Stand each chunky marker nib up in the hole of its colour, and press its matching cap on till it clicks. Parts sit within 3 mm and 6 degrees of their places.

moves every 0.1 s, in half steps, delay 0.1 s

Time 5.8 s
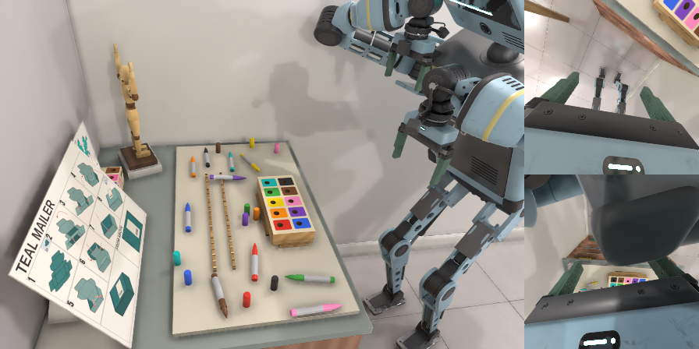C535 R613592510500600499546499411110e564568562 L602617432500600500454500589110e650571372

hold
B503501501
B510504504
B520509508
B530514512
B539518516
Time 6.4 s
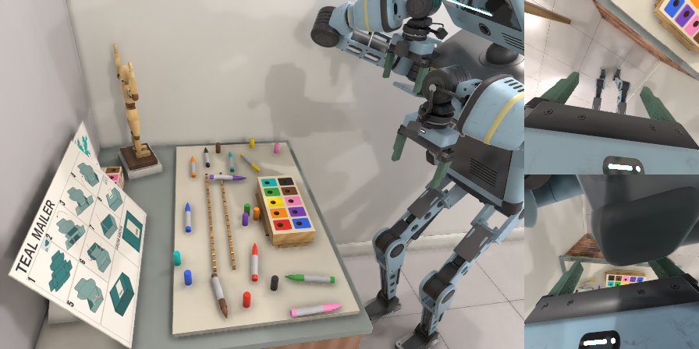C535 R609592505500600499548499412110e560568557 L599616426500600500453500588110e649571368

B546522519
B553525522
B557526523
B559527524
B559528525
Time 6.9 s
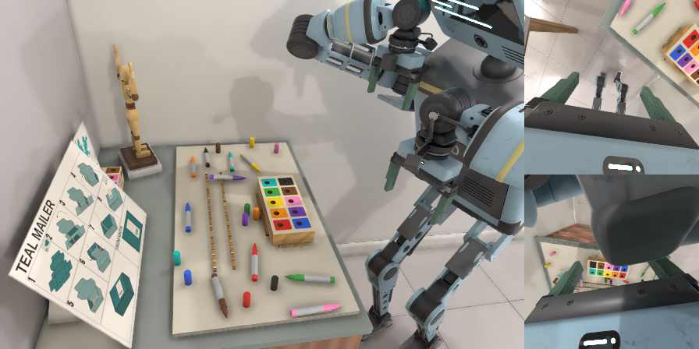C535 R590592473500600499555499416110e539568524 L587617395500600500446500584110e641571342

B558528525
B555526523
B552524521
B546521519
B538517516
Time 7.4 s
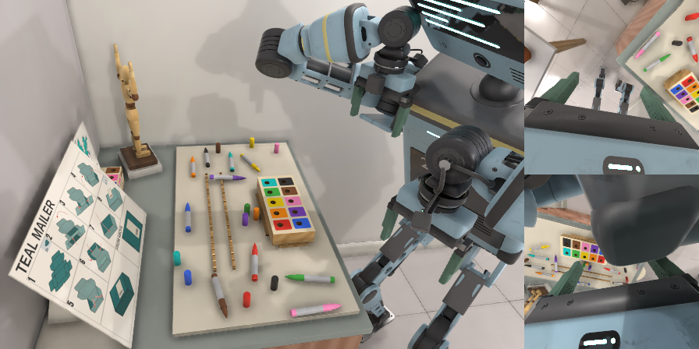C535 R573592437500600499562499421110e517568483 L576617359500600500439500579110e635571311

B530514512
B521510508
B511505505
hold
hold
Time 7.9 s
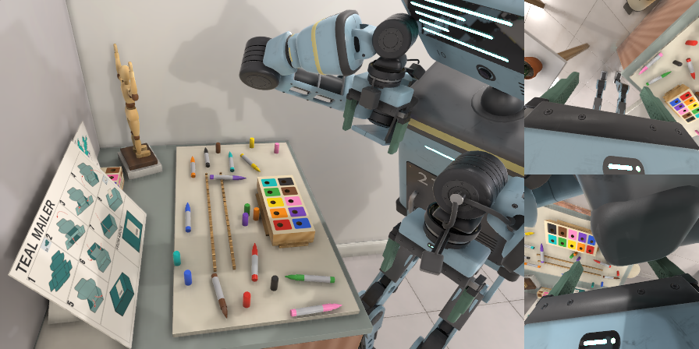C535 R567592422500600500565499424110e508568463 L573617344500600500436500577110e633571296

hold
hold
hold
hold
hold
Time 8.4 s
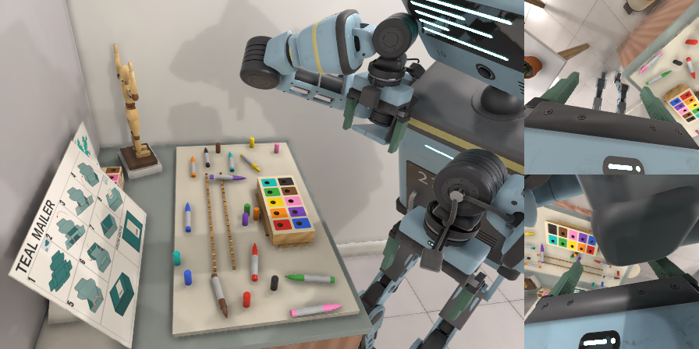C535 R567592423500600499565499424110e508568463 L573617345500600500436500577110e634571296

hold
R498500501500502500460
R489504508499508498460e500498534
R475508521498516497460e501502572
R451514541498528494460e501526613
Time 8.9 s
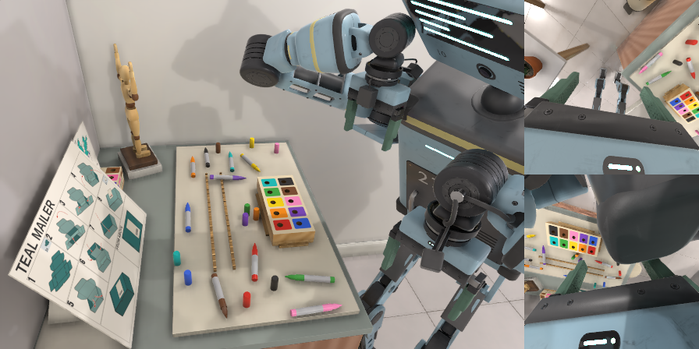C535 R566593424501600499561498421086e508567466 L573617344500600500436500577110e634571296

R429520559496540491460
R417526569495546489470
R410528574496548491500
R407528576496550491500
R404528578496552491500
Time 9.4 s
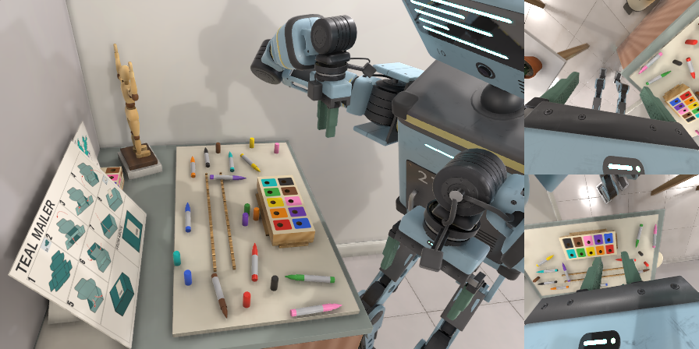C535 R545599441508599492525490404034e515581505 L573617345500600500436500577110e634571296

R402528579495554489500
R402528579496554488500
R401528578496554491500e579504564
R399528579496554491500
R401528578496552491500
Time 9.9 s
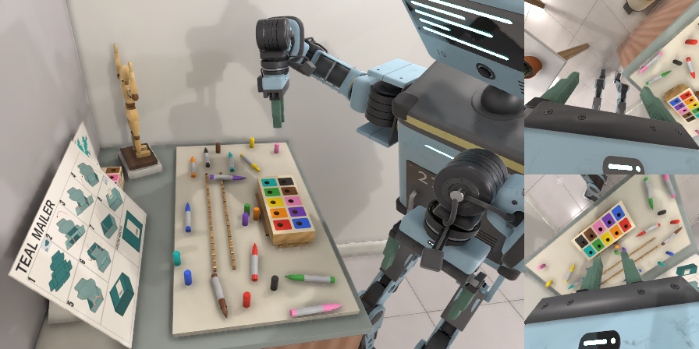C535 R518607463513597482474485405034e541585534 L574617345500600500436500577110e634571296

R401530578496554491500
R400532576495554489500
R400532576495554489500e500500500
R400540576496556491500e492504496
R403550574496554491500e484506492
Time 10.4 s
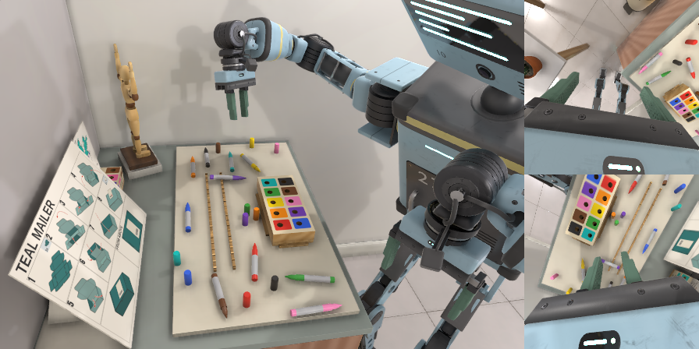C535 R491615485512595470429487430034e549584539 L573617345500600500436500577110e634571296

R407562569496552491500e475504486
R410570566496550491500e470510483
R415580563496548491500
R418588558497548492500
R426600552497546492500
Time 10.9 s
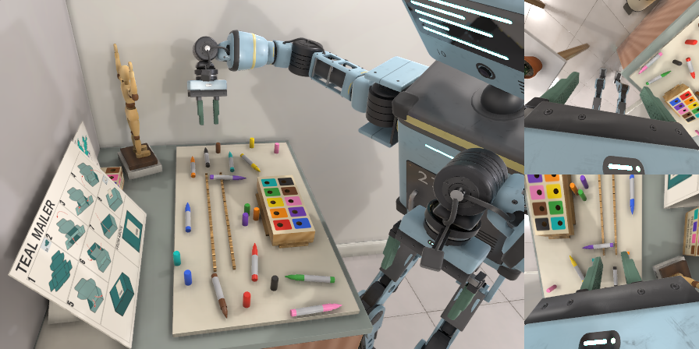C535 R467633504505592461404493471034e542586535 L573617345500600500436500577110e634571296

R434604546497542492500
R448610534497538492500
R464608522498532494500
R480590510499520498500
R491566502500508500500
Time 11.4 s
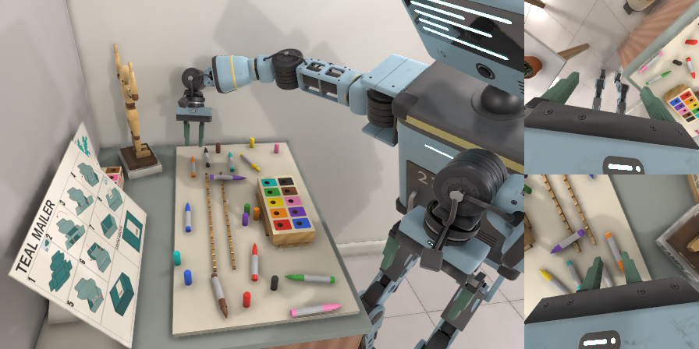C535 R454661515498591458400500506034e530592525 L573617345500600500436500577110e634571296

R499538498
R500518497
R499508498
hold
hold
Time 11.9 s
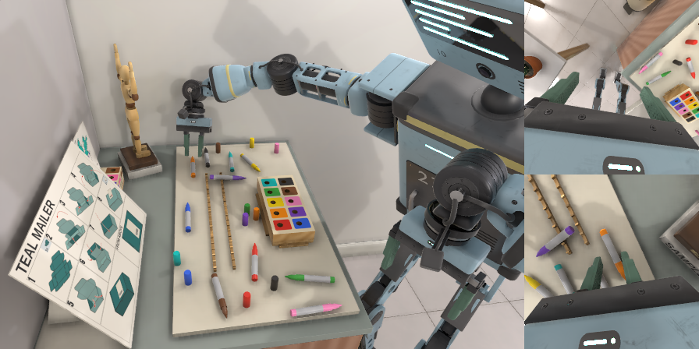C535 R453669515497591458400500507034e527595522 L573617345500600500436500577110e634571296

hold
R499510496
R497520492
R496528491
R495532494
R498532497
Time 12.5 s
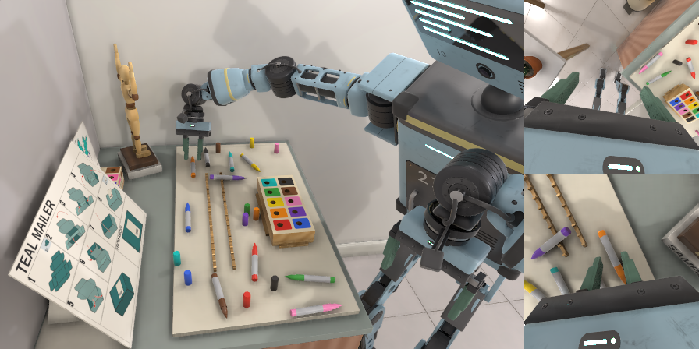C535 R453672514497591458400500507034e525597520 L573617345500600500436500577110e634571296

R500526500
R502516499
R500508500
hold
hold
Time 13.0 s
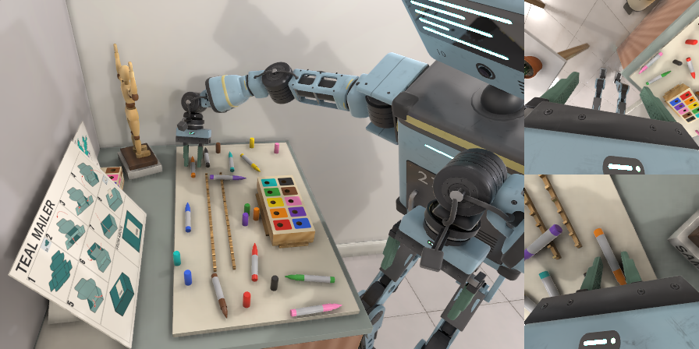C535 R453678513497591458400500507034e524601517 L573617345500600500436500577110e634571296

hold
R500500500500500500475
hold
hold
hold
hold
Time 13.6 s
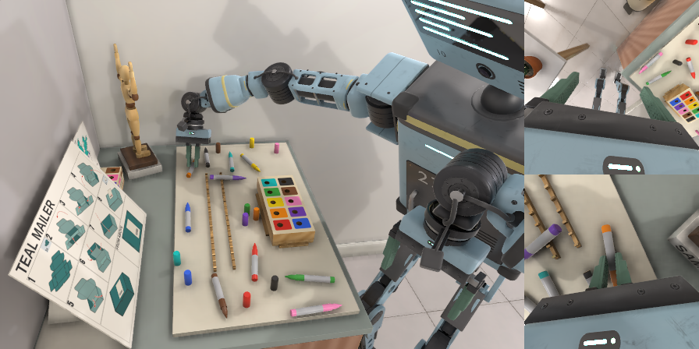C535 R453679513497591458400500507014e524601517 L573617345500600500436500577110e634571296

hold
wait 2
R500492500
R502480499
R506456495502504496500
R513436488506510491500
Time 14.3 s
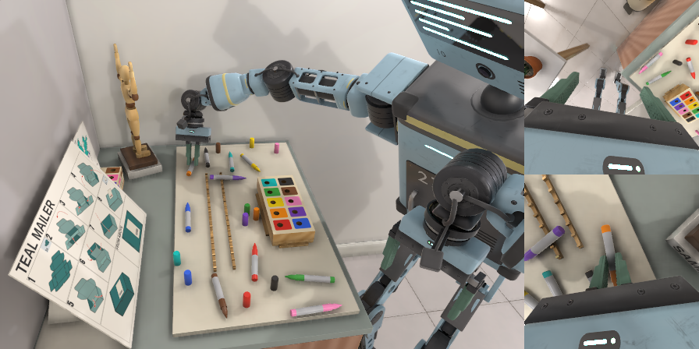C535 R453675513497591458400501508014e524599518 L573617345500600500436500577110e634571296

R530432473511518482500
R548438457519526471500
R561450445524532465500
R570462433528538460500
R577472426530542456500
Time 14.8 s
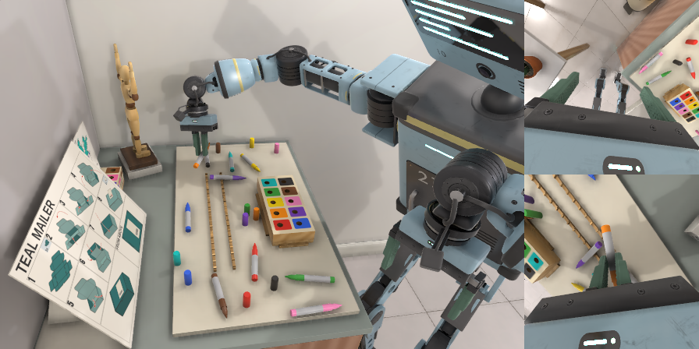C535 R465659502511595472407520531014e532590528 L573617345500600500436500577110e634571296

R584480421530546453500
R590484416532550449500
R595486413534550445500
R598488411533550444500
R597490409534552445500
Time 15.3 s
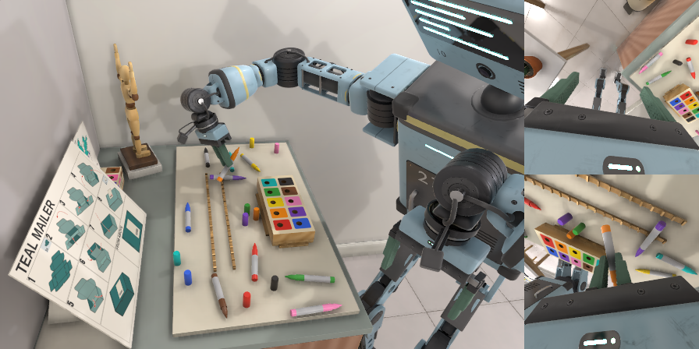C535 R488654480546588487446539575014e530591525 L573617345500600500436500577110e633571296

R595490410536554444500
R594492411535552442500e475514473
R592494415533552444500
R584494418533552446500
R570500433530546453500
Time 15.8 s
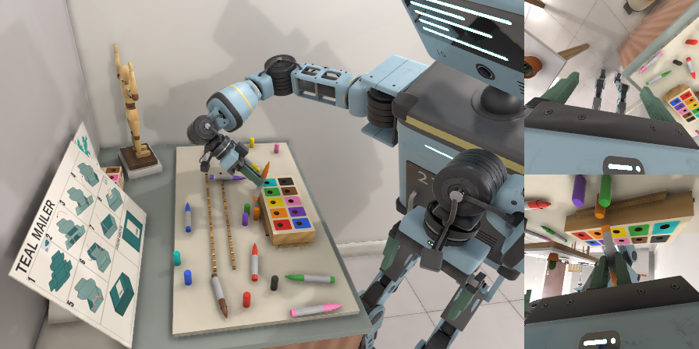C535 R514651457577560481507522597014e524595519 L573617345500600500436500577110e633571296

R550504450523536461500
R527506470515524474500
R511506487508514484500
R502506496502508493500
hold
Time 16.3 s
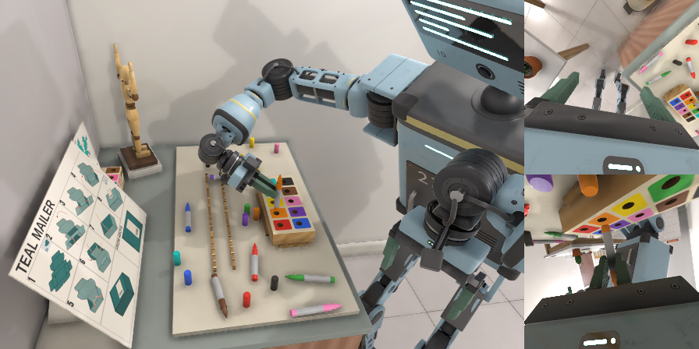C535 R523652447585542469534501594014e523598517 L573617345500600500436500577110e633571296

R500502500
hold
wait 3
R500504497500500503500
R500508497
R500508497
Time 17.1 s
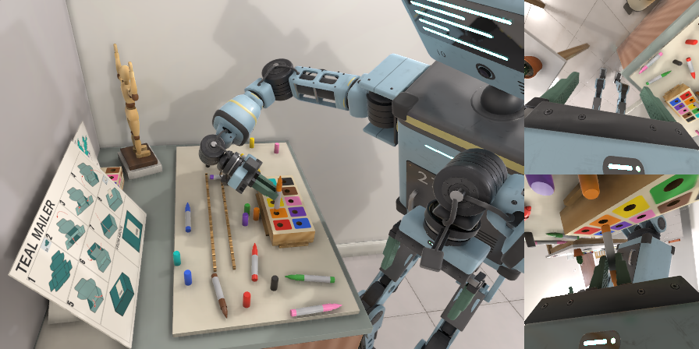C535 R523653447584543468534502594014e523598517 L573617345500600500436500577110e634571296

R500510500
R500512500
R500512500
R500510500
R500508500
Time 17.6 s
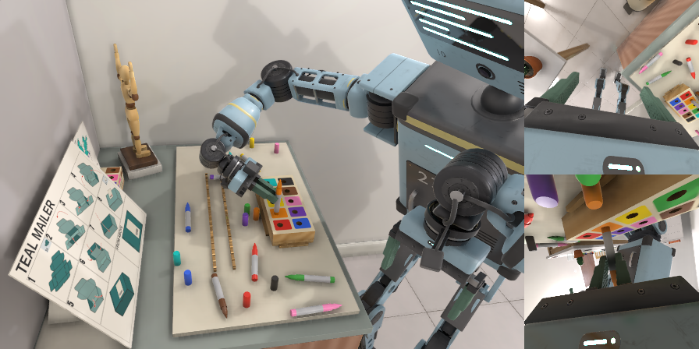C535 R523656447584543468534502594014e522599516 L573617345500600500436500577110e634571296

hold
hold
hold
R500508500
R500518500
R500524500
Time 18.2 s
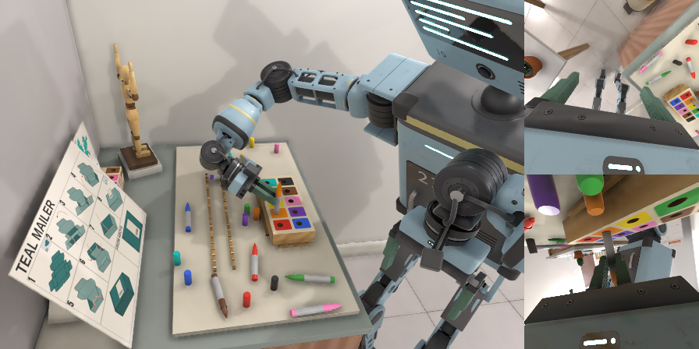C535 R523658447584543468534502594014e522599516 L573617345500600500436500577110e634571296

R500524500
R500520500
R500512500
R500506500
R500504500500500500514
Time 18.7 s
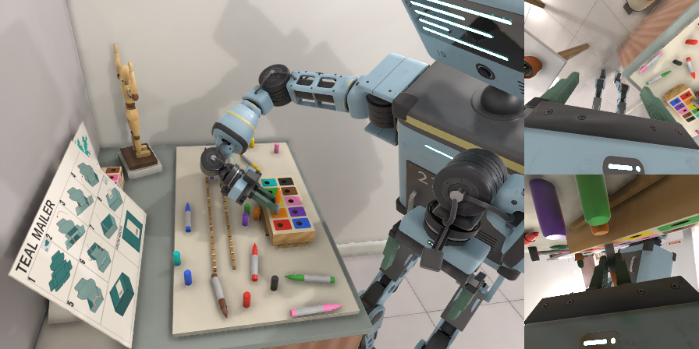C535 R523663447584543468534502594014e521601514 L573617345500600500436500577110e634571296

hold
hold
hold
hold
hold
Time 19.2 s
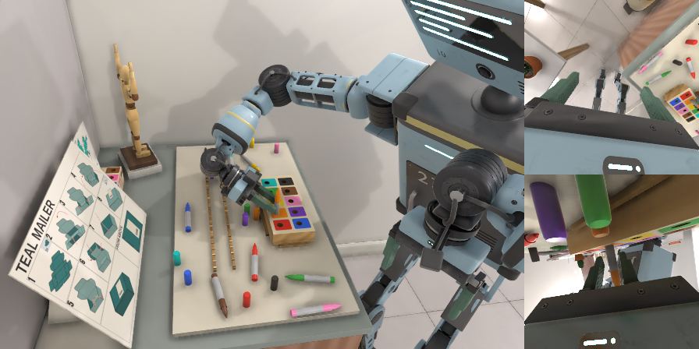C535 R523664447584543468534502594028e521601514 L573617345500600500436500577110e634571296

hold
hold
hold
hold
hold
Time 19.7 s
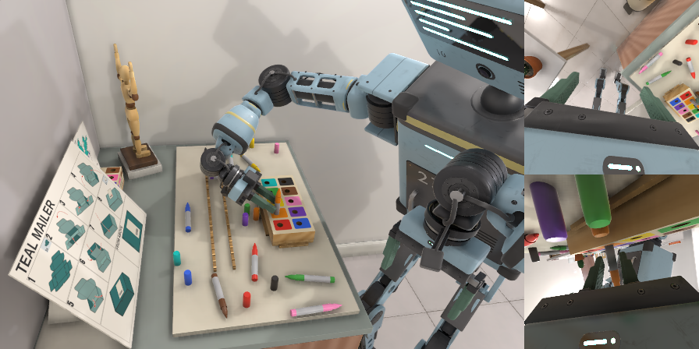C535 R523664447584543468534502594028e521601514 L573617345500600500436500577110e634571296

R494496502
R484490505498500501500
R461480511495494506500
R437472516488486514506
R423478514476472528500
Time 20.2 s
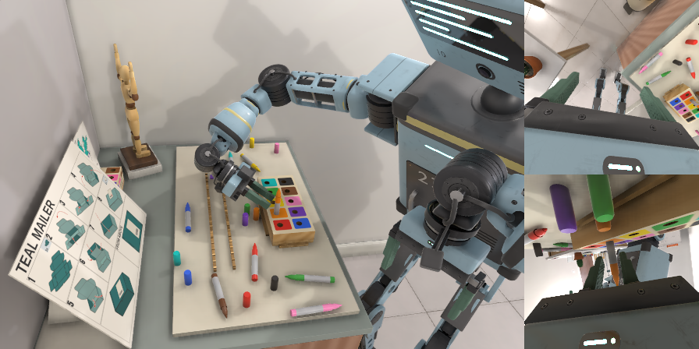C535 R517660449584545470531506595028e521601514 L573617345500600500436500577110e633571296

R423490507464460542500
R428498501460454550500e482490476
R433502500460452550500
R434504499460454550500
R436506497460454550500
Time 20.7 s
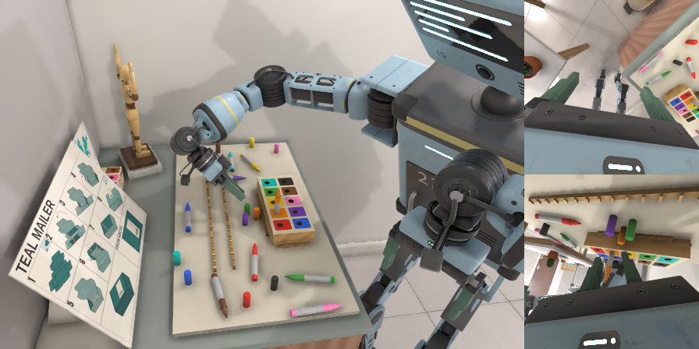C535 R497658450570569480484542590034e517599508 L573617345500600500436500577110e633572296

R436504497460454550500
R436504497458454548500
R437504499458454548500
R437506499460454550500
R436506497458454551500
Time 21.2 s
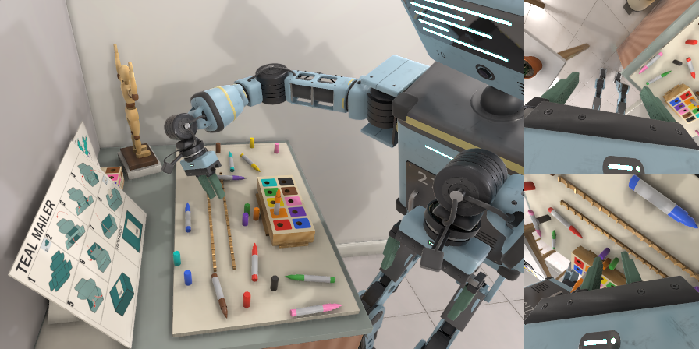C535 R479659450541587474429548551034e517598509 L573617345500600500436500577110e633572296

R439508498458454548500
R442512498458454548500
R445516496460454550500
R450520497461456548500
R462522498465460540500
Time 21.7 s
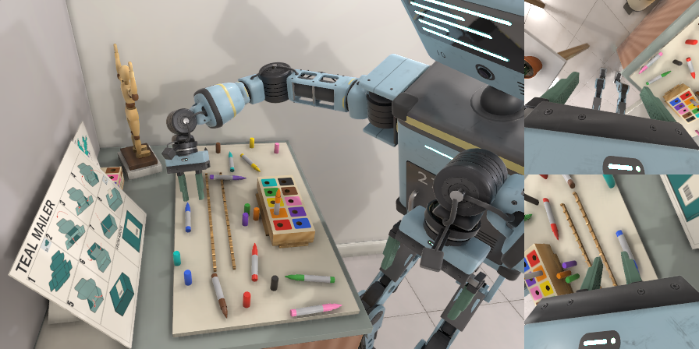C535 R463662449515587452401517500034e520598513 L573617345500600500436500577110e634572296

R478518501479476525500
R492512499491490512500
hold
R502504499498498501500
hold
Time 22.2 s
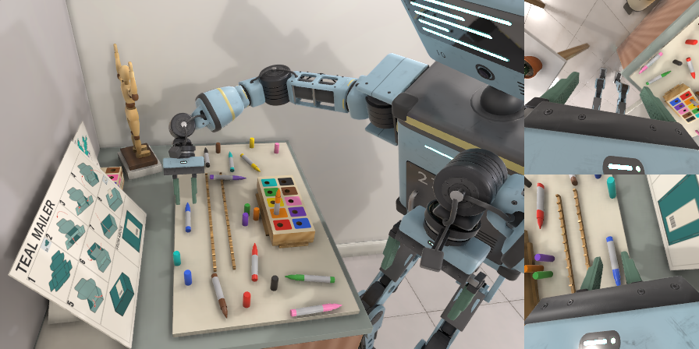C535 R459666449509581443401499483034e521600513 L573617345500600500436500577110e634572296

hold
hold
R500512500
R501526502e494502492
R503538500502498499500
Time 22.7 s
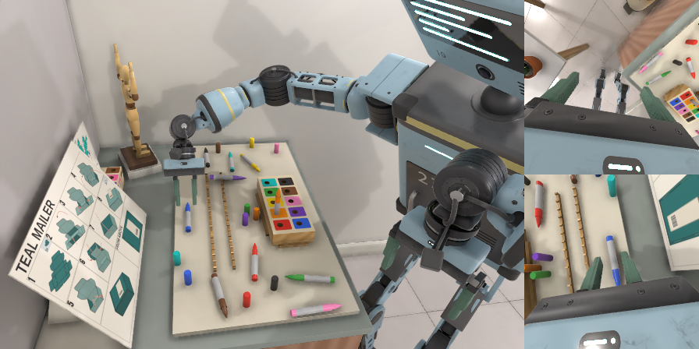C535 R459667449509581442402499483034e520601513 L573617345500600500436500577110e633572296

R500540500
R502540499
R500532500
R500522500
R500512500
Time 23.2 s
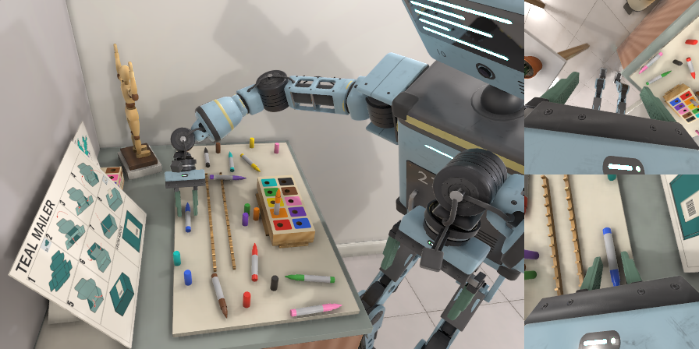C535 R459678449510582443402499482034e519604510 L573617345500600500436500577110e633571296

hold
hold
R500500500500500500475
hold
hold
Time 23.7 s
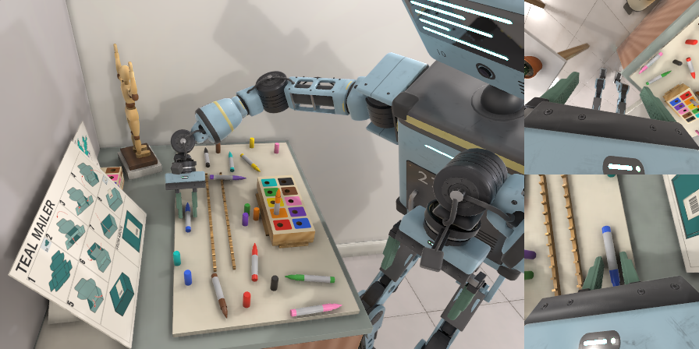C535 R459679449510582443402499482030e519605509 L573617345500600500436500577110e634571296

hold
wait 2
R500490500
R500476500
R501448494506504498500
R508424487514510492500
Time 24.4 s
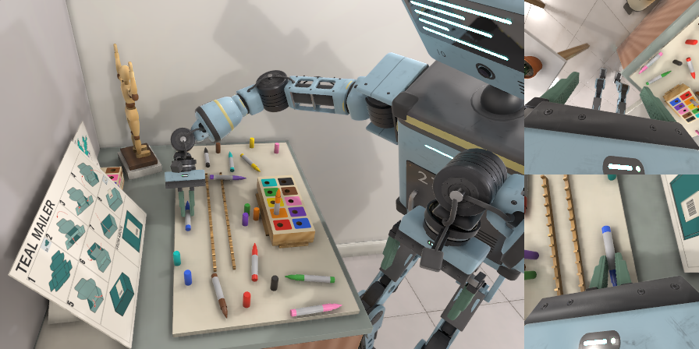C535 R459676449510582443402499482014e519604510 L573617345500600500436500577110e634571296

R523420478528518484500
R541434472539528479500
R557452470549534476500
R567464470554536473500
R584474468557540470500
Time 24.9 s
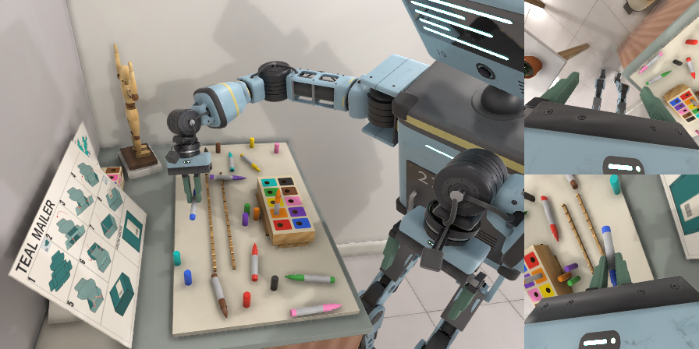C535 R468658443514593466401516504014e518597511 L573617345500600500436500577110e633571296

R602480470562544467500e471494447
R618484478565544467500
R631484486564542468500
R640488491561542468500
R642490497558542467500
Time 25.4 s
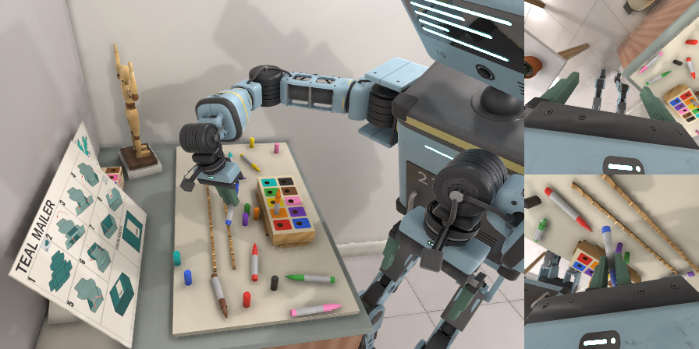C535 R497653436537592511420526554014e512596498 L573617345500600500436500577110e633571296

R640494501556540469500
R637498504555538470500e495514479
R614500503545532474500
R582502504532524479500
R551504505519516486500
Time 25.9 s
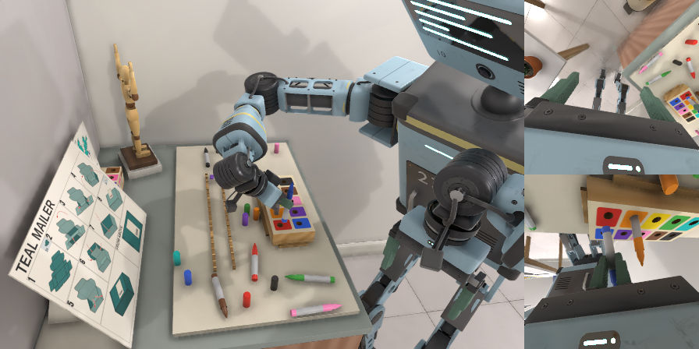C535 R532651436567567533450507587014e510600492 L573617345500600500436500577110e633571296

R522504503511510492500
R508504501
R503504500502502499500
hold
hold
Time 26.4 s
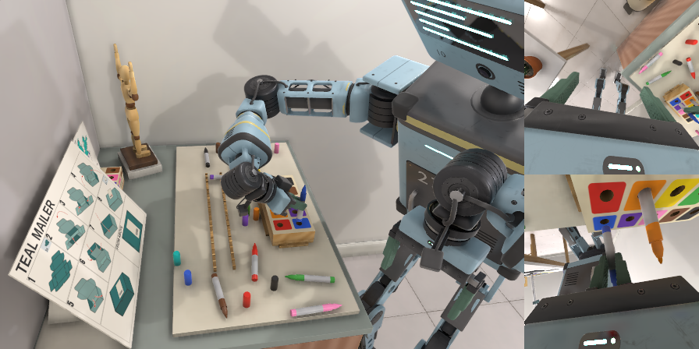C535 R539652437574558534458501591014e510602493 L573617345500600500436500577110e634571296

hold
R500502500
R501504502
R501508502499500498500
R500510500
R500510500
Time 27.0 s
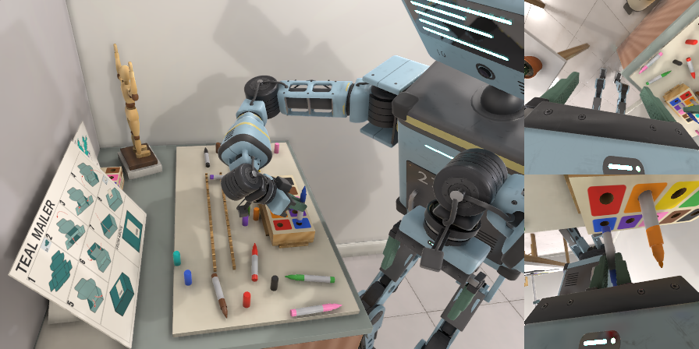C535 R539654437575558533458501591014e510602493 L573617345500600500436500577110e634571296

R500512500
R500512500
R500512500
R500510500
hold
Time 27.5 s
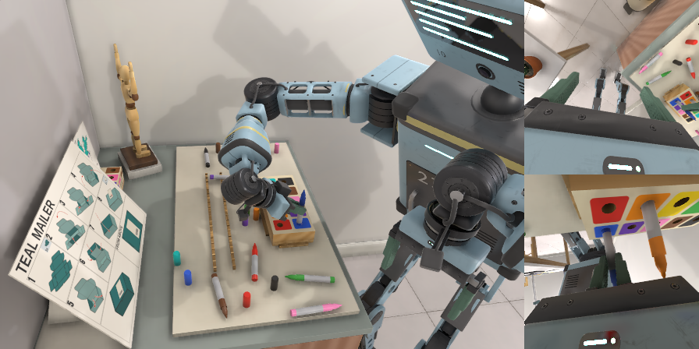C535 R539657437575558533458502591014e510603492 L573617345500600500436500577110e634571296

hold
hold
R500508500
R500518500
R500524500
R500524500
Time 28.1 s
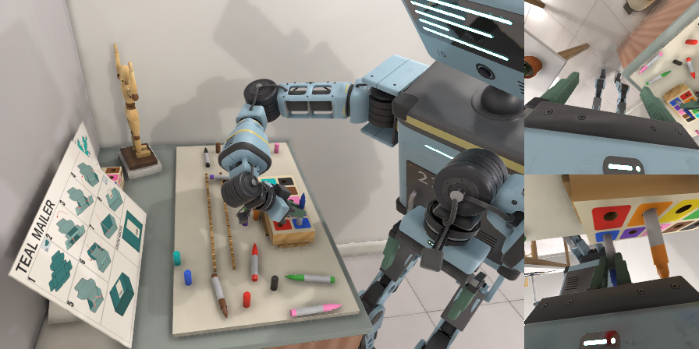C535 R539660437575558533458502591014e510604492 L573617345500600500436500577110e634571296

R500518500
R500512500
R500508500
R500504500500500500514
hold
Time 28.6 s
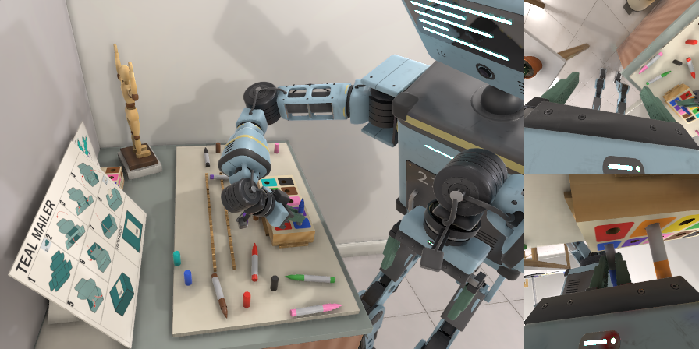C535 R539663437575558533459501591014e510606491 L573617345500600500436500577110e634571296

hold
hold
hold
hold
hold
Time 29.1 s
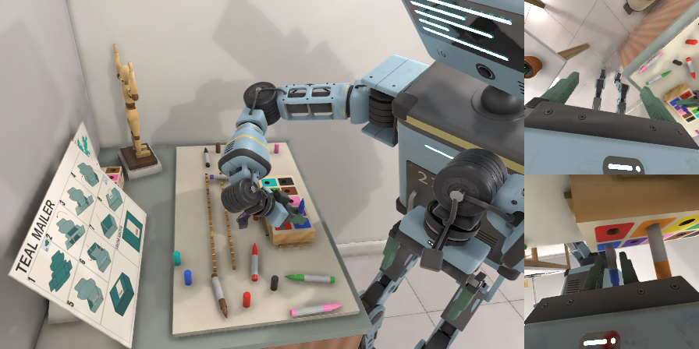C535 R539663437575558533459501591028e510606491 L573617345500600500436500577110e634571296

hold
hold
hold
hold
hold
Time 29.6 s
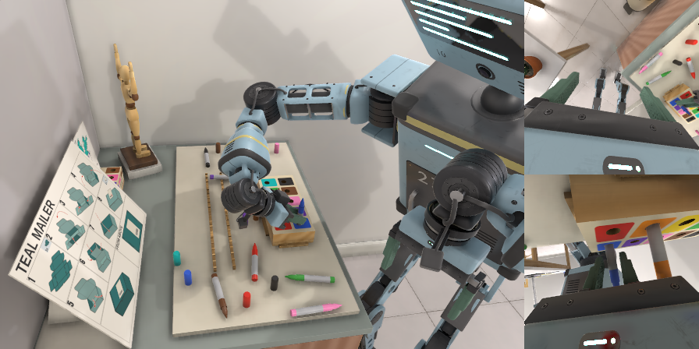C535 R539663437575558533459501591028e510606491 L573617345500600500436500577110e634571296

hold
hold
R496496498
R488488494
R468474484495496504500
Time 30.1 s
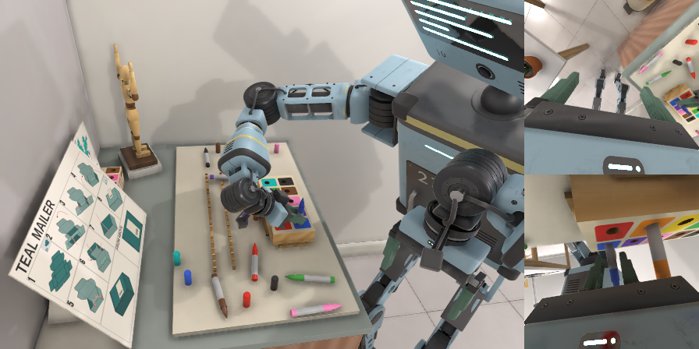C535 R539663437575558533458501591028e510606491 L573617345500600500436500577110e634571296

R453466473489490508505
R450472465473478517500
R450486460456466528500
R456500458448462534500e497476502
R460506460446460535500
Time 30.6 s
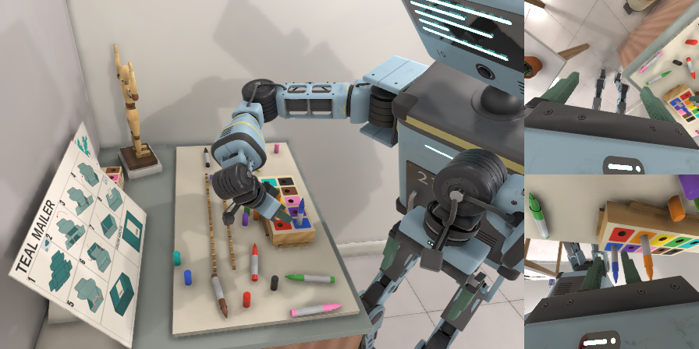C535 R526657428557577529440515579033e509602487 L573617345500600500436500577110e633571296

R463508460445458533500
R465508459445458533500
R465510459446460535500
R463510460446460535500
R466516460445460533500
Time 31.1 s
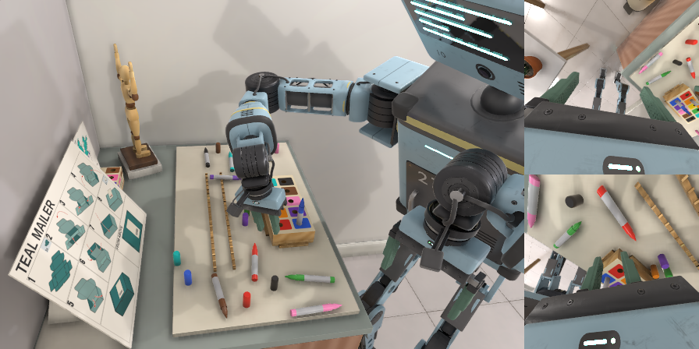C535 R516659417521598498410520538033e510599494 L573617345500600500436500577110e633571296

R467522462445460533500
R472530469451462531500
R481534477457468526500
R491526487473482515500
R496514498489494505500
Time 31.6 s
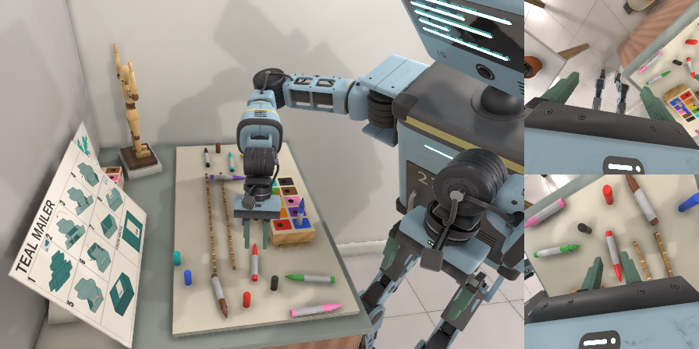C535 R509666409501591459400501500033e516601506 L573617345500600500436500577110e634571296

R498508501
hold
hold
hold
R502514499
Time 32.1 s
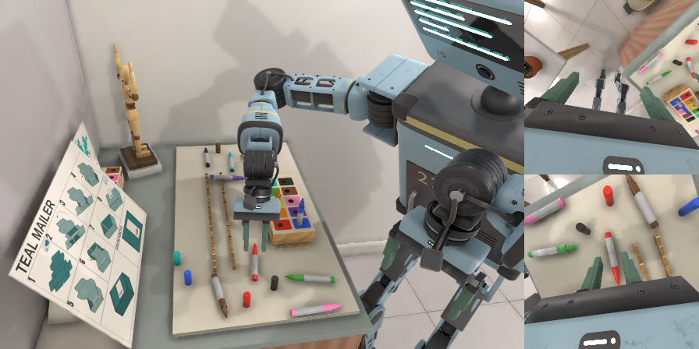C535 R508667409500590457400500499033e517601507 L573617345500600500436500577110e634571296

R503526500e497502492
R501536502
R500540500500498500500
R501540502
R501532502
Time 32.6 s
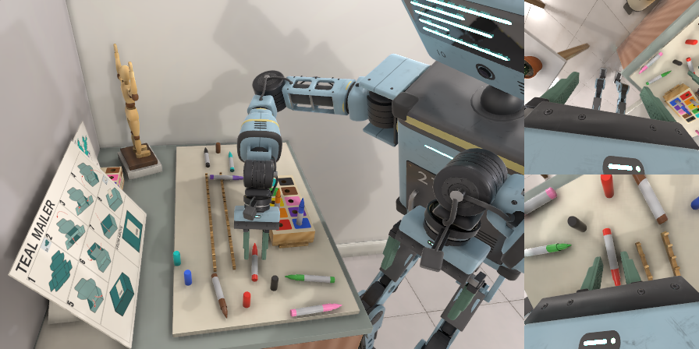C535 R509675409501590457400500498033e516603506 L573617345500600500436500577110e633571296

R501522502
R500512500
hold
hold
R500502500500500500476
hold
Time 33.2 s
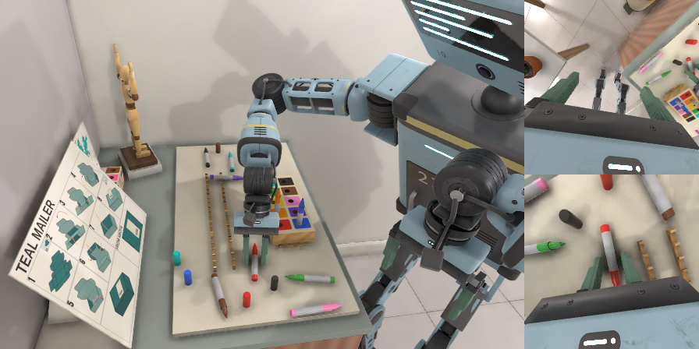C535 R509679409501590457400500498033e516605505 L574617345500600500436500577110e633571296

hold
hold
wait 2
R502494499
R503480500502502499500
R502448503506506495500
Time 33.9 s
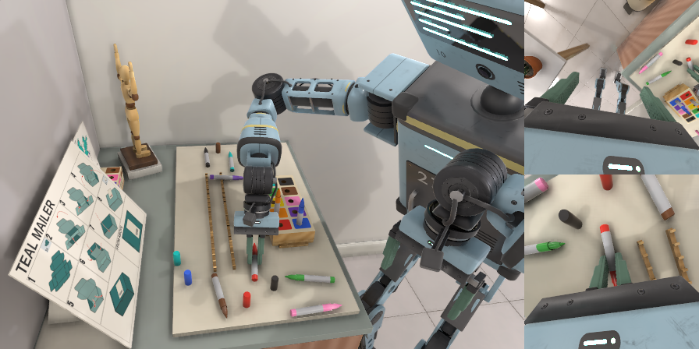C535 R509679409501590457400500498014e516605505 L573617345500600500436500577110e633571296

R506420508513512488500
R513416521529524476500
R520426535544536462500
R525446541552542456500e478480459
R525464541554544455500
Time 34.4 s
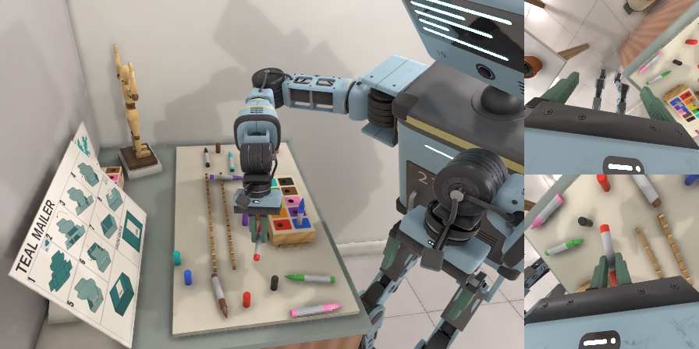C535 R512661413511596475403516518014e514599503 L574617345500600500436500577110e634571296

R527476540557546456500
R527482540557546456500
R525484541554544455500
R525486541554544455500
R526488538554544455500
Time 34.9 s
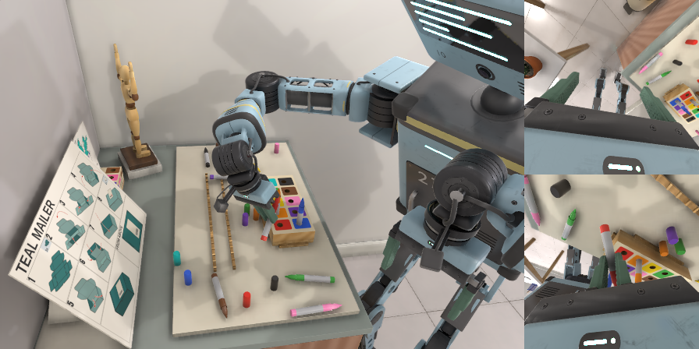C535 R519654424549586510433530567014e510599493 L573617345500600500436500577110e633571296

R524490537552544456500
R522496533552542459500e502510499
R519500529549540462500
R510502517534528472500
R504506509518516484500
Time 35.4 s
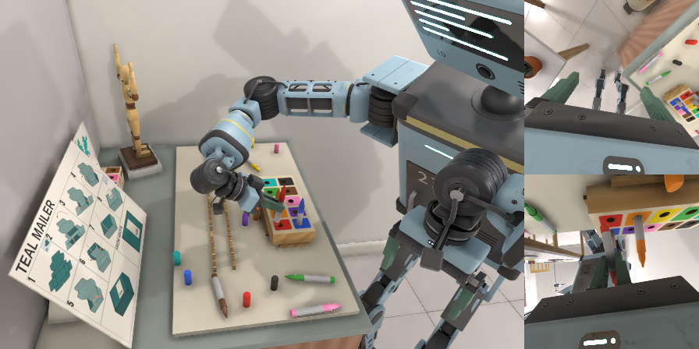C535 R525652434585551517476508597014e510602492 L573617345500600500436500577110e634571296

R502504503508506494500
R500504500
hold
hold
hold
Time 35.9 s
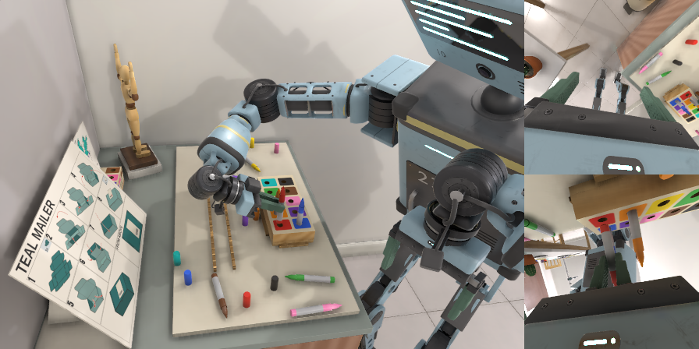C535 R526653435589543515483501599014e510604491 L573617345500600500436500577110e634571296

R502502499
R503504500
R503506500
R500510500
R500512500
R500512500
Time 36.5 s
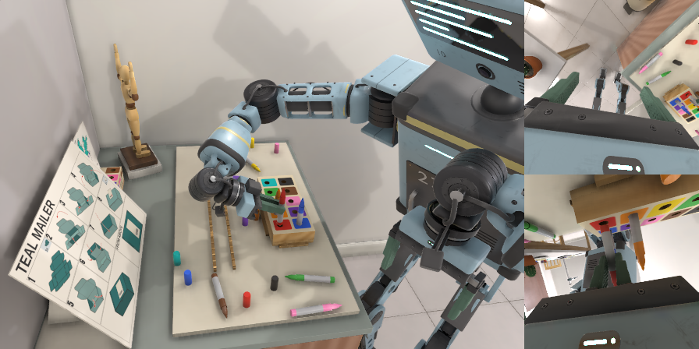C535 R526655435589543515483501599014e510605491 L573617345500600500436500577110e634571296

R500510500
R500510500
R499508498
R499504498
hold
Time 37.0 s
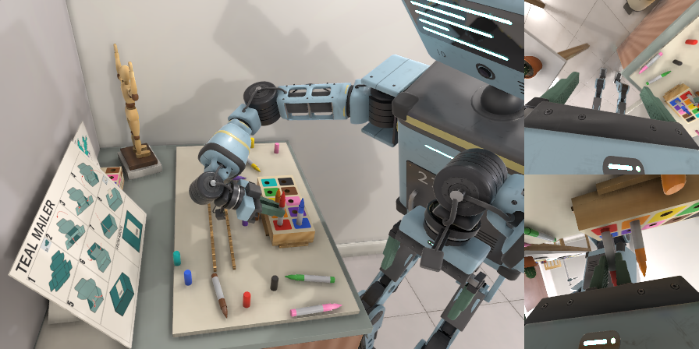C535 R526657435589543515483501599014e510606491 L573617345500600500436500577110e634571296

hold
R500510500
R500518500
R498524501
R498524501
R500518500
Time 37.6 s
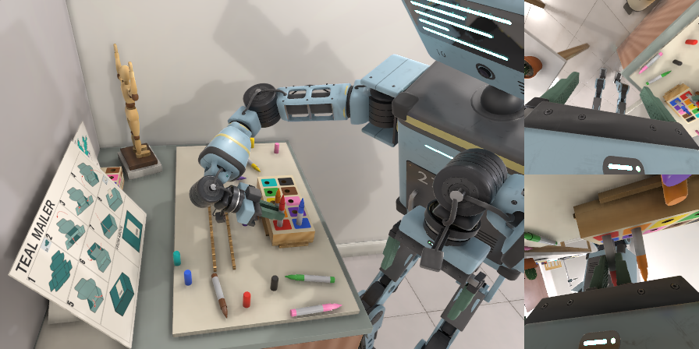C535 R526660435589543515483501599014e510607490 L573617345500600500436500577110e633571296

R500512500
R500508500
R500504500500500500514
hold
hold
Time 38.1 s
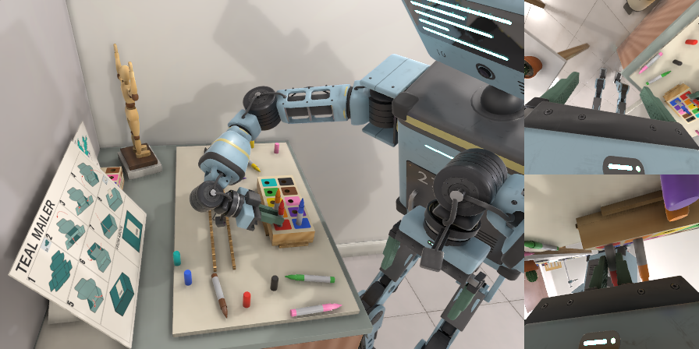C535 R526664435589543515483501599023e510609489 L573617345500600500436500577110e634571296

hold
hold
hold
hold
R493496498
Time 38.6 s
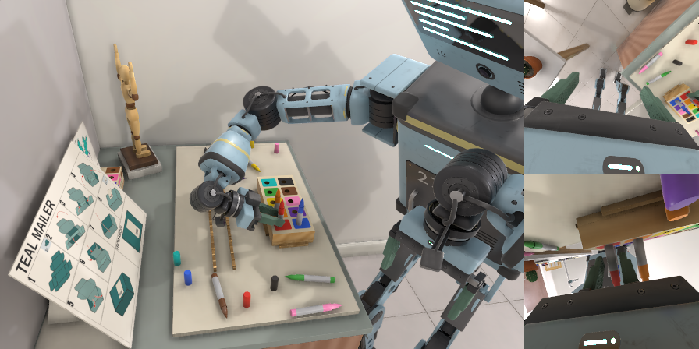C535 R526664435589543515483501599028e510609489 L573617345500600500436500577110e634571296

R483490497
R462480503498504504500
R445476516499512508505
R430480549499526518500
R424488583499540528500
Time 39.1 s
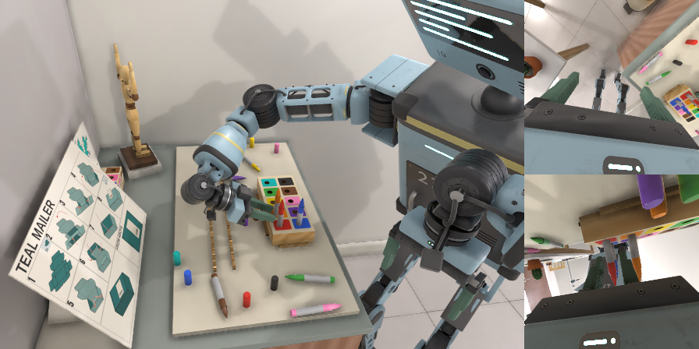C535 R518660436588546511488501599033e510606490 L573617345500600500436500577110e634571296

R430496604500548534500
R436502609504548536500
R437506613509548536500
R435506615512550536500
R437506616515550534500
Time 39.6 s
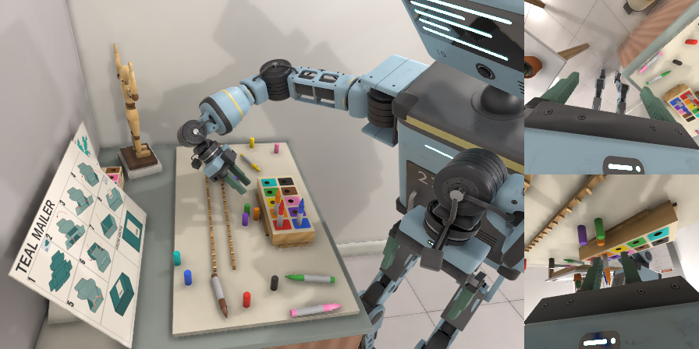C535 R499659463567571478530501595033e523596517 L573617345500600500436500577110e634571296

R435504617519550533500
R434506616521552532500
R435508617524552529500e544484540
R435510617530552527500e536492528
R435512615532552524500
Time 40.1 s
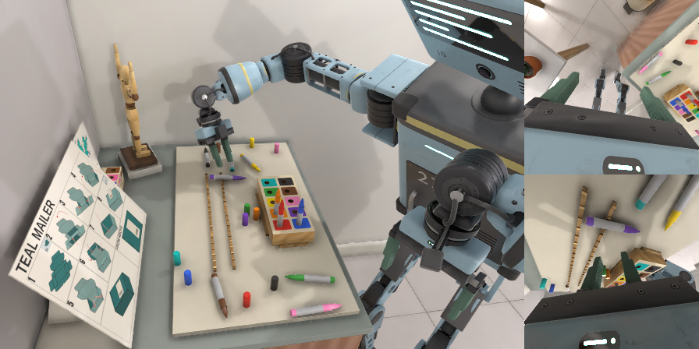C535 R481660496528591469572501570033e537589532 L573617345500600500436500577110e634572296

R437516613534554522500
R441522605536552518500
R453524584532546514500
R467524556526536508500
R483520527515520504500
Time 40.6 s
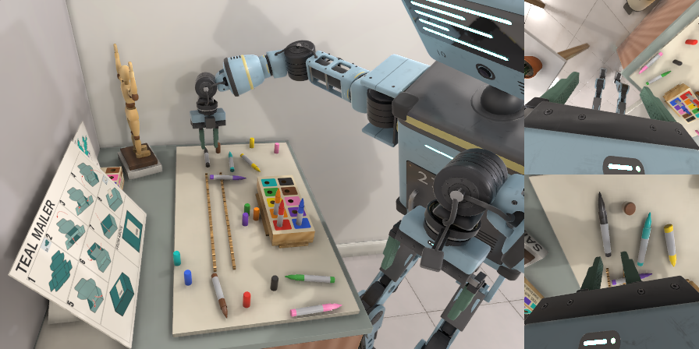C535 R465665525501600492596501528033e539588533 L573617345500600500436500577110e634571296

R495514506507508502500
R499508498
R500504497502500499500
hold
hold
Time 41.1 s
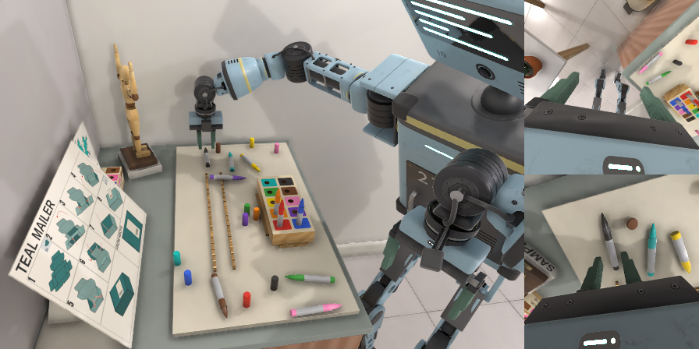C535 R463668529499600499598501519033e537589532 L573617345500600500436500577110e634571296

R500500500
hold
R500502500
R499512498
R500524497
R500534497
R499538498
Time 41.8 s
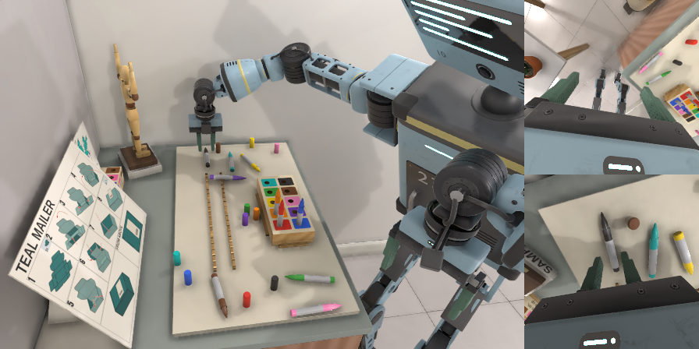C535 R463671528499600499598501519033e536589531 L573617345500600500436500577110e633571296

R499536498
R500532500
R501520502
R500510500
hold
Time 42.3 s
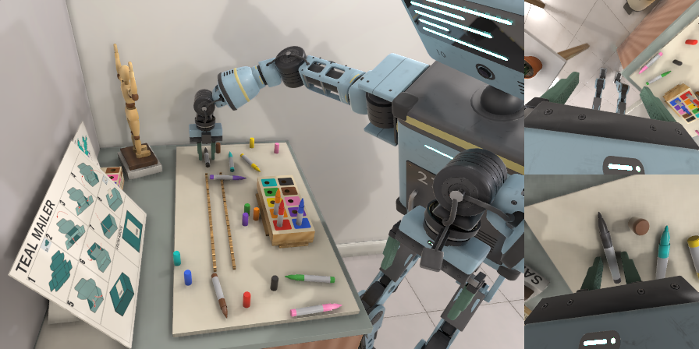C535 R463680528499600499598501519033e533591528 L573617345500600500436500577110e633571296

hold
R500500500500500500476
hold
hold
hold
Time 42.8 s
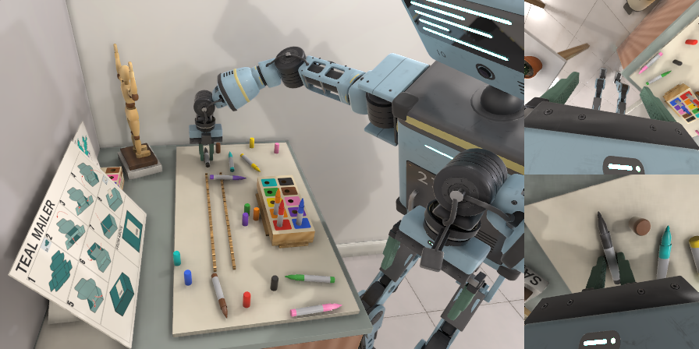C535 R463680528499600499598501519022e533592528 L573617345500600500436500577110e633571296

hold
hold
R500492500
R500480500
R500454500
R504432499
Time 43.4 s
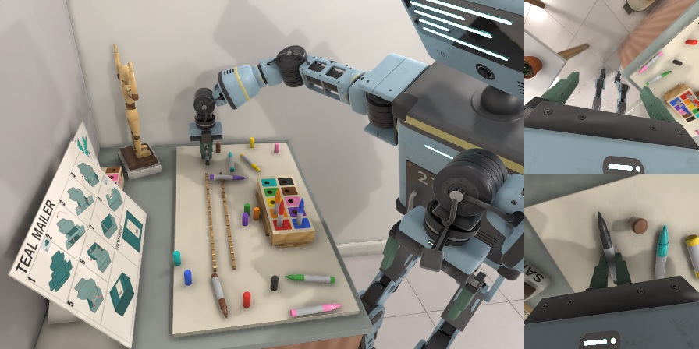C535 R463677528499600499598501519014e534591529 L573617345500600500436500577110e633571296

R528436497e542480534
R556456491
R589480486
R614498483
R626506479e595462542
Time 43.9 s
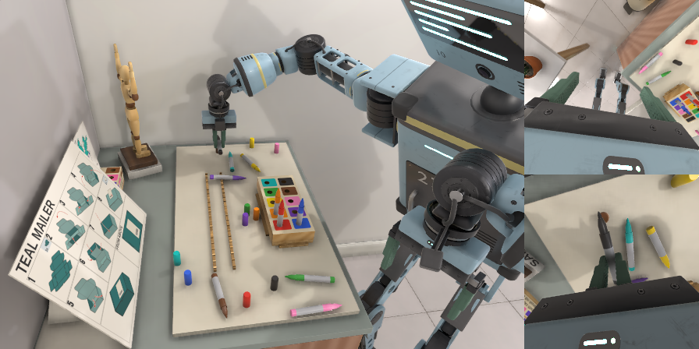C535 R478665526498600500598502519014e547584538 L573617345500600500436500577110e633571296

R632508477500502500500e598466535
R632510477e593464526
R632514480e586464516
R625524480e573470508
R610534481499502498500e558478505
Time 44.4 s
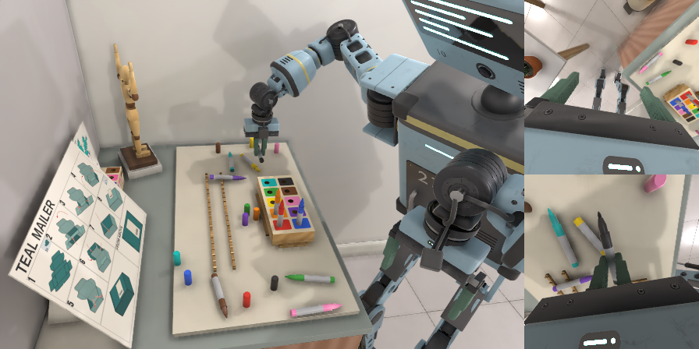C535 R513668520498600500598502518014e573574546 L573617345500600500436500577110e634571296

R575542487
R538542494
R512532499
R502518499
R500508500
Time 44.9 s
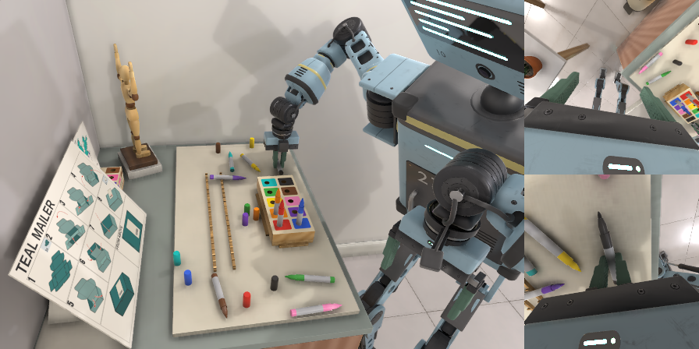C535 R527678517499600500599501517014e579572547 L573617345500600500436500577110e634571296

hold
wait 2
R498502501
R500506500
R500508500
R500508500
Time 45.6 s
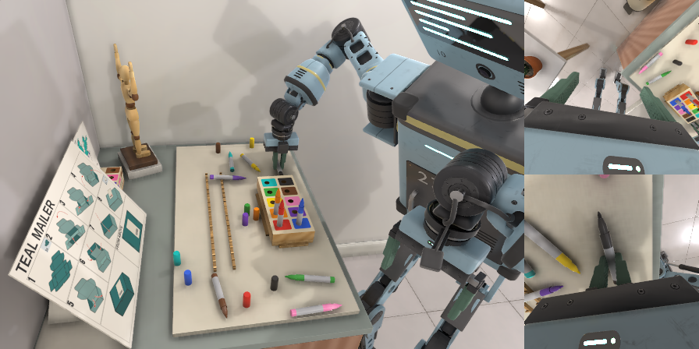C535 R527679517499600500599501517014e578573547 L573617345500600500436500577110e634571296

R500510500
R500510500
R500500500
hold
hold
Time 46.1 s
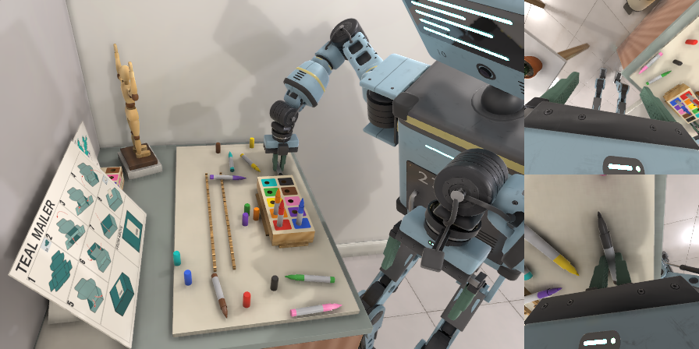C535 R527680517499600500599501517014e577573547 L574617345500600500436500577110e634571296

hold
hold
hold
R500500500500500500514
hold
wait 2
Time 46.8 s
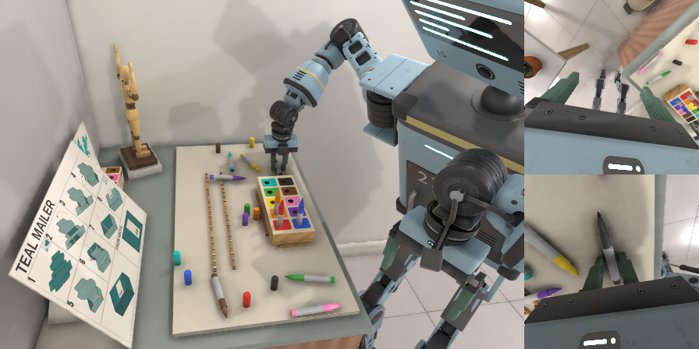C535 R527681517499600500599501517028e577573547 L573617345500600500436500577110e633571296

hold
hold
R500492500
R500480500500498500500
R500462500499486506500
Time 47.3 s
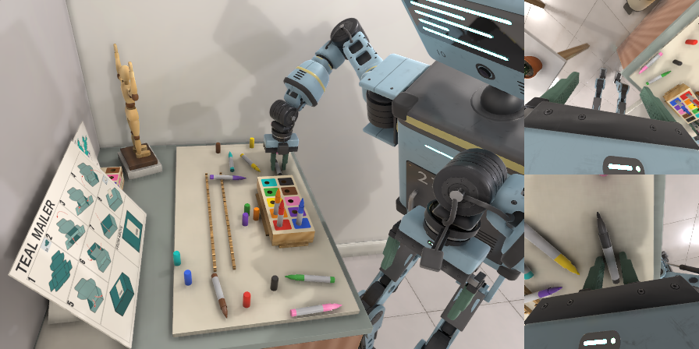C535 R527679517499600500598501517028e577573547 L573617345500600500436500577110e634571296

R498448501497472512500
R498452501495450521500e565472497
R500466500495432526505e566480496
R500480500494428529500e554476493
R500488500494430529500e518454484
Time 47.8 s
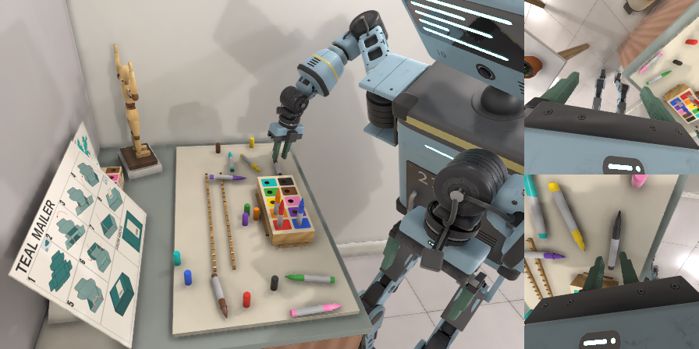C535 R527668517483598493581518556028e590566546 L574617345500600500436500577110e633571296

R499494498496436525500e490444480
R498496501497444522500e495466486
R498496501495450521500e522502499
R500496503496452518500e542528509
R500498500496452518500e548544512
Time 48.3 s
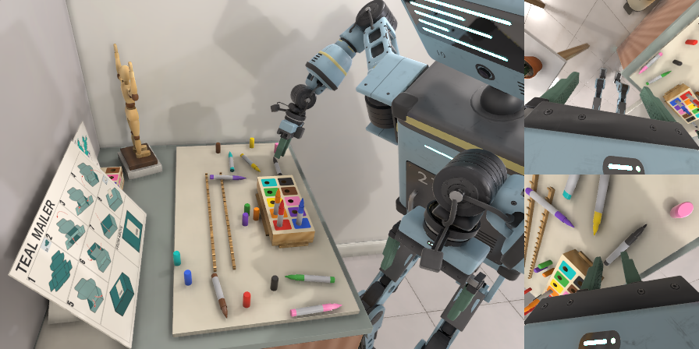C535 R527666518469592476535534587033e594558543 L573617345500600500436500577110e633571296

R500498497497452520500e547548510
R499498498497452520500e532536506
R499498498495450521500e514524505
R499496498495444524500e509526506
R500496500496438525500e510536507
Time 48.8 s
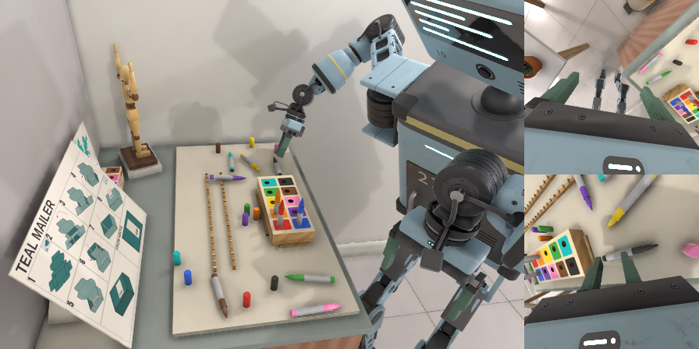C535 R527666518467585459486539591033e603568545 L573617345500600500436500577110e634571296

R500498500496430528500e499540508
R500498500495424531500e477530509
R500498500494422532500e460516510
R500498500494424532500e452512508
R500500500494424532500
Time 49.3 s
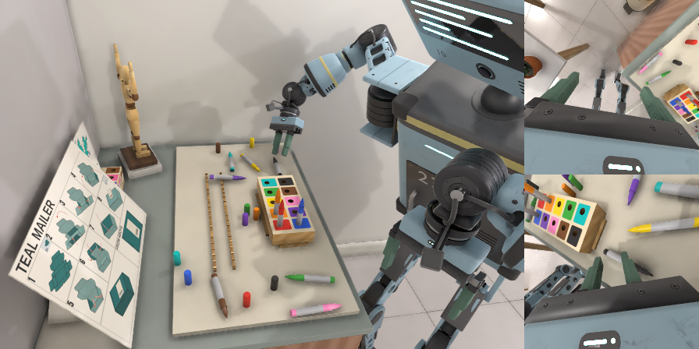C535 R527665518481575437424529558033e600576548 L573617345500600500436500577110e634571296

R502502499495424531500
R502506499495424531500
R501508502495428531500
R501506502497446522500
R500506500498468511500
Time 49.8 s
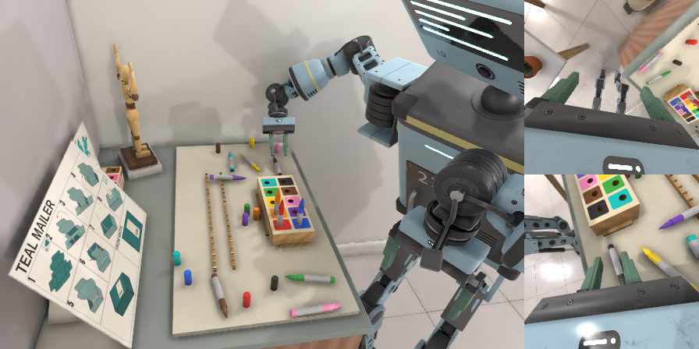C535 R527666518507570429400503494033e589586549 L573617345500600500436500577110e634571296

R500504500499484506500
R500504500
hold
hold
hold
R498510501
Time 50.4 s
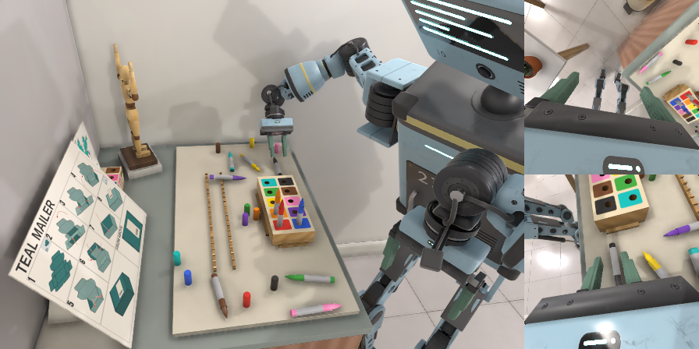C535 R527667518512570430401499483033e586587549 L573617345500600500436500577110e634571296

R498524501
R497534500
R497540500
R498538501
R500532500
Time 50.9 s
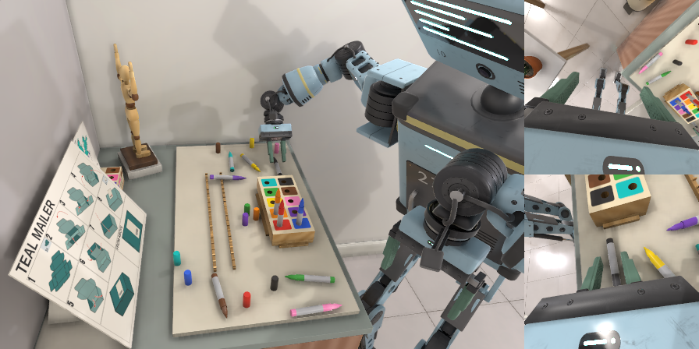C535 R526674518512570430401499483033e583591549 L573617345500600500436500577110e634571296

R500520500
R500510500
hold
hold
R500500500500500500476
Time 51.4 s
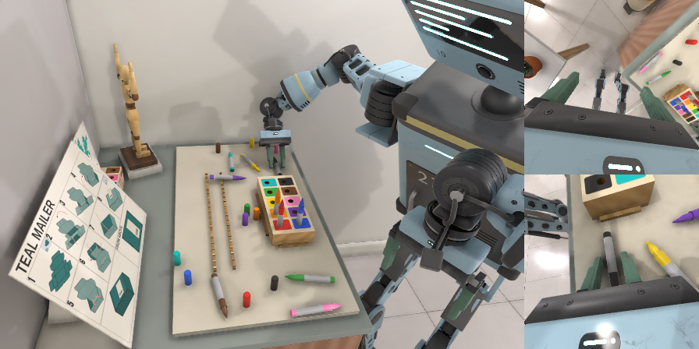C535 R526679518512570430401499483033e581593549 L573617345500600500436500577110e634571296

hold
hold
hold
hold
hold
R500490500
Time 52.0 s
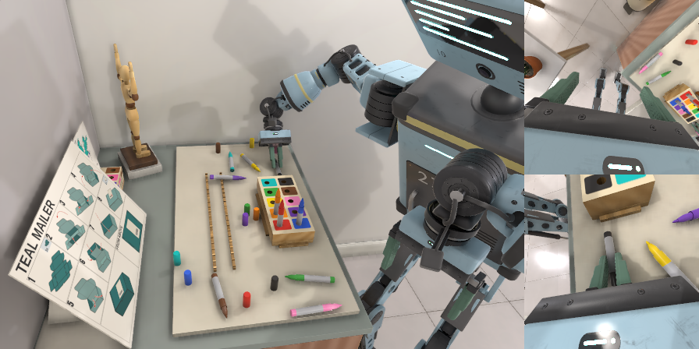C535 R526679518512570430401499483014e581593549 L573617345500600500436500577110e634571296

R497478500502500499500
R489448495506506495500
R480422490513516488500e510444500
R467422479528530474500e494426495
R460436470538542464500e466418488
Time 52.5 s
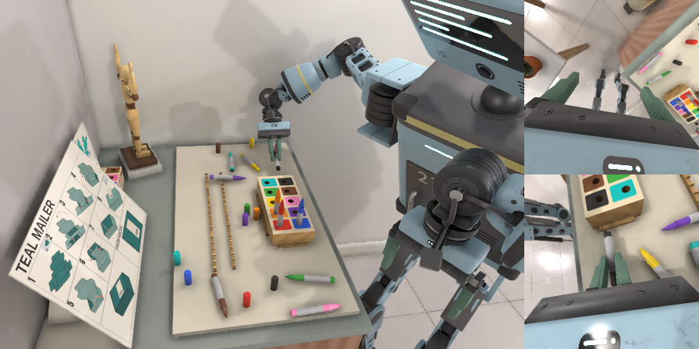C535 R524668517511573433401504489014e583586549 L573617345500600500436500577110e633571296

R460456462542546459500e446422480
R466470460545548460500e437434475
R474482462545548460500e431448471
R482486461545550460500e427462469
R492488459546550458500e429474468
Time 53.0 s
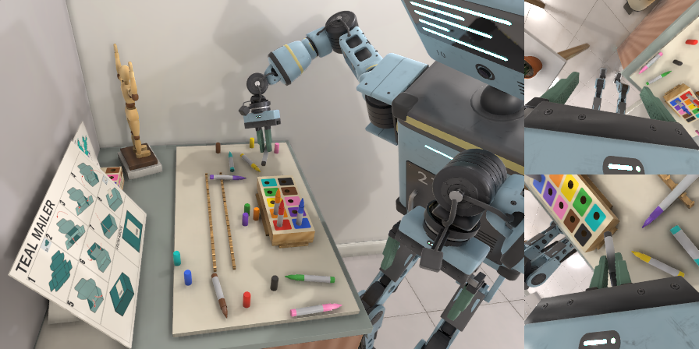C535 R515656507519590460414535537014e568566543 L573617345500600500436500577110e633571296

R505488456546552458500e432486468
R518490457548552457500e437498472
R530490456550552456500
R538492454550554456500
R544494455548554457500
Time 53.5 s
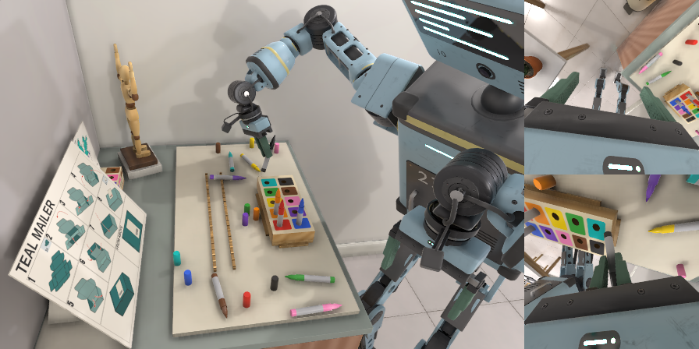C535 R517654495543589486460533585014e550563535 L573617345500600500436500577110e634571296

R548498460545550457500
R545502467542544462500
R533506481527530475500
R517506493513516488500
R506504498
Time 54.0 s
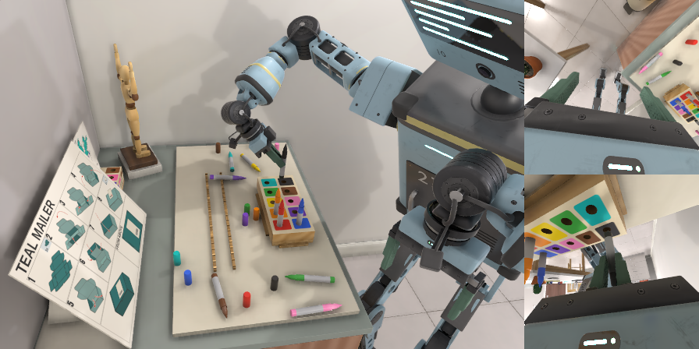C535 R529654486568573493506504600014e540570531 L573617345500600500436500577110e634571296

hold
hold
R500502500
R500504500502500499500
R502506499503500498500
R500508497
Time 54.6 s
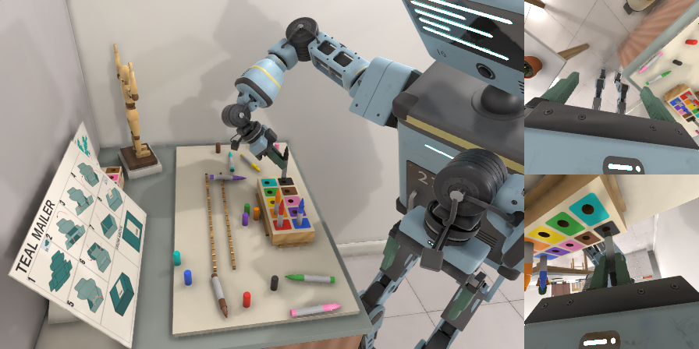C535 R530654485570571493509501600014e539571531 L573617345500600500436500577110e634571296

R499510498
R500510500
R500510500
R500510500
R500510500
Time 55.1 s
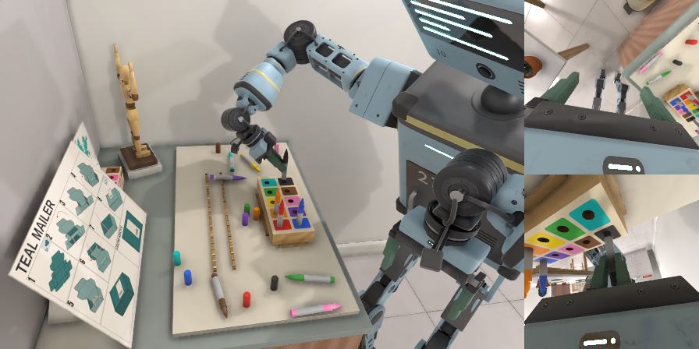C535 R530657485570571494509500600014e538573530 L573617345500600500436500577110e634571296

hold
hold
hold
R498510501
R498518501
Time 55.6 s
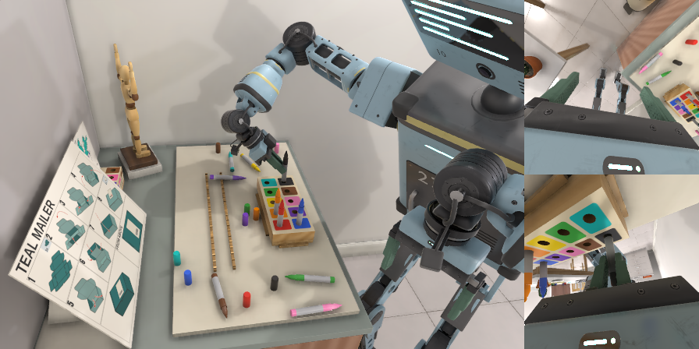C535 R530658485570571494509500600014e537574530 L573617345500600500436500577110e634571296

R500524500
R500524500
R501518502
R500512500
R500508500
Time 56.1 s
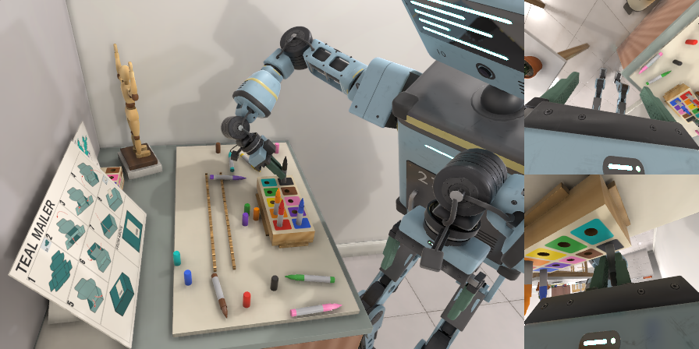C535 R530664485570571493509500600014e536577530 L573617345500600500436500577110e634571296

R500504500500500500514
hold
hold
hold
hold
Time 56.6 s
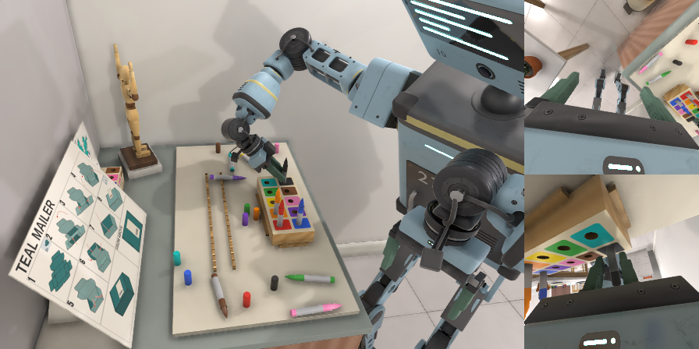C535 R530665485570571493509500600028e535578529 L573617345500600500436500577110e634571296

hold
hold
hold
R494494502
R487482502501500502506
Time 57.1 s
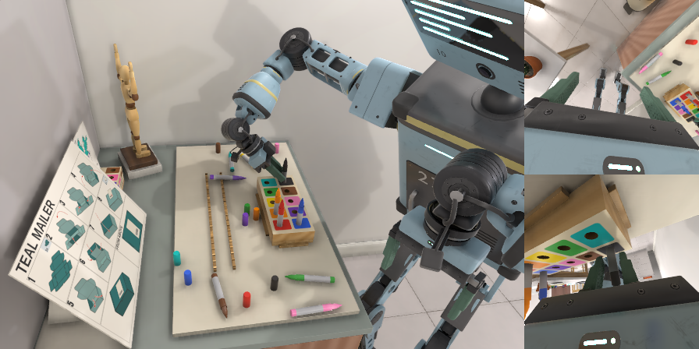C535 R530665485570571494509500600028e535578529 L573617345500600500436500577110e634571296

R470454503502498506500
R455428506501494514500e519470509
R442426513500486537500
R433438520502478560500
R432462523502474573500
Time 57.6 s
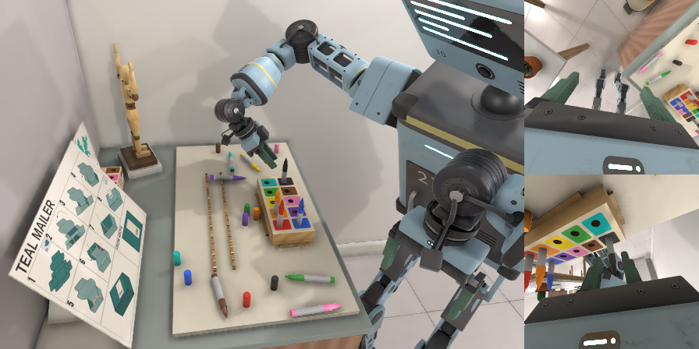C535 R520651487559580497504500600034e540571531 L573617345500600500436500577110e634571296

R434484521498474578500
R433500524492474580500e579448519
R433506524488472578500e580464521
R438510521485474573500e573480521
R444512519484478569500e563496521
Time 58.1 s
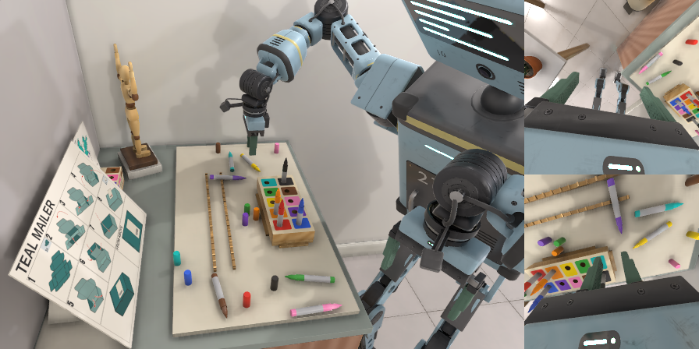C535 R501647493490599501480497598034e559554536 L573617345500600500436500577110e633572296

R450520517483480562500e549522526
R459528515484482552500e543554535
R467534512482484543500
R473536510484488536500
R479536508488490531500
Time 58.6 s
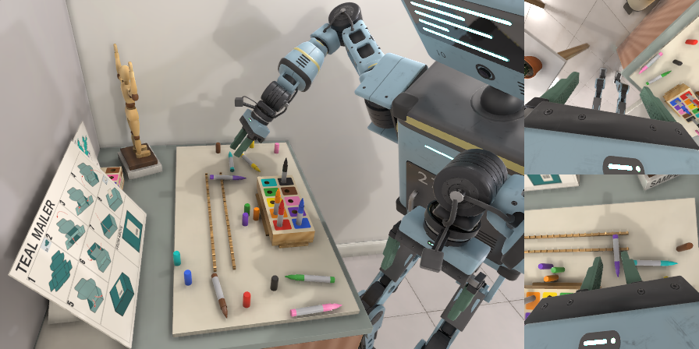C535 R489652498442579480464497593034e573564544 L573617345500600500436500577110e634572296

R482536506489490525500
R488538504491492522500e539596516
R492542503492494516500e536596508
R497536500494496509500e521568502
R500522500
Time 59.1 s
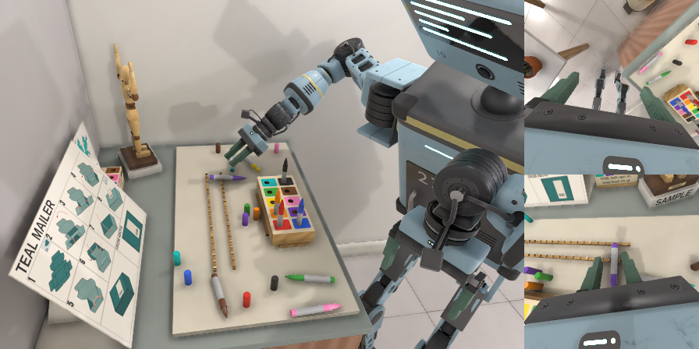C535 R485663499428561467457497590034e583590549 L573617345500600500436500577110e634572296

R500508500
R500504500
hold
hold
hold
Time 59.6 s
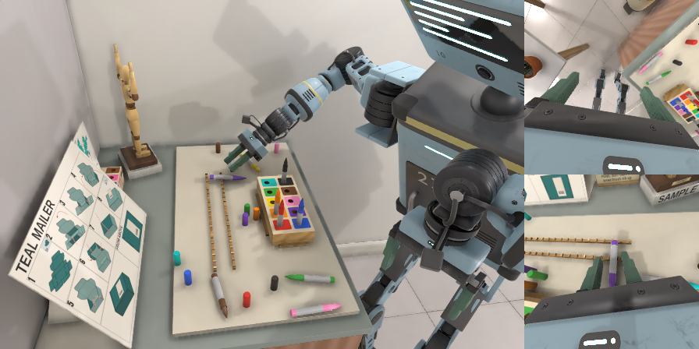C535 R485666499427560466456497590034e584595549 L573617345500600500436500577110e633572296

R500510497
R501524494500498500500e503532498
R499534496e506542498
R502540499498498501500e505544494
R502538499e505540494
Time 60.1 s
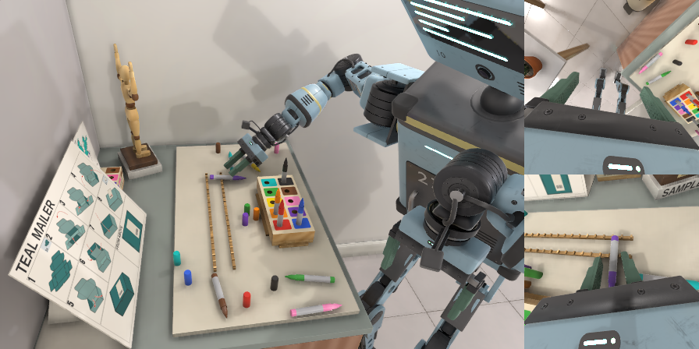C535 R485672498427559466455497589034e584600549 L573617345500600500436500577110e633572296

R500530500
R500520500
R502510499
hold
hold
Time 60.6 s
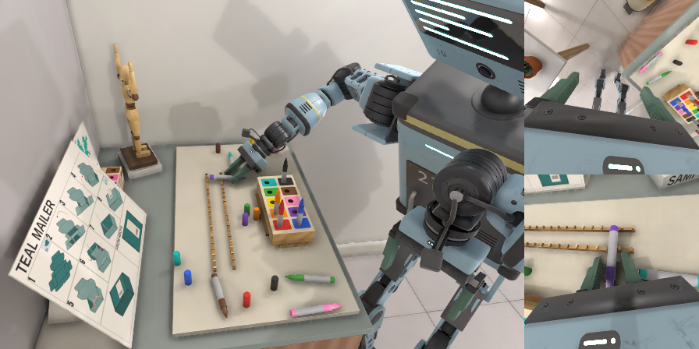C535 R485678498427559465455498589034e585607547 L573617345500600500436500577110e634571296

R498500501500500500475
hold
hold
hold
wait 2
R503498498
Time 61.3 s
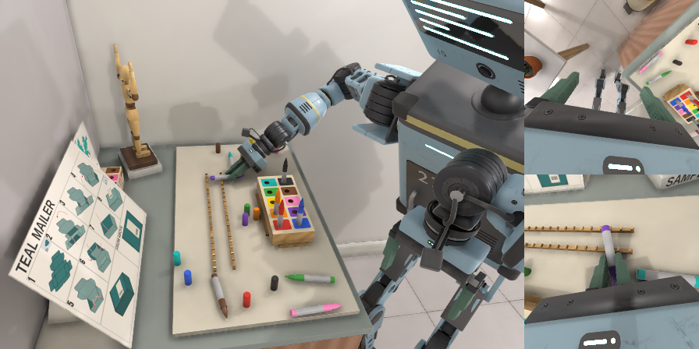C535 R484677498427559465455497589014e585607547 L573617345500600500436500577110e634571296

R503488498
R502460496499500496500
R508434491499506488500
R529422471493518470500
R550422450489528451500e491430504
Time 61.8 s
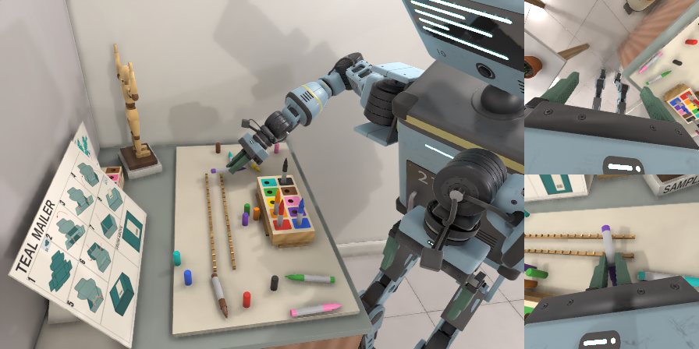C535 R486667497430564467459502591014e585599549 L573617345500600500436500577110e634571296

R565440437488534439500e476446501
R575458430486536433500e456466495
R575474430485538432500e441482491
R575484430486538431500e433498490
R573488431486538431500
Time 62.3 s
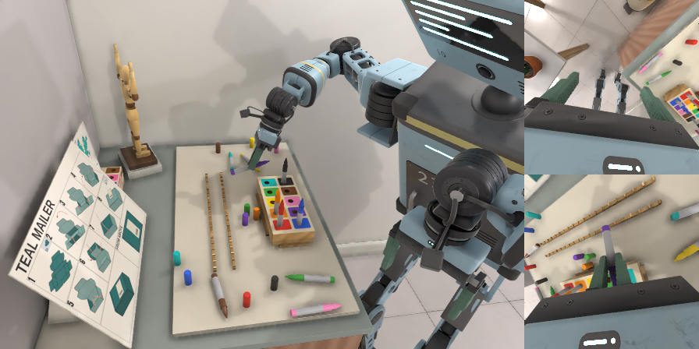C535 R505654479467591474500528596014e577586548 L573617345500600500436500577110e633571296

R573486431485538432500
R572486432485538432500
R570488433483540430500e447510482
R567492433483540430500e451510481
R563494437486538433500e461512484
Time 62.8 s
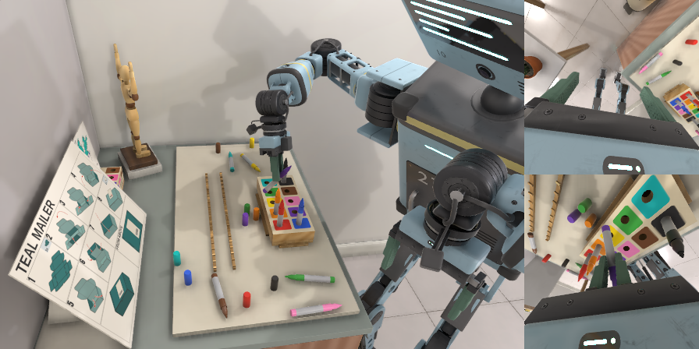C535 R525651461518591462551524582014e560587544 L573617345500600500436500577110e633571296

R555498447488534439500
R542500459488528449500
R524502475492520466500
R510506490496512481500
R503506498
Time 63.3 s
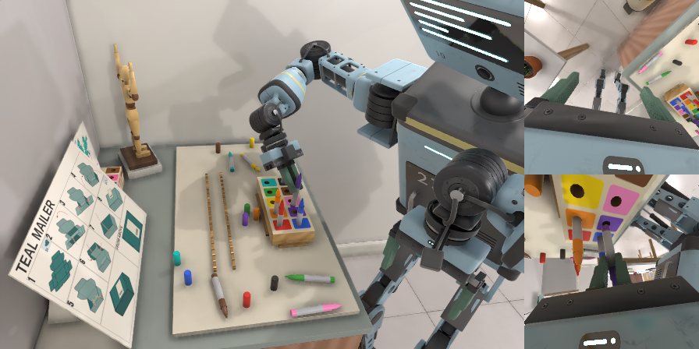C535 R536651449544572446576502565014e552589541 L573617345500600500436500577110e633572296

hold
R500502500500500500500
hold
hold
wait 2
R502504496499500498500
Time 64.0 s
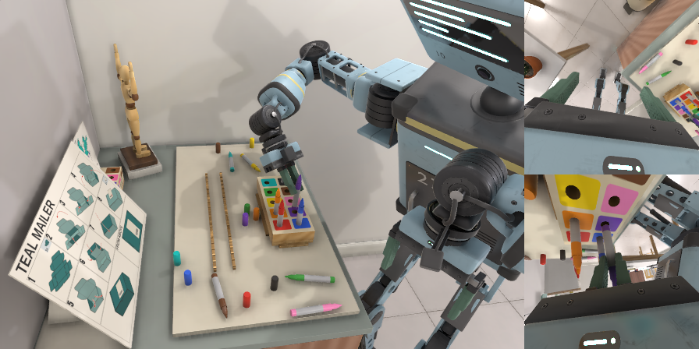C535 R537652449545571445577501563014e552589541 L573617345500600500436500577110e633572296

R502506493
R500508497
R500508500
R500508500
R500508500
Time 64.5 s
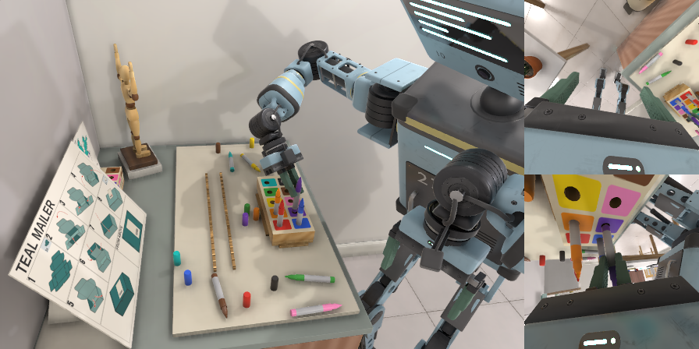C535 R537653448545570445577500563014e551589540 L573617345500600500436500577110e633572296

R500508500
R500510500
R500510500
R498506501
R498502501
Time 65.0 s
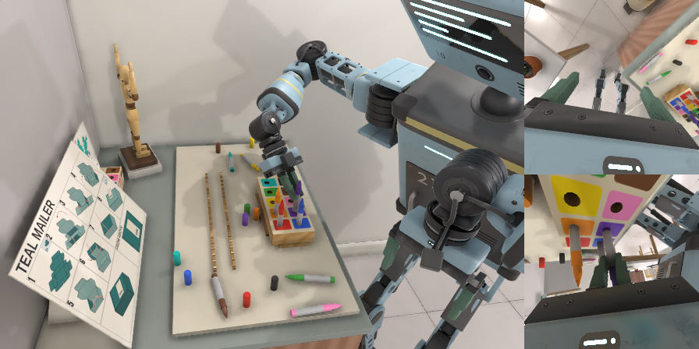C535 R537656448545570445577500563014e550589540 L573617345500600500436500577110e633572296

hold
hold
R498510501
R498518501
R500524500
R500524500
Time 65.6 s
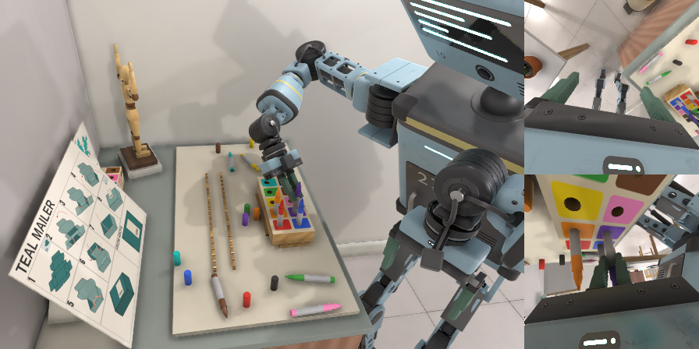C535 R537658448545570444577500563014e549589539 L573617345500600500436500577110e633572296

R500518500
R500514500
hold
R500504500500500500514
hold
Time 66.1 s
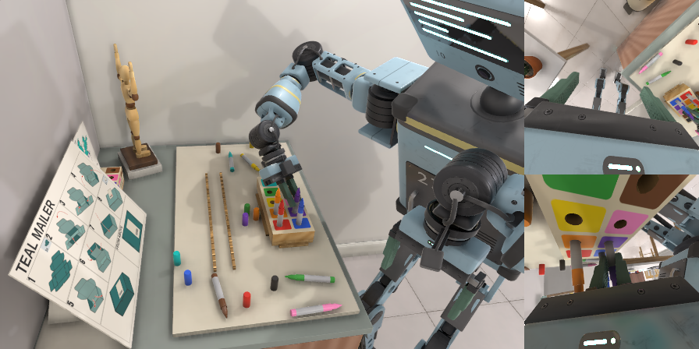C535 R537662448545570444577500563014e547590538 L573617345500600500436500577110e633572296

hold
hold
hold
hold
hold
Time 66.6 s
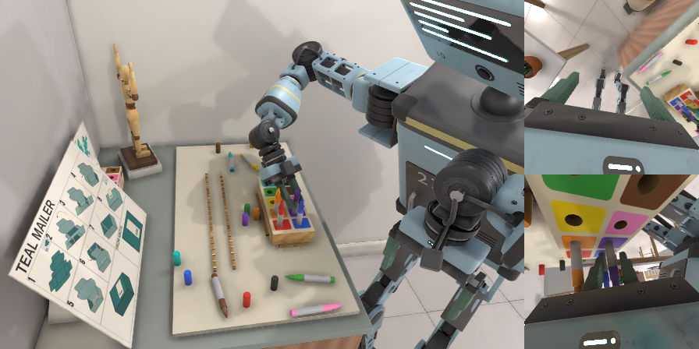C535 R537662448545570445577500563028e547590538 L573617345500600500436500577110e633572296

hold
hold
hold
hold
hold
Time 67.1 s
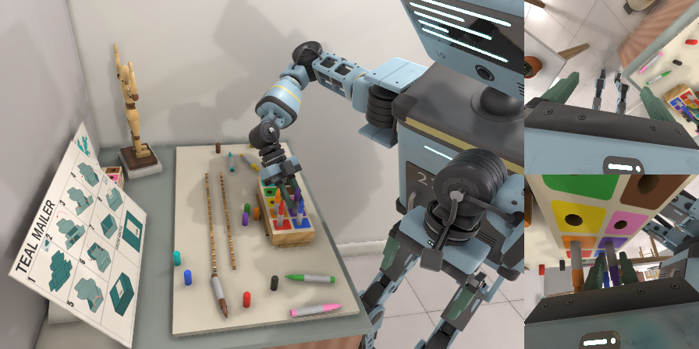C535 R537662448545570445577500563028e547590538 L573617345500600500436500577110e633572296

hold
R495494504
R493484508
R488458514503498500500e523502515
R483430515504496502506
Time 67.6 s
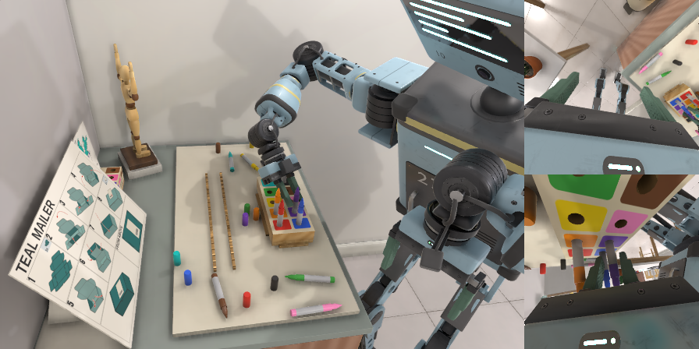C535 R536661449545570445577500563028e548589539 L573617345500600500436500577110e633572296

R486412488513486511500
R495410456524474522500
R504430425528468531500
R511456407529466536500
R514478405526464535500
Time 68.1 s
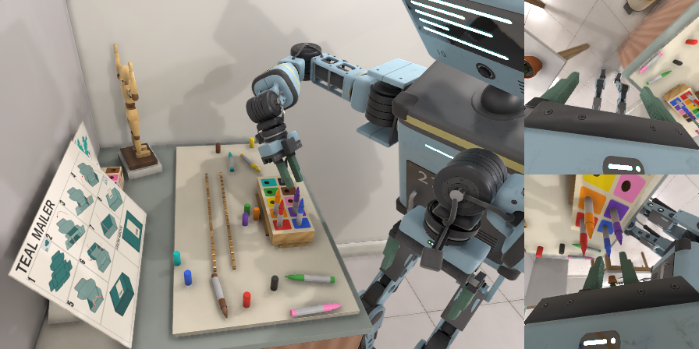C535 R534640442541584464566501576029e540589534 L574617345500600500436500577110e633571296

R514490408523466535500
R514500411520468537500e404488352
R515504409517468540500e423478341
R515506409515466541500
R516508407514464542500
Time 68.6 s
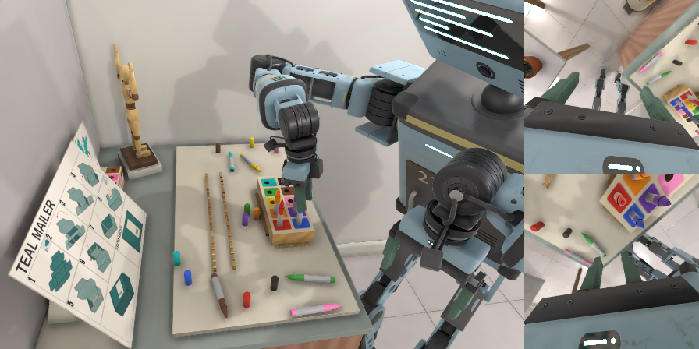C535 R538637417514599494538500592034e510587495 L573617345500600500436500577110e634571296

R515516402509464546500
R514526398507462550500e506484322
R516546397504460552500e523496329
R517564401501460552500e536514347
R514584415497462547500e542532372
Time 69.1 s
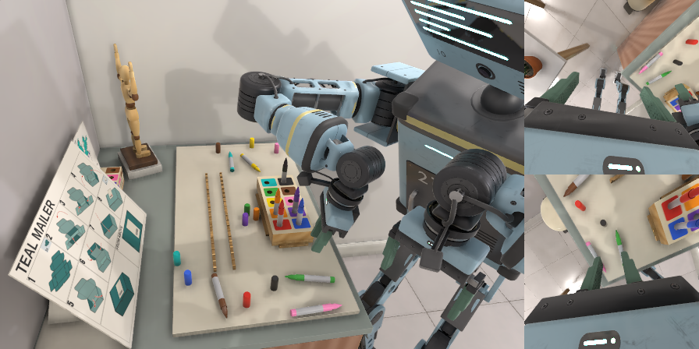C535 R542644390470595501504501600034e507584447 L573617345500600500436500577110e633571296

R511592437496468538500e540544406
R505580466495478524500e528546447
R502560489497490512500e512536479
R500538500498496504500e507520490
R500520503e502510499
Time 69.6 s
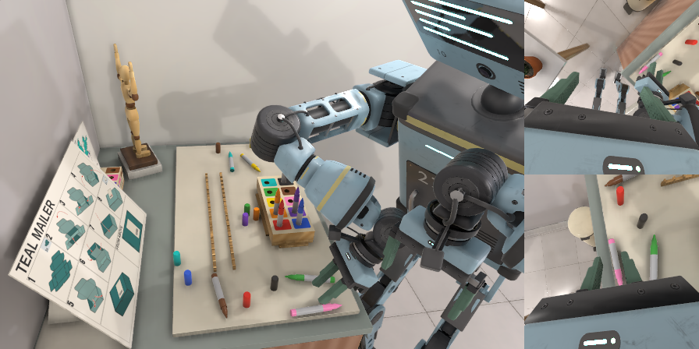C535 R544664375444582488480500598034e516594424 L573617345500600500436500577110e633571296

R500508500
hold
R501504502
hold
hold
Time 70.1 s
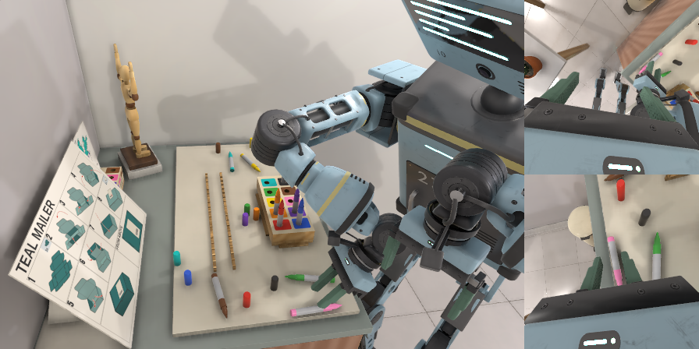C535 R544667375444582487479501598034e516595424 L573617345500600500436500577110e633571296

hold
R500510503
R501524504
R502534503
R501540502
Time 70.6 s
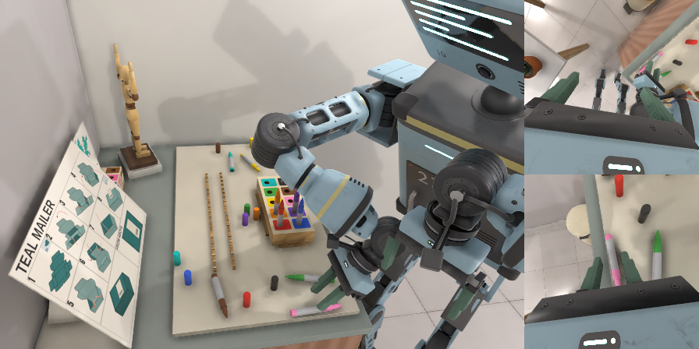C535 R544670376444582488479501598034e516597424 L573617345500600500436500577110e634571296

R501538502500498500500
R500530500
R500520500
R500512500
hold
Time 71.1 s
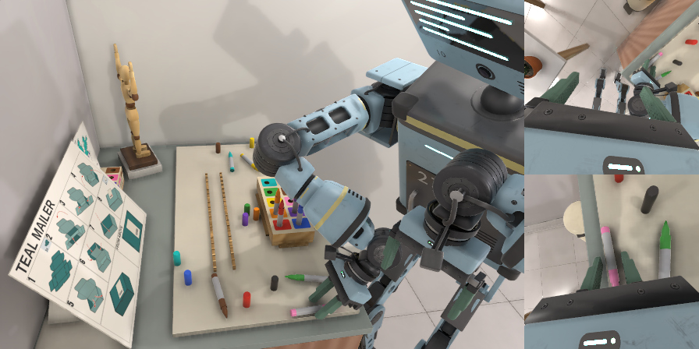C535 R544679376444582487479501598034e517603424 L573617345500600500436500577110e633571296

hold
R500500500500500500475
hold
hold
hold
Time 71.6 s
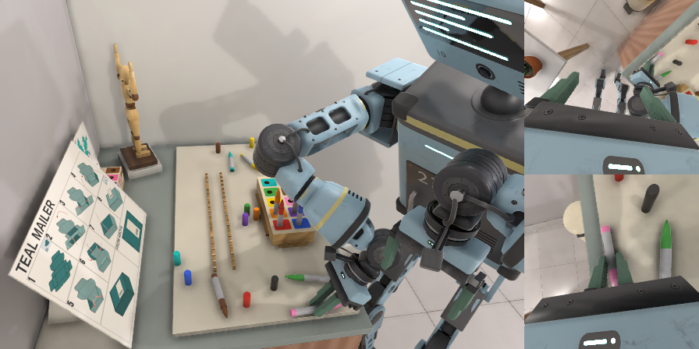C535 R544679376444582487479501598015e518603424 L573617345500600500436500577110e633571296

hold
hold
R500492500
R500480500e499482498
R492454503502500499500e489462508
R480428510502502496500e477444527
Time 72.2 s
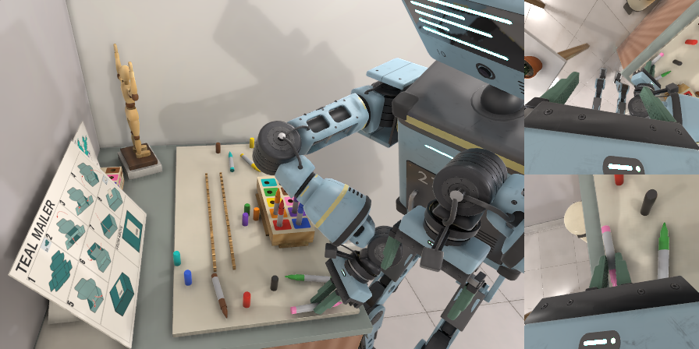C535 R544677376444582487479501598014e517602424 L573617345500600500436500577110e634571296

R459414528503504488500
R440412547505504476500
R429426565506506471500
R424438576507508465500
R426450585507508462500e484470663
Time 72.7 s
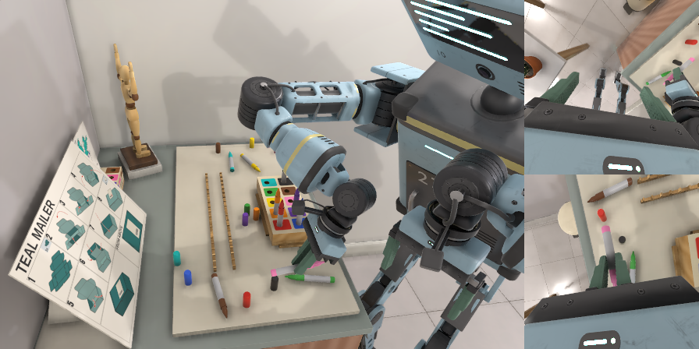C535 R530654388460591492482501598014e507586447 L573617345500600500436500577110e634571296

R428458591508508460500e501480656
R429470597507508455500e514498651
R434480603506510451500e524512634
R450484611506510448500e531514614
R468486618506510444500
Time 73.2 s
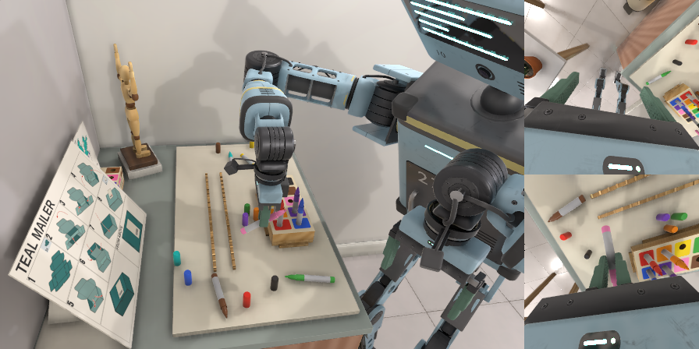C535 R511645414501600499491501600014e508583489 L573617345500600500436500577110e634572296

R497488621505512439500
R528492623504512435500
R554498617501512437500
R571508609499510438500
R582520594500510443500
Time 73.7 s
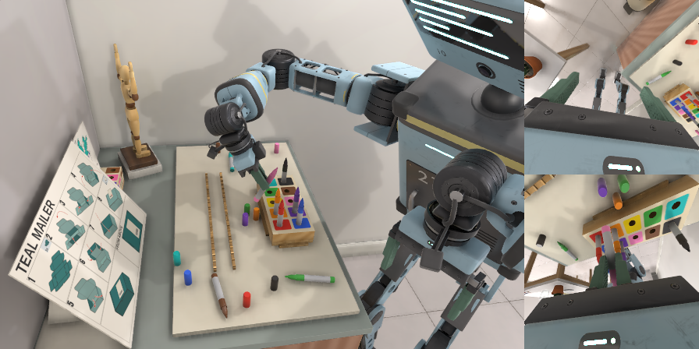C535 R514643444550586497502502600014e520589514 L573617345500600500436500577110e634571296

R583528576499508448500
R569532546499506461500
R548532522499504476500
R526524508
R507514502500500497500
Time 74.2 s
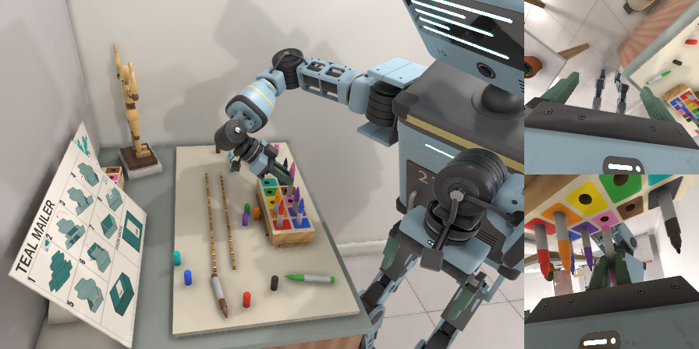C535 R534651461581558492510501600014e530592525 L573617345500600500436500577110e634571296

R500508500
hold
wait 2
R500502500
R500504500498500501500
R500508500
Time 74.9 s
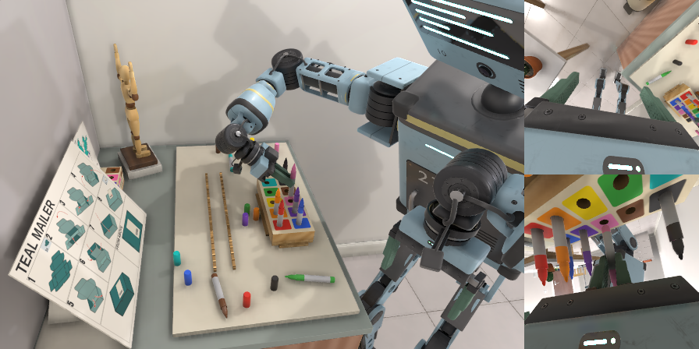C535 R534653461581558492509501600014e530592525 L573617345500600500436500577110e634571296

R500510500
R500510500
R500510500
R500510500
R500510500
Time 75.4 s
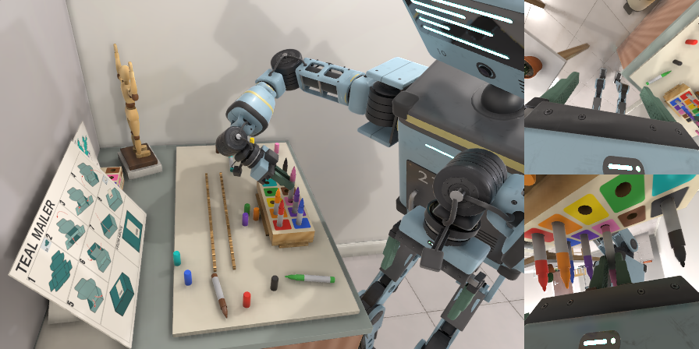C535 R534655461581558491510502600014e529592525 L573617345500600500436500577110e634571296

R500508500
R498504501
hold
hold
R498508501
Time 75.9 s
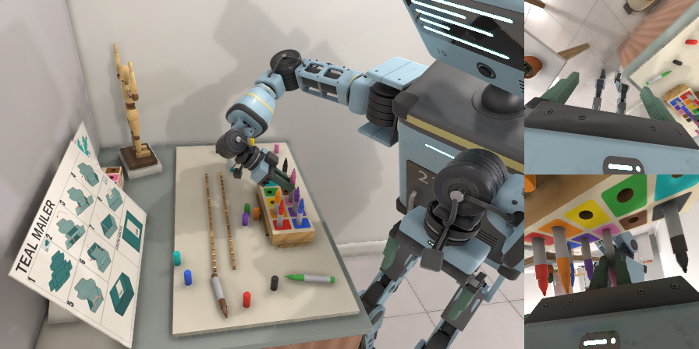C535 R535657461581558491510502600014e529593524 L574617345500600500436500577110e634571296

R498518501
R498524501
R498524501
R500520500
R499514498
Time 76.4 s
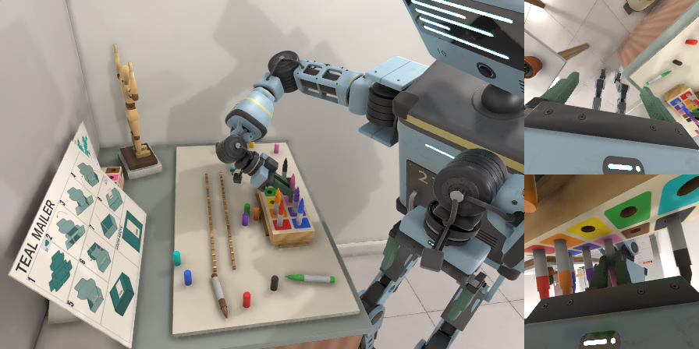C535 R535662461581558491510502600014e528594523 L573617345500600500436500577110e634571296

R497508500
R498504501500500500514
hold
hold
hold
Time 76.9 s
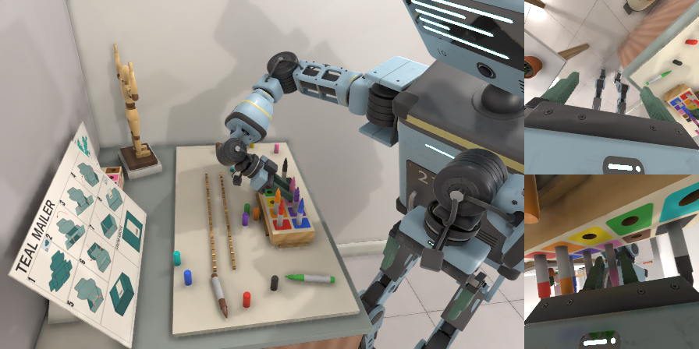C535 R534663461581558491510501600028e527594522 L573617345500600500436500577110e634571296

hold
hold
R494494499
R483486500500500500506
R461466504
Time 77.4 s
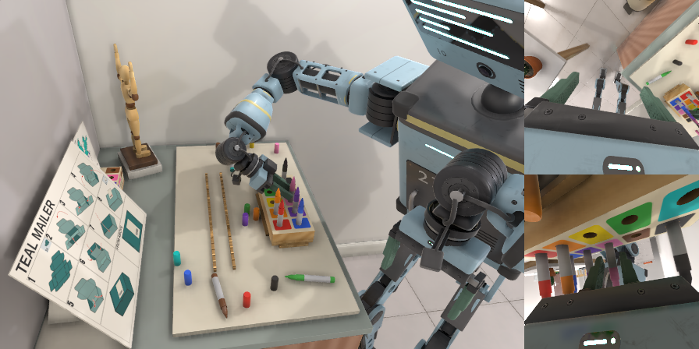C535 R533662461581558491510501600028e527594522 L573617345500600500436500577110e634571296

R440450502501500502500
R428446486505504506500
R427454465512510516500
R438474429524520529500e467486462
R450496395532528541500e459482444
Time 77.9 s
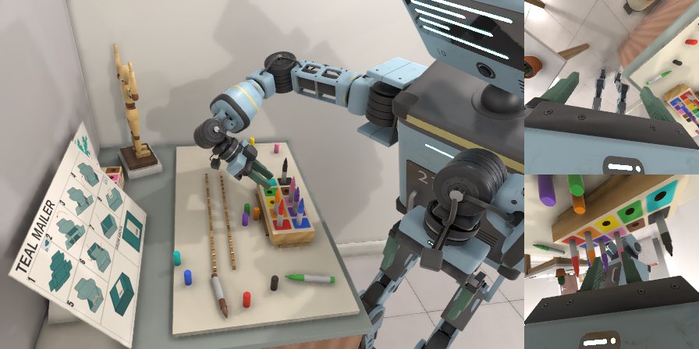C535 R516650456575565491516496599034e524593519 L573617345500600500436500577110e634571296

R454506377537532547500e453476430
R456510376538534549500
R453510376538536552500
R454508377539536553500
R456510379539536553500
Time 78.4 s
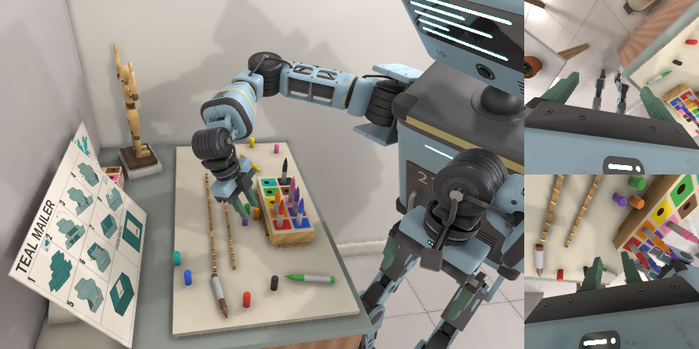C535 R505651427542591500548478585034e511586497 L573617345500600500436500577110e633571296

R457512380541536552500e477468333
R457518385541536552500
R461524392540536555500
R465536409540534550500
R472540424537532547500
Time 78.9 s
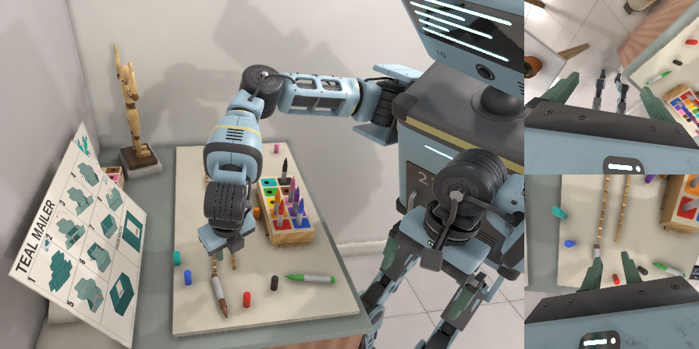C535 R492656392496594533585485551034e507581451 L573617345500600500436500577110e633571296

R482546451528526539500
R492548479521518529500
R498536497512510516500
R501520502
R500510503
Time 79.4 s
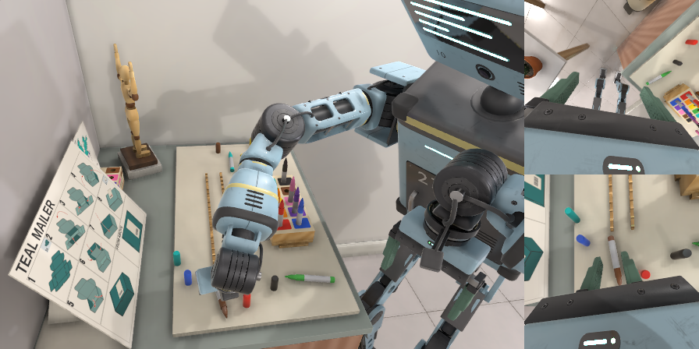C535 R488666383481582553595501533034e517591423 L573617345500600500436500577110e633572296

hold
R500504500
hold
hold
hold
R501510502
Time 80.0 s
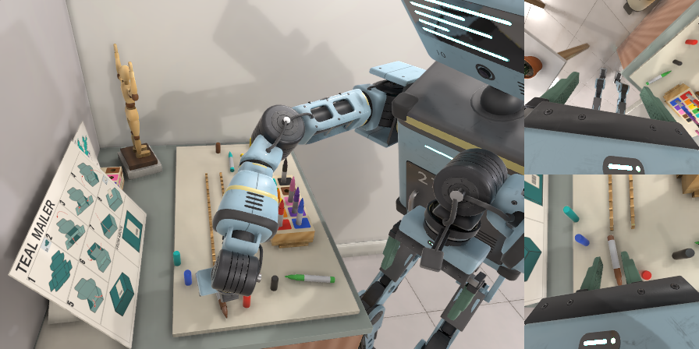C535 R488667383481583553594501533034e517591423 L573617345500600500436500577110e633572296

R501524502
R503536500
R503538500500498500500
R503538500
R500530500
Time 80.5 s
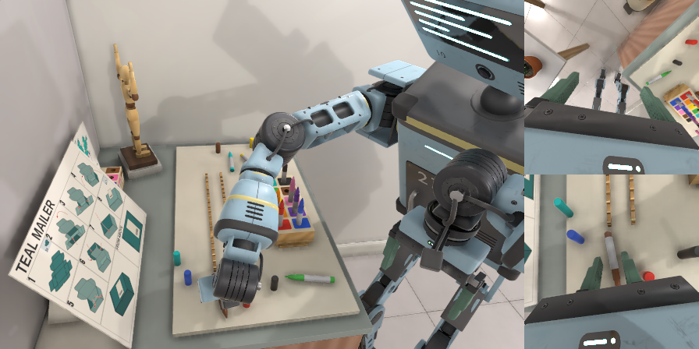C535 R489674384481583553594500533034e518596422 L573617345500600500436500577110e633572296

R500520500
R497510500
R500504500
hold
R500500500
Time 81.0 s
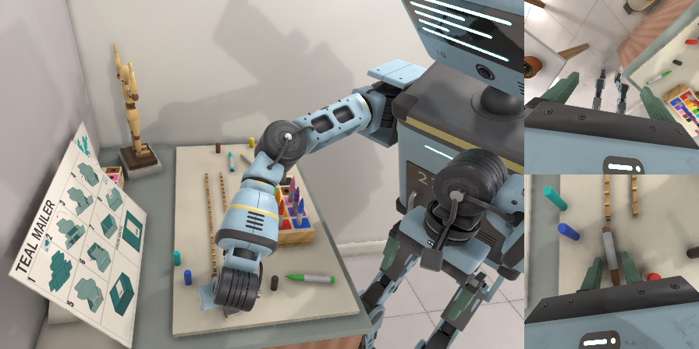C535 R489679384481583553594500534034e519599420 L573617345500600500436500577110e633572296

R500500500500500500475
R500500500
hold
hold
hold
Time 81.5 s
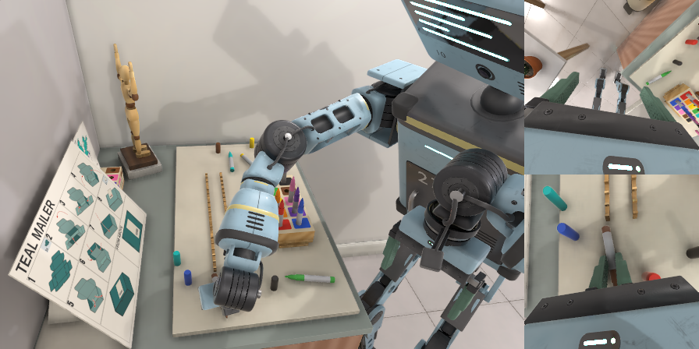C535 R489679384481583553594500534014e519599421 L573617345500600500436500577110e633572296

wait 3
R500492500
R498480501
R496454505499498496500
R495432516495494489500
R496426545487484475500
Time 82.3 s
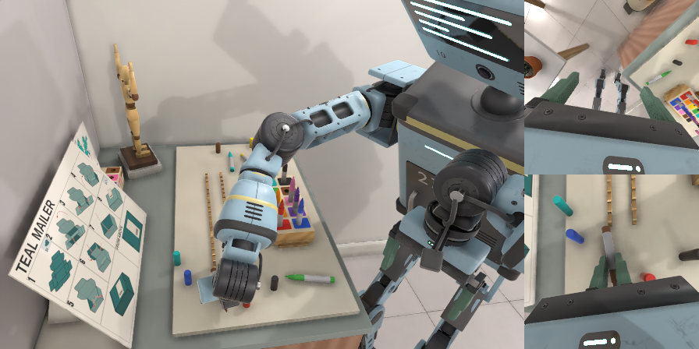C535 R488672384482583552594499535014e517596422 L573617345500600500436500577110e633572296

R498430576480472463500e446430632
R508444598474466455500e454442663
R517460611469464448500
R526474620469460444500
R533480622469458444500
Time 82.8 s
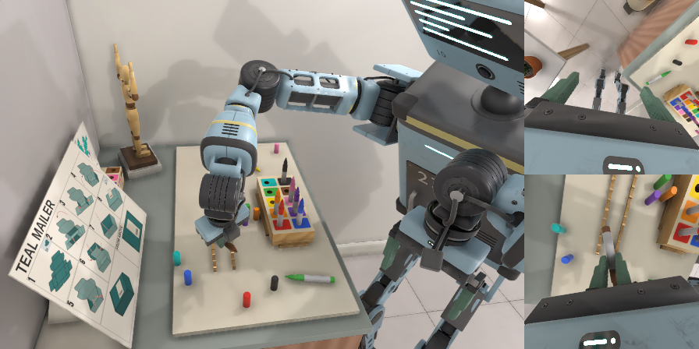C535 R491656408504596529574478563014e506581459 L573617345500600500436500577110e634571296

R544486621470460445500
R556486620471462444500
R565488616471462447500
R571490614473464450500
R575492612474464452500
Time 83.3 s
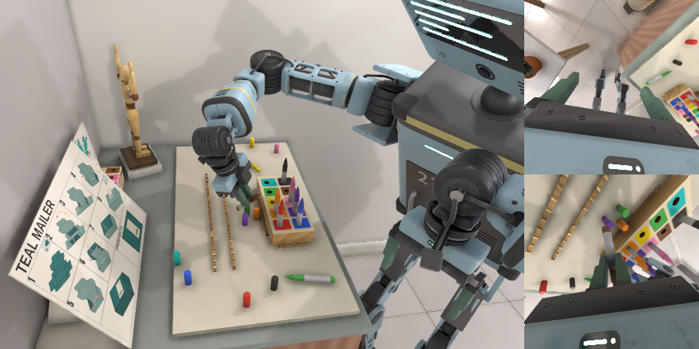C535 R505652441544589510532474591014e512586500 L573617345500600500436500577110e634572296

R579494608474464452500
R580496602474466452500
R578498596476468453500
R567500577480474463500
R551504552484480472500
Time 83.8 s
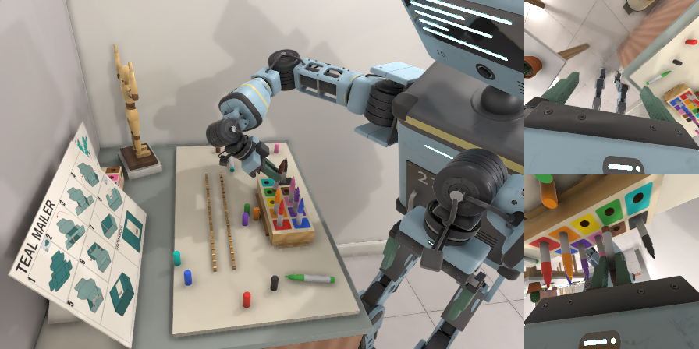C535 R526651468574567510493493600014e526592522 L573617345500600500436500577110e634571296

R530504527490486480500
R513506511495492489500
R504506502
hold
hold
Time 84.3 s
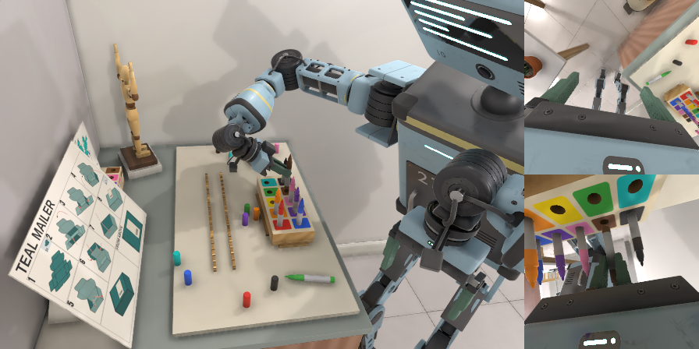C535 R532652473580558513484501599014e529593525 L573617345500600500436500577110e634571296

hold
R500504500
R500506500
R500508500499500498500
R500510500
R500512500500500500500
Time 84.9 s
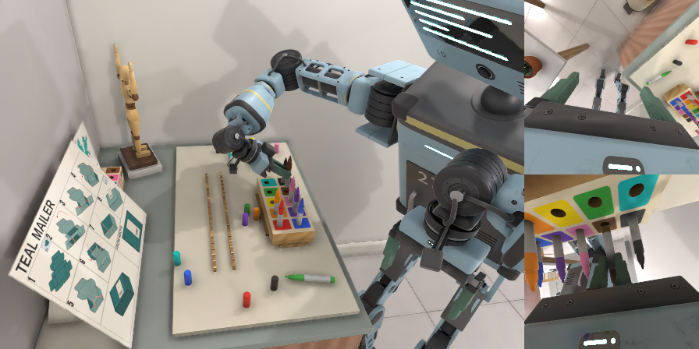C535 R532654473581558512484502599014e529593525 L573617345500600500436500577110e633571296

R500512500
R500512500
R500510500
R500506500
hold
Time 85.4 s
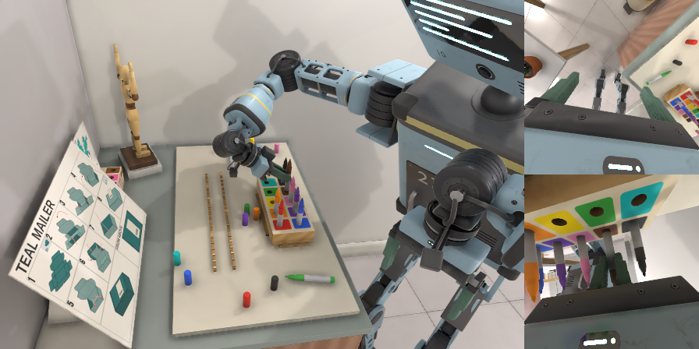C535 R532657473581558512484502599014e528593524 L573617345500600500436500577110e633571296

hold
R500508500
R500518500
R500524500
R500524500
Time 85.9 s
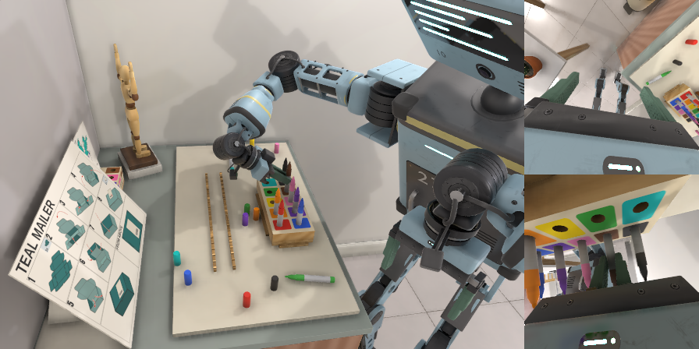C535 R532660473581558512484502599014e528593523 L573617345500600500436500577110e633571296

R500518500
R500512500
R500508500
R500504500500500500514
hold
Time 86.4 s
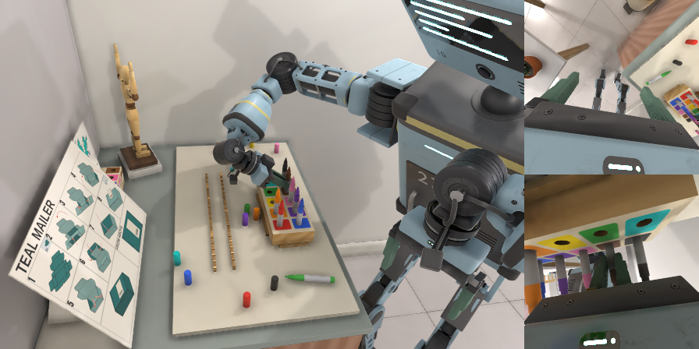C535 R532664473581558512484502599017e526594522 L573617345500600500436500577110e633571296

hold
hold
hold
hold
hold
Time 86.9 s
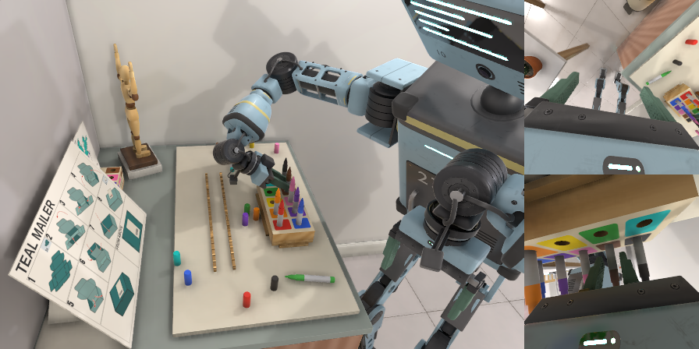C535 R532664473581558512484502599028e526594522 L573617345500600500436500577110e633571296

hold
hold
R494496499
R484488499
R467476499502504506500
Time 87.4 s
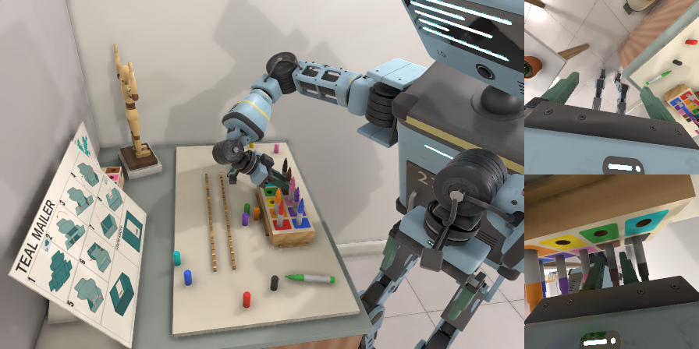C535 R531663473581558512484502599028e526594521 L573617345500600500436500577110e633571296

R453466507507508512506
R449474535514520529500
R451486566520534547500
R459498582524540557500
R462506587525542558500
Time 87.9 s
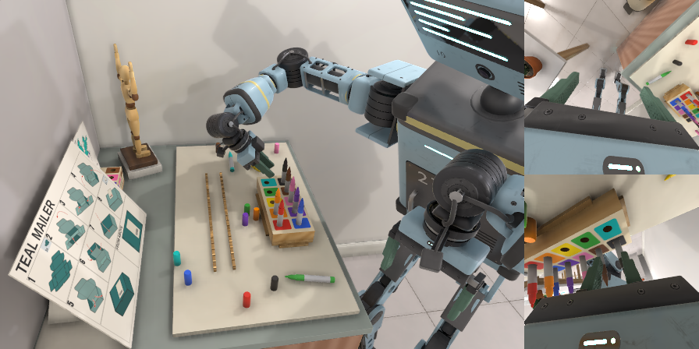C535 R519657483564577506505488599034e534592529 L573617345500600500436500577110e633571296

R465508588527542560500e597504561
R465508588527542560500e597506551
R464510586525542561500e591502540
R467512586528542561500e588502532
R467518584528542561500
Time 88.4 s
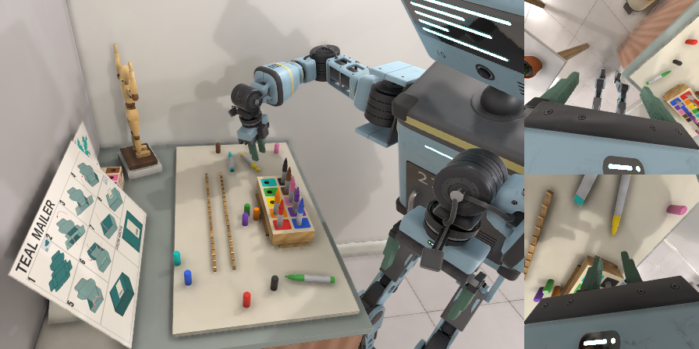C535 R509659507515598511554482582034e560592544 L573617345500600500436500577110e634572296

R468524581527540560500
R473530565524536552500e548504512
R482532546519530543500e529512506
R489524523512518526500
R498514507
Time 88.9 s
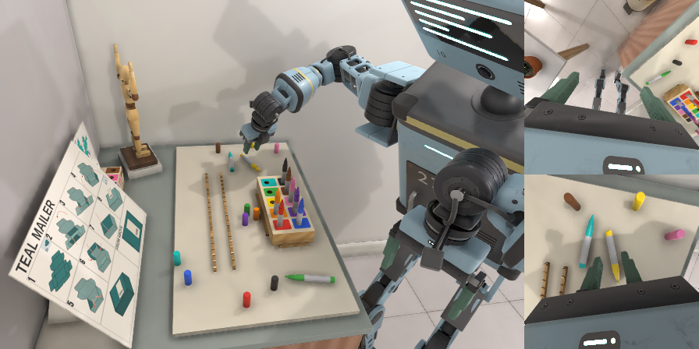C535 R502666525477592533583500556034e575593548 L573617345500600500436500577110e634571296

R500506500
R500504500
hold
hold
hold
R500512500
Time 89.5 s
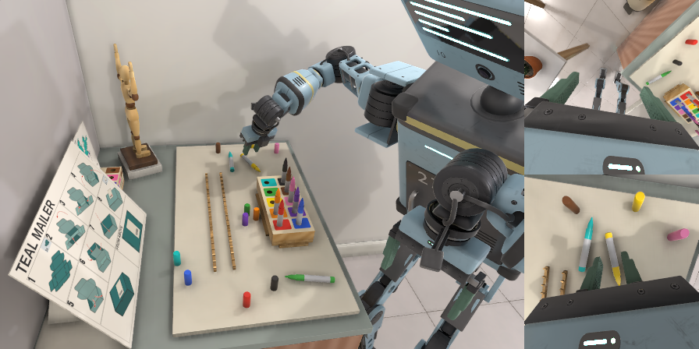C535 R502668525476591534583501556034e575594548 L573617345500600500436500577110e633572296

R499524498500498500500
R499534498
R500540500
R500538500
R502532499e492508499
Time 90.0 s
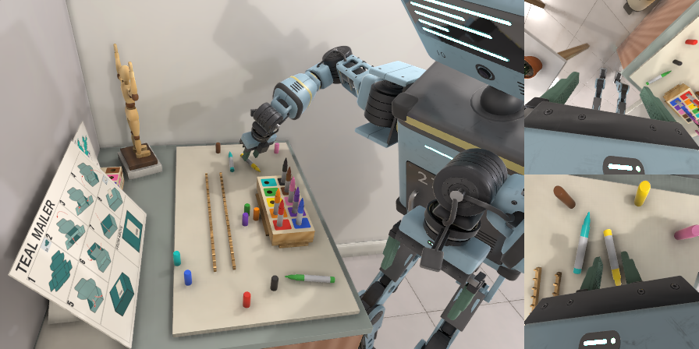C535 R502675525476591534583501556034e572594548 L573617345500600500436500577110e633572296

R500520500e497508500
R500510500e500508500
Re500502500
hold
hold
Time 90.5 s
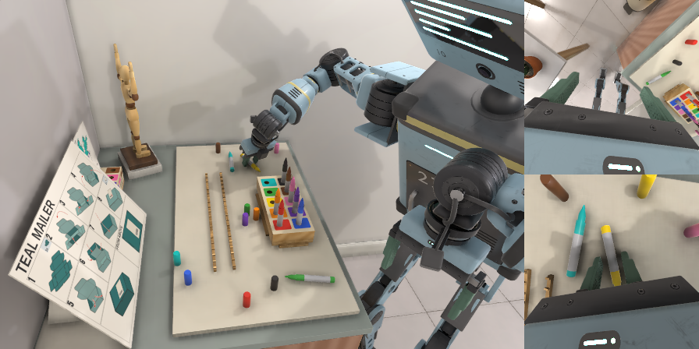C535 R502680524476591534583501556034e571596547 L573617345500600500436500577110e634571296

R500500500500500500475
R500500500
hold
hold
hold
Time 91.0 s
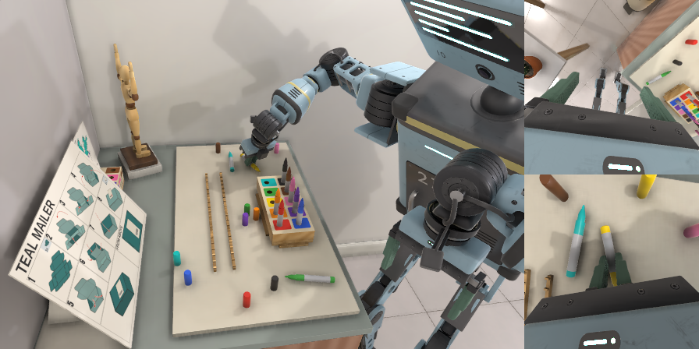C535 R502680524476591534583501556014e571596547 L573617345500600500436500577110e633572296

hold
R500492500
R500478497
R505446489495498496500
R508420474488496487500e525490507
R519416441471494471500e502496499
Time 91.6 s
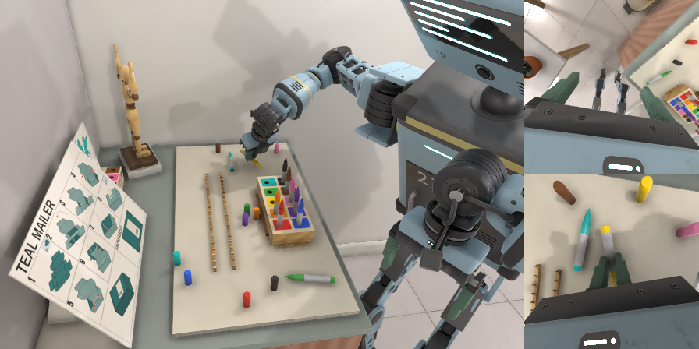C535 R502674523476592532582501557014e573594548 L573617345500600500436500577110e633572296

R526426407458490456500e478502497
R532448385448486446500e449508488
R534462371441486439500e433508483
R538474366438484439500e422510475
R539478367438484439500e420508469
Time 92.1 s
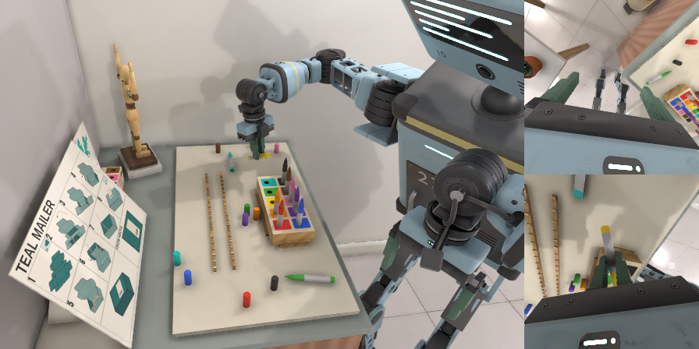C535 R511655495520597487573494568014e565595546 L573617345500600500436500577110e633571296

R537482371438486439500e416502463
R535486375439486438500e411498454
R529494397447488445500e416496450
R519498421456492458500
R511504455471496471500
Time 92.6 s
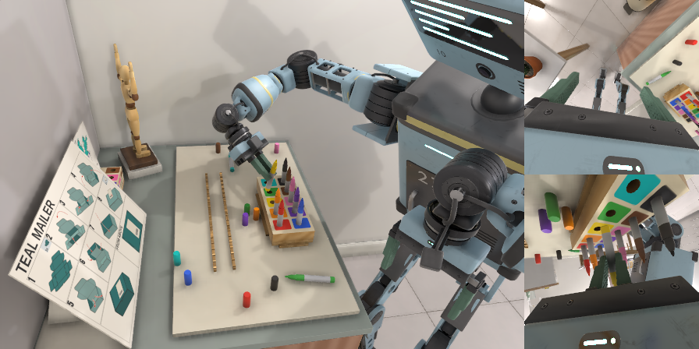C535 R520652463567555451560499580014e542595535 L573617345500600500436500577110e634571296

R504508482485498483500
R502506496
R502504499499500498500
hold
hold
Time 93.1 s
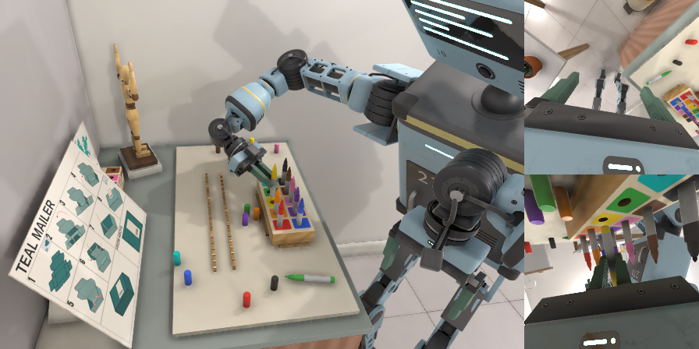C535 R521653459573542447558501581014e535594530 L573617345500600500436500577110e634571296

hold
R502502499
R503506498498500501500
R503510498
R502510499
R500508500
R500508500
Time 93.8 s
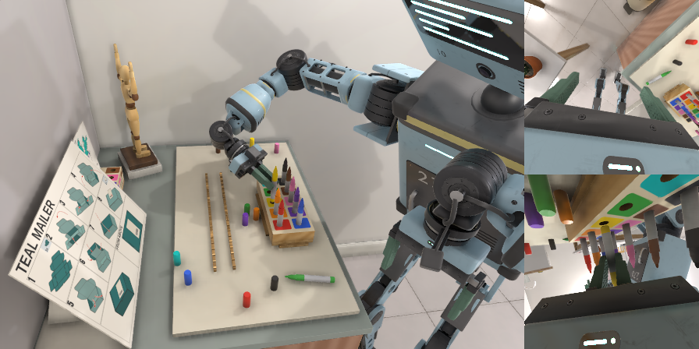C535 R521655459573542447558502581014e534594529 L573617345500600500436500577110e634571296

R500508500
R500508500
R500508500
R500508500
R500506500
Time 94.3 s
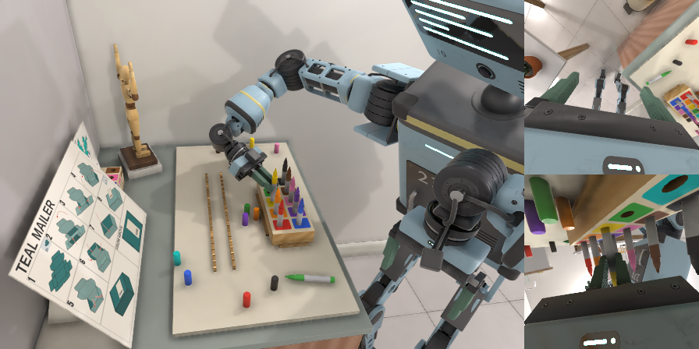C535 R521657459573542447558502581014e533594528 L573617345500600500436500577110e634571296

R500504500
hold
hold
R500508500
R500518500
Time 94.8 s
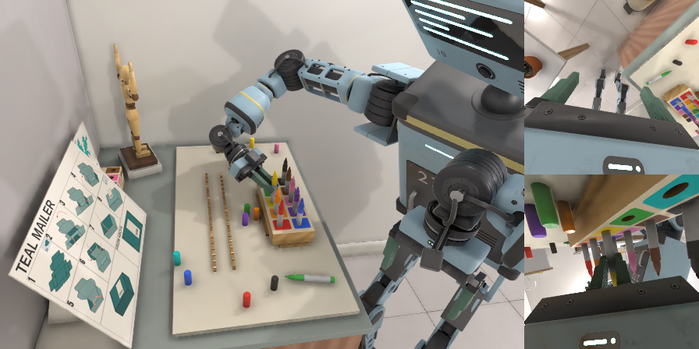C535 R521658459573542447558502581014e533594528 L573617345500600500436500577110e634571296

R500522500
R500524500
R500520500
R500514500
hold
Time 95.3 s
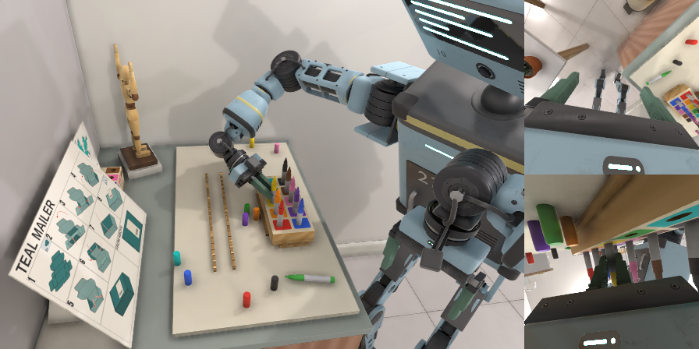C535 R521663458573542447558502581014e530594525 L573617345500600500436500577110e634571296

R500502500500500500514
hold
hold
hold
hold
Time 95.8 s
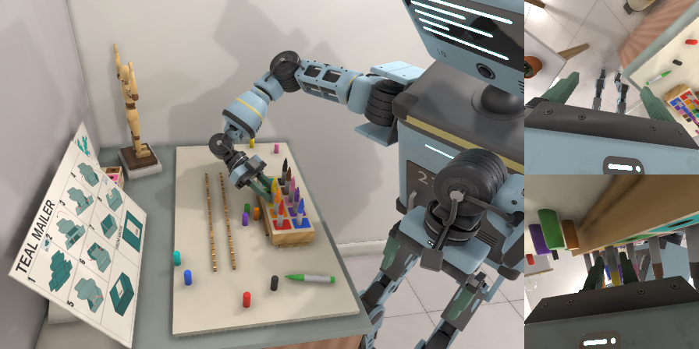C535 R521664458573542447558502581028e530594525 L573617345500600500436500577110e634571296

hold
hold
hold
R495498504
R489494508
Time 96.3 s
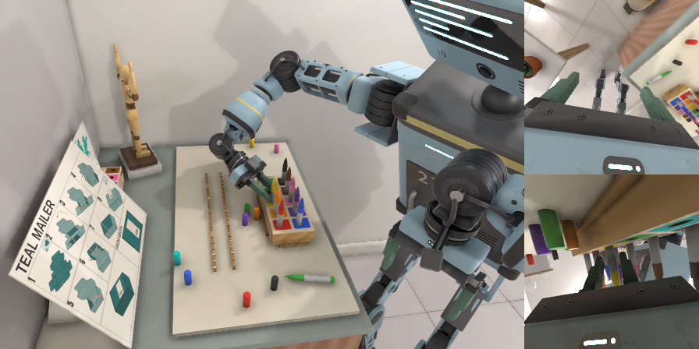C535 R521664458573542447558502581028e530594525 L573617345500600500436500577110e634571296

R471482524496494505500
R455472543492486513506
R449476562483470527500
R451488576472452543500
R458498575470446550500
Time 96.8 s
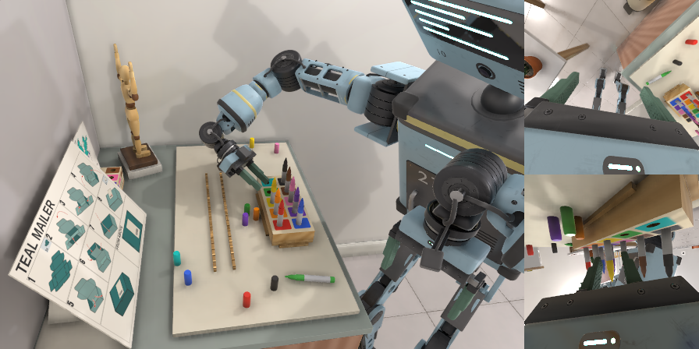C535 R512659468574548452547514587034e530593525 L573617345500600500436500577110e634571296

R465502573469444553500
R467504574467442554500
R469504573468444551500
R468506571468444551500
R467506569468444551500
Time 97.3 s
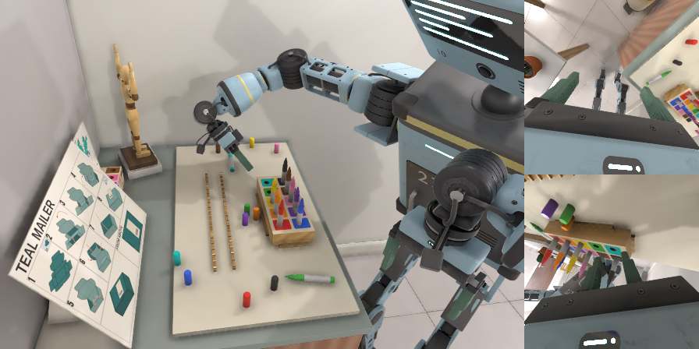C535 R502659488564572472483548586034e535593530 L573617345500600500436500577110e634571296

R468504571469444553500
R468504571469444553500
R468508568468444551500
R467510566468444551500
R467514564468446551500
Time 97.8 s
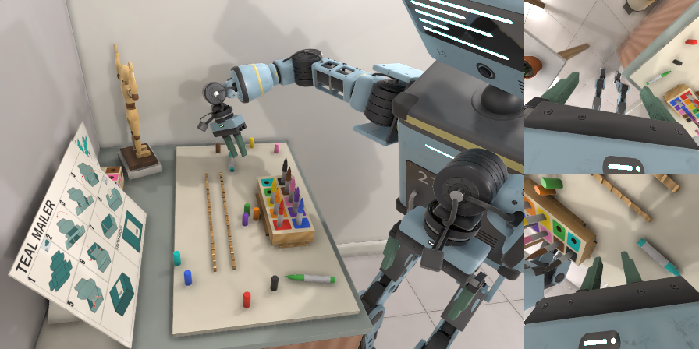C535 R493661508536590475423544546034e547594538 L574617345500600500436500577110e634571296

R469516563469446553500
R475520553470448550500
R479522543473452545500e523528508
R487518522483468530500e512524503
R496512508492484513500e503512500
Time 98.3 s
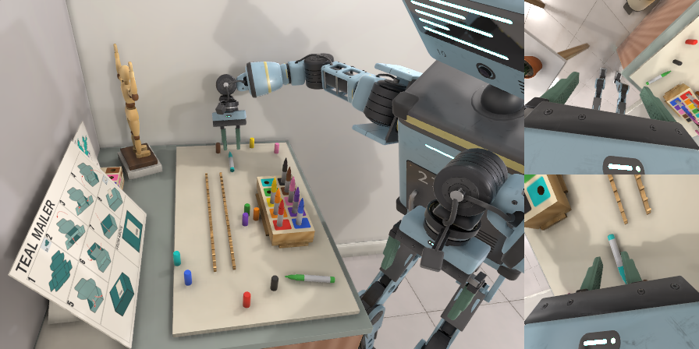C535 R486665523508591460400506493034e557599542 L574617345500600500436500577110e634571296

R500506500498494504500
R499504498
R500502500
hold
hold
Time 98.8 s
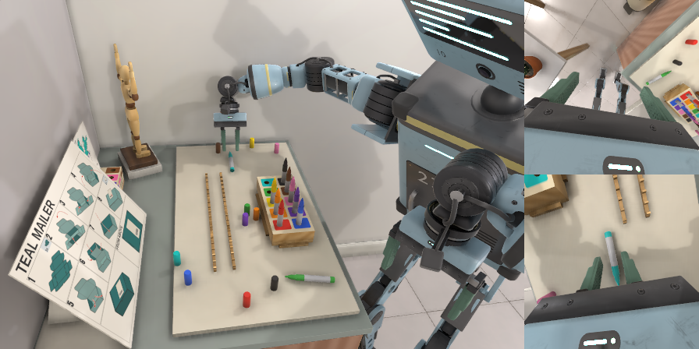C535 R485667524505590457401499486034e557601542 L573617345500600500436500577110e634571296

hold
R500512500
R502524499
R502534499
R499540498
R499536498
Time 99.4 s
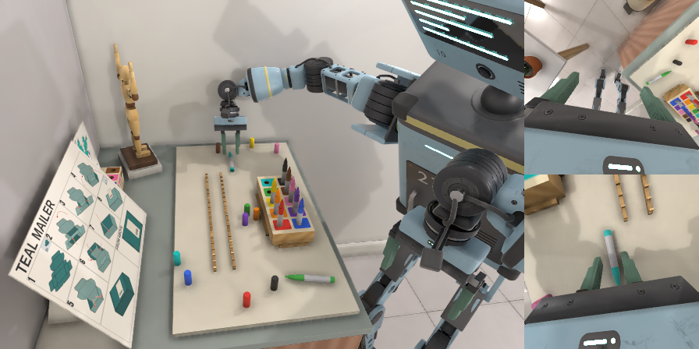C535 R485672524505590457401499486034e556601542 L573617345500600500436500577110e633571296

R500530500
R500520500
R500510500
hold
hold
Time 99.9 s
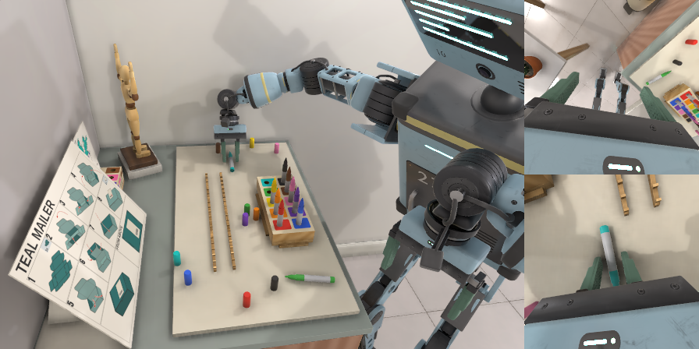C535 R485679524505590457401499486034e554602541 L573617345500600500436500577110e633571296

R501500502500500500475
Re503508500
hold
hold
hold
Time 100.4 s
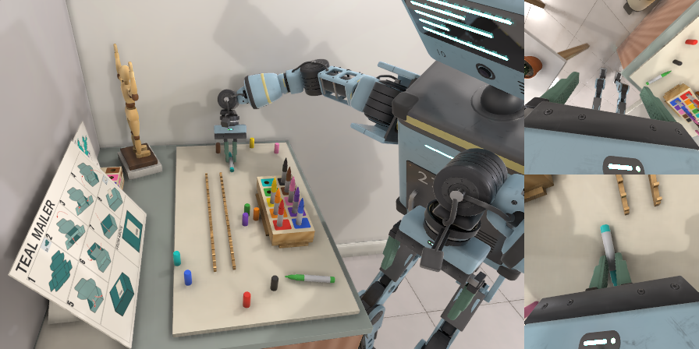C535 R485679524505590457401499486014e554603541 L573617345500600500436500577110e633571296

hold
R499492498
R500480497502502499500
R505454496504506495500
R510430490508514487500
R519424476516528471500e509476506
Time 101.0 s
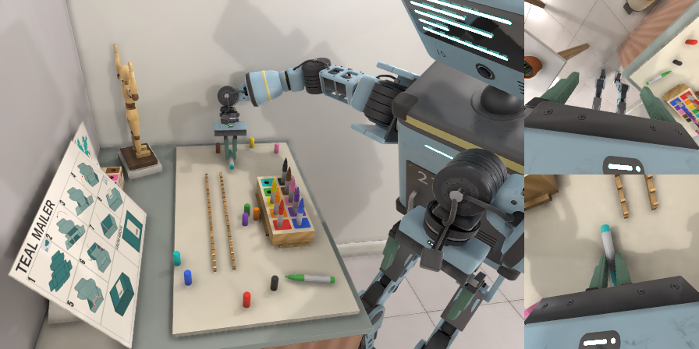C535 R485674524506591458401501488014e556601542 L573617345500600500436500577110e633571296

R527432463525542459500
R532450456530550453500
R537464453529554449500
R537476453529556449500
R537482453531556447500e463490483
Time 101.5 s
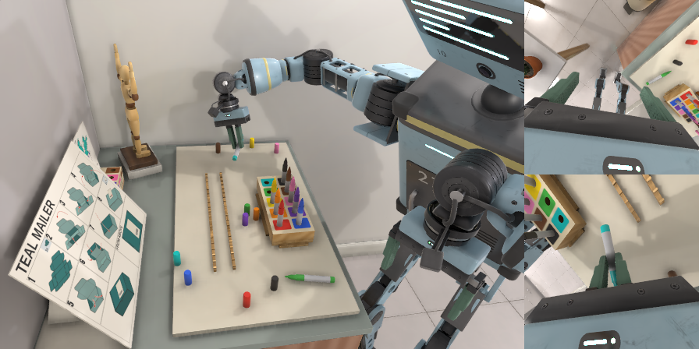C535 R493658514527592472411535530014e554594542 L573617345500600500436500577110e634571296

R537486453532554449500e462496478
R536488451532554449500e463496480
R537488453532554449500e466496480
R536488454532556449500
R534490452532556449500
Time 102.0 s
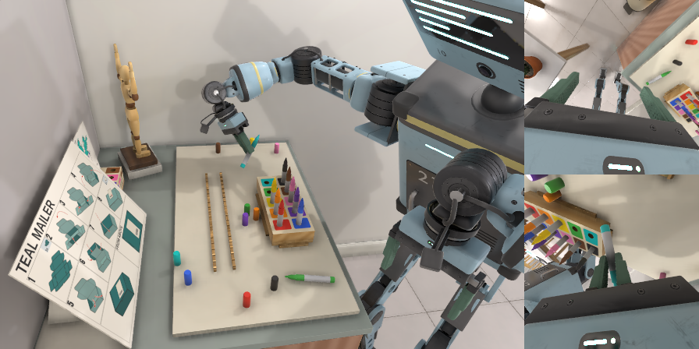C535 R504654501557579476463551578014e544592536 L573617345500600500436500577110e634571296

R536492454531556447500
R534492455530554450500
R531494457530554450500
R529498459530554450500
R524502465528550454500
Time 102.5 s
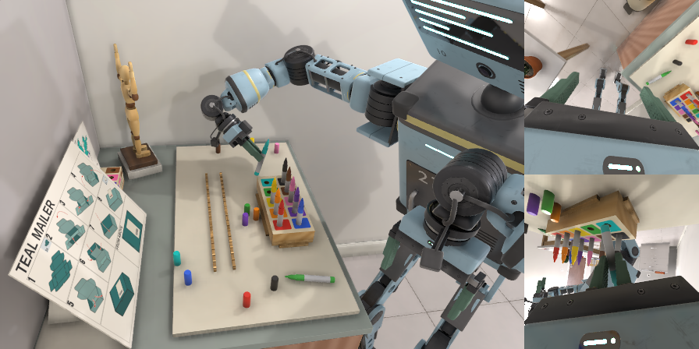C535 R513652488574555460529527592014e539591533 L573617345500600500436500577110e634571296

R515506479521534467500
R506506491511520482500
R500504497505508494500
R500504500502502499500
R500502500
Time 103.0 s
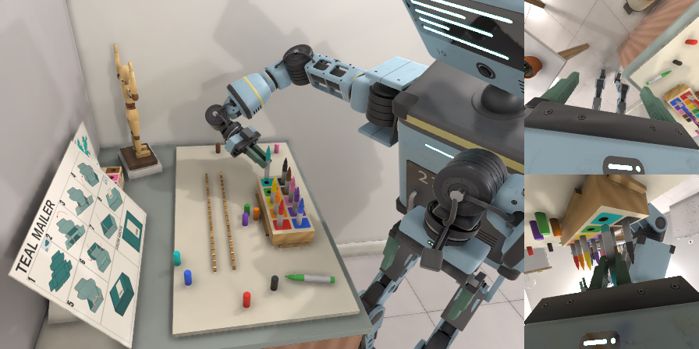C535 R516653483573542447558501581014e539591534 L573617345500600500436500577110e634571296

hold
hold
R500502500
R502504499
R502508499
R500510500
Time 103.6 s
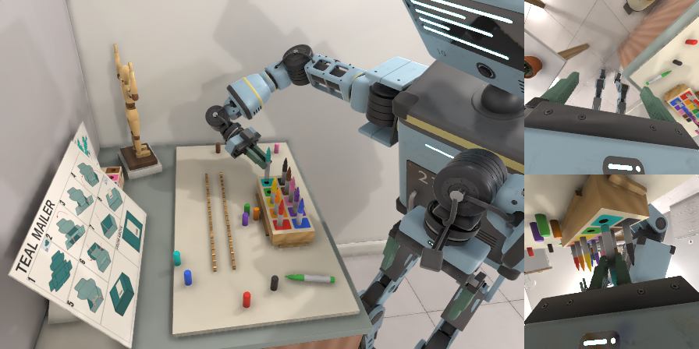C535 R516654483573543447558501581014e539591533 L573617345500600500436500577110e634571296

R500510500
R500510500
R500510500
R500510500
R500508500
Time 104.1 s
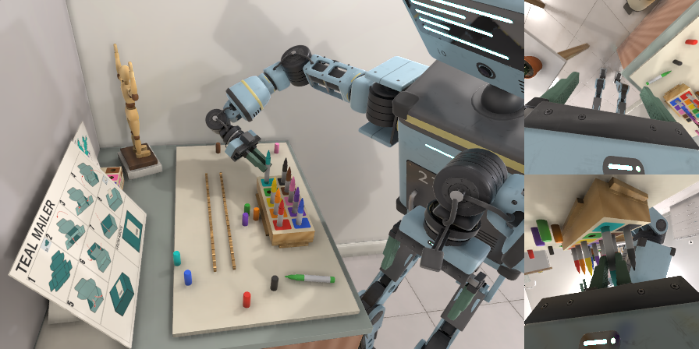C535 R517656483573542447558501581014e538592532 L573617345500600500436500577110e634571296

hold
hold
hold
R500510500
R500518500
R500522500
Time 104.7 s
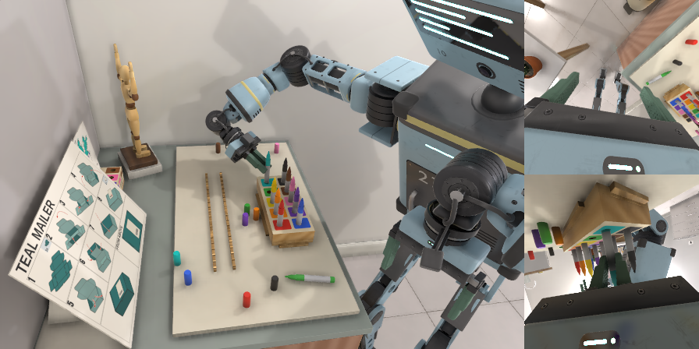C535 R517658483573543447558501581014e537592532 L573617345500600500436500577110e634571296

R500524500
R500520500
R500514500
hold
R500502500500500500514
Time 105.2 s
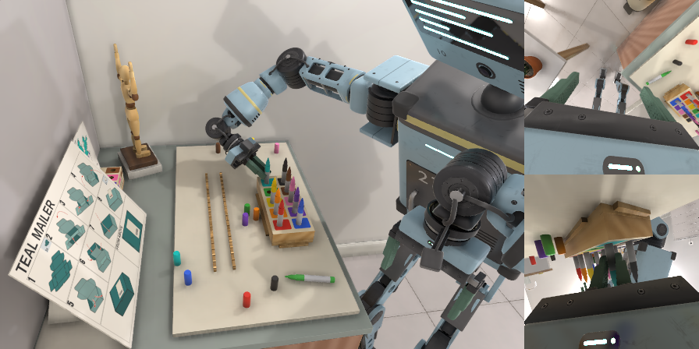C535 R517663483573542447558501581014e535593530 L573617345500600500436500577110e634571296

hold
hold
hold
hold
hold
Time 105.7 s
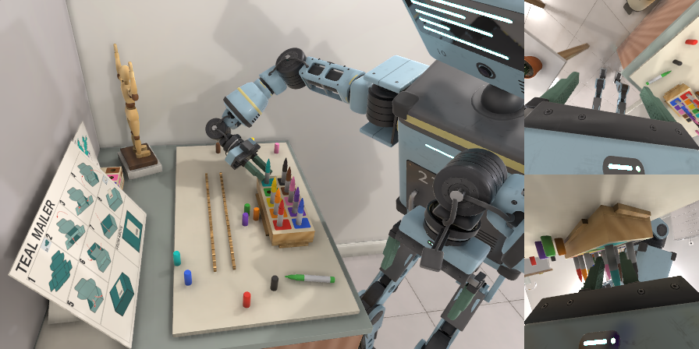C535 R517664483573542447558501581028e534593529 L573617345500600500436500577110e634571296

R494496505
R487486509500500500505
R475458516501498502500
R468432521502494503500
R478424504505472511500
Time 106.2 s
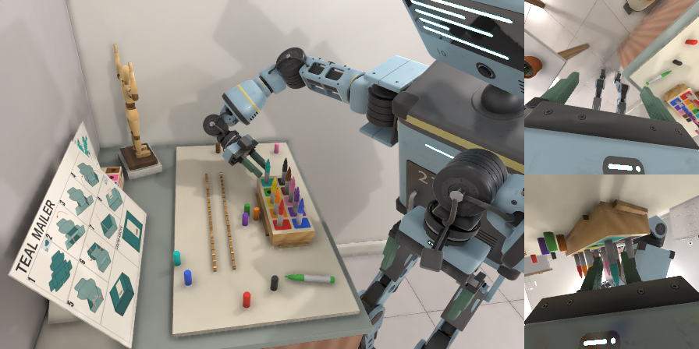C535 R514659485574543448558501582033e535592530 L573617345500600500436500577110e634571296

R495432479510450520500
R510446453511434529500
R521462440509426533500
R526474434505424534500
R527482433498424534500
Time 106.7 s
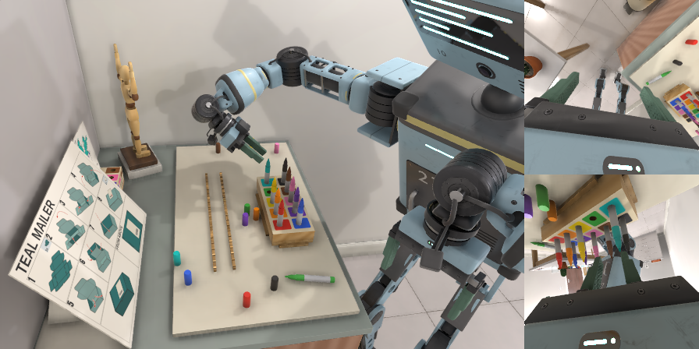C535 R513643478577562489513501599033e532591527 L573617345500600500436500577110e634571296

R527486433492426533500
R528490430489426533500e458490454
R527496428484426532500e460484452
R527500428479426528500e464484452
R527502428475426523500
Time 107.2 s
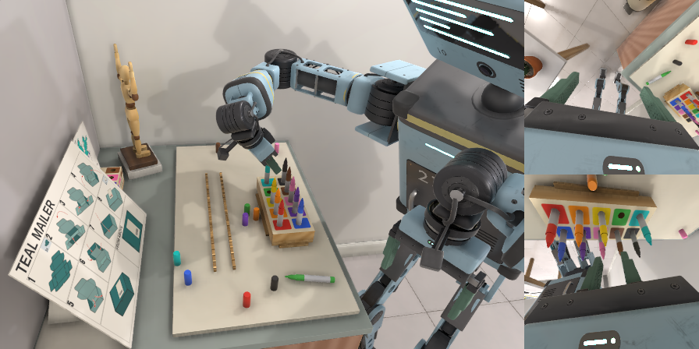C535 R521640459544585529444500583033e521589516 L573617345500600500436500577110e634571296

R527500428471426521500
R528502430469426515500
R527502428467426512500
R527502428465426506500
R527502428464426502500e491494484
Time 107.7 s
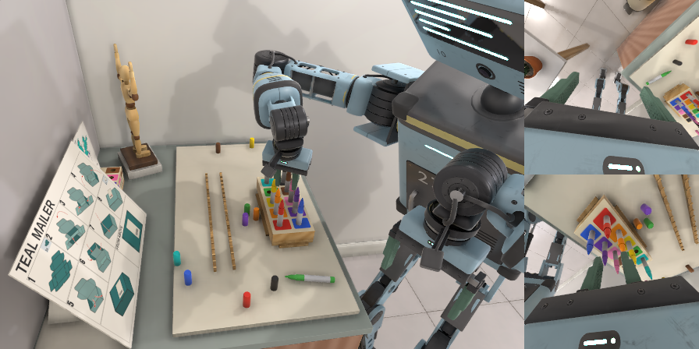C535 R528640439506598521403500525033e514586503 L573617345500600500436500577110e633571296

R527504428463426497500e494496492
R528506430464426492500e496504488
R526512431467426485500e496512491
R525516432467426482500
R526522434469426478500
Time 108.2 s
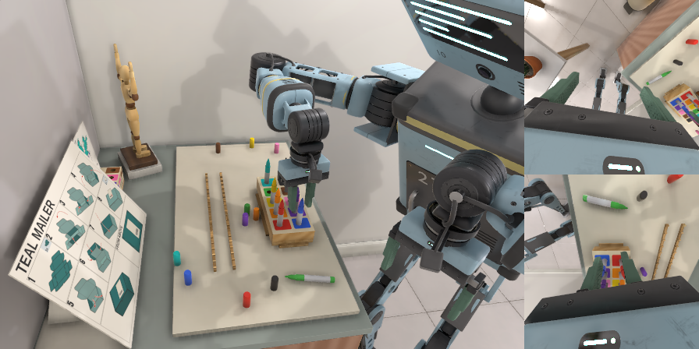C535 R536641419505599491410501455033e512587499 L574617345500600500436500577110e633572296

R525528437474426475500
R524534438479426471500
R523544443482426469500
R520558456487426465500e484542425
R514568468491432467500
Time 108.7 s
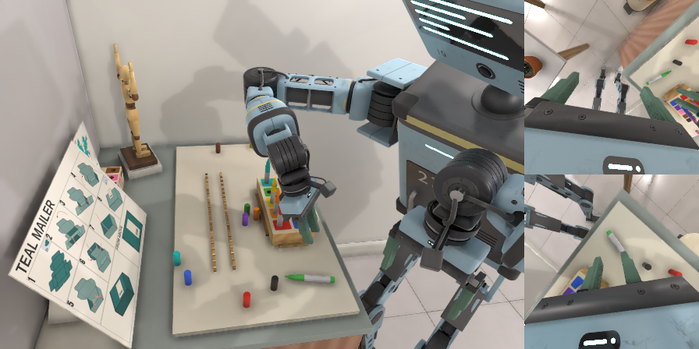C535 R542650402540590484461500408033e508595487 L573617345500600500436500577110e634571296

R507568482495456479500
R505562496497480492500
R501540502499494498500
R498520501
R497508500
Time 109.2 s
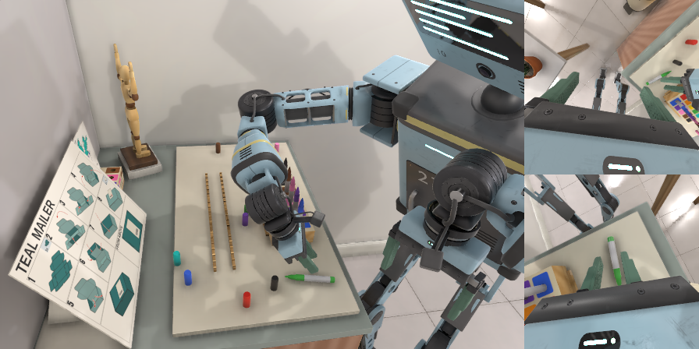C535 R544666398558582497496500400033e507605474 L573617345500600500436500577110e633571296

R500504500
hold
hold
hold
R500510500
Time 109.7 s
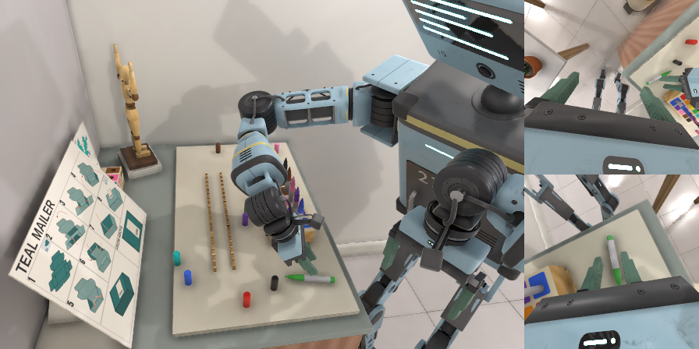C535 R544667398558582497496500400033e507606474 L573617345500600500436500577110e634571296

R502522499
R503534500
R500540500
R500538500
R500530500
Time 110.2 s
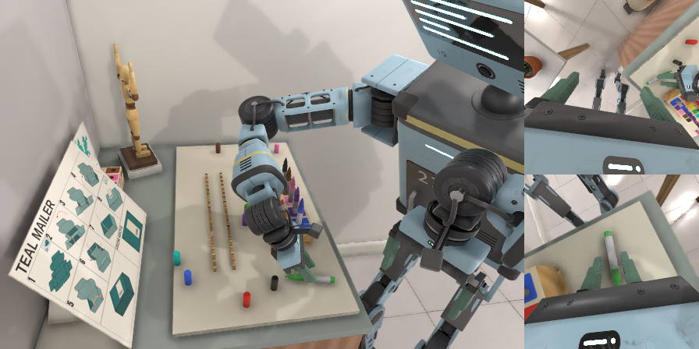C535 R544675397558582497495500400033e508609473 L573617345500600500436500577110e634571296

R500520500
R500510500e499498498
hold
R500500500
hold
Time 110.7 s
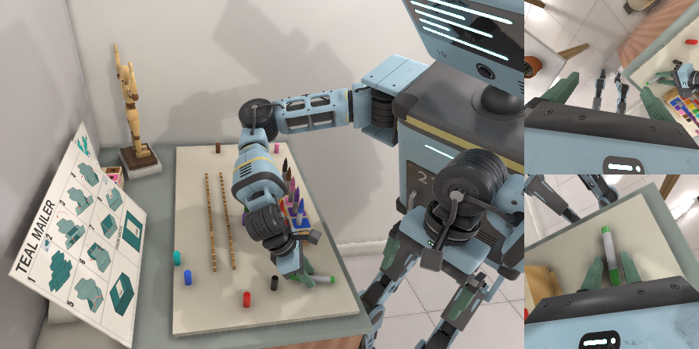C535 R544678397558582497495500400033e508611472 L573617345500600500436500577110e634571296

R500500500500500500476
hold
hold
hold
hold
hold
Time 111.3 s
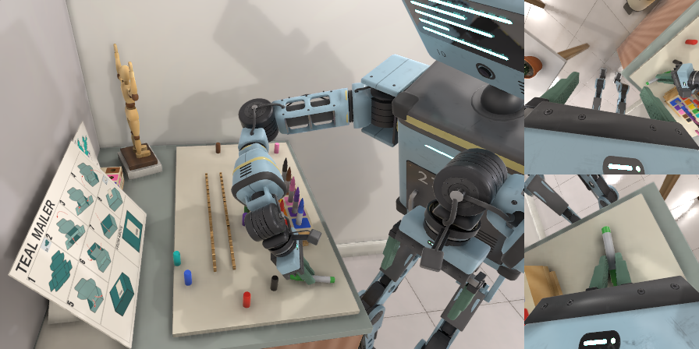C535 R544678397558582497495500400014e508611473 L573617345500600500436500577110e634571296

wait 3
R500492500
R498482501500502500500
R487458502503504500500
R469438508511510502500
R438430523527526503500
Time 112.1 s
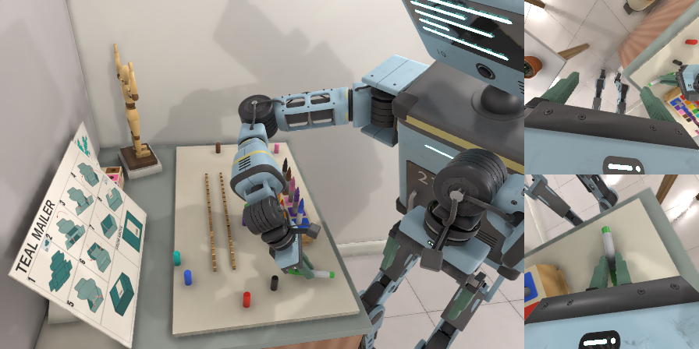C535 R542672398557582497493501400014e508609474 L573617345500600500436500577110e633571296

R410434539541542502500
R402448552551550502500e496456518
R404462558557554503500e497460512
R409472562558556505500
R416480564558556505500
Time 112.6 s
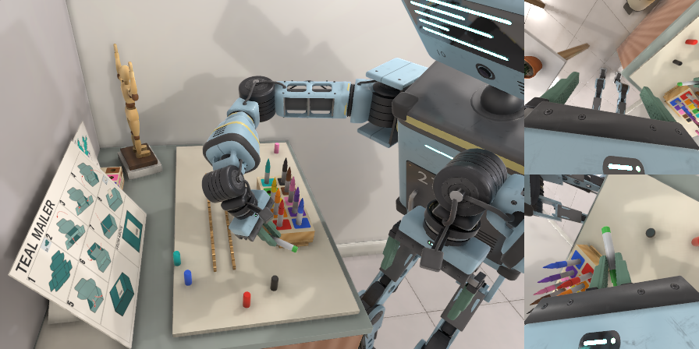C535 R518657411557582508453541422014e506597479 L573617345500600500436500577110e633571296

R425486567558556505500
R435488567558556505500
R449490570558556505500
R462492570558554505500e503488515
R480492574558554505500e505486524
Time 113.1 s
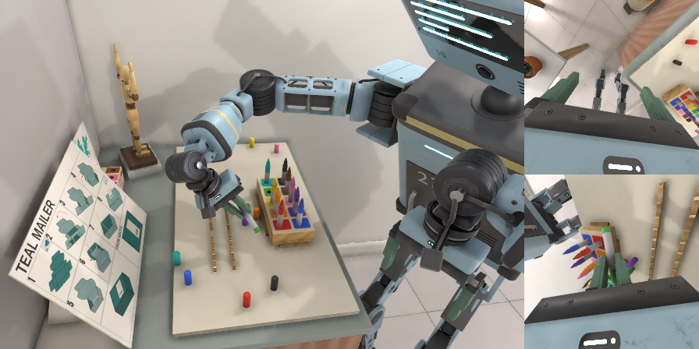C535 R501654430563576519425565488014e507594482 L573617345500600500436500577110e633571296

R497490577558556505500
R512492578558556505500
R522494578558556505500
R531494579557556503500
R538494579557556503500
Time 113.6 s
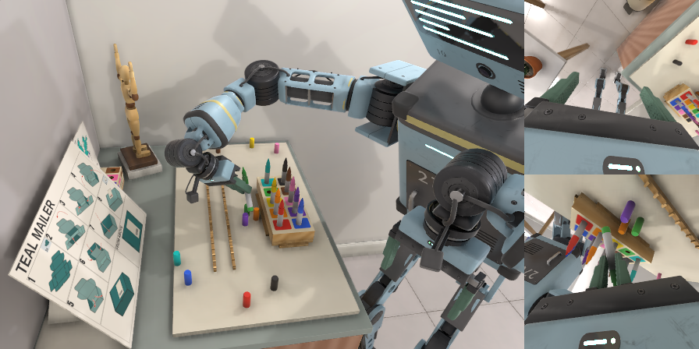C535 R503651451572566522437549560014e510591493 L573617345500600500436500577110e634571296

R545498578558556505500
R551500572555554504500
R551502556547546503500
R544504537536536501500
R529504519523522501500
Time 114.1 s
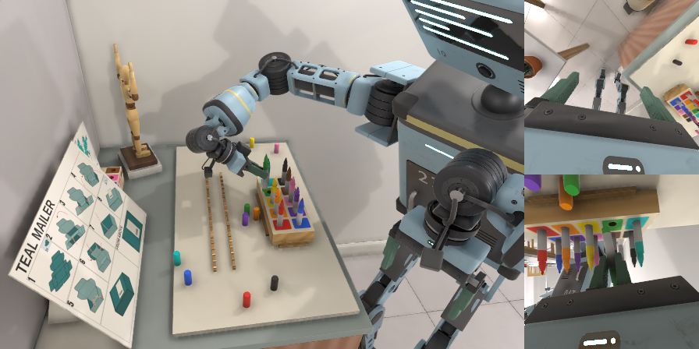C535 R516651469579559515476509597014e520592513 L573617345500600500436500577110e634571296

R513504508511510502500
R504504502
hold
R500502500
hold
hold
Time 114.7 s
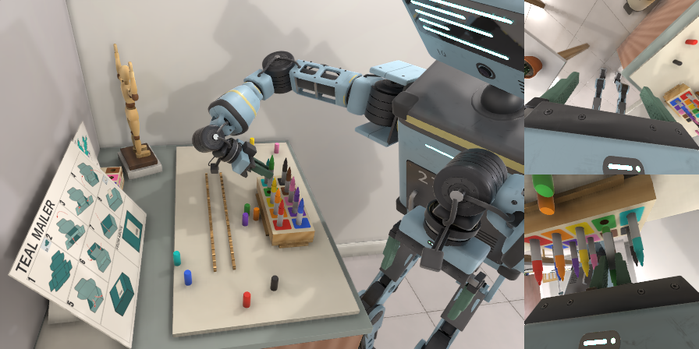C535 R519653471580558513483501599014e522592517 L573617345500600500436500577110e634571296

hold
R500502500502500499500
R500506500
R500508500
R500508500
R500508500
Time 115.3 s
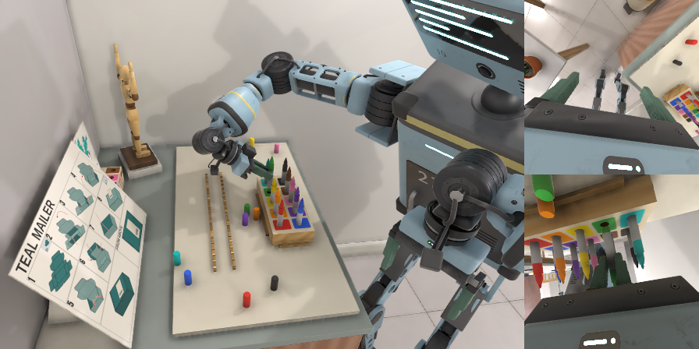C535 R518654471580558514483501599014e522592516 L573617345500600500436500577110e634571296

R500508500
R500508500
R500508500
R500508500
R500508500
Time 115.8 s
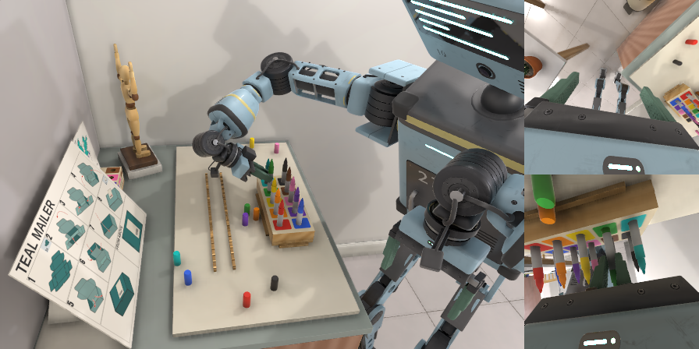C535 R519656471580558514483501599014e521593516 L573617345500600500436500577110e634571296

R500508500
hold
hold
hold
R500508500
R500516500
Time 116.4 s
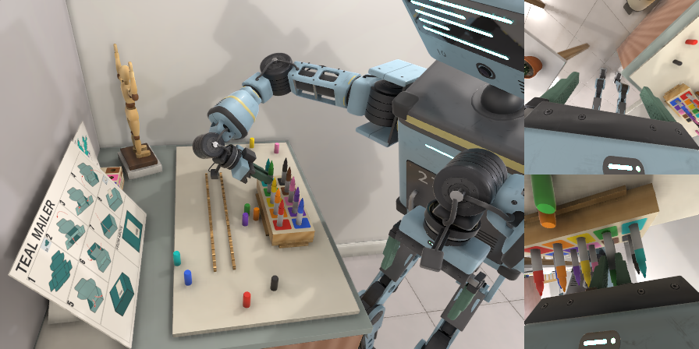C535 R519657471580558514483501599014e521593515 L573617345500600500436500577110e634571296

R500522500
R500524500e492498489
R500520500
R499512498
R500508500
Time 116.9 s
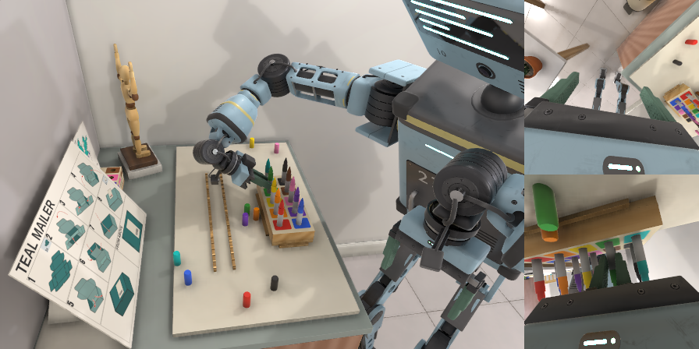C535 R518663471581558514483501599014e520593513 L573617345500600500436500577110e634571296

R498504501500500500514
hold
R500500500
hold
hold
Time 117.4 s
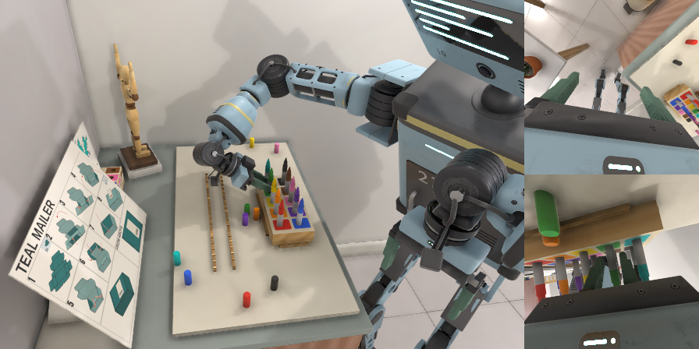C535 R518664471581558514483501599028e519593512 L573617345500600500436500577110e634571296

hold
hold
hold
R494494499
R485486496
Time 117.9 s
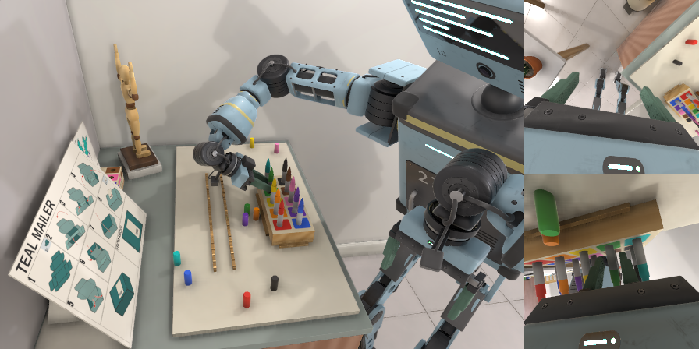C535 R518664471581558514483501599028e519593512 L573617345500600500436500577110e634571296

R462472486498494504500
R445462476494486509508
R450474455489472518500
R462494438484456529500
R467508425478442538500
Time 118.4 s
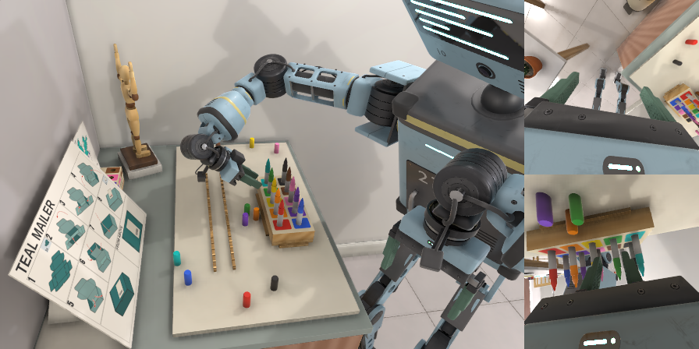C535 R508657465574564519472503596036e516592507 L573617345500600500436500577110e634571296

R467516418475438541500e478484454
R472528429477444537500e482486459
R481536447481454531500
R490528473489472518500
R497516492495490506500
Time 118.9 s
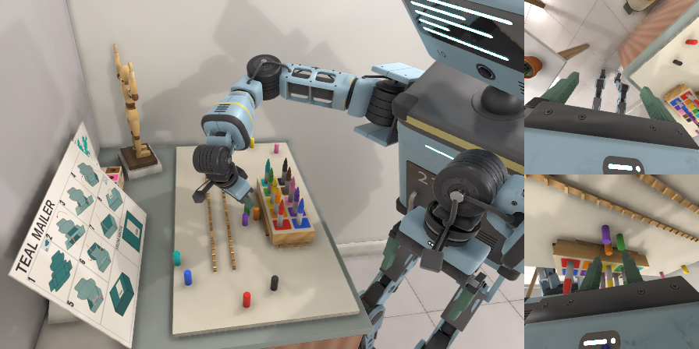C535 R501663446533589533427502568036e510589496 L573617345500600500436500577110e633571296

R500510500498498501500
R501506502
hold
hold
R503512500
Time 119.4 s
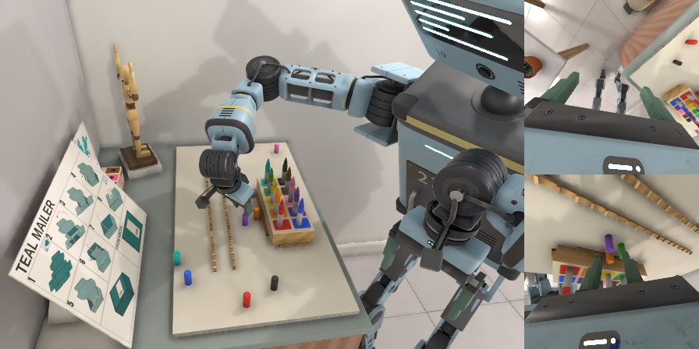C535 R500665445528590532423501564036e510589495 L573617345500600500436500577110e633571296

R504524502
R505534504
R506540505
R505538506
R504530505
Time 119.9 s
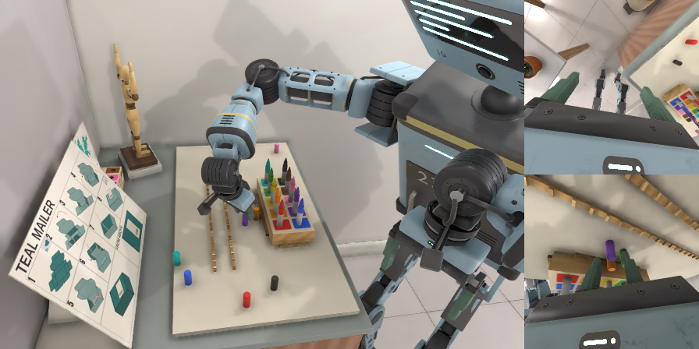C535 R501672446528590532424501564036e510592494 L573617345500600500436500577110e633571296

R502520503
R501510502
hold
hold
R500500500500500500473
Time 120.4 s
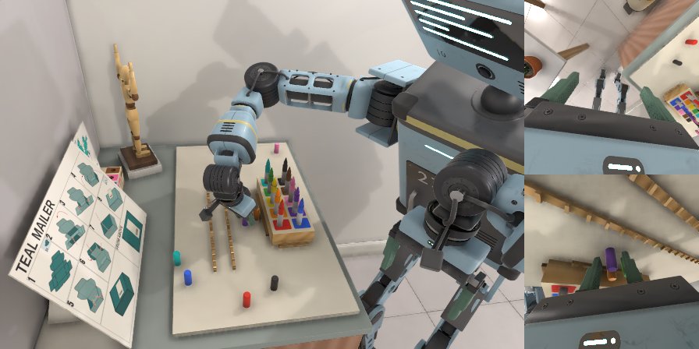C535 R502677447528590532424501564036e510593494 L573617345500600500436500577110e634571296

hold
hold
hold
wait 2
R500492500
R500478500500500500504
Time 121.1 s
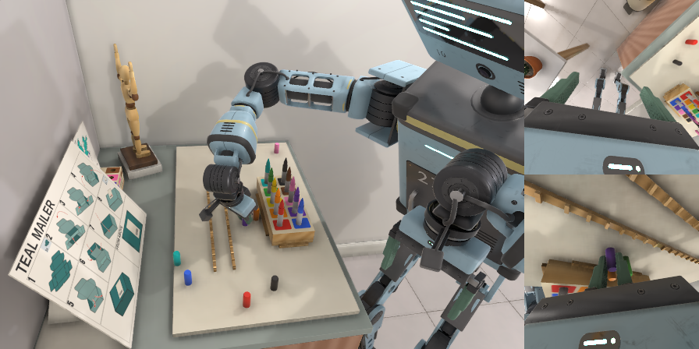C535 R502677447528590532424501564016e510593494 L573617345500600500436500577110e633571296

R502444499
R507410500500502500500e510466527
R521384502500504500500e514460532
R538376504500504500500
R564392505502508499500
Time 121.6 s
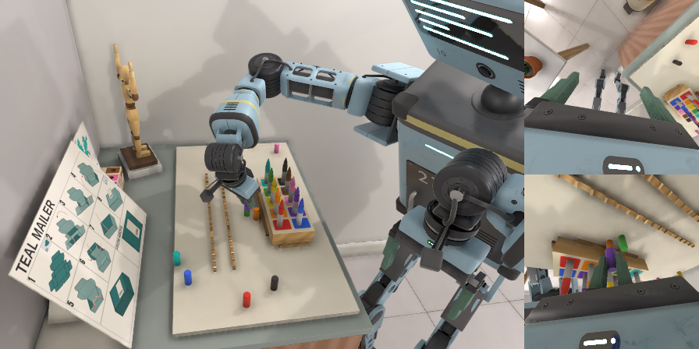C535 R504658447528591531424501565016e512587500 L573617345500600500436500577110e634571296

R588410508502512499500
R608432512502514499500
R617456513502516499500
R597490511500514497500
R566516506500512497500
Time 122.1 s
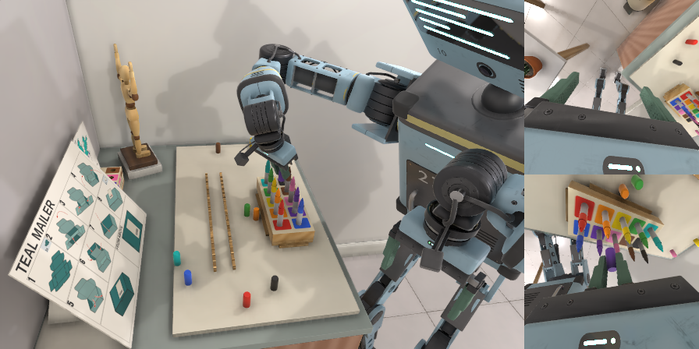C535 R529636449531591529432500573016e518584510 L573617345500600500436500577110e634571296

R534522502
R513516501
R503508500
R500504500
hold
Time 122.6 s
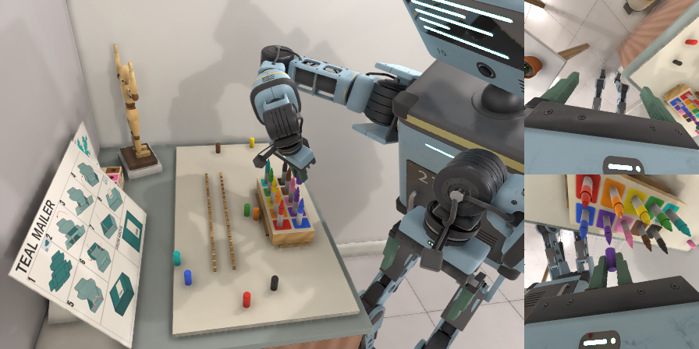C535 R538640450533590527436501577016e519585512 L573617345500600500436500577110e634571296

hold
hold
R497506500
R497514500
R497524500
R500528500
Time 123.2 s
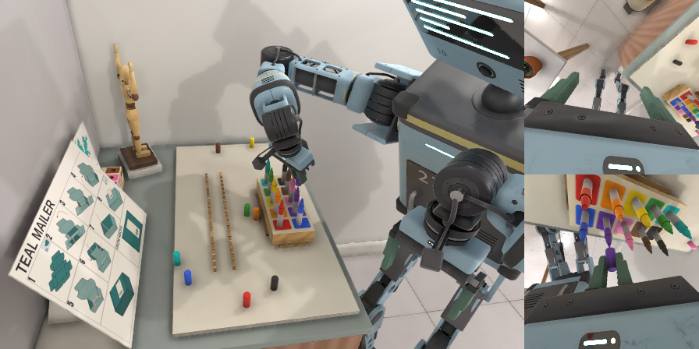C535 R538641450533590527436501577016e519586512 L573617345500600500436500577110e634571296

R500530500
R500528500500500500500e496500495
R500526500
R500522500
R500516500
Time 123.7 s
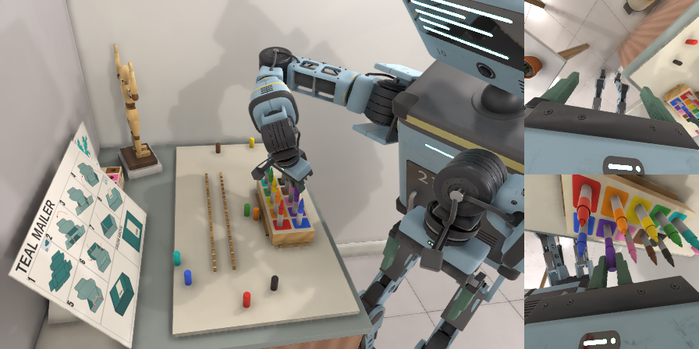C535 R537649450534590527436501577016e518587511 L573617345500600500436500577110e634571296

R500516500
R498518501
hold
hold
hold
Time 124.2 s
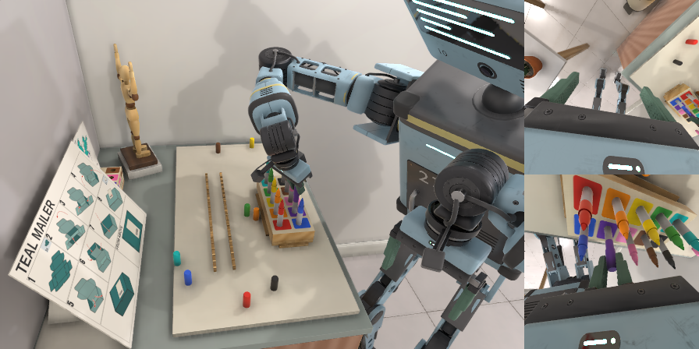C535 R537650450534590528436501576016e518587510 L574617345500600500436500577110e634571296

R501520504
R501522504
R500524503
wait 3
R501514504
R501506504
R500504503
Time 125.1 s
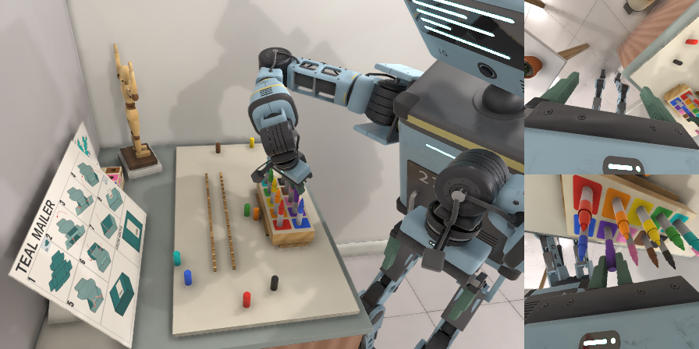C535 R537650450534590528436501576016e518587510 L574617345500600500436500577110e634571296

R500504500500500500514
hold
hold
hold
hold
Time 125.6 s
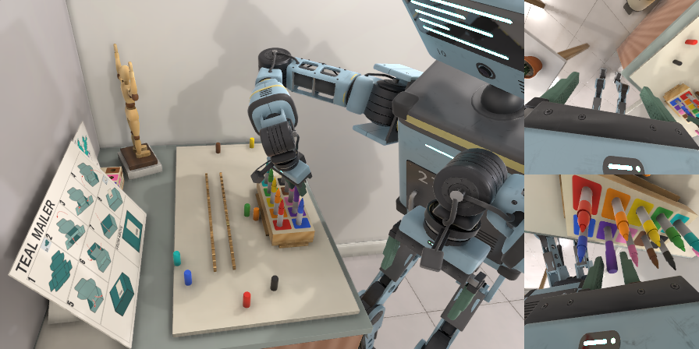C535 R537650450534590528436501577030e518587511 L573617345500600500436500577110e634571296

hold
R497492500
R496480498
R488454497500506500500
R475436496498516501506
R454448502500536500500
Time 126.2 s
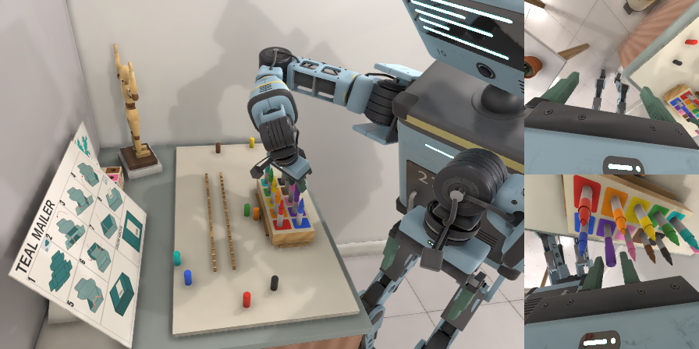C535 R536645450534590527437501578030e518586511 L573617345500600500436500577110e634571296

R438474511500556500500
R424500518500570500500
R417518522500578500500
R415534520500582500500
R418548520501580502500
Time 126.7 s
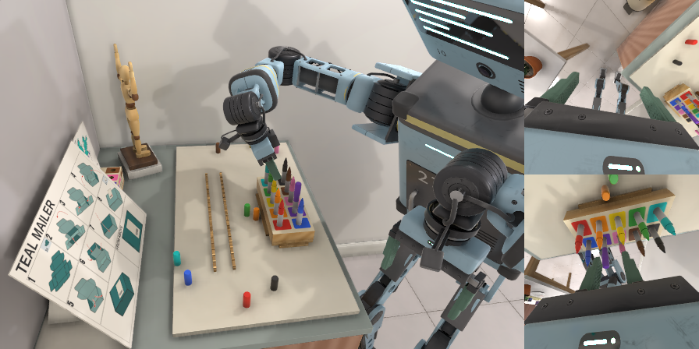C535 R518639453544590505486502599036e525588521 L573617345500600500436500577110e634571296

R429576518501574502500
R442596513501564502500
R464590509501544502500
R487568502501522502500
R499542498
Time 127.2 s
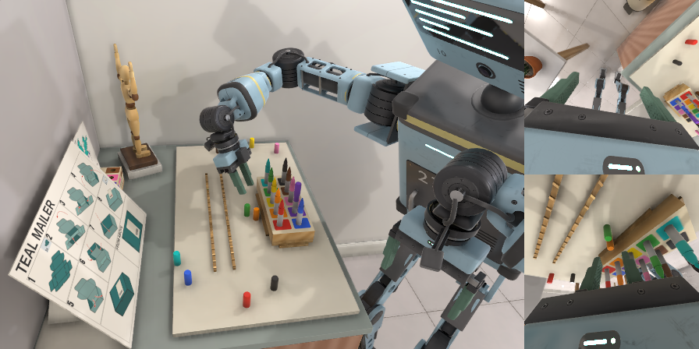C535 R501659457539590478547501588036e529591525 L573617345500600500436500577110e634571296

R502520499498502501500
R500508500
R500504500
hold
hold
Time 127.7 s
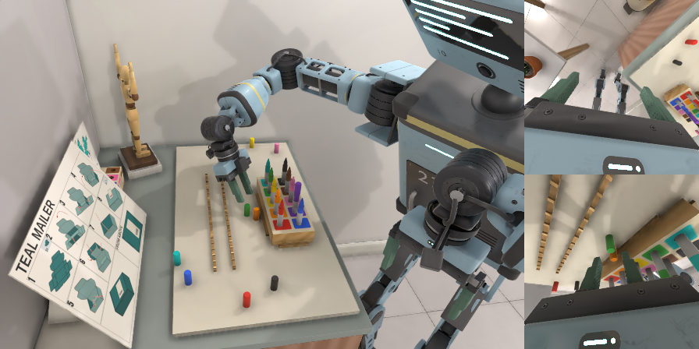C535 R501665457537590476551502586036e529592524 L573617345500600500436500577110e634571296

hold
R504512499
R506524498
R506532495
R508538494
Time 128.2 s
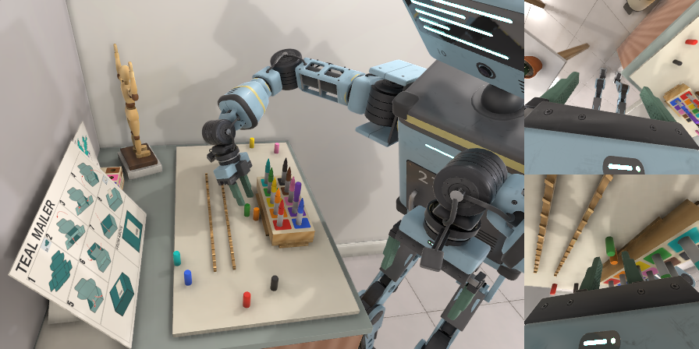C535 R501668456537590477551502586036e529592524 L573617345500600500436500577110e634571296

R506536495
R506530498
R504520499
R502510499
R500504500
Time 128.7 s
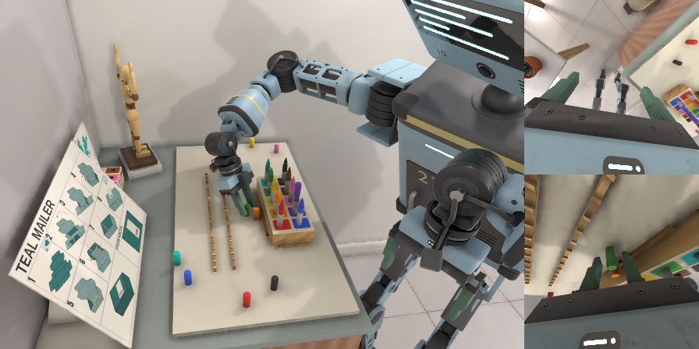C535 R503676455537590477551502586036e527593522 L573617345500600500436500577110e634571296

hold
hold
R500498500501500502464
hold
hold
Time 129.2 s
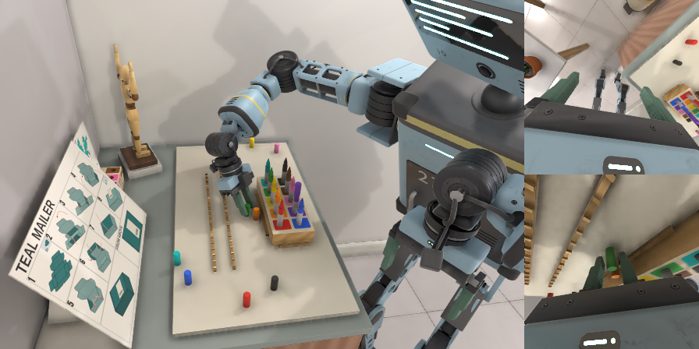C535 R503676455537590477551501586020e527593522 L573617345500600500436500577110e634571296

hold
hold
hold
R500492500
R500478500
R500446500
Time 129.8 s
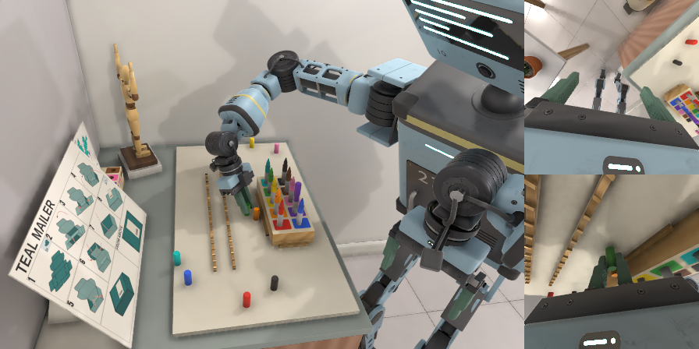C535 R503675455537590477551501586016e527593522 L573617345500600500436500577110e634571296

R505414504499498498500
R515390514500494497500
R528380524502492499500
R545396541500488500500
R560420555499482498500e559508546
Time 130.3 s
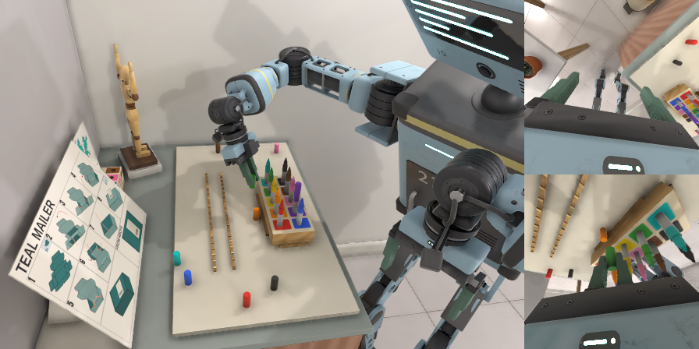C535 R507648459537590479547502589016e534591529 L573617345500600500436500577110e634571296

R559448553500482497500e554514537 Le499504498
R549470543500484497500e543510528
R529490526500490497500e528504514
R513504511
R502506503500498500500
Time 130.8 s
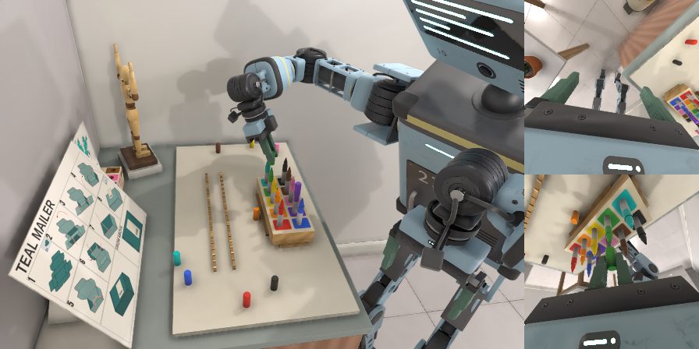C535 R520639470541590483535501594016e547593538 L574617345500600500436500577110e633572296

R501504502
hold
hold
hold
R499506498
R500512500
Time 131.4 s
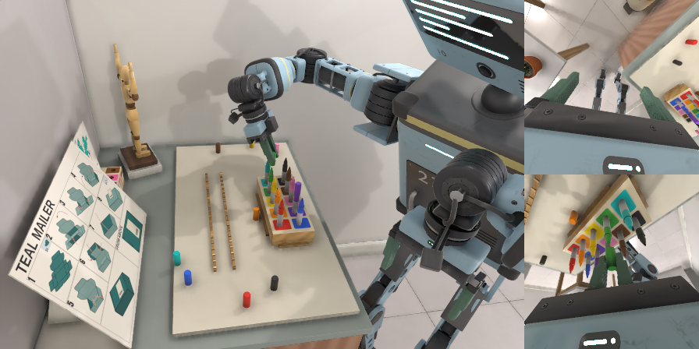C535 R520640471540590484535502594016e548593539 L573617345500600500436500577110e633572296

R500520500
R500526500
R500530500
R500528500
R500526500
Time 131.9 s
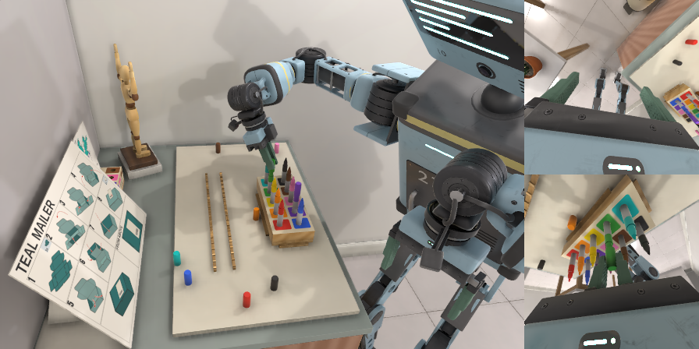C535 R520646471541590484535501594016e547593539 L573617345500600500436500577110e633572296

R498524501
R498520501
R501522502
R501526502
R500530503
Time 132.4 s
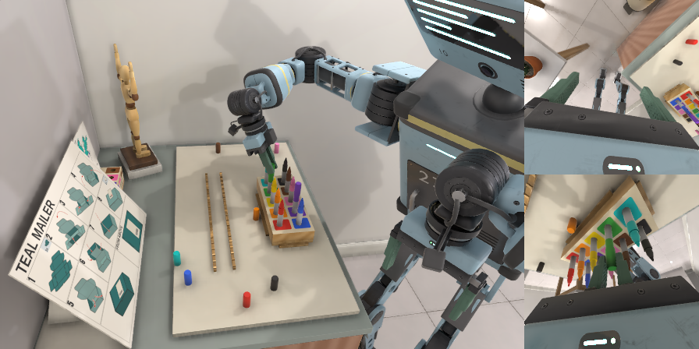C535 R520649470541590483534502594016e547592538 L574617344500600500436500577110e633572296

hold
R501530504
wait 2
R502518503
R502508503e504506505
R501506502e504506502
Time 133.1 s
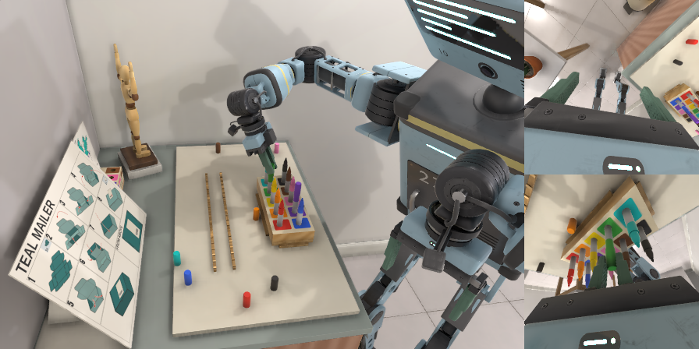C535 R520649471541590483534502594016e547592538 L574617344500600500436500577110e633572296

R501504502501500502514e501502502
Re501498502
R500502500
hold
hold
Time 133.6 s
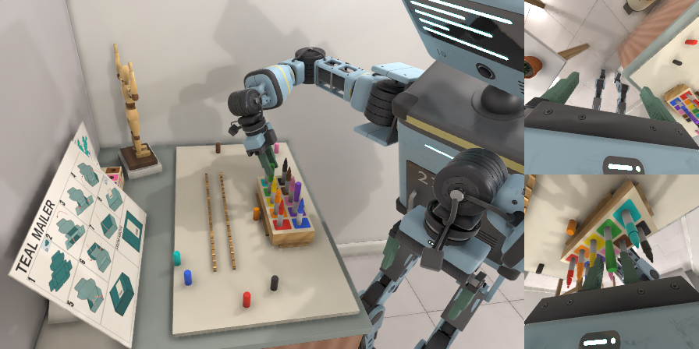C535 R520650471540590484534502594030e547593538 L573617345500600500436500577110e633572296

hold
R498492501
R496482501
R491464502500498500500
R484452499500494500500
R477466482499486498500
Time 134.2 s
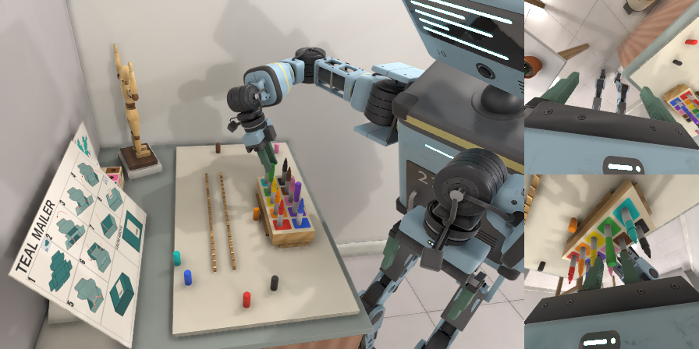C535 R519645471540590484534502594030e547592538 L573617345500600500436500577110e633572296

R472492459500480497506
R465518439502480499500
R462540428500484500500
R469570438500490500500
R478592457
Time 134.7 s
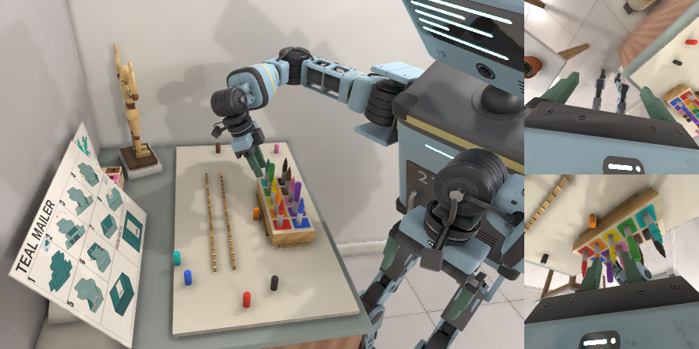C535 R511645459543590491519501598036e531590527 L573617345500600500436500577110e633572296

R489588478
R497566492
R500538500
R503518500
hold
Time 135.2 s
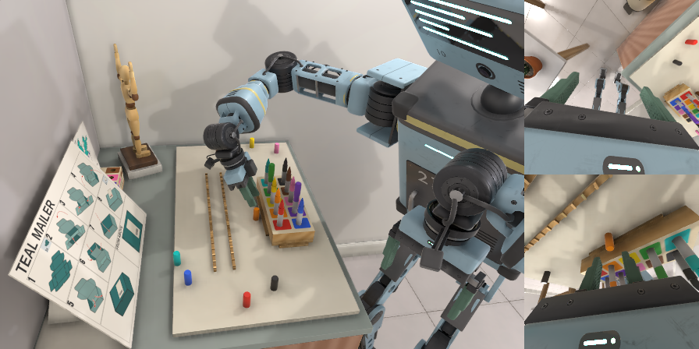C535 R507664453543590492517501598036e524592519 L573617345500600500436500577110e633572296

R500504500
hold
hold
hold
R503510500
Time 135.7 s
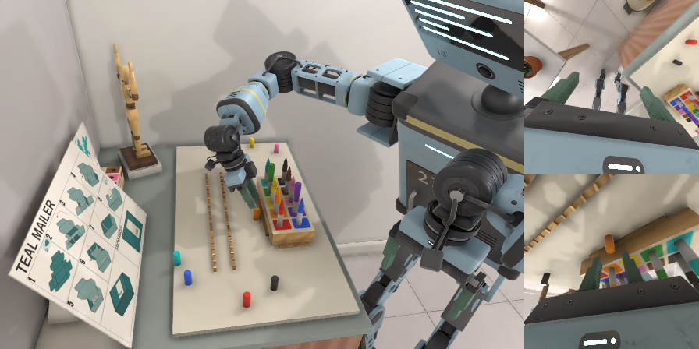C535 R508665453543590491518501598036e524593519 L573617345500600500436500577110e633572296

R506522498e495496496
R508534497
R506538495
R507538500
R504530499
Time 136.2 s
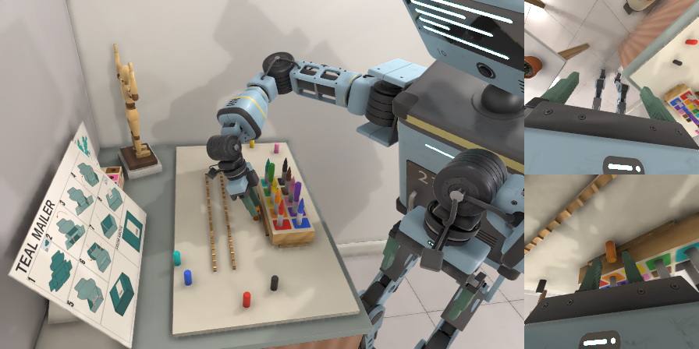C535 R509673452543590491518501598036e523593517 L573617345500600500436500577110e633572296

R504520499
R502510499
hold
hold
R501500502500500500463
hold
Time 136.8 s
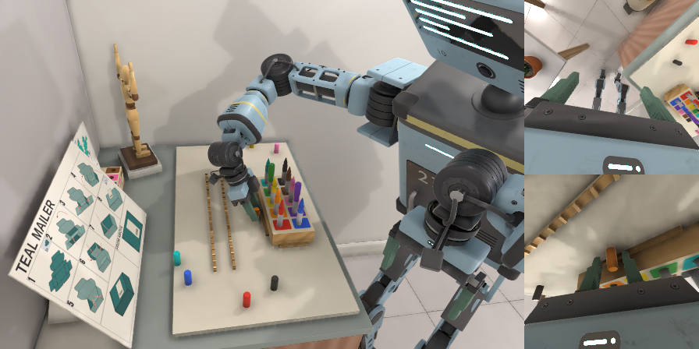C535 R510676452543590491518501598036e522594516 L573617345500600500436500577110e633572296

R500500500
hold
hold
hold
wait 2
R500492500
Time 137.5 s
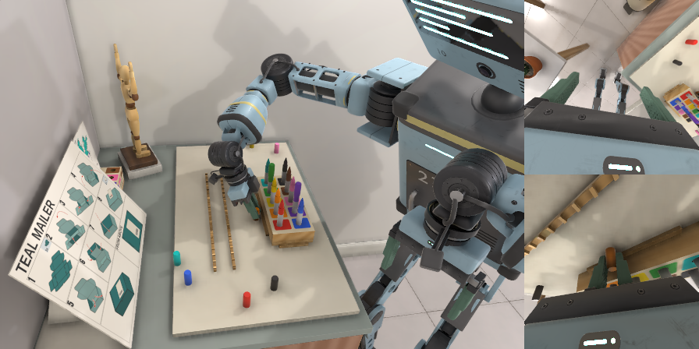C535 R510676452543590491518501598016e522594516 L573617345500600500436500577110e633572296

R500478500
R500444500
R500410500
R502384499
R503372498
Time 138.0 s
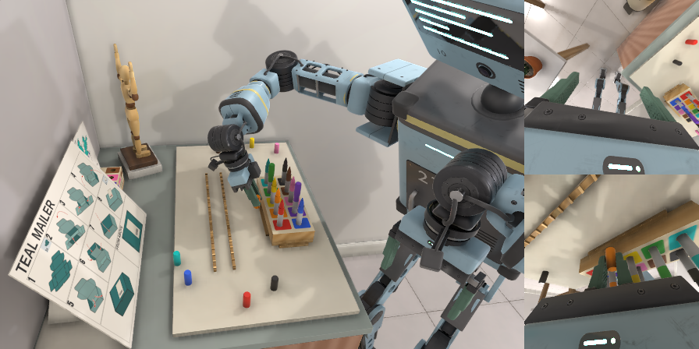C535 R510661452542590491518501598016e525592520 L573617345500600500436500577110e633572296

R509368496500498500500
R520374493499496498500
R536402488500494497500
R550438483502492499500
R552480479502492499500
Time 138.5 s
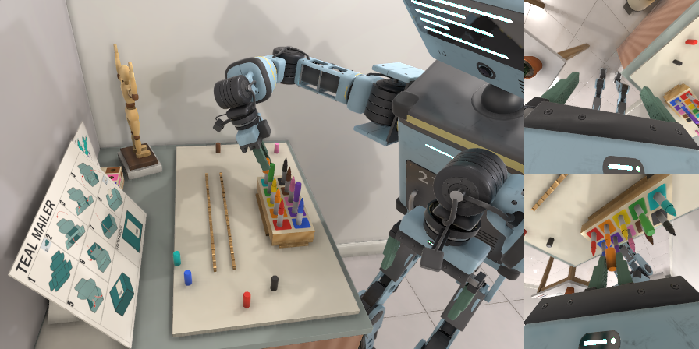C535 R516630450542590492515501599016e527588523 L573617345500600500436500577110e633572296

R547516483500492497500
R529544489499494498500
R512554496
R503540500500498500500
R500520500
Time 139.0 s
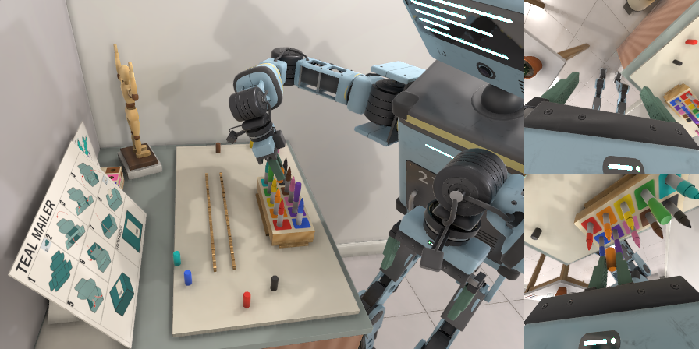C535 R525638447544590495509501600016e527589522 L573617345500600500436500577110e633572296

R499508498
R500504500
hold
hold
hold
R498506501
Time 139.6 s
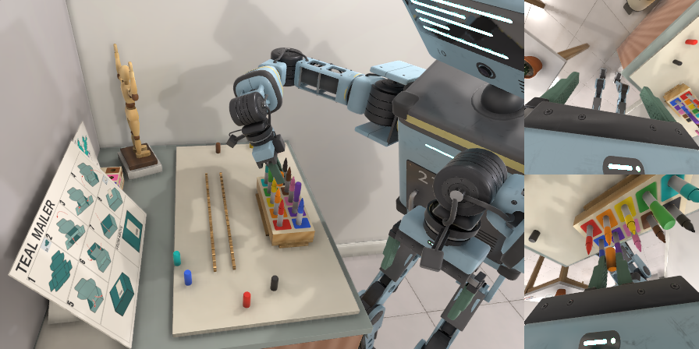C535 R524640447543590495509501600016e527589522 L573617345500600500436500577110e633572296

R497514502
R497522502
R498528501
R499530498
R502528499
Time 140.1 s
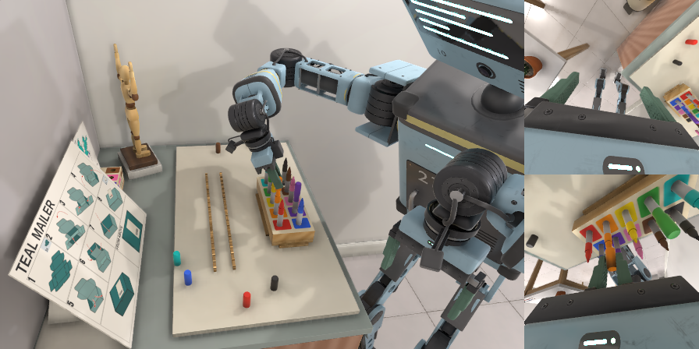C535 R524645447543590495509501600016e527590522 L573617345500600500436500577110e633572296

R500526500
R500524500
R500520500
R501522502
R500528503
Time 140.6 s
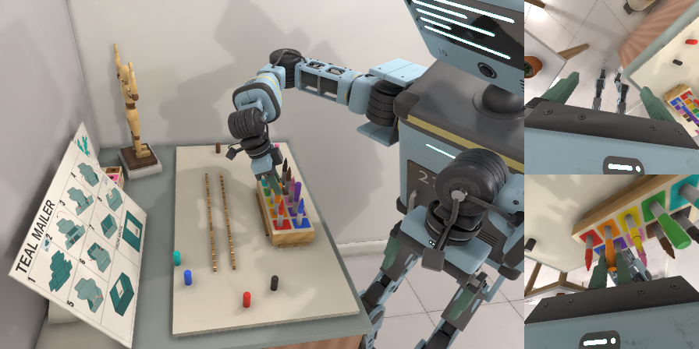C535 R524649447544590495509501600016e526590521 L574617345500600500436500577110e633571296

R500530503
R500530503
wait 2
R501520504
R501508504
R501504502
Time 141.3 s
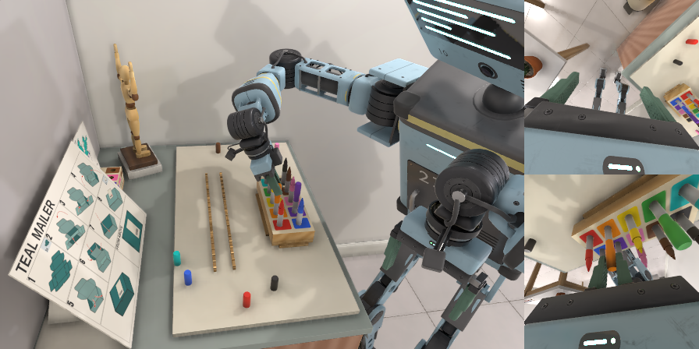C535 R524649447544590495509501600016e526591521 L574617345500600500436500577110e633572296

R501504502501500502514
hold
R500502500
hold
hold
hold
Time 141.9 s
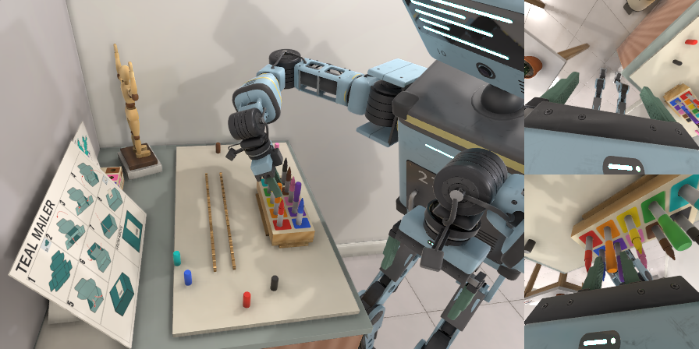C535 R524650447543590495509501600030e526591522 L573617345500600500436500577110e633572296

R497492500
R494482499
R484464495497506500500
R467454482496516498506
R441468454495538494500
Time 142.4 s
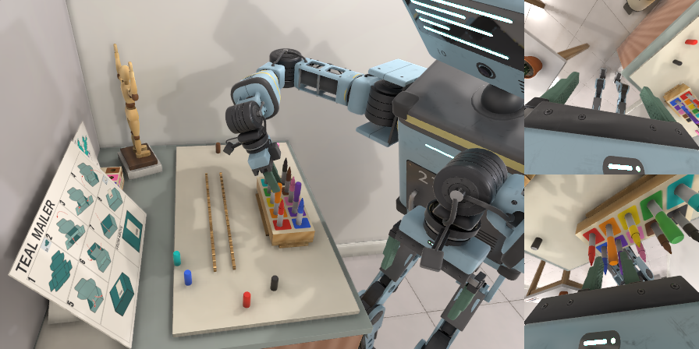C535 R521644446543590493512502599032e526590522 L573617345500600500436500577110e633572296

R419492423490558490500
R408510409487568489500
R406518406487570489500e469500458
R405520404487572489500
R405520404487574489500
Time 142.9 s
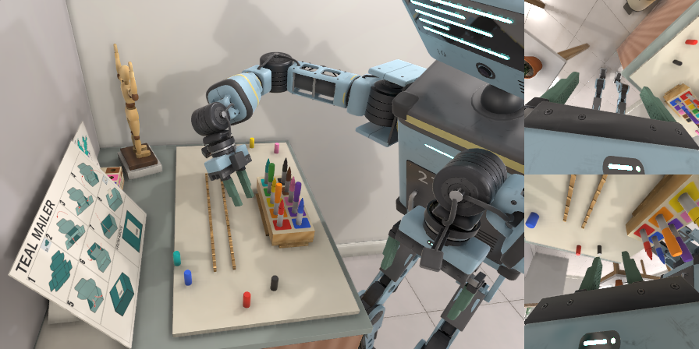C535 R498643424539583460564507577036e519590512 L573617345500600500436500577110e633572296

R407530404487574489500
R408540409487572489500
R414556414488570491500
R426568423490564493500
R449568448492548493500
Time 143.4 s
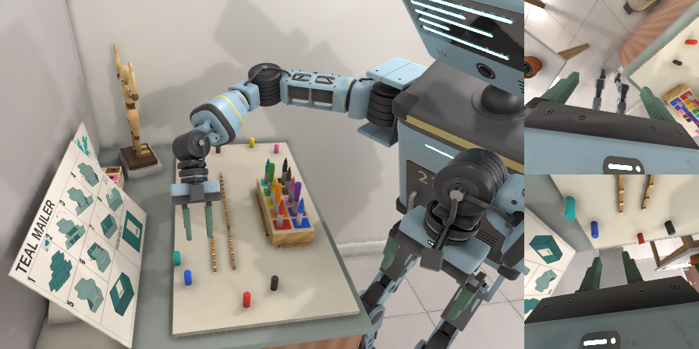C535 R473653400511574434598503520036e512595499 L573617345500600500436500577110e633572296

R473560473495532496500
R490540490497516500500
R499520498
R502508499500502500500
R502506499
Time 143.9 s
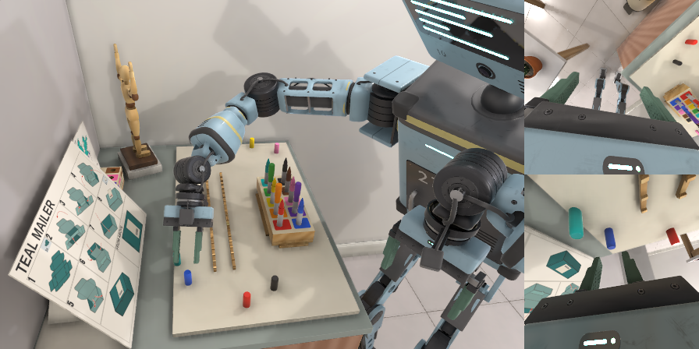C535 R468664394499571430600500500036e510600492 L573617345500600500436500577110e633572296

hold
hold
hold
R502510496
R501522492
R502530489e496508481
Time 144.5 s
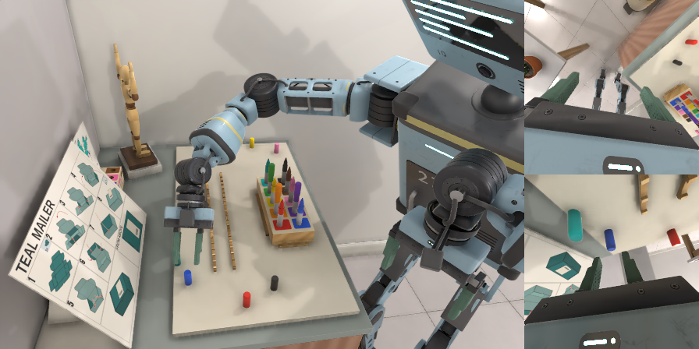C535 R468666394499572430600500499036e510601492 L573617345500600500436500577110e633572296

R501534487
R502534489
R500530493
R500516493498500501500
R500508497
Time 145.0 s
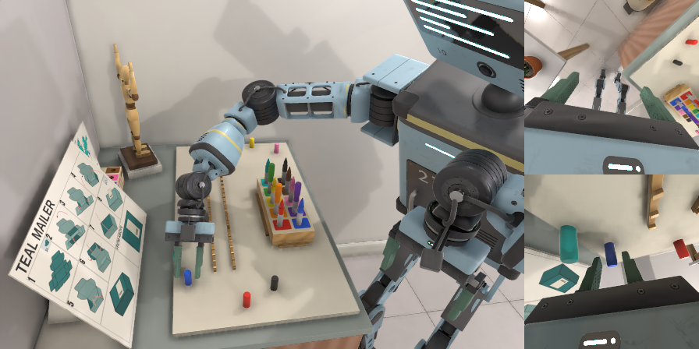C535 R468674391499572430600500499036e509604487 L573617345500600500436500577110e634571296

hold
hold
R500500500500500500463
hold
hold
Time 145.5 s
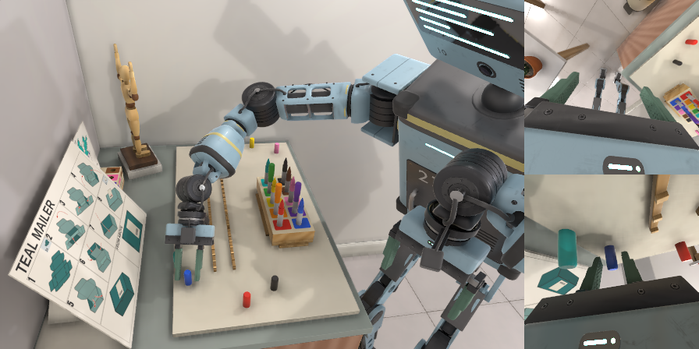C535 R468675390499571430600501499028e509605487 L573617345500600500436500577110e634571296

hold
hold
hold
R500494500
R500482500
R502452503500496500500
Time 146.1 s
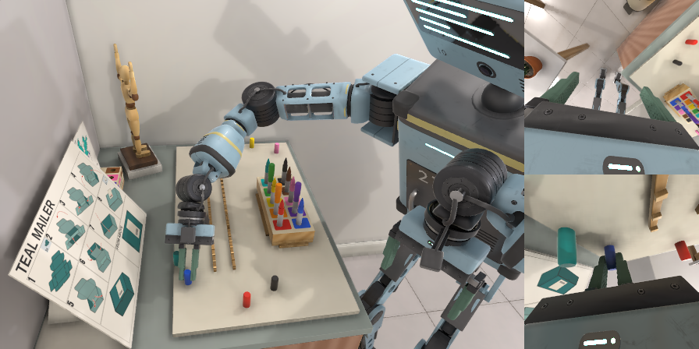C535 R468674390499571430600501499016e509605487 L573617345500600500436500577110e634571296

R510424507500490500500
R533408521500476500500
R559406536500462500500
R581416552500448500500
R595434562500438497500
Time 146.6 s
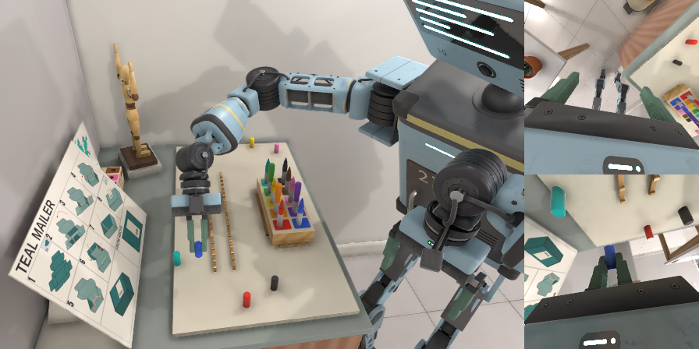C535 R478653396513571431598502521016e511597496 L573617345500600500436500577110e634571296

R603454566500432497500
R608466569499428498500
R611472573499426498500
R611476573500426497500
R611480573502426499500e509488518
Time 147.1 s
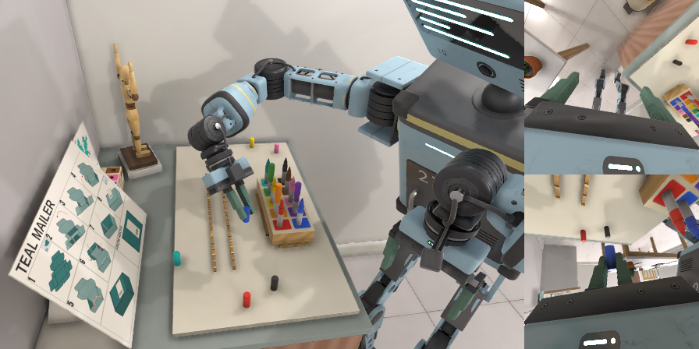C535 R506642415551572453566502575016e516593507 L573617345500600500436500577110e634571296

R609482574502426499500e507488512
R607484571500426497500
R600488568500426497500
R580496555502436499500
R556500539500452500500
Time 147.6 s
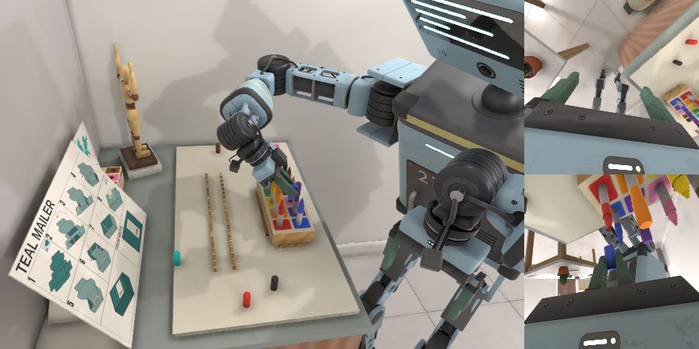C535 R534638434569572496504501600016e518592510 L573617345500600500436500577110e633572296

R531504522499468498500
R512506509500482497500
R504504502
R502504499500498500500
hold
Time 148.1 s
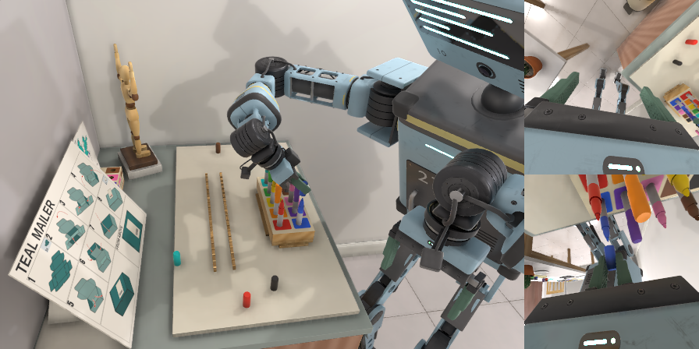C535 R540639438569572511483501599016e516592507 L573617345500600500436500577110e633572296

R500500500
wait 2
R500506500
R501514502
R501522502
R500528500
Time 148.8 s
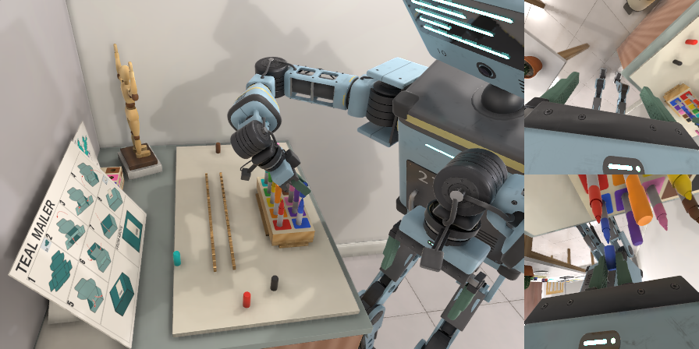C535 R541641438568572511483501599016e516593507 L573617345500600500436500577110e633572296

R500530500
R500530500
R500528500
R500524500
R500518500
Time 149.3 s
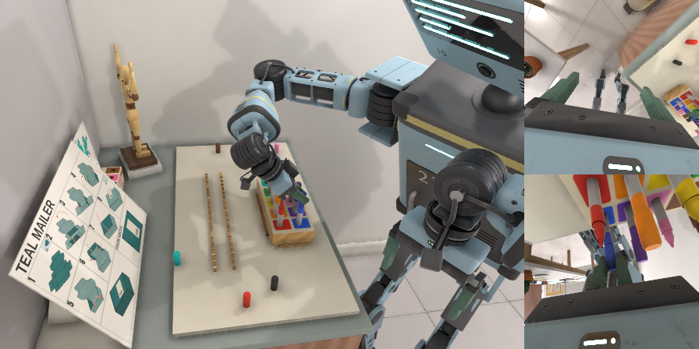C535 R541648438569572511483501599016e516595506 L573617345500600500436500577110e633572296

R501524502
R500528503
R500532503
R500532503501500504500
Re499498498
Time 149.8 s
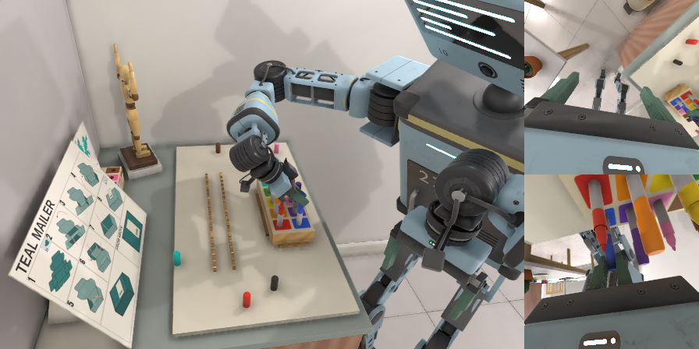C535 R540649437570571511483502598016e515595506 L574617345500600500436500577110e633572296

hold
hold
hold
R502520503
R502510503
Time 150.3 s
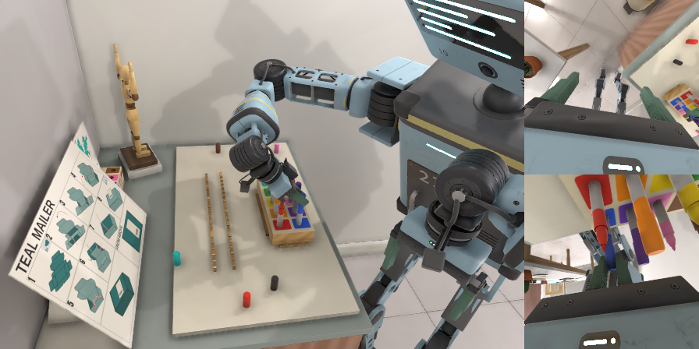C535 R540649437569571512482501598016e515594505 L574617345500600500436500577110e633572296

R501506502
R501504502500500503514
hold
hold
R500498500
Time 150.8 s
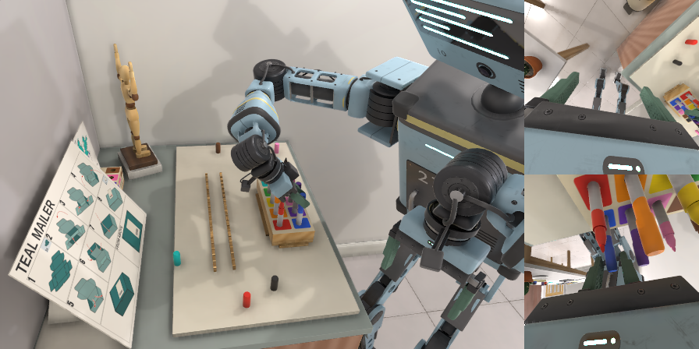C535 R541649438568572511483501598030e516594506 L573617345500600500436500577110e633572296

hold
hold
hold
R497494500
R492486499
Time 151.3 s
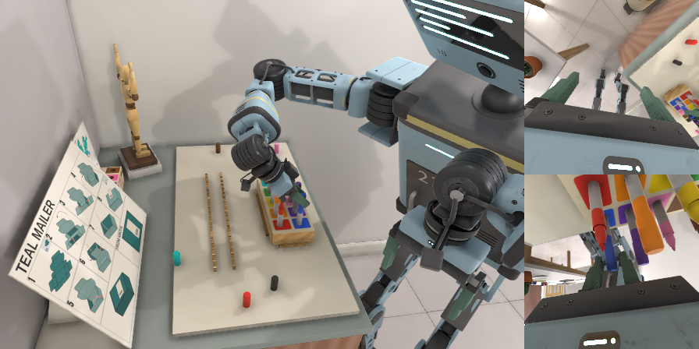C535 R541649438568573511483501598030e516594506 L573617345500600500436500577110e633571296

R481470491500502500500
R471460477500504503506
R455472446500508507500
R442492414498514511500
R437508397498516514500
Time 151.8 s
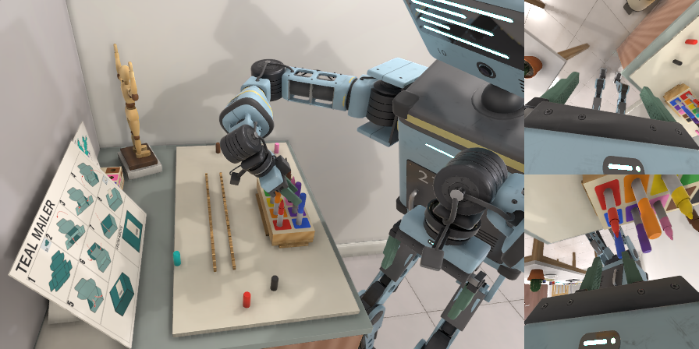C535 R532642429565575508487501599036e513593502 L574617345500600500436500577110e633571296

R438516392499518516500e472500414
R438520389499518516500e476498411
R439522391500518517500e482498409
R439532393500518517500e487504405
R440542395500518517500e494508405
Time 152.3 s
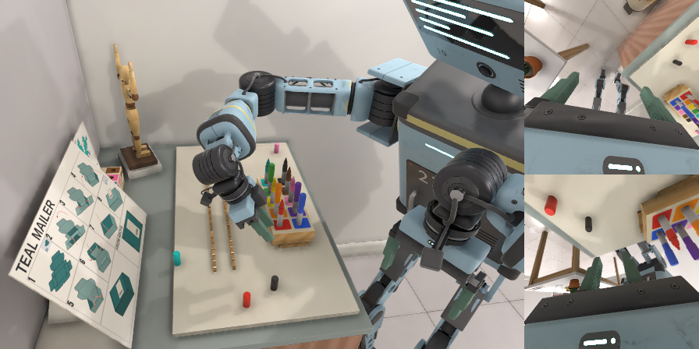C535 R515646400555584497504501600036e506593478 L573617345500600500436500577110e633571296

R447556405500518517500
R455566419501516514500
R471568447500510510500
R487554475499506508500
R495536494499504506500
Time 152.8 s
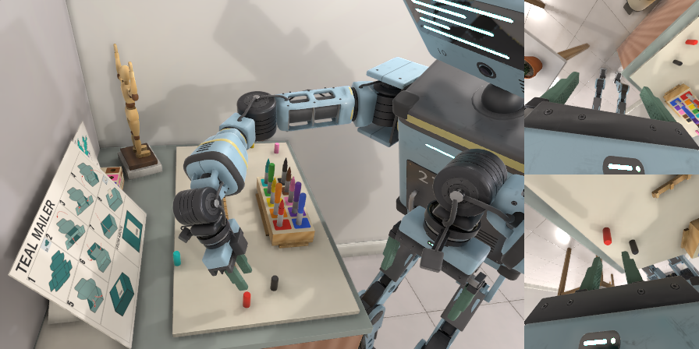C535 R504661379545589492516501599036e506598455 L573617344500600500436500577110e633571296

R497518500
R500508500
hold
R500502500
hold
hold
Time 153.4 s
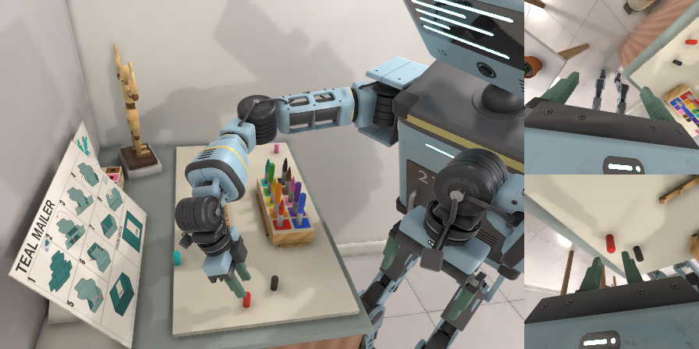C535 R503665378543590491518502598036e507600454 L573617345500600500436500577110e634571296

hold
R504512499
R507524500
R509534498
R509538498
R507536500
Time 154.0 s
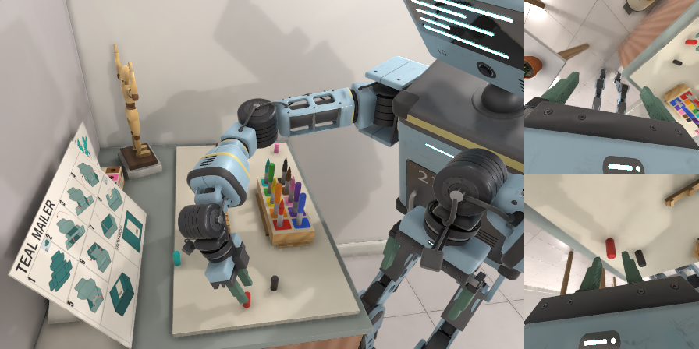C535 R505670378543590491518501598036e507602454 L573617345500600500436500577110e634571296

R506530501
R504520499
R502510499
R500504500
hold
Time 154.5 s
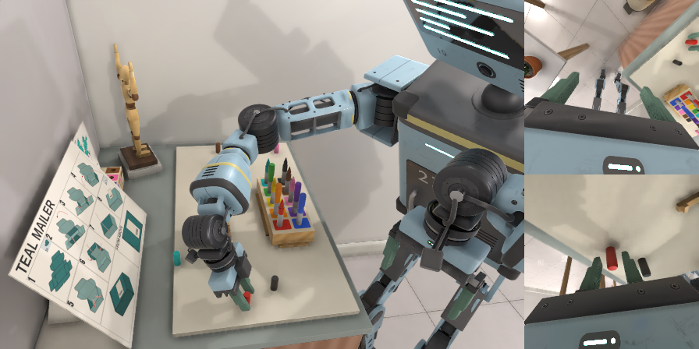C535 R506676378543590491518502598036e508606453 L573617345500600500436500577110e633571296

R500500500500500500464
hold
hold
hold
hold
hold
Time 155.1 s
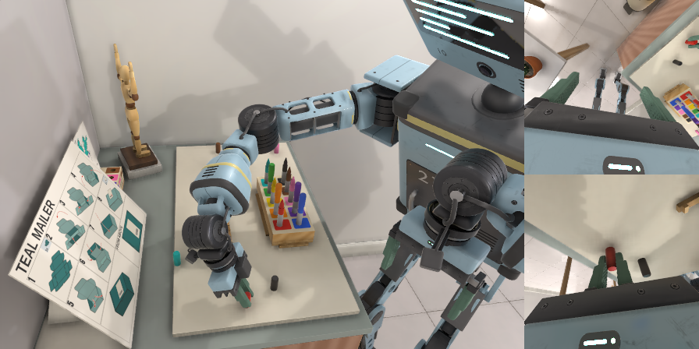C535 R506676378543590491518502598016e508606453 L573617345500600500436500577110e633571296

R500492500
R501478502
R501446504
R505414514500498500500
R514396539502492499500
R524396567502488499500
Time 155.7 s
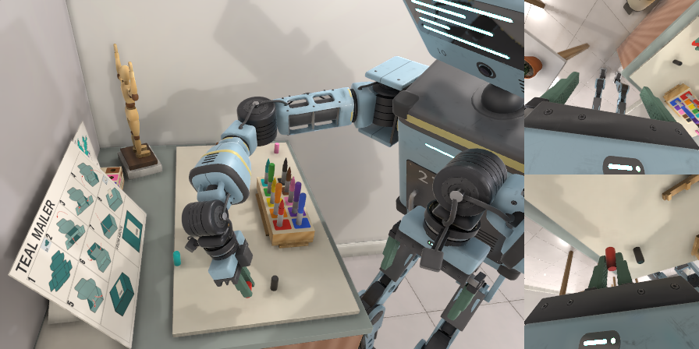C535 R506665379543590491517502599016e506600456 L573617345500600500436500577110e633571296

R532412591500484500500e496452592
R539432610500482497500e503462602
R543452622500480497500
R544466627502478499500
R545472626502478499500
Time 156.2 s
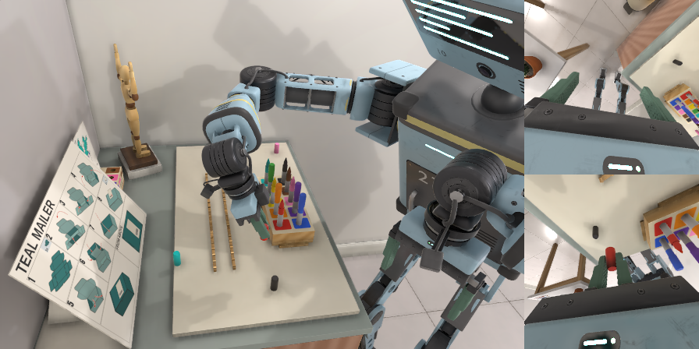C535 R515643405543590497503502600016e507589482 L573617345500600500436500577110e633572296

R544478621502478499500
R535486598500482497500
R525494571500486497500
R514502539502490499500
R506506515
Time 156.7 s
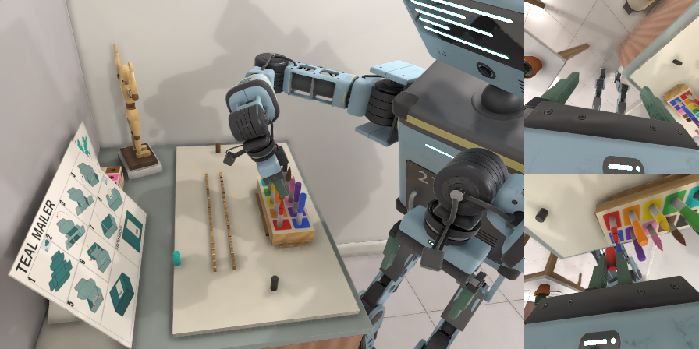C535 R526638433543590505485502599016e515589506 L574617345500600500436500577110e634572296

R501506504
R500504500
R500502500
hold
hold
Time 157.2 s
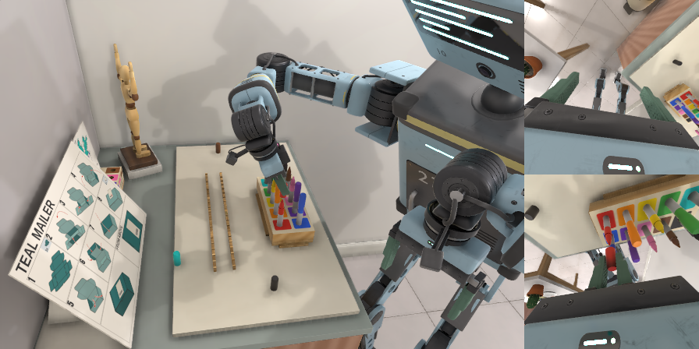C535 R526639435543590506483501599016e516589508 L573617345500600500436500577110e633572296

R500508500
R498516501
R497522500
R499526498
R500530500
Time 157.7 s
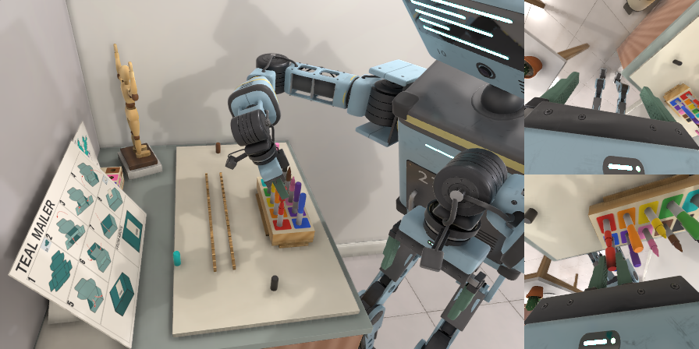C535 R526643435543590506483501599016e516590508 L573617345500600500436500577110e633572296

R500530500
R500526500
R500522500
R500520500
R500524503500500500500e500500500
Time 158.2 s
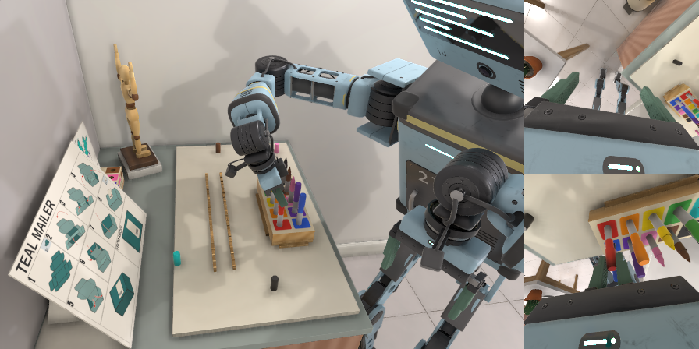C535 R526649435543590506483501599016e516592507 L574617345500600500436500577110e633572296

R500528503e500502500
R500532503e500506500
Re500506500
R501532504
hold
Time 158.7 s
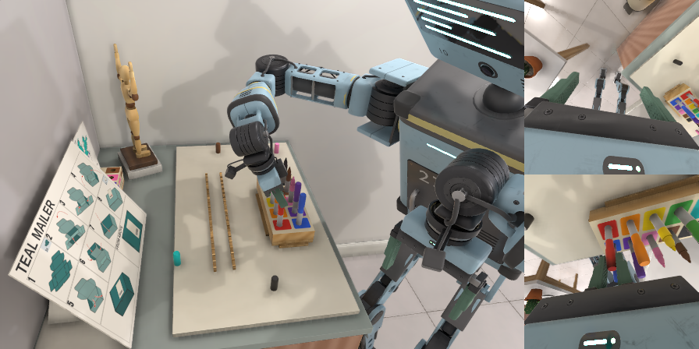C535 R526649435544590506483502599016e516591507 L574617345500600500436500577110e633571296

hold
R500520503
R500510503
R501506502
R501504502498500501514
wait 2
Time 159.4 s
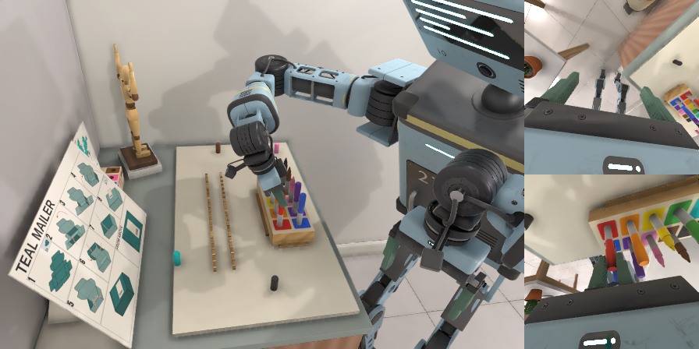C535 R526649435544590506483502599023e516591507 L573617345500600500436500577110e633572296

R500498500
hold
hold
hold
R497492500
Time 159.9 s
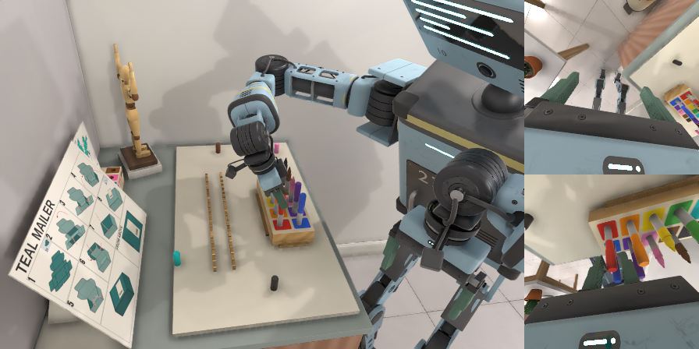C535 R526649435543590506483502599030e516591507 L573617345500600500436500577110e633571296

R495480496
R488462487500506500500
R484452472502514499506
R484474437503526500500
R487504401501540502500
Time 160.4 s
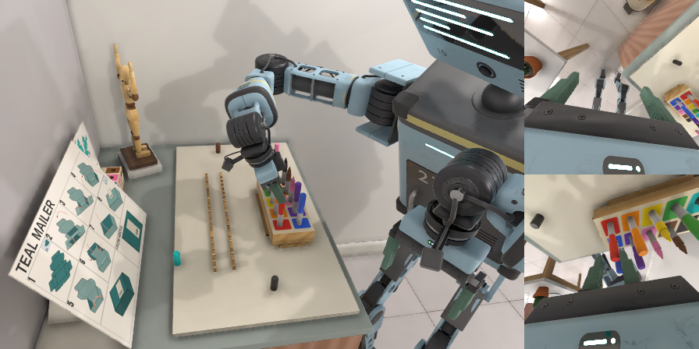C535 R524642432544590504488502599034e515589506 L573617345500600500436500577110e633571296

R488526379500552500500e470502425
R488538369500558500500e472504421
R489560377498556501500
R491580397498548501500
R495578432498534501500
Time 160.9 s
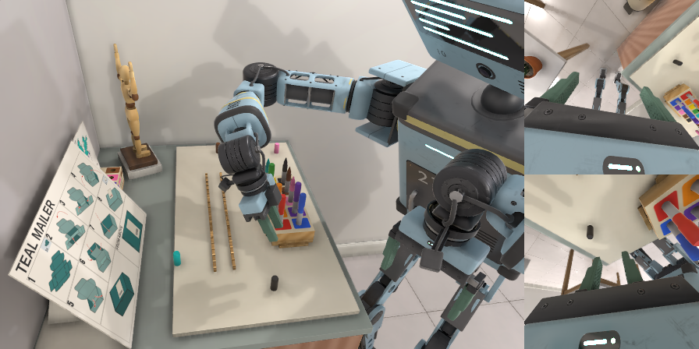C535 R520649401541590485534501594036e507591486 L574617345500600500436500577110e633572296

R500568466498522501500
R501546487
R500524497
R500510500
hold
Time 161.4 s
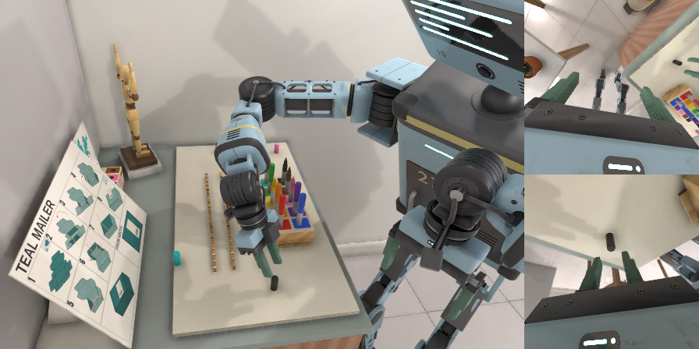C535 R520664391538590477550501587036e506598479 L573617345500600500436500577110e633572296

R500502500
hold
hold
hold
R502510499
R506522498
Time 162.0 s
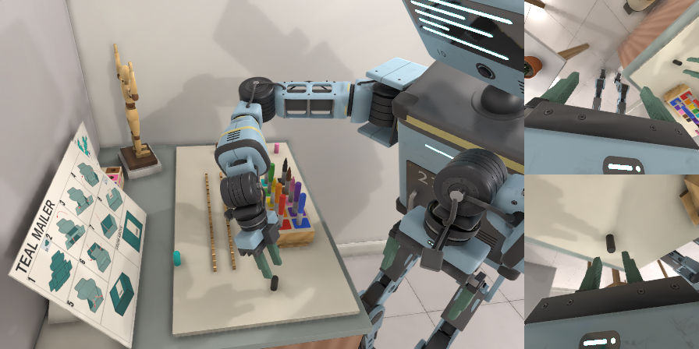C535 R520665391538590477550502587036e506598479 L573617345500600500436500577110e633572296

R508534497503500500500
R508540497
R508538497
R506530498
R504520499
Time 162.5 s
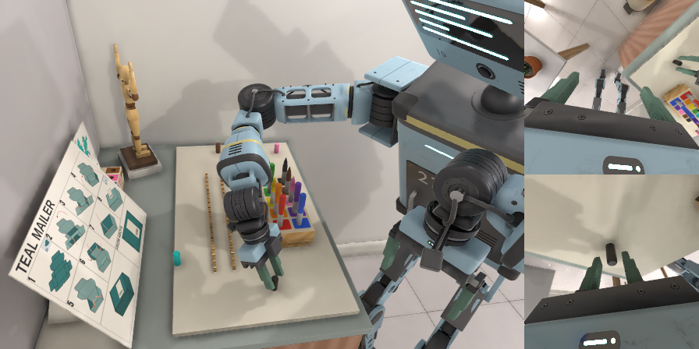C535 R522674390538590478550501587036e507602476 L573617345500600500436500577110e633572296

R502510499
hold
hold
R500500500500500500464
hold
hold
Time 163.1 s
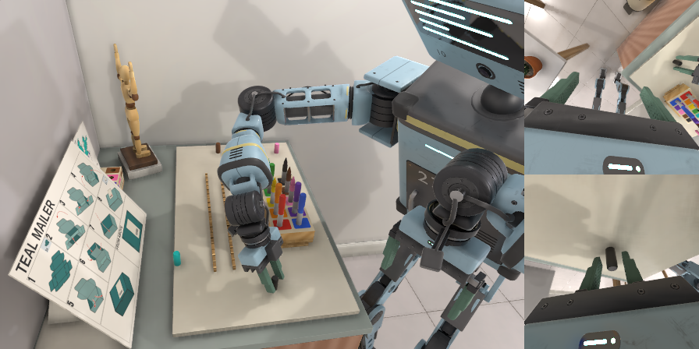C535 R522676390538590478550501587030e507603475 L573617345500600500436500577110e633572296

hold
hold
hold
R500492500
R500478500
R500444503e498470514
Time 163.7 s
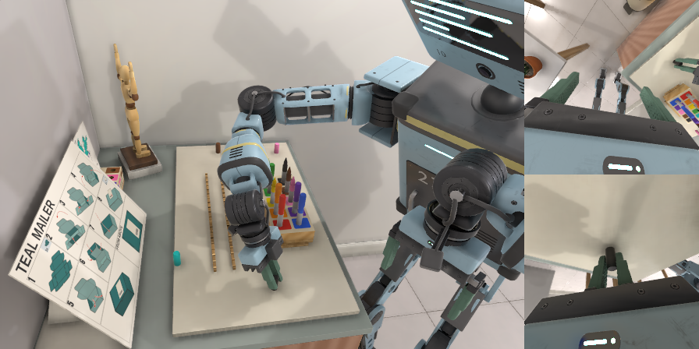C535 R522675390538590478550501587016e507603476 L573617345500600500436500577110e633572296

R500410510e498454524
R503390530500502500500e503450545
R506388555e511454569
R506394580
R511408599500502497500
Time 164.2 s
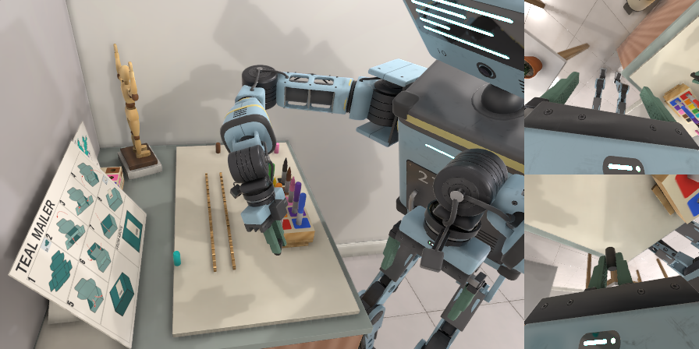C535 R523649399537590477551502586016e507592486 L573617345500600500436500577110e634571296

R512426611
R511444623502502499500
R512462631502502499500
R514474634502502499500
R514480634500504500500
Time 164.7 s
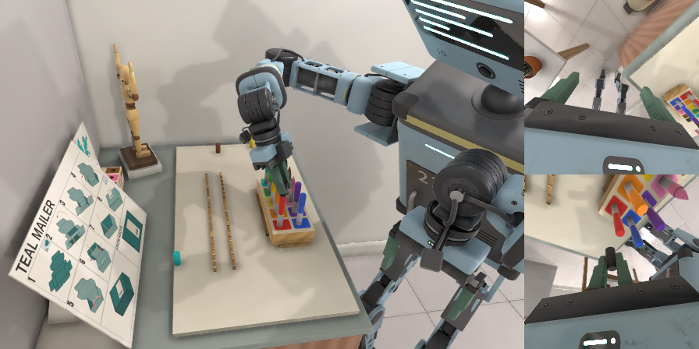C535 R526633431536590476553501585016e522588516 L573617345500600500436500577110e633572296

R512482635
R511488636500502497500e616522583 Le499500498
R512498635500502497500e621526570
R513512632502504499500e621524557
R512526625e608516539
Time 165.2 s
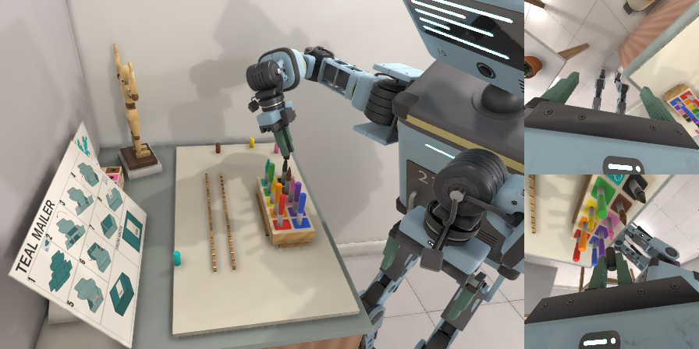C535 R530630468535590474556502583016e553593541 L573617345500600500436500577110e633572296

R508538591502502499500
R505544554
R501534524
R499520508
hold
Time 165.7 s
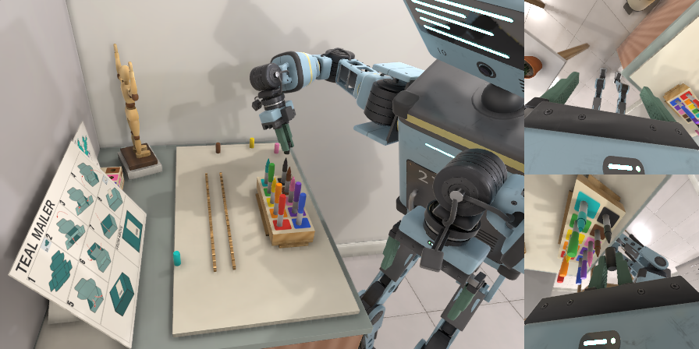C535 R531639485535590474557501582016e572595548 L573617345500600500436500577110e633572296

R500504500
hold
hold
hold
R499506498
R498514497498500501500
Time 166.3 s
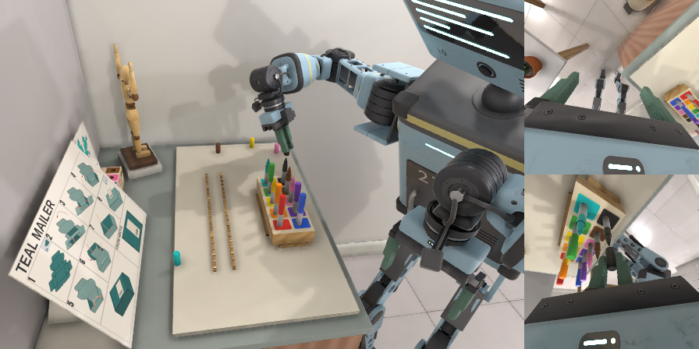C535 R531640485535590474557501582016e572595548 L573617345500600500436500577110e633572296

R499522498e503506500
R500528500e503506500
R500530500e499508498
R500528500e500502500
R500526500
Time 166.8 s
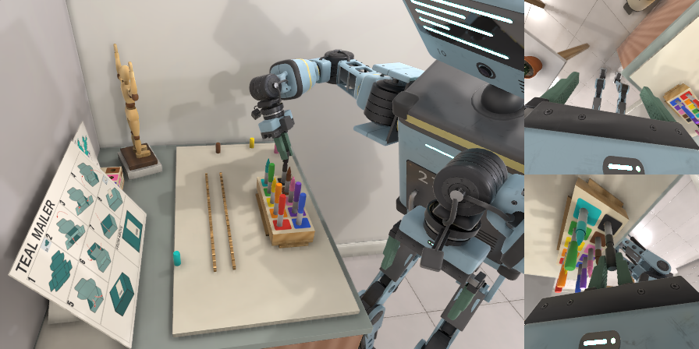C535 R531647485535590473557502582016e572596547 L573617345500600500436500577110e633572296

R501524502
R500520500
R500524500
R498528501
R500530503
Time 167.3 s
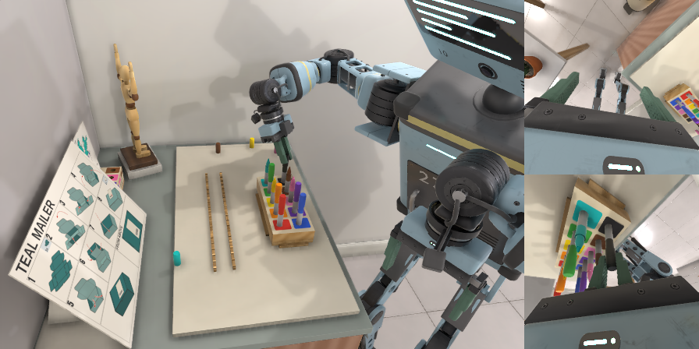C535 R531649484535590473557502582016e571595547 L574617344500600500436500577110e633572296

R501530502
R501532502
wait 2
R501520502
R501508502e506506501
R501504502
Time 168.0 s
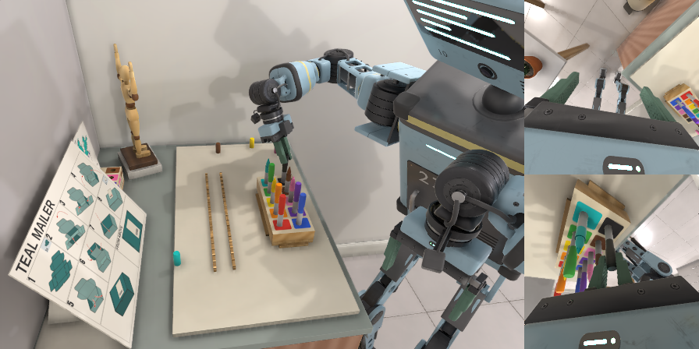C535 R531649484535590473557502582016e571595547 L574617344500600500436500577110e633572296

R500504500500500500514
R500502500
hold
hold
hold
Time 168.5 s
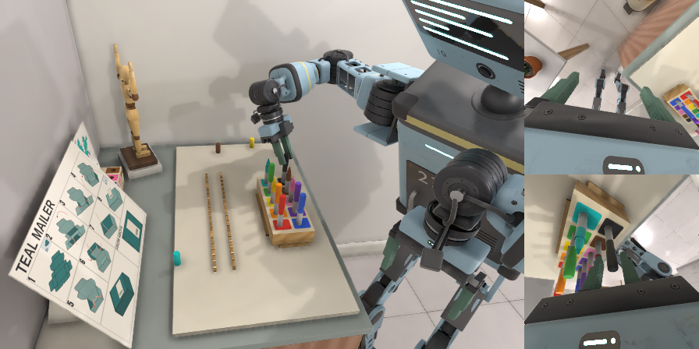C535 R531650485535590473557502582030e571596547 L573617345500600500436500577110e633572296

hold
R498492501
R495482504
R490464517499496498500
R487452537499490496506
R487470574498476491500e498466501
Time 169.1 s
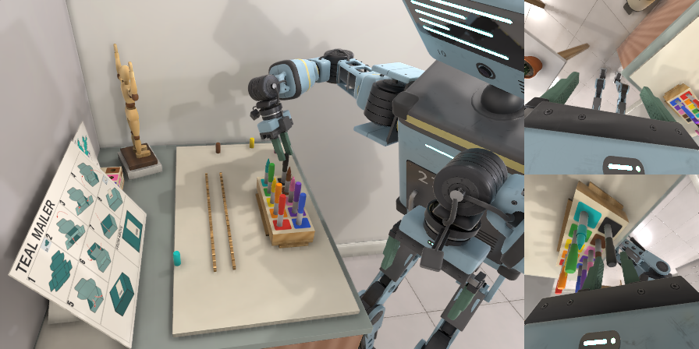C535 R530645486536590474556502583030e572595548 L573617345500600500436500577110e633572296

R488498608498462484500e489438498
R489516627496456481500e477424492
R490524634496454481500e468428486
R490528634497452482500e452434478
R490536634497452482500e440446472
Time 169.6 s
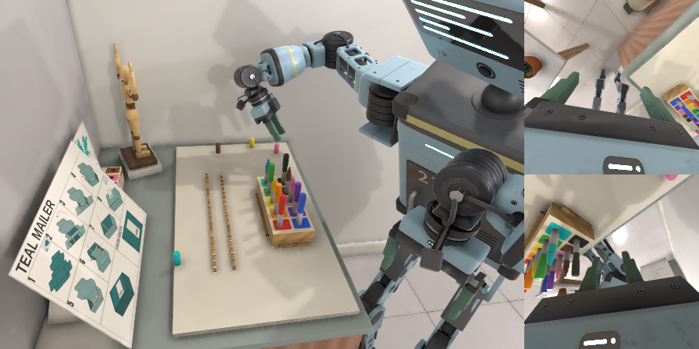C535 R526644515554583486526499596036e568580546 L573617345500600500436500577110e633572296

R491556623497454482500e435480473
R494572606498458484500
R498574576499468488500
R501564542500478493500
R502542516
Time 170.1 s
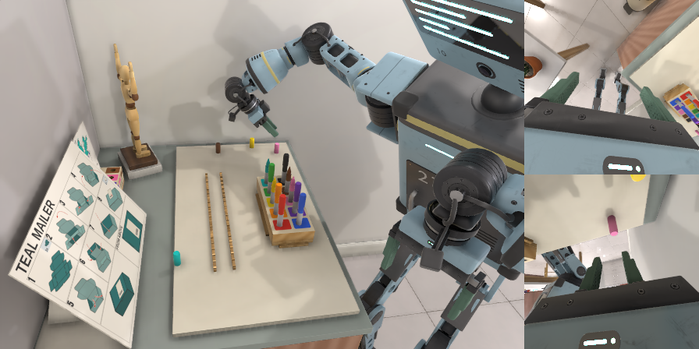C535 R524660544567574507488501599036e552577540 L573617345500600500436500577110e633572296

R501522504
R500510500
R500506500
hold
hold
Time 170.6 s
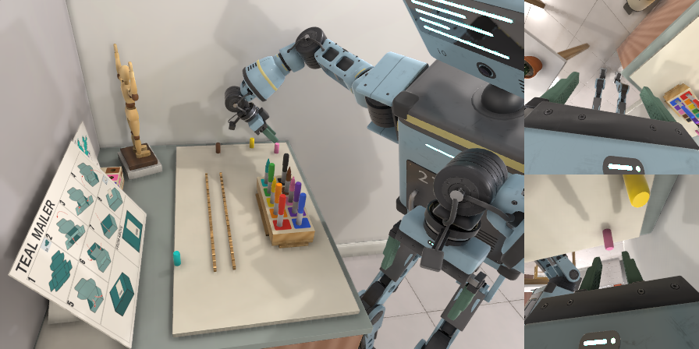C535 R525666547568573510483501599036e549579539 L573617345500600500436500577110e633572296

hold
R504510499
R510522500
R513532501
R511536502
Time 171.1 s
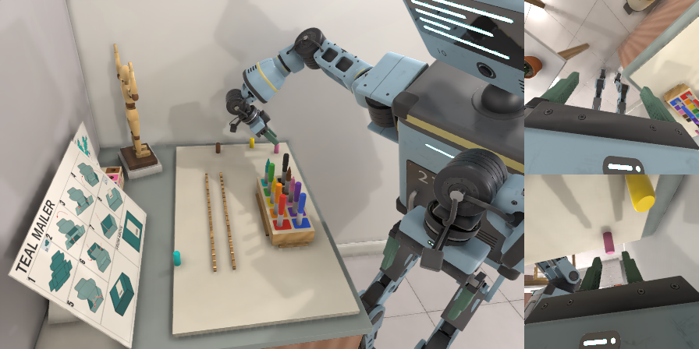C535 R526669547568573510484501599036e548580538 L573617345500600500436500577110e633572296

R511534502
R508528501
R506518501
R503510500
hold
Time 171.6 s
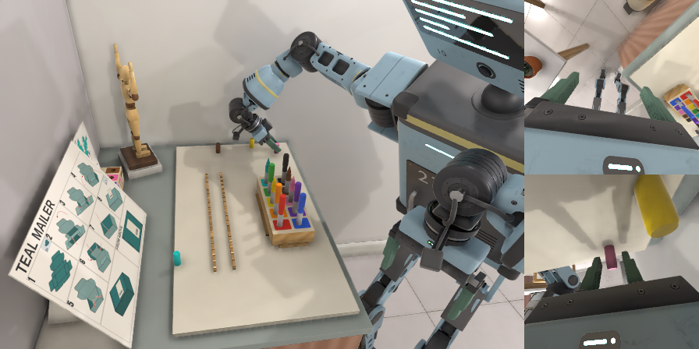C535 R528676547568573510484501599036e546582537 L573617345500600500436500577110e633572296

hold
R500500500500500500463
hold
hold
hold
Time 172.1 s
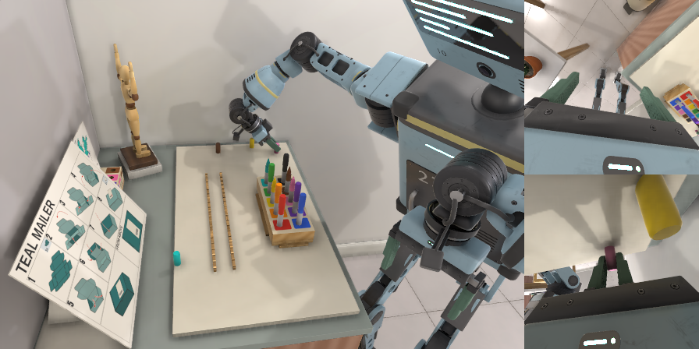C535 R528677547568573510484501599017e545582537 L573617345500600500436500577110e633572296

hold
hold
R500492500
R500480500
R500450500e528482514
R501420494e544468520
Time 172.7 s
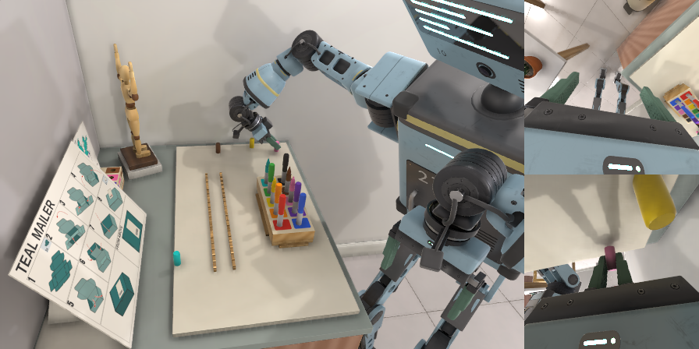C535 R528674547568573511483501599016e546581538 L573617345500600500436500577110e633572296

R502398476500504500500e547458517
R505388456499508498500
R507392435499512498500e532440499
R508402417500514497500e513426483
R510420398500516497500e503438480
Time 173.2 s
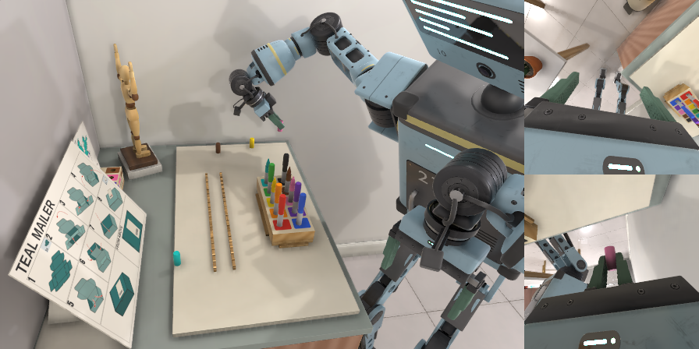C535 R529646536568573506490501599016e558569541 L573617345500600500436500577110e633572296

R510436386499518498500e499452481
R510456378499520498500e493466483
R511472373499522498500
R512478367499524498500
R512482367499524498500
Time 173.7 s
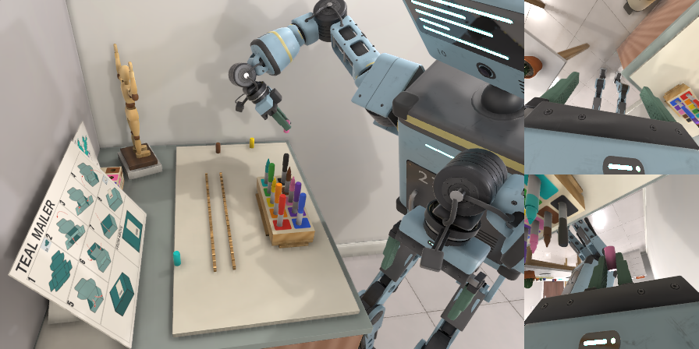C535 R532632504568573495507501600016e557557536 L573617345500600500436500577110e633572296

R512488367497524500500
R510498368497524500500
R511514373499524498500
R511528383499522498500e450550490
R507538418499518498500e460550492
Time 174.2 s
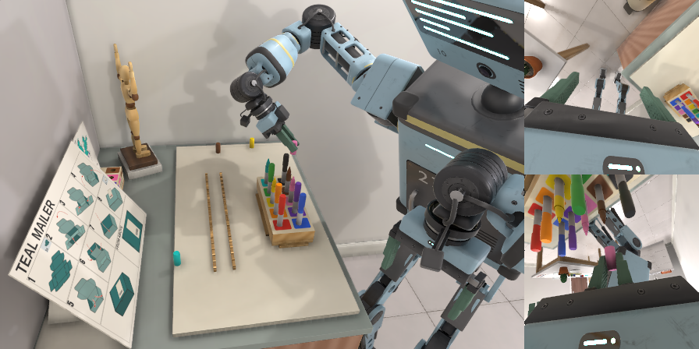C535 R535631470566572481527501596016e548562534 L573617345500600500436500577110e633572296

R504542455498512501500
R503532480498508501500
R501518494
R499508498
hold
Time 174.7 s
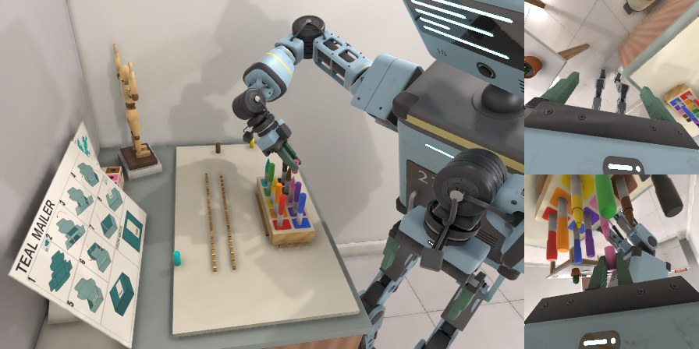C535 R536639461564572475535501594016e542570533 L573617345500600500436500577110e633572296

R500502500
hold
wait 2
R500508500
R500516500
R499524498
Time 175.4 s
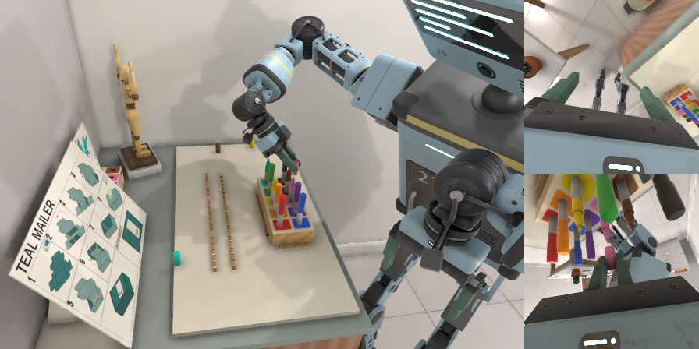C535 R536640461564572475535501594016e542570532 L573617345500600500436500577110e633572296

R499528498
R498530501
R500528500
R500526500
R500524500500500500500
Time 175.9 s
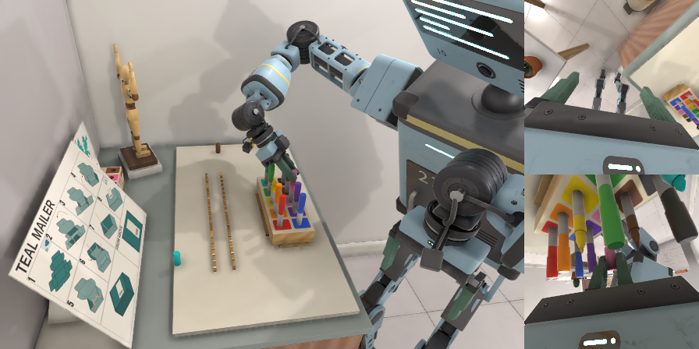C535 R536648461565572475535501594016e539573531 L573617345500600500436500577110e633572296

R500520500
R500526500
R501530502
R501532502
hold
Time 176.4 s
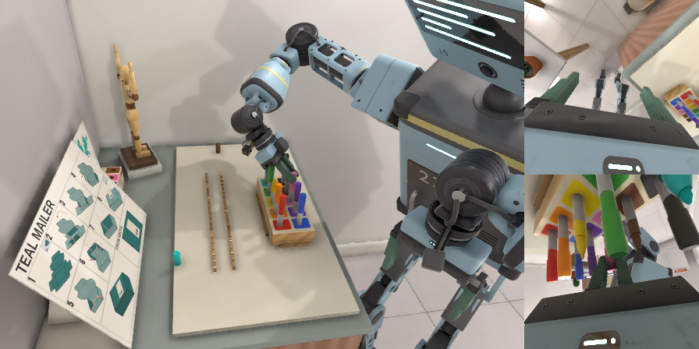C535 R536649461566571474535502594016e538575531 L574617345500600500436500577110e633572296

R501534502
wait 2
R501522502
R501508502
R503504500
R502502499501500502514
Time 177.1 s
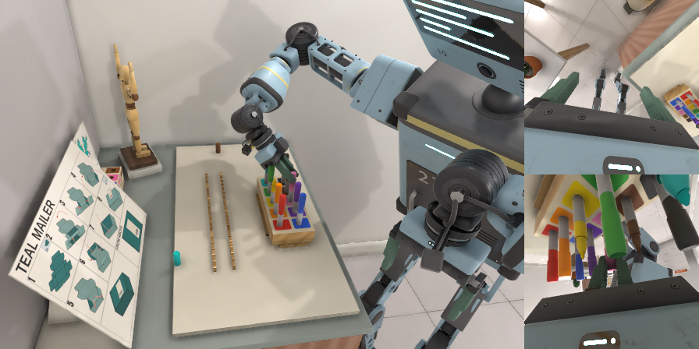C535 R535649461565571474535502594016e538574531 L573617345500600500436500577110e633572296

hold
hold
hold
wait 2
R497492502
R494482505
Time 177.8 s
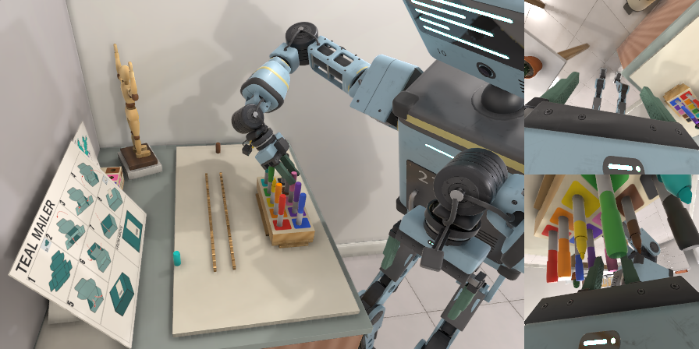C535 R536649461565572475535501594030e538574531 L573617345500600500436500577110e633572296

R481464511501496502500
R466450525500490503506
R446452555501478504500
R428468585503466508500
R419488599503460510500e490518497
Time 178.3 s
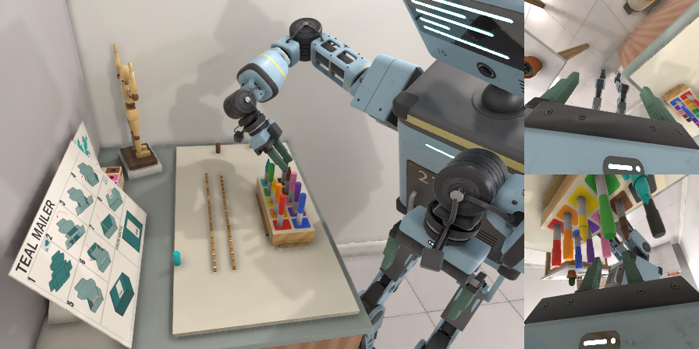C535 R528639467565574481527502596036e540571532 L574617345500600500436500577110e633572296

R418502605500456510500
R418510608500456510500
R419514606501456512500
R418516605499454513500
R418516605498454511500
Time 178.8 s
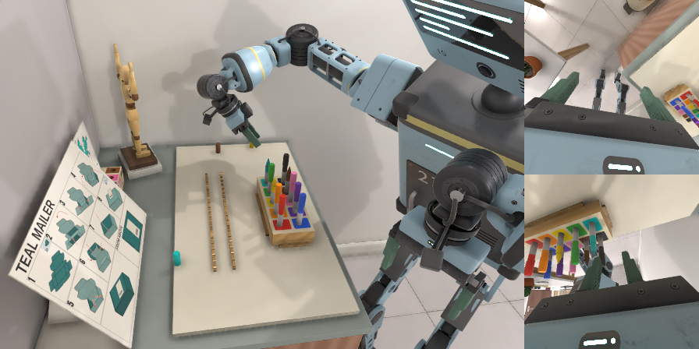C535 R506639496559580506487502599036e537575531 L573617345500600500436500577110e633572296

R419520606498454511500
R418526605497454512500
R420538604495454511500
R422552600495454511500
R430566591495456511500
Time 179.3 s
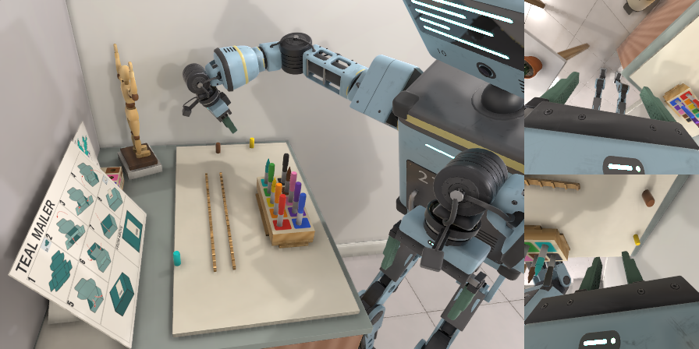C535 R484645524544587525448502585036e533582528 L573617345500600500436500577110e633572296

R439574579494460509500
R459570552495470506500
R480562527498480504500
R493542510501490504500
R497520502
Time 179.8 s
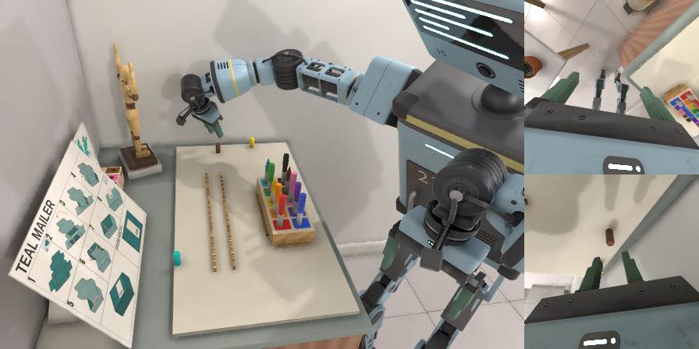C535 R471662541529590531425502566036e529593525 L573617345500600500436500577110e633572296

R500508500
R500506500500498500500
hold
hold
hold
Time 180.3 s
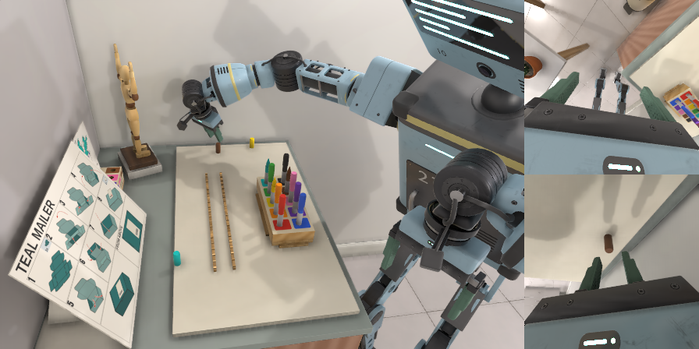C535 R471665542528591532423501564036e529593525 L573617345500600500436500577110e633572296

R503510500
R505522504
R506534505
R506540505
R505538504
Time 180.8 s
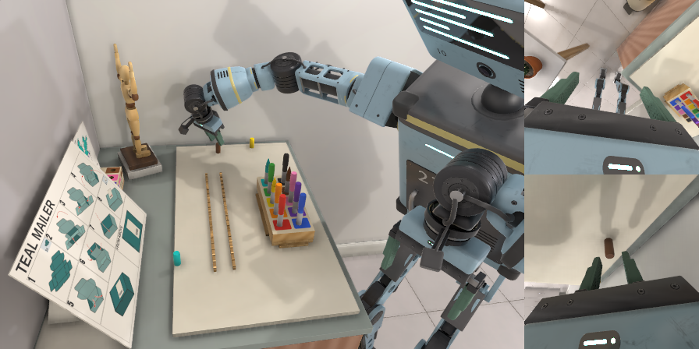C535 R471670542528591532423500564036e529595524 L573617345500600500436500577110e633572296

R504530502
R501518502
R501510502
hold
hold
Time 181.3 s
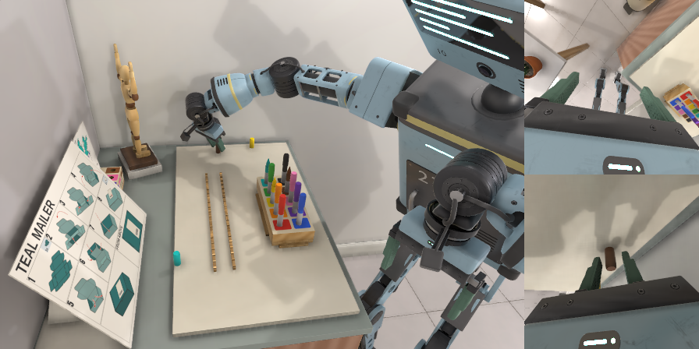C535 R472677543528591532423501564036e529598524 L573617345500600500436500577110e633572296

R500500500500500500463
hold
hold
hold
hold
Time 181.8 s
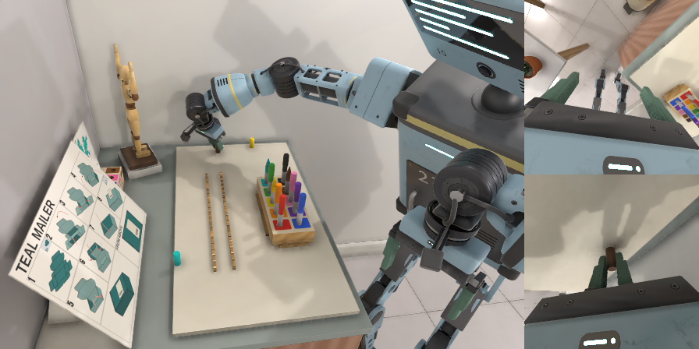C535 R472677543528591532423501564016e529598524 L573617345500600500436500577110e633572296

hold
R500492500
R500480500
R502452499500502500500
R507426492
R521404477500508500500
R538396457500512500500e531418525
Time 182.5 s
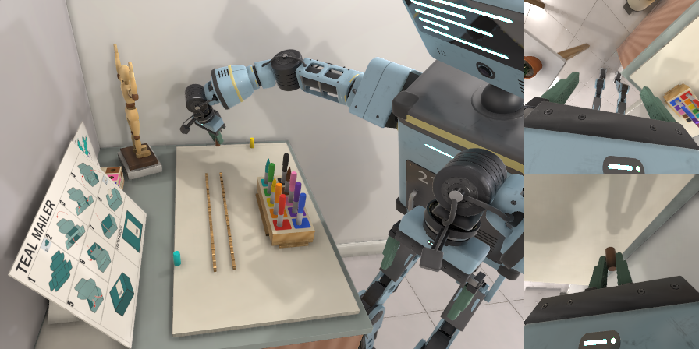C535 R473667542528591532424500565016e530591526 L573617345500600500436500577110e633572296

R554406438499516498500e539420523
R565422427499522498500e537428517
R574440418499524498500e538438514
R580456409499526498500
R583466404499526498500
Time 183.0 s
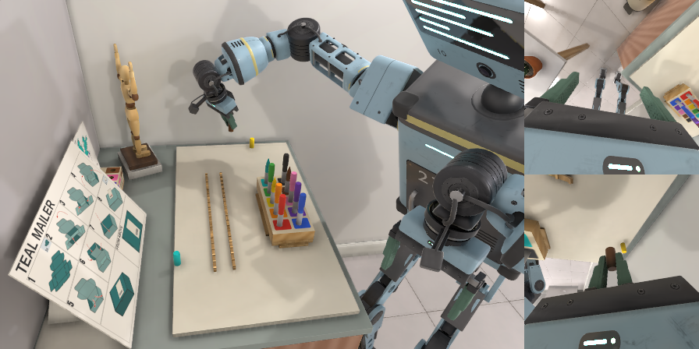C535 R488644525532591527435500576016e540570531 L573617345500600500436500577110e633572296

R583476404499526498500
R583482404499528498500
R583482404499528498500
R585484403500528500500e515488504
R584490401500528500500e508498504
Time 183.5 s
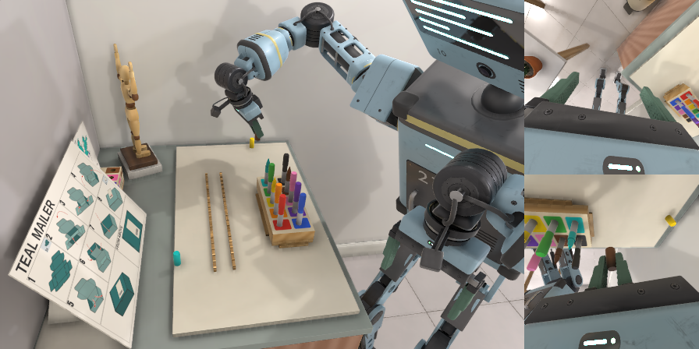C535 R511637499539590518456501590016e547560532 L573617345500600500436500577110e633572296

R581498404499528498500
R575506413497528500500
R556514434497524500500
R535520457499518498500
R516518478
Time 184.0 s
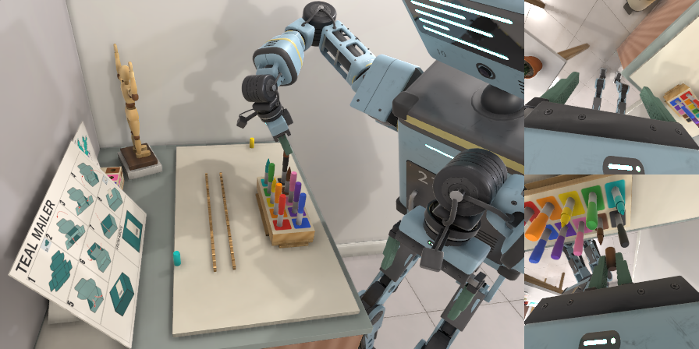C535 R531637476542590508479501598016e547560532 L573617345500600500436500577110e633572296

R504512492
R499508498
hold
hold
hold
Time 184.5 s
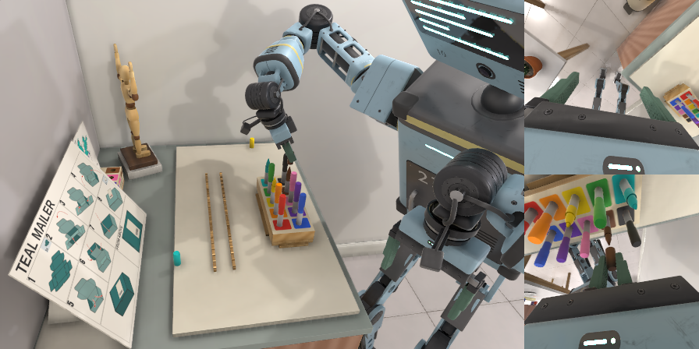C535 R533640474543590506483501598016e546562532 L573617345500600500436500577110e633572296

R500508500
R500514500
R500522500
R500528500
R499530498
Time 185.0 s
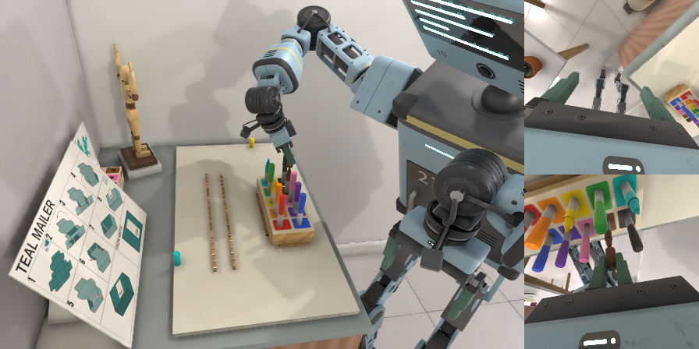C535 R533643474543590506483501598016e544563532 L573617345500600500436500577110e633572296

R499528498
R500526500
R501524502
R500520500
R500524500
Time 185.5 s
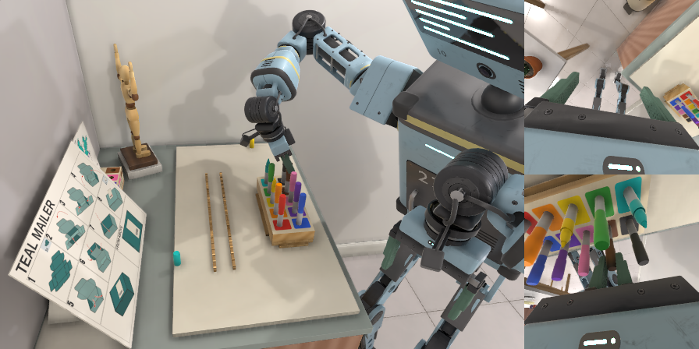C535 R533649473544590506483501598016e542566531 L574617345500600500436500577110e633572296

R500528503
R500530503
R500530503
R501532502500500503500
hold
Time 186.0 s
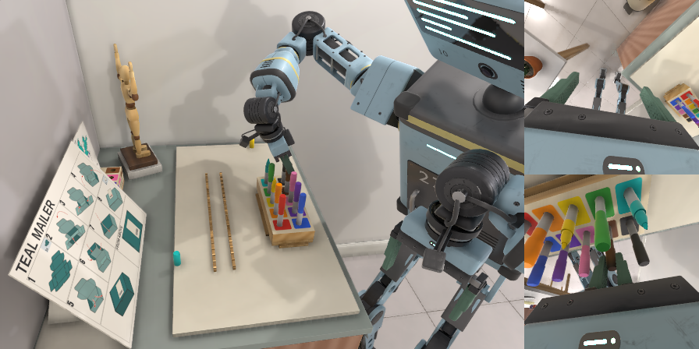C535 R533650473544590507483501598016e541567531 L574617344500600500436500577110e633572296

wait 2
R500520503
R500510503
R501506502
R501504502500500503514
hold
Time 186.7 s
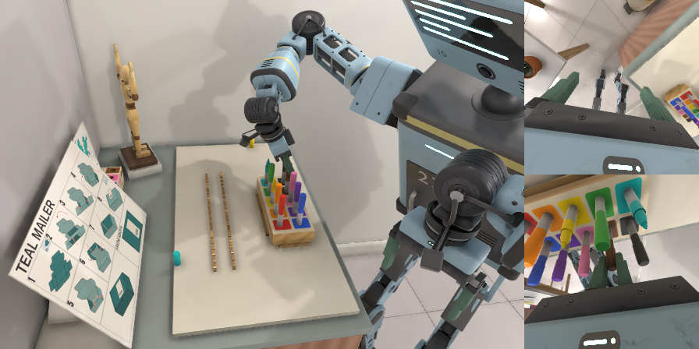C535 R533649473543590506483501598016e541566531 L573617345500600500436500577110e633572296

hold
hold
R500498500
hold
hold
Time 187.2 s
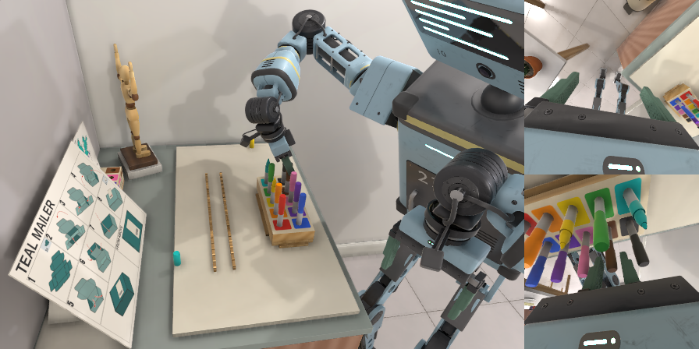C535 R533650474542590506483501598030e542566531 L573617345500600500436500577110e633572296

hold
R497492500
R494482499
R488464504e512494506
R482454516500500500506
R471464551
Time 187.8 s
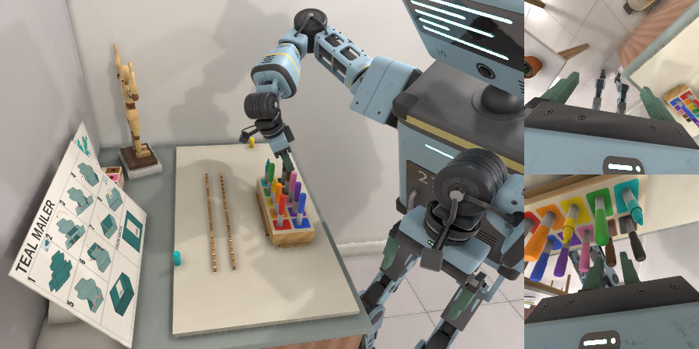C535 R532645474542590506483501598030e543564531 L573617345500600500436500577110e633572296

R460484591
R455498618
R454508626499498498500
R455512628500494500500e522496509
R455512628502490499500
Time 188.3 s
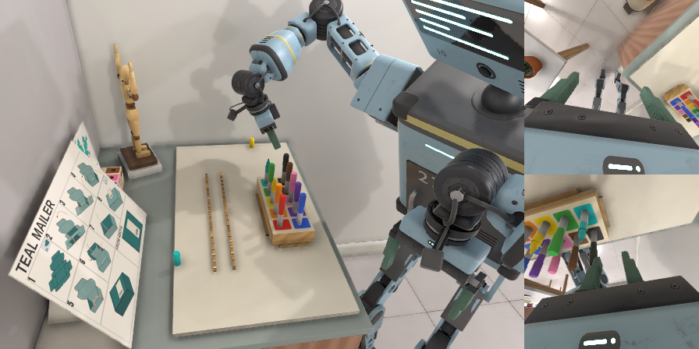C535 R521641498543590506482502598036e553555534 L574617345500600500436500577110e633572296

R453512629502486499500
R452516627501484502500
R455526625501482502500
R457540624501478502500
R460558611501474502500e468552504
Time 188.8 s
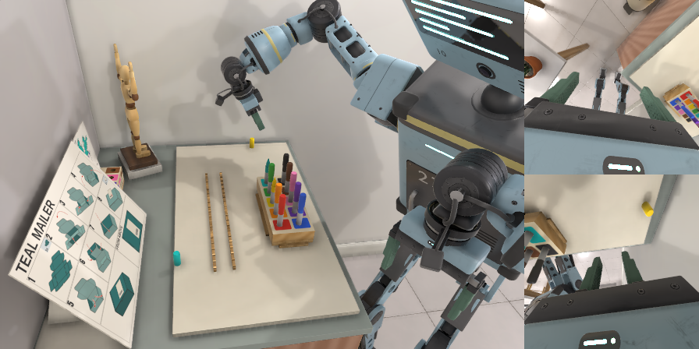C535 R509646533541590511470502595036e553558535 L573617345500600500436500577110e633572296

R466572595503474500500
R478572558502478499500
R491564524503482500500
R498542504501490502500
R500522500
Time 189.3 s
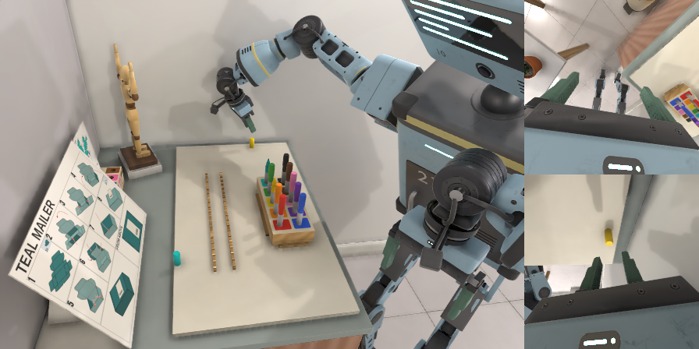C535 R502662554538590520452501588036e545571535 L573617345500600500436500577110e633572296

R500510500
hold
hold
R500500500
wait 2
R503512500
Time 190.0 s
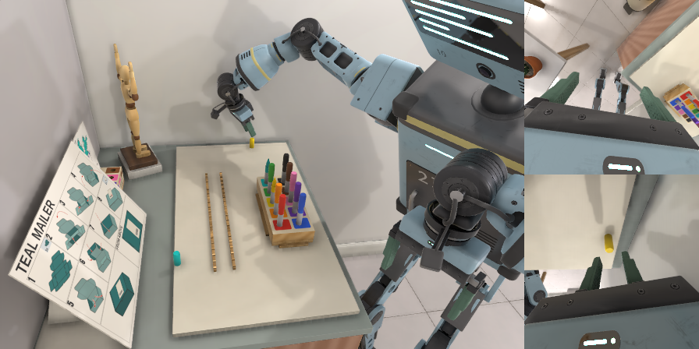C535 R502665554537590520451501587036e544572534 L573617345500600500436500577110e633572296

R506524501
R507534500
R508538501
R507536502
R505530504
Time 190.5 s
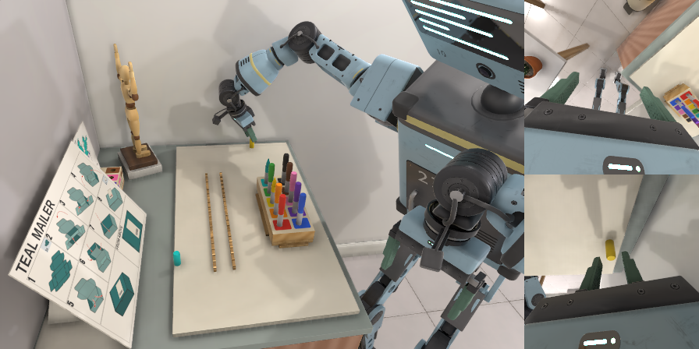C535 R503672554538590520451501587036e542575534 L573617345500600500436500577110e633572296

R503520500500498500500
R501510502
hold
hold
R500500500500500500464
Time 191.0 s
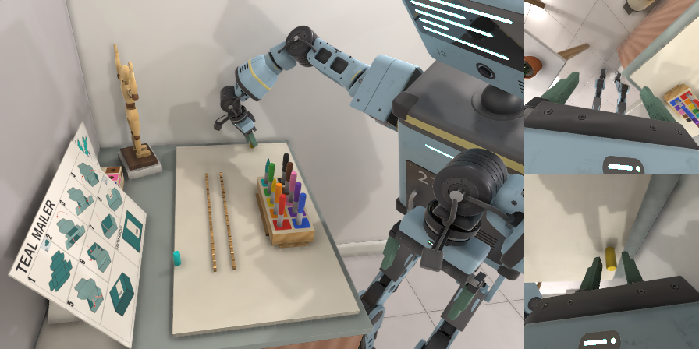C535 R504677555537590521450501587036e541577533 L573617345500600500436500577110e633572296

hold
hold
hold
hold
hold
R500492500
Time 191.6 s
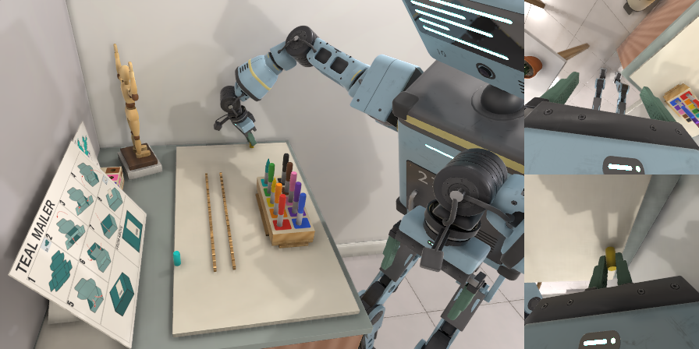C535 R504677555537590521450501587016e541577533 L573617345500600500436500577110e633572296

R499478498
R500442497500502500500
R503410490e535450511
R506390468500506500500e545440511
R512384442500510500500
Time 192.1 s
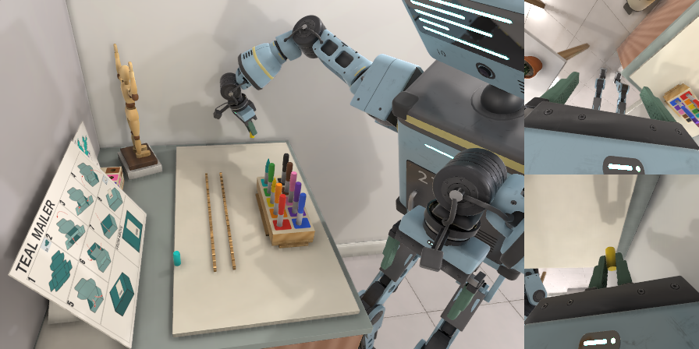C535 R504662553537591520451501587016e545570535 L573617345500600500436500577110e633572296

R515394419500514500500
R519410401499518498500
R520428386499520498500
R523446376499522498500e511480495
R526464369499524498500
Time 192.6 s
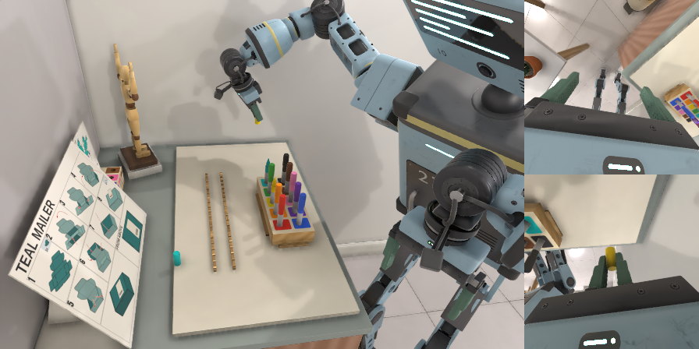C535 R509637528539591515464500593016e555555534 L573617345500600500436500577110e633572296

R526474364499524498500
R525480362499524498500
R525484362499524498500
R525492362499526498500e458528491
R525500362499526498500
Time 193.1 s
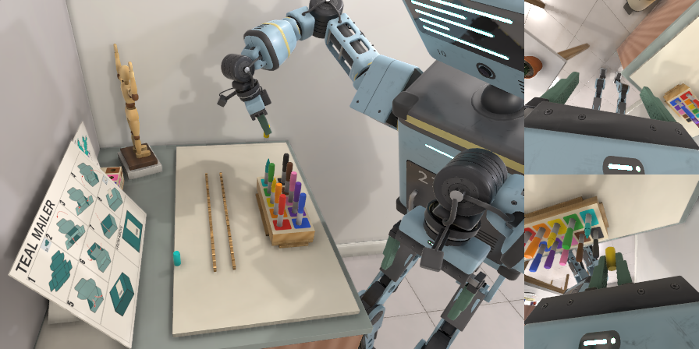C535 R516630491542590506486500599016e552553532 L573617345500600500436500577110e633572296

R525514365497526500500
R524528373497526500500
R517538405497520500500
R511544445499514498500
R505534474497510500500
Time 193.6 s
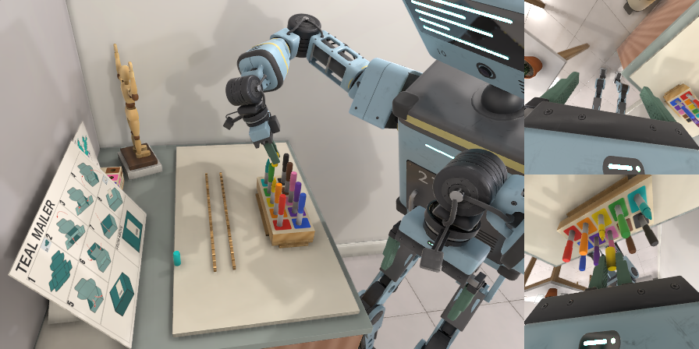C535 R522636461543590497506501600016e537567528 L573617345500600500436500577110e633572296

R501520492
hold
R500504500
hold
R500502500
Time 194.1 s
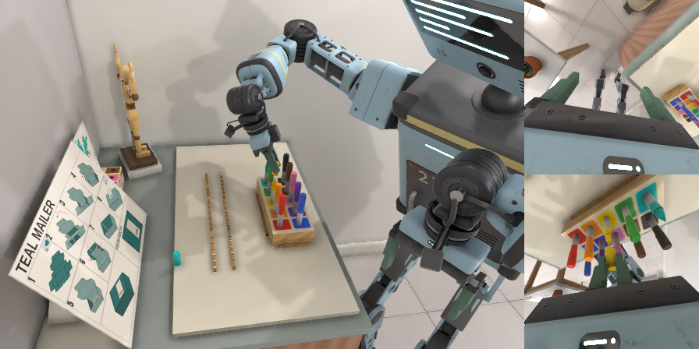C535 R522639459543590495509502600016e535571527 L573617345500600500436500577110e633572296

hold
hold
R500506500502500499500
R500514500500500497500
R500524500
R500528500
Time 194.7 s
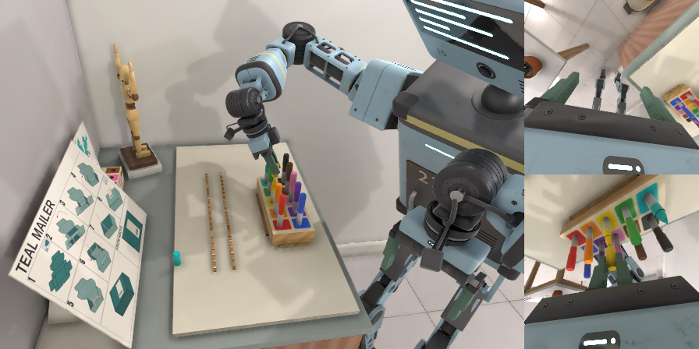C535 R522642459544590495509501600016e534573527 L573617345500600500436500577110e633572296

R499530498
R500530500
R500526500
R500522500
R500520500
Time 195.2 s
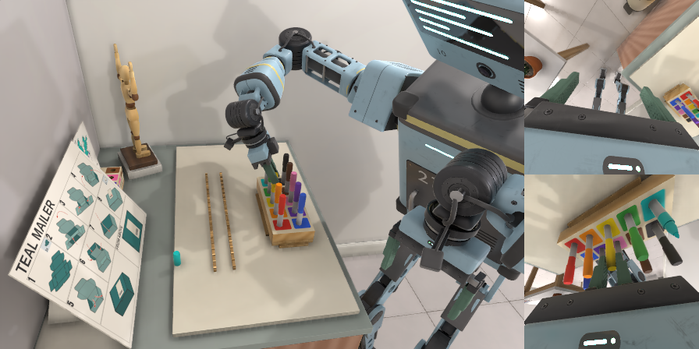C535 R522649459544590494509502600016e533577527 L573617345500600500436500577110e633572296

R501526502
R501530502
R501534502
hold
R502534503
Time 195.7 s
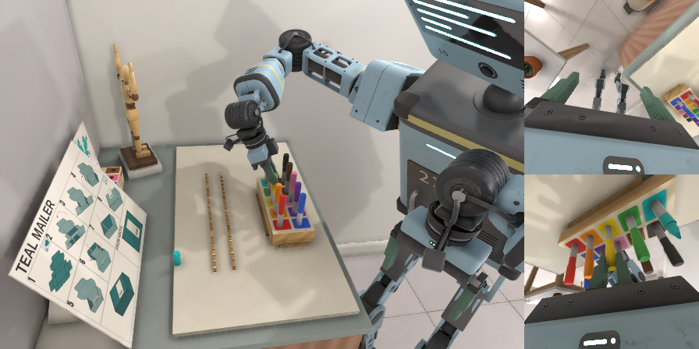C535 R522649458545589494509502600016e532578526 L574617345500600500436500577110e633572296

hold
hold
R502520503
R502510503
R501506502
R503504500501500502515
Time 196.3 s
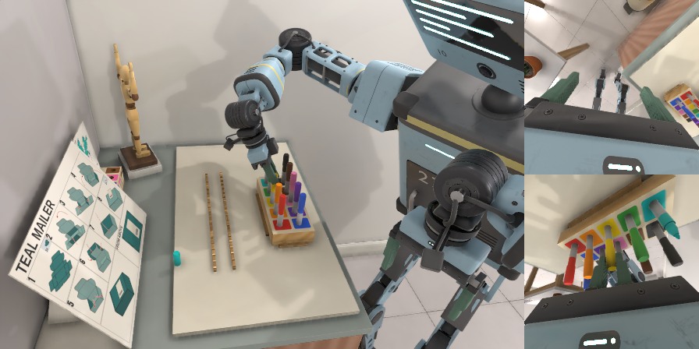C535 R522649459544590494509502600016e532577527 L574617345500600500436500577110e633572296

R503502500
R500502500
hold
hold
hold
R498492501
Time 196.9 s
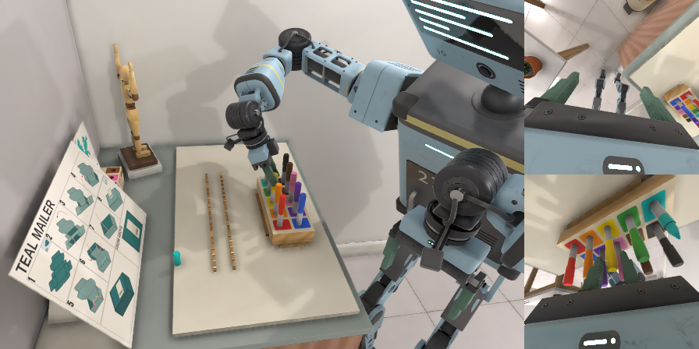C535 R522649459544590495509501600031e532577527 L573617345500600500436500577110e633572296

R496480501
R492450499500502500500
R486420495499506498505
R471400484496518498500
R455394469495532496500e494514499
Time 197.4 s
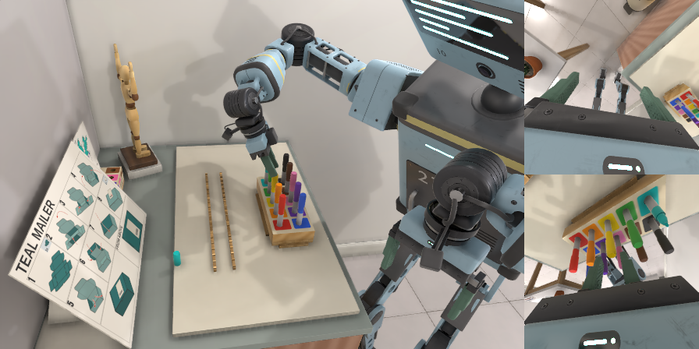C535 R520639459544590494511501599036e534573527 L573617345500600500436500577110e633572296

R445416459494542495500e483524490
R440444452492548493500e483500483
R432466441490556493500e482476476
R422482431488564494500
R412500424488572494500
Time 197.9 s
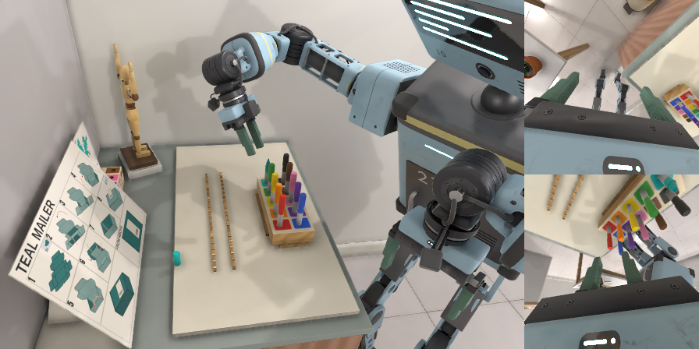C535 R505618447541586470550507586036e531572524 L573617345500600500436500577110e633572296

R404514419487578492500
R402524418487582492500
R405530421487582492500
R409550428487578492500
R417574434488570494500
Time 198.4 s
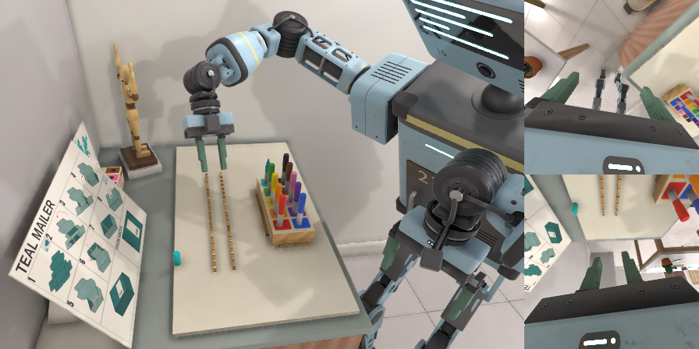C535 R480621425514578440595507531036e525563513 L573617345500600500436500577110e633572296

R427596442489564495500
R440610452490556497500
R455616466493546498500
R469618478495538496500
R483602490496524498500
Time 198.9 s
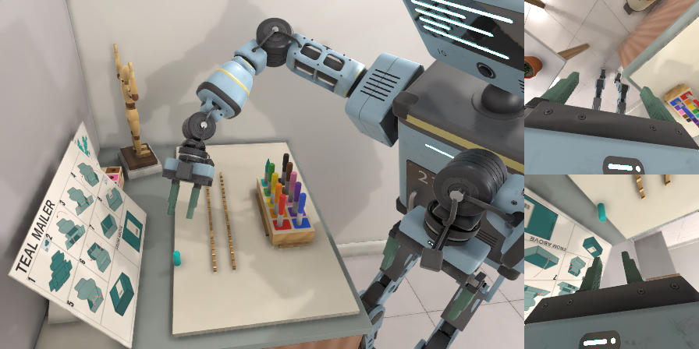C535 R462647410483573433597502476036e514567497 L573617345500600500436500577110e633572296

R494576499498512501500
R500546503
R500522503
R498510501
R500506500
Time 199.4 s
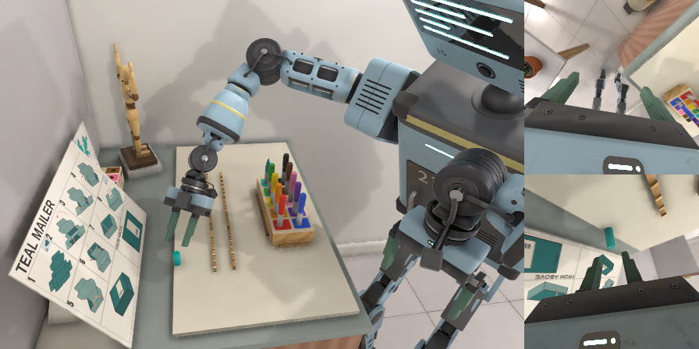C535 R459664409475571435594500465036e510577492 L573617345500600500436500577110e633572296

hold
hold
R499510496
R498522491
R499532488
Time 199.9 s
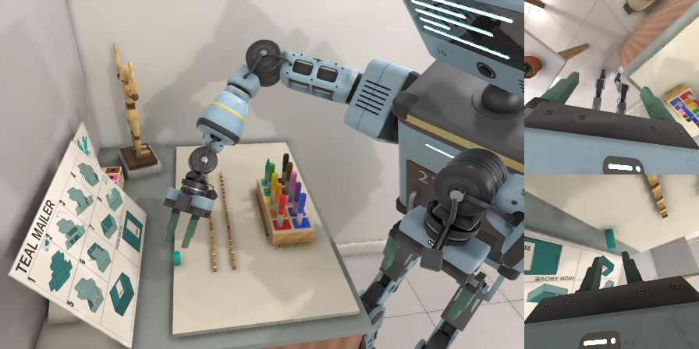C535 R459666409475571435594501465036e510578491 L574617345500600500436500577110e633572296

R498534487
R497532490
R497526492
R499518496
R500510497
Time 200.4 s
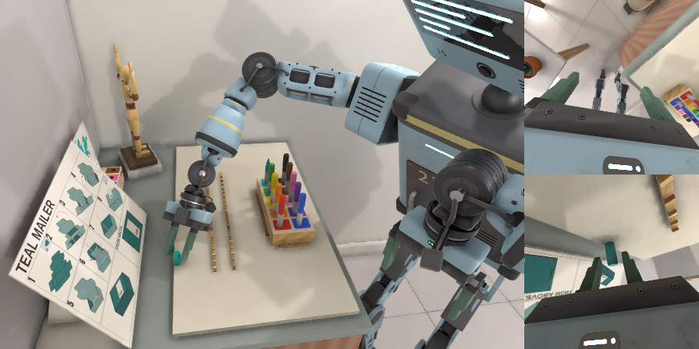C535 R458674406475572435594500465036e508585488 L573617345500600500436500577110e633572296

hold
hold
R500500500500500500464
hold
hold
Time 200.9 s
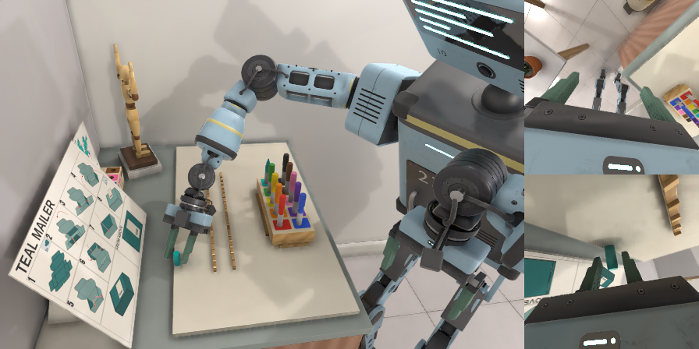C535 R458675405475572435594501465030e508586488 L573617345500600500436500577110e633572296

hold
hold
hold
R500492500
R500480500
R500448500500494500500
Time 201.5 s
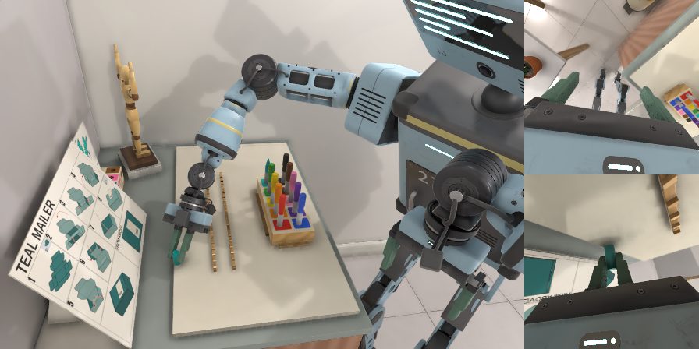C535 R458674405475572435594501465016e508586488 L573617345500600500436500577110e633572296

R504418505500484500500e513458528
R519400523500460500500
R538400549500438500500
R554412570499424498500
R566432586499418498500
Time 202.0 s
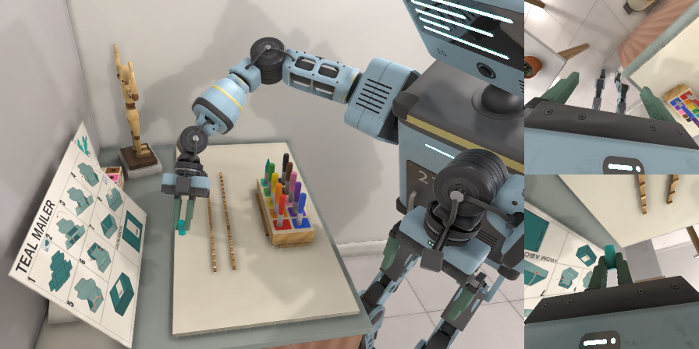C535 R464651412498572430600501499016e512578499 L573617345500600500436500577110e633572296

R574452597499418498500
R579466604499422498500
R583476606499430498500
R582482608500438500500
R582486608502448499500
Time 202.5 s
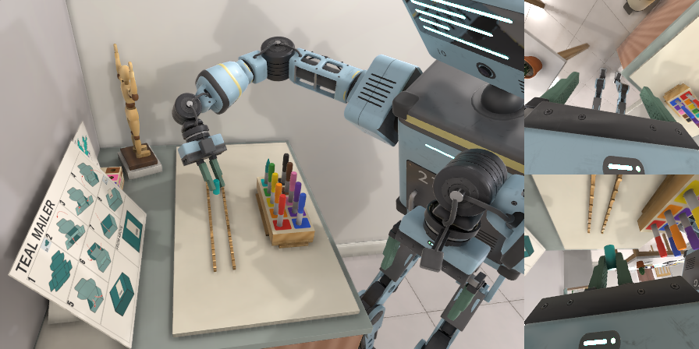C535 R485640439543572446577502564016e520581512 L573617345500600500436500577110e633572296

R582488608500460497500
R581490607499474498500e574590577
R579492604499486498500e588600569
R576494600e594592557
R570496592e593562548
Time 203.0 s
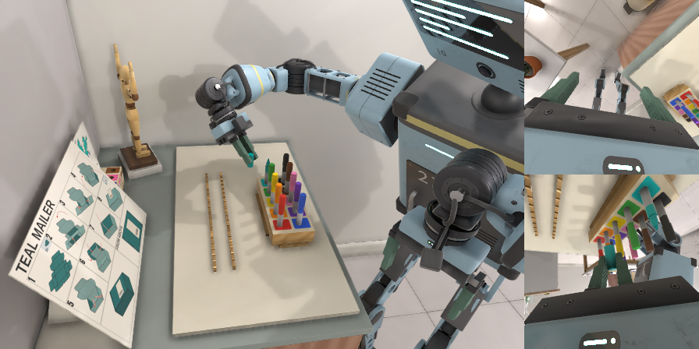C535 R507638468556572458558502581016e538600532 L573617345500600500436500577110e633572296

R556502573e572524537
R539504553e552502526
R521504529e528496514
R507506510e510490507
R501506502e500488503
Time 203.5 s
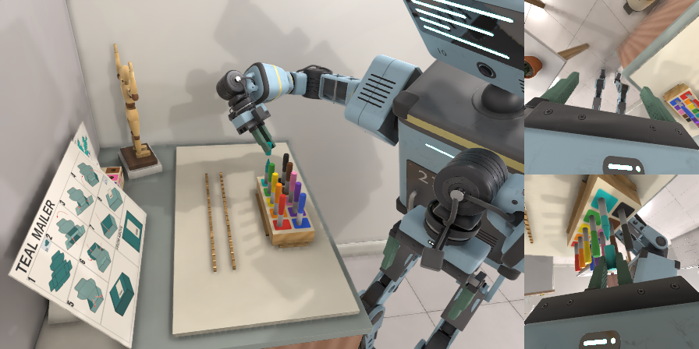C535 R518638482556572459558502582016e555608540 L573617345500600500436500577110e633572296

R500504500e500486503
hold
hold
hold
R500506497
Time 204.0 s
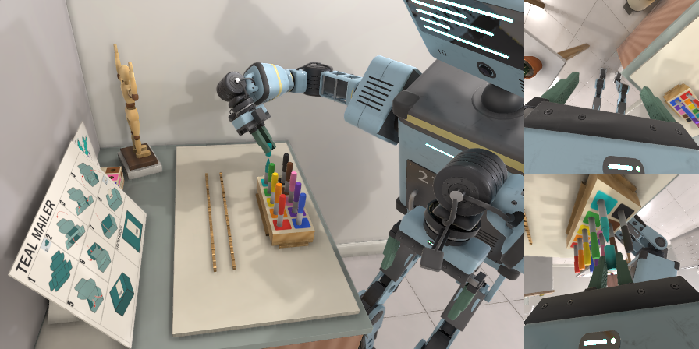C535 R518639482556572459557502582016e555605541 L573617345500600500436500577110e633572296

R504512495e502492503
R502522496e501482504
R500528500e498490501
R500530500e501494502
R500528500500500503500e500500500
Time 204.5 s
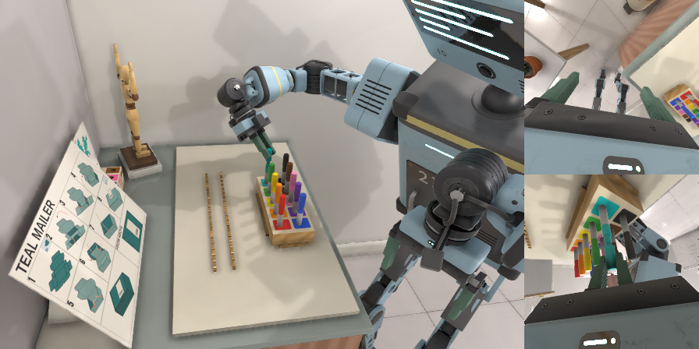C535 R518644482557572459558502582016e555603541 L573617345500600500436500577110e633572296

R500526500
R500524500500500500500
R500520500
R501524502
R500528503
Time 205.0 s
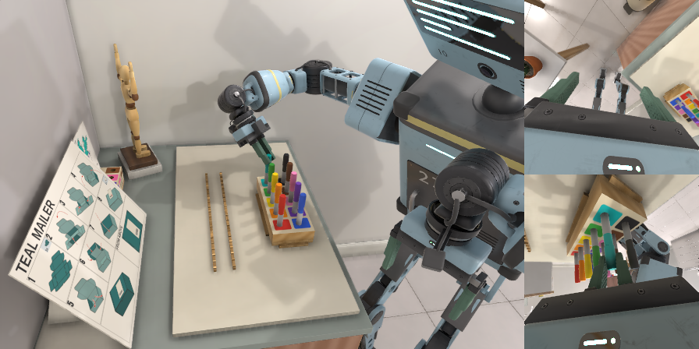C535 R518649481556571458557503582016e555603541 L574617344500600500436500577110e633572296

R500532503
hold
R501532502
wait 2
R501520502
R501510502
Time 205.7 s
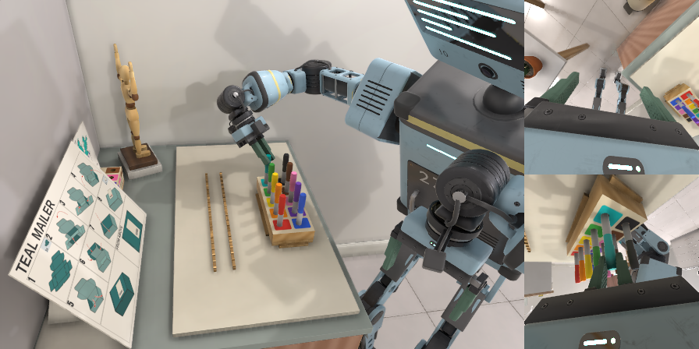C535 R518649482557571458557502582016e554603541 L574617344500600500436500577110e633572296

R503506500
R503504500501500502514
hold
hold
hold
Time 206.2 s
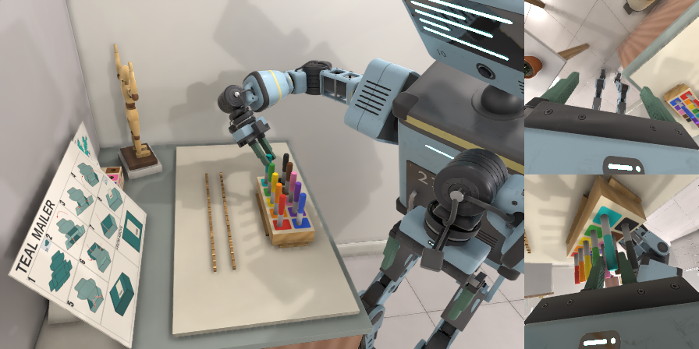C535 R518649482556572459557502582030e555603541 L573617345500600500436500577110e633572296

hold
hold
R498492501
R494482502
R488462504501498502500
R483440497502494506530
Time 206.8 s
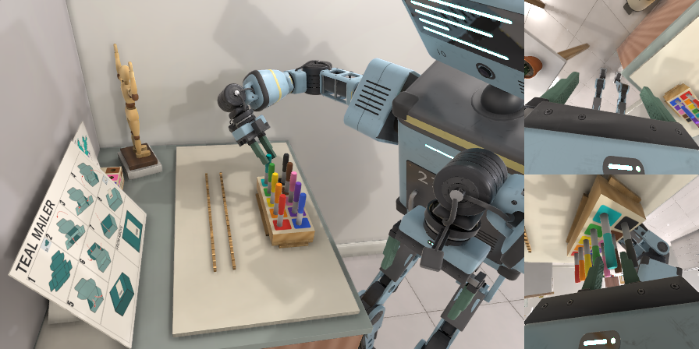C535 R518647482556572459557502582030e555603541 L573617345500600500436500577110e633572296

R481432467503484518500
R480438433506472528500
R482456404509464536500
R484474387510460540500
R485484382509458543500
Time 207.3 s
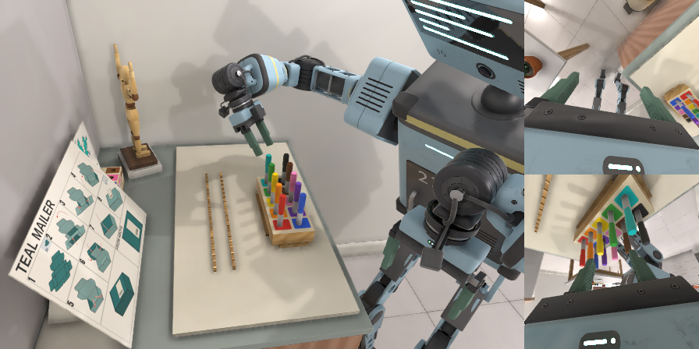C535 R513632469547584473539507592060e543598536 L573617345500600500436500577110e633572296

R485488385508458544500
R486488386508458544500
R487490391508460541500
R487492415506468535500
R492496442505476526500e467476445
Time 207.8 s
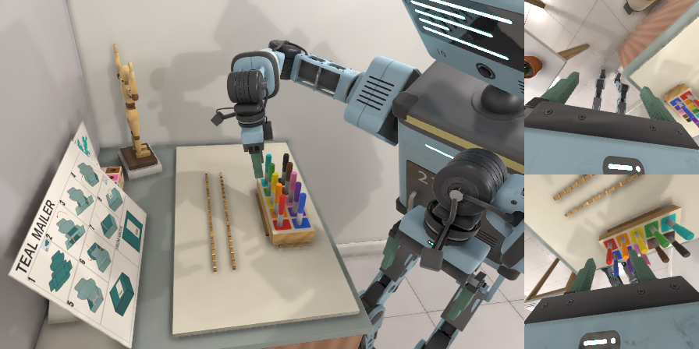C535 R509628438515599495497506600060e521581515 L573617345500600500436500577110e633572296

R495498466503484518500e482488469
R497500485501490512500
R498498494499494506500
R499500498
hold
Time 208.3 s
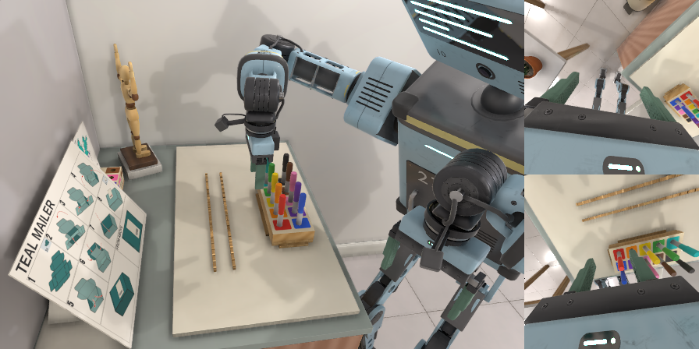C535 R508627429500600498482501598060e517576506 L573617345500600500436500577110e633572296

hold
hold
hold
hold
hold
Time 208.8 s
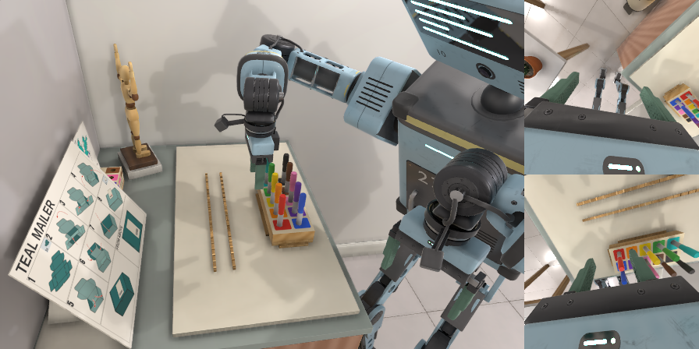C535 R508627429500600498482502598060e517576506 L573617345500600500436500577110e633572296

hold
hold
hold
hold
hold
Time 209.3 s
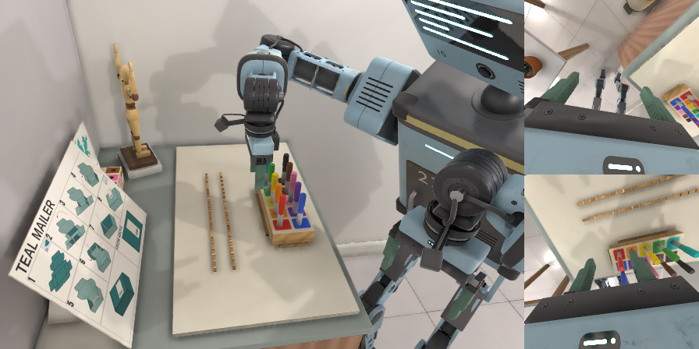C535 R508627429500600498482502598060e517576506 L573617345500600500436500577110e633572296

done
